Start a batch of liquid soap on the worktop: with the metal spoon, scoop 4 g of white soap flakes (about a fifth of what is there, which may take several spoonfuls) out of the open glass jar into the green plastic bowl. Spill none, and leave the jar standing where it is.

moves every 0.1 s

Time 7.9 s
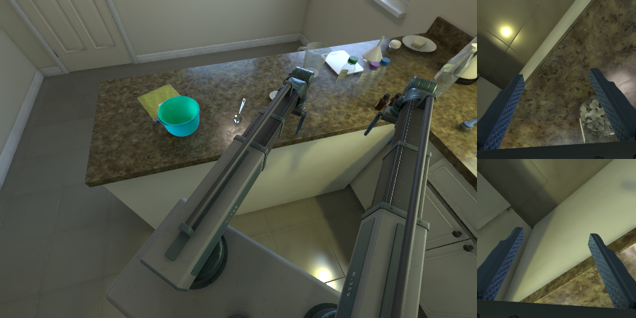C557 R644674386500600500414500551080e630611365 L552674399500600500414501551080e539611378

R500498499 L500498499
R499496499 L500497499
R499492499e500494501 L499492499e500494501
R499486499e500488501 L499486499e500488501
R500479499e500482501 L499479499e500482501
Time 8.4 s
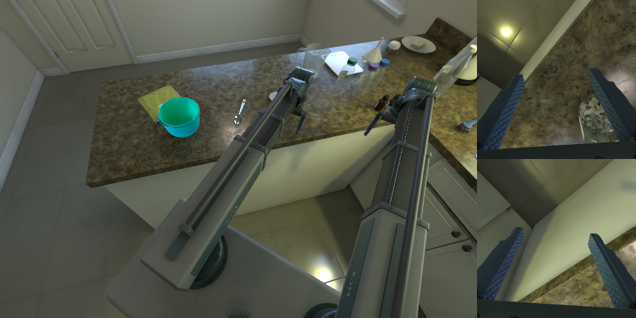C557 R644674386500600500414500551080e630610365 L552674399500600500414501551080e539610378

R500474499e500478501 L500474499e501478501
R500469500e500476501 L500469499e501476501
R499468500e500477501 L500468499e500477501
R499468499e500477500 L499468500e500477501
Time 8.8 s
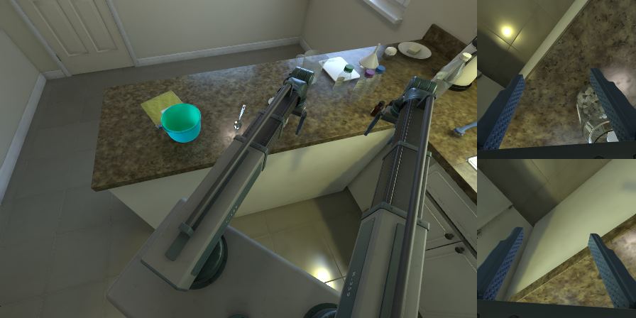C557 R644674386500600500414500551080e630611365 L552674399500600500414501551080e539611378

R499468499e500477500 L499469500e500477501
R500468499e500477500 L499468499e500477500
R500468499e500477501 L500468499e500477500
R499468499e500477500 L500468499e501477500
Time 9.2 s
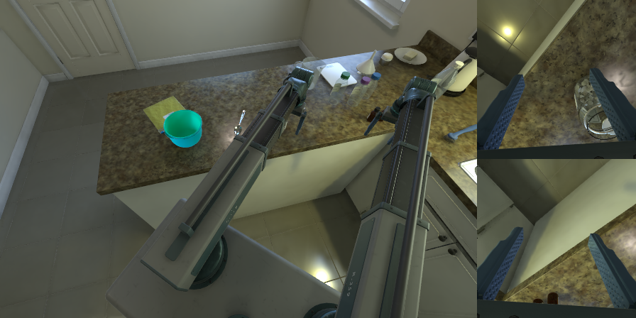C557 R644674386500600500414500551080e630611365 L552674399500600500414501551080e539611378

R499469499e500477500 L500469499e500477500
R499469499e500477501 L499469499e500477500
R500468499e500477500 L499468499e500477500
R500469499e500477501 L499469499e500477500
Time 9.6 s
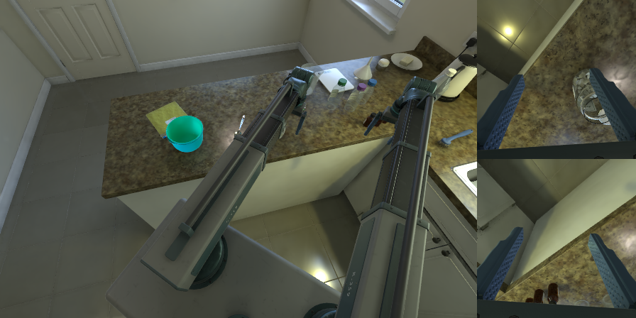C557 R644674386500600500414500551080e630610365 L552674399500600500414501551080e539610378

R500468499e500477501 L500469499e500477500
R499470499e500477500 L500471499e500477500
R499475499e500477501 L500475499e500477500
R499482499e500484501 L499482499e500484500
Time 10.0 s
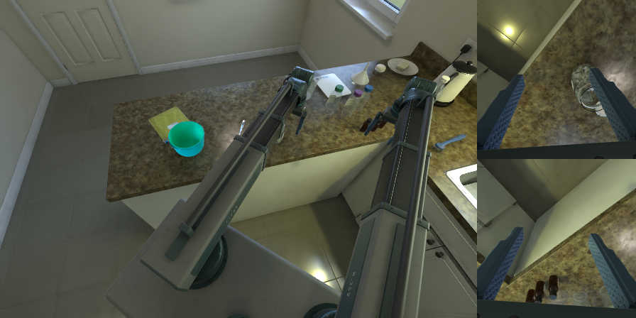C557 R644674386500600500414500551080e630611365 L552674399500600500414501551080e539611378

hold
hold
hold
hold
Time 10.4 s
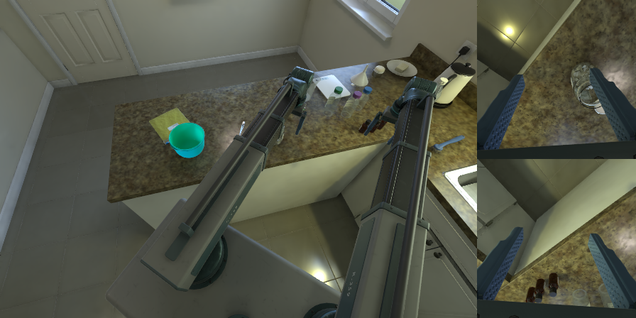C557 R644674386500600500414500551080e630611365 L552674399500600500414501551080e539611378

hold
R488497508502504504460 L495498506500499500460
R474497519504509509460 L490498515500497500460
R457495532505515515460 L484498525500496500460
R446492539506519519500 L479499530500495500500
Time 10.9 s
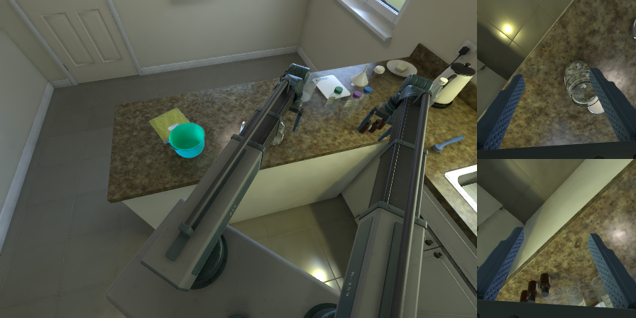C557 R634673394488599505421488560072e628611369 L549674405500600499412501548080e536611383

R439487542505520523460 L476499533500494500500
R438483540503520524500 L474498532501494500500
R438479538501520525500 L474498532501494500500
R438474536499519526500 L473498530501494500500
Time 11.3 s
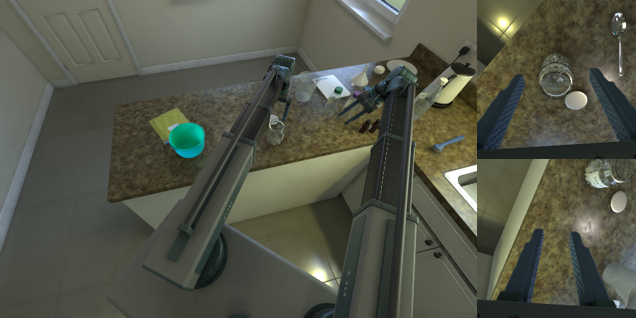C557 R612669409464592515446466577032e622611378 L540674417501600500409501542080e528611396

R439470535497518528500 L472498530500494500500
R440466533495516528500 L471498529500495500463
R441463530493515529500 L471498529500495501500
R442459528490514530500 L470498527501495501500
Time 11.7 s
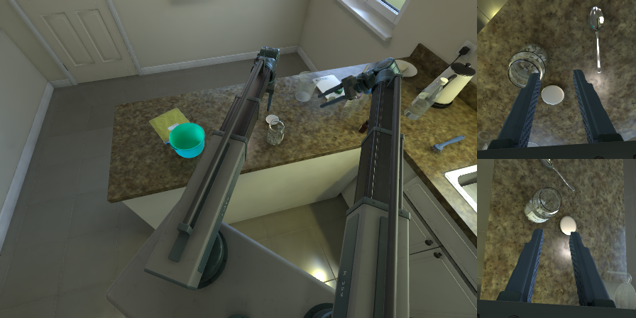C557 R587657423436574523482457588032e616611387 L529674430501600499406501534040e519611408

R444455526488512531500 L469498527501494500500
R445451524487510531500 L468498526500494500500
R447447521485508532500 L468498525500495500500
R451445519483506532500 L469498523500495500500
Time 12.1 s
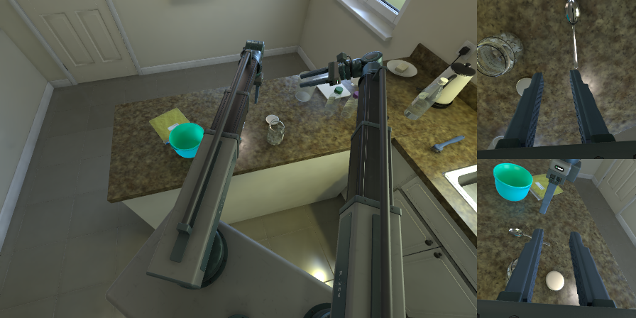C557 R562637435412541524515477596032e607611397 L514674443501600500403501526032e508611418

R462452514484503527500 L473498519501496500500
R474462509488501520500 L481498513501497501500
R487477503494501511500 L490498505
R496489499498500505500
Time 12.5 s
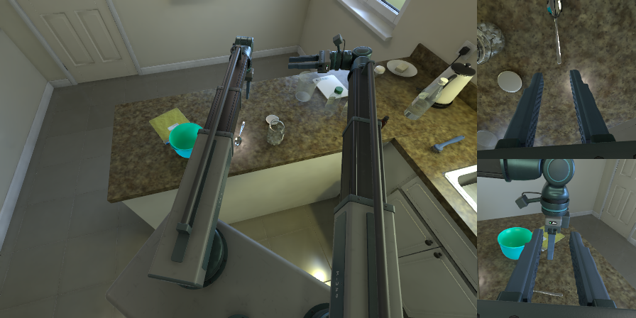C557 R550623440404519521521499598032e602611403 L506674449500600500402500522032e501611424

R500495498500500501500 L500498498500500500500
hold
hold
R501501498 L500500499
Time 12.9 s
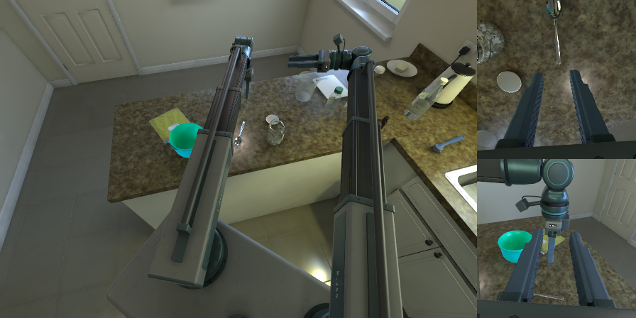C557 R550622440404517521522500598032e602611403 L506674449500600500402500521032e501611424

R501506498e501508501 L500505499e501508501
R500512498e501514501 L500512499e501514501
R500518499e500519501 L500518499e501519501
R500523499e500522501 L500523499e501522501
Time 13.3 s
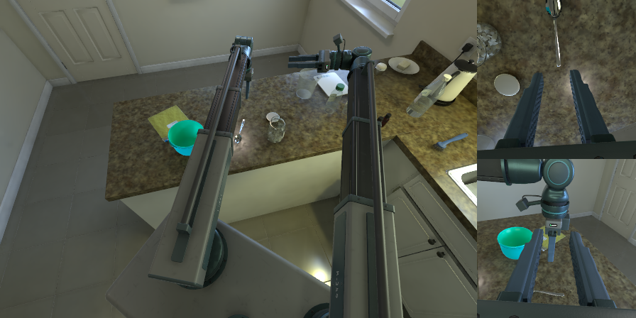C557 R550622440404517521522500598032e602611403 L505674449500600500402500522032e501611424

R500527499e500523501 L500527498e501523501
R500527498e500523501 L500528498e501523501
R500524498e500523501 L500527498e501523501
R500524498e500523501 L500528499e501523501
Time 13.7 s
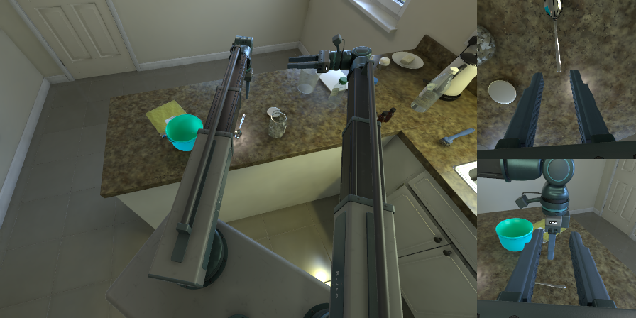C557 R550623440404519521522500598032e602611403 L505674449500600500402500522032e501611424

R500523498e500523501 L501528499e501523501
R500523498e500523501 L501527499e501523501
R500524499e500523501 L500528499e501523501
R501523499e501523501 L500527499e500523501
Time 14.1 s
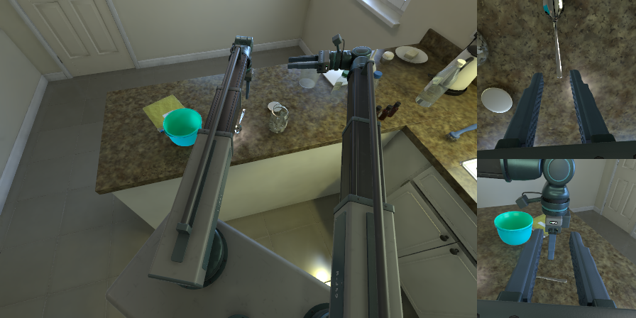C557 R550623440404519521522500598032e601610403 L506674449500600500402500522032e501610424

R500522499e501523501 L500527499e500523501
R500522498e501523501 L500527498e500523501
R500523498e500523501 L500527498e500523501
R500523498e501523501 L500527499e500523501
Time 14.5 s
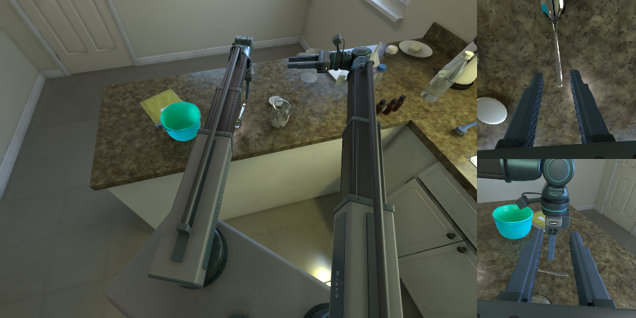C557 R550623440404519521522500598032e602610403 L505674449500600500402500522032e501610424

R501524499e501523501 L500527499e501523501
R500523499e501523501 L500527499e501523501
R500521499e501523501 L500525499e501523501
R500516498e501522500 L500520499e501522501
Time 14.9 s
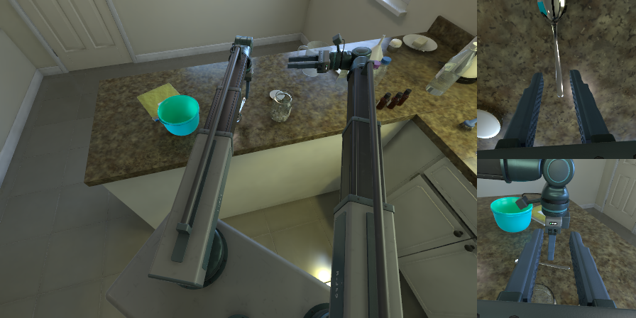C557 R550623440404518521522500598032e602610403 L505674449500600500402500522032e501610424

R500509498e501515501 L500512498e501515501
L500503498
hold
hold
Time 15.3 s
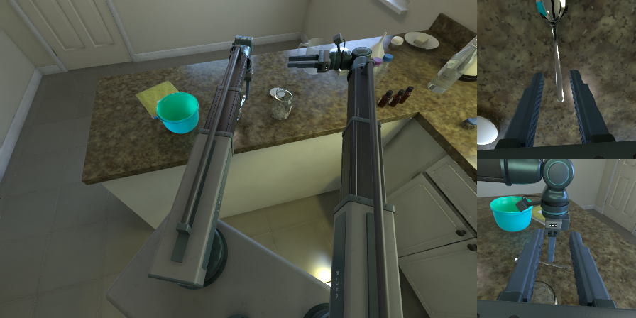C557 R550622440404517521522500598032e602611403 L505674449500600500402500522032e501611424

R501498499
hold
hold
L500498501
L500498503500501500500
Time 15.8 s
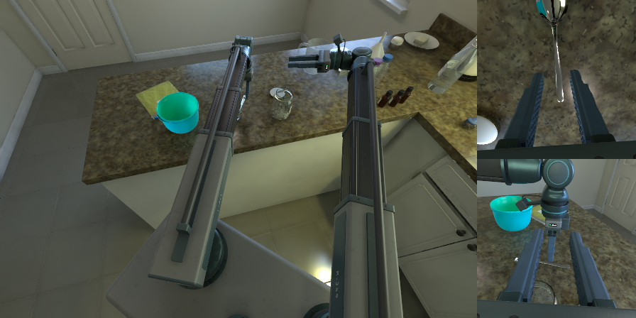C557 R550622440404517521522500598032e602611403 L505674449500600500402500522032e501611424

hold
L500498500500501500500
hold
hold
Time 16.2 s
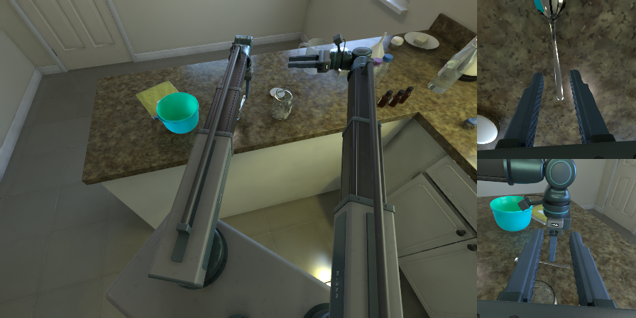C557 R550622440404517521522500598032e602611403 L505674450500600500403500523032e501611425

L500498499
R500498499 L500499499
R500503499e500506501 L500503499e501506501
R500511498e500514501 L500512499e501514501
R500520498e500521500 L500520499e501521501
R500523499e500524501 L500523499e501524501
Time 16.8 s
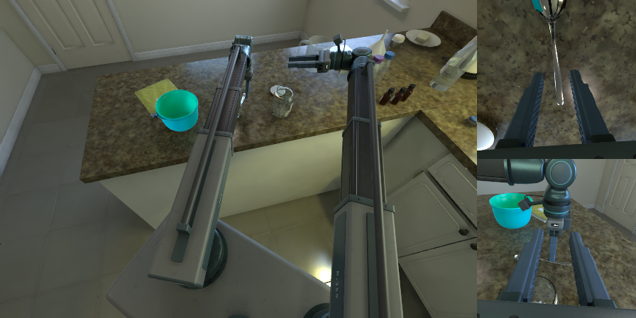C557 R550622440404518521522500598032e602611403 L505674450500600500403500523032e501611425

R500520499e500523501 L500520499e501523501
R500513499e500516501 L500514499e501516501
hold
hold
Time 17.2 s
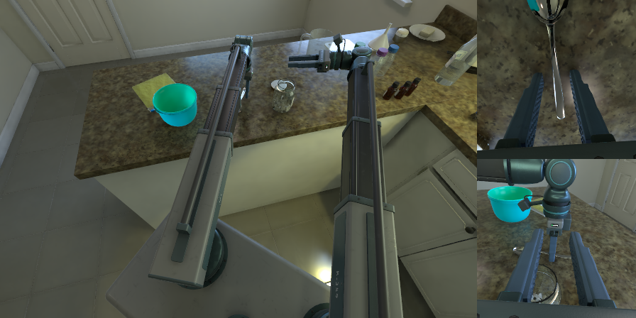C557 R550622440404517521522500598032e602611403 L505674450500600500403500523032e501611425

hold
hold
hold
L500498499500500500468
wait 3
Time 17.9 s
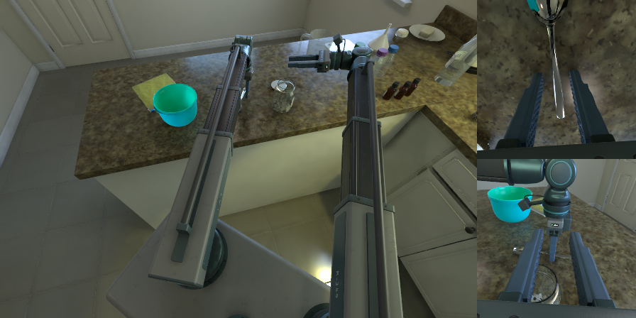C557 R550622441404517521522500598032e602611403 L505674450500600500403500523025e501611425

hold
hold
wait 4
R500497498 L500497499
R500494498e500496500 L500494499e501496500
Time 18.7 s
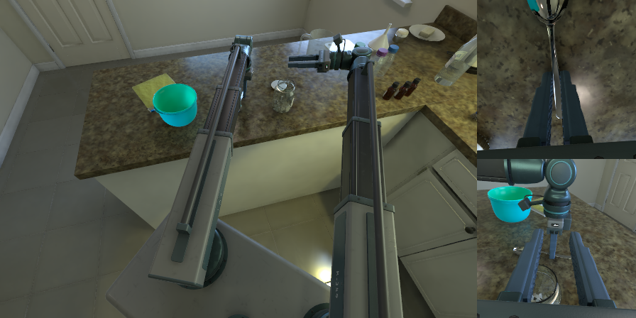C557 R550622440404517521522500598032e602611403 L505674450500600500403500523009e501611425

R500488498e501490501 L500488498e501490500
R500481499e501483501 L500481498e501483500
R500475499e501479501 L501475499e501479501
R500470499e501477501 L501470499e501477501
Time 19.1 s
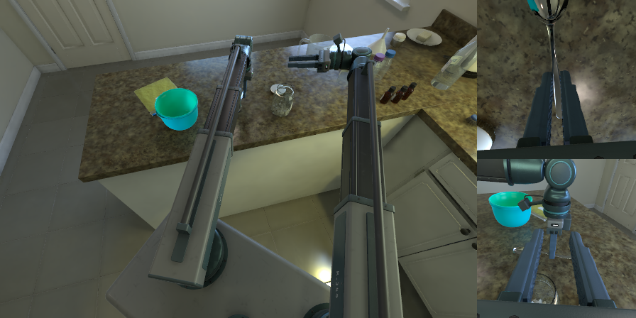C557 R550622440404517521522500598032e602612403 L505674450500600500403500523009e501612425

R500467498e501477501 L500467499e501477501
R501470498e501477501 L500468499e501477501
R501471498e501477501 L500468499e501477501
R500473499e501477501 L500469499e501477501
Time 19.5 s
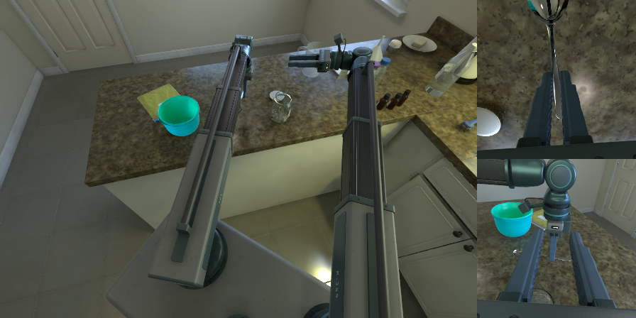C557 R550621440404516521522500598032e602612403 L505674450500600500403500523009e501612425

R500471499e500477501 L500468498e501477501
R500472499e500477501 L500468498e501477501
R500472498e501477501 L500468499e501477501
R500472498e501477501 L500468499e501477501
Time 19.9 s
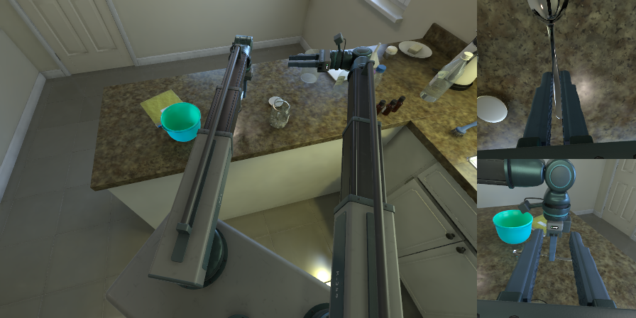C557 R550621440404516521522500598032e602612403 L505674450500600500403500523009e501612425

R500471498e501477501 L500468499e501477501
R500472499e501477501 L500468499e501477501
R500472499e501477501 L500468499e501477501
R500474499e501477501 L500470498e501477501
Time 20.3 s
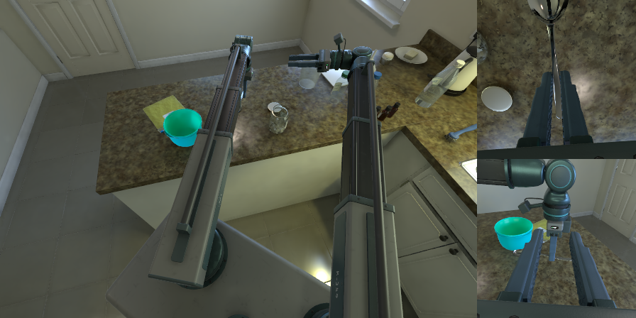C557 R550621440404516521522500598032e602612403 L505674450500600500403500523009e501612425

R500478498e500477501 L500474498e501477501
R500485498e500484501 L500482499e501484501
hold
hold
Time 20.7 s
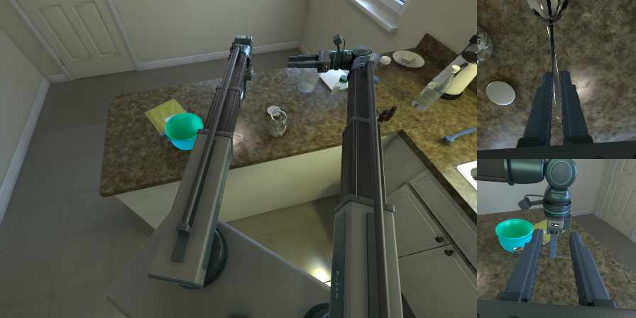C557 R550622440404517521522500598032e602611403 L505674450500600500403500523009e501611425

hold
hold
R501498498 L501497498500501500500
R502504498500500497500 L507497497500507497500
R503512498499500493500 L515497495499515494500
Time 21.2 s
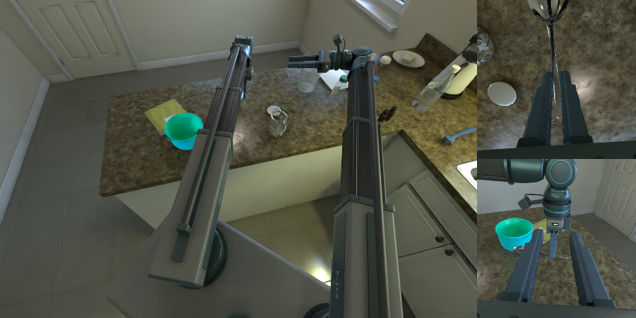C557 R550623440404519521522500598032e602611403 L506674450502600500404502526009e501611425

R505521498497500489500 L524496494500525491500
R507528497497500486500 L531495492501532488500
R510531497497500484500 L534494491502535485500
R512532496497500484500 L535492491503535485500
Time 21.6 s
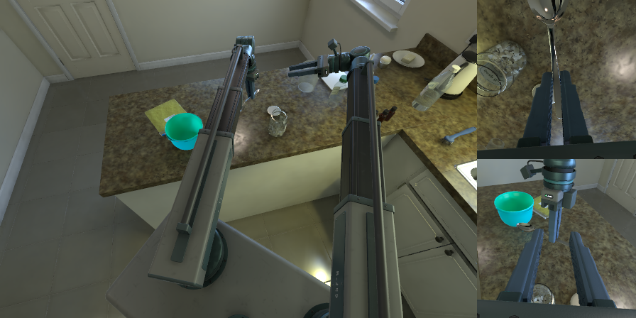C557 R552633440408534520522500598032e601611403 L516673448514599498420513558009e503611424

R514531496496500484500 L534491492505535485500
R516530495496500483500 L534489491507535484500
R518529494497500483500 L533488491509535484500
R519528493497500483500 L533486491510534484500
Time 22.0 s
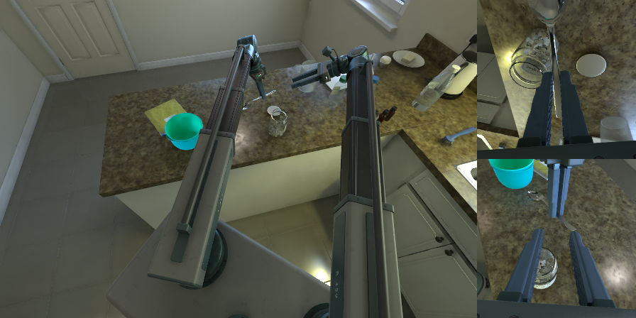C557 R559647439420558518522500598032e601611403 L532670445536593493468519593009e505611424

R521527493496500483500 L532485491511533483500
R521524494496500484500 L530484491512531483500
R519519495497500487500 L524486492512525486500
R514512495498500490500 L517488494509518489500
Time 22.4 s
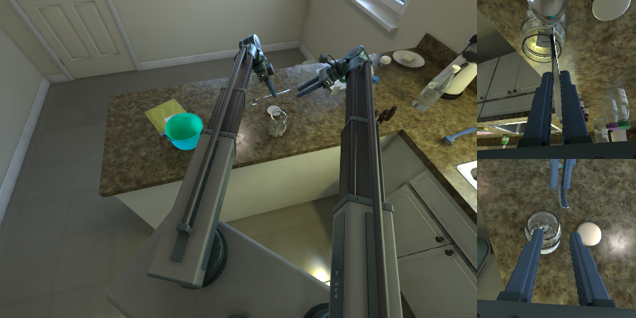C557 R567658437435574514522500598032e600611403 L544664442552585489513505599009e506611424

R508506496 L509492496505510494500
R503501498500500498500
hold
hold
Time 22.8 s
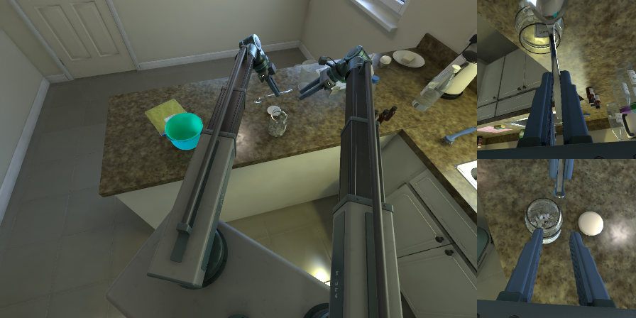C557 R569660436439578514522500598032e600611403 L546663441555582488522500598009e506611424

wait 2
R486498501500500499500
R472499504499501499500
R464499505
R467499505499501499500
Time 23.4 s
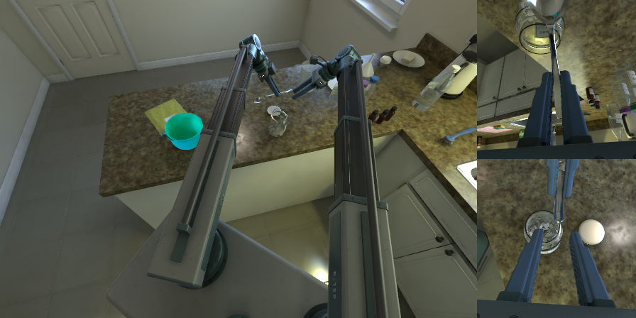C557 R562660437439578514522501597032e591611405 L546663441555582488522500598009e506611424

R474499504499501499500
R480499503
R490498500
R496498499
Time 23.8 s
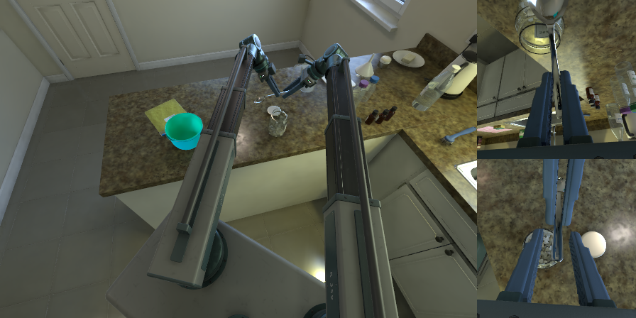C557 R552661439440579513523502597032e583611407 L546663441555582488522500598009e507611424

hold
R500498499500500500468
hold
hold
hold
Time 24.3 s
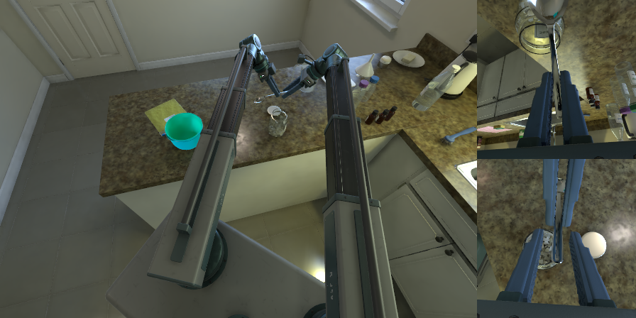C557 R551661440440579513523502597025e583611407 L546663441555582488522500598009e506611424

hold
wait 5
L501498499500500500523
hold
hold
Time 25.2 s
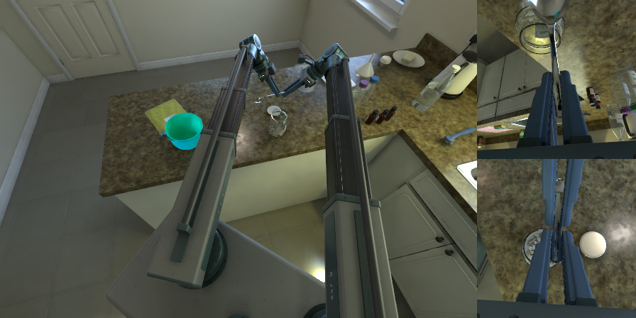C557 R552661440441579513524502597012e583611407 L546663441555582487522500598009e507611424

hold
hold
hold
hold
hold
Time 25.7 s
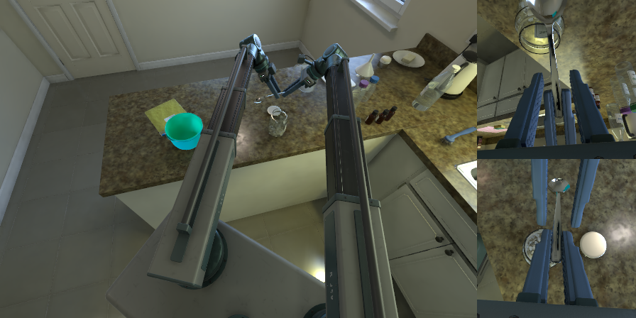C557 R551661439441579513523502597012e583611407 L546663441555582487522500598032e507611424

L493498500
L481498502
L465497506
L451497510
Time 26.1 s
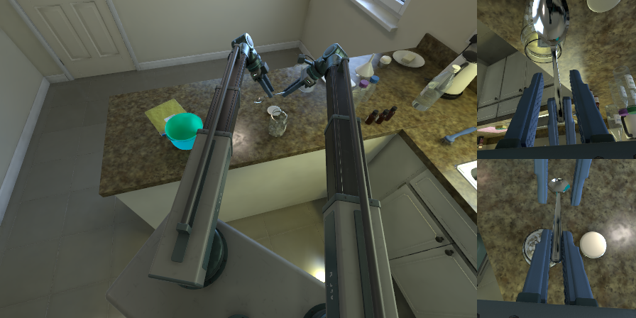C557 R551661439441579513523502597012e583611407 L536663443556582488522500598032e500611425

R501497497 L441497512500497499500
R504497495501501500500 L439496510500493499500
R507496493501503501500 L438494507500490498500
R510495490501504501500 L439493504500489497500
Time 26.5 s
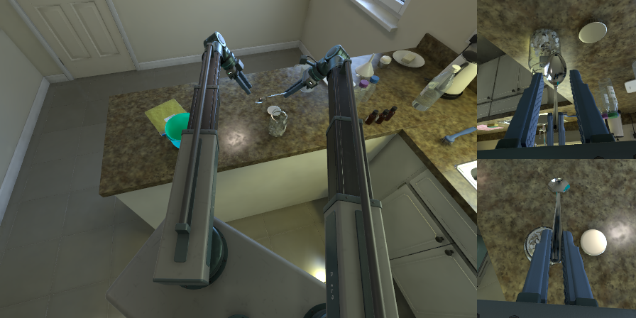C557 R553661438440579515526501597012e584611404 L511662447559581493511500599032e477611427

R511495489501504501500 L438494503500489497500
R512495488501504501500 L439494501500489498500
R512495488501504501500 L439494499500489498500
R512495488501504502500 L439494496500489497500
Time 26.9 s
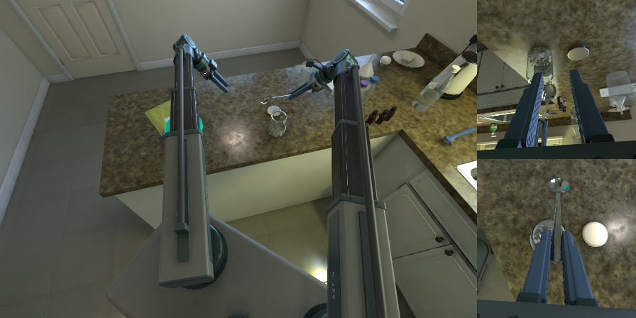C557 R558660434440578519531500595012e589611398 L488660448562579502497500600032e453611422

R511496489501504502500 L439494494500489497500
R512496489501505502500 L438494492501489497500
R512496488501505501500 L438493490501489497500
R512495487501504501500 L439493487501489497500
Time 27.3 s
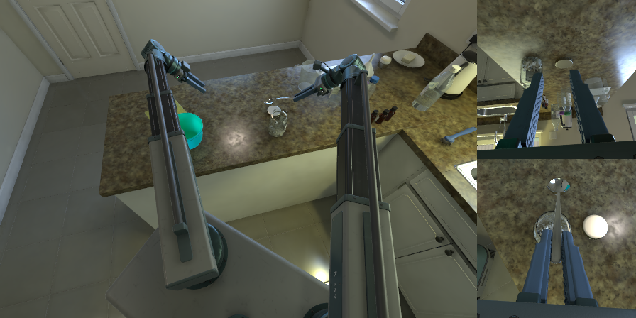C557 R563659429440576525538500593012e593611391 L459658445565575514480500598032e429611414

R511495488501504502500 L440494485500489497500
R512495488501505502500 L440494483501489498500
R512496488501505501500 L442494481501489498500
R511496488501504501500 L442493478501488497500
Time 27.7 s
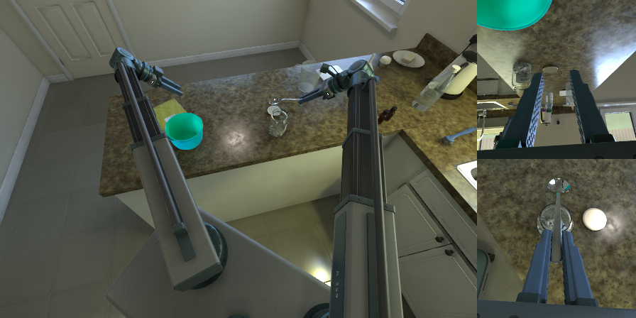C557 R568658425440575530544499590012e597611383 L434656438565572525464500593032e408611402

R511496488501504501500 L443493476501488497500
R512495488501505502500 L443493474502489497500
R512495487501505502500 L444493472502489498500
R511496487501505502500 L445493470502489498500
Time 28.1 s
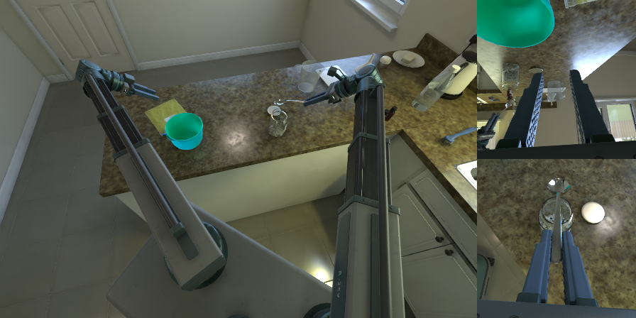C557 R572657421441573534550500587012e600611376 L411654428562569537449500586032e389611387

R511496488501505501500 L447493468501489498500
R512496488501505501500 L447493466501488497500
R510496489501504502500 L454494468502489498500
R508496491501503502500 L465495473502492499500
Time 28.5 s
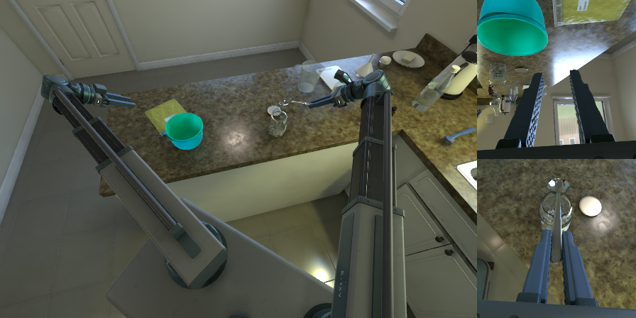C557 R576656417442571539555500583012e603611370 L390652415558565549436500577032e373611369

R506497494 L479496483501495499500
R503498496500501500500 L491497492
hold
hold
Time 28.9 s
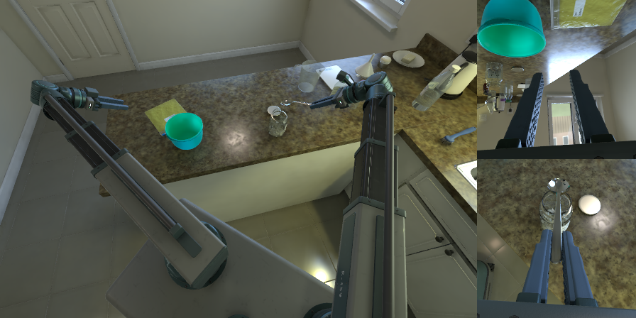C557 R577655416442571540556500583012e604611367 L386652412557565550434500575032e369611364

hold
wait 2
R501495499e500496501 L500495499e500496501
R501492499e500493501 L500492499e500493501
R500491499e500493500 L501491498e500493500
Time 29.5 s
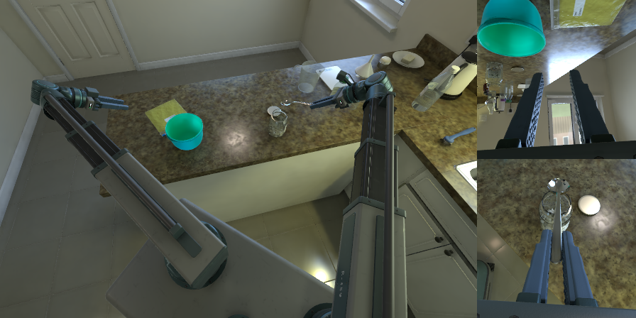C557 R577656416442571540556500583012e604611368 L386652412557565550434500575032e369611364

R500495498
hold
hold
L500498499
hold
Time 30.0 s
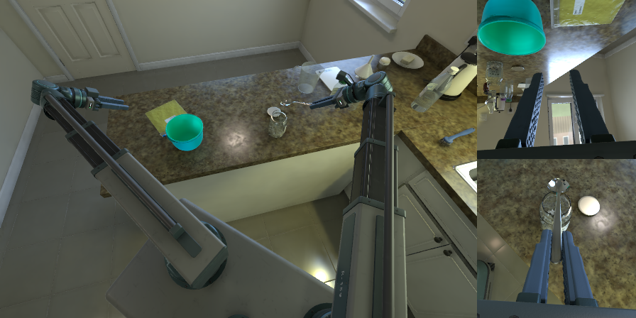C557 R577656416442571540556500583012e604611368 L386652412557565550434500575032e369611364

R500500499499500499500
R498507500496501496500
R495514503493501492500
R490520506490501488500
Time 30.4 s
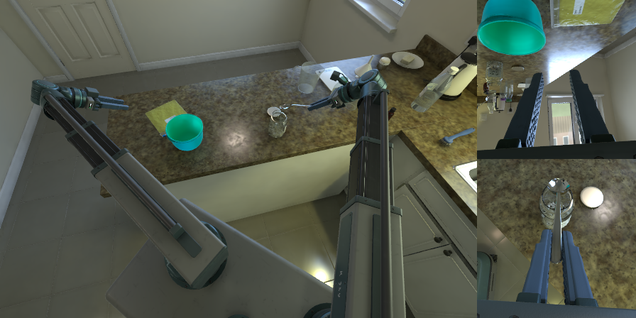C557 R576660417448578535557501582012e601611370 L386652412557565550434500575032e369611364

R486522509489501485500
R483521510489501484500
R481519511489500483500
R480517513488500482500
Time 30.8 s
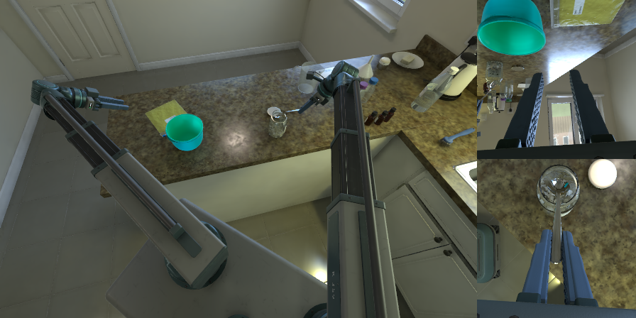C557 R568669422469593521558501582012e585611382 L386652412557565550434500575032e369611364

R479514513487500481500
R480511512486500479500
R483506511485500477500
R486500509484500476500
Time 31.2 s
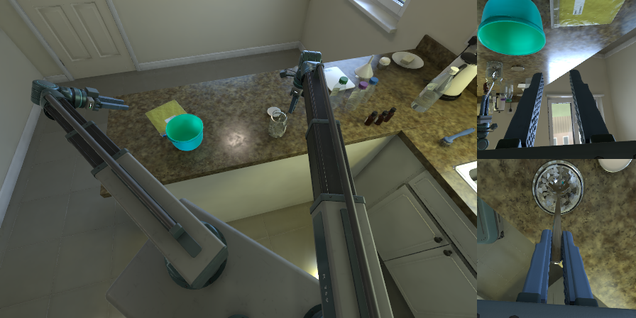C557 R561674427500600500558500581012e562611399 L386652412557565550434500575032e369611364

R490494506485500478500
R494492503489500484500
R498493500493500490500
R500495498
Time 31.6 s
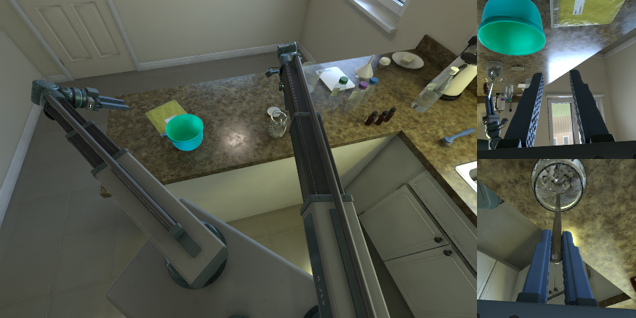C557 R558672429521597486558500581012e546611412 L386652412557565550434500575032e370611364

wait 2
R500498499
R500499499 L500499499
R500505499e499507501 L500505499e499507501
R500513499e499515500 L501513498e500515500
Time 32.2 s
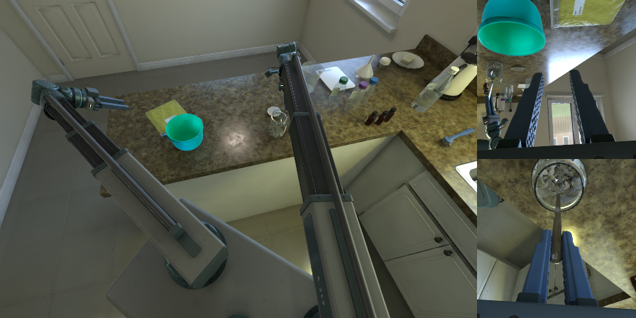C557 R558672429520597485558500581012e545611413 L386652412557565550434500575032e369611364

R500517499e499519501 L501517498e500519500
R501515499e499517500 L501514499e499517500
R501507498e499509500 L500507499e499509501
hold
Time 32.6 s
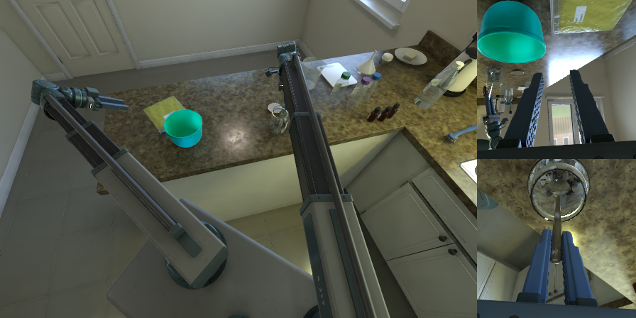C557 R558672429520597485558500581012e545611412 L386652412557565550434500575032e370611364

hold
hold
hold
hold
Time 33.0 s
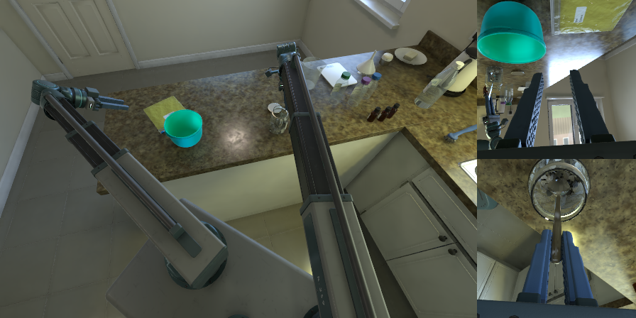C557 R558672429520597486558500581012e545611412 L386652412557565550434500575032e370611364

hold
hold
R502500497503500504500
R504502495505500508500
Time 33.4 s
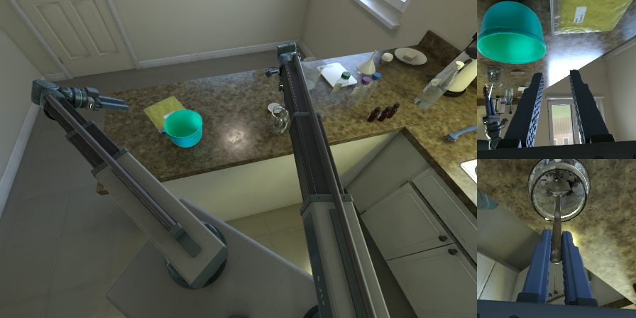C557 R558672429519597487558500581012e546611412 L386652412557565550434500575032e370611364

R504503495508500511500 L501497498
R502502497509500512500
R500501499508500512500
R500499500507500510500
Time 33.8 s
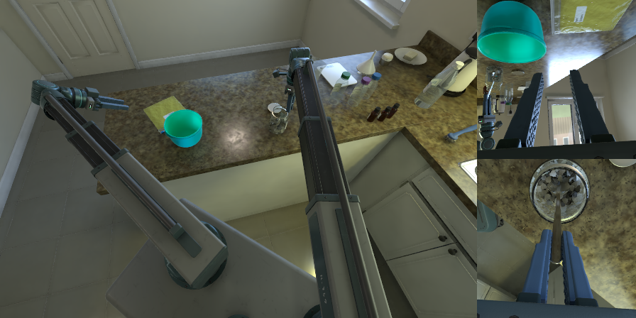C557 R559674428503600498558500581012e556611404 L386652412557565550434500575032e369611364

R501498499506500509500
R503497497506500509500
R505496495506500509500
R506495494507500510500
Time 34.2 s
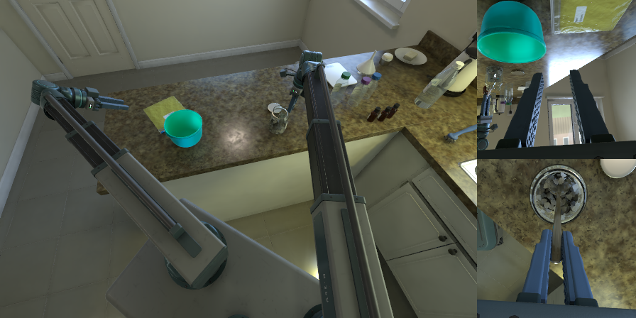C557 R560673427490599506558501581012e563611398 L386652412557565550434500575032e369611364

R508494494507500510500
R509492493507500510500
R510490492508500512500
R512488490509500513500
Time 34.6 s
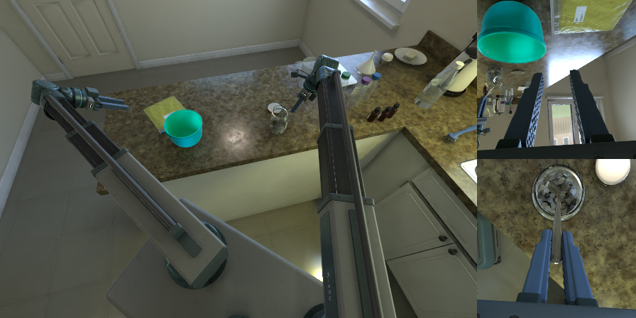C557 R563671425475596516558501581012e575611390 L386652412557565550434500575032e369611364

R513487491509500512500
R511486492508500511500
R510487492507500510500
R511488491505500508500
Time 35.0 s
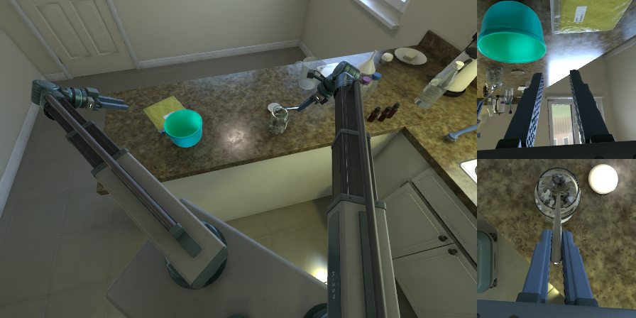C557 R568666422460588527558501582012e586611381 L386652412557565550434500575032e369611364

R512489491505500507500
R513489490504500507500
R513490489504500506500
R514489489504500506500
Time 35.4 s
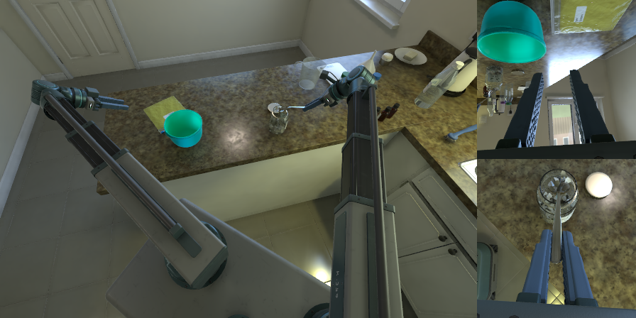C557 R573662418452582532558502582012e595611375 L386652412557565550434500575032e369611364

R514487490505500507500
R513483490506500509500
R511479491508500511500
R508475493509500512500
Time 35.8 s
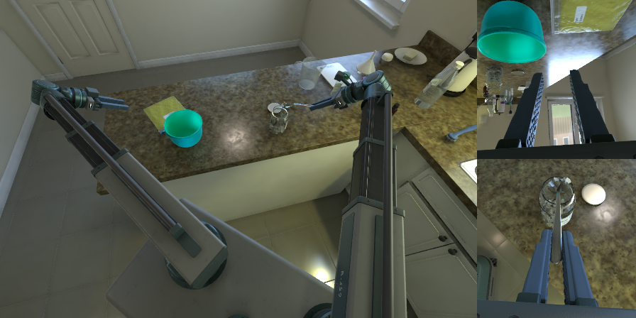C557 R578656415443572539558502582012e604611368 L386652412557565550434500575032e369611364

R507473495509500513500
R501472495509500513500
R483477496507499510500
R461484497505499507500
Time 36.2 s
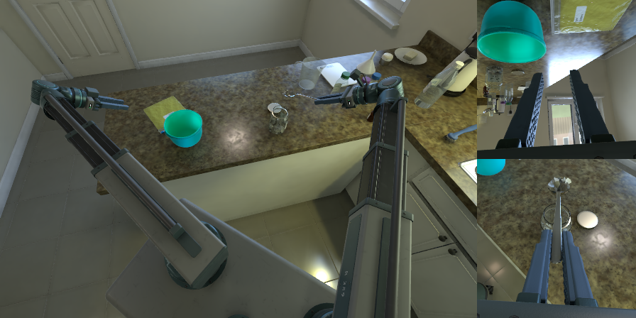C557 R577646414432556546557502582012e609611362 L386652412557565550434500575032e369611364

R446491497502499504500
R441494496501499502500
R440496496501499501500
R439496496
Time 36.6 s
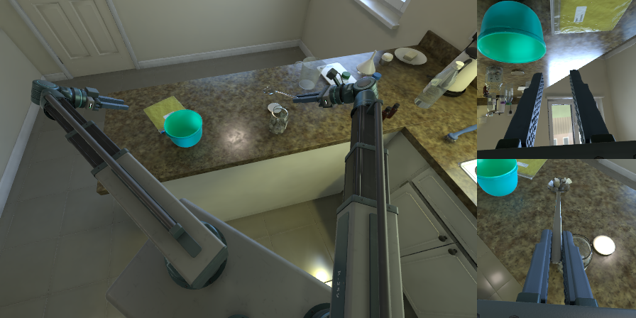C557 R554644413429553546556502583012e590611360 L386652412557565550434500575032e369611364

R439497496
R440497496
R439498497
R438498496500499500500
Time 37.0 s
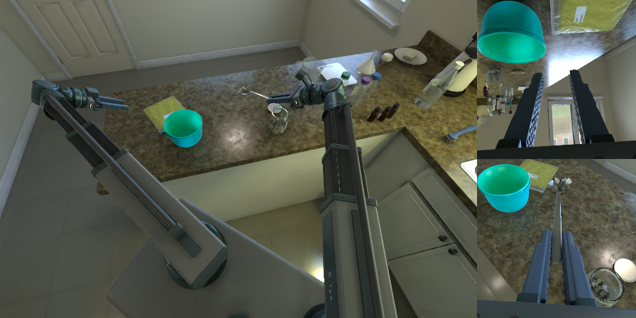C557 R531644412429553546556502583012e569611358 L386652412557565550434500575032e369611364

R436500496
R435501496499499499500
R435504496499499498500
R436506497498499497500
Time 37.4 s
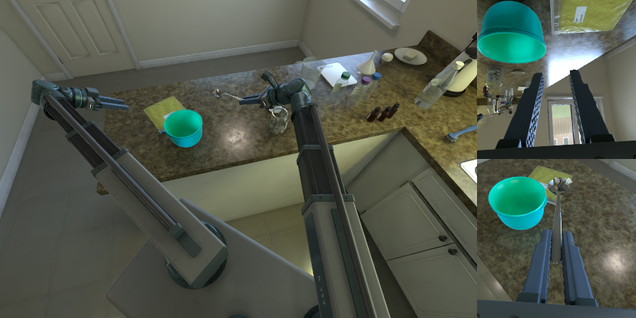C557 R501646411429555545555502584012e545611358 L386652412557565550434500575032e370611364

R437508497497499496500
R439512498496499494500
R448519499494499490500
R460523501492499487500
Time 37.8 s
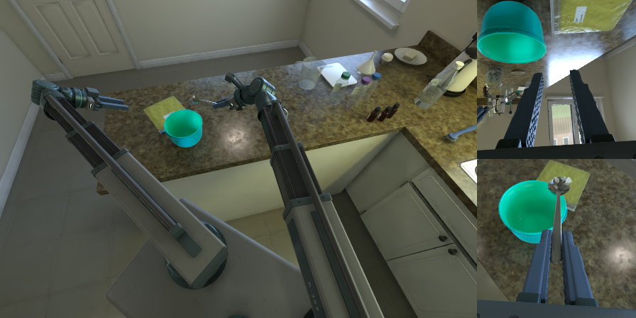C557 R478650411433562541554502584012e521611361 L386652412557565550434500575032e370611364

R475522502492500488500
R486516502494500490500
R495508500497500494500
R499502499
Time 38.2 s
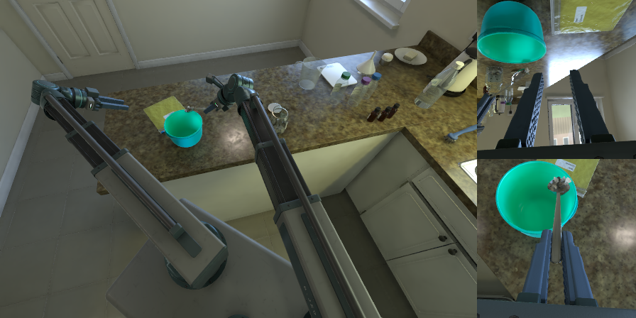C557 R468659412445577534554502584012e509611366 L387652412557565550434500575032e370611364

hold
hold
hold
hold
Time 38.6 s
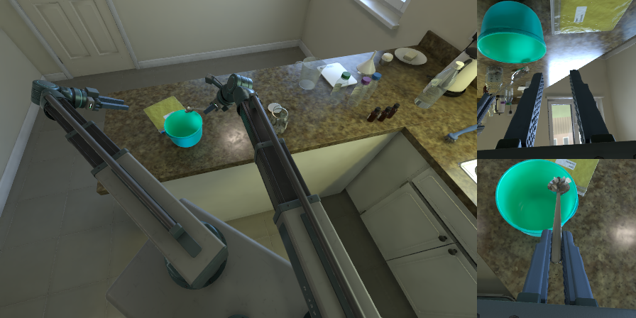C557 R468659412446577533554501584012e509611366 L387652412557565550434500575032e370611364

R501498498
hold
R501498498
hold
hold
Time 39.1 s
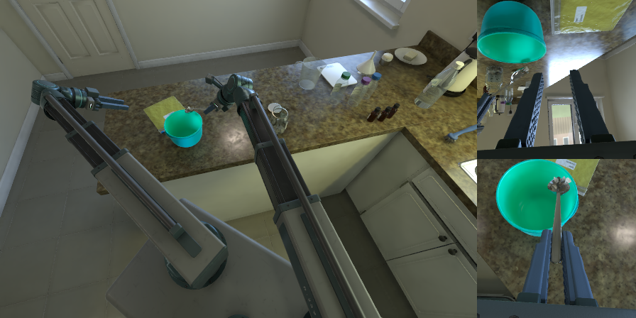C557 R468659411445577534554501584012e509611366 L387652412557565550434500575032e370611364

R501496499 L500495499
R501489499e500491501 L500489499e499491501
R501482499e500484501 L501482499e499484500
R501479498e499481501 L501478498e500481500
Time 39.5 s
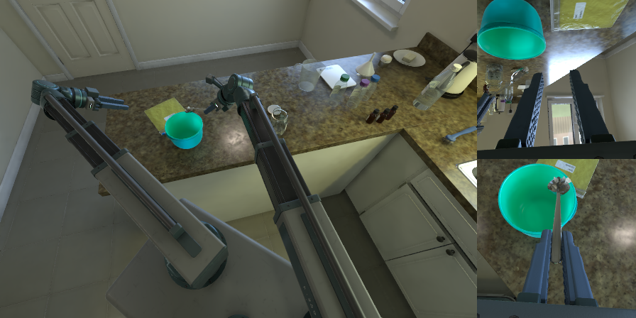C557 R469659411445577534554501584012e509612366 L387652412557565550434500575032e370612364

R501482498e499484501 L501482498e499484500
R500490499
hold
hold
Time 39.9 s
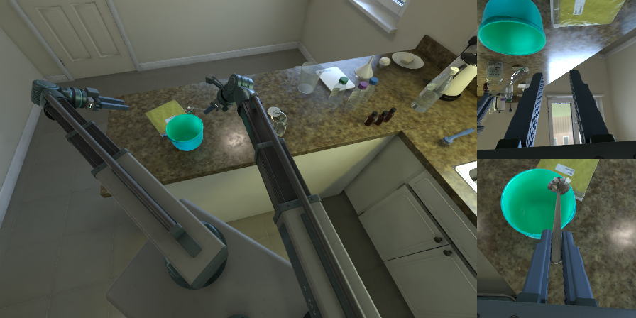C557 R469659411445577534554501584012e509611366 L386652412557565550434500575032e370611364

hold
hold
R494502494503496494500
R487506491508491487500
R481509490514483479500
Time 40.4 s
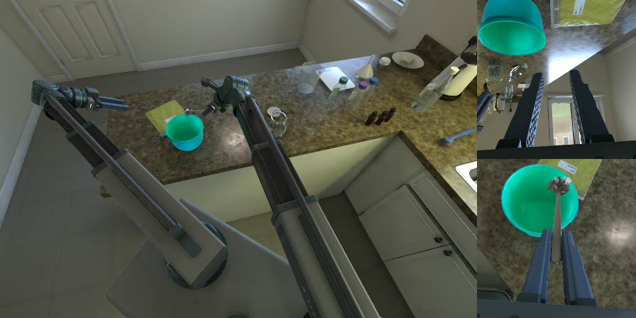C557 R467660410448579534550496586012e504611364 L386652412557565550434500575032e370611364

R480509492518476473500
R483507498520472471500
R487502504521470471500
R489499508520469472500
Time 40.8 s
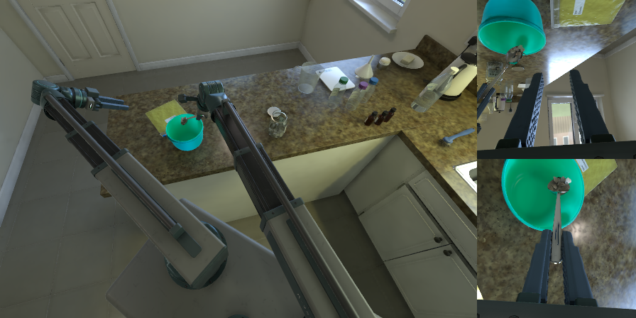C557 R459664409467585541510460591012e489611360 L387652412557565550434500575032e370611364

R489496508518468473500
R488495509517465474500
R489493509516463476500
R491494512513461480500
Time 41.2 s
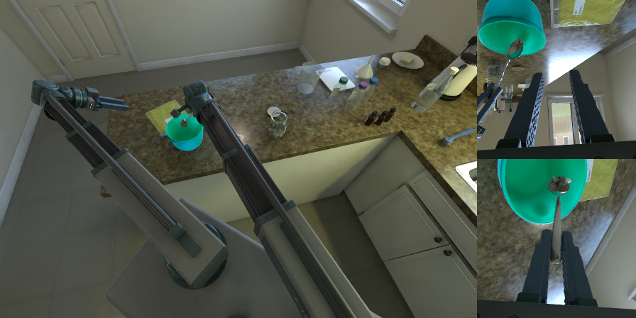C557 R454663413477583550445446564012e479611359 L387652412557565550434500575032e370611364

R492495513511459483500
R491496512511458484500
R489496508513458483500
R486495504514458483500
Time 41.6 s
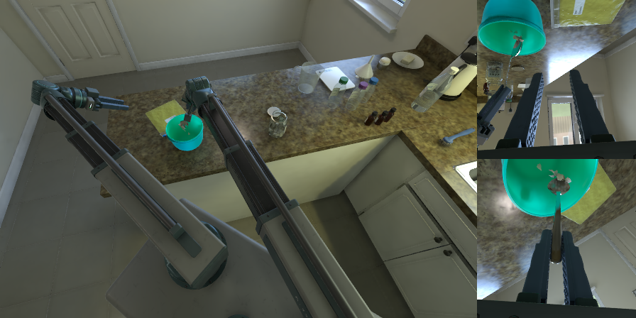C557 R450662418468582548410458511012e480611365 L387652412557565550434500575032e370611364

R486496501514459484500
R489497499512466486500
R492498498509476490500
R495498497505487495500
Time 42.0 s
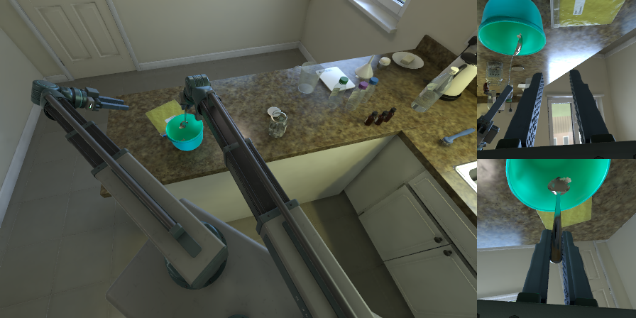C557 R444662419462581544410479461012e479611368 L387652412557565550434500575032e370611364

hold
R501498499500499500500
R501498499
hold
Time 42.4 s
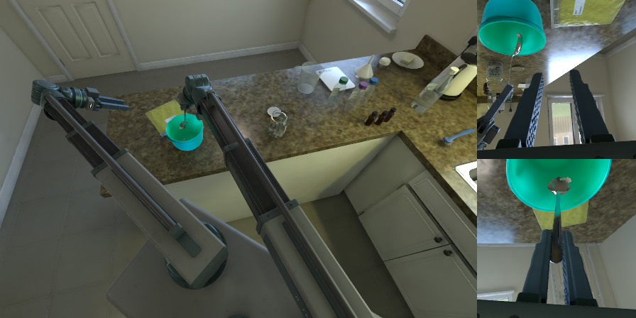C557 R444662419461581544412480457012e479611368 L387652412557565550434500575032e370611364

hold
R505497499497509504500
R511496499494519510500
R517494498490531516500
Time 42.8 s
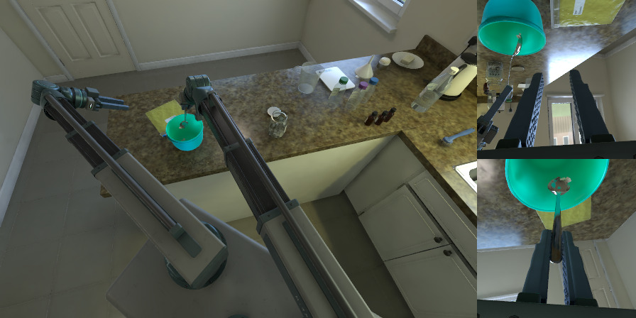C557 R445662419461581545409476465012e481611367 L387652412557565550434500575032e370611364

R520494496487540521500
R519495491486545522500
R517497487486546522500
R513499484485546522500
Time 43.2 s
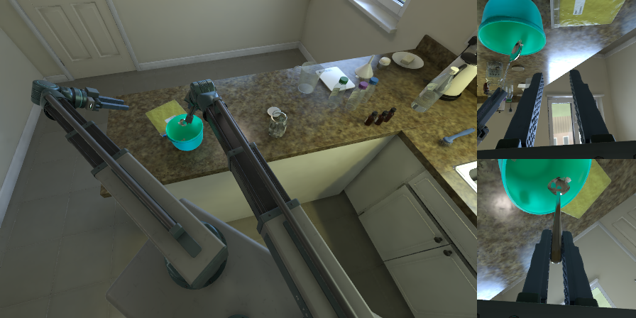C557 R453660416467579552421447531012e484611360 L387652412557565550434500575032e370611364

R512501485484545523500
R512504487481542525500
R513504489478539528500
R514502490476536531500
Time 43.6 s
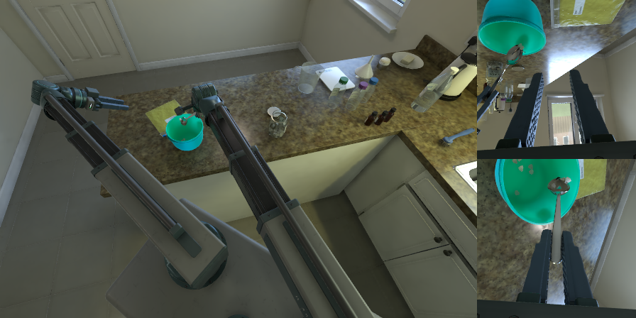C557 R457662411471581551468442575012e487611357 L387652412557565550434500575032e370611364

R514497489476534533500
R517490486477533535500
R523483483481532534500
R542480482487529529500
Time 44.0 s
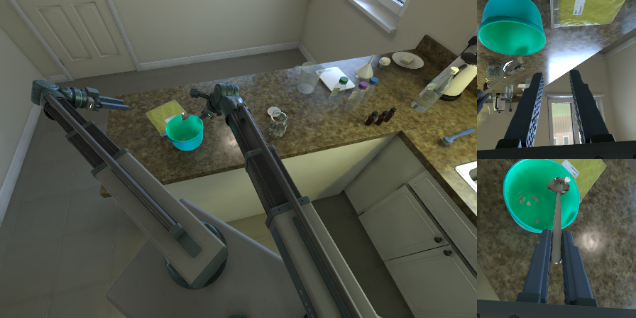C557 R465660405452577542539476589012e503611355 L387652412557565550434500575032e370611364

R559481483492524523500
R570484485495520517500
R573488489497518511500
R573492491498517507500
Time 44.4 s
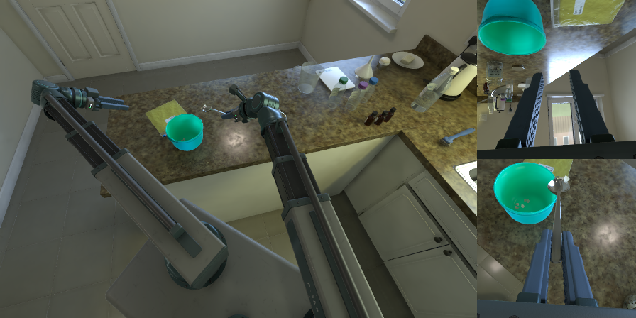C557 R491654400447568551568498573012e529611343 L386652412557565550434500575032e370611364

R571496493498516505500
R566500495497515502500
R561503498497514499500
R557504500497513497500
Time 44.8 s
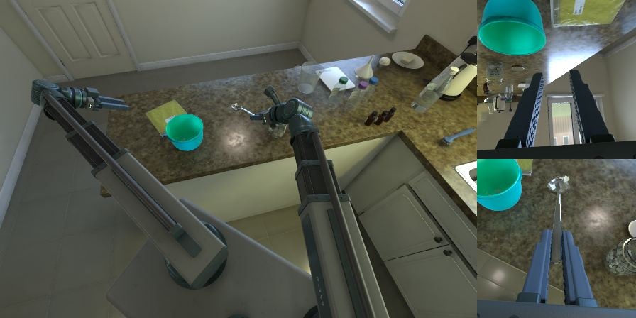C557 R519654398456568559582503557012e547611336 L386652412557565550434500575032e369611364

R554504502498512497500 L500498499
R553503503498512498500
R552504504497512498500
R551505505497512497500
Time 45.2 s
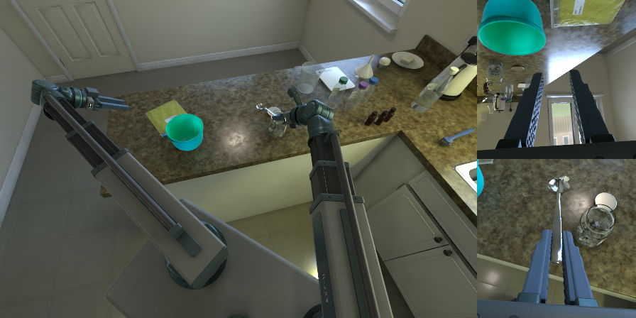C557 R541656399469571563591503542012e558611335 L386652412557565550434500575032e369611364

R548507507495511497500 L501498499
R539511511491511497500
R528517516487510497500
R512521519483506495500
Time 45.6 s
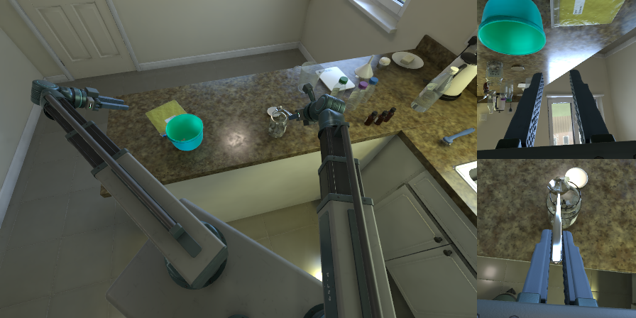C557 R557661404482580558596503527012e565611343 L386652412557565550434500575032e369611364

R500522521480502494500
R494521523478500494500
R493518525477500493500
R493515525475500493500
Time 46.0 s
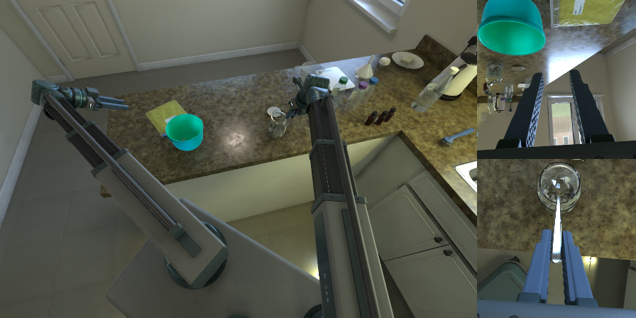C557 R556670414490595531597502524012e560611370 L386652412557565550434500575032e369611364

R493511523472500492500
R494505519470500492500
R495497515470500491500
R497493509476500493500
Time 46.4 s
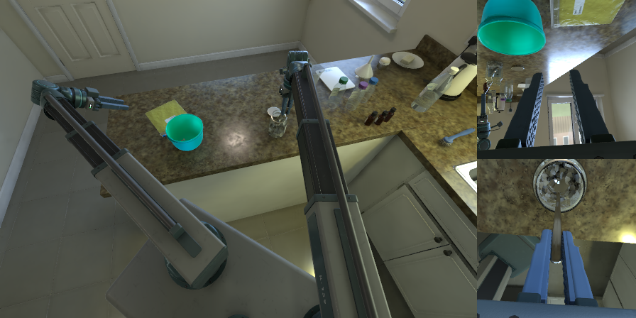C557 R554674422501600495597501524012e551611404 L386652412557565550434500575032e369611364

R499492504484500496500
R500494499
R500496497498500500500
hold
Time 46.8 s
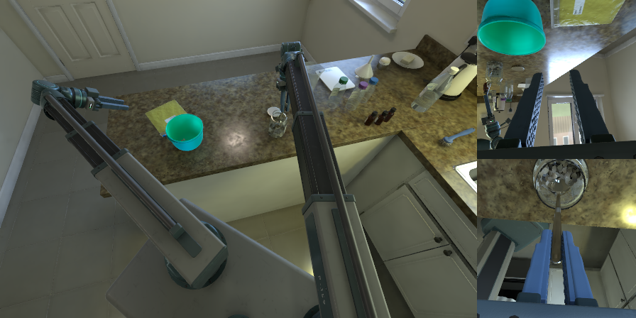C557 R553672424506597475597500524012e549611414 L386652412557565550434500575032e370611364

hold
hold
R501499499
R501504499e499506500 L500503498e499506501
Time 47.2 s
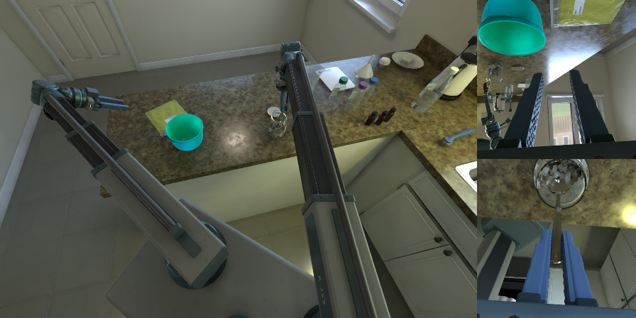C557 R553672424506597475597500524012e549611414 L386652412557565550434500575032e370611364

R501512499e499513501 L500511498e499513501
R500518499e499519501 L500518499e499519501
R500517499e499518501 L501516499e500518501
R500510499e499512500 L501509499e500512501
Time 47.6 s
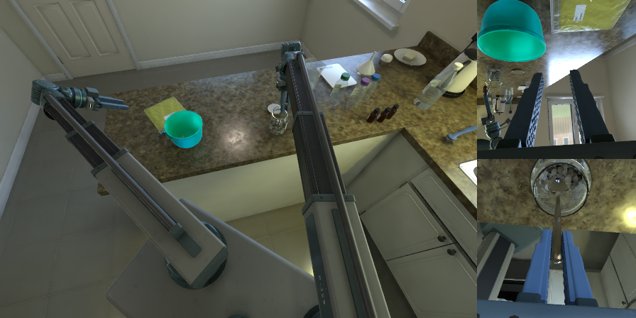C557 R553672424506597475597500524012e549612414 L386652412557565550434500575032e369612364

hold
L500498498
R501497498
hold
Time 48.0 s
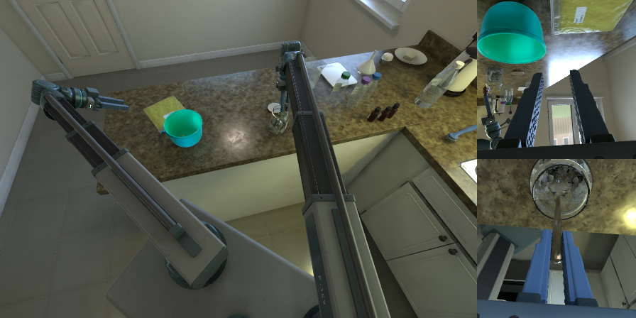C557 R553672424506597475597500524012e549611414 L386652412557565550434500575032e369611364

hold
hold
hold
hold
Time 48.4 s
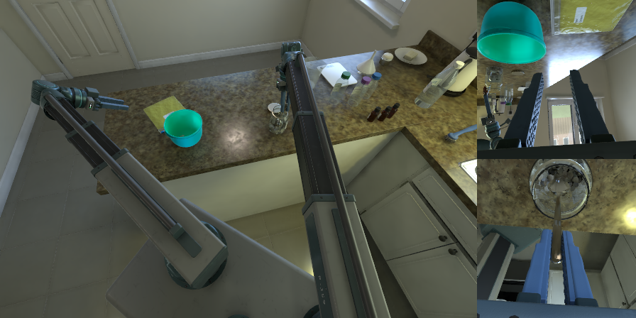C557 R553672424506597475597500524012e549611414 L386652412557565550434500575032e369611364

R501499499503500500500
R501501499506499501500
R501502498511499503500
R501503498514500504500
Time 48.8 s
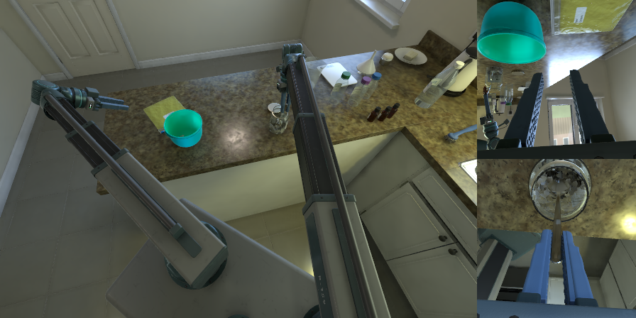C557 R553673424505598481597500525012e550611409 L386652412557565550434500575032e370611364

R501501498514500504500
R500500499513500503500
R501499499512500503500
R501498497511500503500
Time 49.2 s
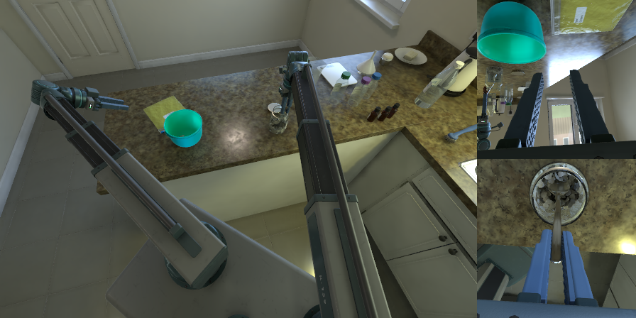C557 R553674424500600499597500525012e553611398 L386652412557565550434500575032e369611364

R502496495511500504500
R502495493512500504500
R503494492512500503500
R503494491511500503500
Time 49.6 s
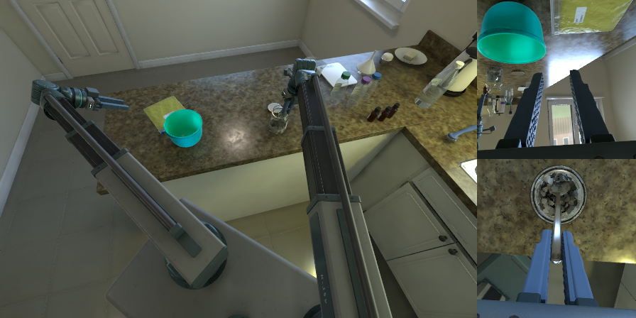C557 R554673422495598517597501525012e556611386 L386652412557565550434500575032e369611364

R503492488513500504500
R504489485515500504500
R505486484516500504500
R504485485514500504500
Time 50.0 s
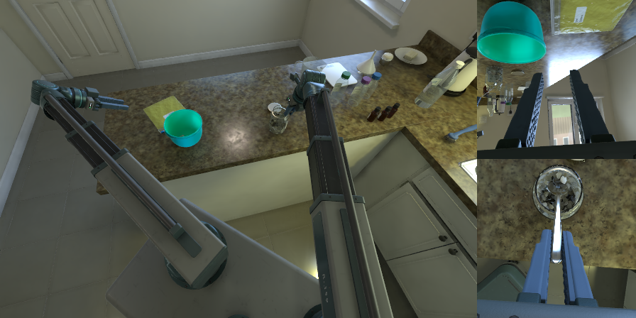C557 R555670418490594534597501525012e560611369 L386652412557565550434500575032e369611364

R504486486512500504500
R504487487511500503500
R504488486509500502500
R504489486508500502500
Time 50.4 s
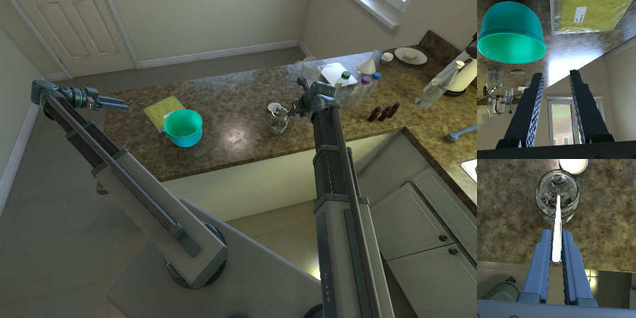C557 R557664412485585550597502525012e563611355 L386652412557565550434500575032e369611364

R505489484507500502500
R506489483507500502500
R505488483507500502500
R504486484509500503500
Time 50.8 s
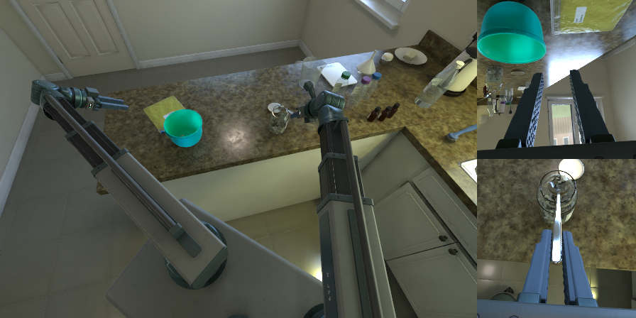C557 R559661406483580558597502525012e566611344 L386652412557565550434500575032e369611364

R505481485512500504500
R505476487514500504500
R503473490515500504500
R499472492515499504500
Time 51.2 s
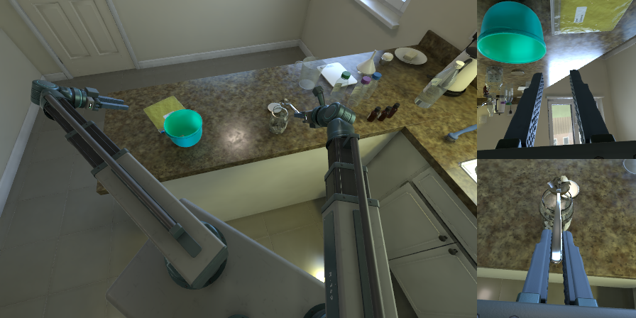C557 R560653401479568571597503526012e569611331 L386652412557565550434500575032e369611364

R488475494513497504500
R475479496510495503500
R461487497506494501500
R452492497503494501500
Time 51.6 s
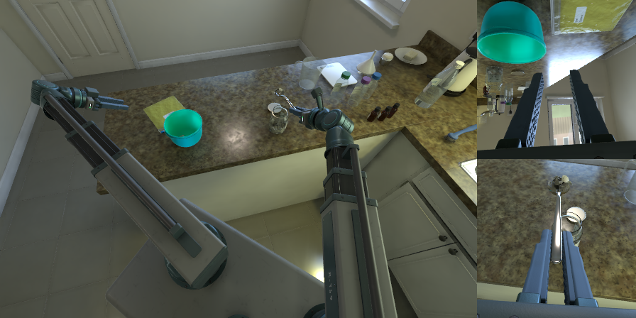C557 R551644399472553580595502532012e564611325 L386652412557565550434500575032e369611364

R447495498502493501500
R446496498501493501500
R446497498500493501500
R447498498500493501500
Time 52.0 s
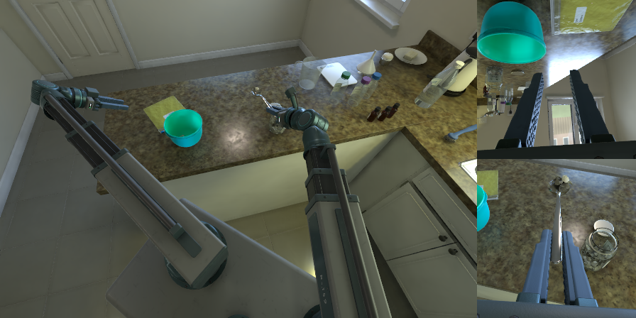C557 R528643399464552578591503540012e550611325 L386652412557565550434500575032e369611364

R446498498500493500500
R446499499500492500500
R444500499499492500500
R444502500498491500500
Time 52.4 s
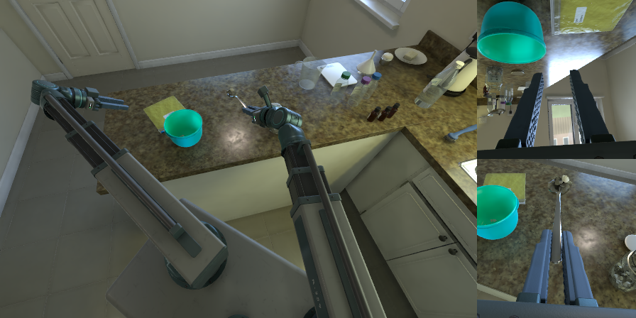C557 R506644399456553573587503550012e536611328 L386652412557565550434500575032e369611364

R443504501497491499500
R444506501497491498500
R444508501496491497500
R446512502494492495500
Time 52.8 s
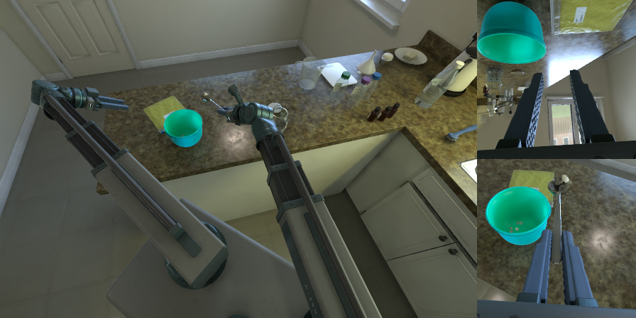C557 R482647400449557564580503560012e520611335 L386652412557565550434500575032e369611364

R454519503491494492500
R464524503488497490500
R476522503488499490500
R486517503490500492500
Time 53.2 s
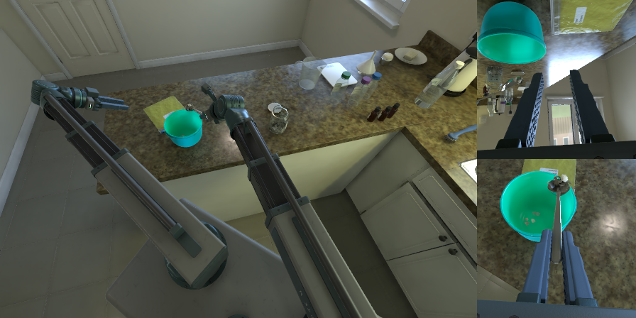C557 R467655401453571553577502564012e503611345 L386652412557565550434500575032e370611364

R495508501
R500501500498501499500
hold
R501498499500500500500
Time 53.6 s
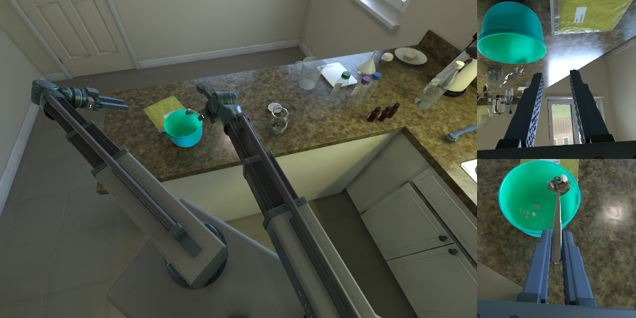C557 R464659402458577548577503563012e500611348 L386652412557565550434500575032e370611364

hold
hold
hold
hold
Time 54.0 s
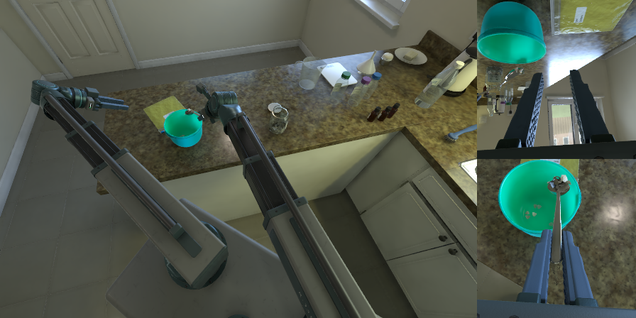C557 R464659402458577548577503564012e500611348 L386652412557565550434500575032e370611364

hold
R501496499 L501496499
R501491499e499493500 L501491499e500493501
R501484499e499485500 L501483499e499485501
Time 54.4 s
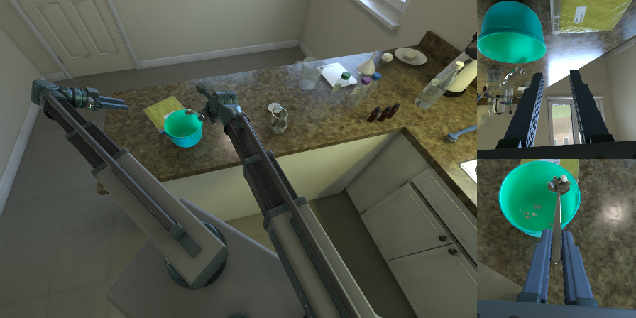C557 R464659402458577548577503564012e500611348 L386652412557565550434500575032e370611364

R500479499e499480500 L501478499e499480501
R500480499e499481500 L501479499e499481501
R500487498e499489500 L501487499e499489501
hold
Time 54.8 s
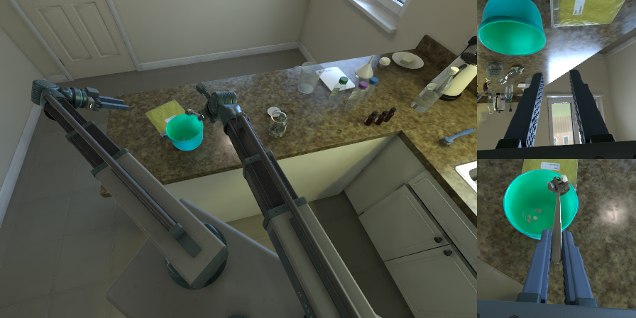C557 R464659402458577548577503564012e500611348 L387652412557565550434500575032e370611364

R501498499 L500498499
hold
hold
R497503494502496493500
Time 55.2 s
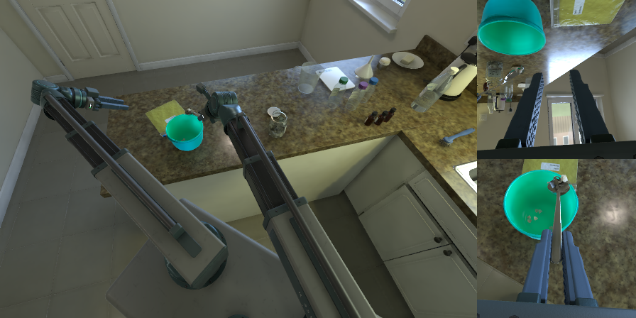C557 R464659402458577548577503564012e500611348 L386652412557565550434500575032e370611364

R493507490504491484500
R489510489508483475500
R490509493510477469500
R491506500511472466500
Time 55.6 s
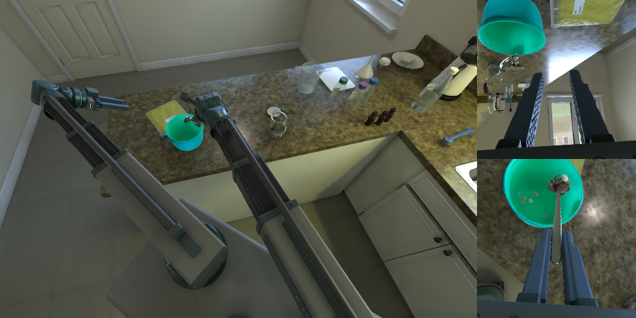C557 R461663399473583549557473577012e489611346 L386652412557565550434500575032e370611364

R493503507510470466500
R493499511510468467500
R493496512509467469500
R492494512509465471500
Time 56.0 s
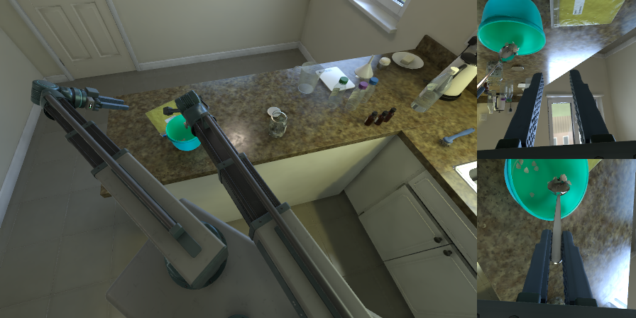C557 R457664403490584553499447585012e476611348 L386652412557565550434500575032e370611364

R492494513508464473500
R493494513507462476500
R494495513506460478500
R493495512506459479500
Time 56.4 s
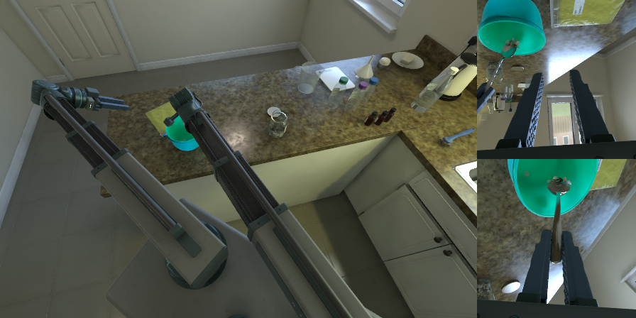C557 R454663408490582556439450562012e473611351 L387652412557565550434500575032e370611364

R491495511507458480500
R490496509507458480500
R489497507507460481500
R490497503506467484500
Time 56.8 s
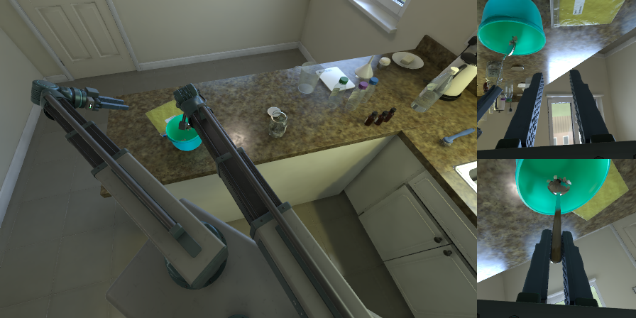C557 R450662413480581555405470510012e474611356 L386652412557565550434500575032e370611364

R492497501505475489500
R496498500503486494500
hold
hold
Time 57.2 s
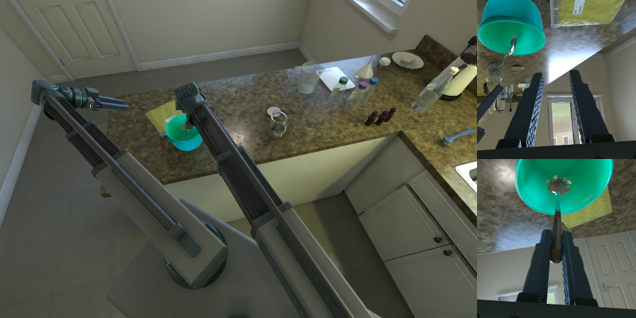C557 R447662413476581554403480487012e475611358 L386652412557565550434500575032e370611364

hold
hold
R505497497499509505500
R510496496498519511500
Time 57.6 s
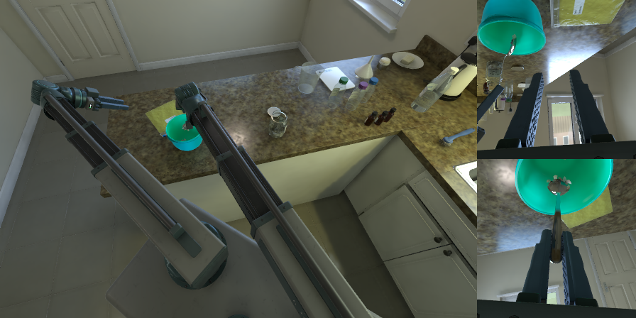C557 R448662413476581554403477491012e475611357 L386652412557565550434500575032e370611364

R514495492496530517500
R516495490495538522500
R515495486494542524500
R513496484494543525500
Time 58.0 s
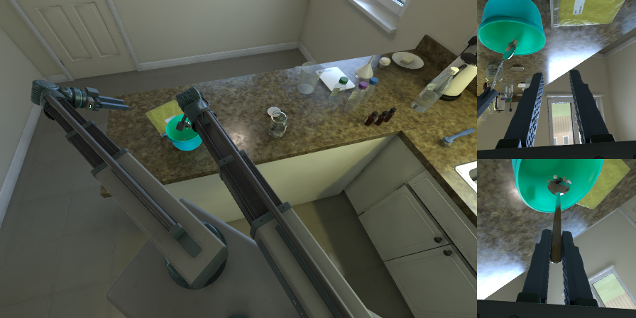C557 R454660410482579559421453539012e477611350 L386652412557565550434500575032e370611364

R510498482494544525500
R508500483493543526500
R508502484491541529500
R509504485489538532500
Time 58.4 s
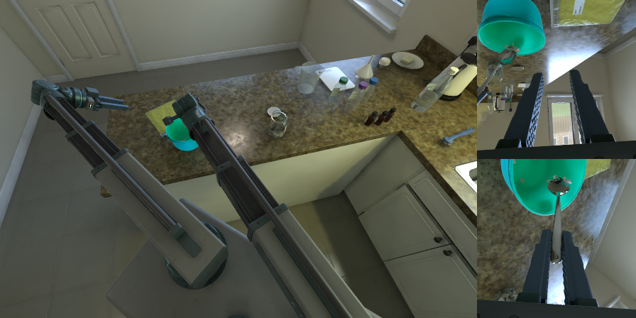C557 R457661404490579560470440574012e477611344 L386652412557565550434500575032e370611364

R510503486488536535500
R509500487488534536500
R509496487488530537500
R513491490488525536500
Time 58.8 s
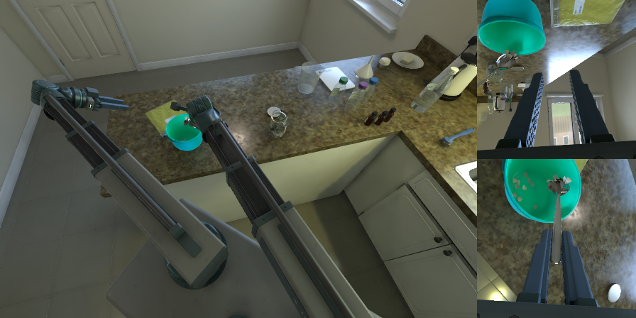C557 R461662398476581553544460580012e487611342 L386652412557565550434500575032e370611364

R529488497491514530500
R545488505494503521500
R556489510496496515500
R560490512497494512500
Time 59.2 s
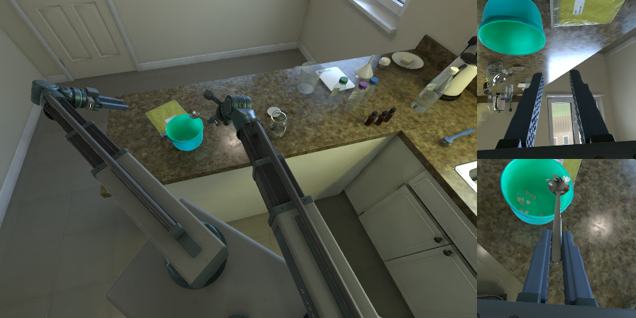C557 R476658399454575548561488578012e512611345 L386652412557565550434500575032e370611364

R562491513497494509500
R563492513497494508500
R564492514498493507500
R565492515498492506500
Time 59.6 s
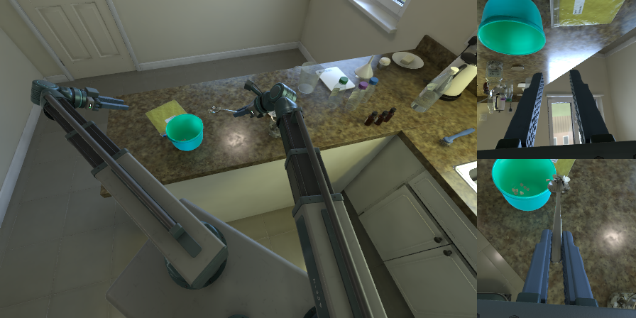C557 R502655405441570540555498584012e541611354 L386652412557565550434500575032e369611364

R566494516498492504500
R567496517498492503500
R568498518498491501500
R567499519498490500500
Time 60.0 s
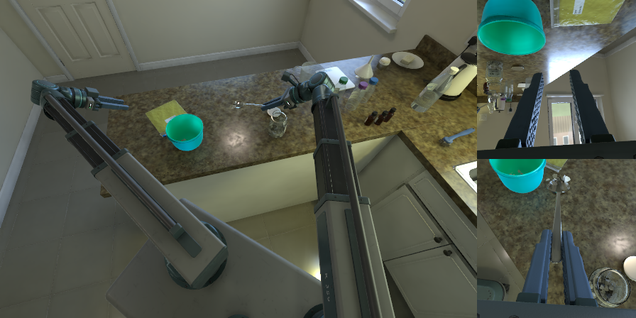C557 R526653411433567532546503589012e568611368 L386652412557565550434500575032e369611364

R566501521498489499500
R566502522498489498500
R565504522498488497500
R563505522499488496500
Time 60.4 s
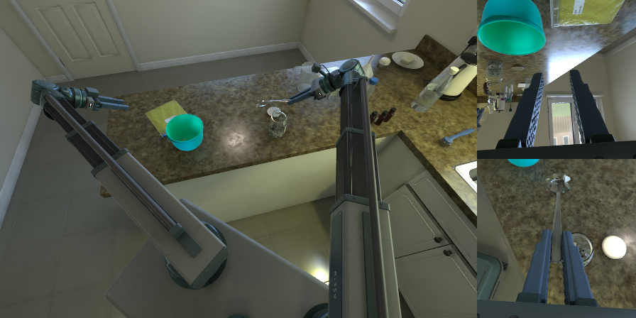C557 R557655421430570517529505596012e594611387 L386652412557565550434500575032e369611364

R561507524499487494500
R556509523500487493500
R537515519500488488500
R515520513500491483500
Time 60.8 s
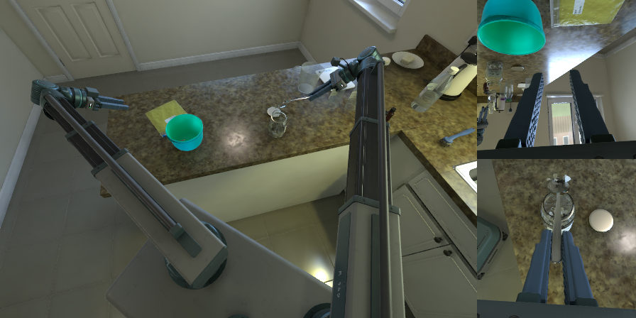C557 R579659431436577504511504599012e610611405 L386652412557565550434500575032e369611364

R493522506500495480500
R482521501500498479500
R476519499499500478500
R474516499499501476500
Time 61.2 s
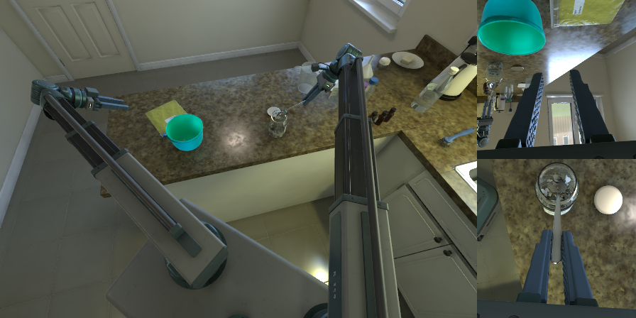C557 R574669433461592501507502600012e592611408 L386652412557565550434500575032e369611364

R473514500499500474500
R476509499499500472500
R480503499499500470500
R485496499499500470500
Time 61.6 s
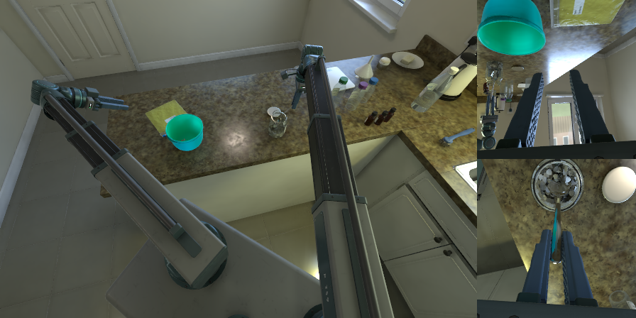C557 R564674433500600499508501600012e561611409 L386652412557565550434500575032e369611364

R491492499500500476500
R496492499500500485500
R499494498500500493500
hold
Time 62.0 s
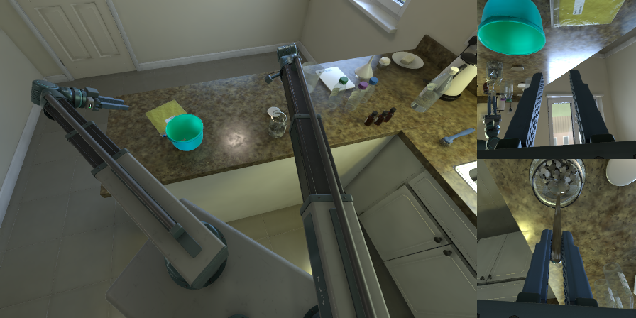C557 R561672434525597499508499600012e545611409 L386652412557565550434500575032e370611364

R500498499
hold
hold
R501499498 L501499498
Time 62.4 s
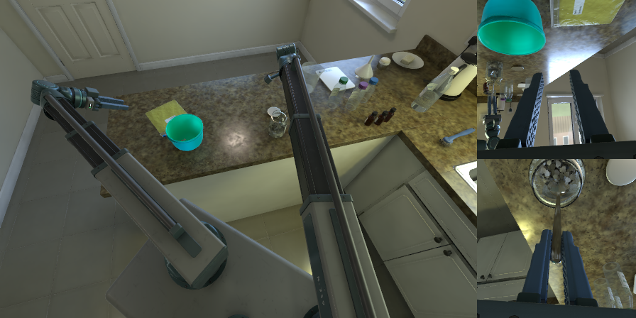C557 R561672434525597499508499600012e545611409 L386652412557565550434500575032e369611364

R501504498e500506500 L501504498e500506501
R500511498e499513500 L501511499e500513501
R500517499e499519501 L500517499e499519501
R500517499e499519501 L500517499e499519501
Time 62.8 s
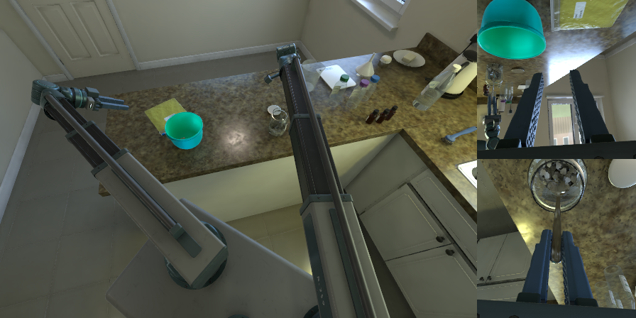C557 R561672434525597499508499600012e545611409 L386652412557565550434500575032e370611364

R501512499e499514501 L500512498e499514500
L501503498
hold
hold
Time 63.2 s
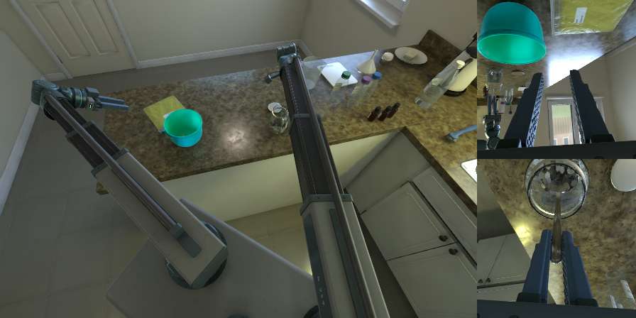C557 R561672434525597499508499600012e545611409 L386652412557565550434500575032e370611364

hold
L500498499
hold
hold
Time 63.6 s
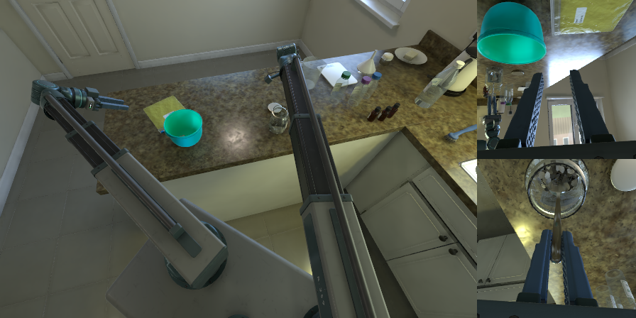C557 R561672434525597499508499600012e545611409 L386652412557565550434500575032e369611364

hold
R500499497500500502500
R499501496500500505500
R500502496501500510500
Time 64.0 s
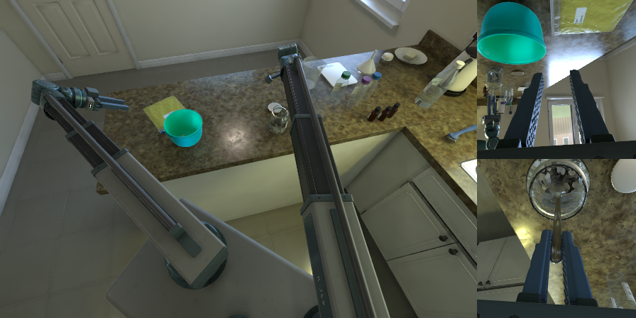C557 R561672433522597498508500600012e547611409 L386652412557565550434500575032e370611364

R501503497501500513500
R501502498501500514500
R499500499500500514500
R500499499500500513500
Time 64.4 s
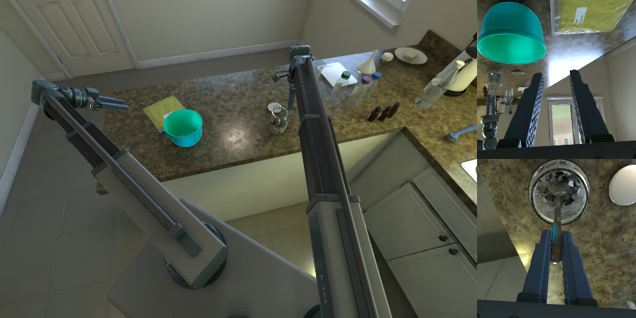C557 R561674433504600499508500600012e557611408 L386652412557565550434500575032e369611364

R501498499501500512500
R504497498501500512500
R506496498501500512500
R508495499501500511500
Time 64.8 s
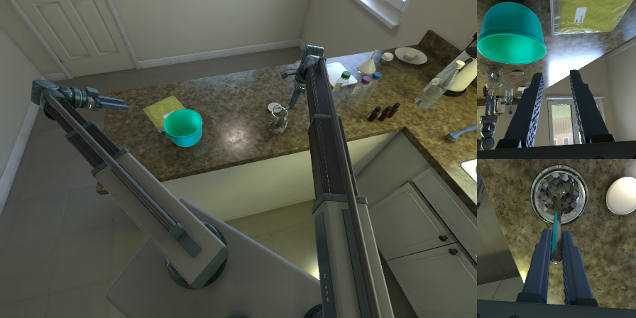C557 R562673433487599500508501600012e567611408 L386652412557565550434500575032e369611364

R508494498501501511500
R510492498500500513500
R514489498500500515500
R515488498501500516500
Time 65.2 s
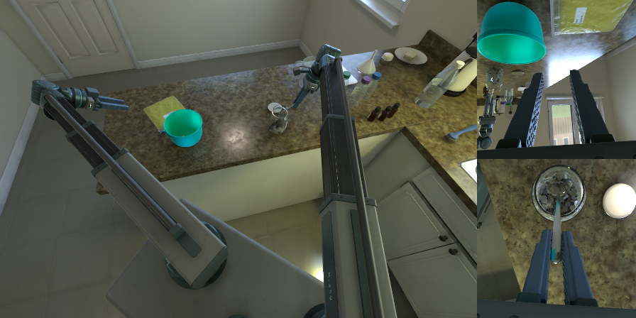C557 R566671433469595501508502600012e581611408 L386652412557565550434500575032e369611364

R514486498501500515500
R513486498501500513500
R513487498501500511500
R513488498500500510500
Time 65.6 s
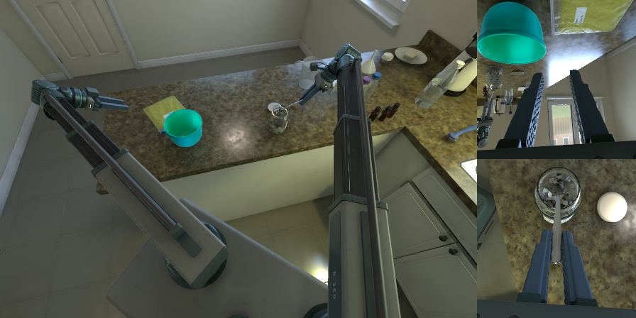C557 R572666432452588502508502600012e595611407 L386652412557565550434500575032e369611364

R514488498500500509500
R515489498500500508500
R516490497501500507500
R516489498501500507500
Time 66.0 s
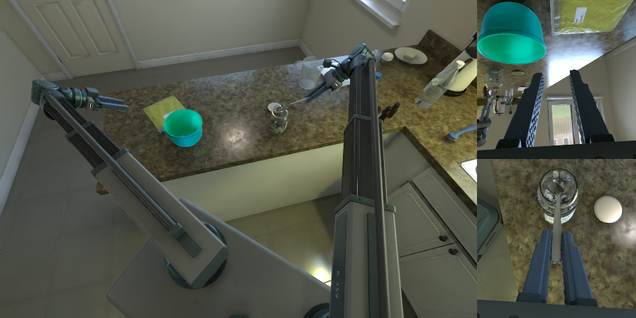C557 R577663432443582502508503600012e606611407 L386652412557565550434500575032e369611364

R517487498501500509500
R516482497502500512500
R514478496505500514500
R510474496507499515500
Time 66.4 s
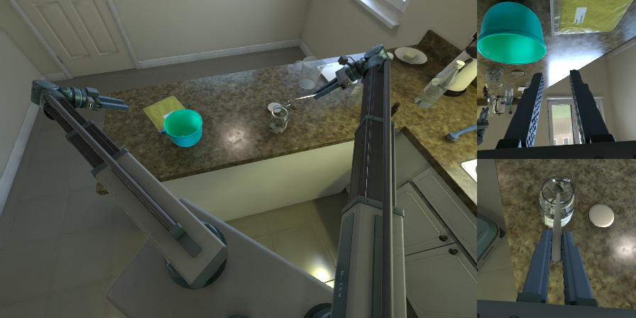C557 R584656432430571505507500600012e618611405 L386652412557565550434500575032e369611364

R506472496509499515500
R494473497506499515500
R480475497503499513500
R458482498499499509500
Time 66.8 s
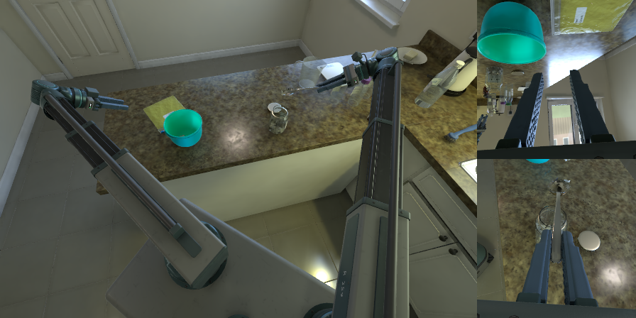C557 R582646431417555509506493600012e623611402 L386652412557565550434500575032e369611364

R442490497497499505500
R433495497495499502500
R431496497496500502500
R432497497496500501500
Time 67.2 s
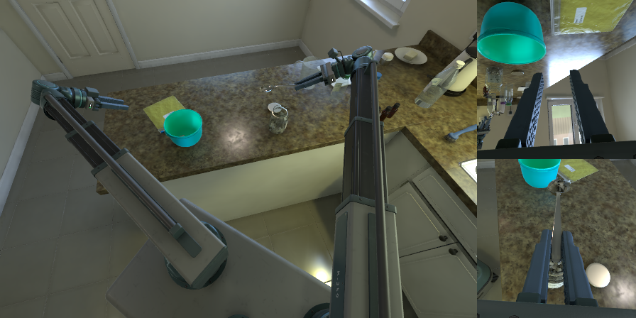C557 R556644431415552505506499600012e602611403 L386652412557565550434500575032e369611364

R432498496497500501500
R432499496497500500500
R432499496497500500500
R430501496498500499500
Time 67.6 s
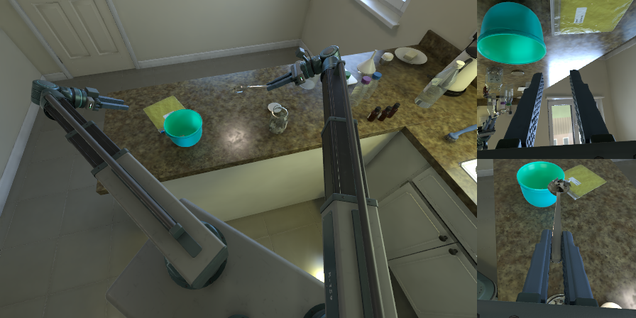C557 R531644430415552503506503600012e576611403 L386652412557565550434500575032e369611364

R430502496499500498500
R429503495500500497500
R429504495501500497500
R429507495501500495500
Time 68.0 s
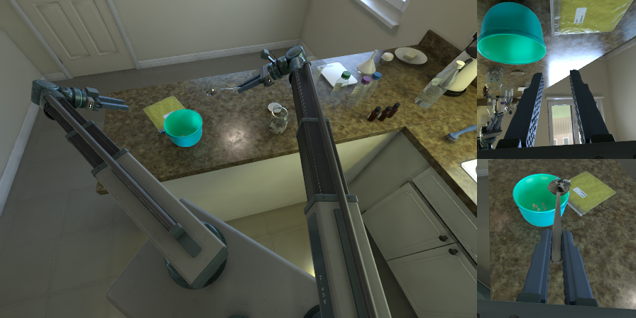C557 R501646428417555502505505600012e549611402 L386652412557565550434500575032e369611364

R432510496501499493500
R440517496500499489500
R451523497500500485500
R467523498500500484500
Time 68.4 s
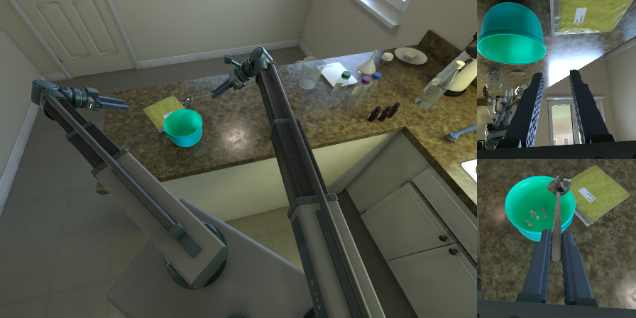C557 R472654427427568501505504600012e522611401 L386652412557565550434500575032e370611364

R481518498500500487500
R493509499500500493500
hold
R501498499500500500500
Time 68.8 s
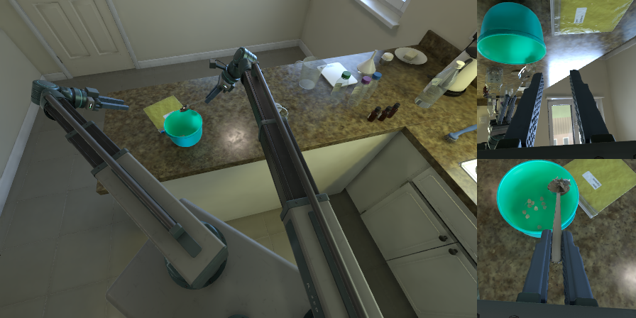C557 R467659427436577501506503600012e512611402 L386652412557565550434500575032e370611364

hold
hold
hold
R501495498 L501495499
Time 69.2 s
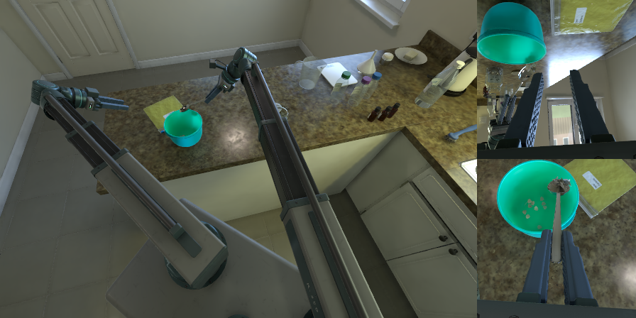C557 R467659427436577501506503600012e512611402 L386652412557565550434500575032e370611364

R501489498e499491500 L501489499e499491501
R500481499e499483500 L501481499e499483501
R500477499e498479500 L500477498e499479500
R500480498e499482500 L500479498e499482500
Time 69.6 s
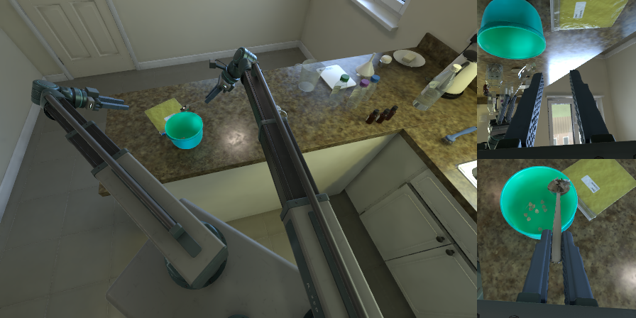C557 R467659427436576501506503600012e512610402 L387652412557565550434500575032e370610364

R501488498e499490500 L500488498e499490500
L501495499
hold
hold
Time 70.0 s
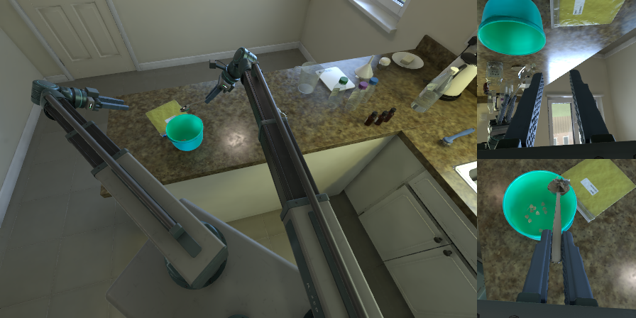C557 R467659427436577501506503600012e512611401 L387652412557565550434500575032e370611364

hold
R497501490505498497500
R493505481512494494500
R487508473521485490500
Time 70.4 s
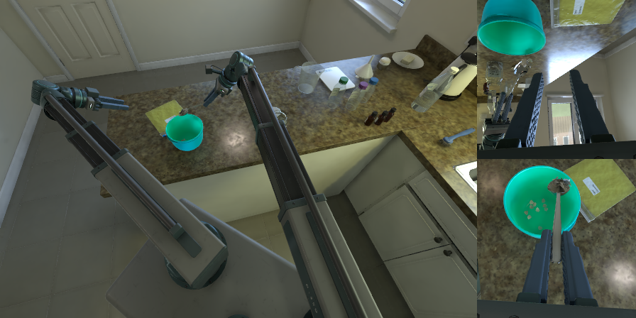C557 R465661423440580506500492600012e509611396 L387652412557565550434500575032e370611364

R485509474528477487500 L500497498
R484507484531471485500
R486504496531468485500
R487501503530466486500
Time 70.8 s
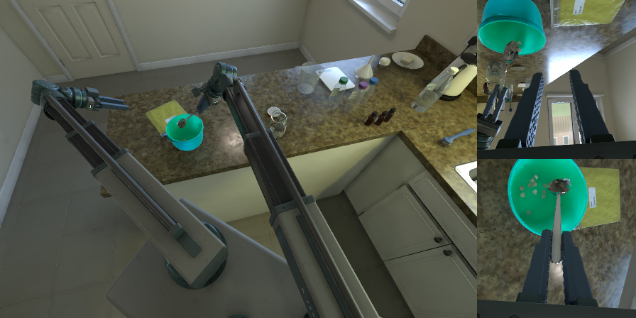C557 R459664418450585518461460583012e498611382 L387652412557565550434500575032e370611364

R486498503530466486500
R485495501529464487500
R484494500528463487500
R485493501525461489500
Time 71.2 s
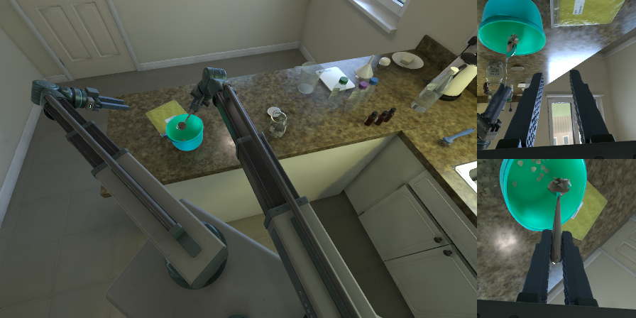C557 R453664419454584529422446531012e490611377 L387652412557565550434500575032e370611364

R485493501523459490500
R487493501521459491500
R487494499521458492500
R486495496521457492500
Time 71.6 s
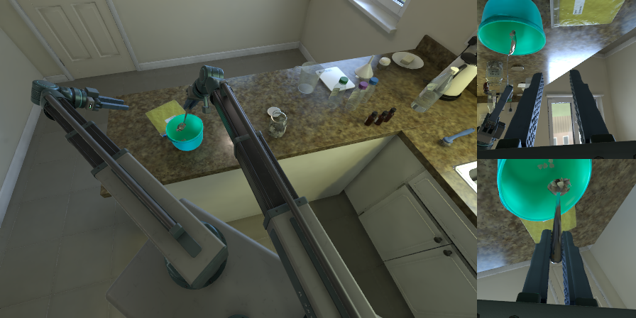C557 R446662419447581526418460458012e488611379 L387652412557565550434500575032e370611364

R487497495520458492500
R490499495516465493500
R493499496511475495500
R497499497506486497500
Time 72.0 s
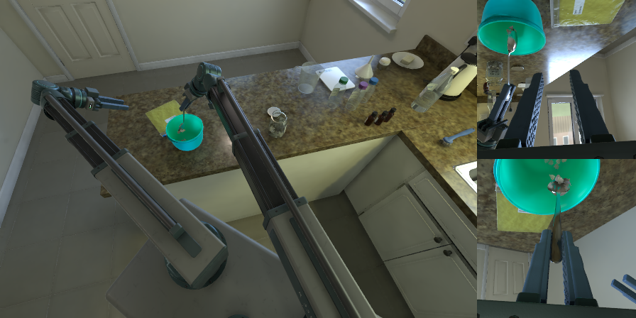C557 R442662418445581518443479420012e486611382 L387652412557565550434500575032e370611364

R499498498
hold
hold
hold
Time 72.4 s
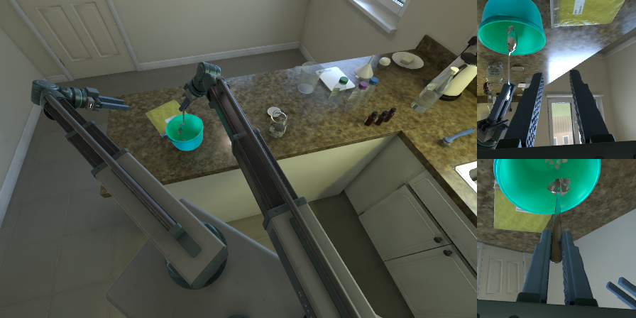C557 R442662418445581518445480419012e485611383 L387652412557565550434500575032e370611364

R505496500496509503500
R509494502491519506500
R515493503485531509500
R518494503481539511500
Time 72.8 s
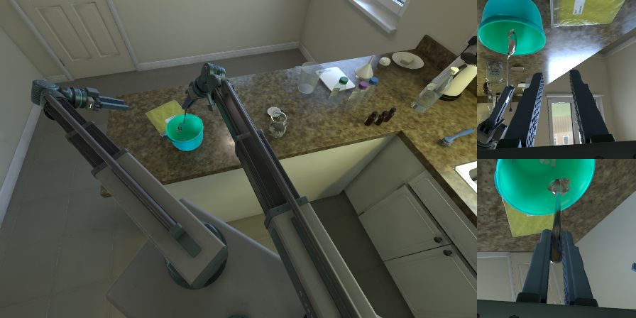C557 R446661419444579523425463445012e489611381 L387652412557565550434500575032e370611364

R520495501478543512500
R519497499476544512500
R518500498475543512500
R517503497473542511500
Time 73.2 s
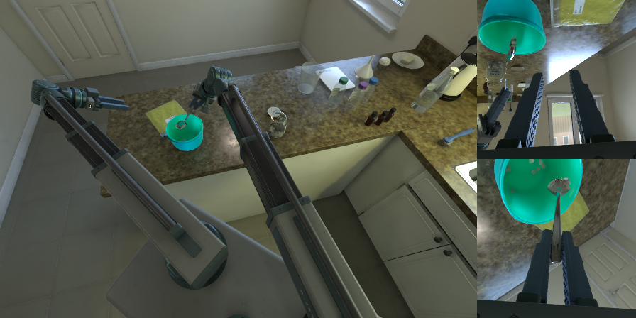C557 R453661419447579530420442512012e494611377 L387652412557565550434500575032e370611364

R516504498470540511500
R516504499467538512500
R516501498465536513500
R516497496465535514500
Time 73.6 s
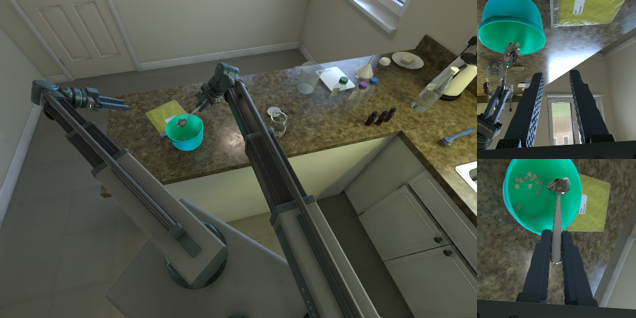C557 R459663419448582521447449568012e499611381 L387652412557565550434500575032e370611364

R518491491465534517500
R522485487468534518500
R539482486475530517500
R557482488482525515500
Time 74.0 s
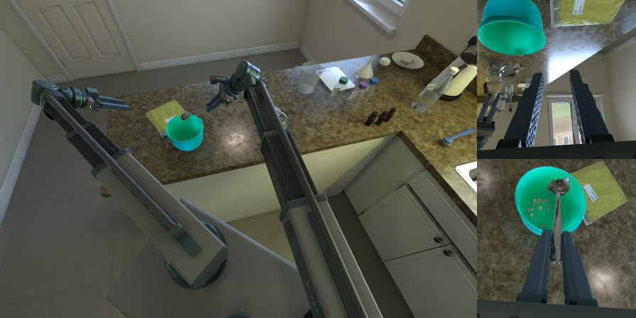C557 R472658414434574514502483599012e515611382 L387652412557565550434500575032e370611364

R568483492488519513500
R571487496491516510500
R571490498494513507500
R572493498495512505500
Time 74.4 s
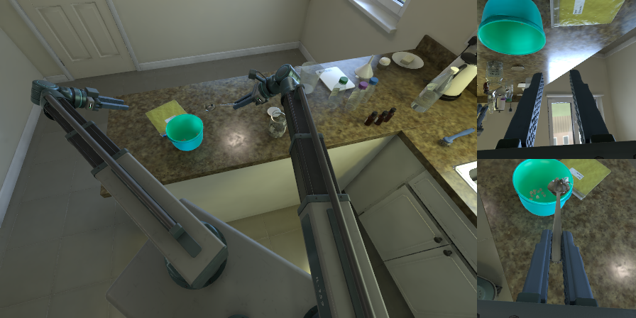C557 R498653413429567519523496597012e543611376 L386652412557565550434500575032e369611364

R573496498496512503500
R572498498496512501500
R567501498496512499500
R562503497497512498500
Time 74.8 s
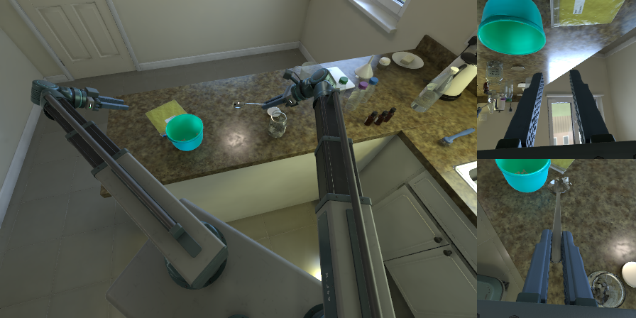C557 R527653413431567527539503592012e567611370 L386652412557565550434500575032e369611364

R558503497498511497500
R557503497499511497500
R556503498499510497500
R555504498499510497500
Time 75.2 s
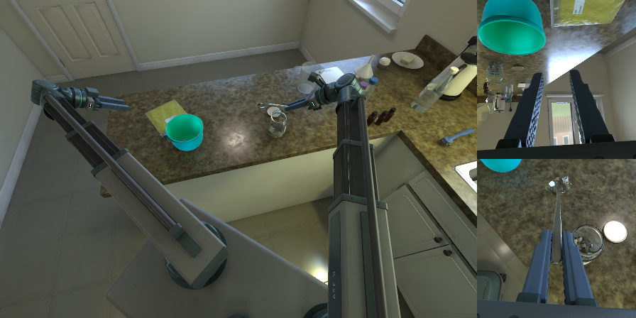C557 R554655412439570537555503584012e583611365 L386652412557565550434500575032e369611364

R553505499498511496500
R550507500497511495500
R535513502494510492500
R518519505490509488500
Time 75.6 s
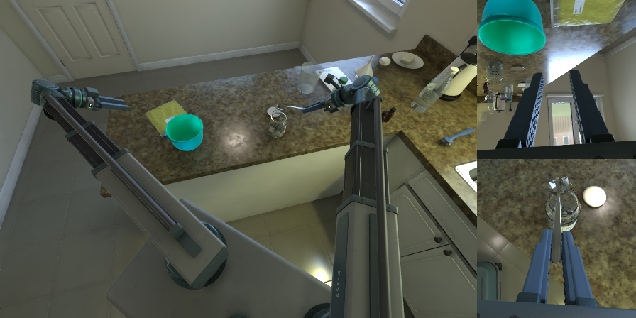C557 R571660413452578540567503574012e593611363 L386652412557565550434500575032e369611364

R499522510488505486500
R488522514487502484500
R482520516485500483500
R480518516484500482500
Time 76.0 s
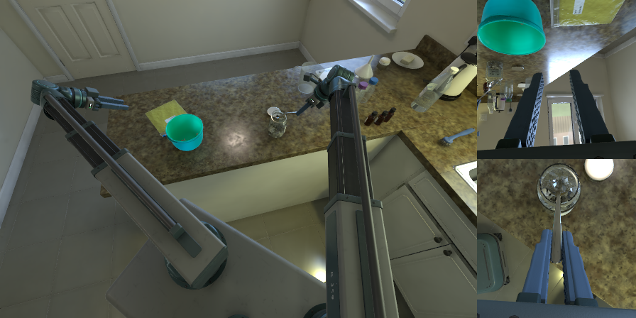C557 R566670419473593524570502572012e580611377 L386652412557565550434500575032e369611364

R481514516483500481500
R482510515481500479500
R485504513479500478500
R488497510480500478500
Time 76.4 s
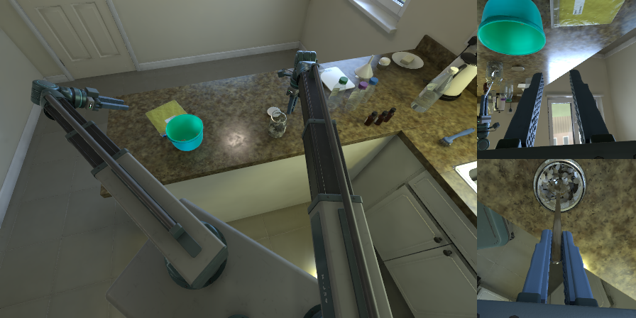C557 R560674425499600500570501571012e558611400 L386652412557565550434500575032e369611364

R492493505484500482500
R496492501490500488500
R499495499495500495500
hold
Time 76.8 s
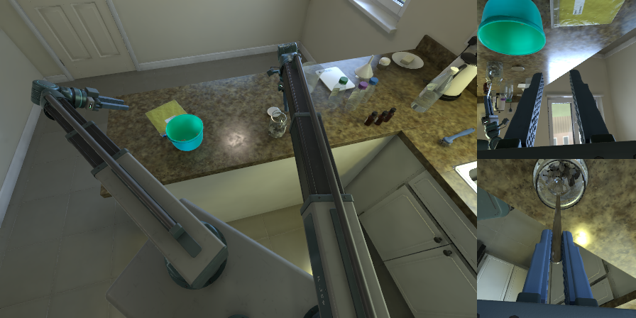C557 R557672427518597483570500571012e546611412 L386652412557565550434500575032e370611364

R501498499
hold
hold
R500499498 L500499499
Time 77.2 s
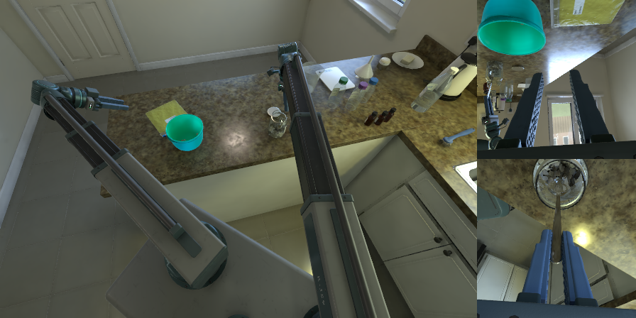C557 R558672427518597483570500571012e546611412 L386652412557565550434500575032e370611364

R500505498e499507500 L501504499e499507501
R500513499e499514500 L501512498e500514500
R501518499e499520501 L501518498e500520500
R501517499e499519500 L500517499e499519500
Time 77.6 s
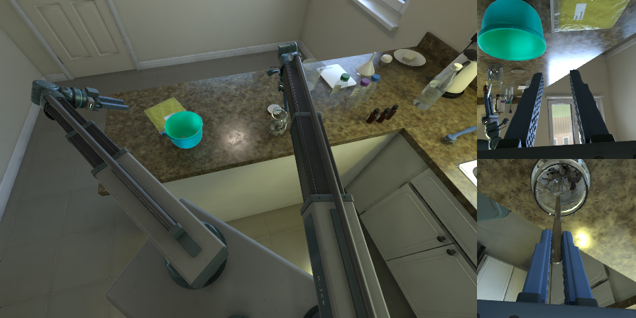C557 R558672427518597483570500571012e546610412 L386652412557565550434500575032e370610364

R501511498e499513500 L500510499e499513501
hold
hold
R500497499
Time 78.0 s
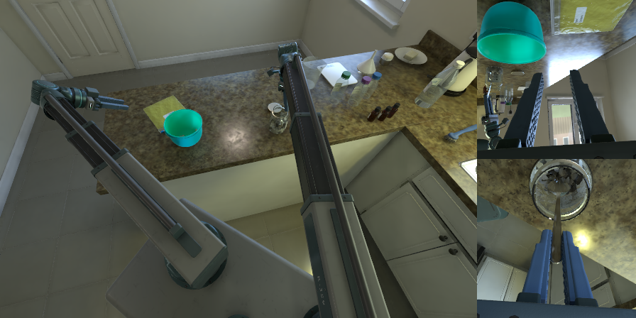C557 R558672427518597483570500571012e546611412 L386652412557565550434500575032e369611364

hold
hold
hold
hold
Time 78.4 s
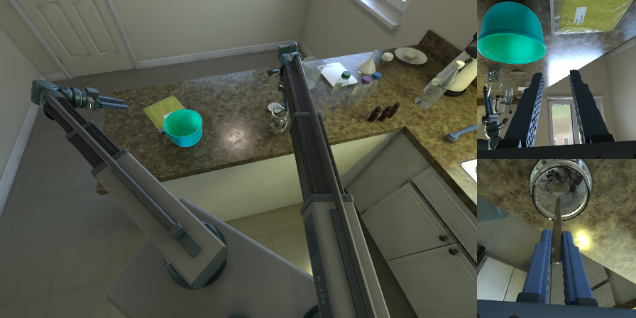C557 R557672427518597483570500571012e546611412 L386652412557565550434500575032e369611364

hold
R501499499502500502500
R501501500504500504500
R502502499507500508500
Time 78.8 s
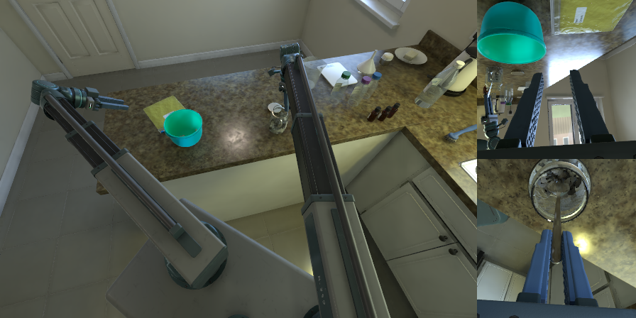C557 R558672427515598485570500571012e548611411 L386652412557565550434500575032e369611364

R501502499509500510500
R501501499510500511500
R499500500509500510500
R500499499509500509500
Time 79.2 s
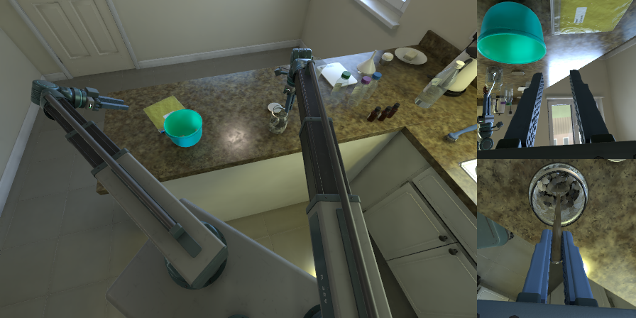C557 R558674427501600498570501571012e556611403 L386652412557565550434500575032e369611364

R501498497508500509500
R504497495508500509500
R506496495508500508500
R506495494508500508500
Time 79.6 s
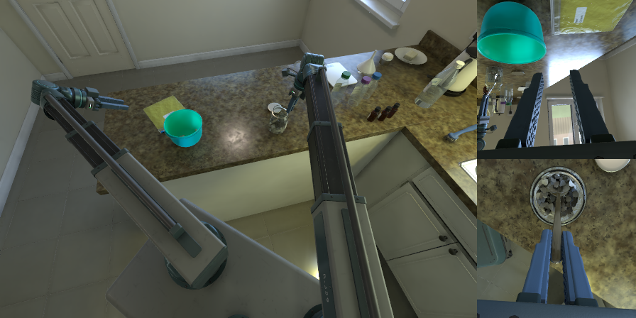C557 R559673426488599510570501571012e563611396 L386652412557565550434500575032e369611364

R506494493508500509500
R509492491509500510500
R511489489511500511500
R512487489511500512500
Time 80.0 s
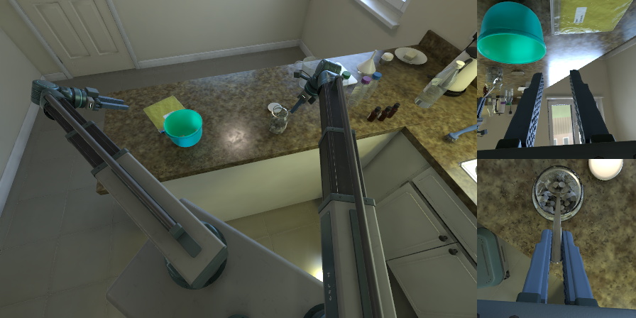C557 R563670423474594523570502572012e573611385 L386652412557565550434500575032e369611364

R511486489510500511500
R510486490509500510500
R510487490508500509500
R510488489507500507500
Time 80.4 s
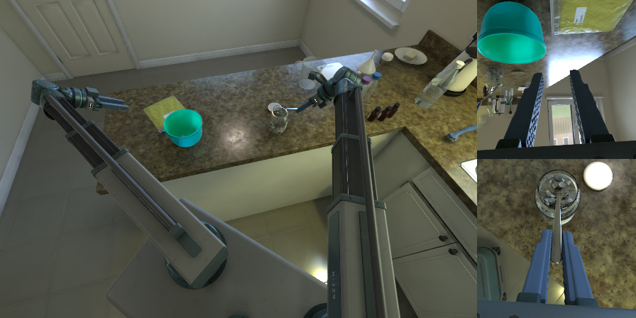C557 R567665419461586534570503572012e584611374 L386652412557565550434500575032e369611364

R510489489506500506500
R512490489505500506500
R513490488505500506500
R513489487505500506500
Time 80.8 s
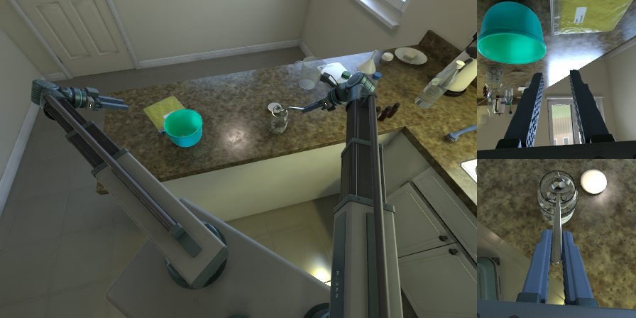C557 R572661415455580540569503572012e591611367 L386652412557565550434500575032e369611364

R512486487507500507500
R511481489508500509500
R509477491510500511500
R508473492511500512500
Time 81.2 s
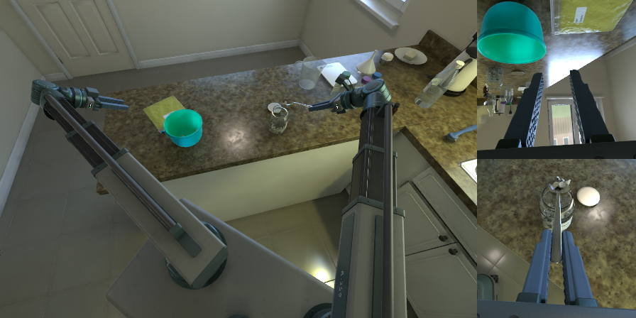C557 R576653411445568549569503572012e599611358 L386652412557565550434500575032e369611364

R503472493511500512500
R488475494509500510500
R470480495507500508500
R453487495505500505500
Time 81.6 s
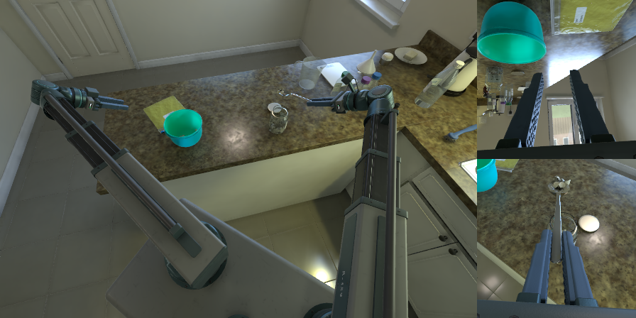C557 R568645409437554556569504573012e600611351 L386652412557565550434500575032e369611364

R442493495
R438496495501501501500
R438497495501501501500
R438497495
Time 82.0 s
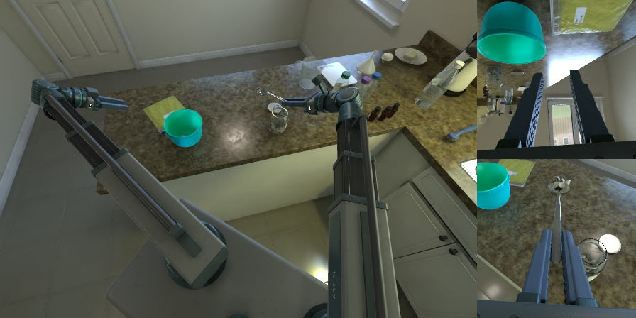C557 R546644408437552558569504572012e579611348 L386652412557565550434500575032e369611364

R438497495
R437497494
R437498494
R435500495500500500500
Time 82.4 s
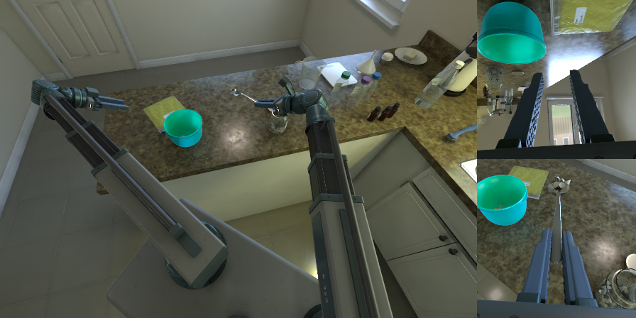C557 R516644406437552558569504572012e557611345 L386652412557565550434500575032e369611364

R434502495499500499500
R434504495498500498500
R434505495498500498500
R435508495497500497500
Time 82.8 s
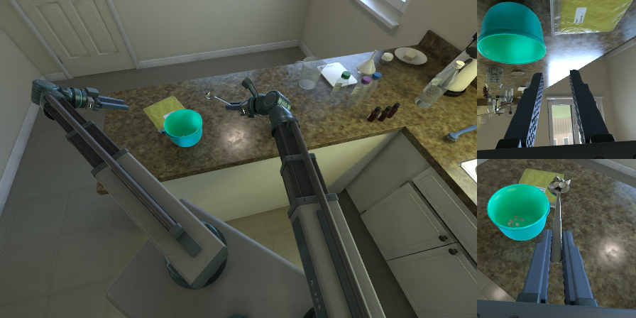C557 R488646405439556556570503572012e533611344 L386652412557565550434500575032e369611364

R437512496495501495500
R447519498492501492500
R459524501490500489500
R474523503490500489500
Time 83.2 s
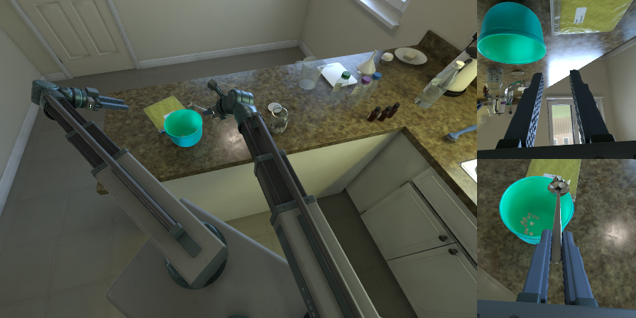C557 R468655405448570549571503571012e510611349 L386652412557565550434500575032e370611364

R486518503491500491500 L501498499
R496509500
R500502499
R501498498500500500500
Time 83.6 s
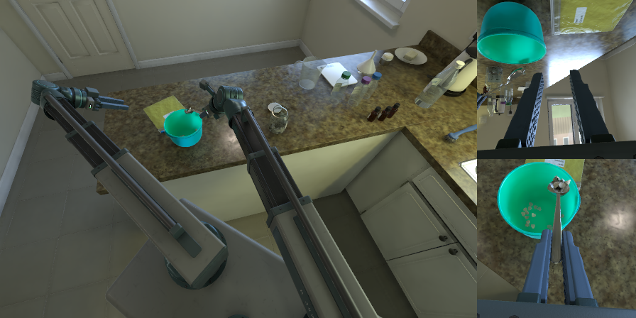C557 R465659405453576544571503570012e503611354 L386652412557565550434500575032e370611364

R501498499
hold
hold
R501497499 L501497499
R501491499e500494501 L501491499e499494501
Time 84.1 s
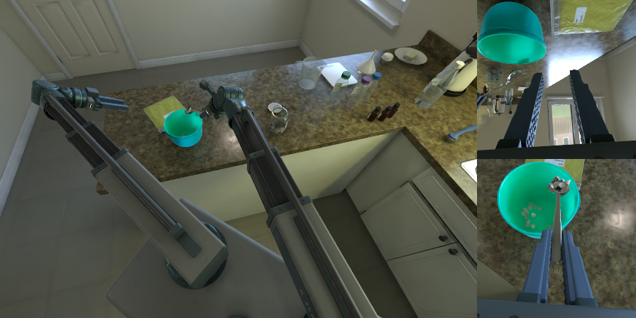C557 R465659405453576544571503570012e503611354 L386652412557565550434500575032e370611364

R501483499e500486501 L501483499e499486501
R501478499e499480501 L501478499e499480501
R500480499e499482501 L501480498e499482500
R500487499e499489501 L500487499e499489500
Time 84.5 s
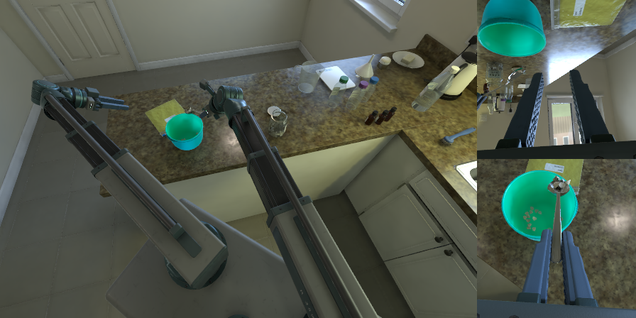C557 R465659405453576544571503570012e503611354 L387652412557565550434500575032e370611364

hold
hold
R501499499
hold
L501498498
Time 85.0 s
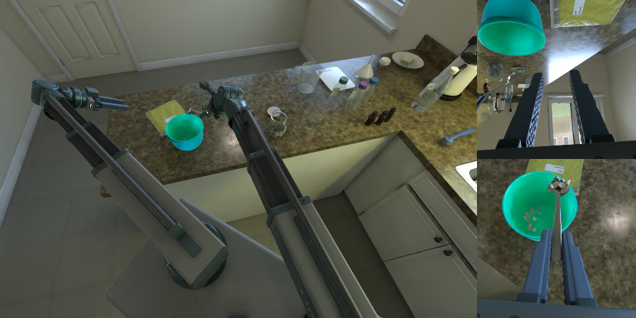C557 R465659405453576544571503570012e503611354 L386652412557565550434500575032e370611364

R497501494501498497500
R493504488503494491500
R487508483507487482500
R484510481511479474500
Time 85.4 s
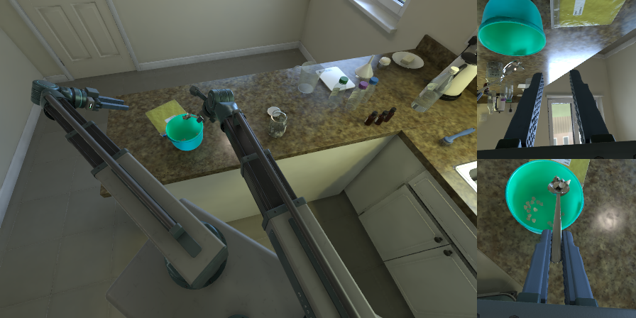C557 R462662401461581544560486578012e497611351 L386652412557565550434500575032e370611364

R485510488513473469500
R489506499514470467500
R491502508514469468500
R491498510514467469500
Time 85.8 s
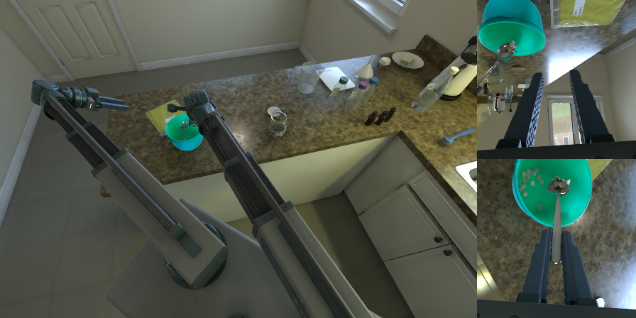C557 R457665401480585548508452588012e482611348 L386652412557565550434500575032e370611364

R490496511513465470500
R490495511512463472500
R491494513511461476500
R494495514509459479500
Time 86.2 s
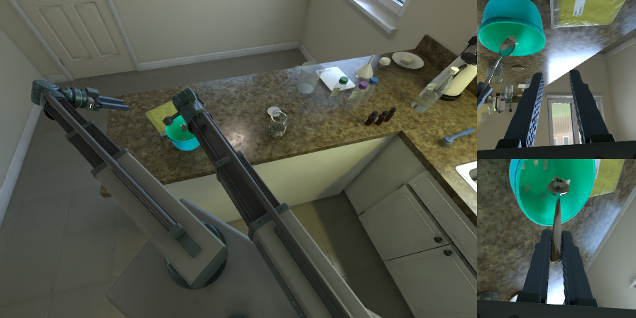C557 R453663406485583553445448565012e475611350 L387652412557565550434500575032e370611364

R494496514509458480500
R492496511509458480500
R488496508510457480500
R487495505511457481500
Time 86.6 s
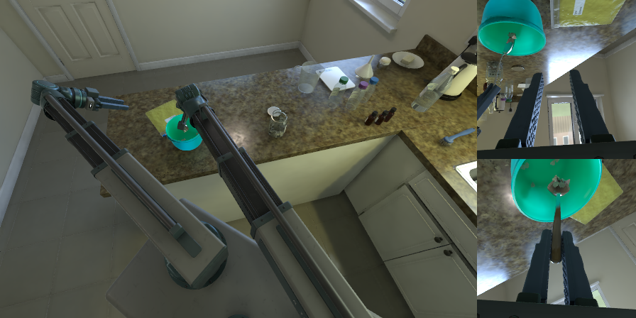C557 R448662411476582552407464513012e475611356 L386652412557565550434500575032e370611364

R489496502509463484500
R492497500507472487500
R495498499505483492500
hold
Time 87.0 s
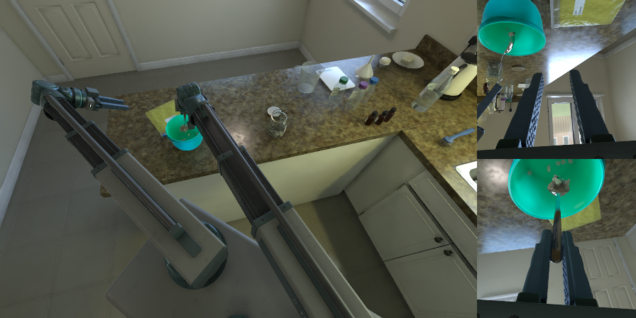C557 R445662412471581550405479478012e475611358 L386652412557565550434500575032e370611364

hold
R501498499500500500500
hold
hold
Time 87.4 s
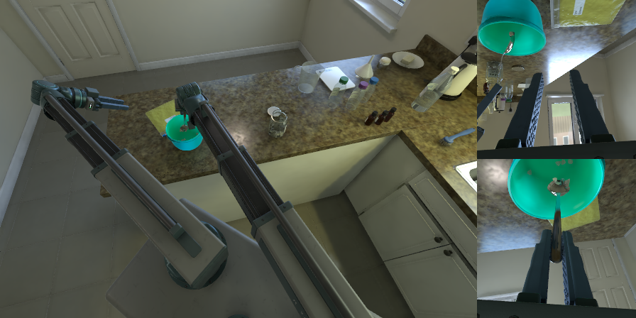C557 R445662412470581550405480477012e475611358 L387652412557565550434500575032e370611364

hold
R505497499498509505500
R510496498496519511500
R515495495493531518500
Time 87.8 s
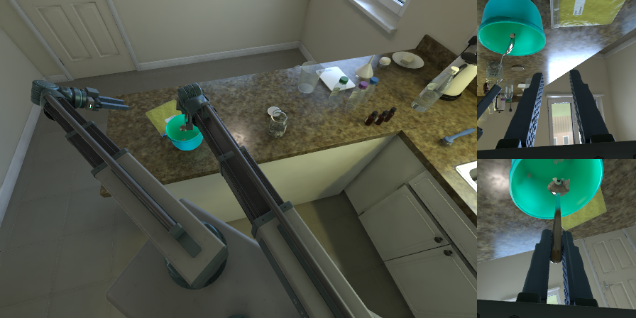C557 R447661411471580552405470495012e477611357 L387652412557565550434500575032e370611364

R518495491491540522500
R517495487491544524500
R514496484491546524500
R511498483490545525500
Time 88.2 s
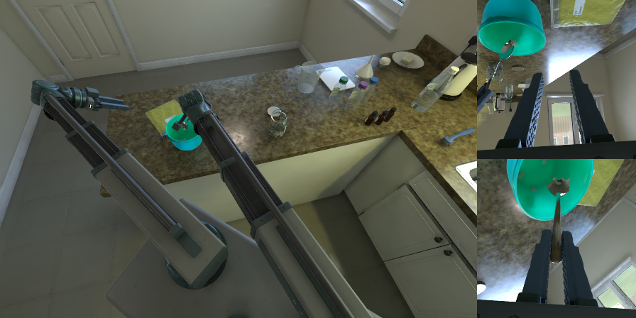C557 R453661407478579557429447547012e479611349 L386652412557565550434500575032e370611364

R509501483488544526500
R509503485486542529500
R511503488484539532500
R512501488483536535500
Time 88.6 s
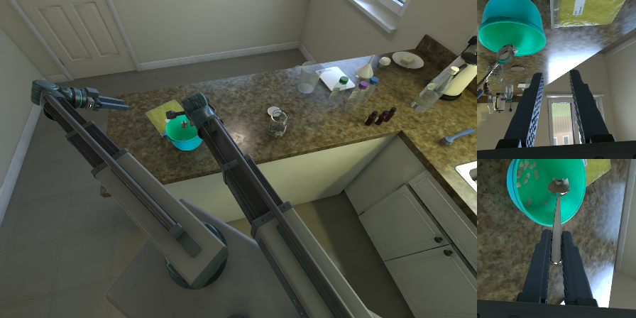C557 R458662401478582553502446584012e482611345 L387652412557565550434500575032e370611364

R512497487482534536500
R514490485484533537500
R520483485487531537500
R539480488492527532500
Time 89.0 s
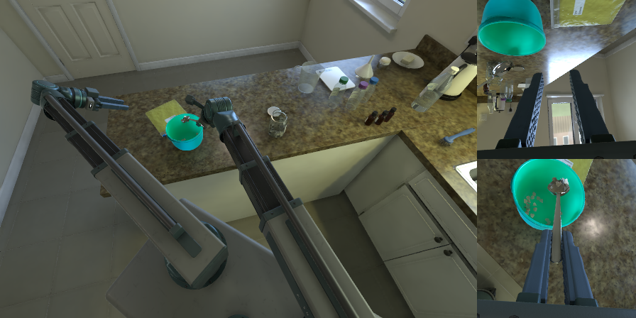C557 R464659395459576551560481578012e497611341 L386652412557565550434500575032e370611364

R559480493495523525500
R571484498498518518500
R574488501499515512500
R573492503499513507500
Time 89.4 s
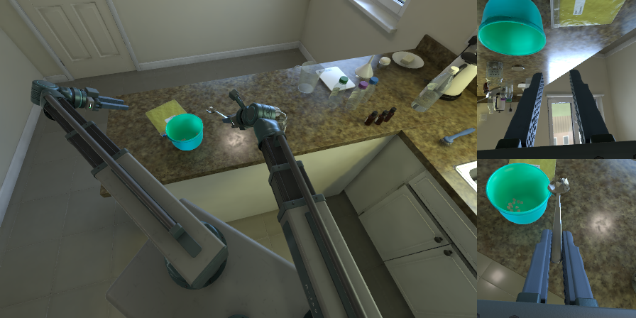C557 R493653395455567559580501560012e523611334 L386652412557565550434500575032e369611364

R572496504499512504500
R567499505498511502500
R562502505497510500500
R558503506497509498500
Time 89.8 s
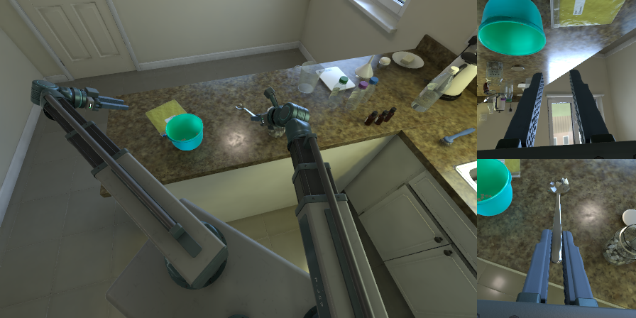C557 R520654397463568563588505547012e542611332 L386652412557565550434500575032e369611364

R557504506498509497500
R556504506497509497500
R555504506497508498500
R554504507496508498500
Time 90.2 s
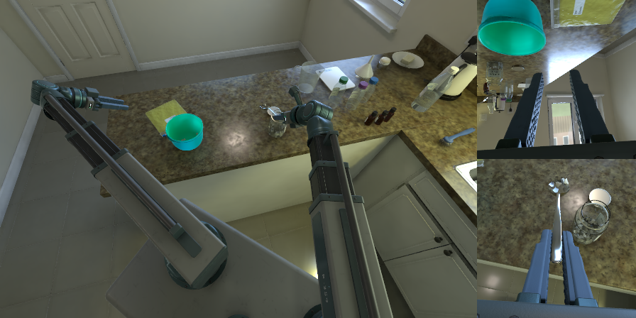C557 R543656400472571564593504536012e556611335 L386652412557565550434500575032e369611364

R551507509495508498500
R542512512491508497500
R529517516487508496500
R512521520483505495500
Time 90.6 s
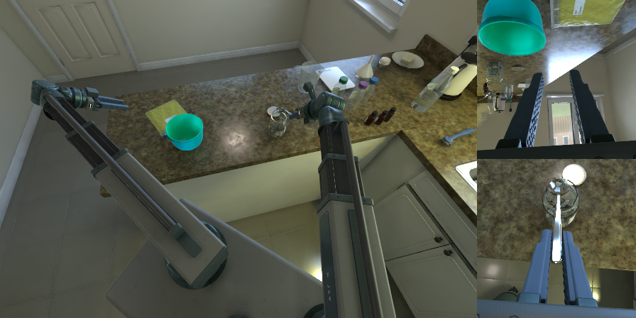C557 R558662406483581556597504525012e565611344 L386652412557565550434500575032e369611364

R499522521480502494500
R493522523478500493500
R493519525477500493500
R493515525475500493500
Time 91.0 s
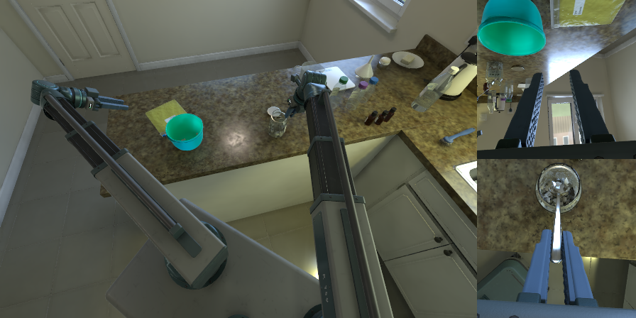C557 R556671416491596527597502523012e560611370 L386652412557565550434500575032e369611364

R493511523472500492500
R494505519470499492500
R495497515470500492500
R497493509476500493500
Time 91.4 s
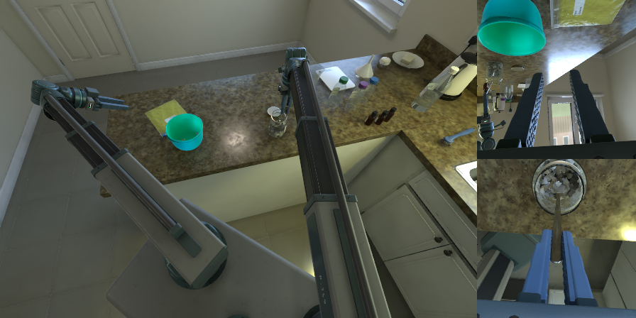C557 R553673424503599485597501523012e552611405 L386652412557565550434500575032e369611364

R499492503485500495500
R500494499493500498500
L501497498
hold
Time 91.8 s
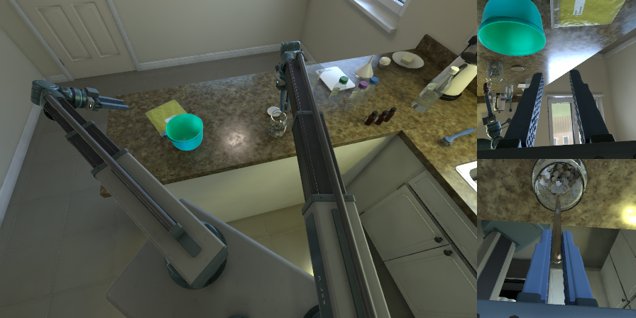C557 R553672425506597475597500523012e549611415 L386652412557565550434500575032e369611364

hold
hold
R500501498 L500501499
R500508498e500510500 L500508499e499510501
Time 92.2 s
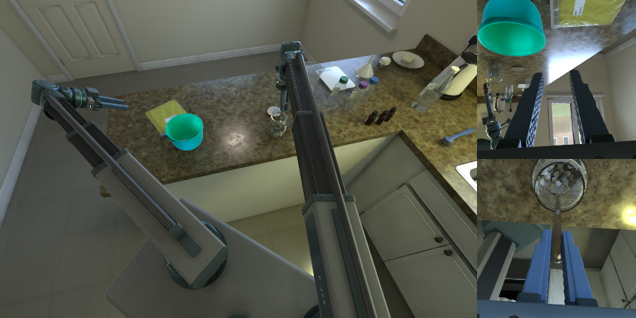C557 R553672425506597476597500523012e549610415 L386652412557565550434500575032e369610364

R500515499e500517500 L500515498e499517500
R501518499e500520501 L501518498e500520500
R501514499e500516500 L501514498e500516500
R501507498e500508500 Le499508501
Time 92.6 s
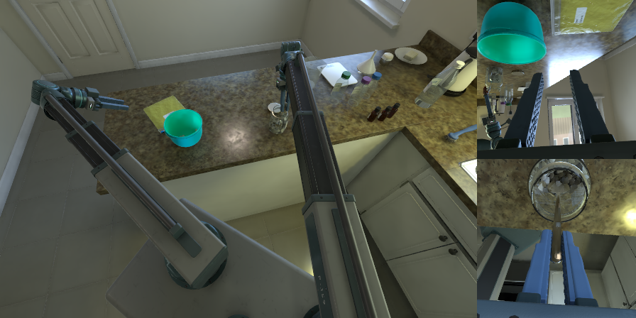C557 R553672425506597476597500523012e549610415 L387652412557565550434500575032e370610364

L500499499
hold
R500497499
R500498499
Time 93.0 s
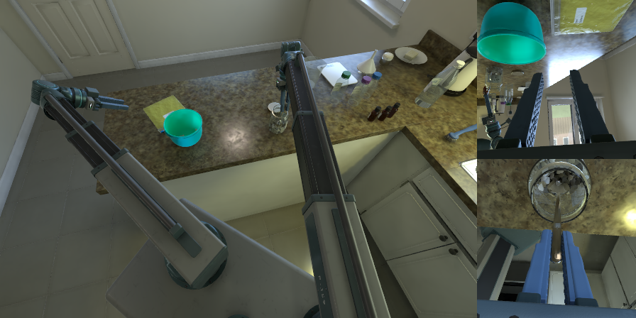C557 R553672425506597476597500523012e549611415 L386652412557565550434500575032e369611364

hold
hold
hold
hold
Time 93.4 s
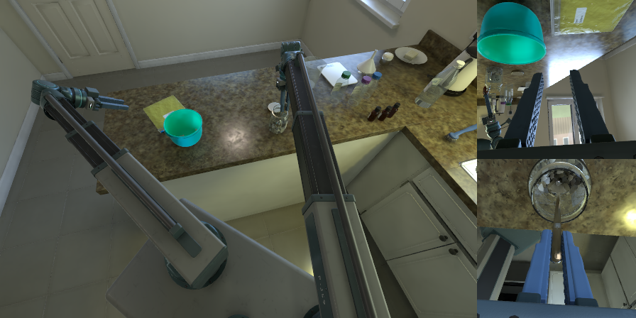C557 R553672425506597476597500523012e549611415 L386652412557565550434500575032e369611364

hold
hold
hold
hold
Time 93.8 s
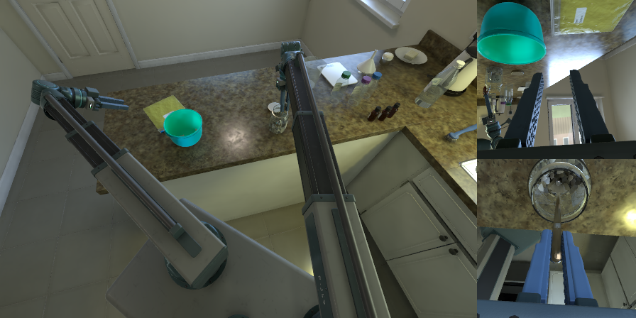C557 R553672425506597476597500523012e549611415 L386652412557565550434500575032e369611364

hold
hold
hold
hold
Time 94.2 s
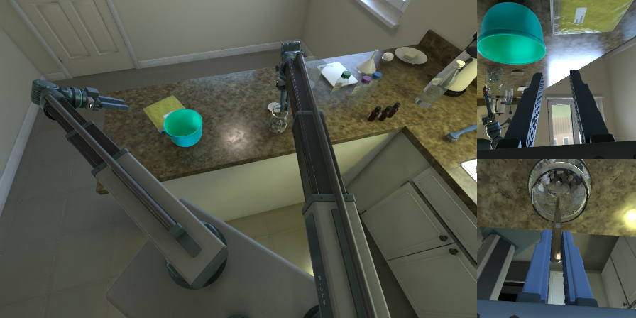C557 R553672425506597476597500523012e549611415 L386652412557565550434500575032e369611364

hold
hold
R501500498503500501500
R501501498507500502500
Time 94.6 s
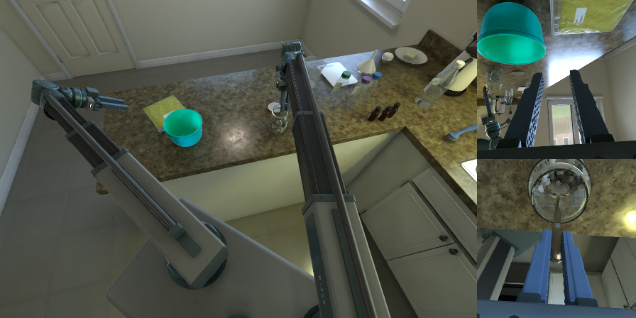C557 R553672425505598478597500523012e549611414 L386652412557565550434500575032e369611364

R501502497511500503500
R501502497514500504500
R500501499514500504500
R500499500513500504500
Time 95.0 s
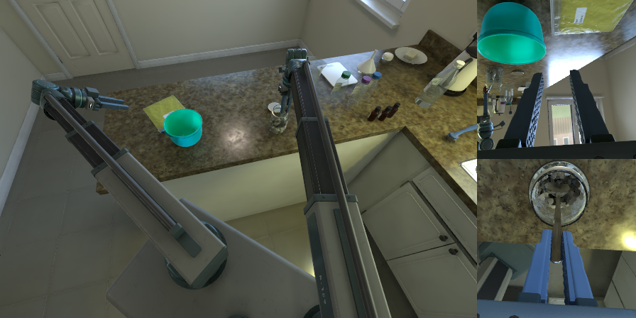C557 R553674425500600496597501523012e552611403 L386652412557565550434500575032e369611364

R500498500512500503500
R501497497511500503500
R502496495511500503500
R502495494511500503500
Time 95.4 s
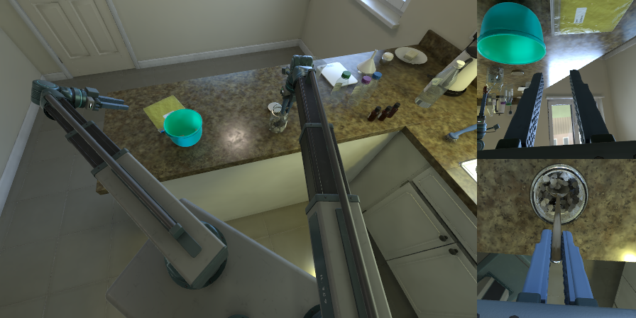C557 R553673424496599510597502523012e555611393 L386652412557565550434500575032e369611364

R502494492511500503500
R503493491511500503500
R504491488513500504500
R505488485515500504500
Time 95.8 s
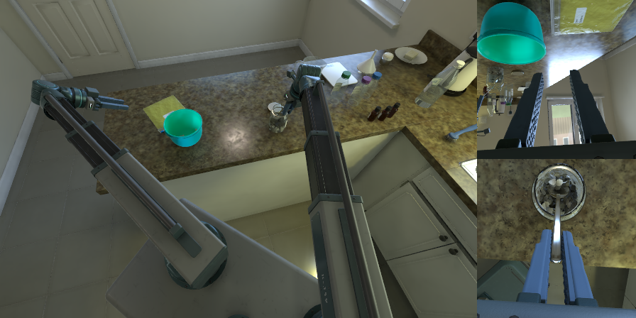C557 R555671420491595528597503524012e558611380 L386652412557565550434500575032e369611364

R504486484516500504500
R504486485515500504500
R504487486512500504500
R505487486511500503500
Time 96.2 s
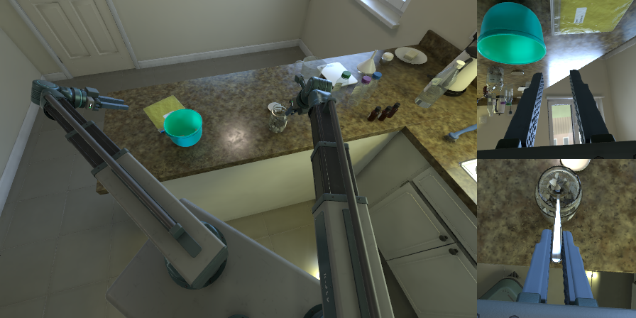C557 R556666415486588545597503524012e562611362 L386652412557565550434500575032e369611364

R504488486509500503500
R504489485508500503500
R505490484507500502500
R505490483507500502500
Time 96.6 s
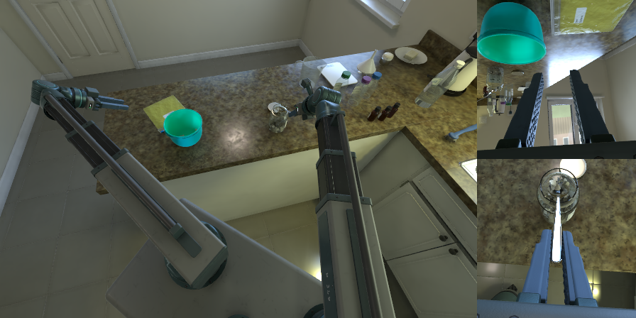C557 R558662408483581556597504524012e565611350 L386652412557565550434500575032e369611364

R505489482507500502500
R505486483509500502500
R505481484512500503500
R504477487514500504500
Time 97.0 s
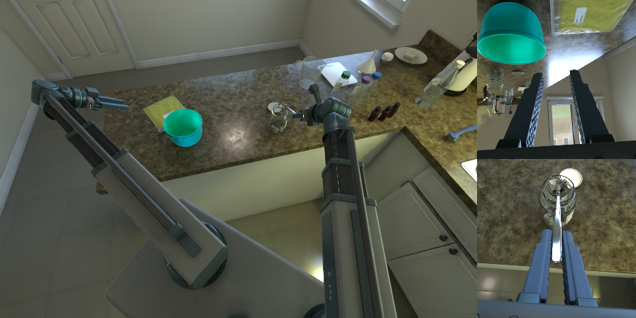C557 R560656402480572567597504525012e567611338 L386652412557565550434500575032e369611364

R503474490515500505500
R500472492516500505500
R490475494514498504500
R476480495511496502500
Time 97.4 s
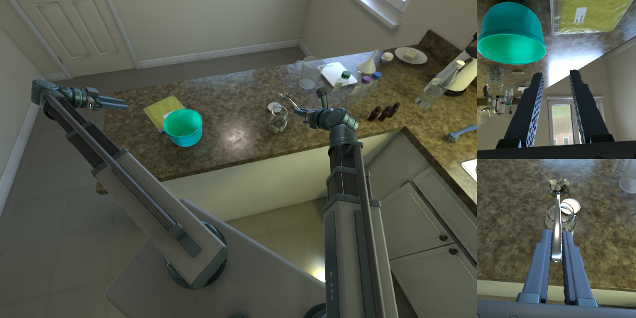C557 R557646400475556579596504527012e568611326 L386652413557565550434500575032e369611364

R461487497507494501500
R451492498504493501500
R447495498502493501500
R447497498501493501500 L501498498
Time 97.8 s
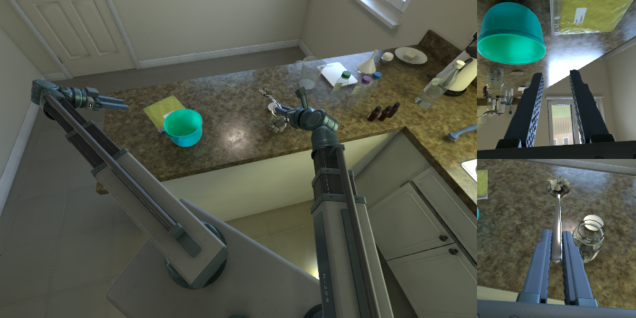C557 R540644399468552579594503535012e557611325 L386652413557565550434500575032e369611364

R447498498500493501500
R446498499500493501500
R446498499500493501500
R445499499500492501500
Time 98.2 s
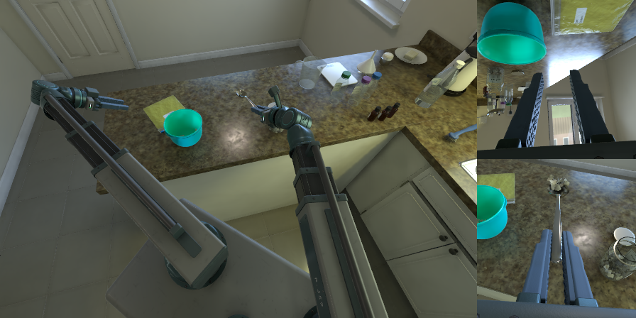C557 R517643399460552576590504544012e543611327 L386652412557565550434500575032e369611364

R444500499499492500500
R443502500499491499500
R443503501498491499500
R444505501497491499500
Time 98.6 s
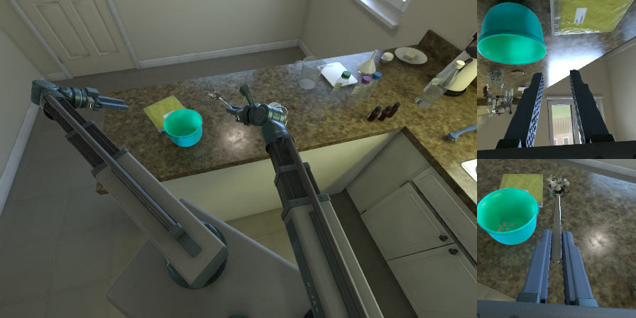C557 R490645400451554568583504556012e528611332 L386652412557565550434500575032e369611364

R444509501495491497500
R446513502494492495500
R453519503491494492500
R464524504488497490500
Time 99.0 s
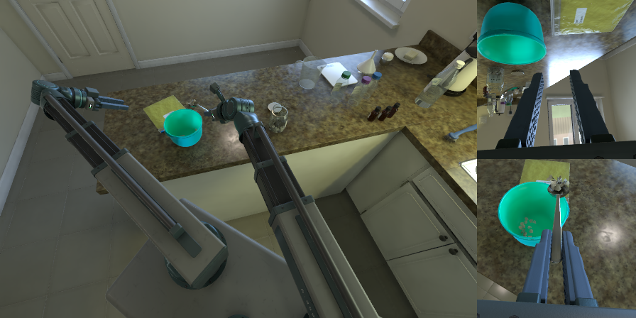C557 R469652401451566557578504563012e511611340 L386652412557565550434500575032e370611364

R476522504488499491500
R486517503491500492500
R495509501495500495500
R499502499
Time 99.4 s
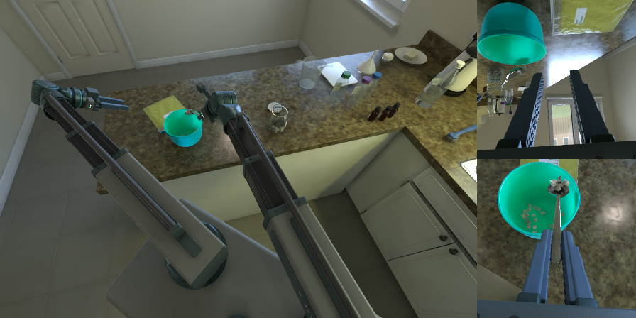C557 R464659403457576549578503563012e500611348 L386652412557565550434500575032e370611364

hold
hold
hold
hold
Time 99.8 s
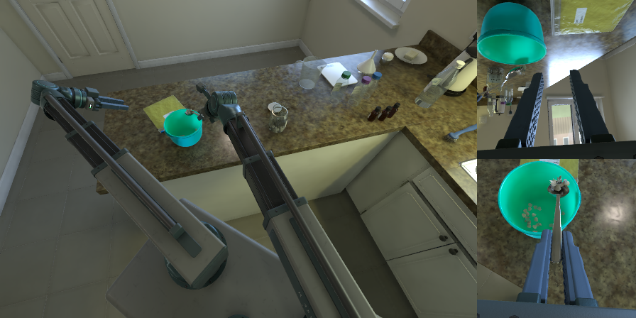C557 R464659402457576549578503563012e500611348 L386652412557565550434500575032e370611364

hold
hold
hold
hold
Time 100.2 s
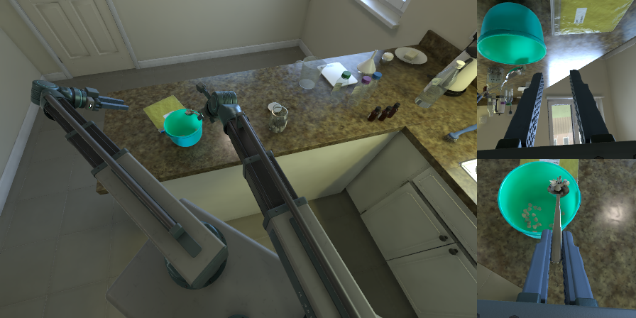C557 R464659402457576549578503563012e500611348 L386652412557565550434500575032e370611364

hold
R501497499 L501497499
R501491499e500493501 L501491499e499493501
R501483499e499485501 L501483499e499485501
R501478499e499479501 L501477499e499479501
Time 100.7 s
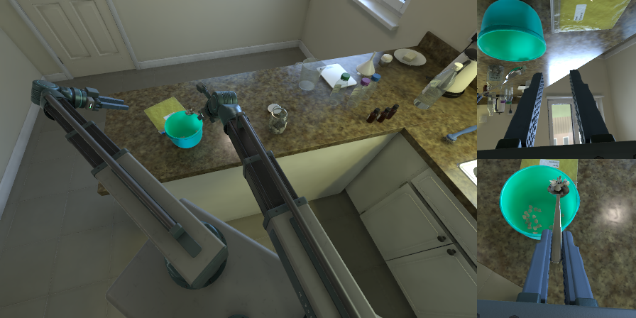C557 R464659402457576549578503563012e500612348 L387652412557565550434500575032e370612364

R501479499e499481501 L501479499e499481501
R500486499e499488501 L500485499e499488501
L500493499
hold
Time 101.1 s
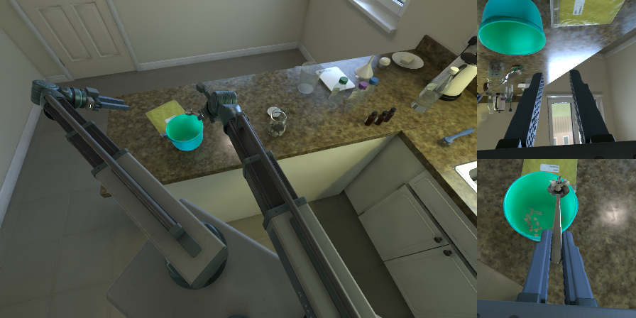C557 R464659402457576549578503563012e500611349 L386652412557565550434500575032e370611364

R501499499
L501498499
hold
R496500498501498497500
R488503497502495492500
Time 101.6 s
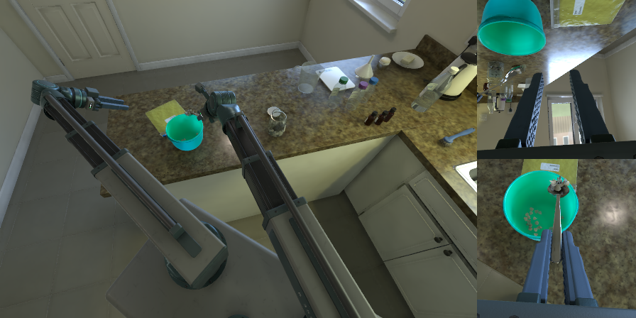C557 R463659402459577548577501564012e499611349 L386652412557565550434500575032e370611364

R479507497505488483500
R473510499509479473500
R476509503511472468500
R485506507511469467500
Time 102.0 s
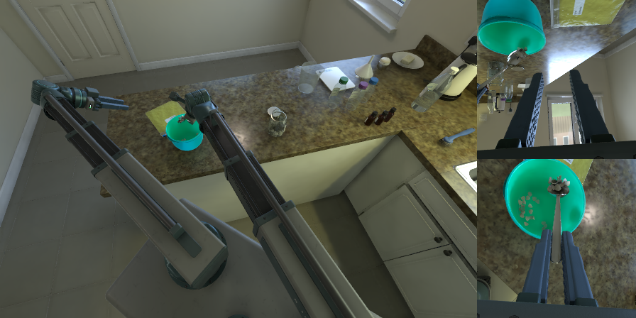C557 R453664403475584548547467582012e483611350 L387652412557565550434500575032e370611364

R492502510511468468500
R493500511510467469500
R492497511510466471500
R493496511509464472500
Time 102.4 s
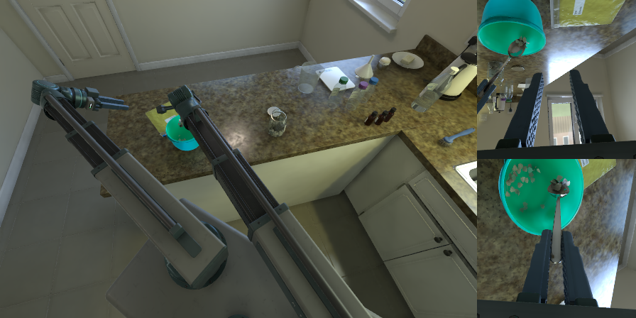C557 R450664407487585551494448585012e471611354 L387652412557565550434500575032e370611364

R494495512509462475500
R494495512508460477500
R494496512507459479500
R493496511508458479500
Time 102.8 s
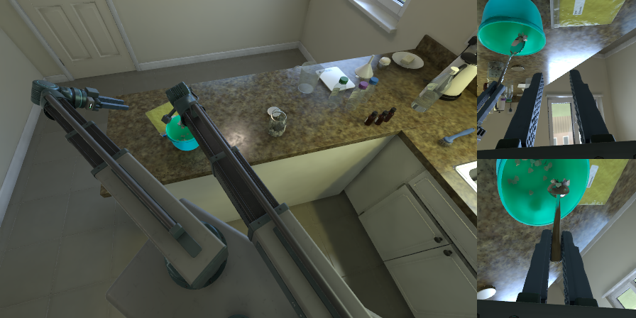C557 R447663413485583553428454552012e469611357 L387652412557565550434500575032e370611364

R491496509508458480500
R490496506509458480500
R490496504508463483500
R492497502507471487500
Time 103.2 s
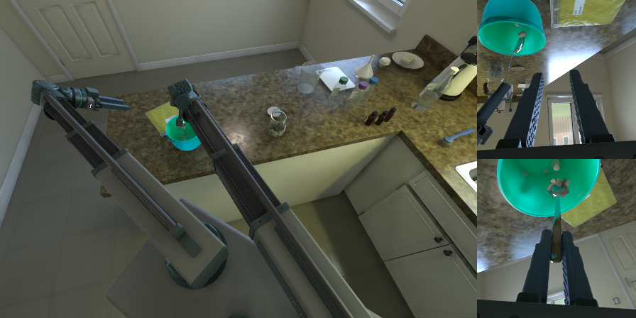C557 R443663416478582553404471505012e469611361 L387652412557565550434500575032e370611364

R495498500504481491500
R499498499502491496500
R500498499
R501498499500500500500
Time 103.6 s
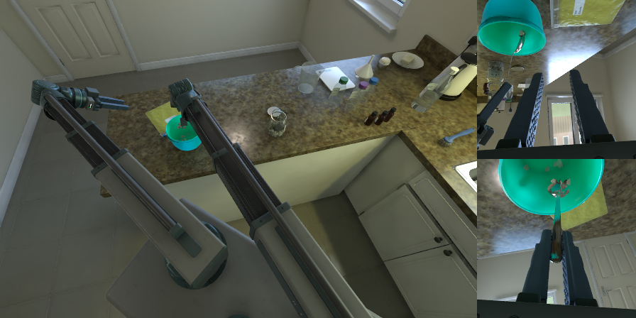C557 R442663416475582551403479487012e470611362 L387652412557565550434500575032e370611364

hold
hold
R504497498499509505500
R509496496497519511500
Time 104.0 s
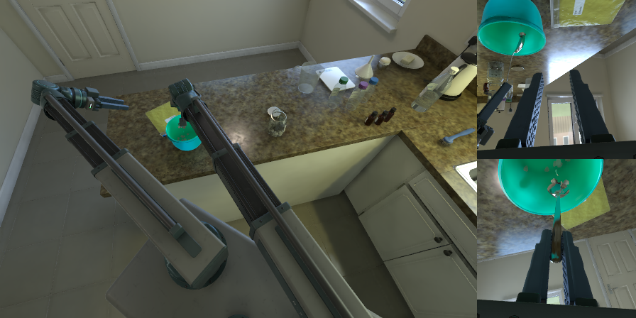C557 R443662416476582552403474495012e470611362 L387652412557565550434500575032e370611364

R513495493495530517500
R516495491494538522500
R514495487493543524500
R512496485493544525500
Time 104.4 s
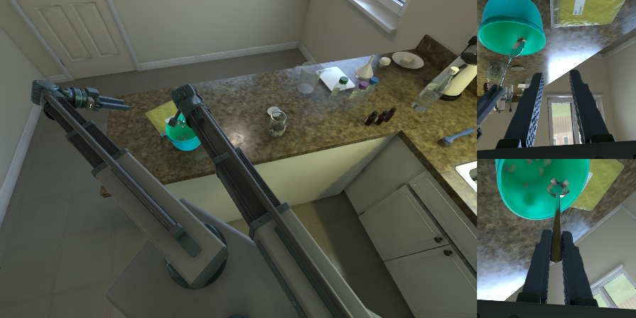C557 R448661412481580557427450547012e473611356 L386652412557565550434500575032e370611364

R509498483492544526500
R508499484491543527500
R508501485490541529500
R508501486488538531500
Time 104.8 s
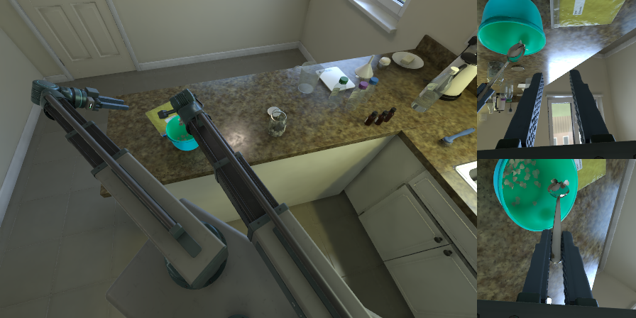C557 R451662406484581556490442581012e474611349 L387652412557565550434500575032e370611364

R508500486487536534500
R508497487487535535500
R511493488487531536500
R517488491488524535500
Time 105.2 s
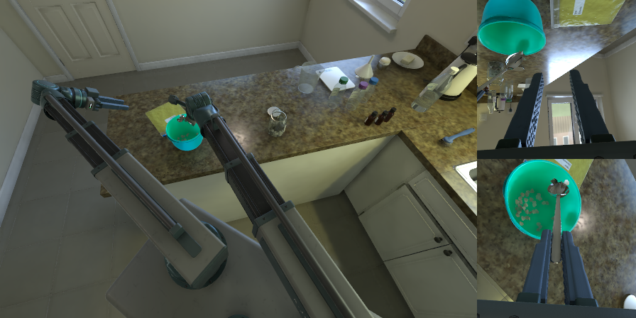C557 R454661402471580552546464581012e484611347 L387652412557565550434500575032e370611364

R534486497491512528500
R550487503495502519500
R560489506497497513500
R564490507497495510500
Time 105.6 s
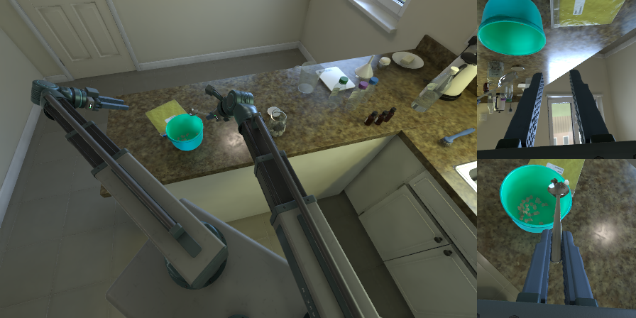C557 R475656402449572547560491579012e510611348 L386652412557565550434500575032e370611364

R566491508497494509500
R567492509497494507500
R568493510498494506500
R569493510498493505500
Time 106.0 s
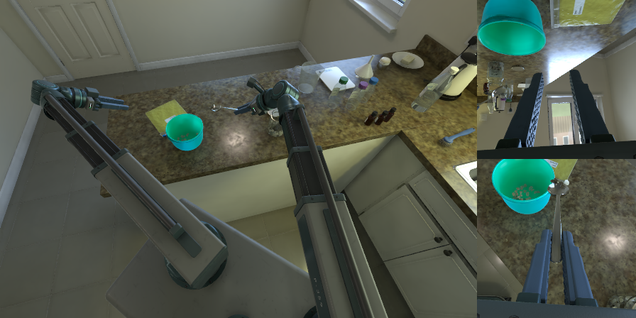C557 R503654407438568539553500585012e539611356 L386652412557565550434500575032e370611364

R569494511498492504500
R569495513498492503500
R568497515498492502500
R568499516498491500500
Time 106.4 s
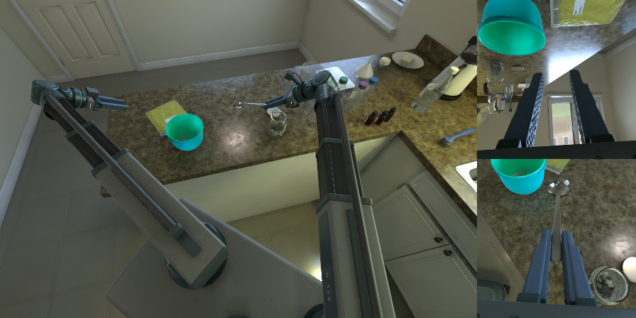C557 R531652413431566530543504590012e567611368 L386652412557565550434500575032e369611364

R567501519498490499500
R567502521498489498500
R566504522499488497500
R564505523499487496500
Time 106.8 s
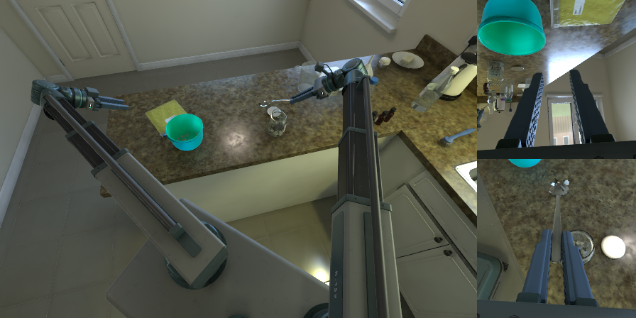C557 R559654422429569516527505596012e593611385 L386652412557565550434500575032e369611364

R561507524500487494500
R556509524500487492500
R539515520500488488500
R518520514500489484500
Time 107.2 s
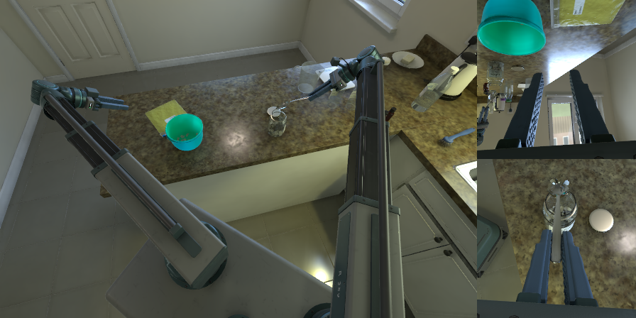C557 R579660431437578504510504599012e610611404 L386652412557565550434500575032e369611364

R496522507499494481500
R482522502499498479500
R474520499499500477500
R472518499499500476500
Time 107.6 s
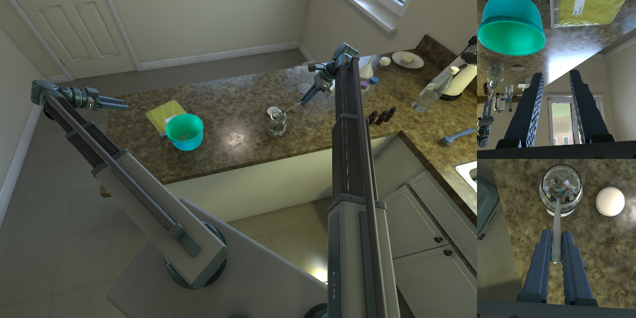C557 R571669433463593500507503600012e592611409 L386652412557565550434500575032e369611364

R473515500499501474500
R476510500500500472500
R479504500500500470500
R484498499499500470500
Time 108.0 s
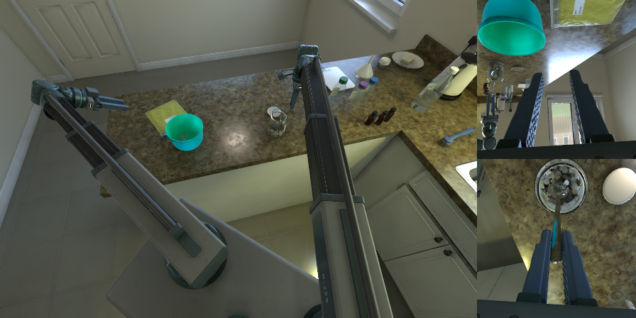C557 R562674433504600499508501600012e562611409 L386652412557565550434500575032e369611364

R490493499499500477500
R496493499499500485500
R499495498500500493500
hold
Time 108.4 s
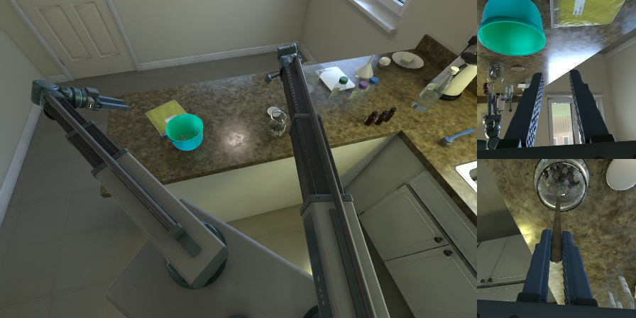C557 R560672434523597498508500600012e546611410 L386652412557565550434500575032e370611364

R501498498500500500500
R501498499
hold
R500499499 L501499499
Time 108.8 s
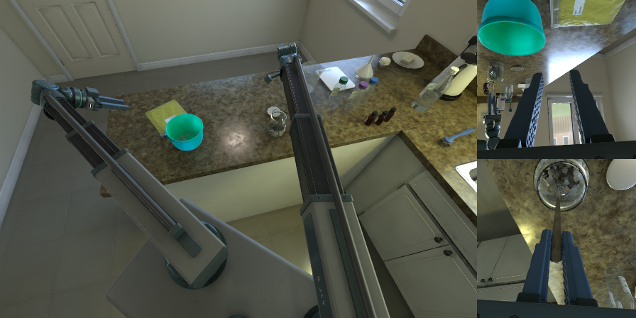C557 R560672433523597498508500600012e546611410 L386652412557565550434500575032e369611364

R500504498e499507500 L501504498e500507501
R500512498e499514500 L501512498e499514500
R500518499e499520500 L500518498e499520500
R500518499e499519501 L500517499e499519501
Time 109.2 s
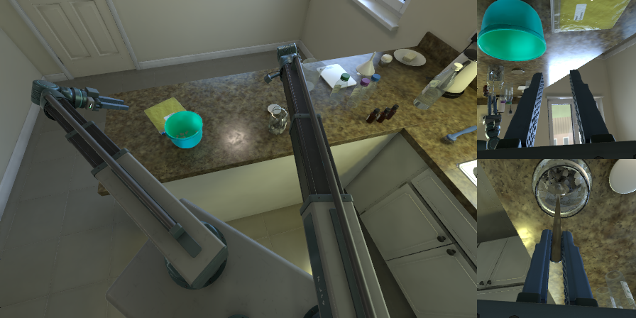C557 R560672434523597498508500600012e546610410 L386652412557565550434500575032e370610364

R501510499e499512500 L500510499e499512501
R501502498
hold
hold
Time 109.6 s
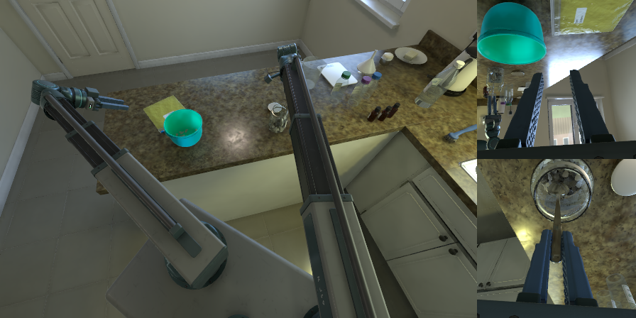C557 R560672433523597498508500600012e546611410 L386652412557565550434500575032e370611364

hold
hold
hold
hold
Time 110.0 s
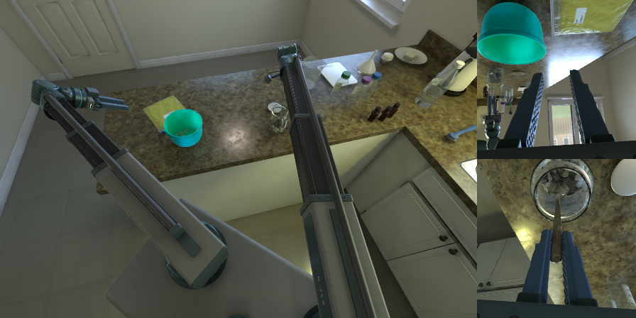C557 R560672433523597498508500600012e546611410 L386652412557565550434500575032e370611364

R500499500500500502500
R499500501501500505500
R500502501501500509500
R500502500501500512500
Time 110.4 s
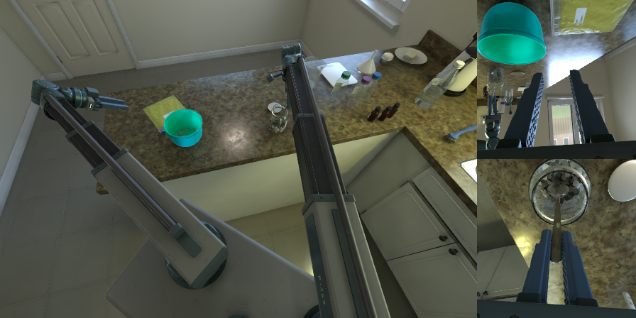C557 R560673434514599498508501600012e549611410 L386652412557565550434500575032e370611364

R500501500501500514500
R499500499501500514500
R502499498501500513500
R503498498500500512500
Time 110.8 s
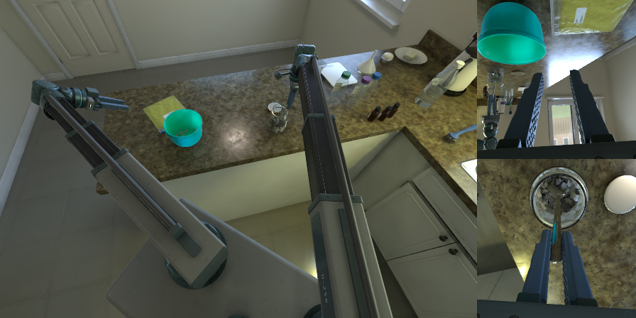C557 R560674434495600499508501600012e559611410 L386652412557565550434500575032e369611364

R505496499500500512500
R506495499501500511500
R508494498501500511500
R508493498501500511500
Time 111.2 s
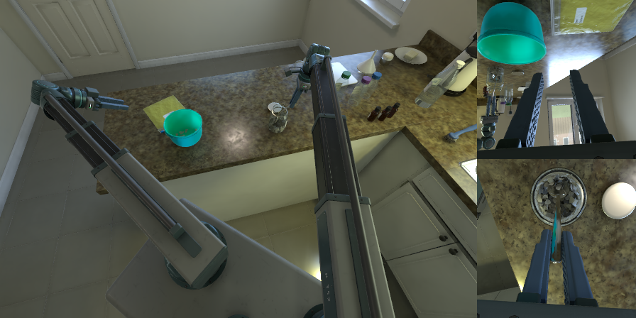C557 R562673434481598500508502600012e570611409 L386652412557565550434500575032e369611364

R511491498500500513500
R514489498500500515500
R516487498501500515500
R515486498501500515500
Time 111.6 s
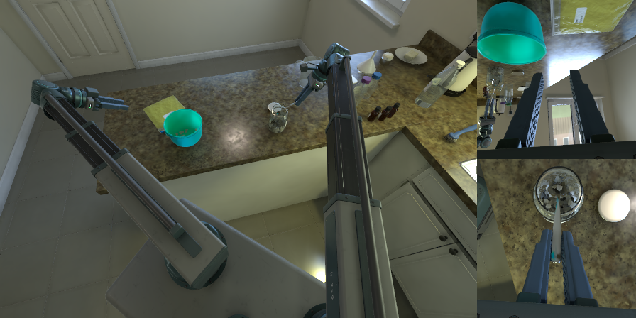C557 R568668434460592501507503600012e585611409 L386652412557565550434500575032e369611364

R513486498501500513500
R513486498500500512500
R513487498500500510500
R515488498501500509500
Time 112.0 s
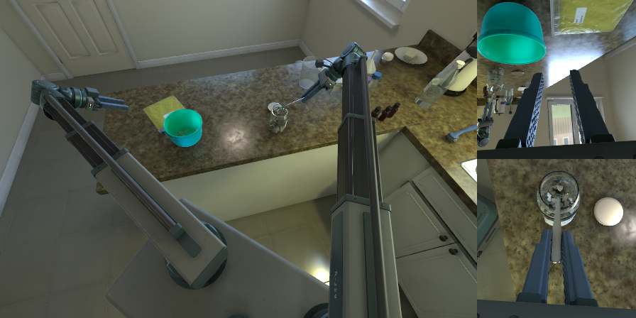C557 R573664434446584501507503600012e599611409 L386652412557565550434500575032e369611364

R515489498501500507500
R516490497501500507500
R516488497501500507500
R517486496503500509500
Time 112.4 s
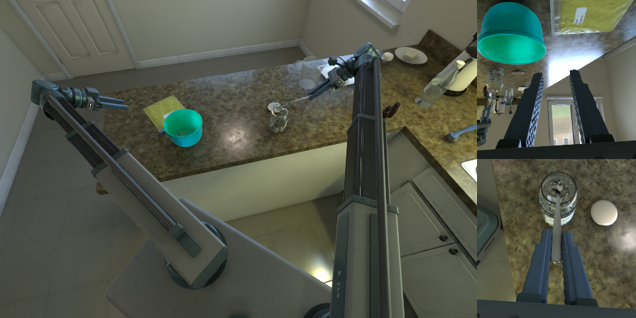C557 R579660433438579502507503600012e609611408 L386652412557565550434500575032e369611364

R515482495505500511500
R513477495507499513500
R510473496509499515500
R506471497509499515500
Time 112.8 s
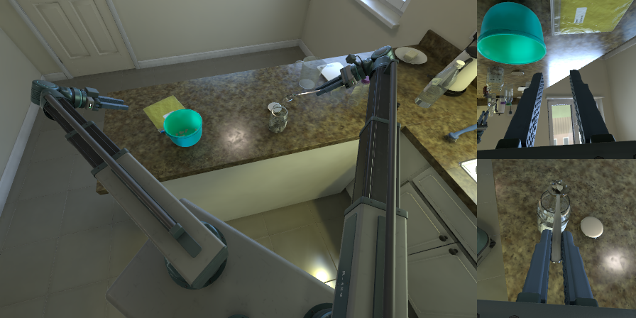C557 R585651432423564509506493600012e621611404 L386652412557565550434500575032e369611364

R493472497506498514500
R478475498502498513500
R458483498497499509500
R442490497495500505500
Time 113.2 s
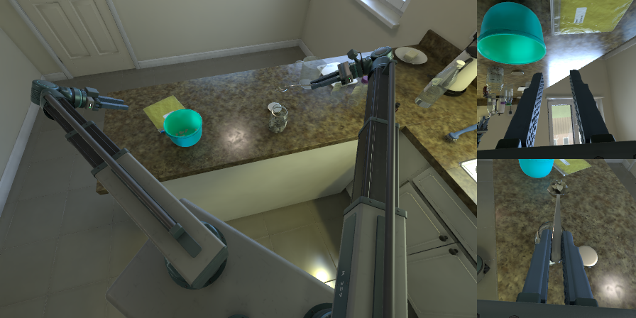C557 R573643432414551508505493600012e619611403 L386652412557565550434500575032e369611364

R432494496494500503500
R432496496495500502500
R433497496495499501500
R433498496496499500500
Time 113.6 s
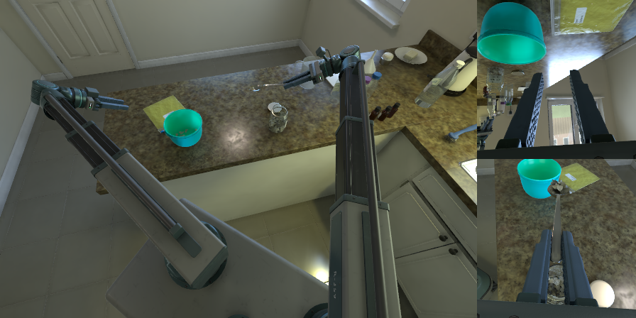C557 R544642431413550504505501600012e595611404 L386652412557565550434500575032e369611364

R432499496496500500500
R432500496497500499500
R431501495498500499500
R430502495499500498500
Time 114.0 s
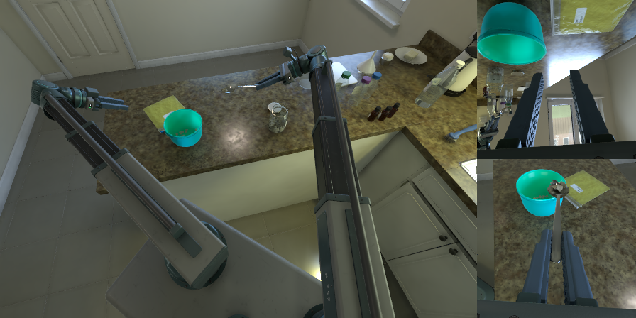C557 R516644430414552501505505600012e570611404 L386652412557565550434500575032e369611364

R429503495500500497500
R430505495500500496500
R430507495501500495500
R432510495501500493500
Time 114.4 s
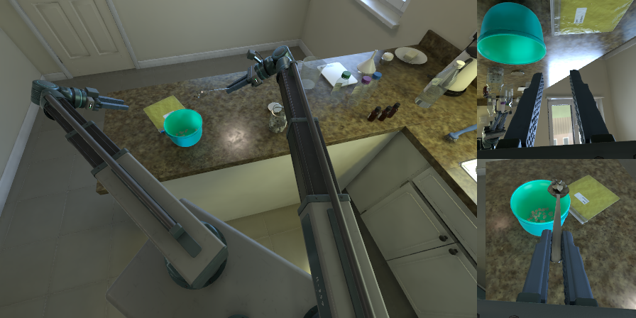C557 R490646429417556501505505600012e542611403 L386652412557565550434500575032e369611364

R439517495501500489500
R451523496500500485500
R466523497500500485500
R481518499500500487500
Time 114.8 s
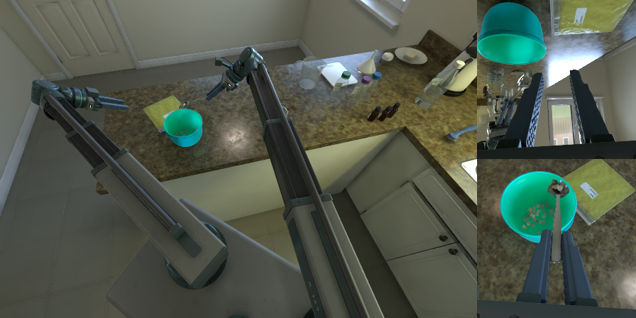C557 R469655427429571501505504600012e517611402 L386652412557565550434500575032e370611364

R492509499500500492500
R499502499
hold
hold
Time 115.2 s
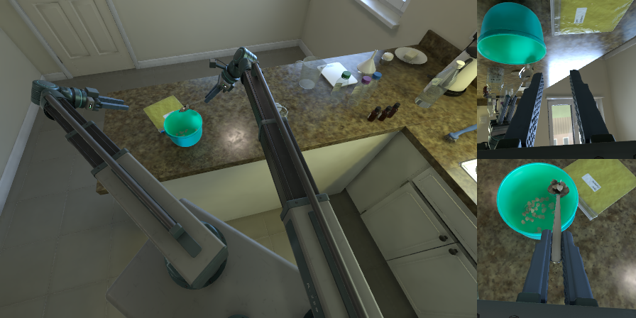C557 R466659428435576501506503600012e512611402 L386652412557565550434500575032e370611364

hold
hold
R500496499 L501496499
R500491499e499493501 L501491499e499493501
R500483498e499486501 L501483499e499486501
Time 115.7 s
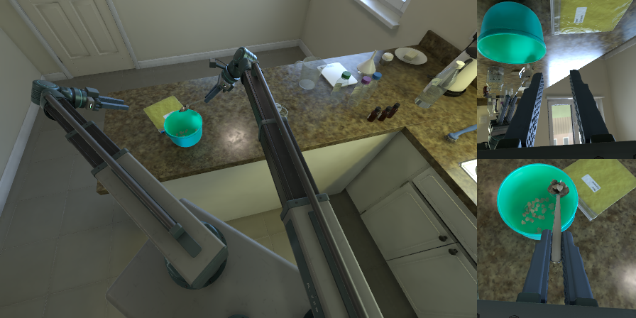C557 R466659428434576501506503600012e512611402 L387652412557565550434500575032e370611364

R501478498e499480501 L500478498e499480501
R501479498e499481501 L500478498e499481500
R501485499e499487502 L500485498e499487501
L501493499
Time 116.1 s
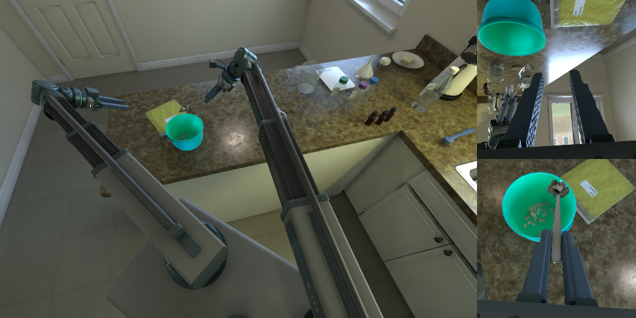C557 R466659428435576501506503600012e512611402 L386652412557565550434500575032e370611364

hold
hold
hold
hold
R499502490505497497500
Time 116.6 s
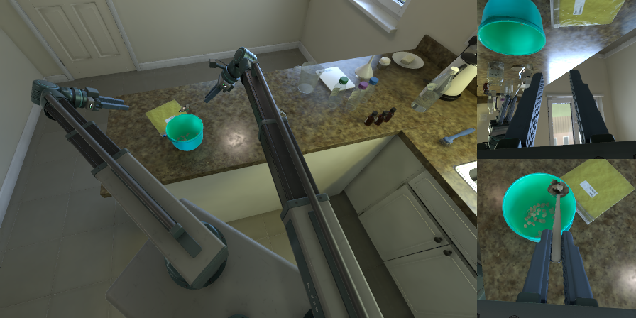C557 R466659428434576501506503600012e512611402 L387652412557565550434500575032e370611364

R498506482512492493500
R495509477521484489500
R494510479528476487500
R491508487531470486500
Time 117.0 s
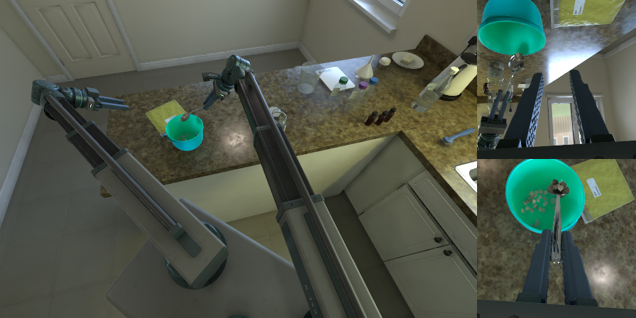C557 R465663420444582510483477596012e506611389 L387652412557565550434500575032e370611364

R489504497531468486500
R487502502530466487500
R486499502529465487500
R485497501528464488500
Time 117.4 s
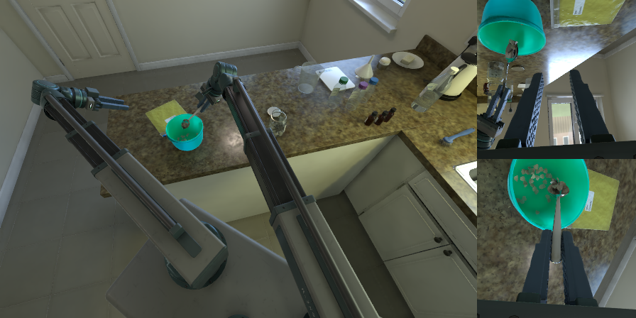C557 R459665420453585522437450560012e496611382 L387652412557565550434500575032e370611364

R486495500527463489500
R486494501525461490500
R487494502523460491500
R487494501522459492500
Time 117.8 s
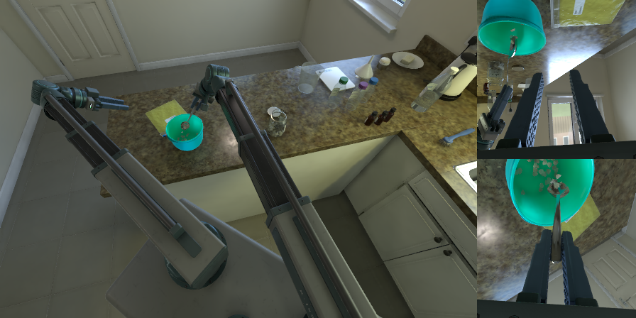C557 R453663421452583527413450498012e492611381 L387652412557565550434500575032e370611364

R487494498521458493500
R488496496521458493500
R489497495520459493500
R490498495516466494500
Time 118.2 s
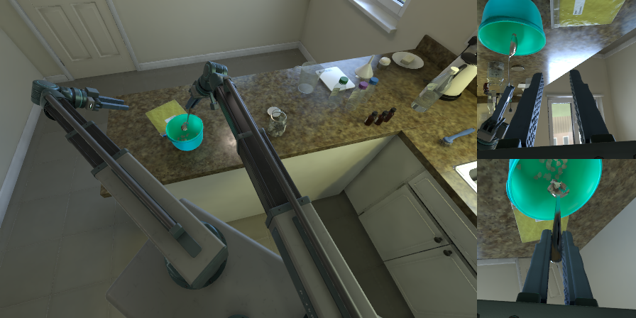C557 R448662420446582520429469437012e490611384 L387652412557565550434500575032e370611364

R493499496511474496500
R497499497506486498500
hold
R501498498501499500500
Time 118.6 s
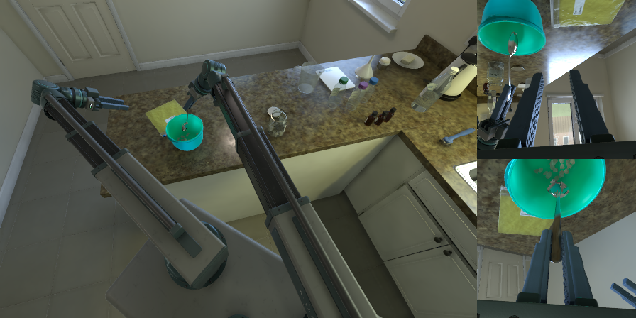C557 R446663419445582516445479419012e489611386 L387652412557565550434500575032e370611364

hold
R500498499500500500500
hold
hold
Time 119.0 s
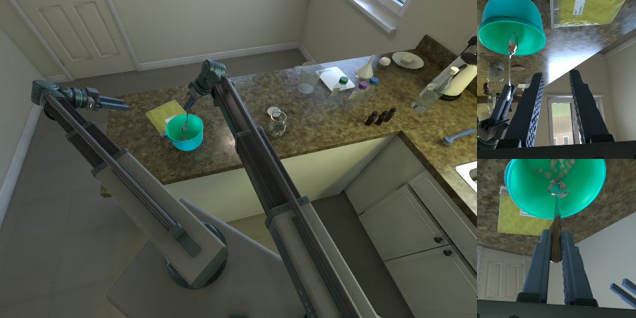C557 R446663419445582516445479419012e489611386 L387652412557565550434500575032e370611364

R505496500496509503500
R509495501491519505500
R514494503485531508500
R517494503481539511500
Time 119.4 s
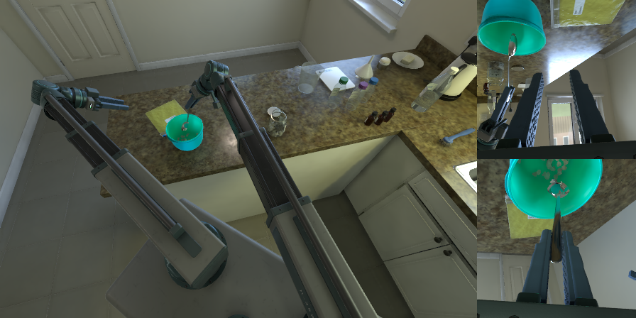C557 R449662420444581520429466438012e492611384 L387652412557565550434500575032e370611364

R519495502478543512500
R518497500476543512500
R517500498474543511500
R516502497473542510500
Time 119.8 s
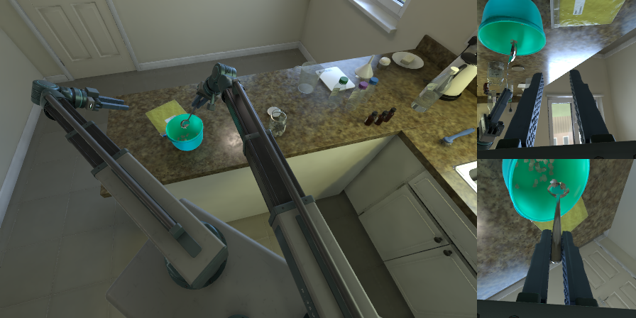C557 R456661421446580526418443503012e497611380 L387652412557565550434500575032e370611364

R515503497471540510500
R515502498468538511500
R515500499466536512500
R515497497465534513500
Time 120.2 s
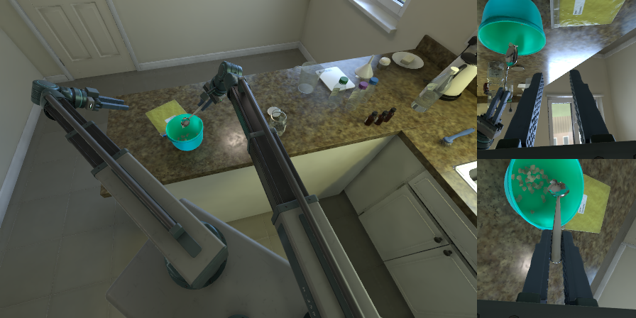C557 R461663420447582521441447560012e502611384 L387652412557565550434500575032e370611364

R517491492466534515500
R521485488468534517500
R537482486474531517500
R554481487481527516500
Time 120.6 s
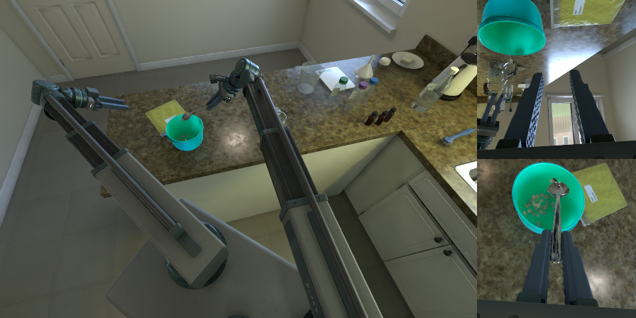C557 R469659417437577511489478597012e517611385 L387652412557565550434500575032e370611364

R566483490488521513500
R570486494491517510500
R570490497493514507500
R571493498494513505500
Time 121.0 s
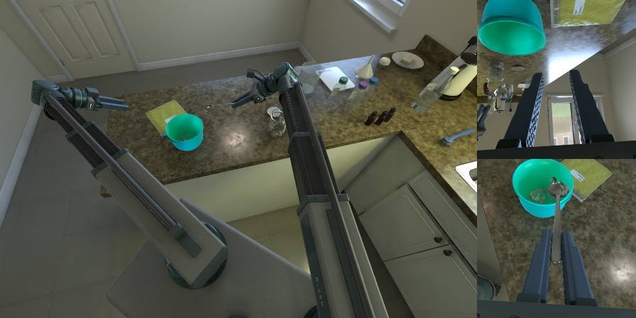C557 R500653414428567519523497597012e545611377 L386652412557565550434500575032e370611364

R572496497496513503500
R571498497496513501500
R566501497497512499500
R560503498497511498500
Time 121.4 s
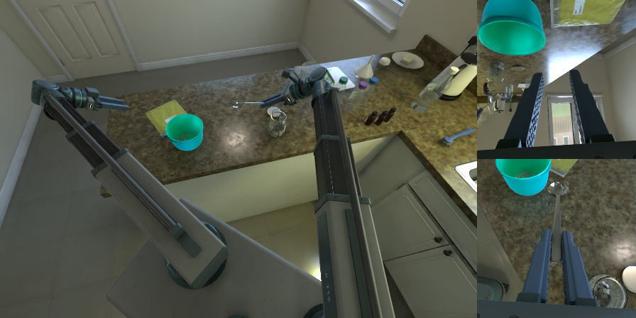C557 R525652414430566527539504592012e568611372 L386652412557565550434500575032e369611364

R556504498498511497500
R555504499499511497500
R555504499499510497500
R554504499499510497500
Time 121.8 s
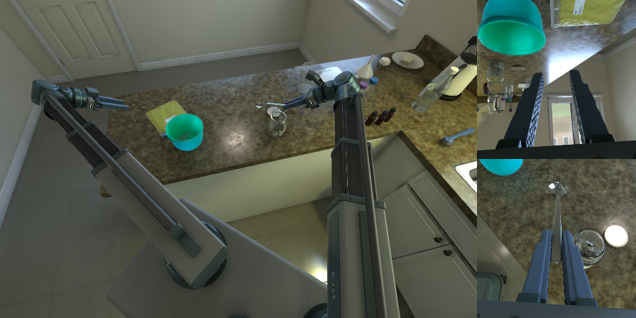C557 R551655414438570536554504584012e584611367 L386652412557565550434500575032e369611364

R553505500499510496500
R548507501498511495500
R532514504494510492500
R514520506490508488500
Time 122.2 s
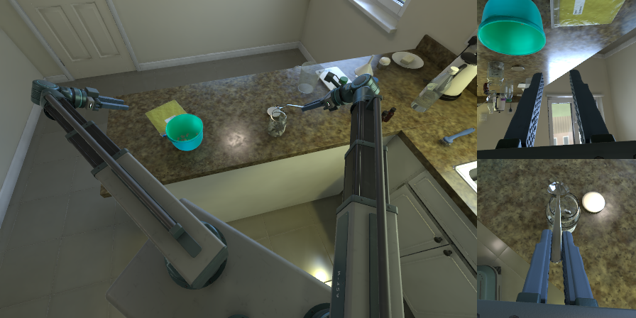C557 R570659415450576541566503575012e593611365 L386652412557565550434500575032e369611364

R497523511487504486500
R487522513487501485500
R482520516486500484500
R480518516485500482500
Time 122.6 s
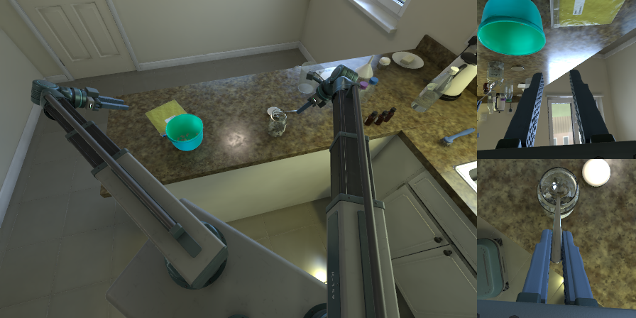C557 R568667419467590529569503572012e580611379 L386652412557565550434500575032e369611364

R480515516483500481500
R481511515481500479500
R485505512480500478500
R488498510480500477500
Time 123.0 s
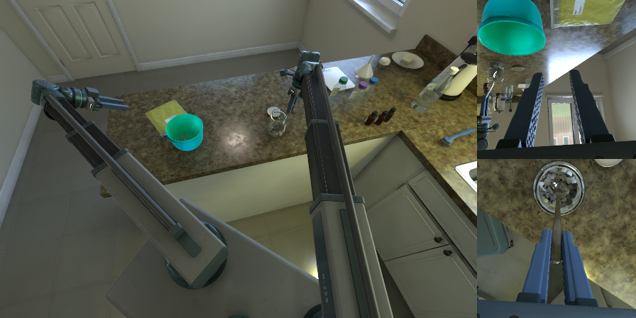C557 R559674427498600500570501571012e558611402 L386652412557565550434500575032e370611364

R493493505484500482500
R496493502490500489500
R500495499496500495500
hold
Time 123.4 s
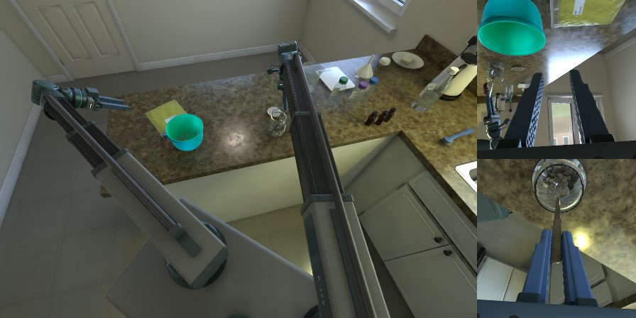C557 R557672429517597484570500571012e546611414 L386652412557565550434500575032e370611364

R501498498500500500500
hold
R500498499
R500499499
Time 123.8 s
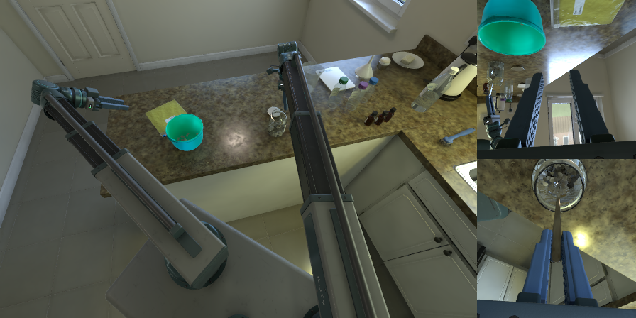C557 R557672429517597484570500571012e546611414 L386652412557565550434500575032e370611364

R500504499e499506501 L500504499e499506501
R500512499e499514501 L500512498e499514501
R500518499e499520501 L500518498e499520500
R501517499e499519501 L501517499e500519500
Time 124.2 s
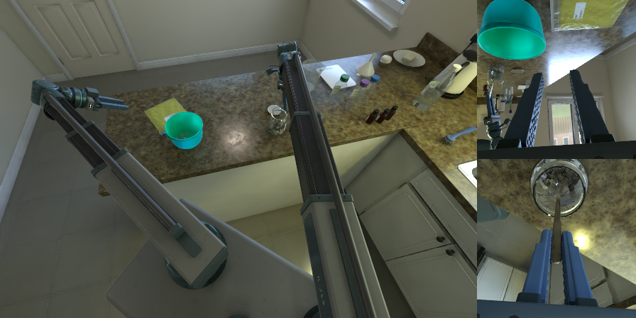C557 R557672429517597484570500571012e546611414 L386652412557565550434500575032e369611364

R501511498e500513500 L501511499e500513501
hold
hold
hold
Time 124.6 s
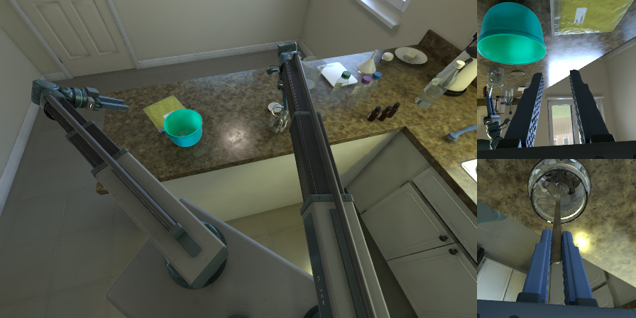C557 R557672429517597484570500571012e546611414 L386652412557565550434500575032e370611364

hold
hold
hold
hold
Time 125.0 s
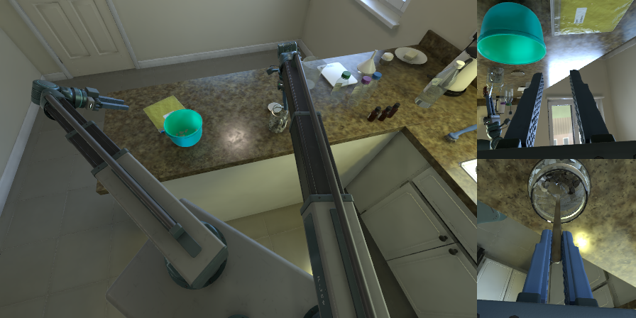C557 R557672429517597484570500571012e546611414 L386652412557565550434500575032e370611364

R500500499502500502500
R501501499504501505500
R502502498507501508500
R502502498510500510500
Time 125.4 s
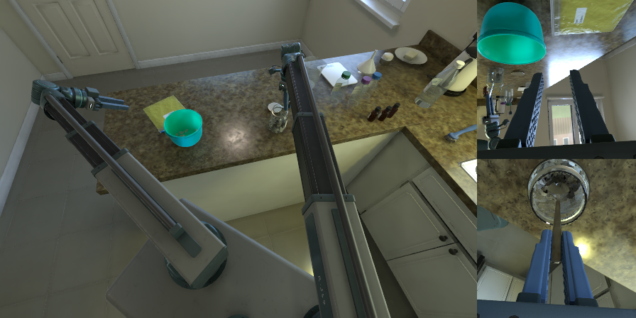C557 R557673429511599489571500571012e550611411 L386652412557565550434500575032e370611364

R500501498510500511500
R499499499509500510500
R500498499508500509500
R501497498508500508500
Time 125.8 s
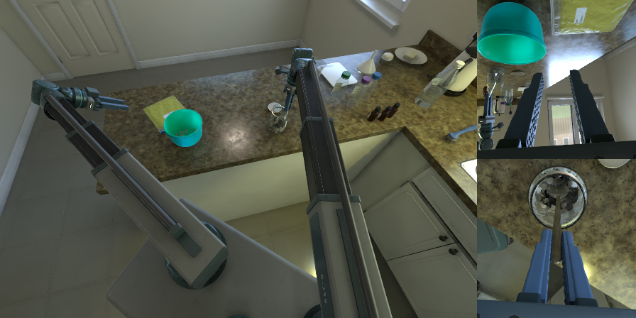C557 R557674429497600502571501571012e557611403 L386652412557565550434500575032e370611364

R503496496508500508500
R505495495508500509500
R506494494508500509500
R507494493508500509500
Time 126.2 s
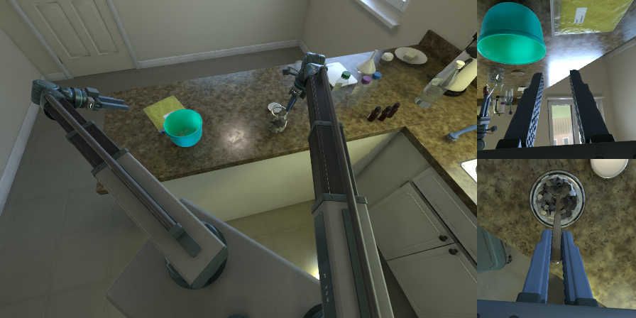C557 R559673428485598513570502571012e565611395 L386652412557565550434500575032e369611364

R509492491509500510500
R511489489510500511500
R512486488511500511500
R511485489510500511500
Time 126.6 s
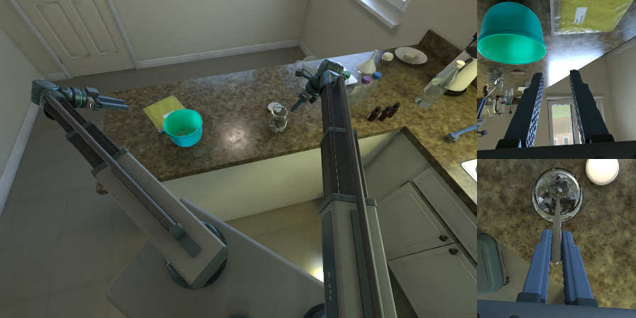C557 R563669424471592526570502571012e576611383 L386652412557565550434500575032e369611364

R510485490509500510500
R510486490507500508500
R511488489506500507500
R511489489505500506500
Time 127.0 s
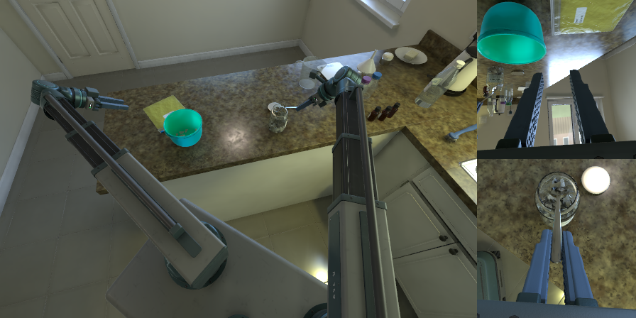C557 R567664420460584535570503572012e585611374 L386652412557565550434500575032e369611364

R512489488505500505500
R512489488505500505500
R513487487505500506500
R513485487506500507500
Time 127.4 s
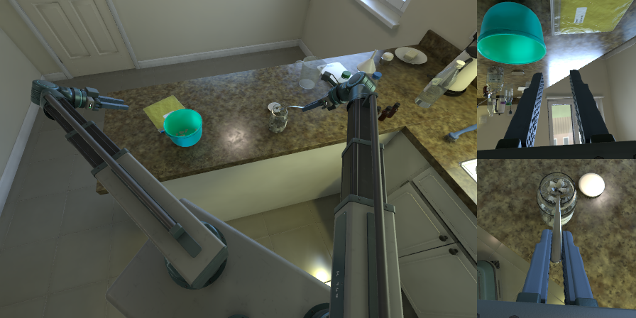C557 R571661417454579541570503572012e593611366 L386652412557565550434500575032e369611364

R512481488508500509500
R509476490510500510500
R508473492511500511500
R503471494511500512500
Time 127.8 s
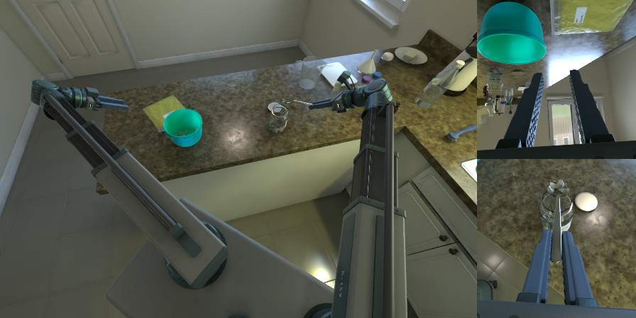C557 R576652412443565551569504572012e601611357 L386652412557565550434500575032e369611364

R489474494509500510500
R471480494507500508500
R453487494504500505500
R443492494
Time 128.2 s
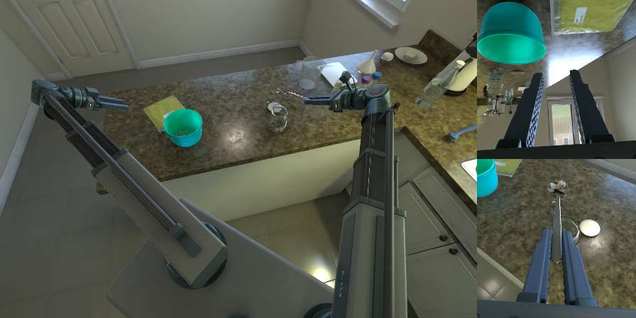C557 R565644410436552557569505573012e596611352 L386652412557565550434500575032e369611364

R439495494502501501500
R438496494
R438496494
R439497494
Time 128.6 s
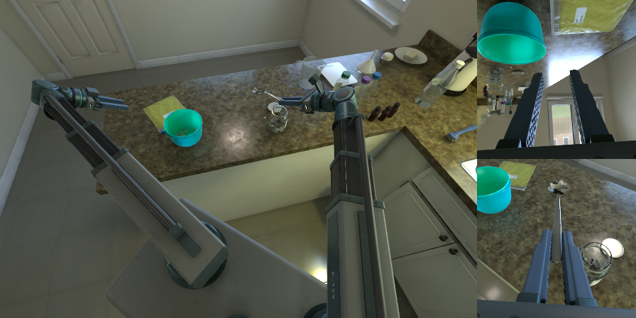C557 R539643409437551558569504572012e574611348 L386652412557565550434500575032e369611364

R437498494
R436498494
R435499494499500500500
R434501494499500499500
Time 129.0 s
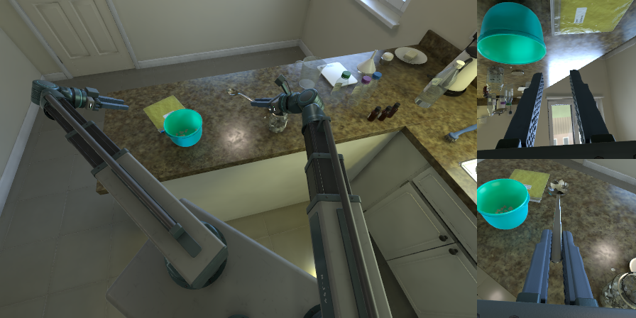C557 R516643407437551558569504572012e551611345 L386652412557565550434500575032e369611364

R433503494498500498500
R434505494497500497500
R435508494496501496500
R437512495495501495500
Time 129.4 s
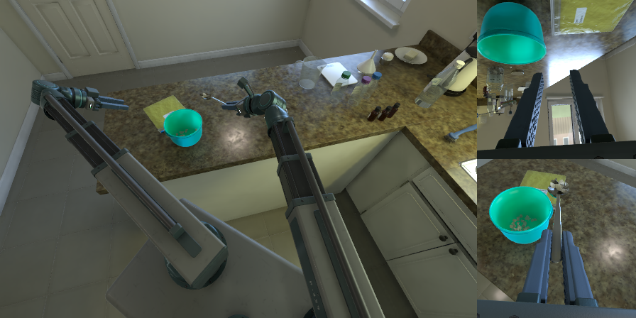C557 R485646405440556556570504571012e527611345 L386652412557565550434500575032e370611364

R446519498492500492500
R459524501489500489500
R474523503489500489500
R486517503492500491500
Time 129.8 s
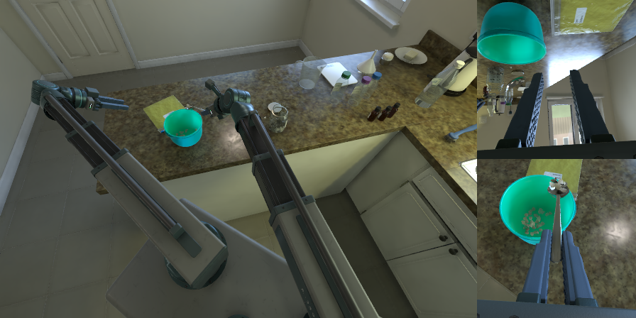C557 R467656405449571548571504570012e506611351 L387652412557565550434500575032e370611364

R495508501495500495500
R499502499
hold
hold
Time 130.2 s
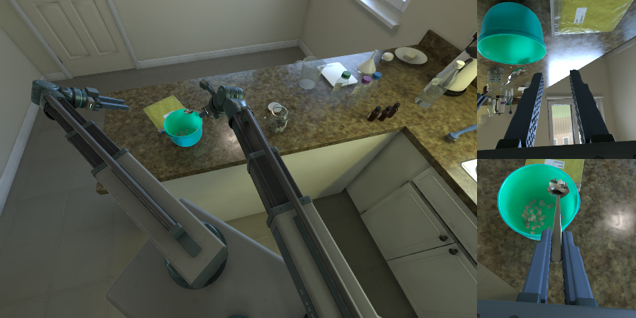C557 R465658406452576545571504570012e503611354 L387652412557565550434500575032e370611364

hold
hold
R501497499 L501497499
R501492499e499493501 L501491499e499493501
R501484499e499485501 L501484499e499485501
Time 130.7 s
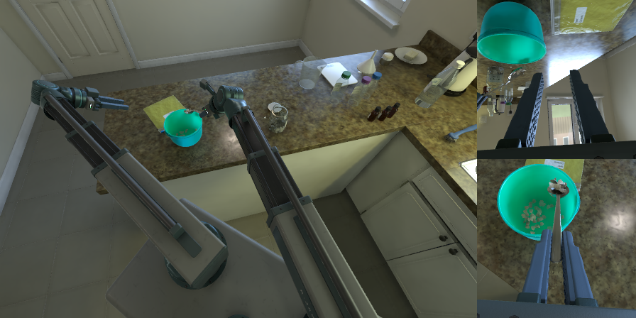C557 R465658406452576545571504570012e503610354 L387652412557565551434500575032e370610364

R501477499e499479500 L500477499e499479501
R501478499e499480500 L500478498e499480501
R501485499e499486501 L500484499e499486500
L501493499
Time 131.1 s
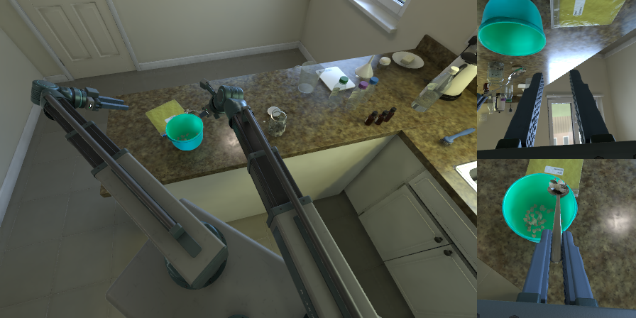C557 R465658406452576545571504570012e503610354 L386652412557565550434500575032e370610364

R500498499
hold
hold
hold
R494502496503495493500
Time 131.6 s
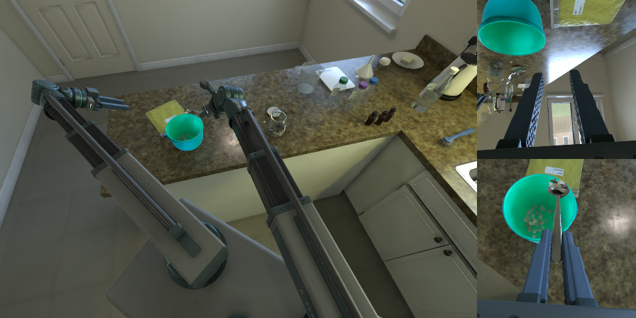C557 R465658406452575545571504570012e503611354 L386652412557565550434500575032e370611364

R488507494505490486500
R482511494509482477500
R481511497512475471500
R485508502514471468500
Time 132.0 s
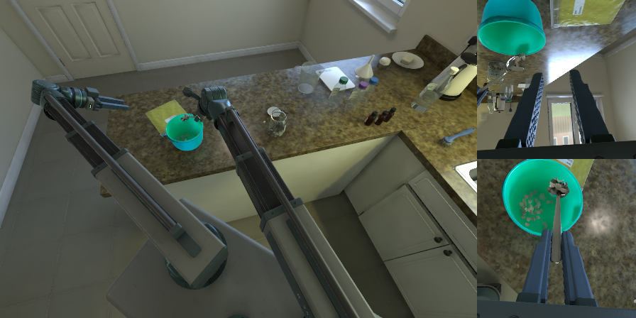C557 R459663404465583544549476584012e491611353 L386652412557565550434500575032e370611364

R490504507514469468500
R492501509514468469500
R491498510513467471500
R491496510512465473500
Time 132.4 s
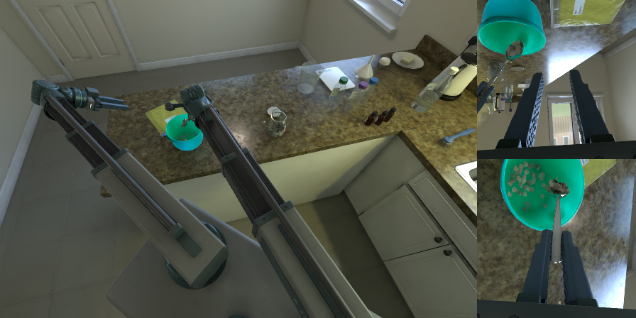C557 R454664408482585549492449586012e478611355 L387652412557565550434500575032e370611364

R492495511511463475500
R493495512510461478500
R494496513509459480500
R494496511509458481500
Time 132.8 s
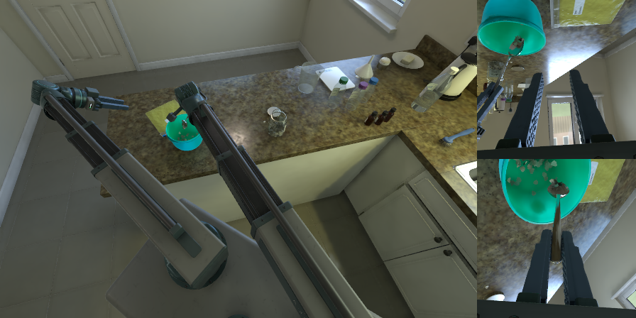C557 R451664413482584552440449562012e475611359 L387652412557565550434500575032e370611364

R492496509510458481500
R489496506511459481500
R488496504511460482500
R490497501509467485500
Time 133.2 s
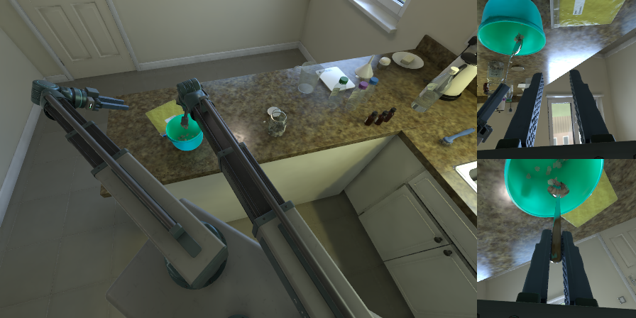C557 R447663417473582550405469501012e475611363 L387652412557565550434500575032e370611364

R494498499507476489500
R497498498504487494500
R499498499501495498500
R500498499
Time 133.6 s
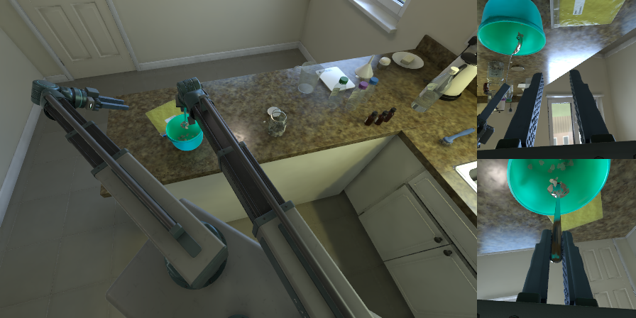C557 R445663417471582549405479478012e475611364 L387652412557565550434500575032e370611364

hold
hold
hold
hold
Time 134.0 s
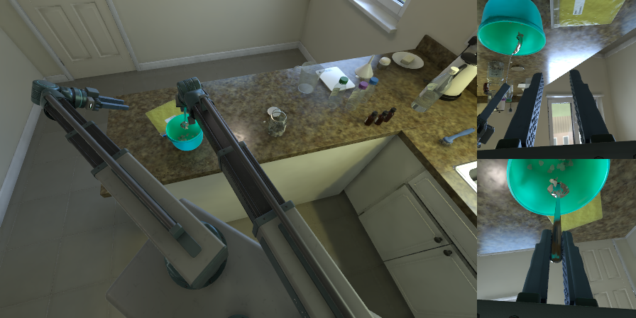C557 R445663417470582549405479478012e475611364 L387652412557565550434500575032e370611364

hold
R505497498498509505500
R509496498495519511500
R514495495493531517500
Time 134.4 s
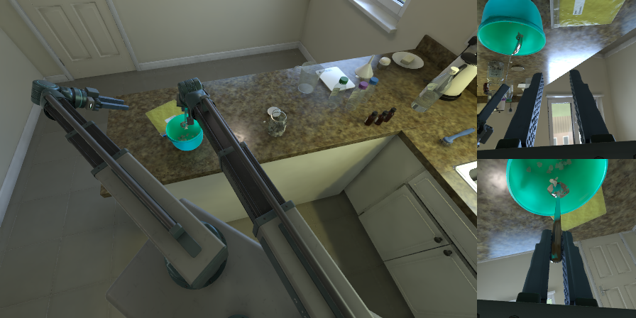C557 R446662416471582550405472490012e476611363 L387652412557565550434500575032e370611364

R517495492491540522500
R516495488490544524500
R513496486490545524500
R510498484490546525500
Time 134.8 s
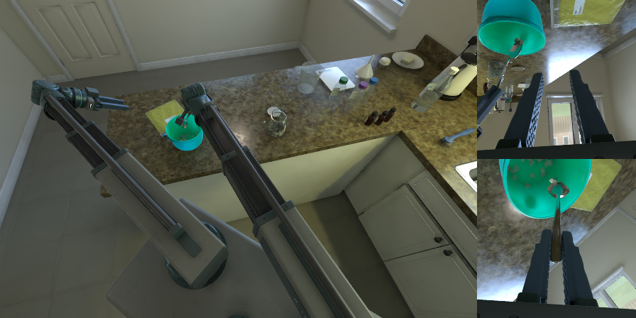C557 R452661412476580555430447547012e479611356 L387652412557565550434500575032e370611364

R509499483488545526500
R510501485486542528500
R511502488484539531500
R511500489482537534500
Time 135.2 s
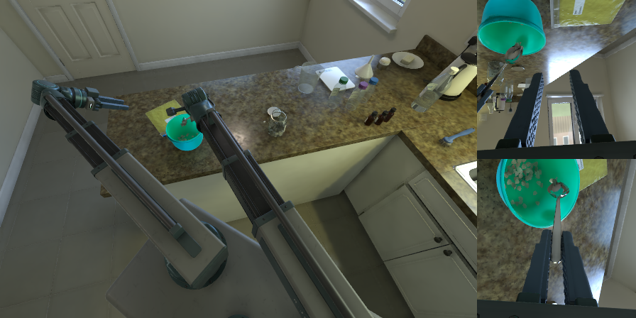C557 R456662407477582553494445583012e482611351 L387652412557565550434500575032e370611364

R511496488482535536500
R514489485485533537500
R521482483488532536500
R541480484492527531500
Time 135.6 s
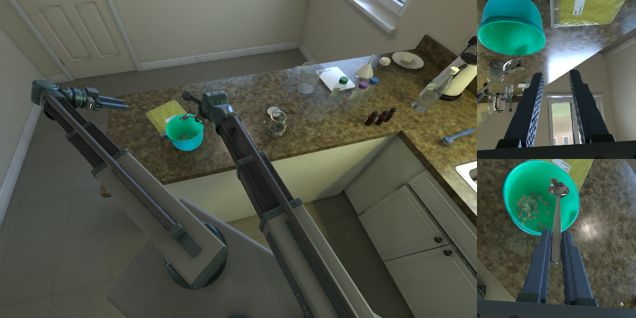C557 R462659401460577550556477580012e497611347 L387652412557565550434500575032e370611364

R561480487496522524500
R571484491499518517500
R574488494499515512500
R574492496499513508500
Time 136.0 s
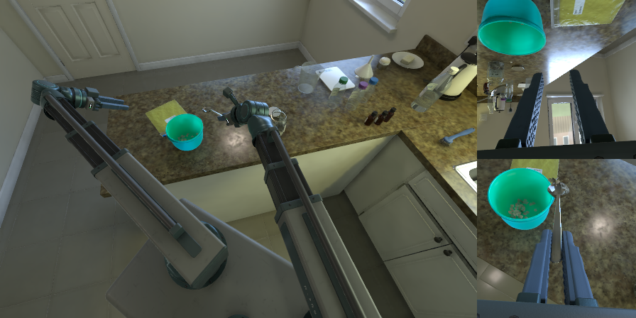C557 R488653397455567559579500561012e522611336 L386652412557565550434500575032e370611364

R573496498499512505500
R569499500498512501500
R563502503498511499500
R559504505497509498500
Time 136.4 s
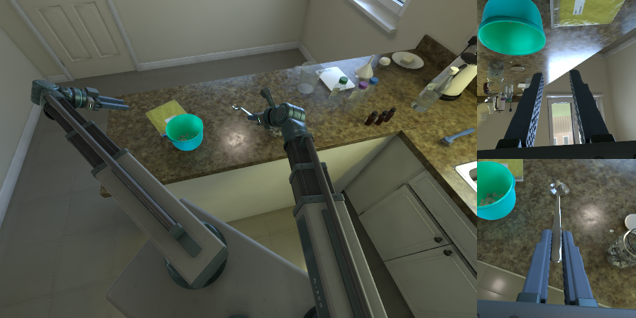C557 R517653398462567564588504547012e542611332 L386652412557565550434500575032e369611364

R556504505497508498500
R556504506498508498500
R555504507497508498500
R554505509496508498500
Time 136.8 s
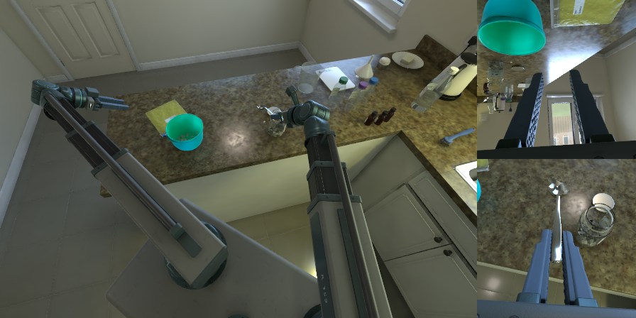C557 R540655400471570565593504537012e556611335 L386652412557565550434500575032e369611364

R552507511495509497500
R542512514491509497500
R528517517487508496500
R512521520483504495500
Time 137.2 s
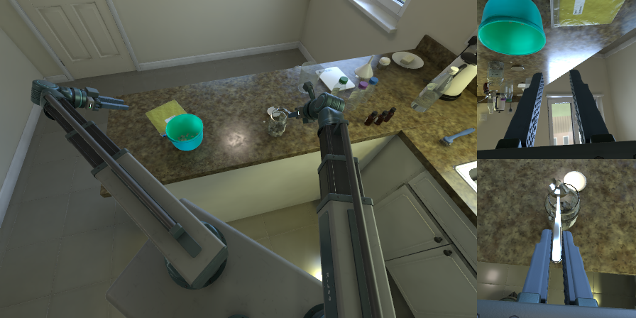C557 R557660407482579559597504525012e565611345 L386652412557565550434500575032e369611364

R500523522481501494500
R493522524478500494500
R492519525477500493500
R492516525475500493500
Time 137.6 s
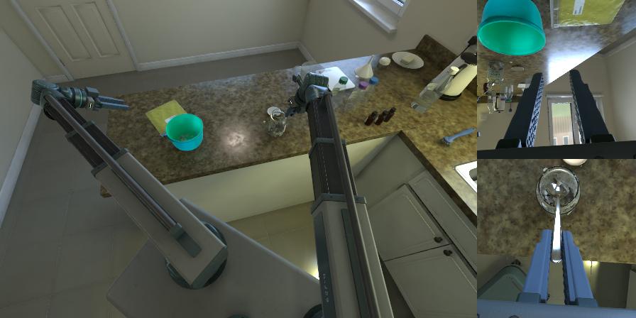C557 R556670417490594532597503523012e560611372 L386652412557565550434500575032e369611364

R493512524473500492500
R495506520470500492500
R496498515470500491500
R497494508477500493500
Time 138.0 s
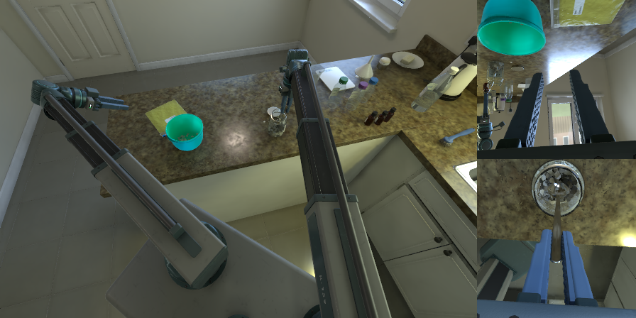C557 R553674425500600497597501522012e551611406 L386652412557565550434500575032e369611364

R498492503485500496500
R500494499493500498500
hold
hold
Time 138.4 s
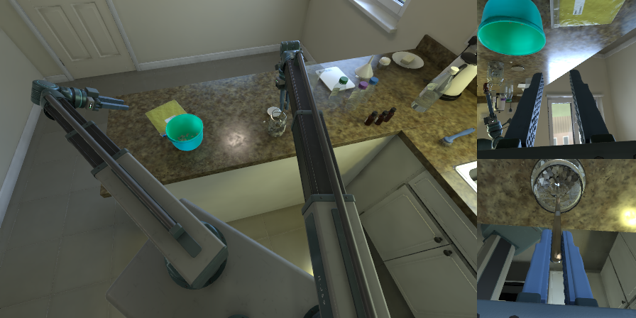C557 R553672427506597477597499523012e548611416 L386652412557565550434500575032e369611364

hold
R500499499 L500499499
R500504499e500506501 L501504498e499506501
R500512498e500514501 L501512498e500514500
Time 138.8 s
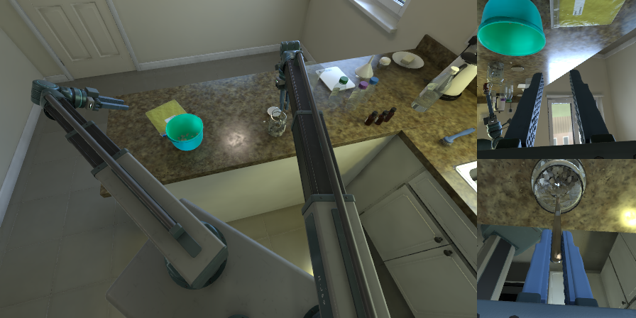C557 R553672427506597478597499523012e548611416 L386652412557565550434500575032e370611364

R501518498e500520501 L500517498e499520500
R501517499e500519501 L500517499e499519501
R501511499e500513502 L500510499e499513501
hold
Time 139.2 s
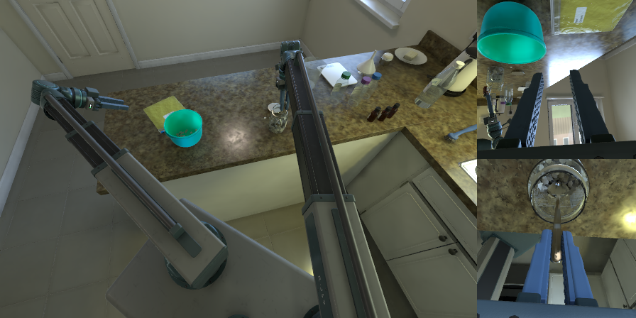C557 R553672427506597478597499523012e549611416 L386652412557565550434500575032e370611364

R500498498
hold
hold
hold
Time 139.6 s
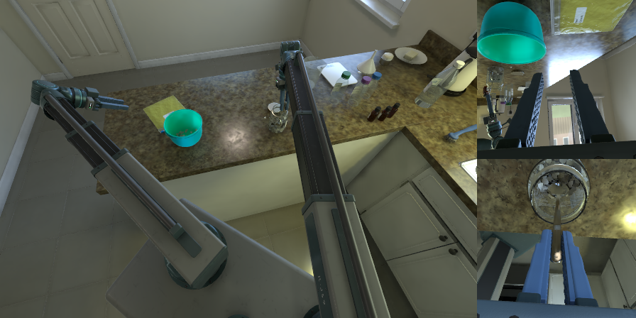C557 R553672427506597478597499523012e548611416 L386652412557565550434500575032e369611364

hold
hold
hold
R501499498503501502500
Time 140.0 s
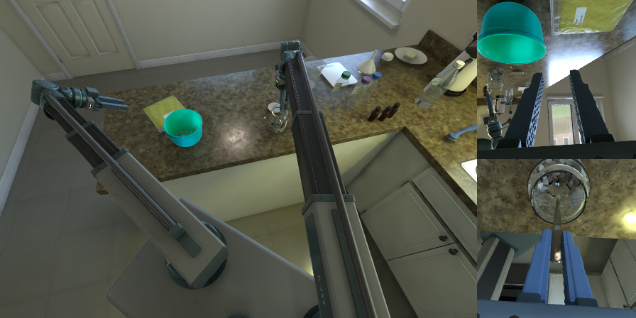C557 R553672427506597478597499523012e548611416 L386652412557565550434500575032e369611364

R501501497507501503500
R501502496511501504500
R501501497514500504500
R500500498514500504500
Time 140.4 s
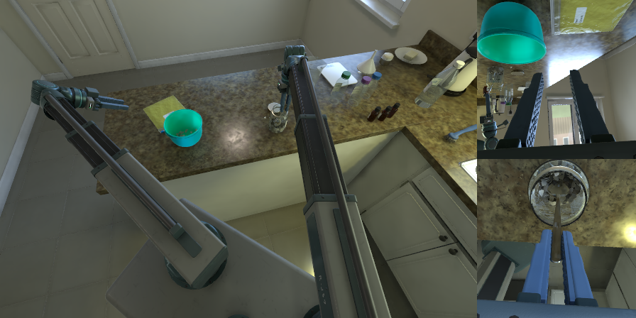C557 R553673426501600491598501521012e551611407 L386652412557565550434500575032e369611364

R500499499513500504500
R501498498512500503500
R502497496511500503500
R502496493511500503500
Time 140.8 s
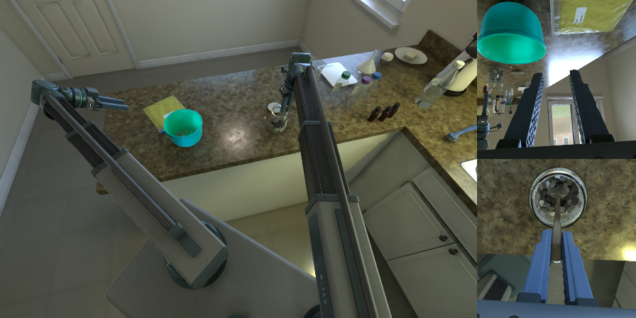C557 R553673426496600508598502522012e554611396 L386652412557565550434500575032e369611364

R502495492511500503500
R502494491511500503500
R503493490511500503500
R504490487514500504500
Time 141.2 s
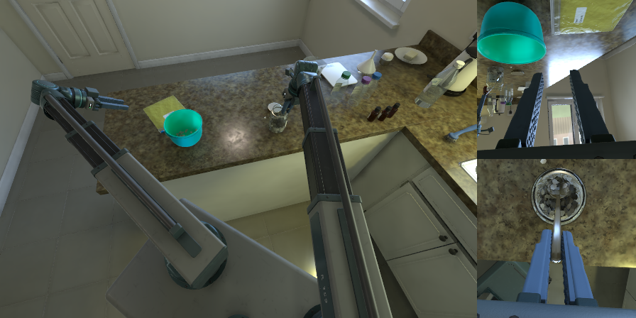C557 R554672423492597523598503522012e557611383 L386652412557565550434500575032e369611364

R505487485516500504500
R505486484515500504500 L501498498
R504486485514500504500
R504486487512500504500
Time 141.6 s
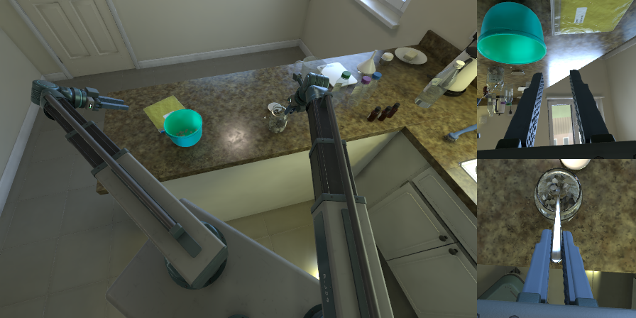C557 R555667417487589543597504523012e561611365 L386652412557565550434500575032e369611364

R504487486510500503500
R504489486509500502500
R504489485508500502500
R505489484507500502500
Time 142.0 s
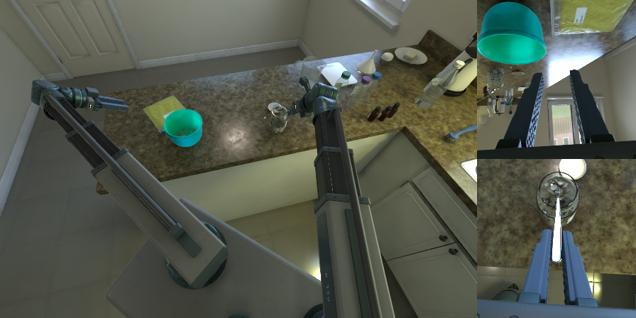C557 R557663412484582554597504523012e564611353 L386652412557565550434500575032e369611364

R506489483507500502500
R505487483508500502500
R504485483510500503500
R504481485512500503500
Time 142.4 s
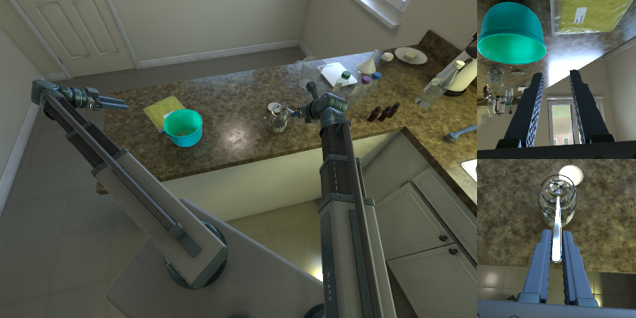C557 R559658405481575563597505524012e567611341 L386652412557565550434500575032e369611364

R504476487514500504500
R503473490515500505500
R500472492515500505500
R488475494513498503500
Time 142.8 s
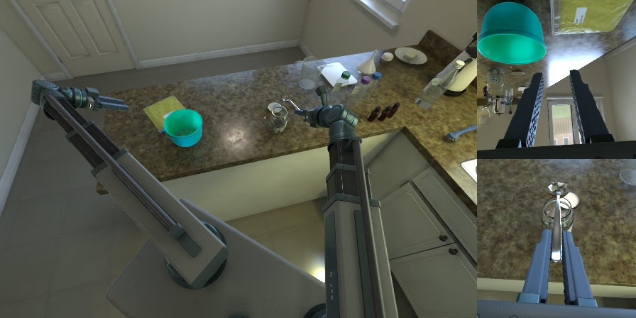C557 R560648401477559577597506525012e569611329 L386652412557565550434500575032e369611364

R473481496510495502500
R458488497506493501500
R451493498503493501500
R448496497502493501500
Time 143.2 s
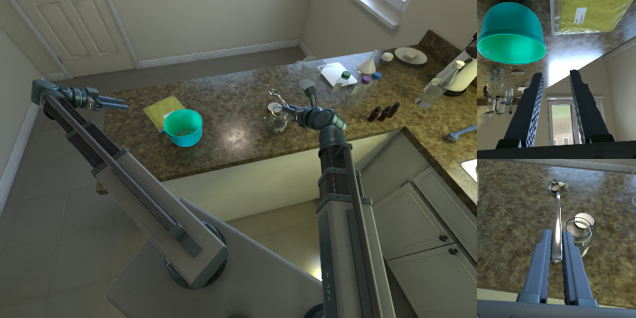C557 R547643400470552580595505532012e560611325 L386652412557565550434500575032e369611364

R448496497501493501500
R447497498501493501500
R447498499500493501500
R446499499500493501500
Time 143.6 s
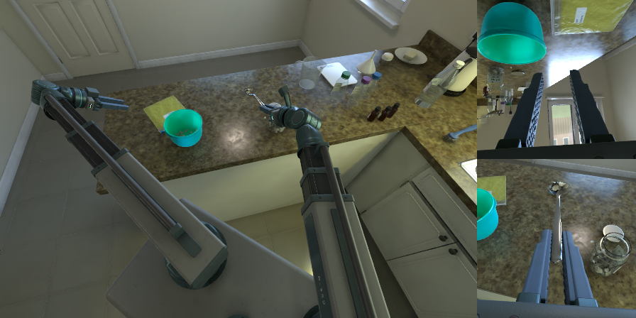C557 R525643400463550578591505541012e547611327 L386652412557565550434500575032e369611364

R445499499500493500500
R445500499499492500500
R445502499498491500500
R444504500498491499500
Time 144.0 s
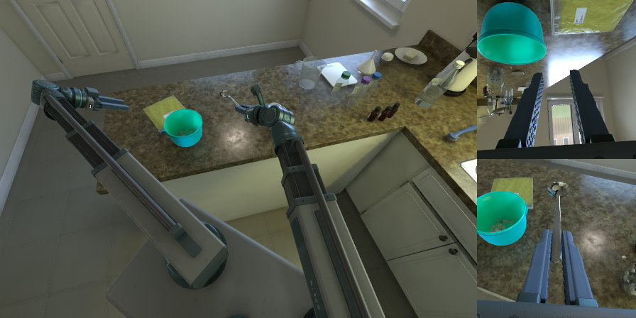C557 R499644400453552572586506551012e532611331 L386652412557565550434500575032e370611364

R444505501497491498500
R444508501496492497500
R446512502494492495500
R454519503491494493500
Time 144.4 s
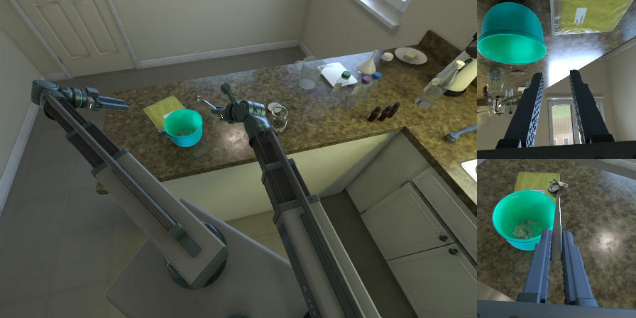C557 R478647401449557564580505560012e515611338 L386652412557565550434500575032e370611364

R464524504488497490500
R476523504488499490500
R486517503490500492500
R495509501
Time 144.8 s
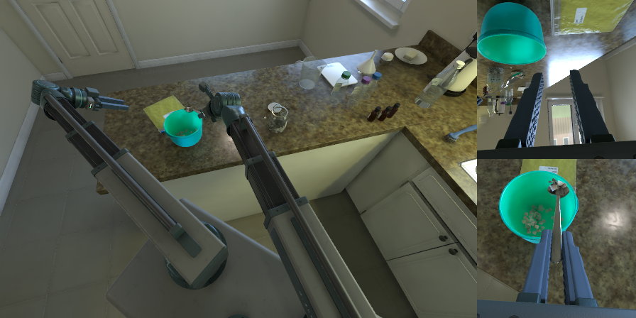C557 R464657403455574551578505562012e501611348 L387652412557565550434500575032e370611364

hold
R501498498500500500500
hold
R501498499
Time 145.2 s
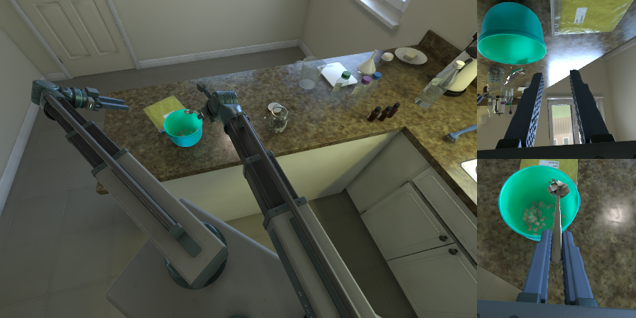C557 R464658403456575549578505562012e500611349 L387652412557565550434500575032e370611364

hold
R501496499 L501495499
R501489499e499491501 L501489499e499491501
R501482499e499484501 L500481499e499484501
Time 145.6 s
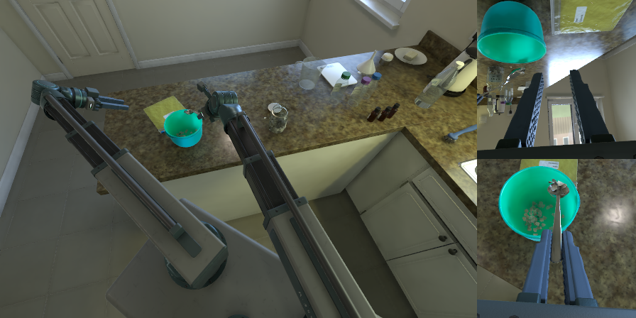C557 R464658403456575549578505562012e500610349 L387652412557565550434500575032e370610364

R501478499e499480501 L500478499e499480501
R501481499e499483501 L501481499e499483501
R500489499e499491501 L501489499e500491501
hold
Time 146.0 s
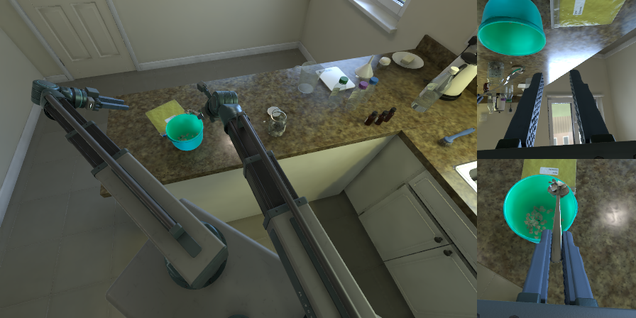C557 R464658403456575549578505562012e500611349 L387652412557565550434500575032e370611364

hold
hold
hold
R498502494502496493500
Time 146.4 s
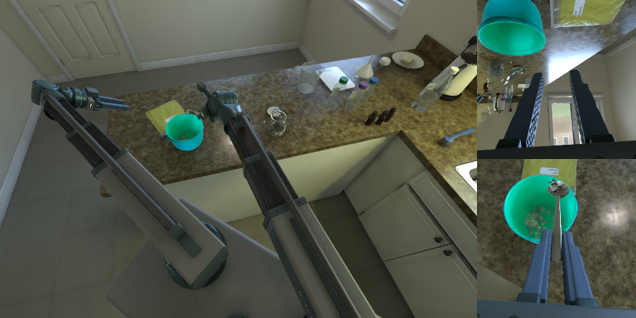C557 R464658403456575549578505562012e500611349 L386652412557565550434500575032e370611364

R494507489504490485500
R491511487507481475500
R490511490510474468500
R491508499511470465500
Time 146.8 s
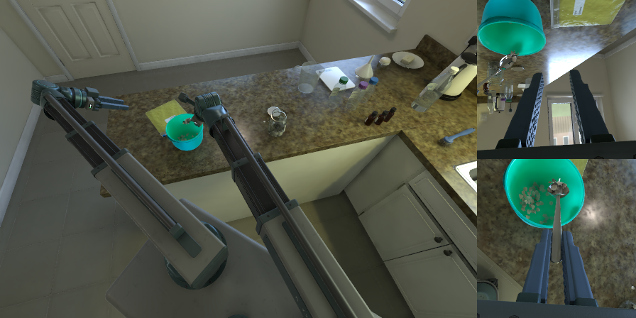C557 R460663399473583548552470580012e490611346 L386652412557565550434500575032e370611364

R493504506512468465500
R493500511511466467500
R492498511510464468500
R492496512509463470500
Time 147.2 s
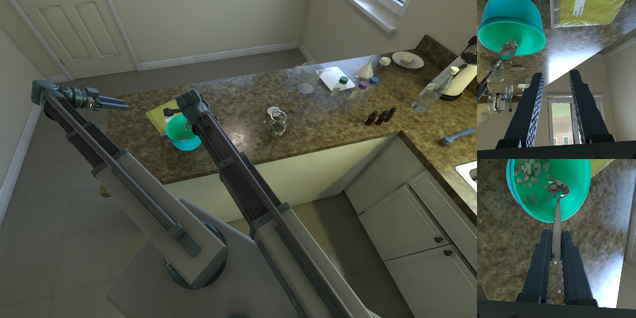C557 R456664404488585552489447584012e478611349 L386652412557565550434500575032e370611364

R492495512509461472500
R494495514508459476500
R495496514507457479500
R494496513507456480500
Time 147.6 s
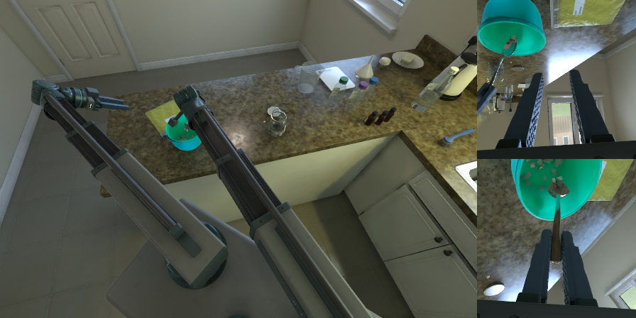C557 R454663410485583554429453552012e475611353 L387652412557565550434500575032e370611364

R492496510508456480500
R489496506509456480500
R489496504509458481500
R491497502508465484500
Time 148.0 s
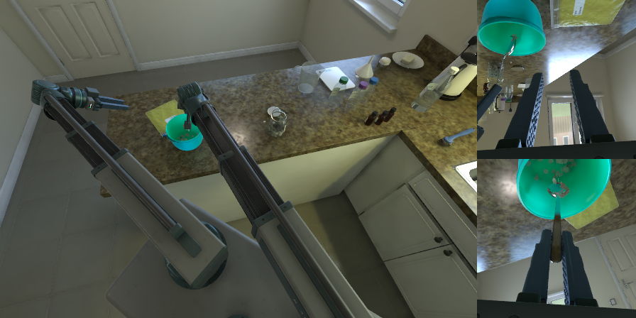C557 R449663413475582552404474495012e476611358 L387652412557565550434500575032e370611364

R493497500506474488500
R496498499504486493500
hold
R501498499500499500500
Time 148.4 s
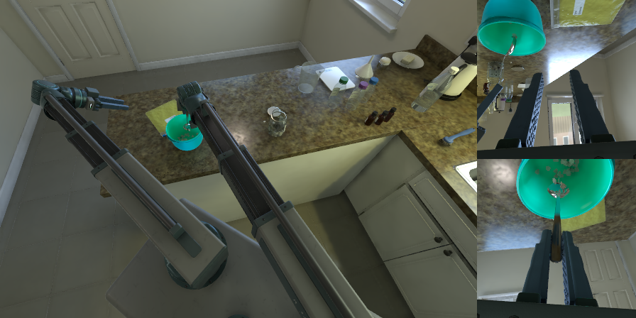C557 R447662413473582551404483477012e476611359 L387652412557565550434500575032e370611364

hold
hold
hold
hold
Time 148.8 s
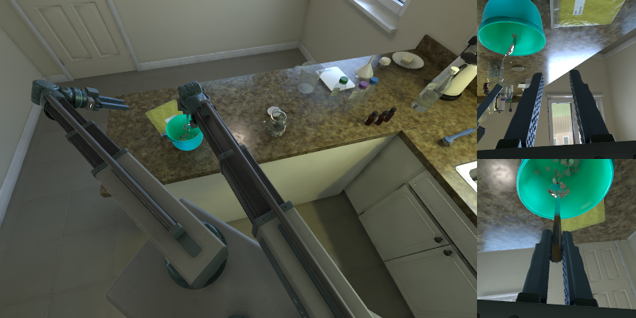C557 R448662413473582550404483477012e476611359 L387652412557565550434500575032e370611364

hold
hold
R504497498498509505500
R509496497496519510500
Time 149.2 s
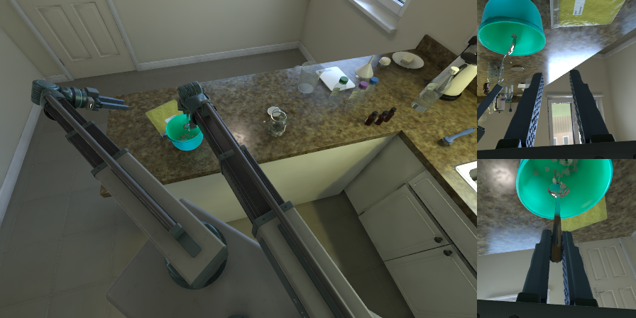C557 R448662413473582551404478485012e477611359 L387652412557565550434500575032e370611364

R514495495494530516500
R515494492493538521500
R514494489493543524500
R512495486493544524500
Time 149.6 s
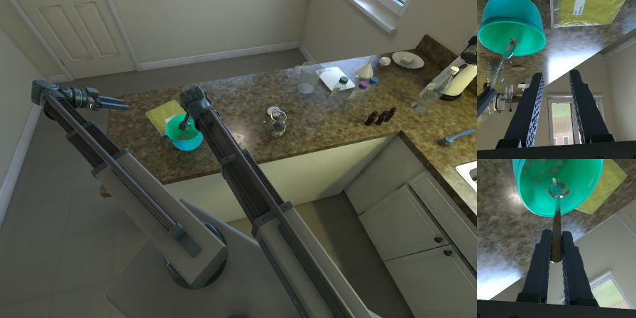C557 R454661409479580557421452538012e479611353 L386652412557565550434500575032e370611364

R509497483493545524500
R507498482492544525500 L502498500
R507500484491542527500 L511498507500502501500
R509501486489540529500 L524500515499505501500
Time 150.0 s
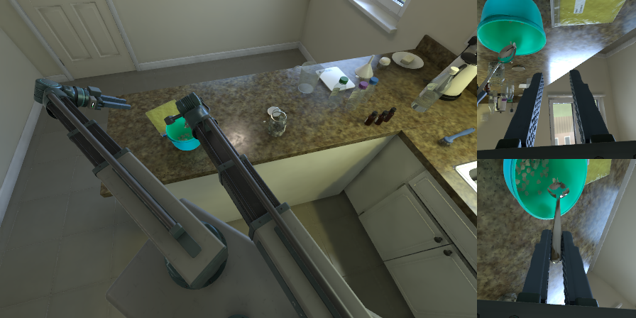C557 R457661404486580558469440574012e478611345 L388652414557565550435500576032e371611366

R509502487488537532500 L539502525498509502500
R509500487487536535500 L550503532498511503500
R508497487487534537500 L556503534499512503500
R510493489488529536500 L558503531499512503500
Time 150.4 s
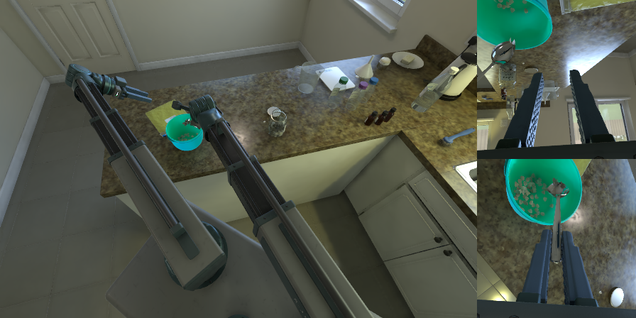C557 R460662398475581553538458582012e487611343 L407654426561568539446500584032e384611381

R523489498491517530500 L559503528498512503500
R540487509495505522500 L560503526498512503500
R552487518498496515500 L562502524499512503500
R557489521499492510500 L563502522499512503500
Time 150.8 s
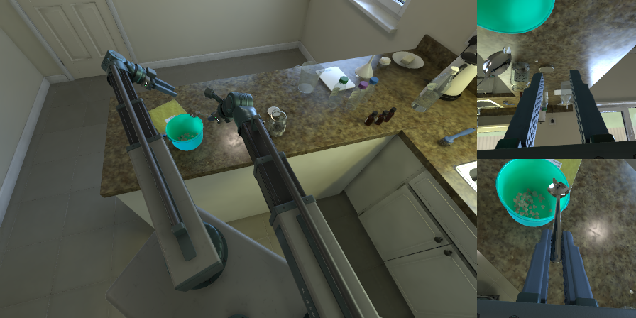C557 R477657402453574549557484580012e509611346 L435657438564572525464500593032e404611399

R559490523500491507500 L562502519499512503500
R559491524500491506500 L563502516499512503500
R561492525500491505500 L564502513499512503500
R562494526499491504500 L564502511500511503500
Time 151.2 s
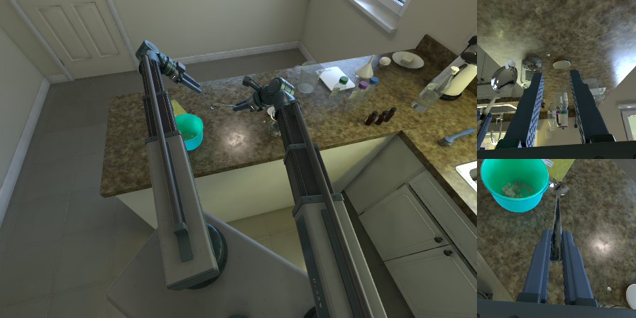C557 R502654413440569541547489587012e537611360 L461659446564575513481500598032e426611412

R562497527498491502500 L564502509500511503500
R562500528497491500500 L565501506500512503500
R562503530495492499500 L566501504500512503500
R562505531494492498500 L566502501500511503500
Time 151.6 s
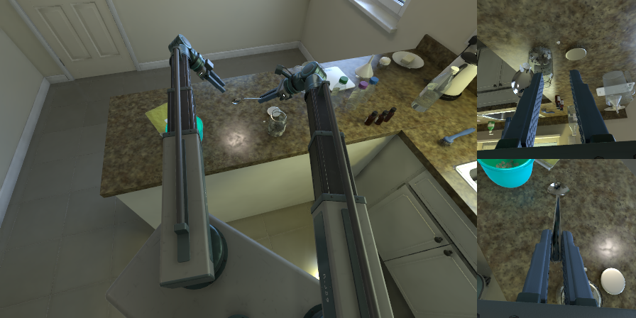C557 R524655424436570531537493592012e562611379 L484660448563578503495500600032e450611422

R561508532492492496500 L565502498500511503500
R558509531491492495500 L565501496500512503500
R546508526492494494500 L565501494501512503500
R533506519494496495500 L564501492501511503500
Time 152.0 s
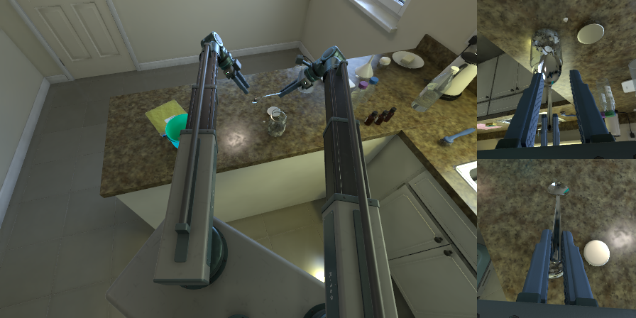C557 R548660438438577514526503596012e581611402 L515662447558581492514500599032e475611427

R518502509497498497500 L552500491501509503500
L537500492500506502500
L519499495500503500500
L507498497
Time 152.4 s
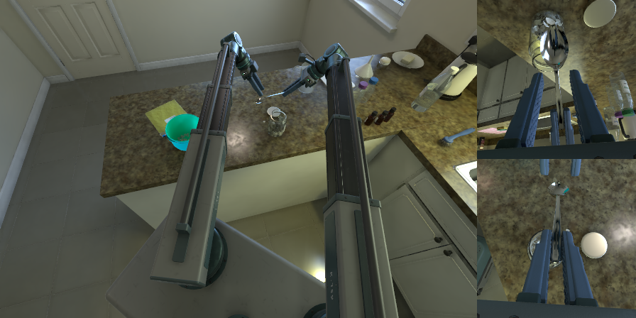C557 R552661440439579512525504597012e584611407 L528663445555583488522500598032e491611428

hold
L500498499
hold
hold
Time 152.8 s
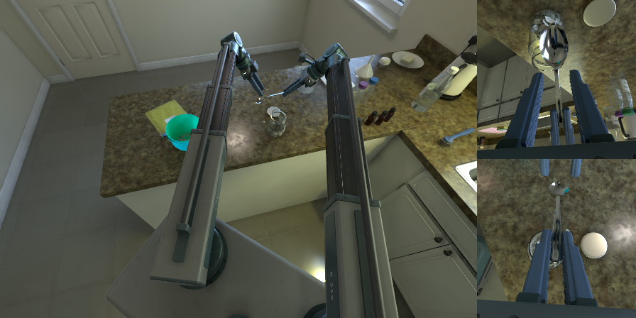C557 R551661440439579512525504597012e584611407 L528663445555583488522500598032e491611428

hold
R499498498 L500498499
hold
hold
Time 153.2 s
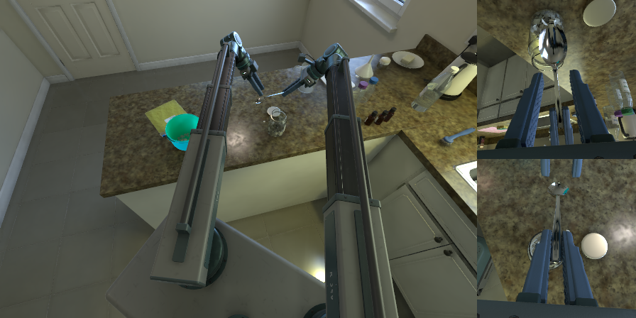C557 R551660439439579512525504597012e583611407 L528663445555582488522500598032e491611428

hold
hold
hold
hold
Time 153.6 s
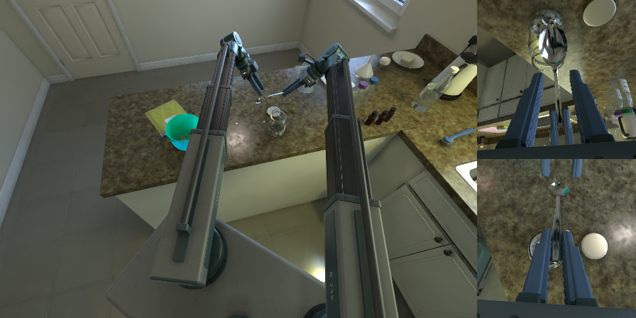C557 R551660439439579512525504597012e583611407 L528663445555582488522500598032e491611428

hold
L515498495
L529498492
L536498490
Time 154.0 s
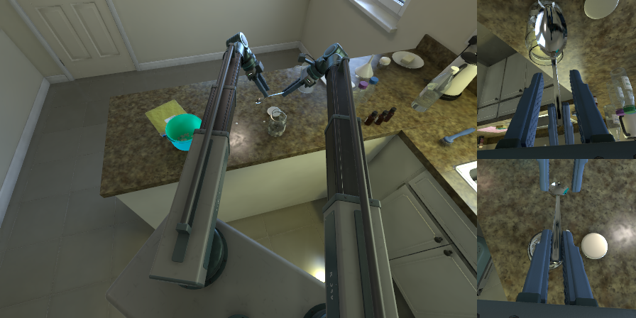C557 R551660439439579512525504597012e584611407 L536663444555582488522500598032e496611427

L534498491
L528497492
L521497494
L512497496
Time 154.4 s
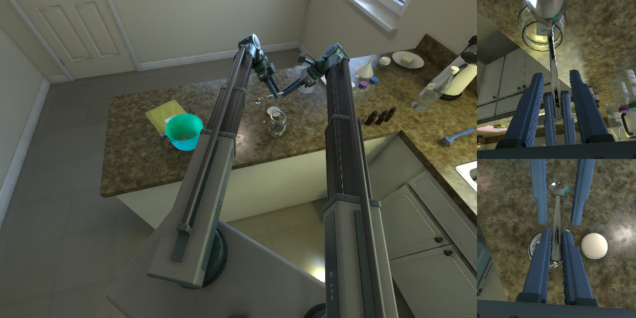C557 R551660439439579512525504597012e583611407 L546663441555582488522500598032e506611424

hold
hold
L499498499500500500468
hold
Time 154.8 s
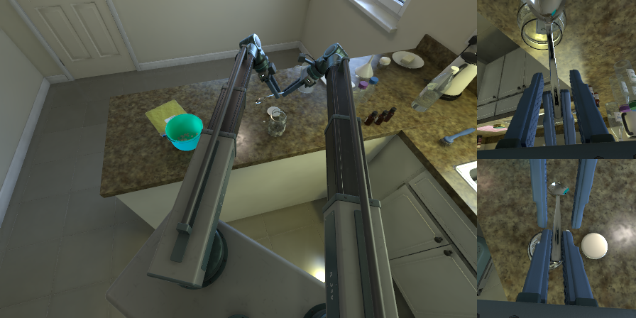C557 R551660439439579512525504597012e583611407 L546663441555582488522500598032e507611424

hold
hold
hold
L501498499501500500500
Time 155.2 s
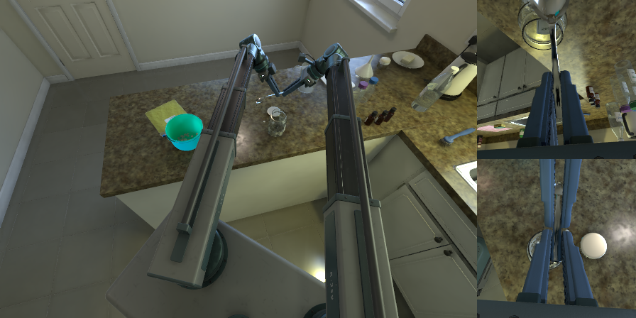C557 R551660440439578513526504597012e584611407 L546663441555582487522500598009e507611424

hold
hold
R500497498499500500520
hold
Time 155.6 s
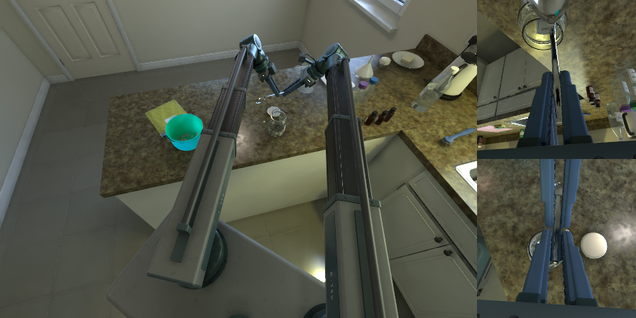C557 R551660440439579513526504597012e584611407 L546663441555582487522500598009e507611424

hold
R499497498500499500500
hold
R500497498
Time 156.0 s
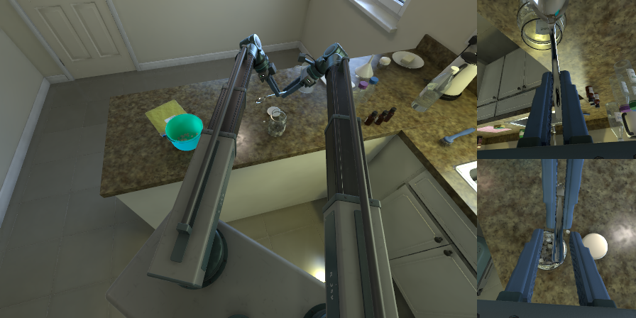C557 R551660439439578512525505597032e583611407 L546663441555582488522500598009e507611424

hold
hold
hold
hold
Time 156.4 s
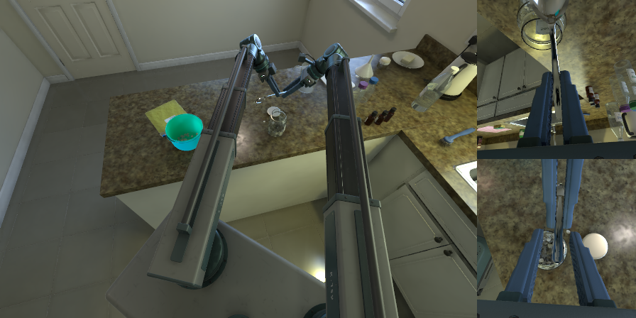C557 R551660439439578512525505597032e584611407 L546663441555582488522500598009e507611424

hold
hold
R511498496
R524498493
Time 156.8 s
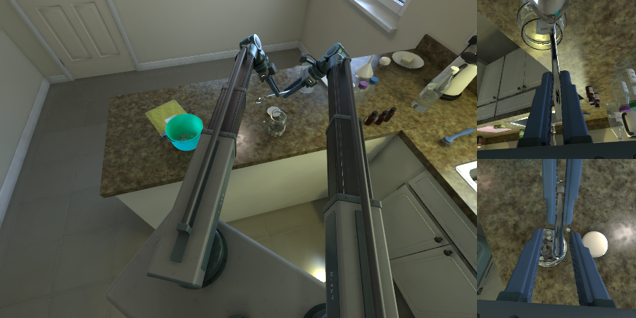C557 R553660439439579512525505597032e585611407 L546663441555582488522500598009e507611424

R539497490
R544495489501500502500
R520482495503500510500
R489467502506500520540 L499498499499499501500
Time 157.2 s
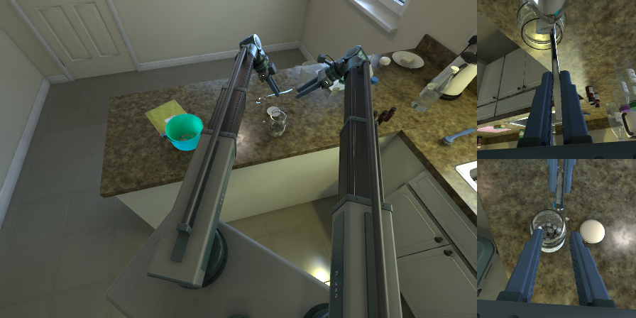C557 R565656437432572514525504597032e599611404 L546663441555582488522500598009e506611424

R470453506507499526540 L493501501497494504500
R468445507508499528540 L487504502494487507500
R472441506509499529540 L479508504491479512500
R477439504509500528540 L473511505488472515500
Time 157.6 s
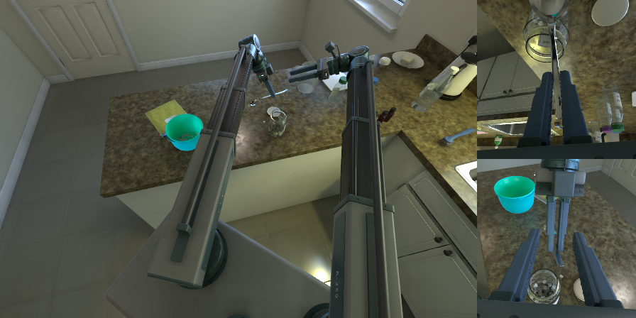C557 R553636440410539520522502598047e601611403 L540666443547588490499512599009e506611424

R485447502508500524540 L469511506488468517500
R492459501506500518500 L468510506489467517500
R496475499503500510500 L467509507491466516500
L467508506492465516500
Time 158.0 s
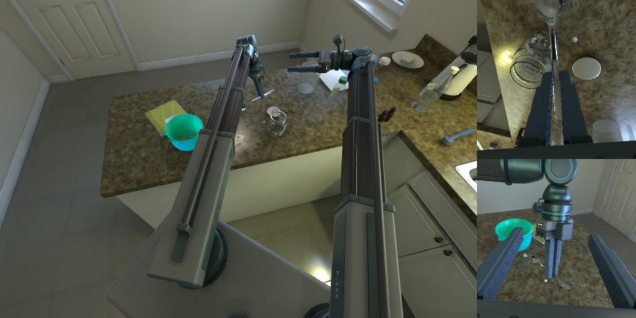C557 R550622440404518522522500598080e602611403 L526671446530595494450520584009e504611424

L467506506494465516500
R500497499 L467504506496465515500
L466502506498464515500
L466501505499465514500
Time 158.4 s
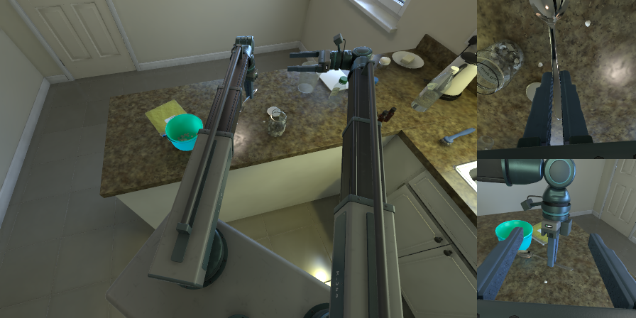C557 R550622440404517522522500598080e602611403 L513674449510599499412509547009e502611425

L473499504500471511500
L480499502500479508500
L489498500500489505500
L496498499500496502500
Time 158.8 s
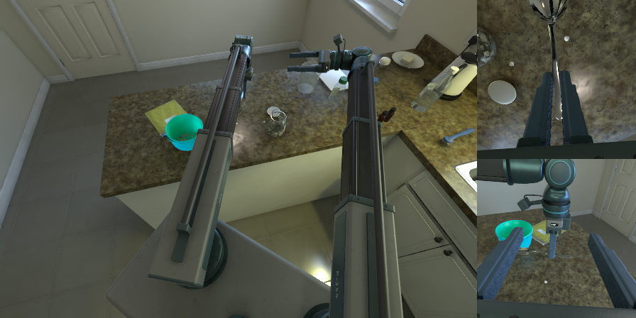C557 R550622440404518522522500598080e602611403 L505674450500600500403500523009e501611425

hold
hold
hold
hold
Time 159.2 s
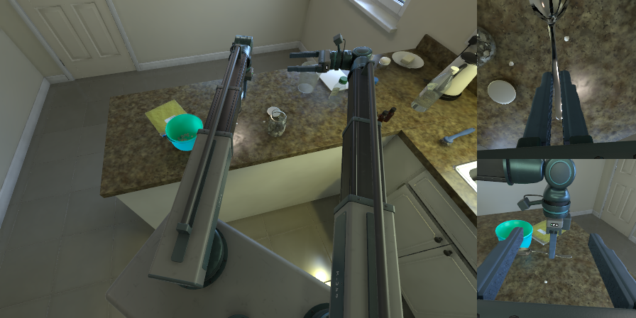C557 R550622440404518522522500598080e602611403 L505674450500600500403500523009e501611425

L500499499
R500502498e501505502 L500502499e501505501
R500508498e501511502 L500509499e501511501
R500515499e501518502 L500516499e501518501
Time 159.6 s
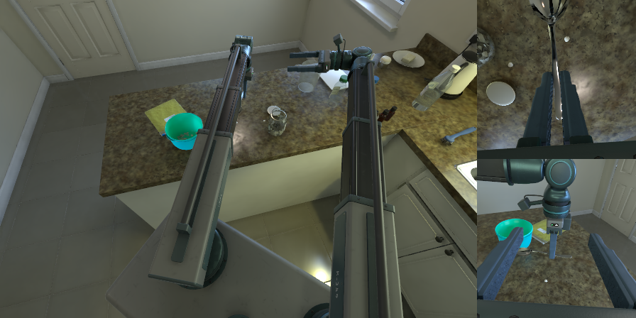C557 R550622440404517522522500598080e602610403 L505674450500600500403500523009e501610425

R500520499e501521502 L500521499e501521500
R500525499e500523502 L500525498e501523500
R500527498e500523502 L500528498e501523500
R500526498e500523502 L500528499e501523501
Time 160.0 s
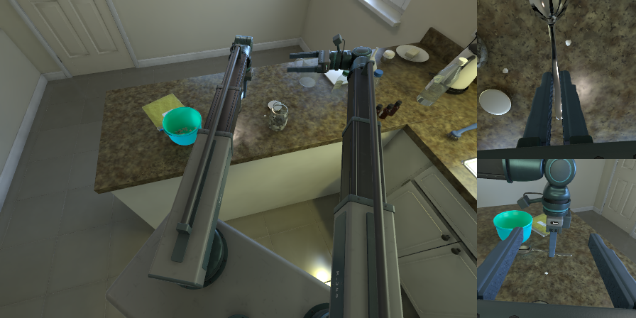C557 R550623440404519522522500598080e602610403 L505674450500600500403500523009e501610425

R500524498e501523502 L500527499e501523501
R501522499e501523502 L500527499e501523501
R501523499e501523502 L500527498e501523500
R501523498e501523502 L500527499e501523501
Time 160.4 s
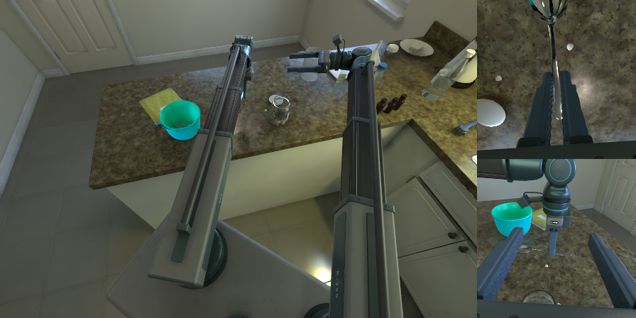C557 R550623440404519522522500598080e602611403 L505674450500600500403500523009e501611425

R500523498e500523501 L501527499e501523501
R500523498e500523502 L501528499e501523501
R500523499e500523502 L500528498e501523500
R500523499e500523502 L500528498e500523500
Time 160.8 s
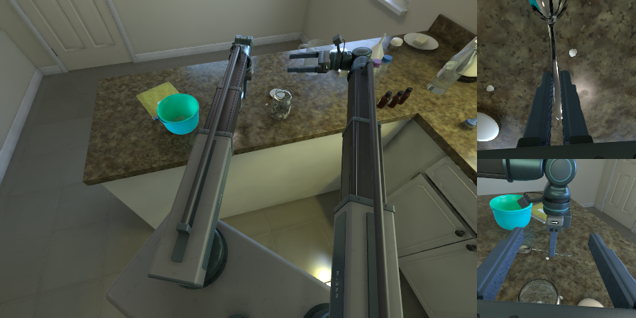C557 R550623440404519522522500598080e602610403 L505674450500600500403500523009e501610425

R500523499e500523502 L500528499e500523501
R500522498e500523501 L500527499e501523501
R500519498e501523501 L500523499e501523501
R500514498e501520501 L500518499e501520500
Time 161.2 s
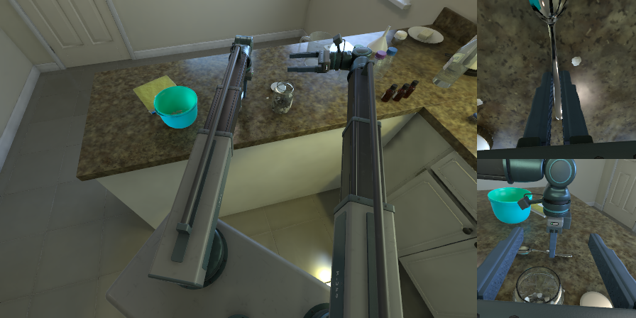C557 R550623440404518522522500598080e602610403 L505674450500600500403500523009e501610425

R501506499e501511502 L500509499e501511501
hold
R500497498
hold
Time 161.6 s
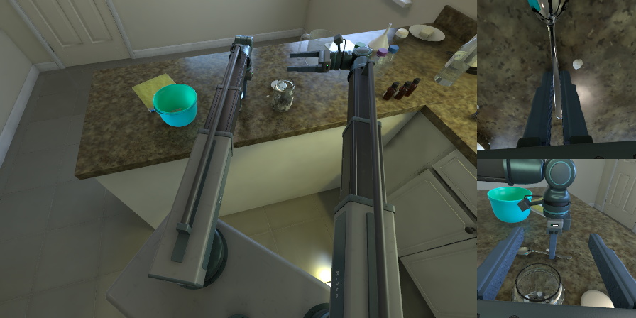C557 R550622440404517522522500598080e602611403 L505674450500600500403500523009e501611425

R500498499
hold
L500498499500500500540
L500498499500500500540
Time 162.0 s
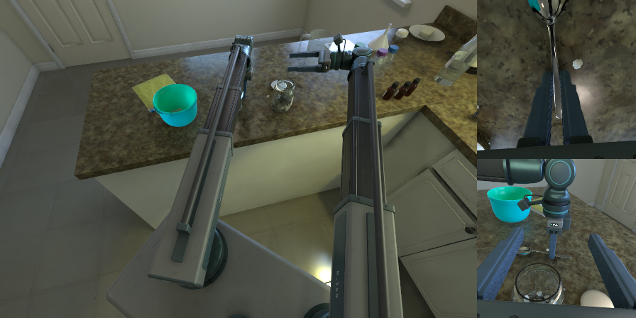C557 R550622440404517522522500598080e602611403 L505674450500600500403500523009e501611425

L500498499500500500540
L500498499500500500540
L500498499500500500540
L501498499500500500532
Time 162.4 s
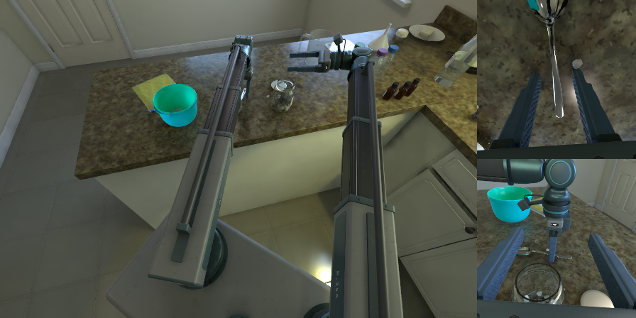C557 R550622440404517522522500598080e602611403 L505674450500600500403500523046e501611425

hold
hold
hold
hold
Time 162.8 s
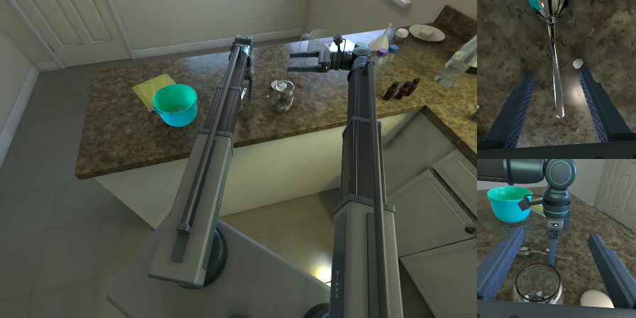C557 R550622440404517522522500598080e602611403 L506674450500600500403500523056e501611425

hold
R500496498 L500497499
R500492498e501495501 L500492499e500495500
R500485499e501487502 L500485498e500487500
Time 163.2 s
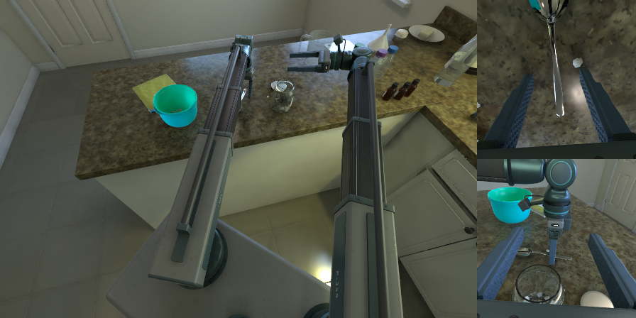C557 R550622440404517522522500598080e602611403 L506674450500600500403500523056e501611425

R500477499e501481502 L500477498e500481500
R500471499e501477502 L500471499e500477500
R500467498e501476501 L500468499e501476500
R500469498e501477501 L500468499e501477500
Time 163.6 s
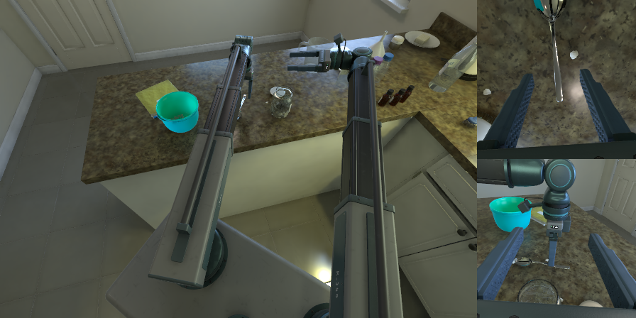C557 R550621440404516522522500598080e602612403 L505674450500600500403500523056e501612425

R501471498e501477501 L500468499e501477500
R501472499e501477502 L500469499e501477500
R500471499e501477502 L500468499e500477500
R500472499e500477502 L500468499e500477500
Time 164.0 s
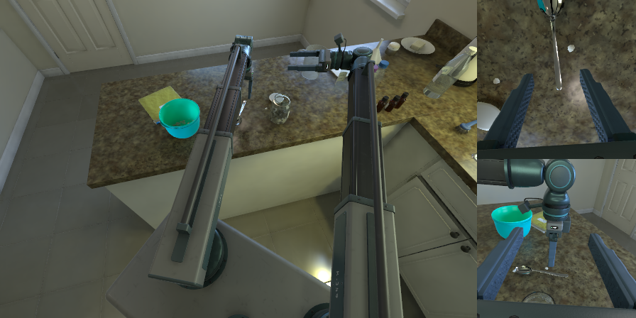C557 R550621440404516522522500598080e602612403 L505674450500600500403500523056e501612425

R500472498e501477502 L500469499e501477500
R500475498e500477502 L500471498e501477500
R500481498e500480502 L500478498e501480500
R500489499e500489502 L500487499e501489500
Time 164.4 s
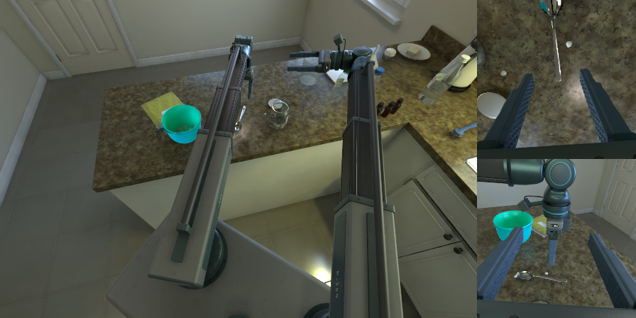C557 R550622440404517522522500598080e602611403 L505674450500600500403500523056e501611425

hold
hold
hold
L500498498
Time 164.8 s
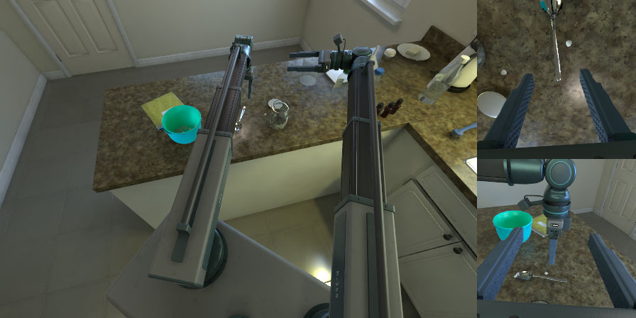C557 R550622440404517522522500598080e602611403 L505674450500600500403500523056e501611425

hold
hold
hold
hold
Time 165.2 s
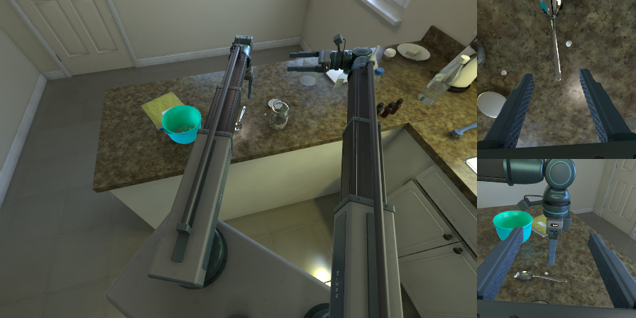C557 R550622440404517522522500598080e602611403 L505674450500600500403500523056e501611425

hold
hold
hold
hold
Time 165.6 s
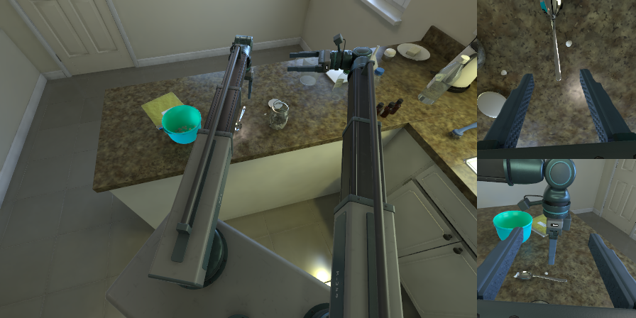C557 R550622440404517522522500598080e602611403 L505674450500600500403500523056e501611425

hold
hold
hold
hold
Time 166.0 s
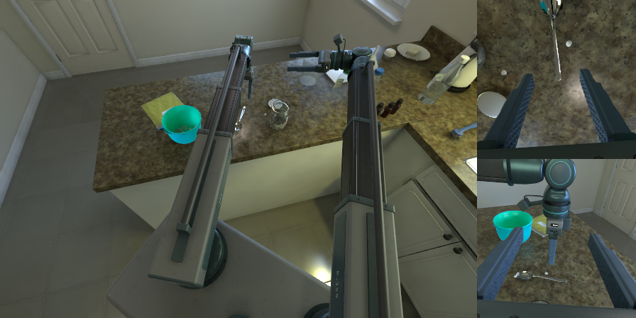C557 R550622440404517522522500598080e602611403 L505674450500600500403500523056e501611425

hold
hold
hold
hold
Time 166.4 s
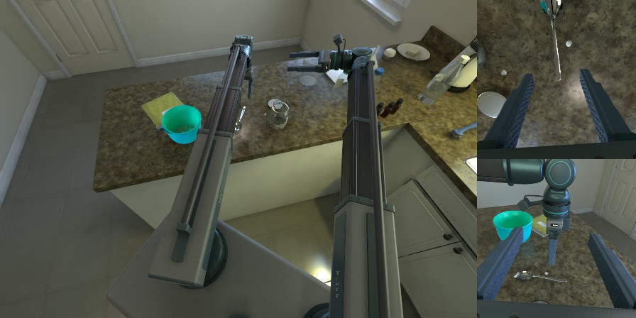C557 R550622440404517522522500598080e602611403 L505674450500600500403500523056e501611425

hold
hold
hold
hold
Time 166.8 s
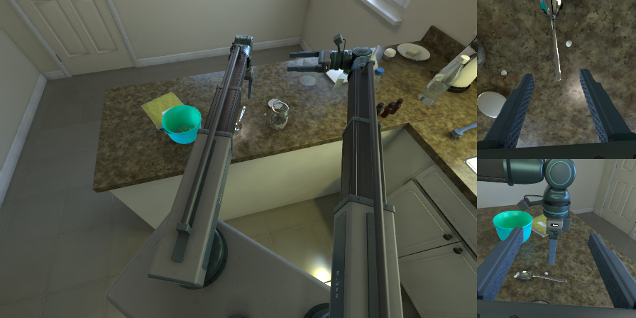C557 R550622440404517522522500598080e602611403 L505674450500600500403500523056e501611425

hold
hold
hold
hold
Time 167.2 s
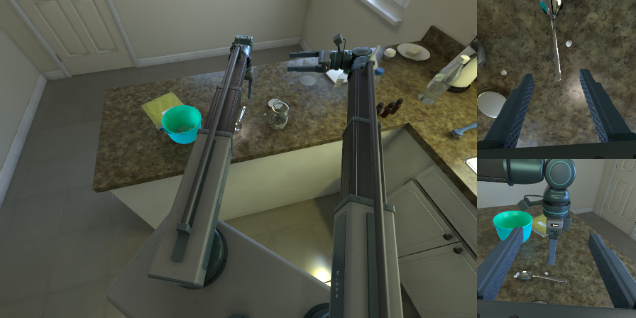C557 R550622440404517522522500598080e602611403 L505674450500600500403500523056e501611425

hold
hold
hold
hold
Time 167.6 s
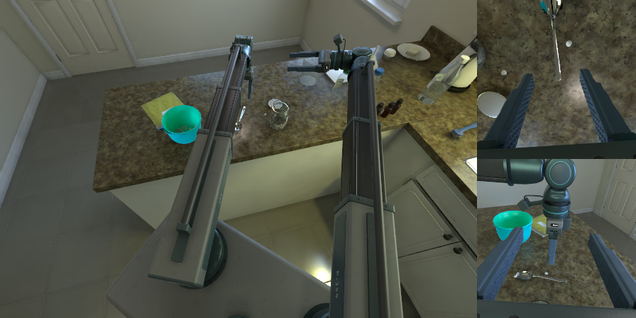C557 R550622440404517522522500598080e602611403 L505674450500600500403500523056e501611425

hold
hold
hold
hold
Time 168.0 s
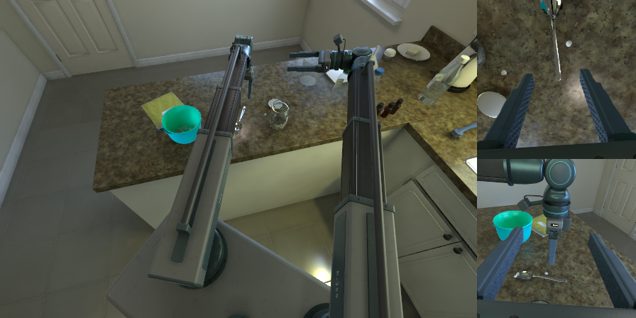C557 R550622440404517522522500598080e602611403 L505674450500600500403500523056e501611425

hold
hold
hold
hold
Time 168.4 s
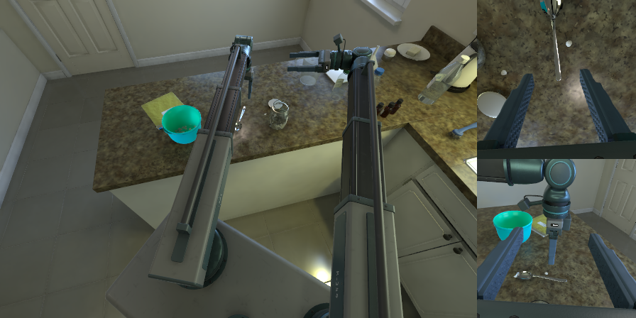C557 R550622440404517522522500598080e602611403 L505674450500600500403500523056e501611425

hold
hold
hold
hold
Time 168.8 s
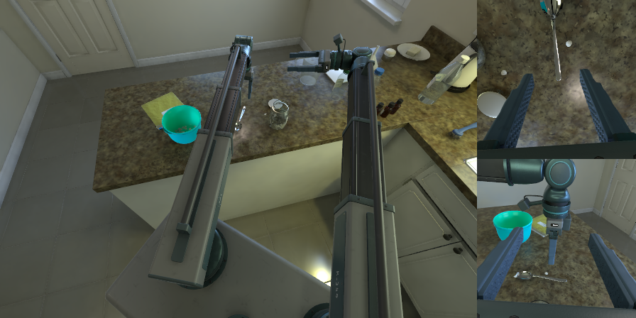C557 R550622440404517522522500598080e602611403 L505674450500600500403500523056e501611425

hold
hold
hold
hold
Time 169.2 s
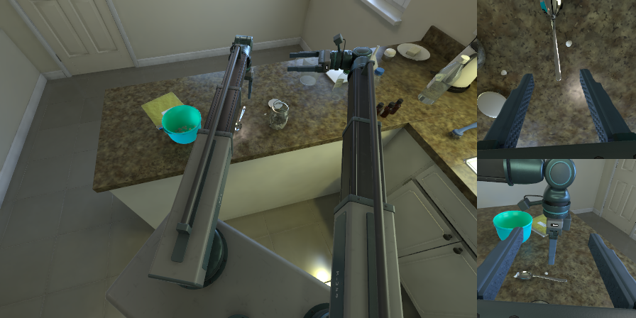C557 R550622440404517522522500598080e602611403 L505674450500600500403500523056e501611425

hold
hold
hold
hold
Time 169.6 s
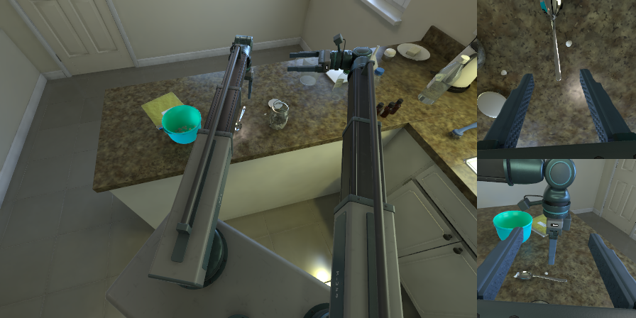C557 R550622440404517522522500598080e602611403 L505674450500600500403500523056e501611425

hold
hold
hold
hold
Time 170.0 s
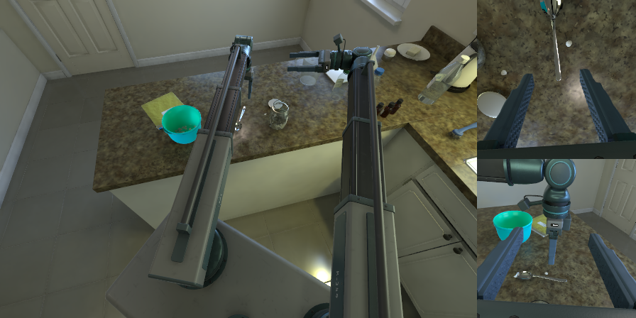C557 R550622440404517522522500598080e602611403 L505674450500600500403500523056e501611425

hold
hold
hold
hold
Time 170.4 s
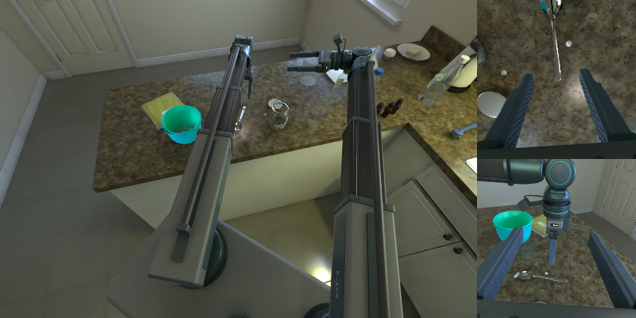C557 R550622440404517522522500598080e602611403 L505674450500600500403500523056e501611425

hold
hold
hold
hold
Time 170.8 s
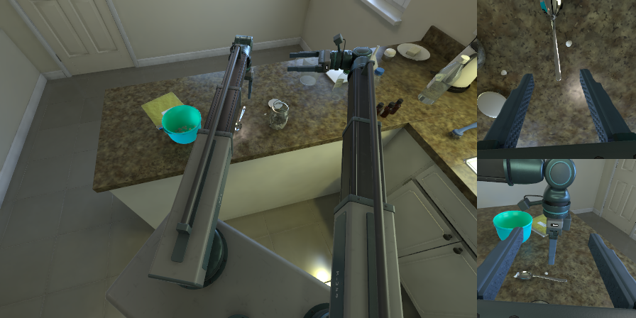C557 R550622440404517522522500598080e602611403 L505674450500600500403500523056e501611425

hold
hold
hold
hold
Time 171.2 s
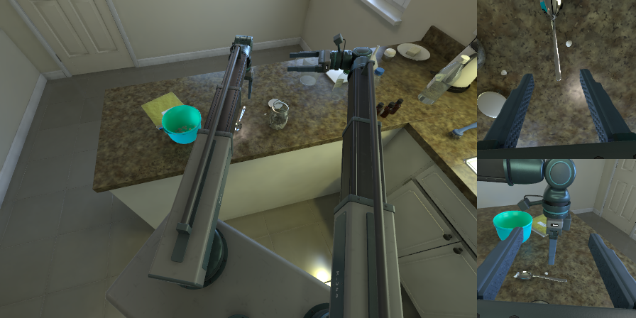C557 R550622440404517522522500598080e602611403 L505674450500600500403500523056e501611425

hold
hold
hold
hold
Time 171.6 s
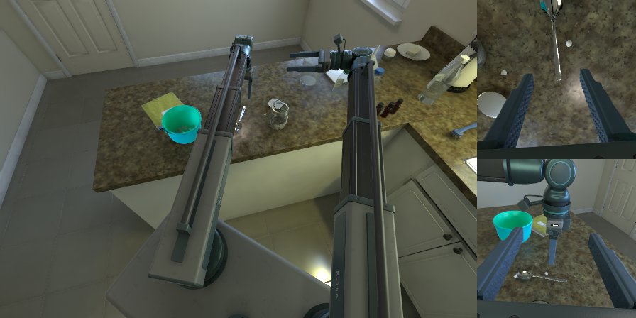C557 R550622440404517522522500598080e602611403 L505674450500600500403500523056e501611425

done
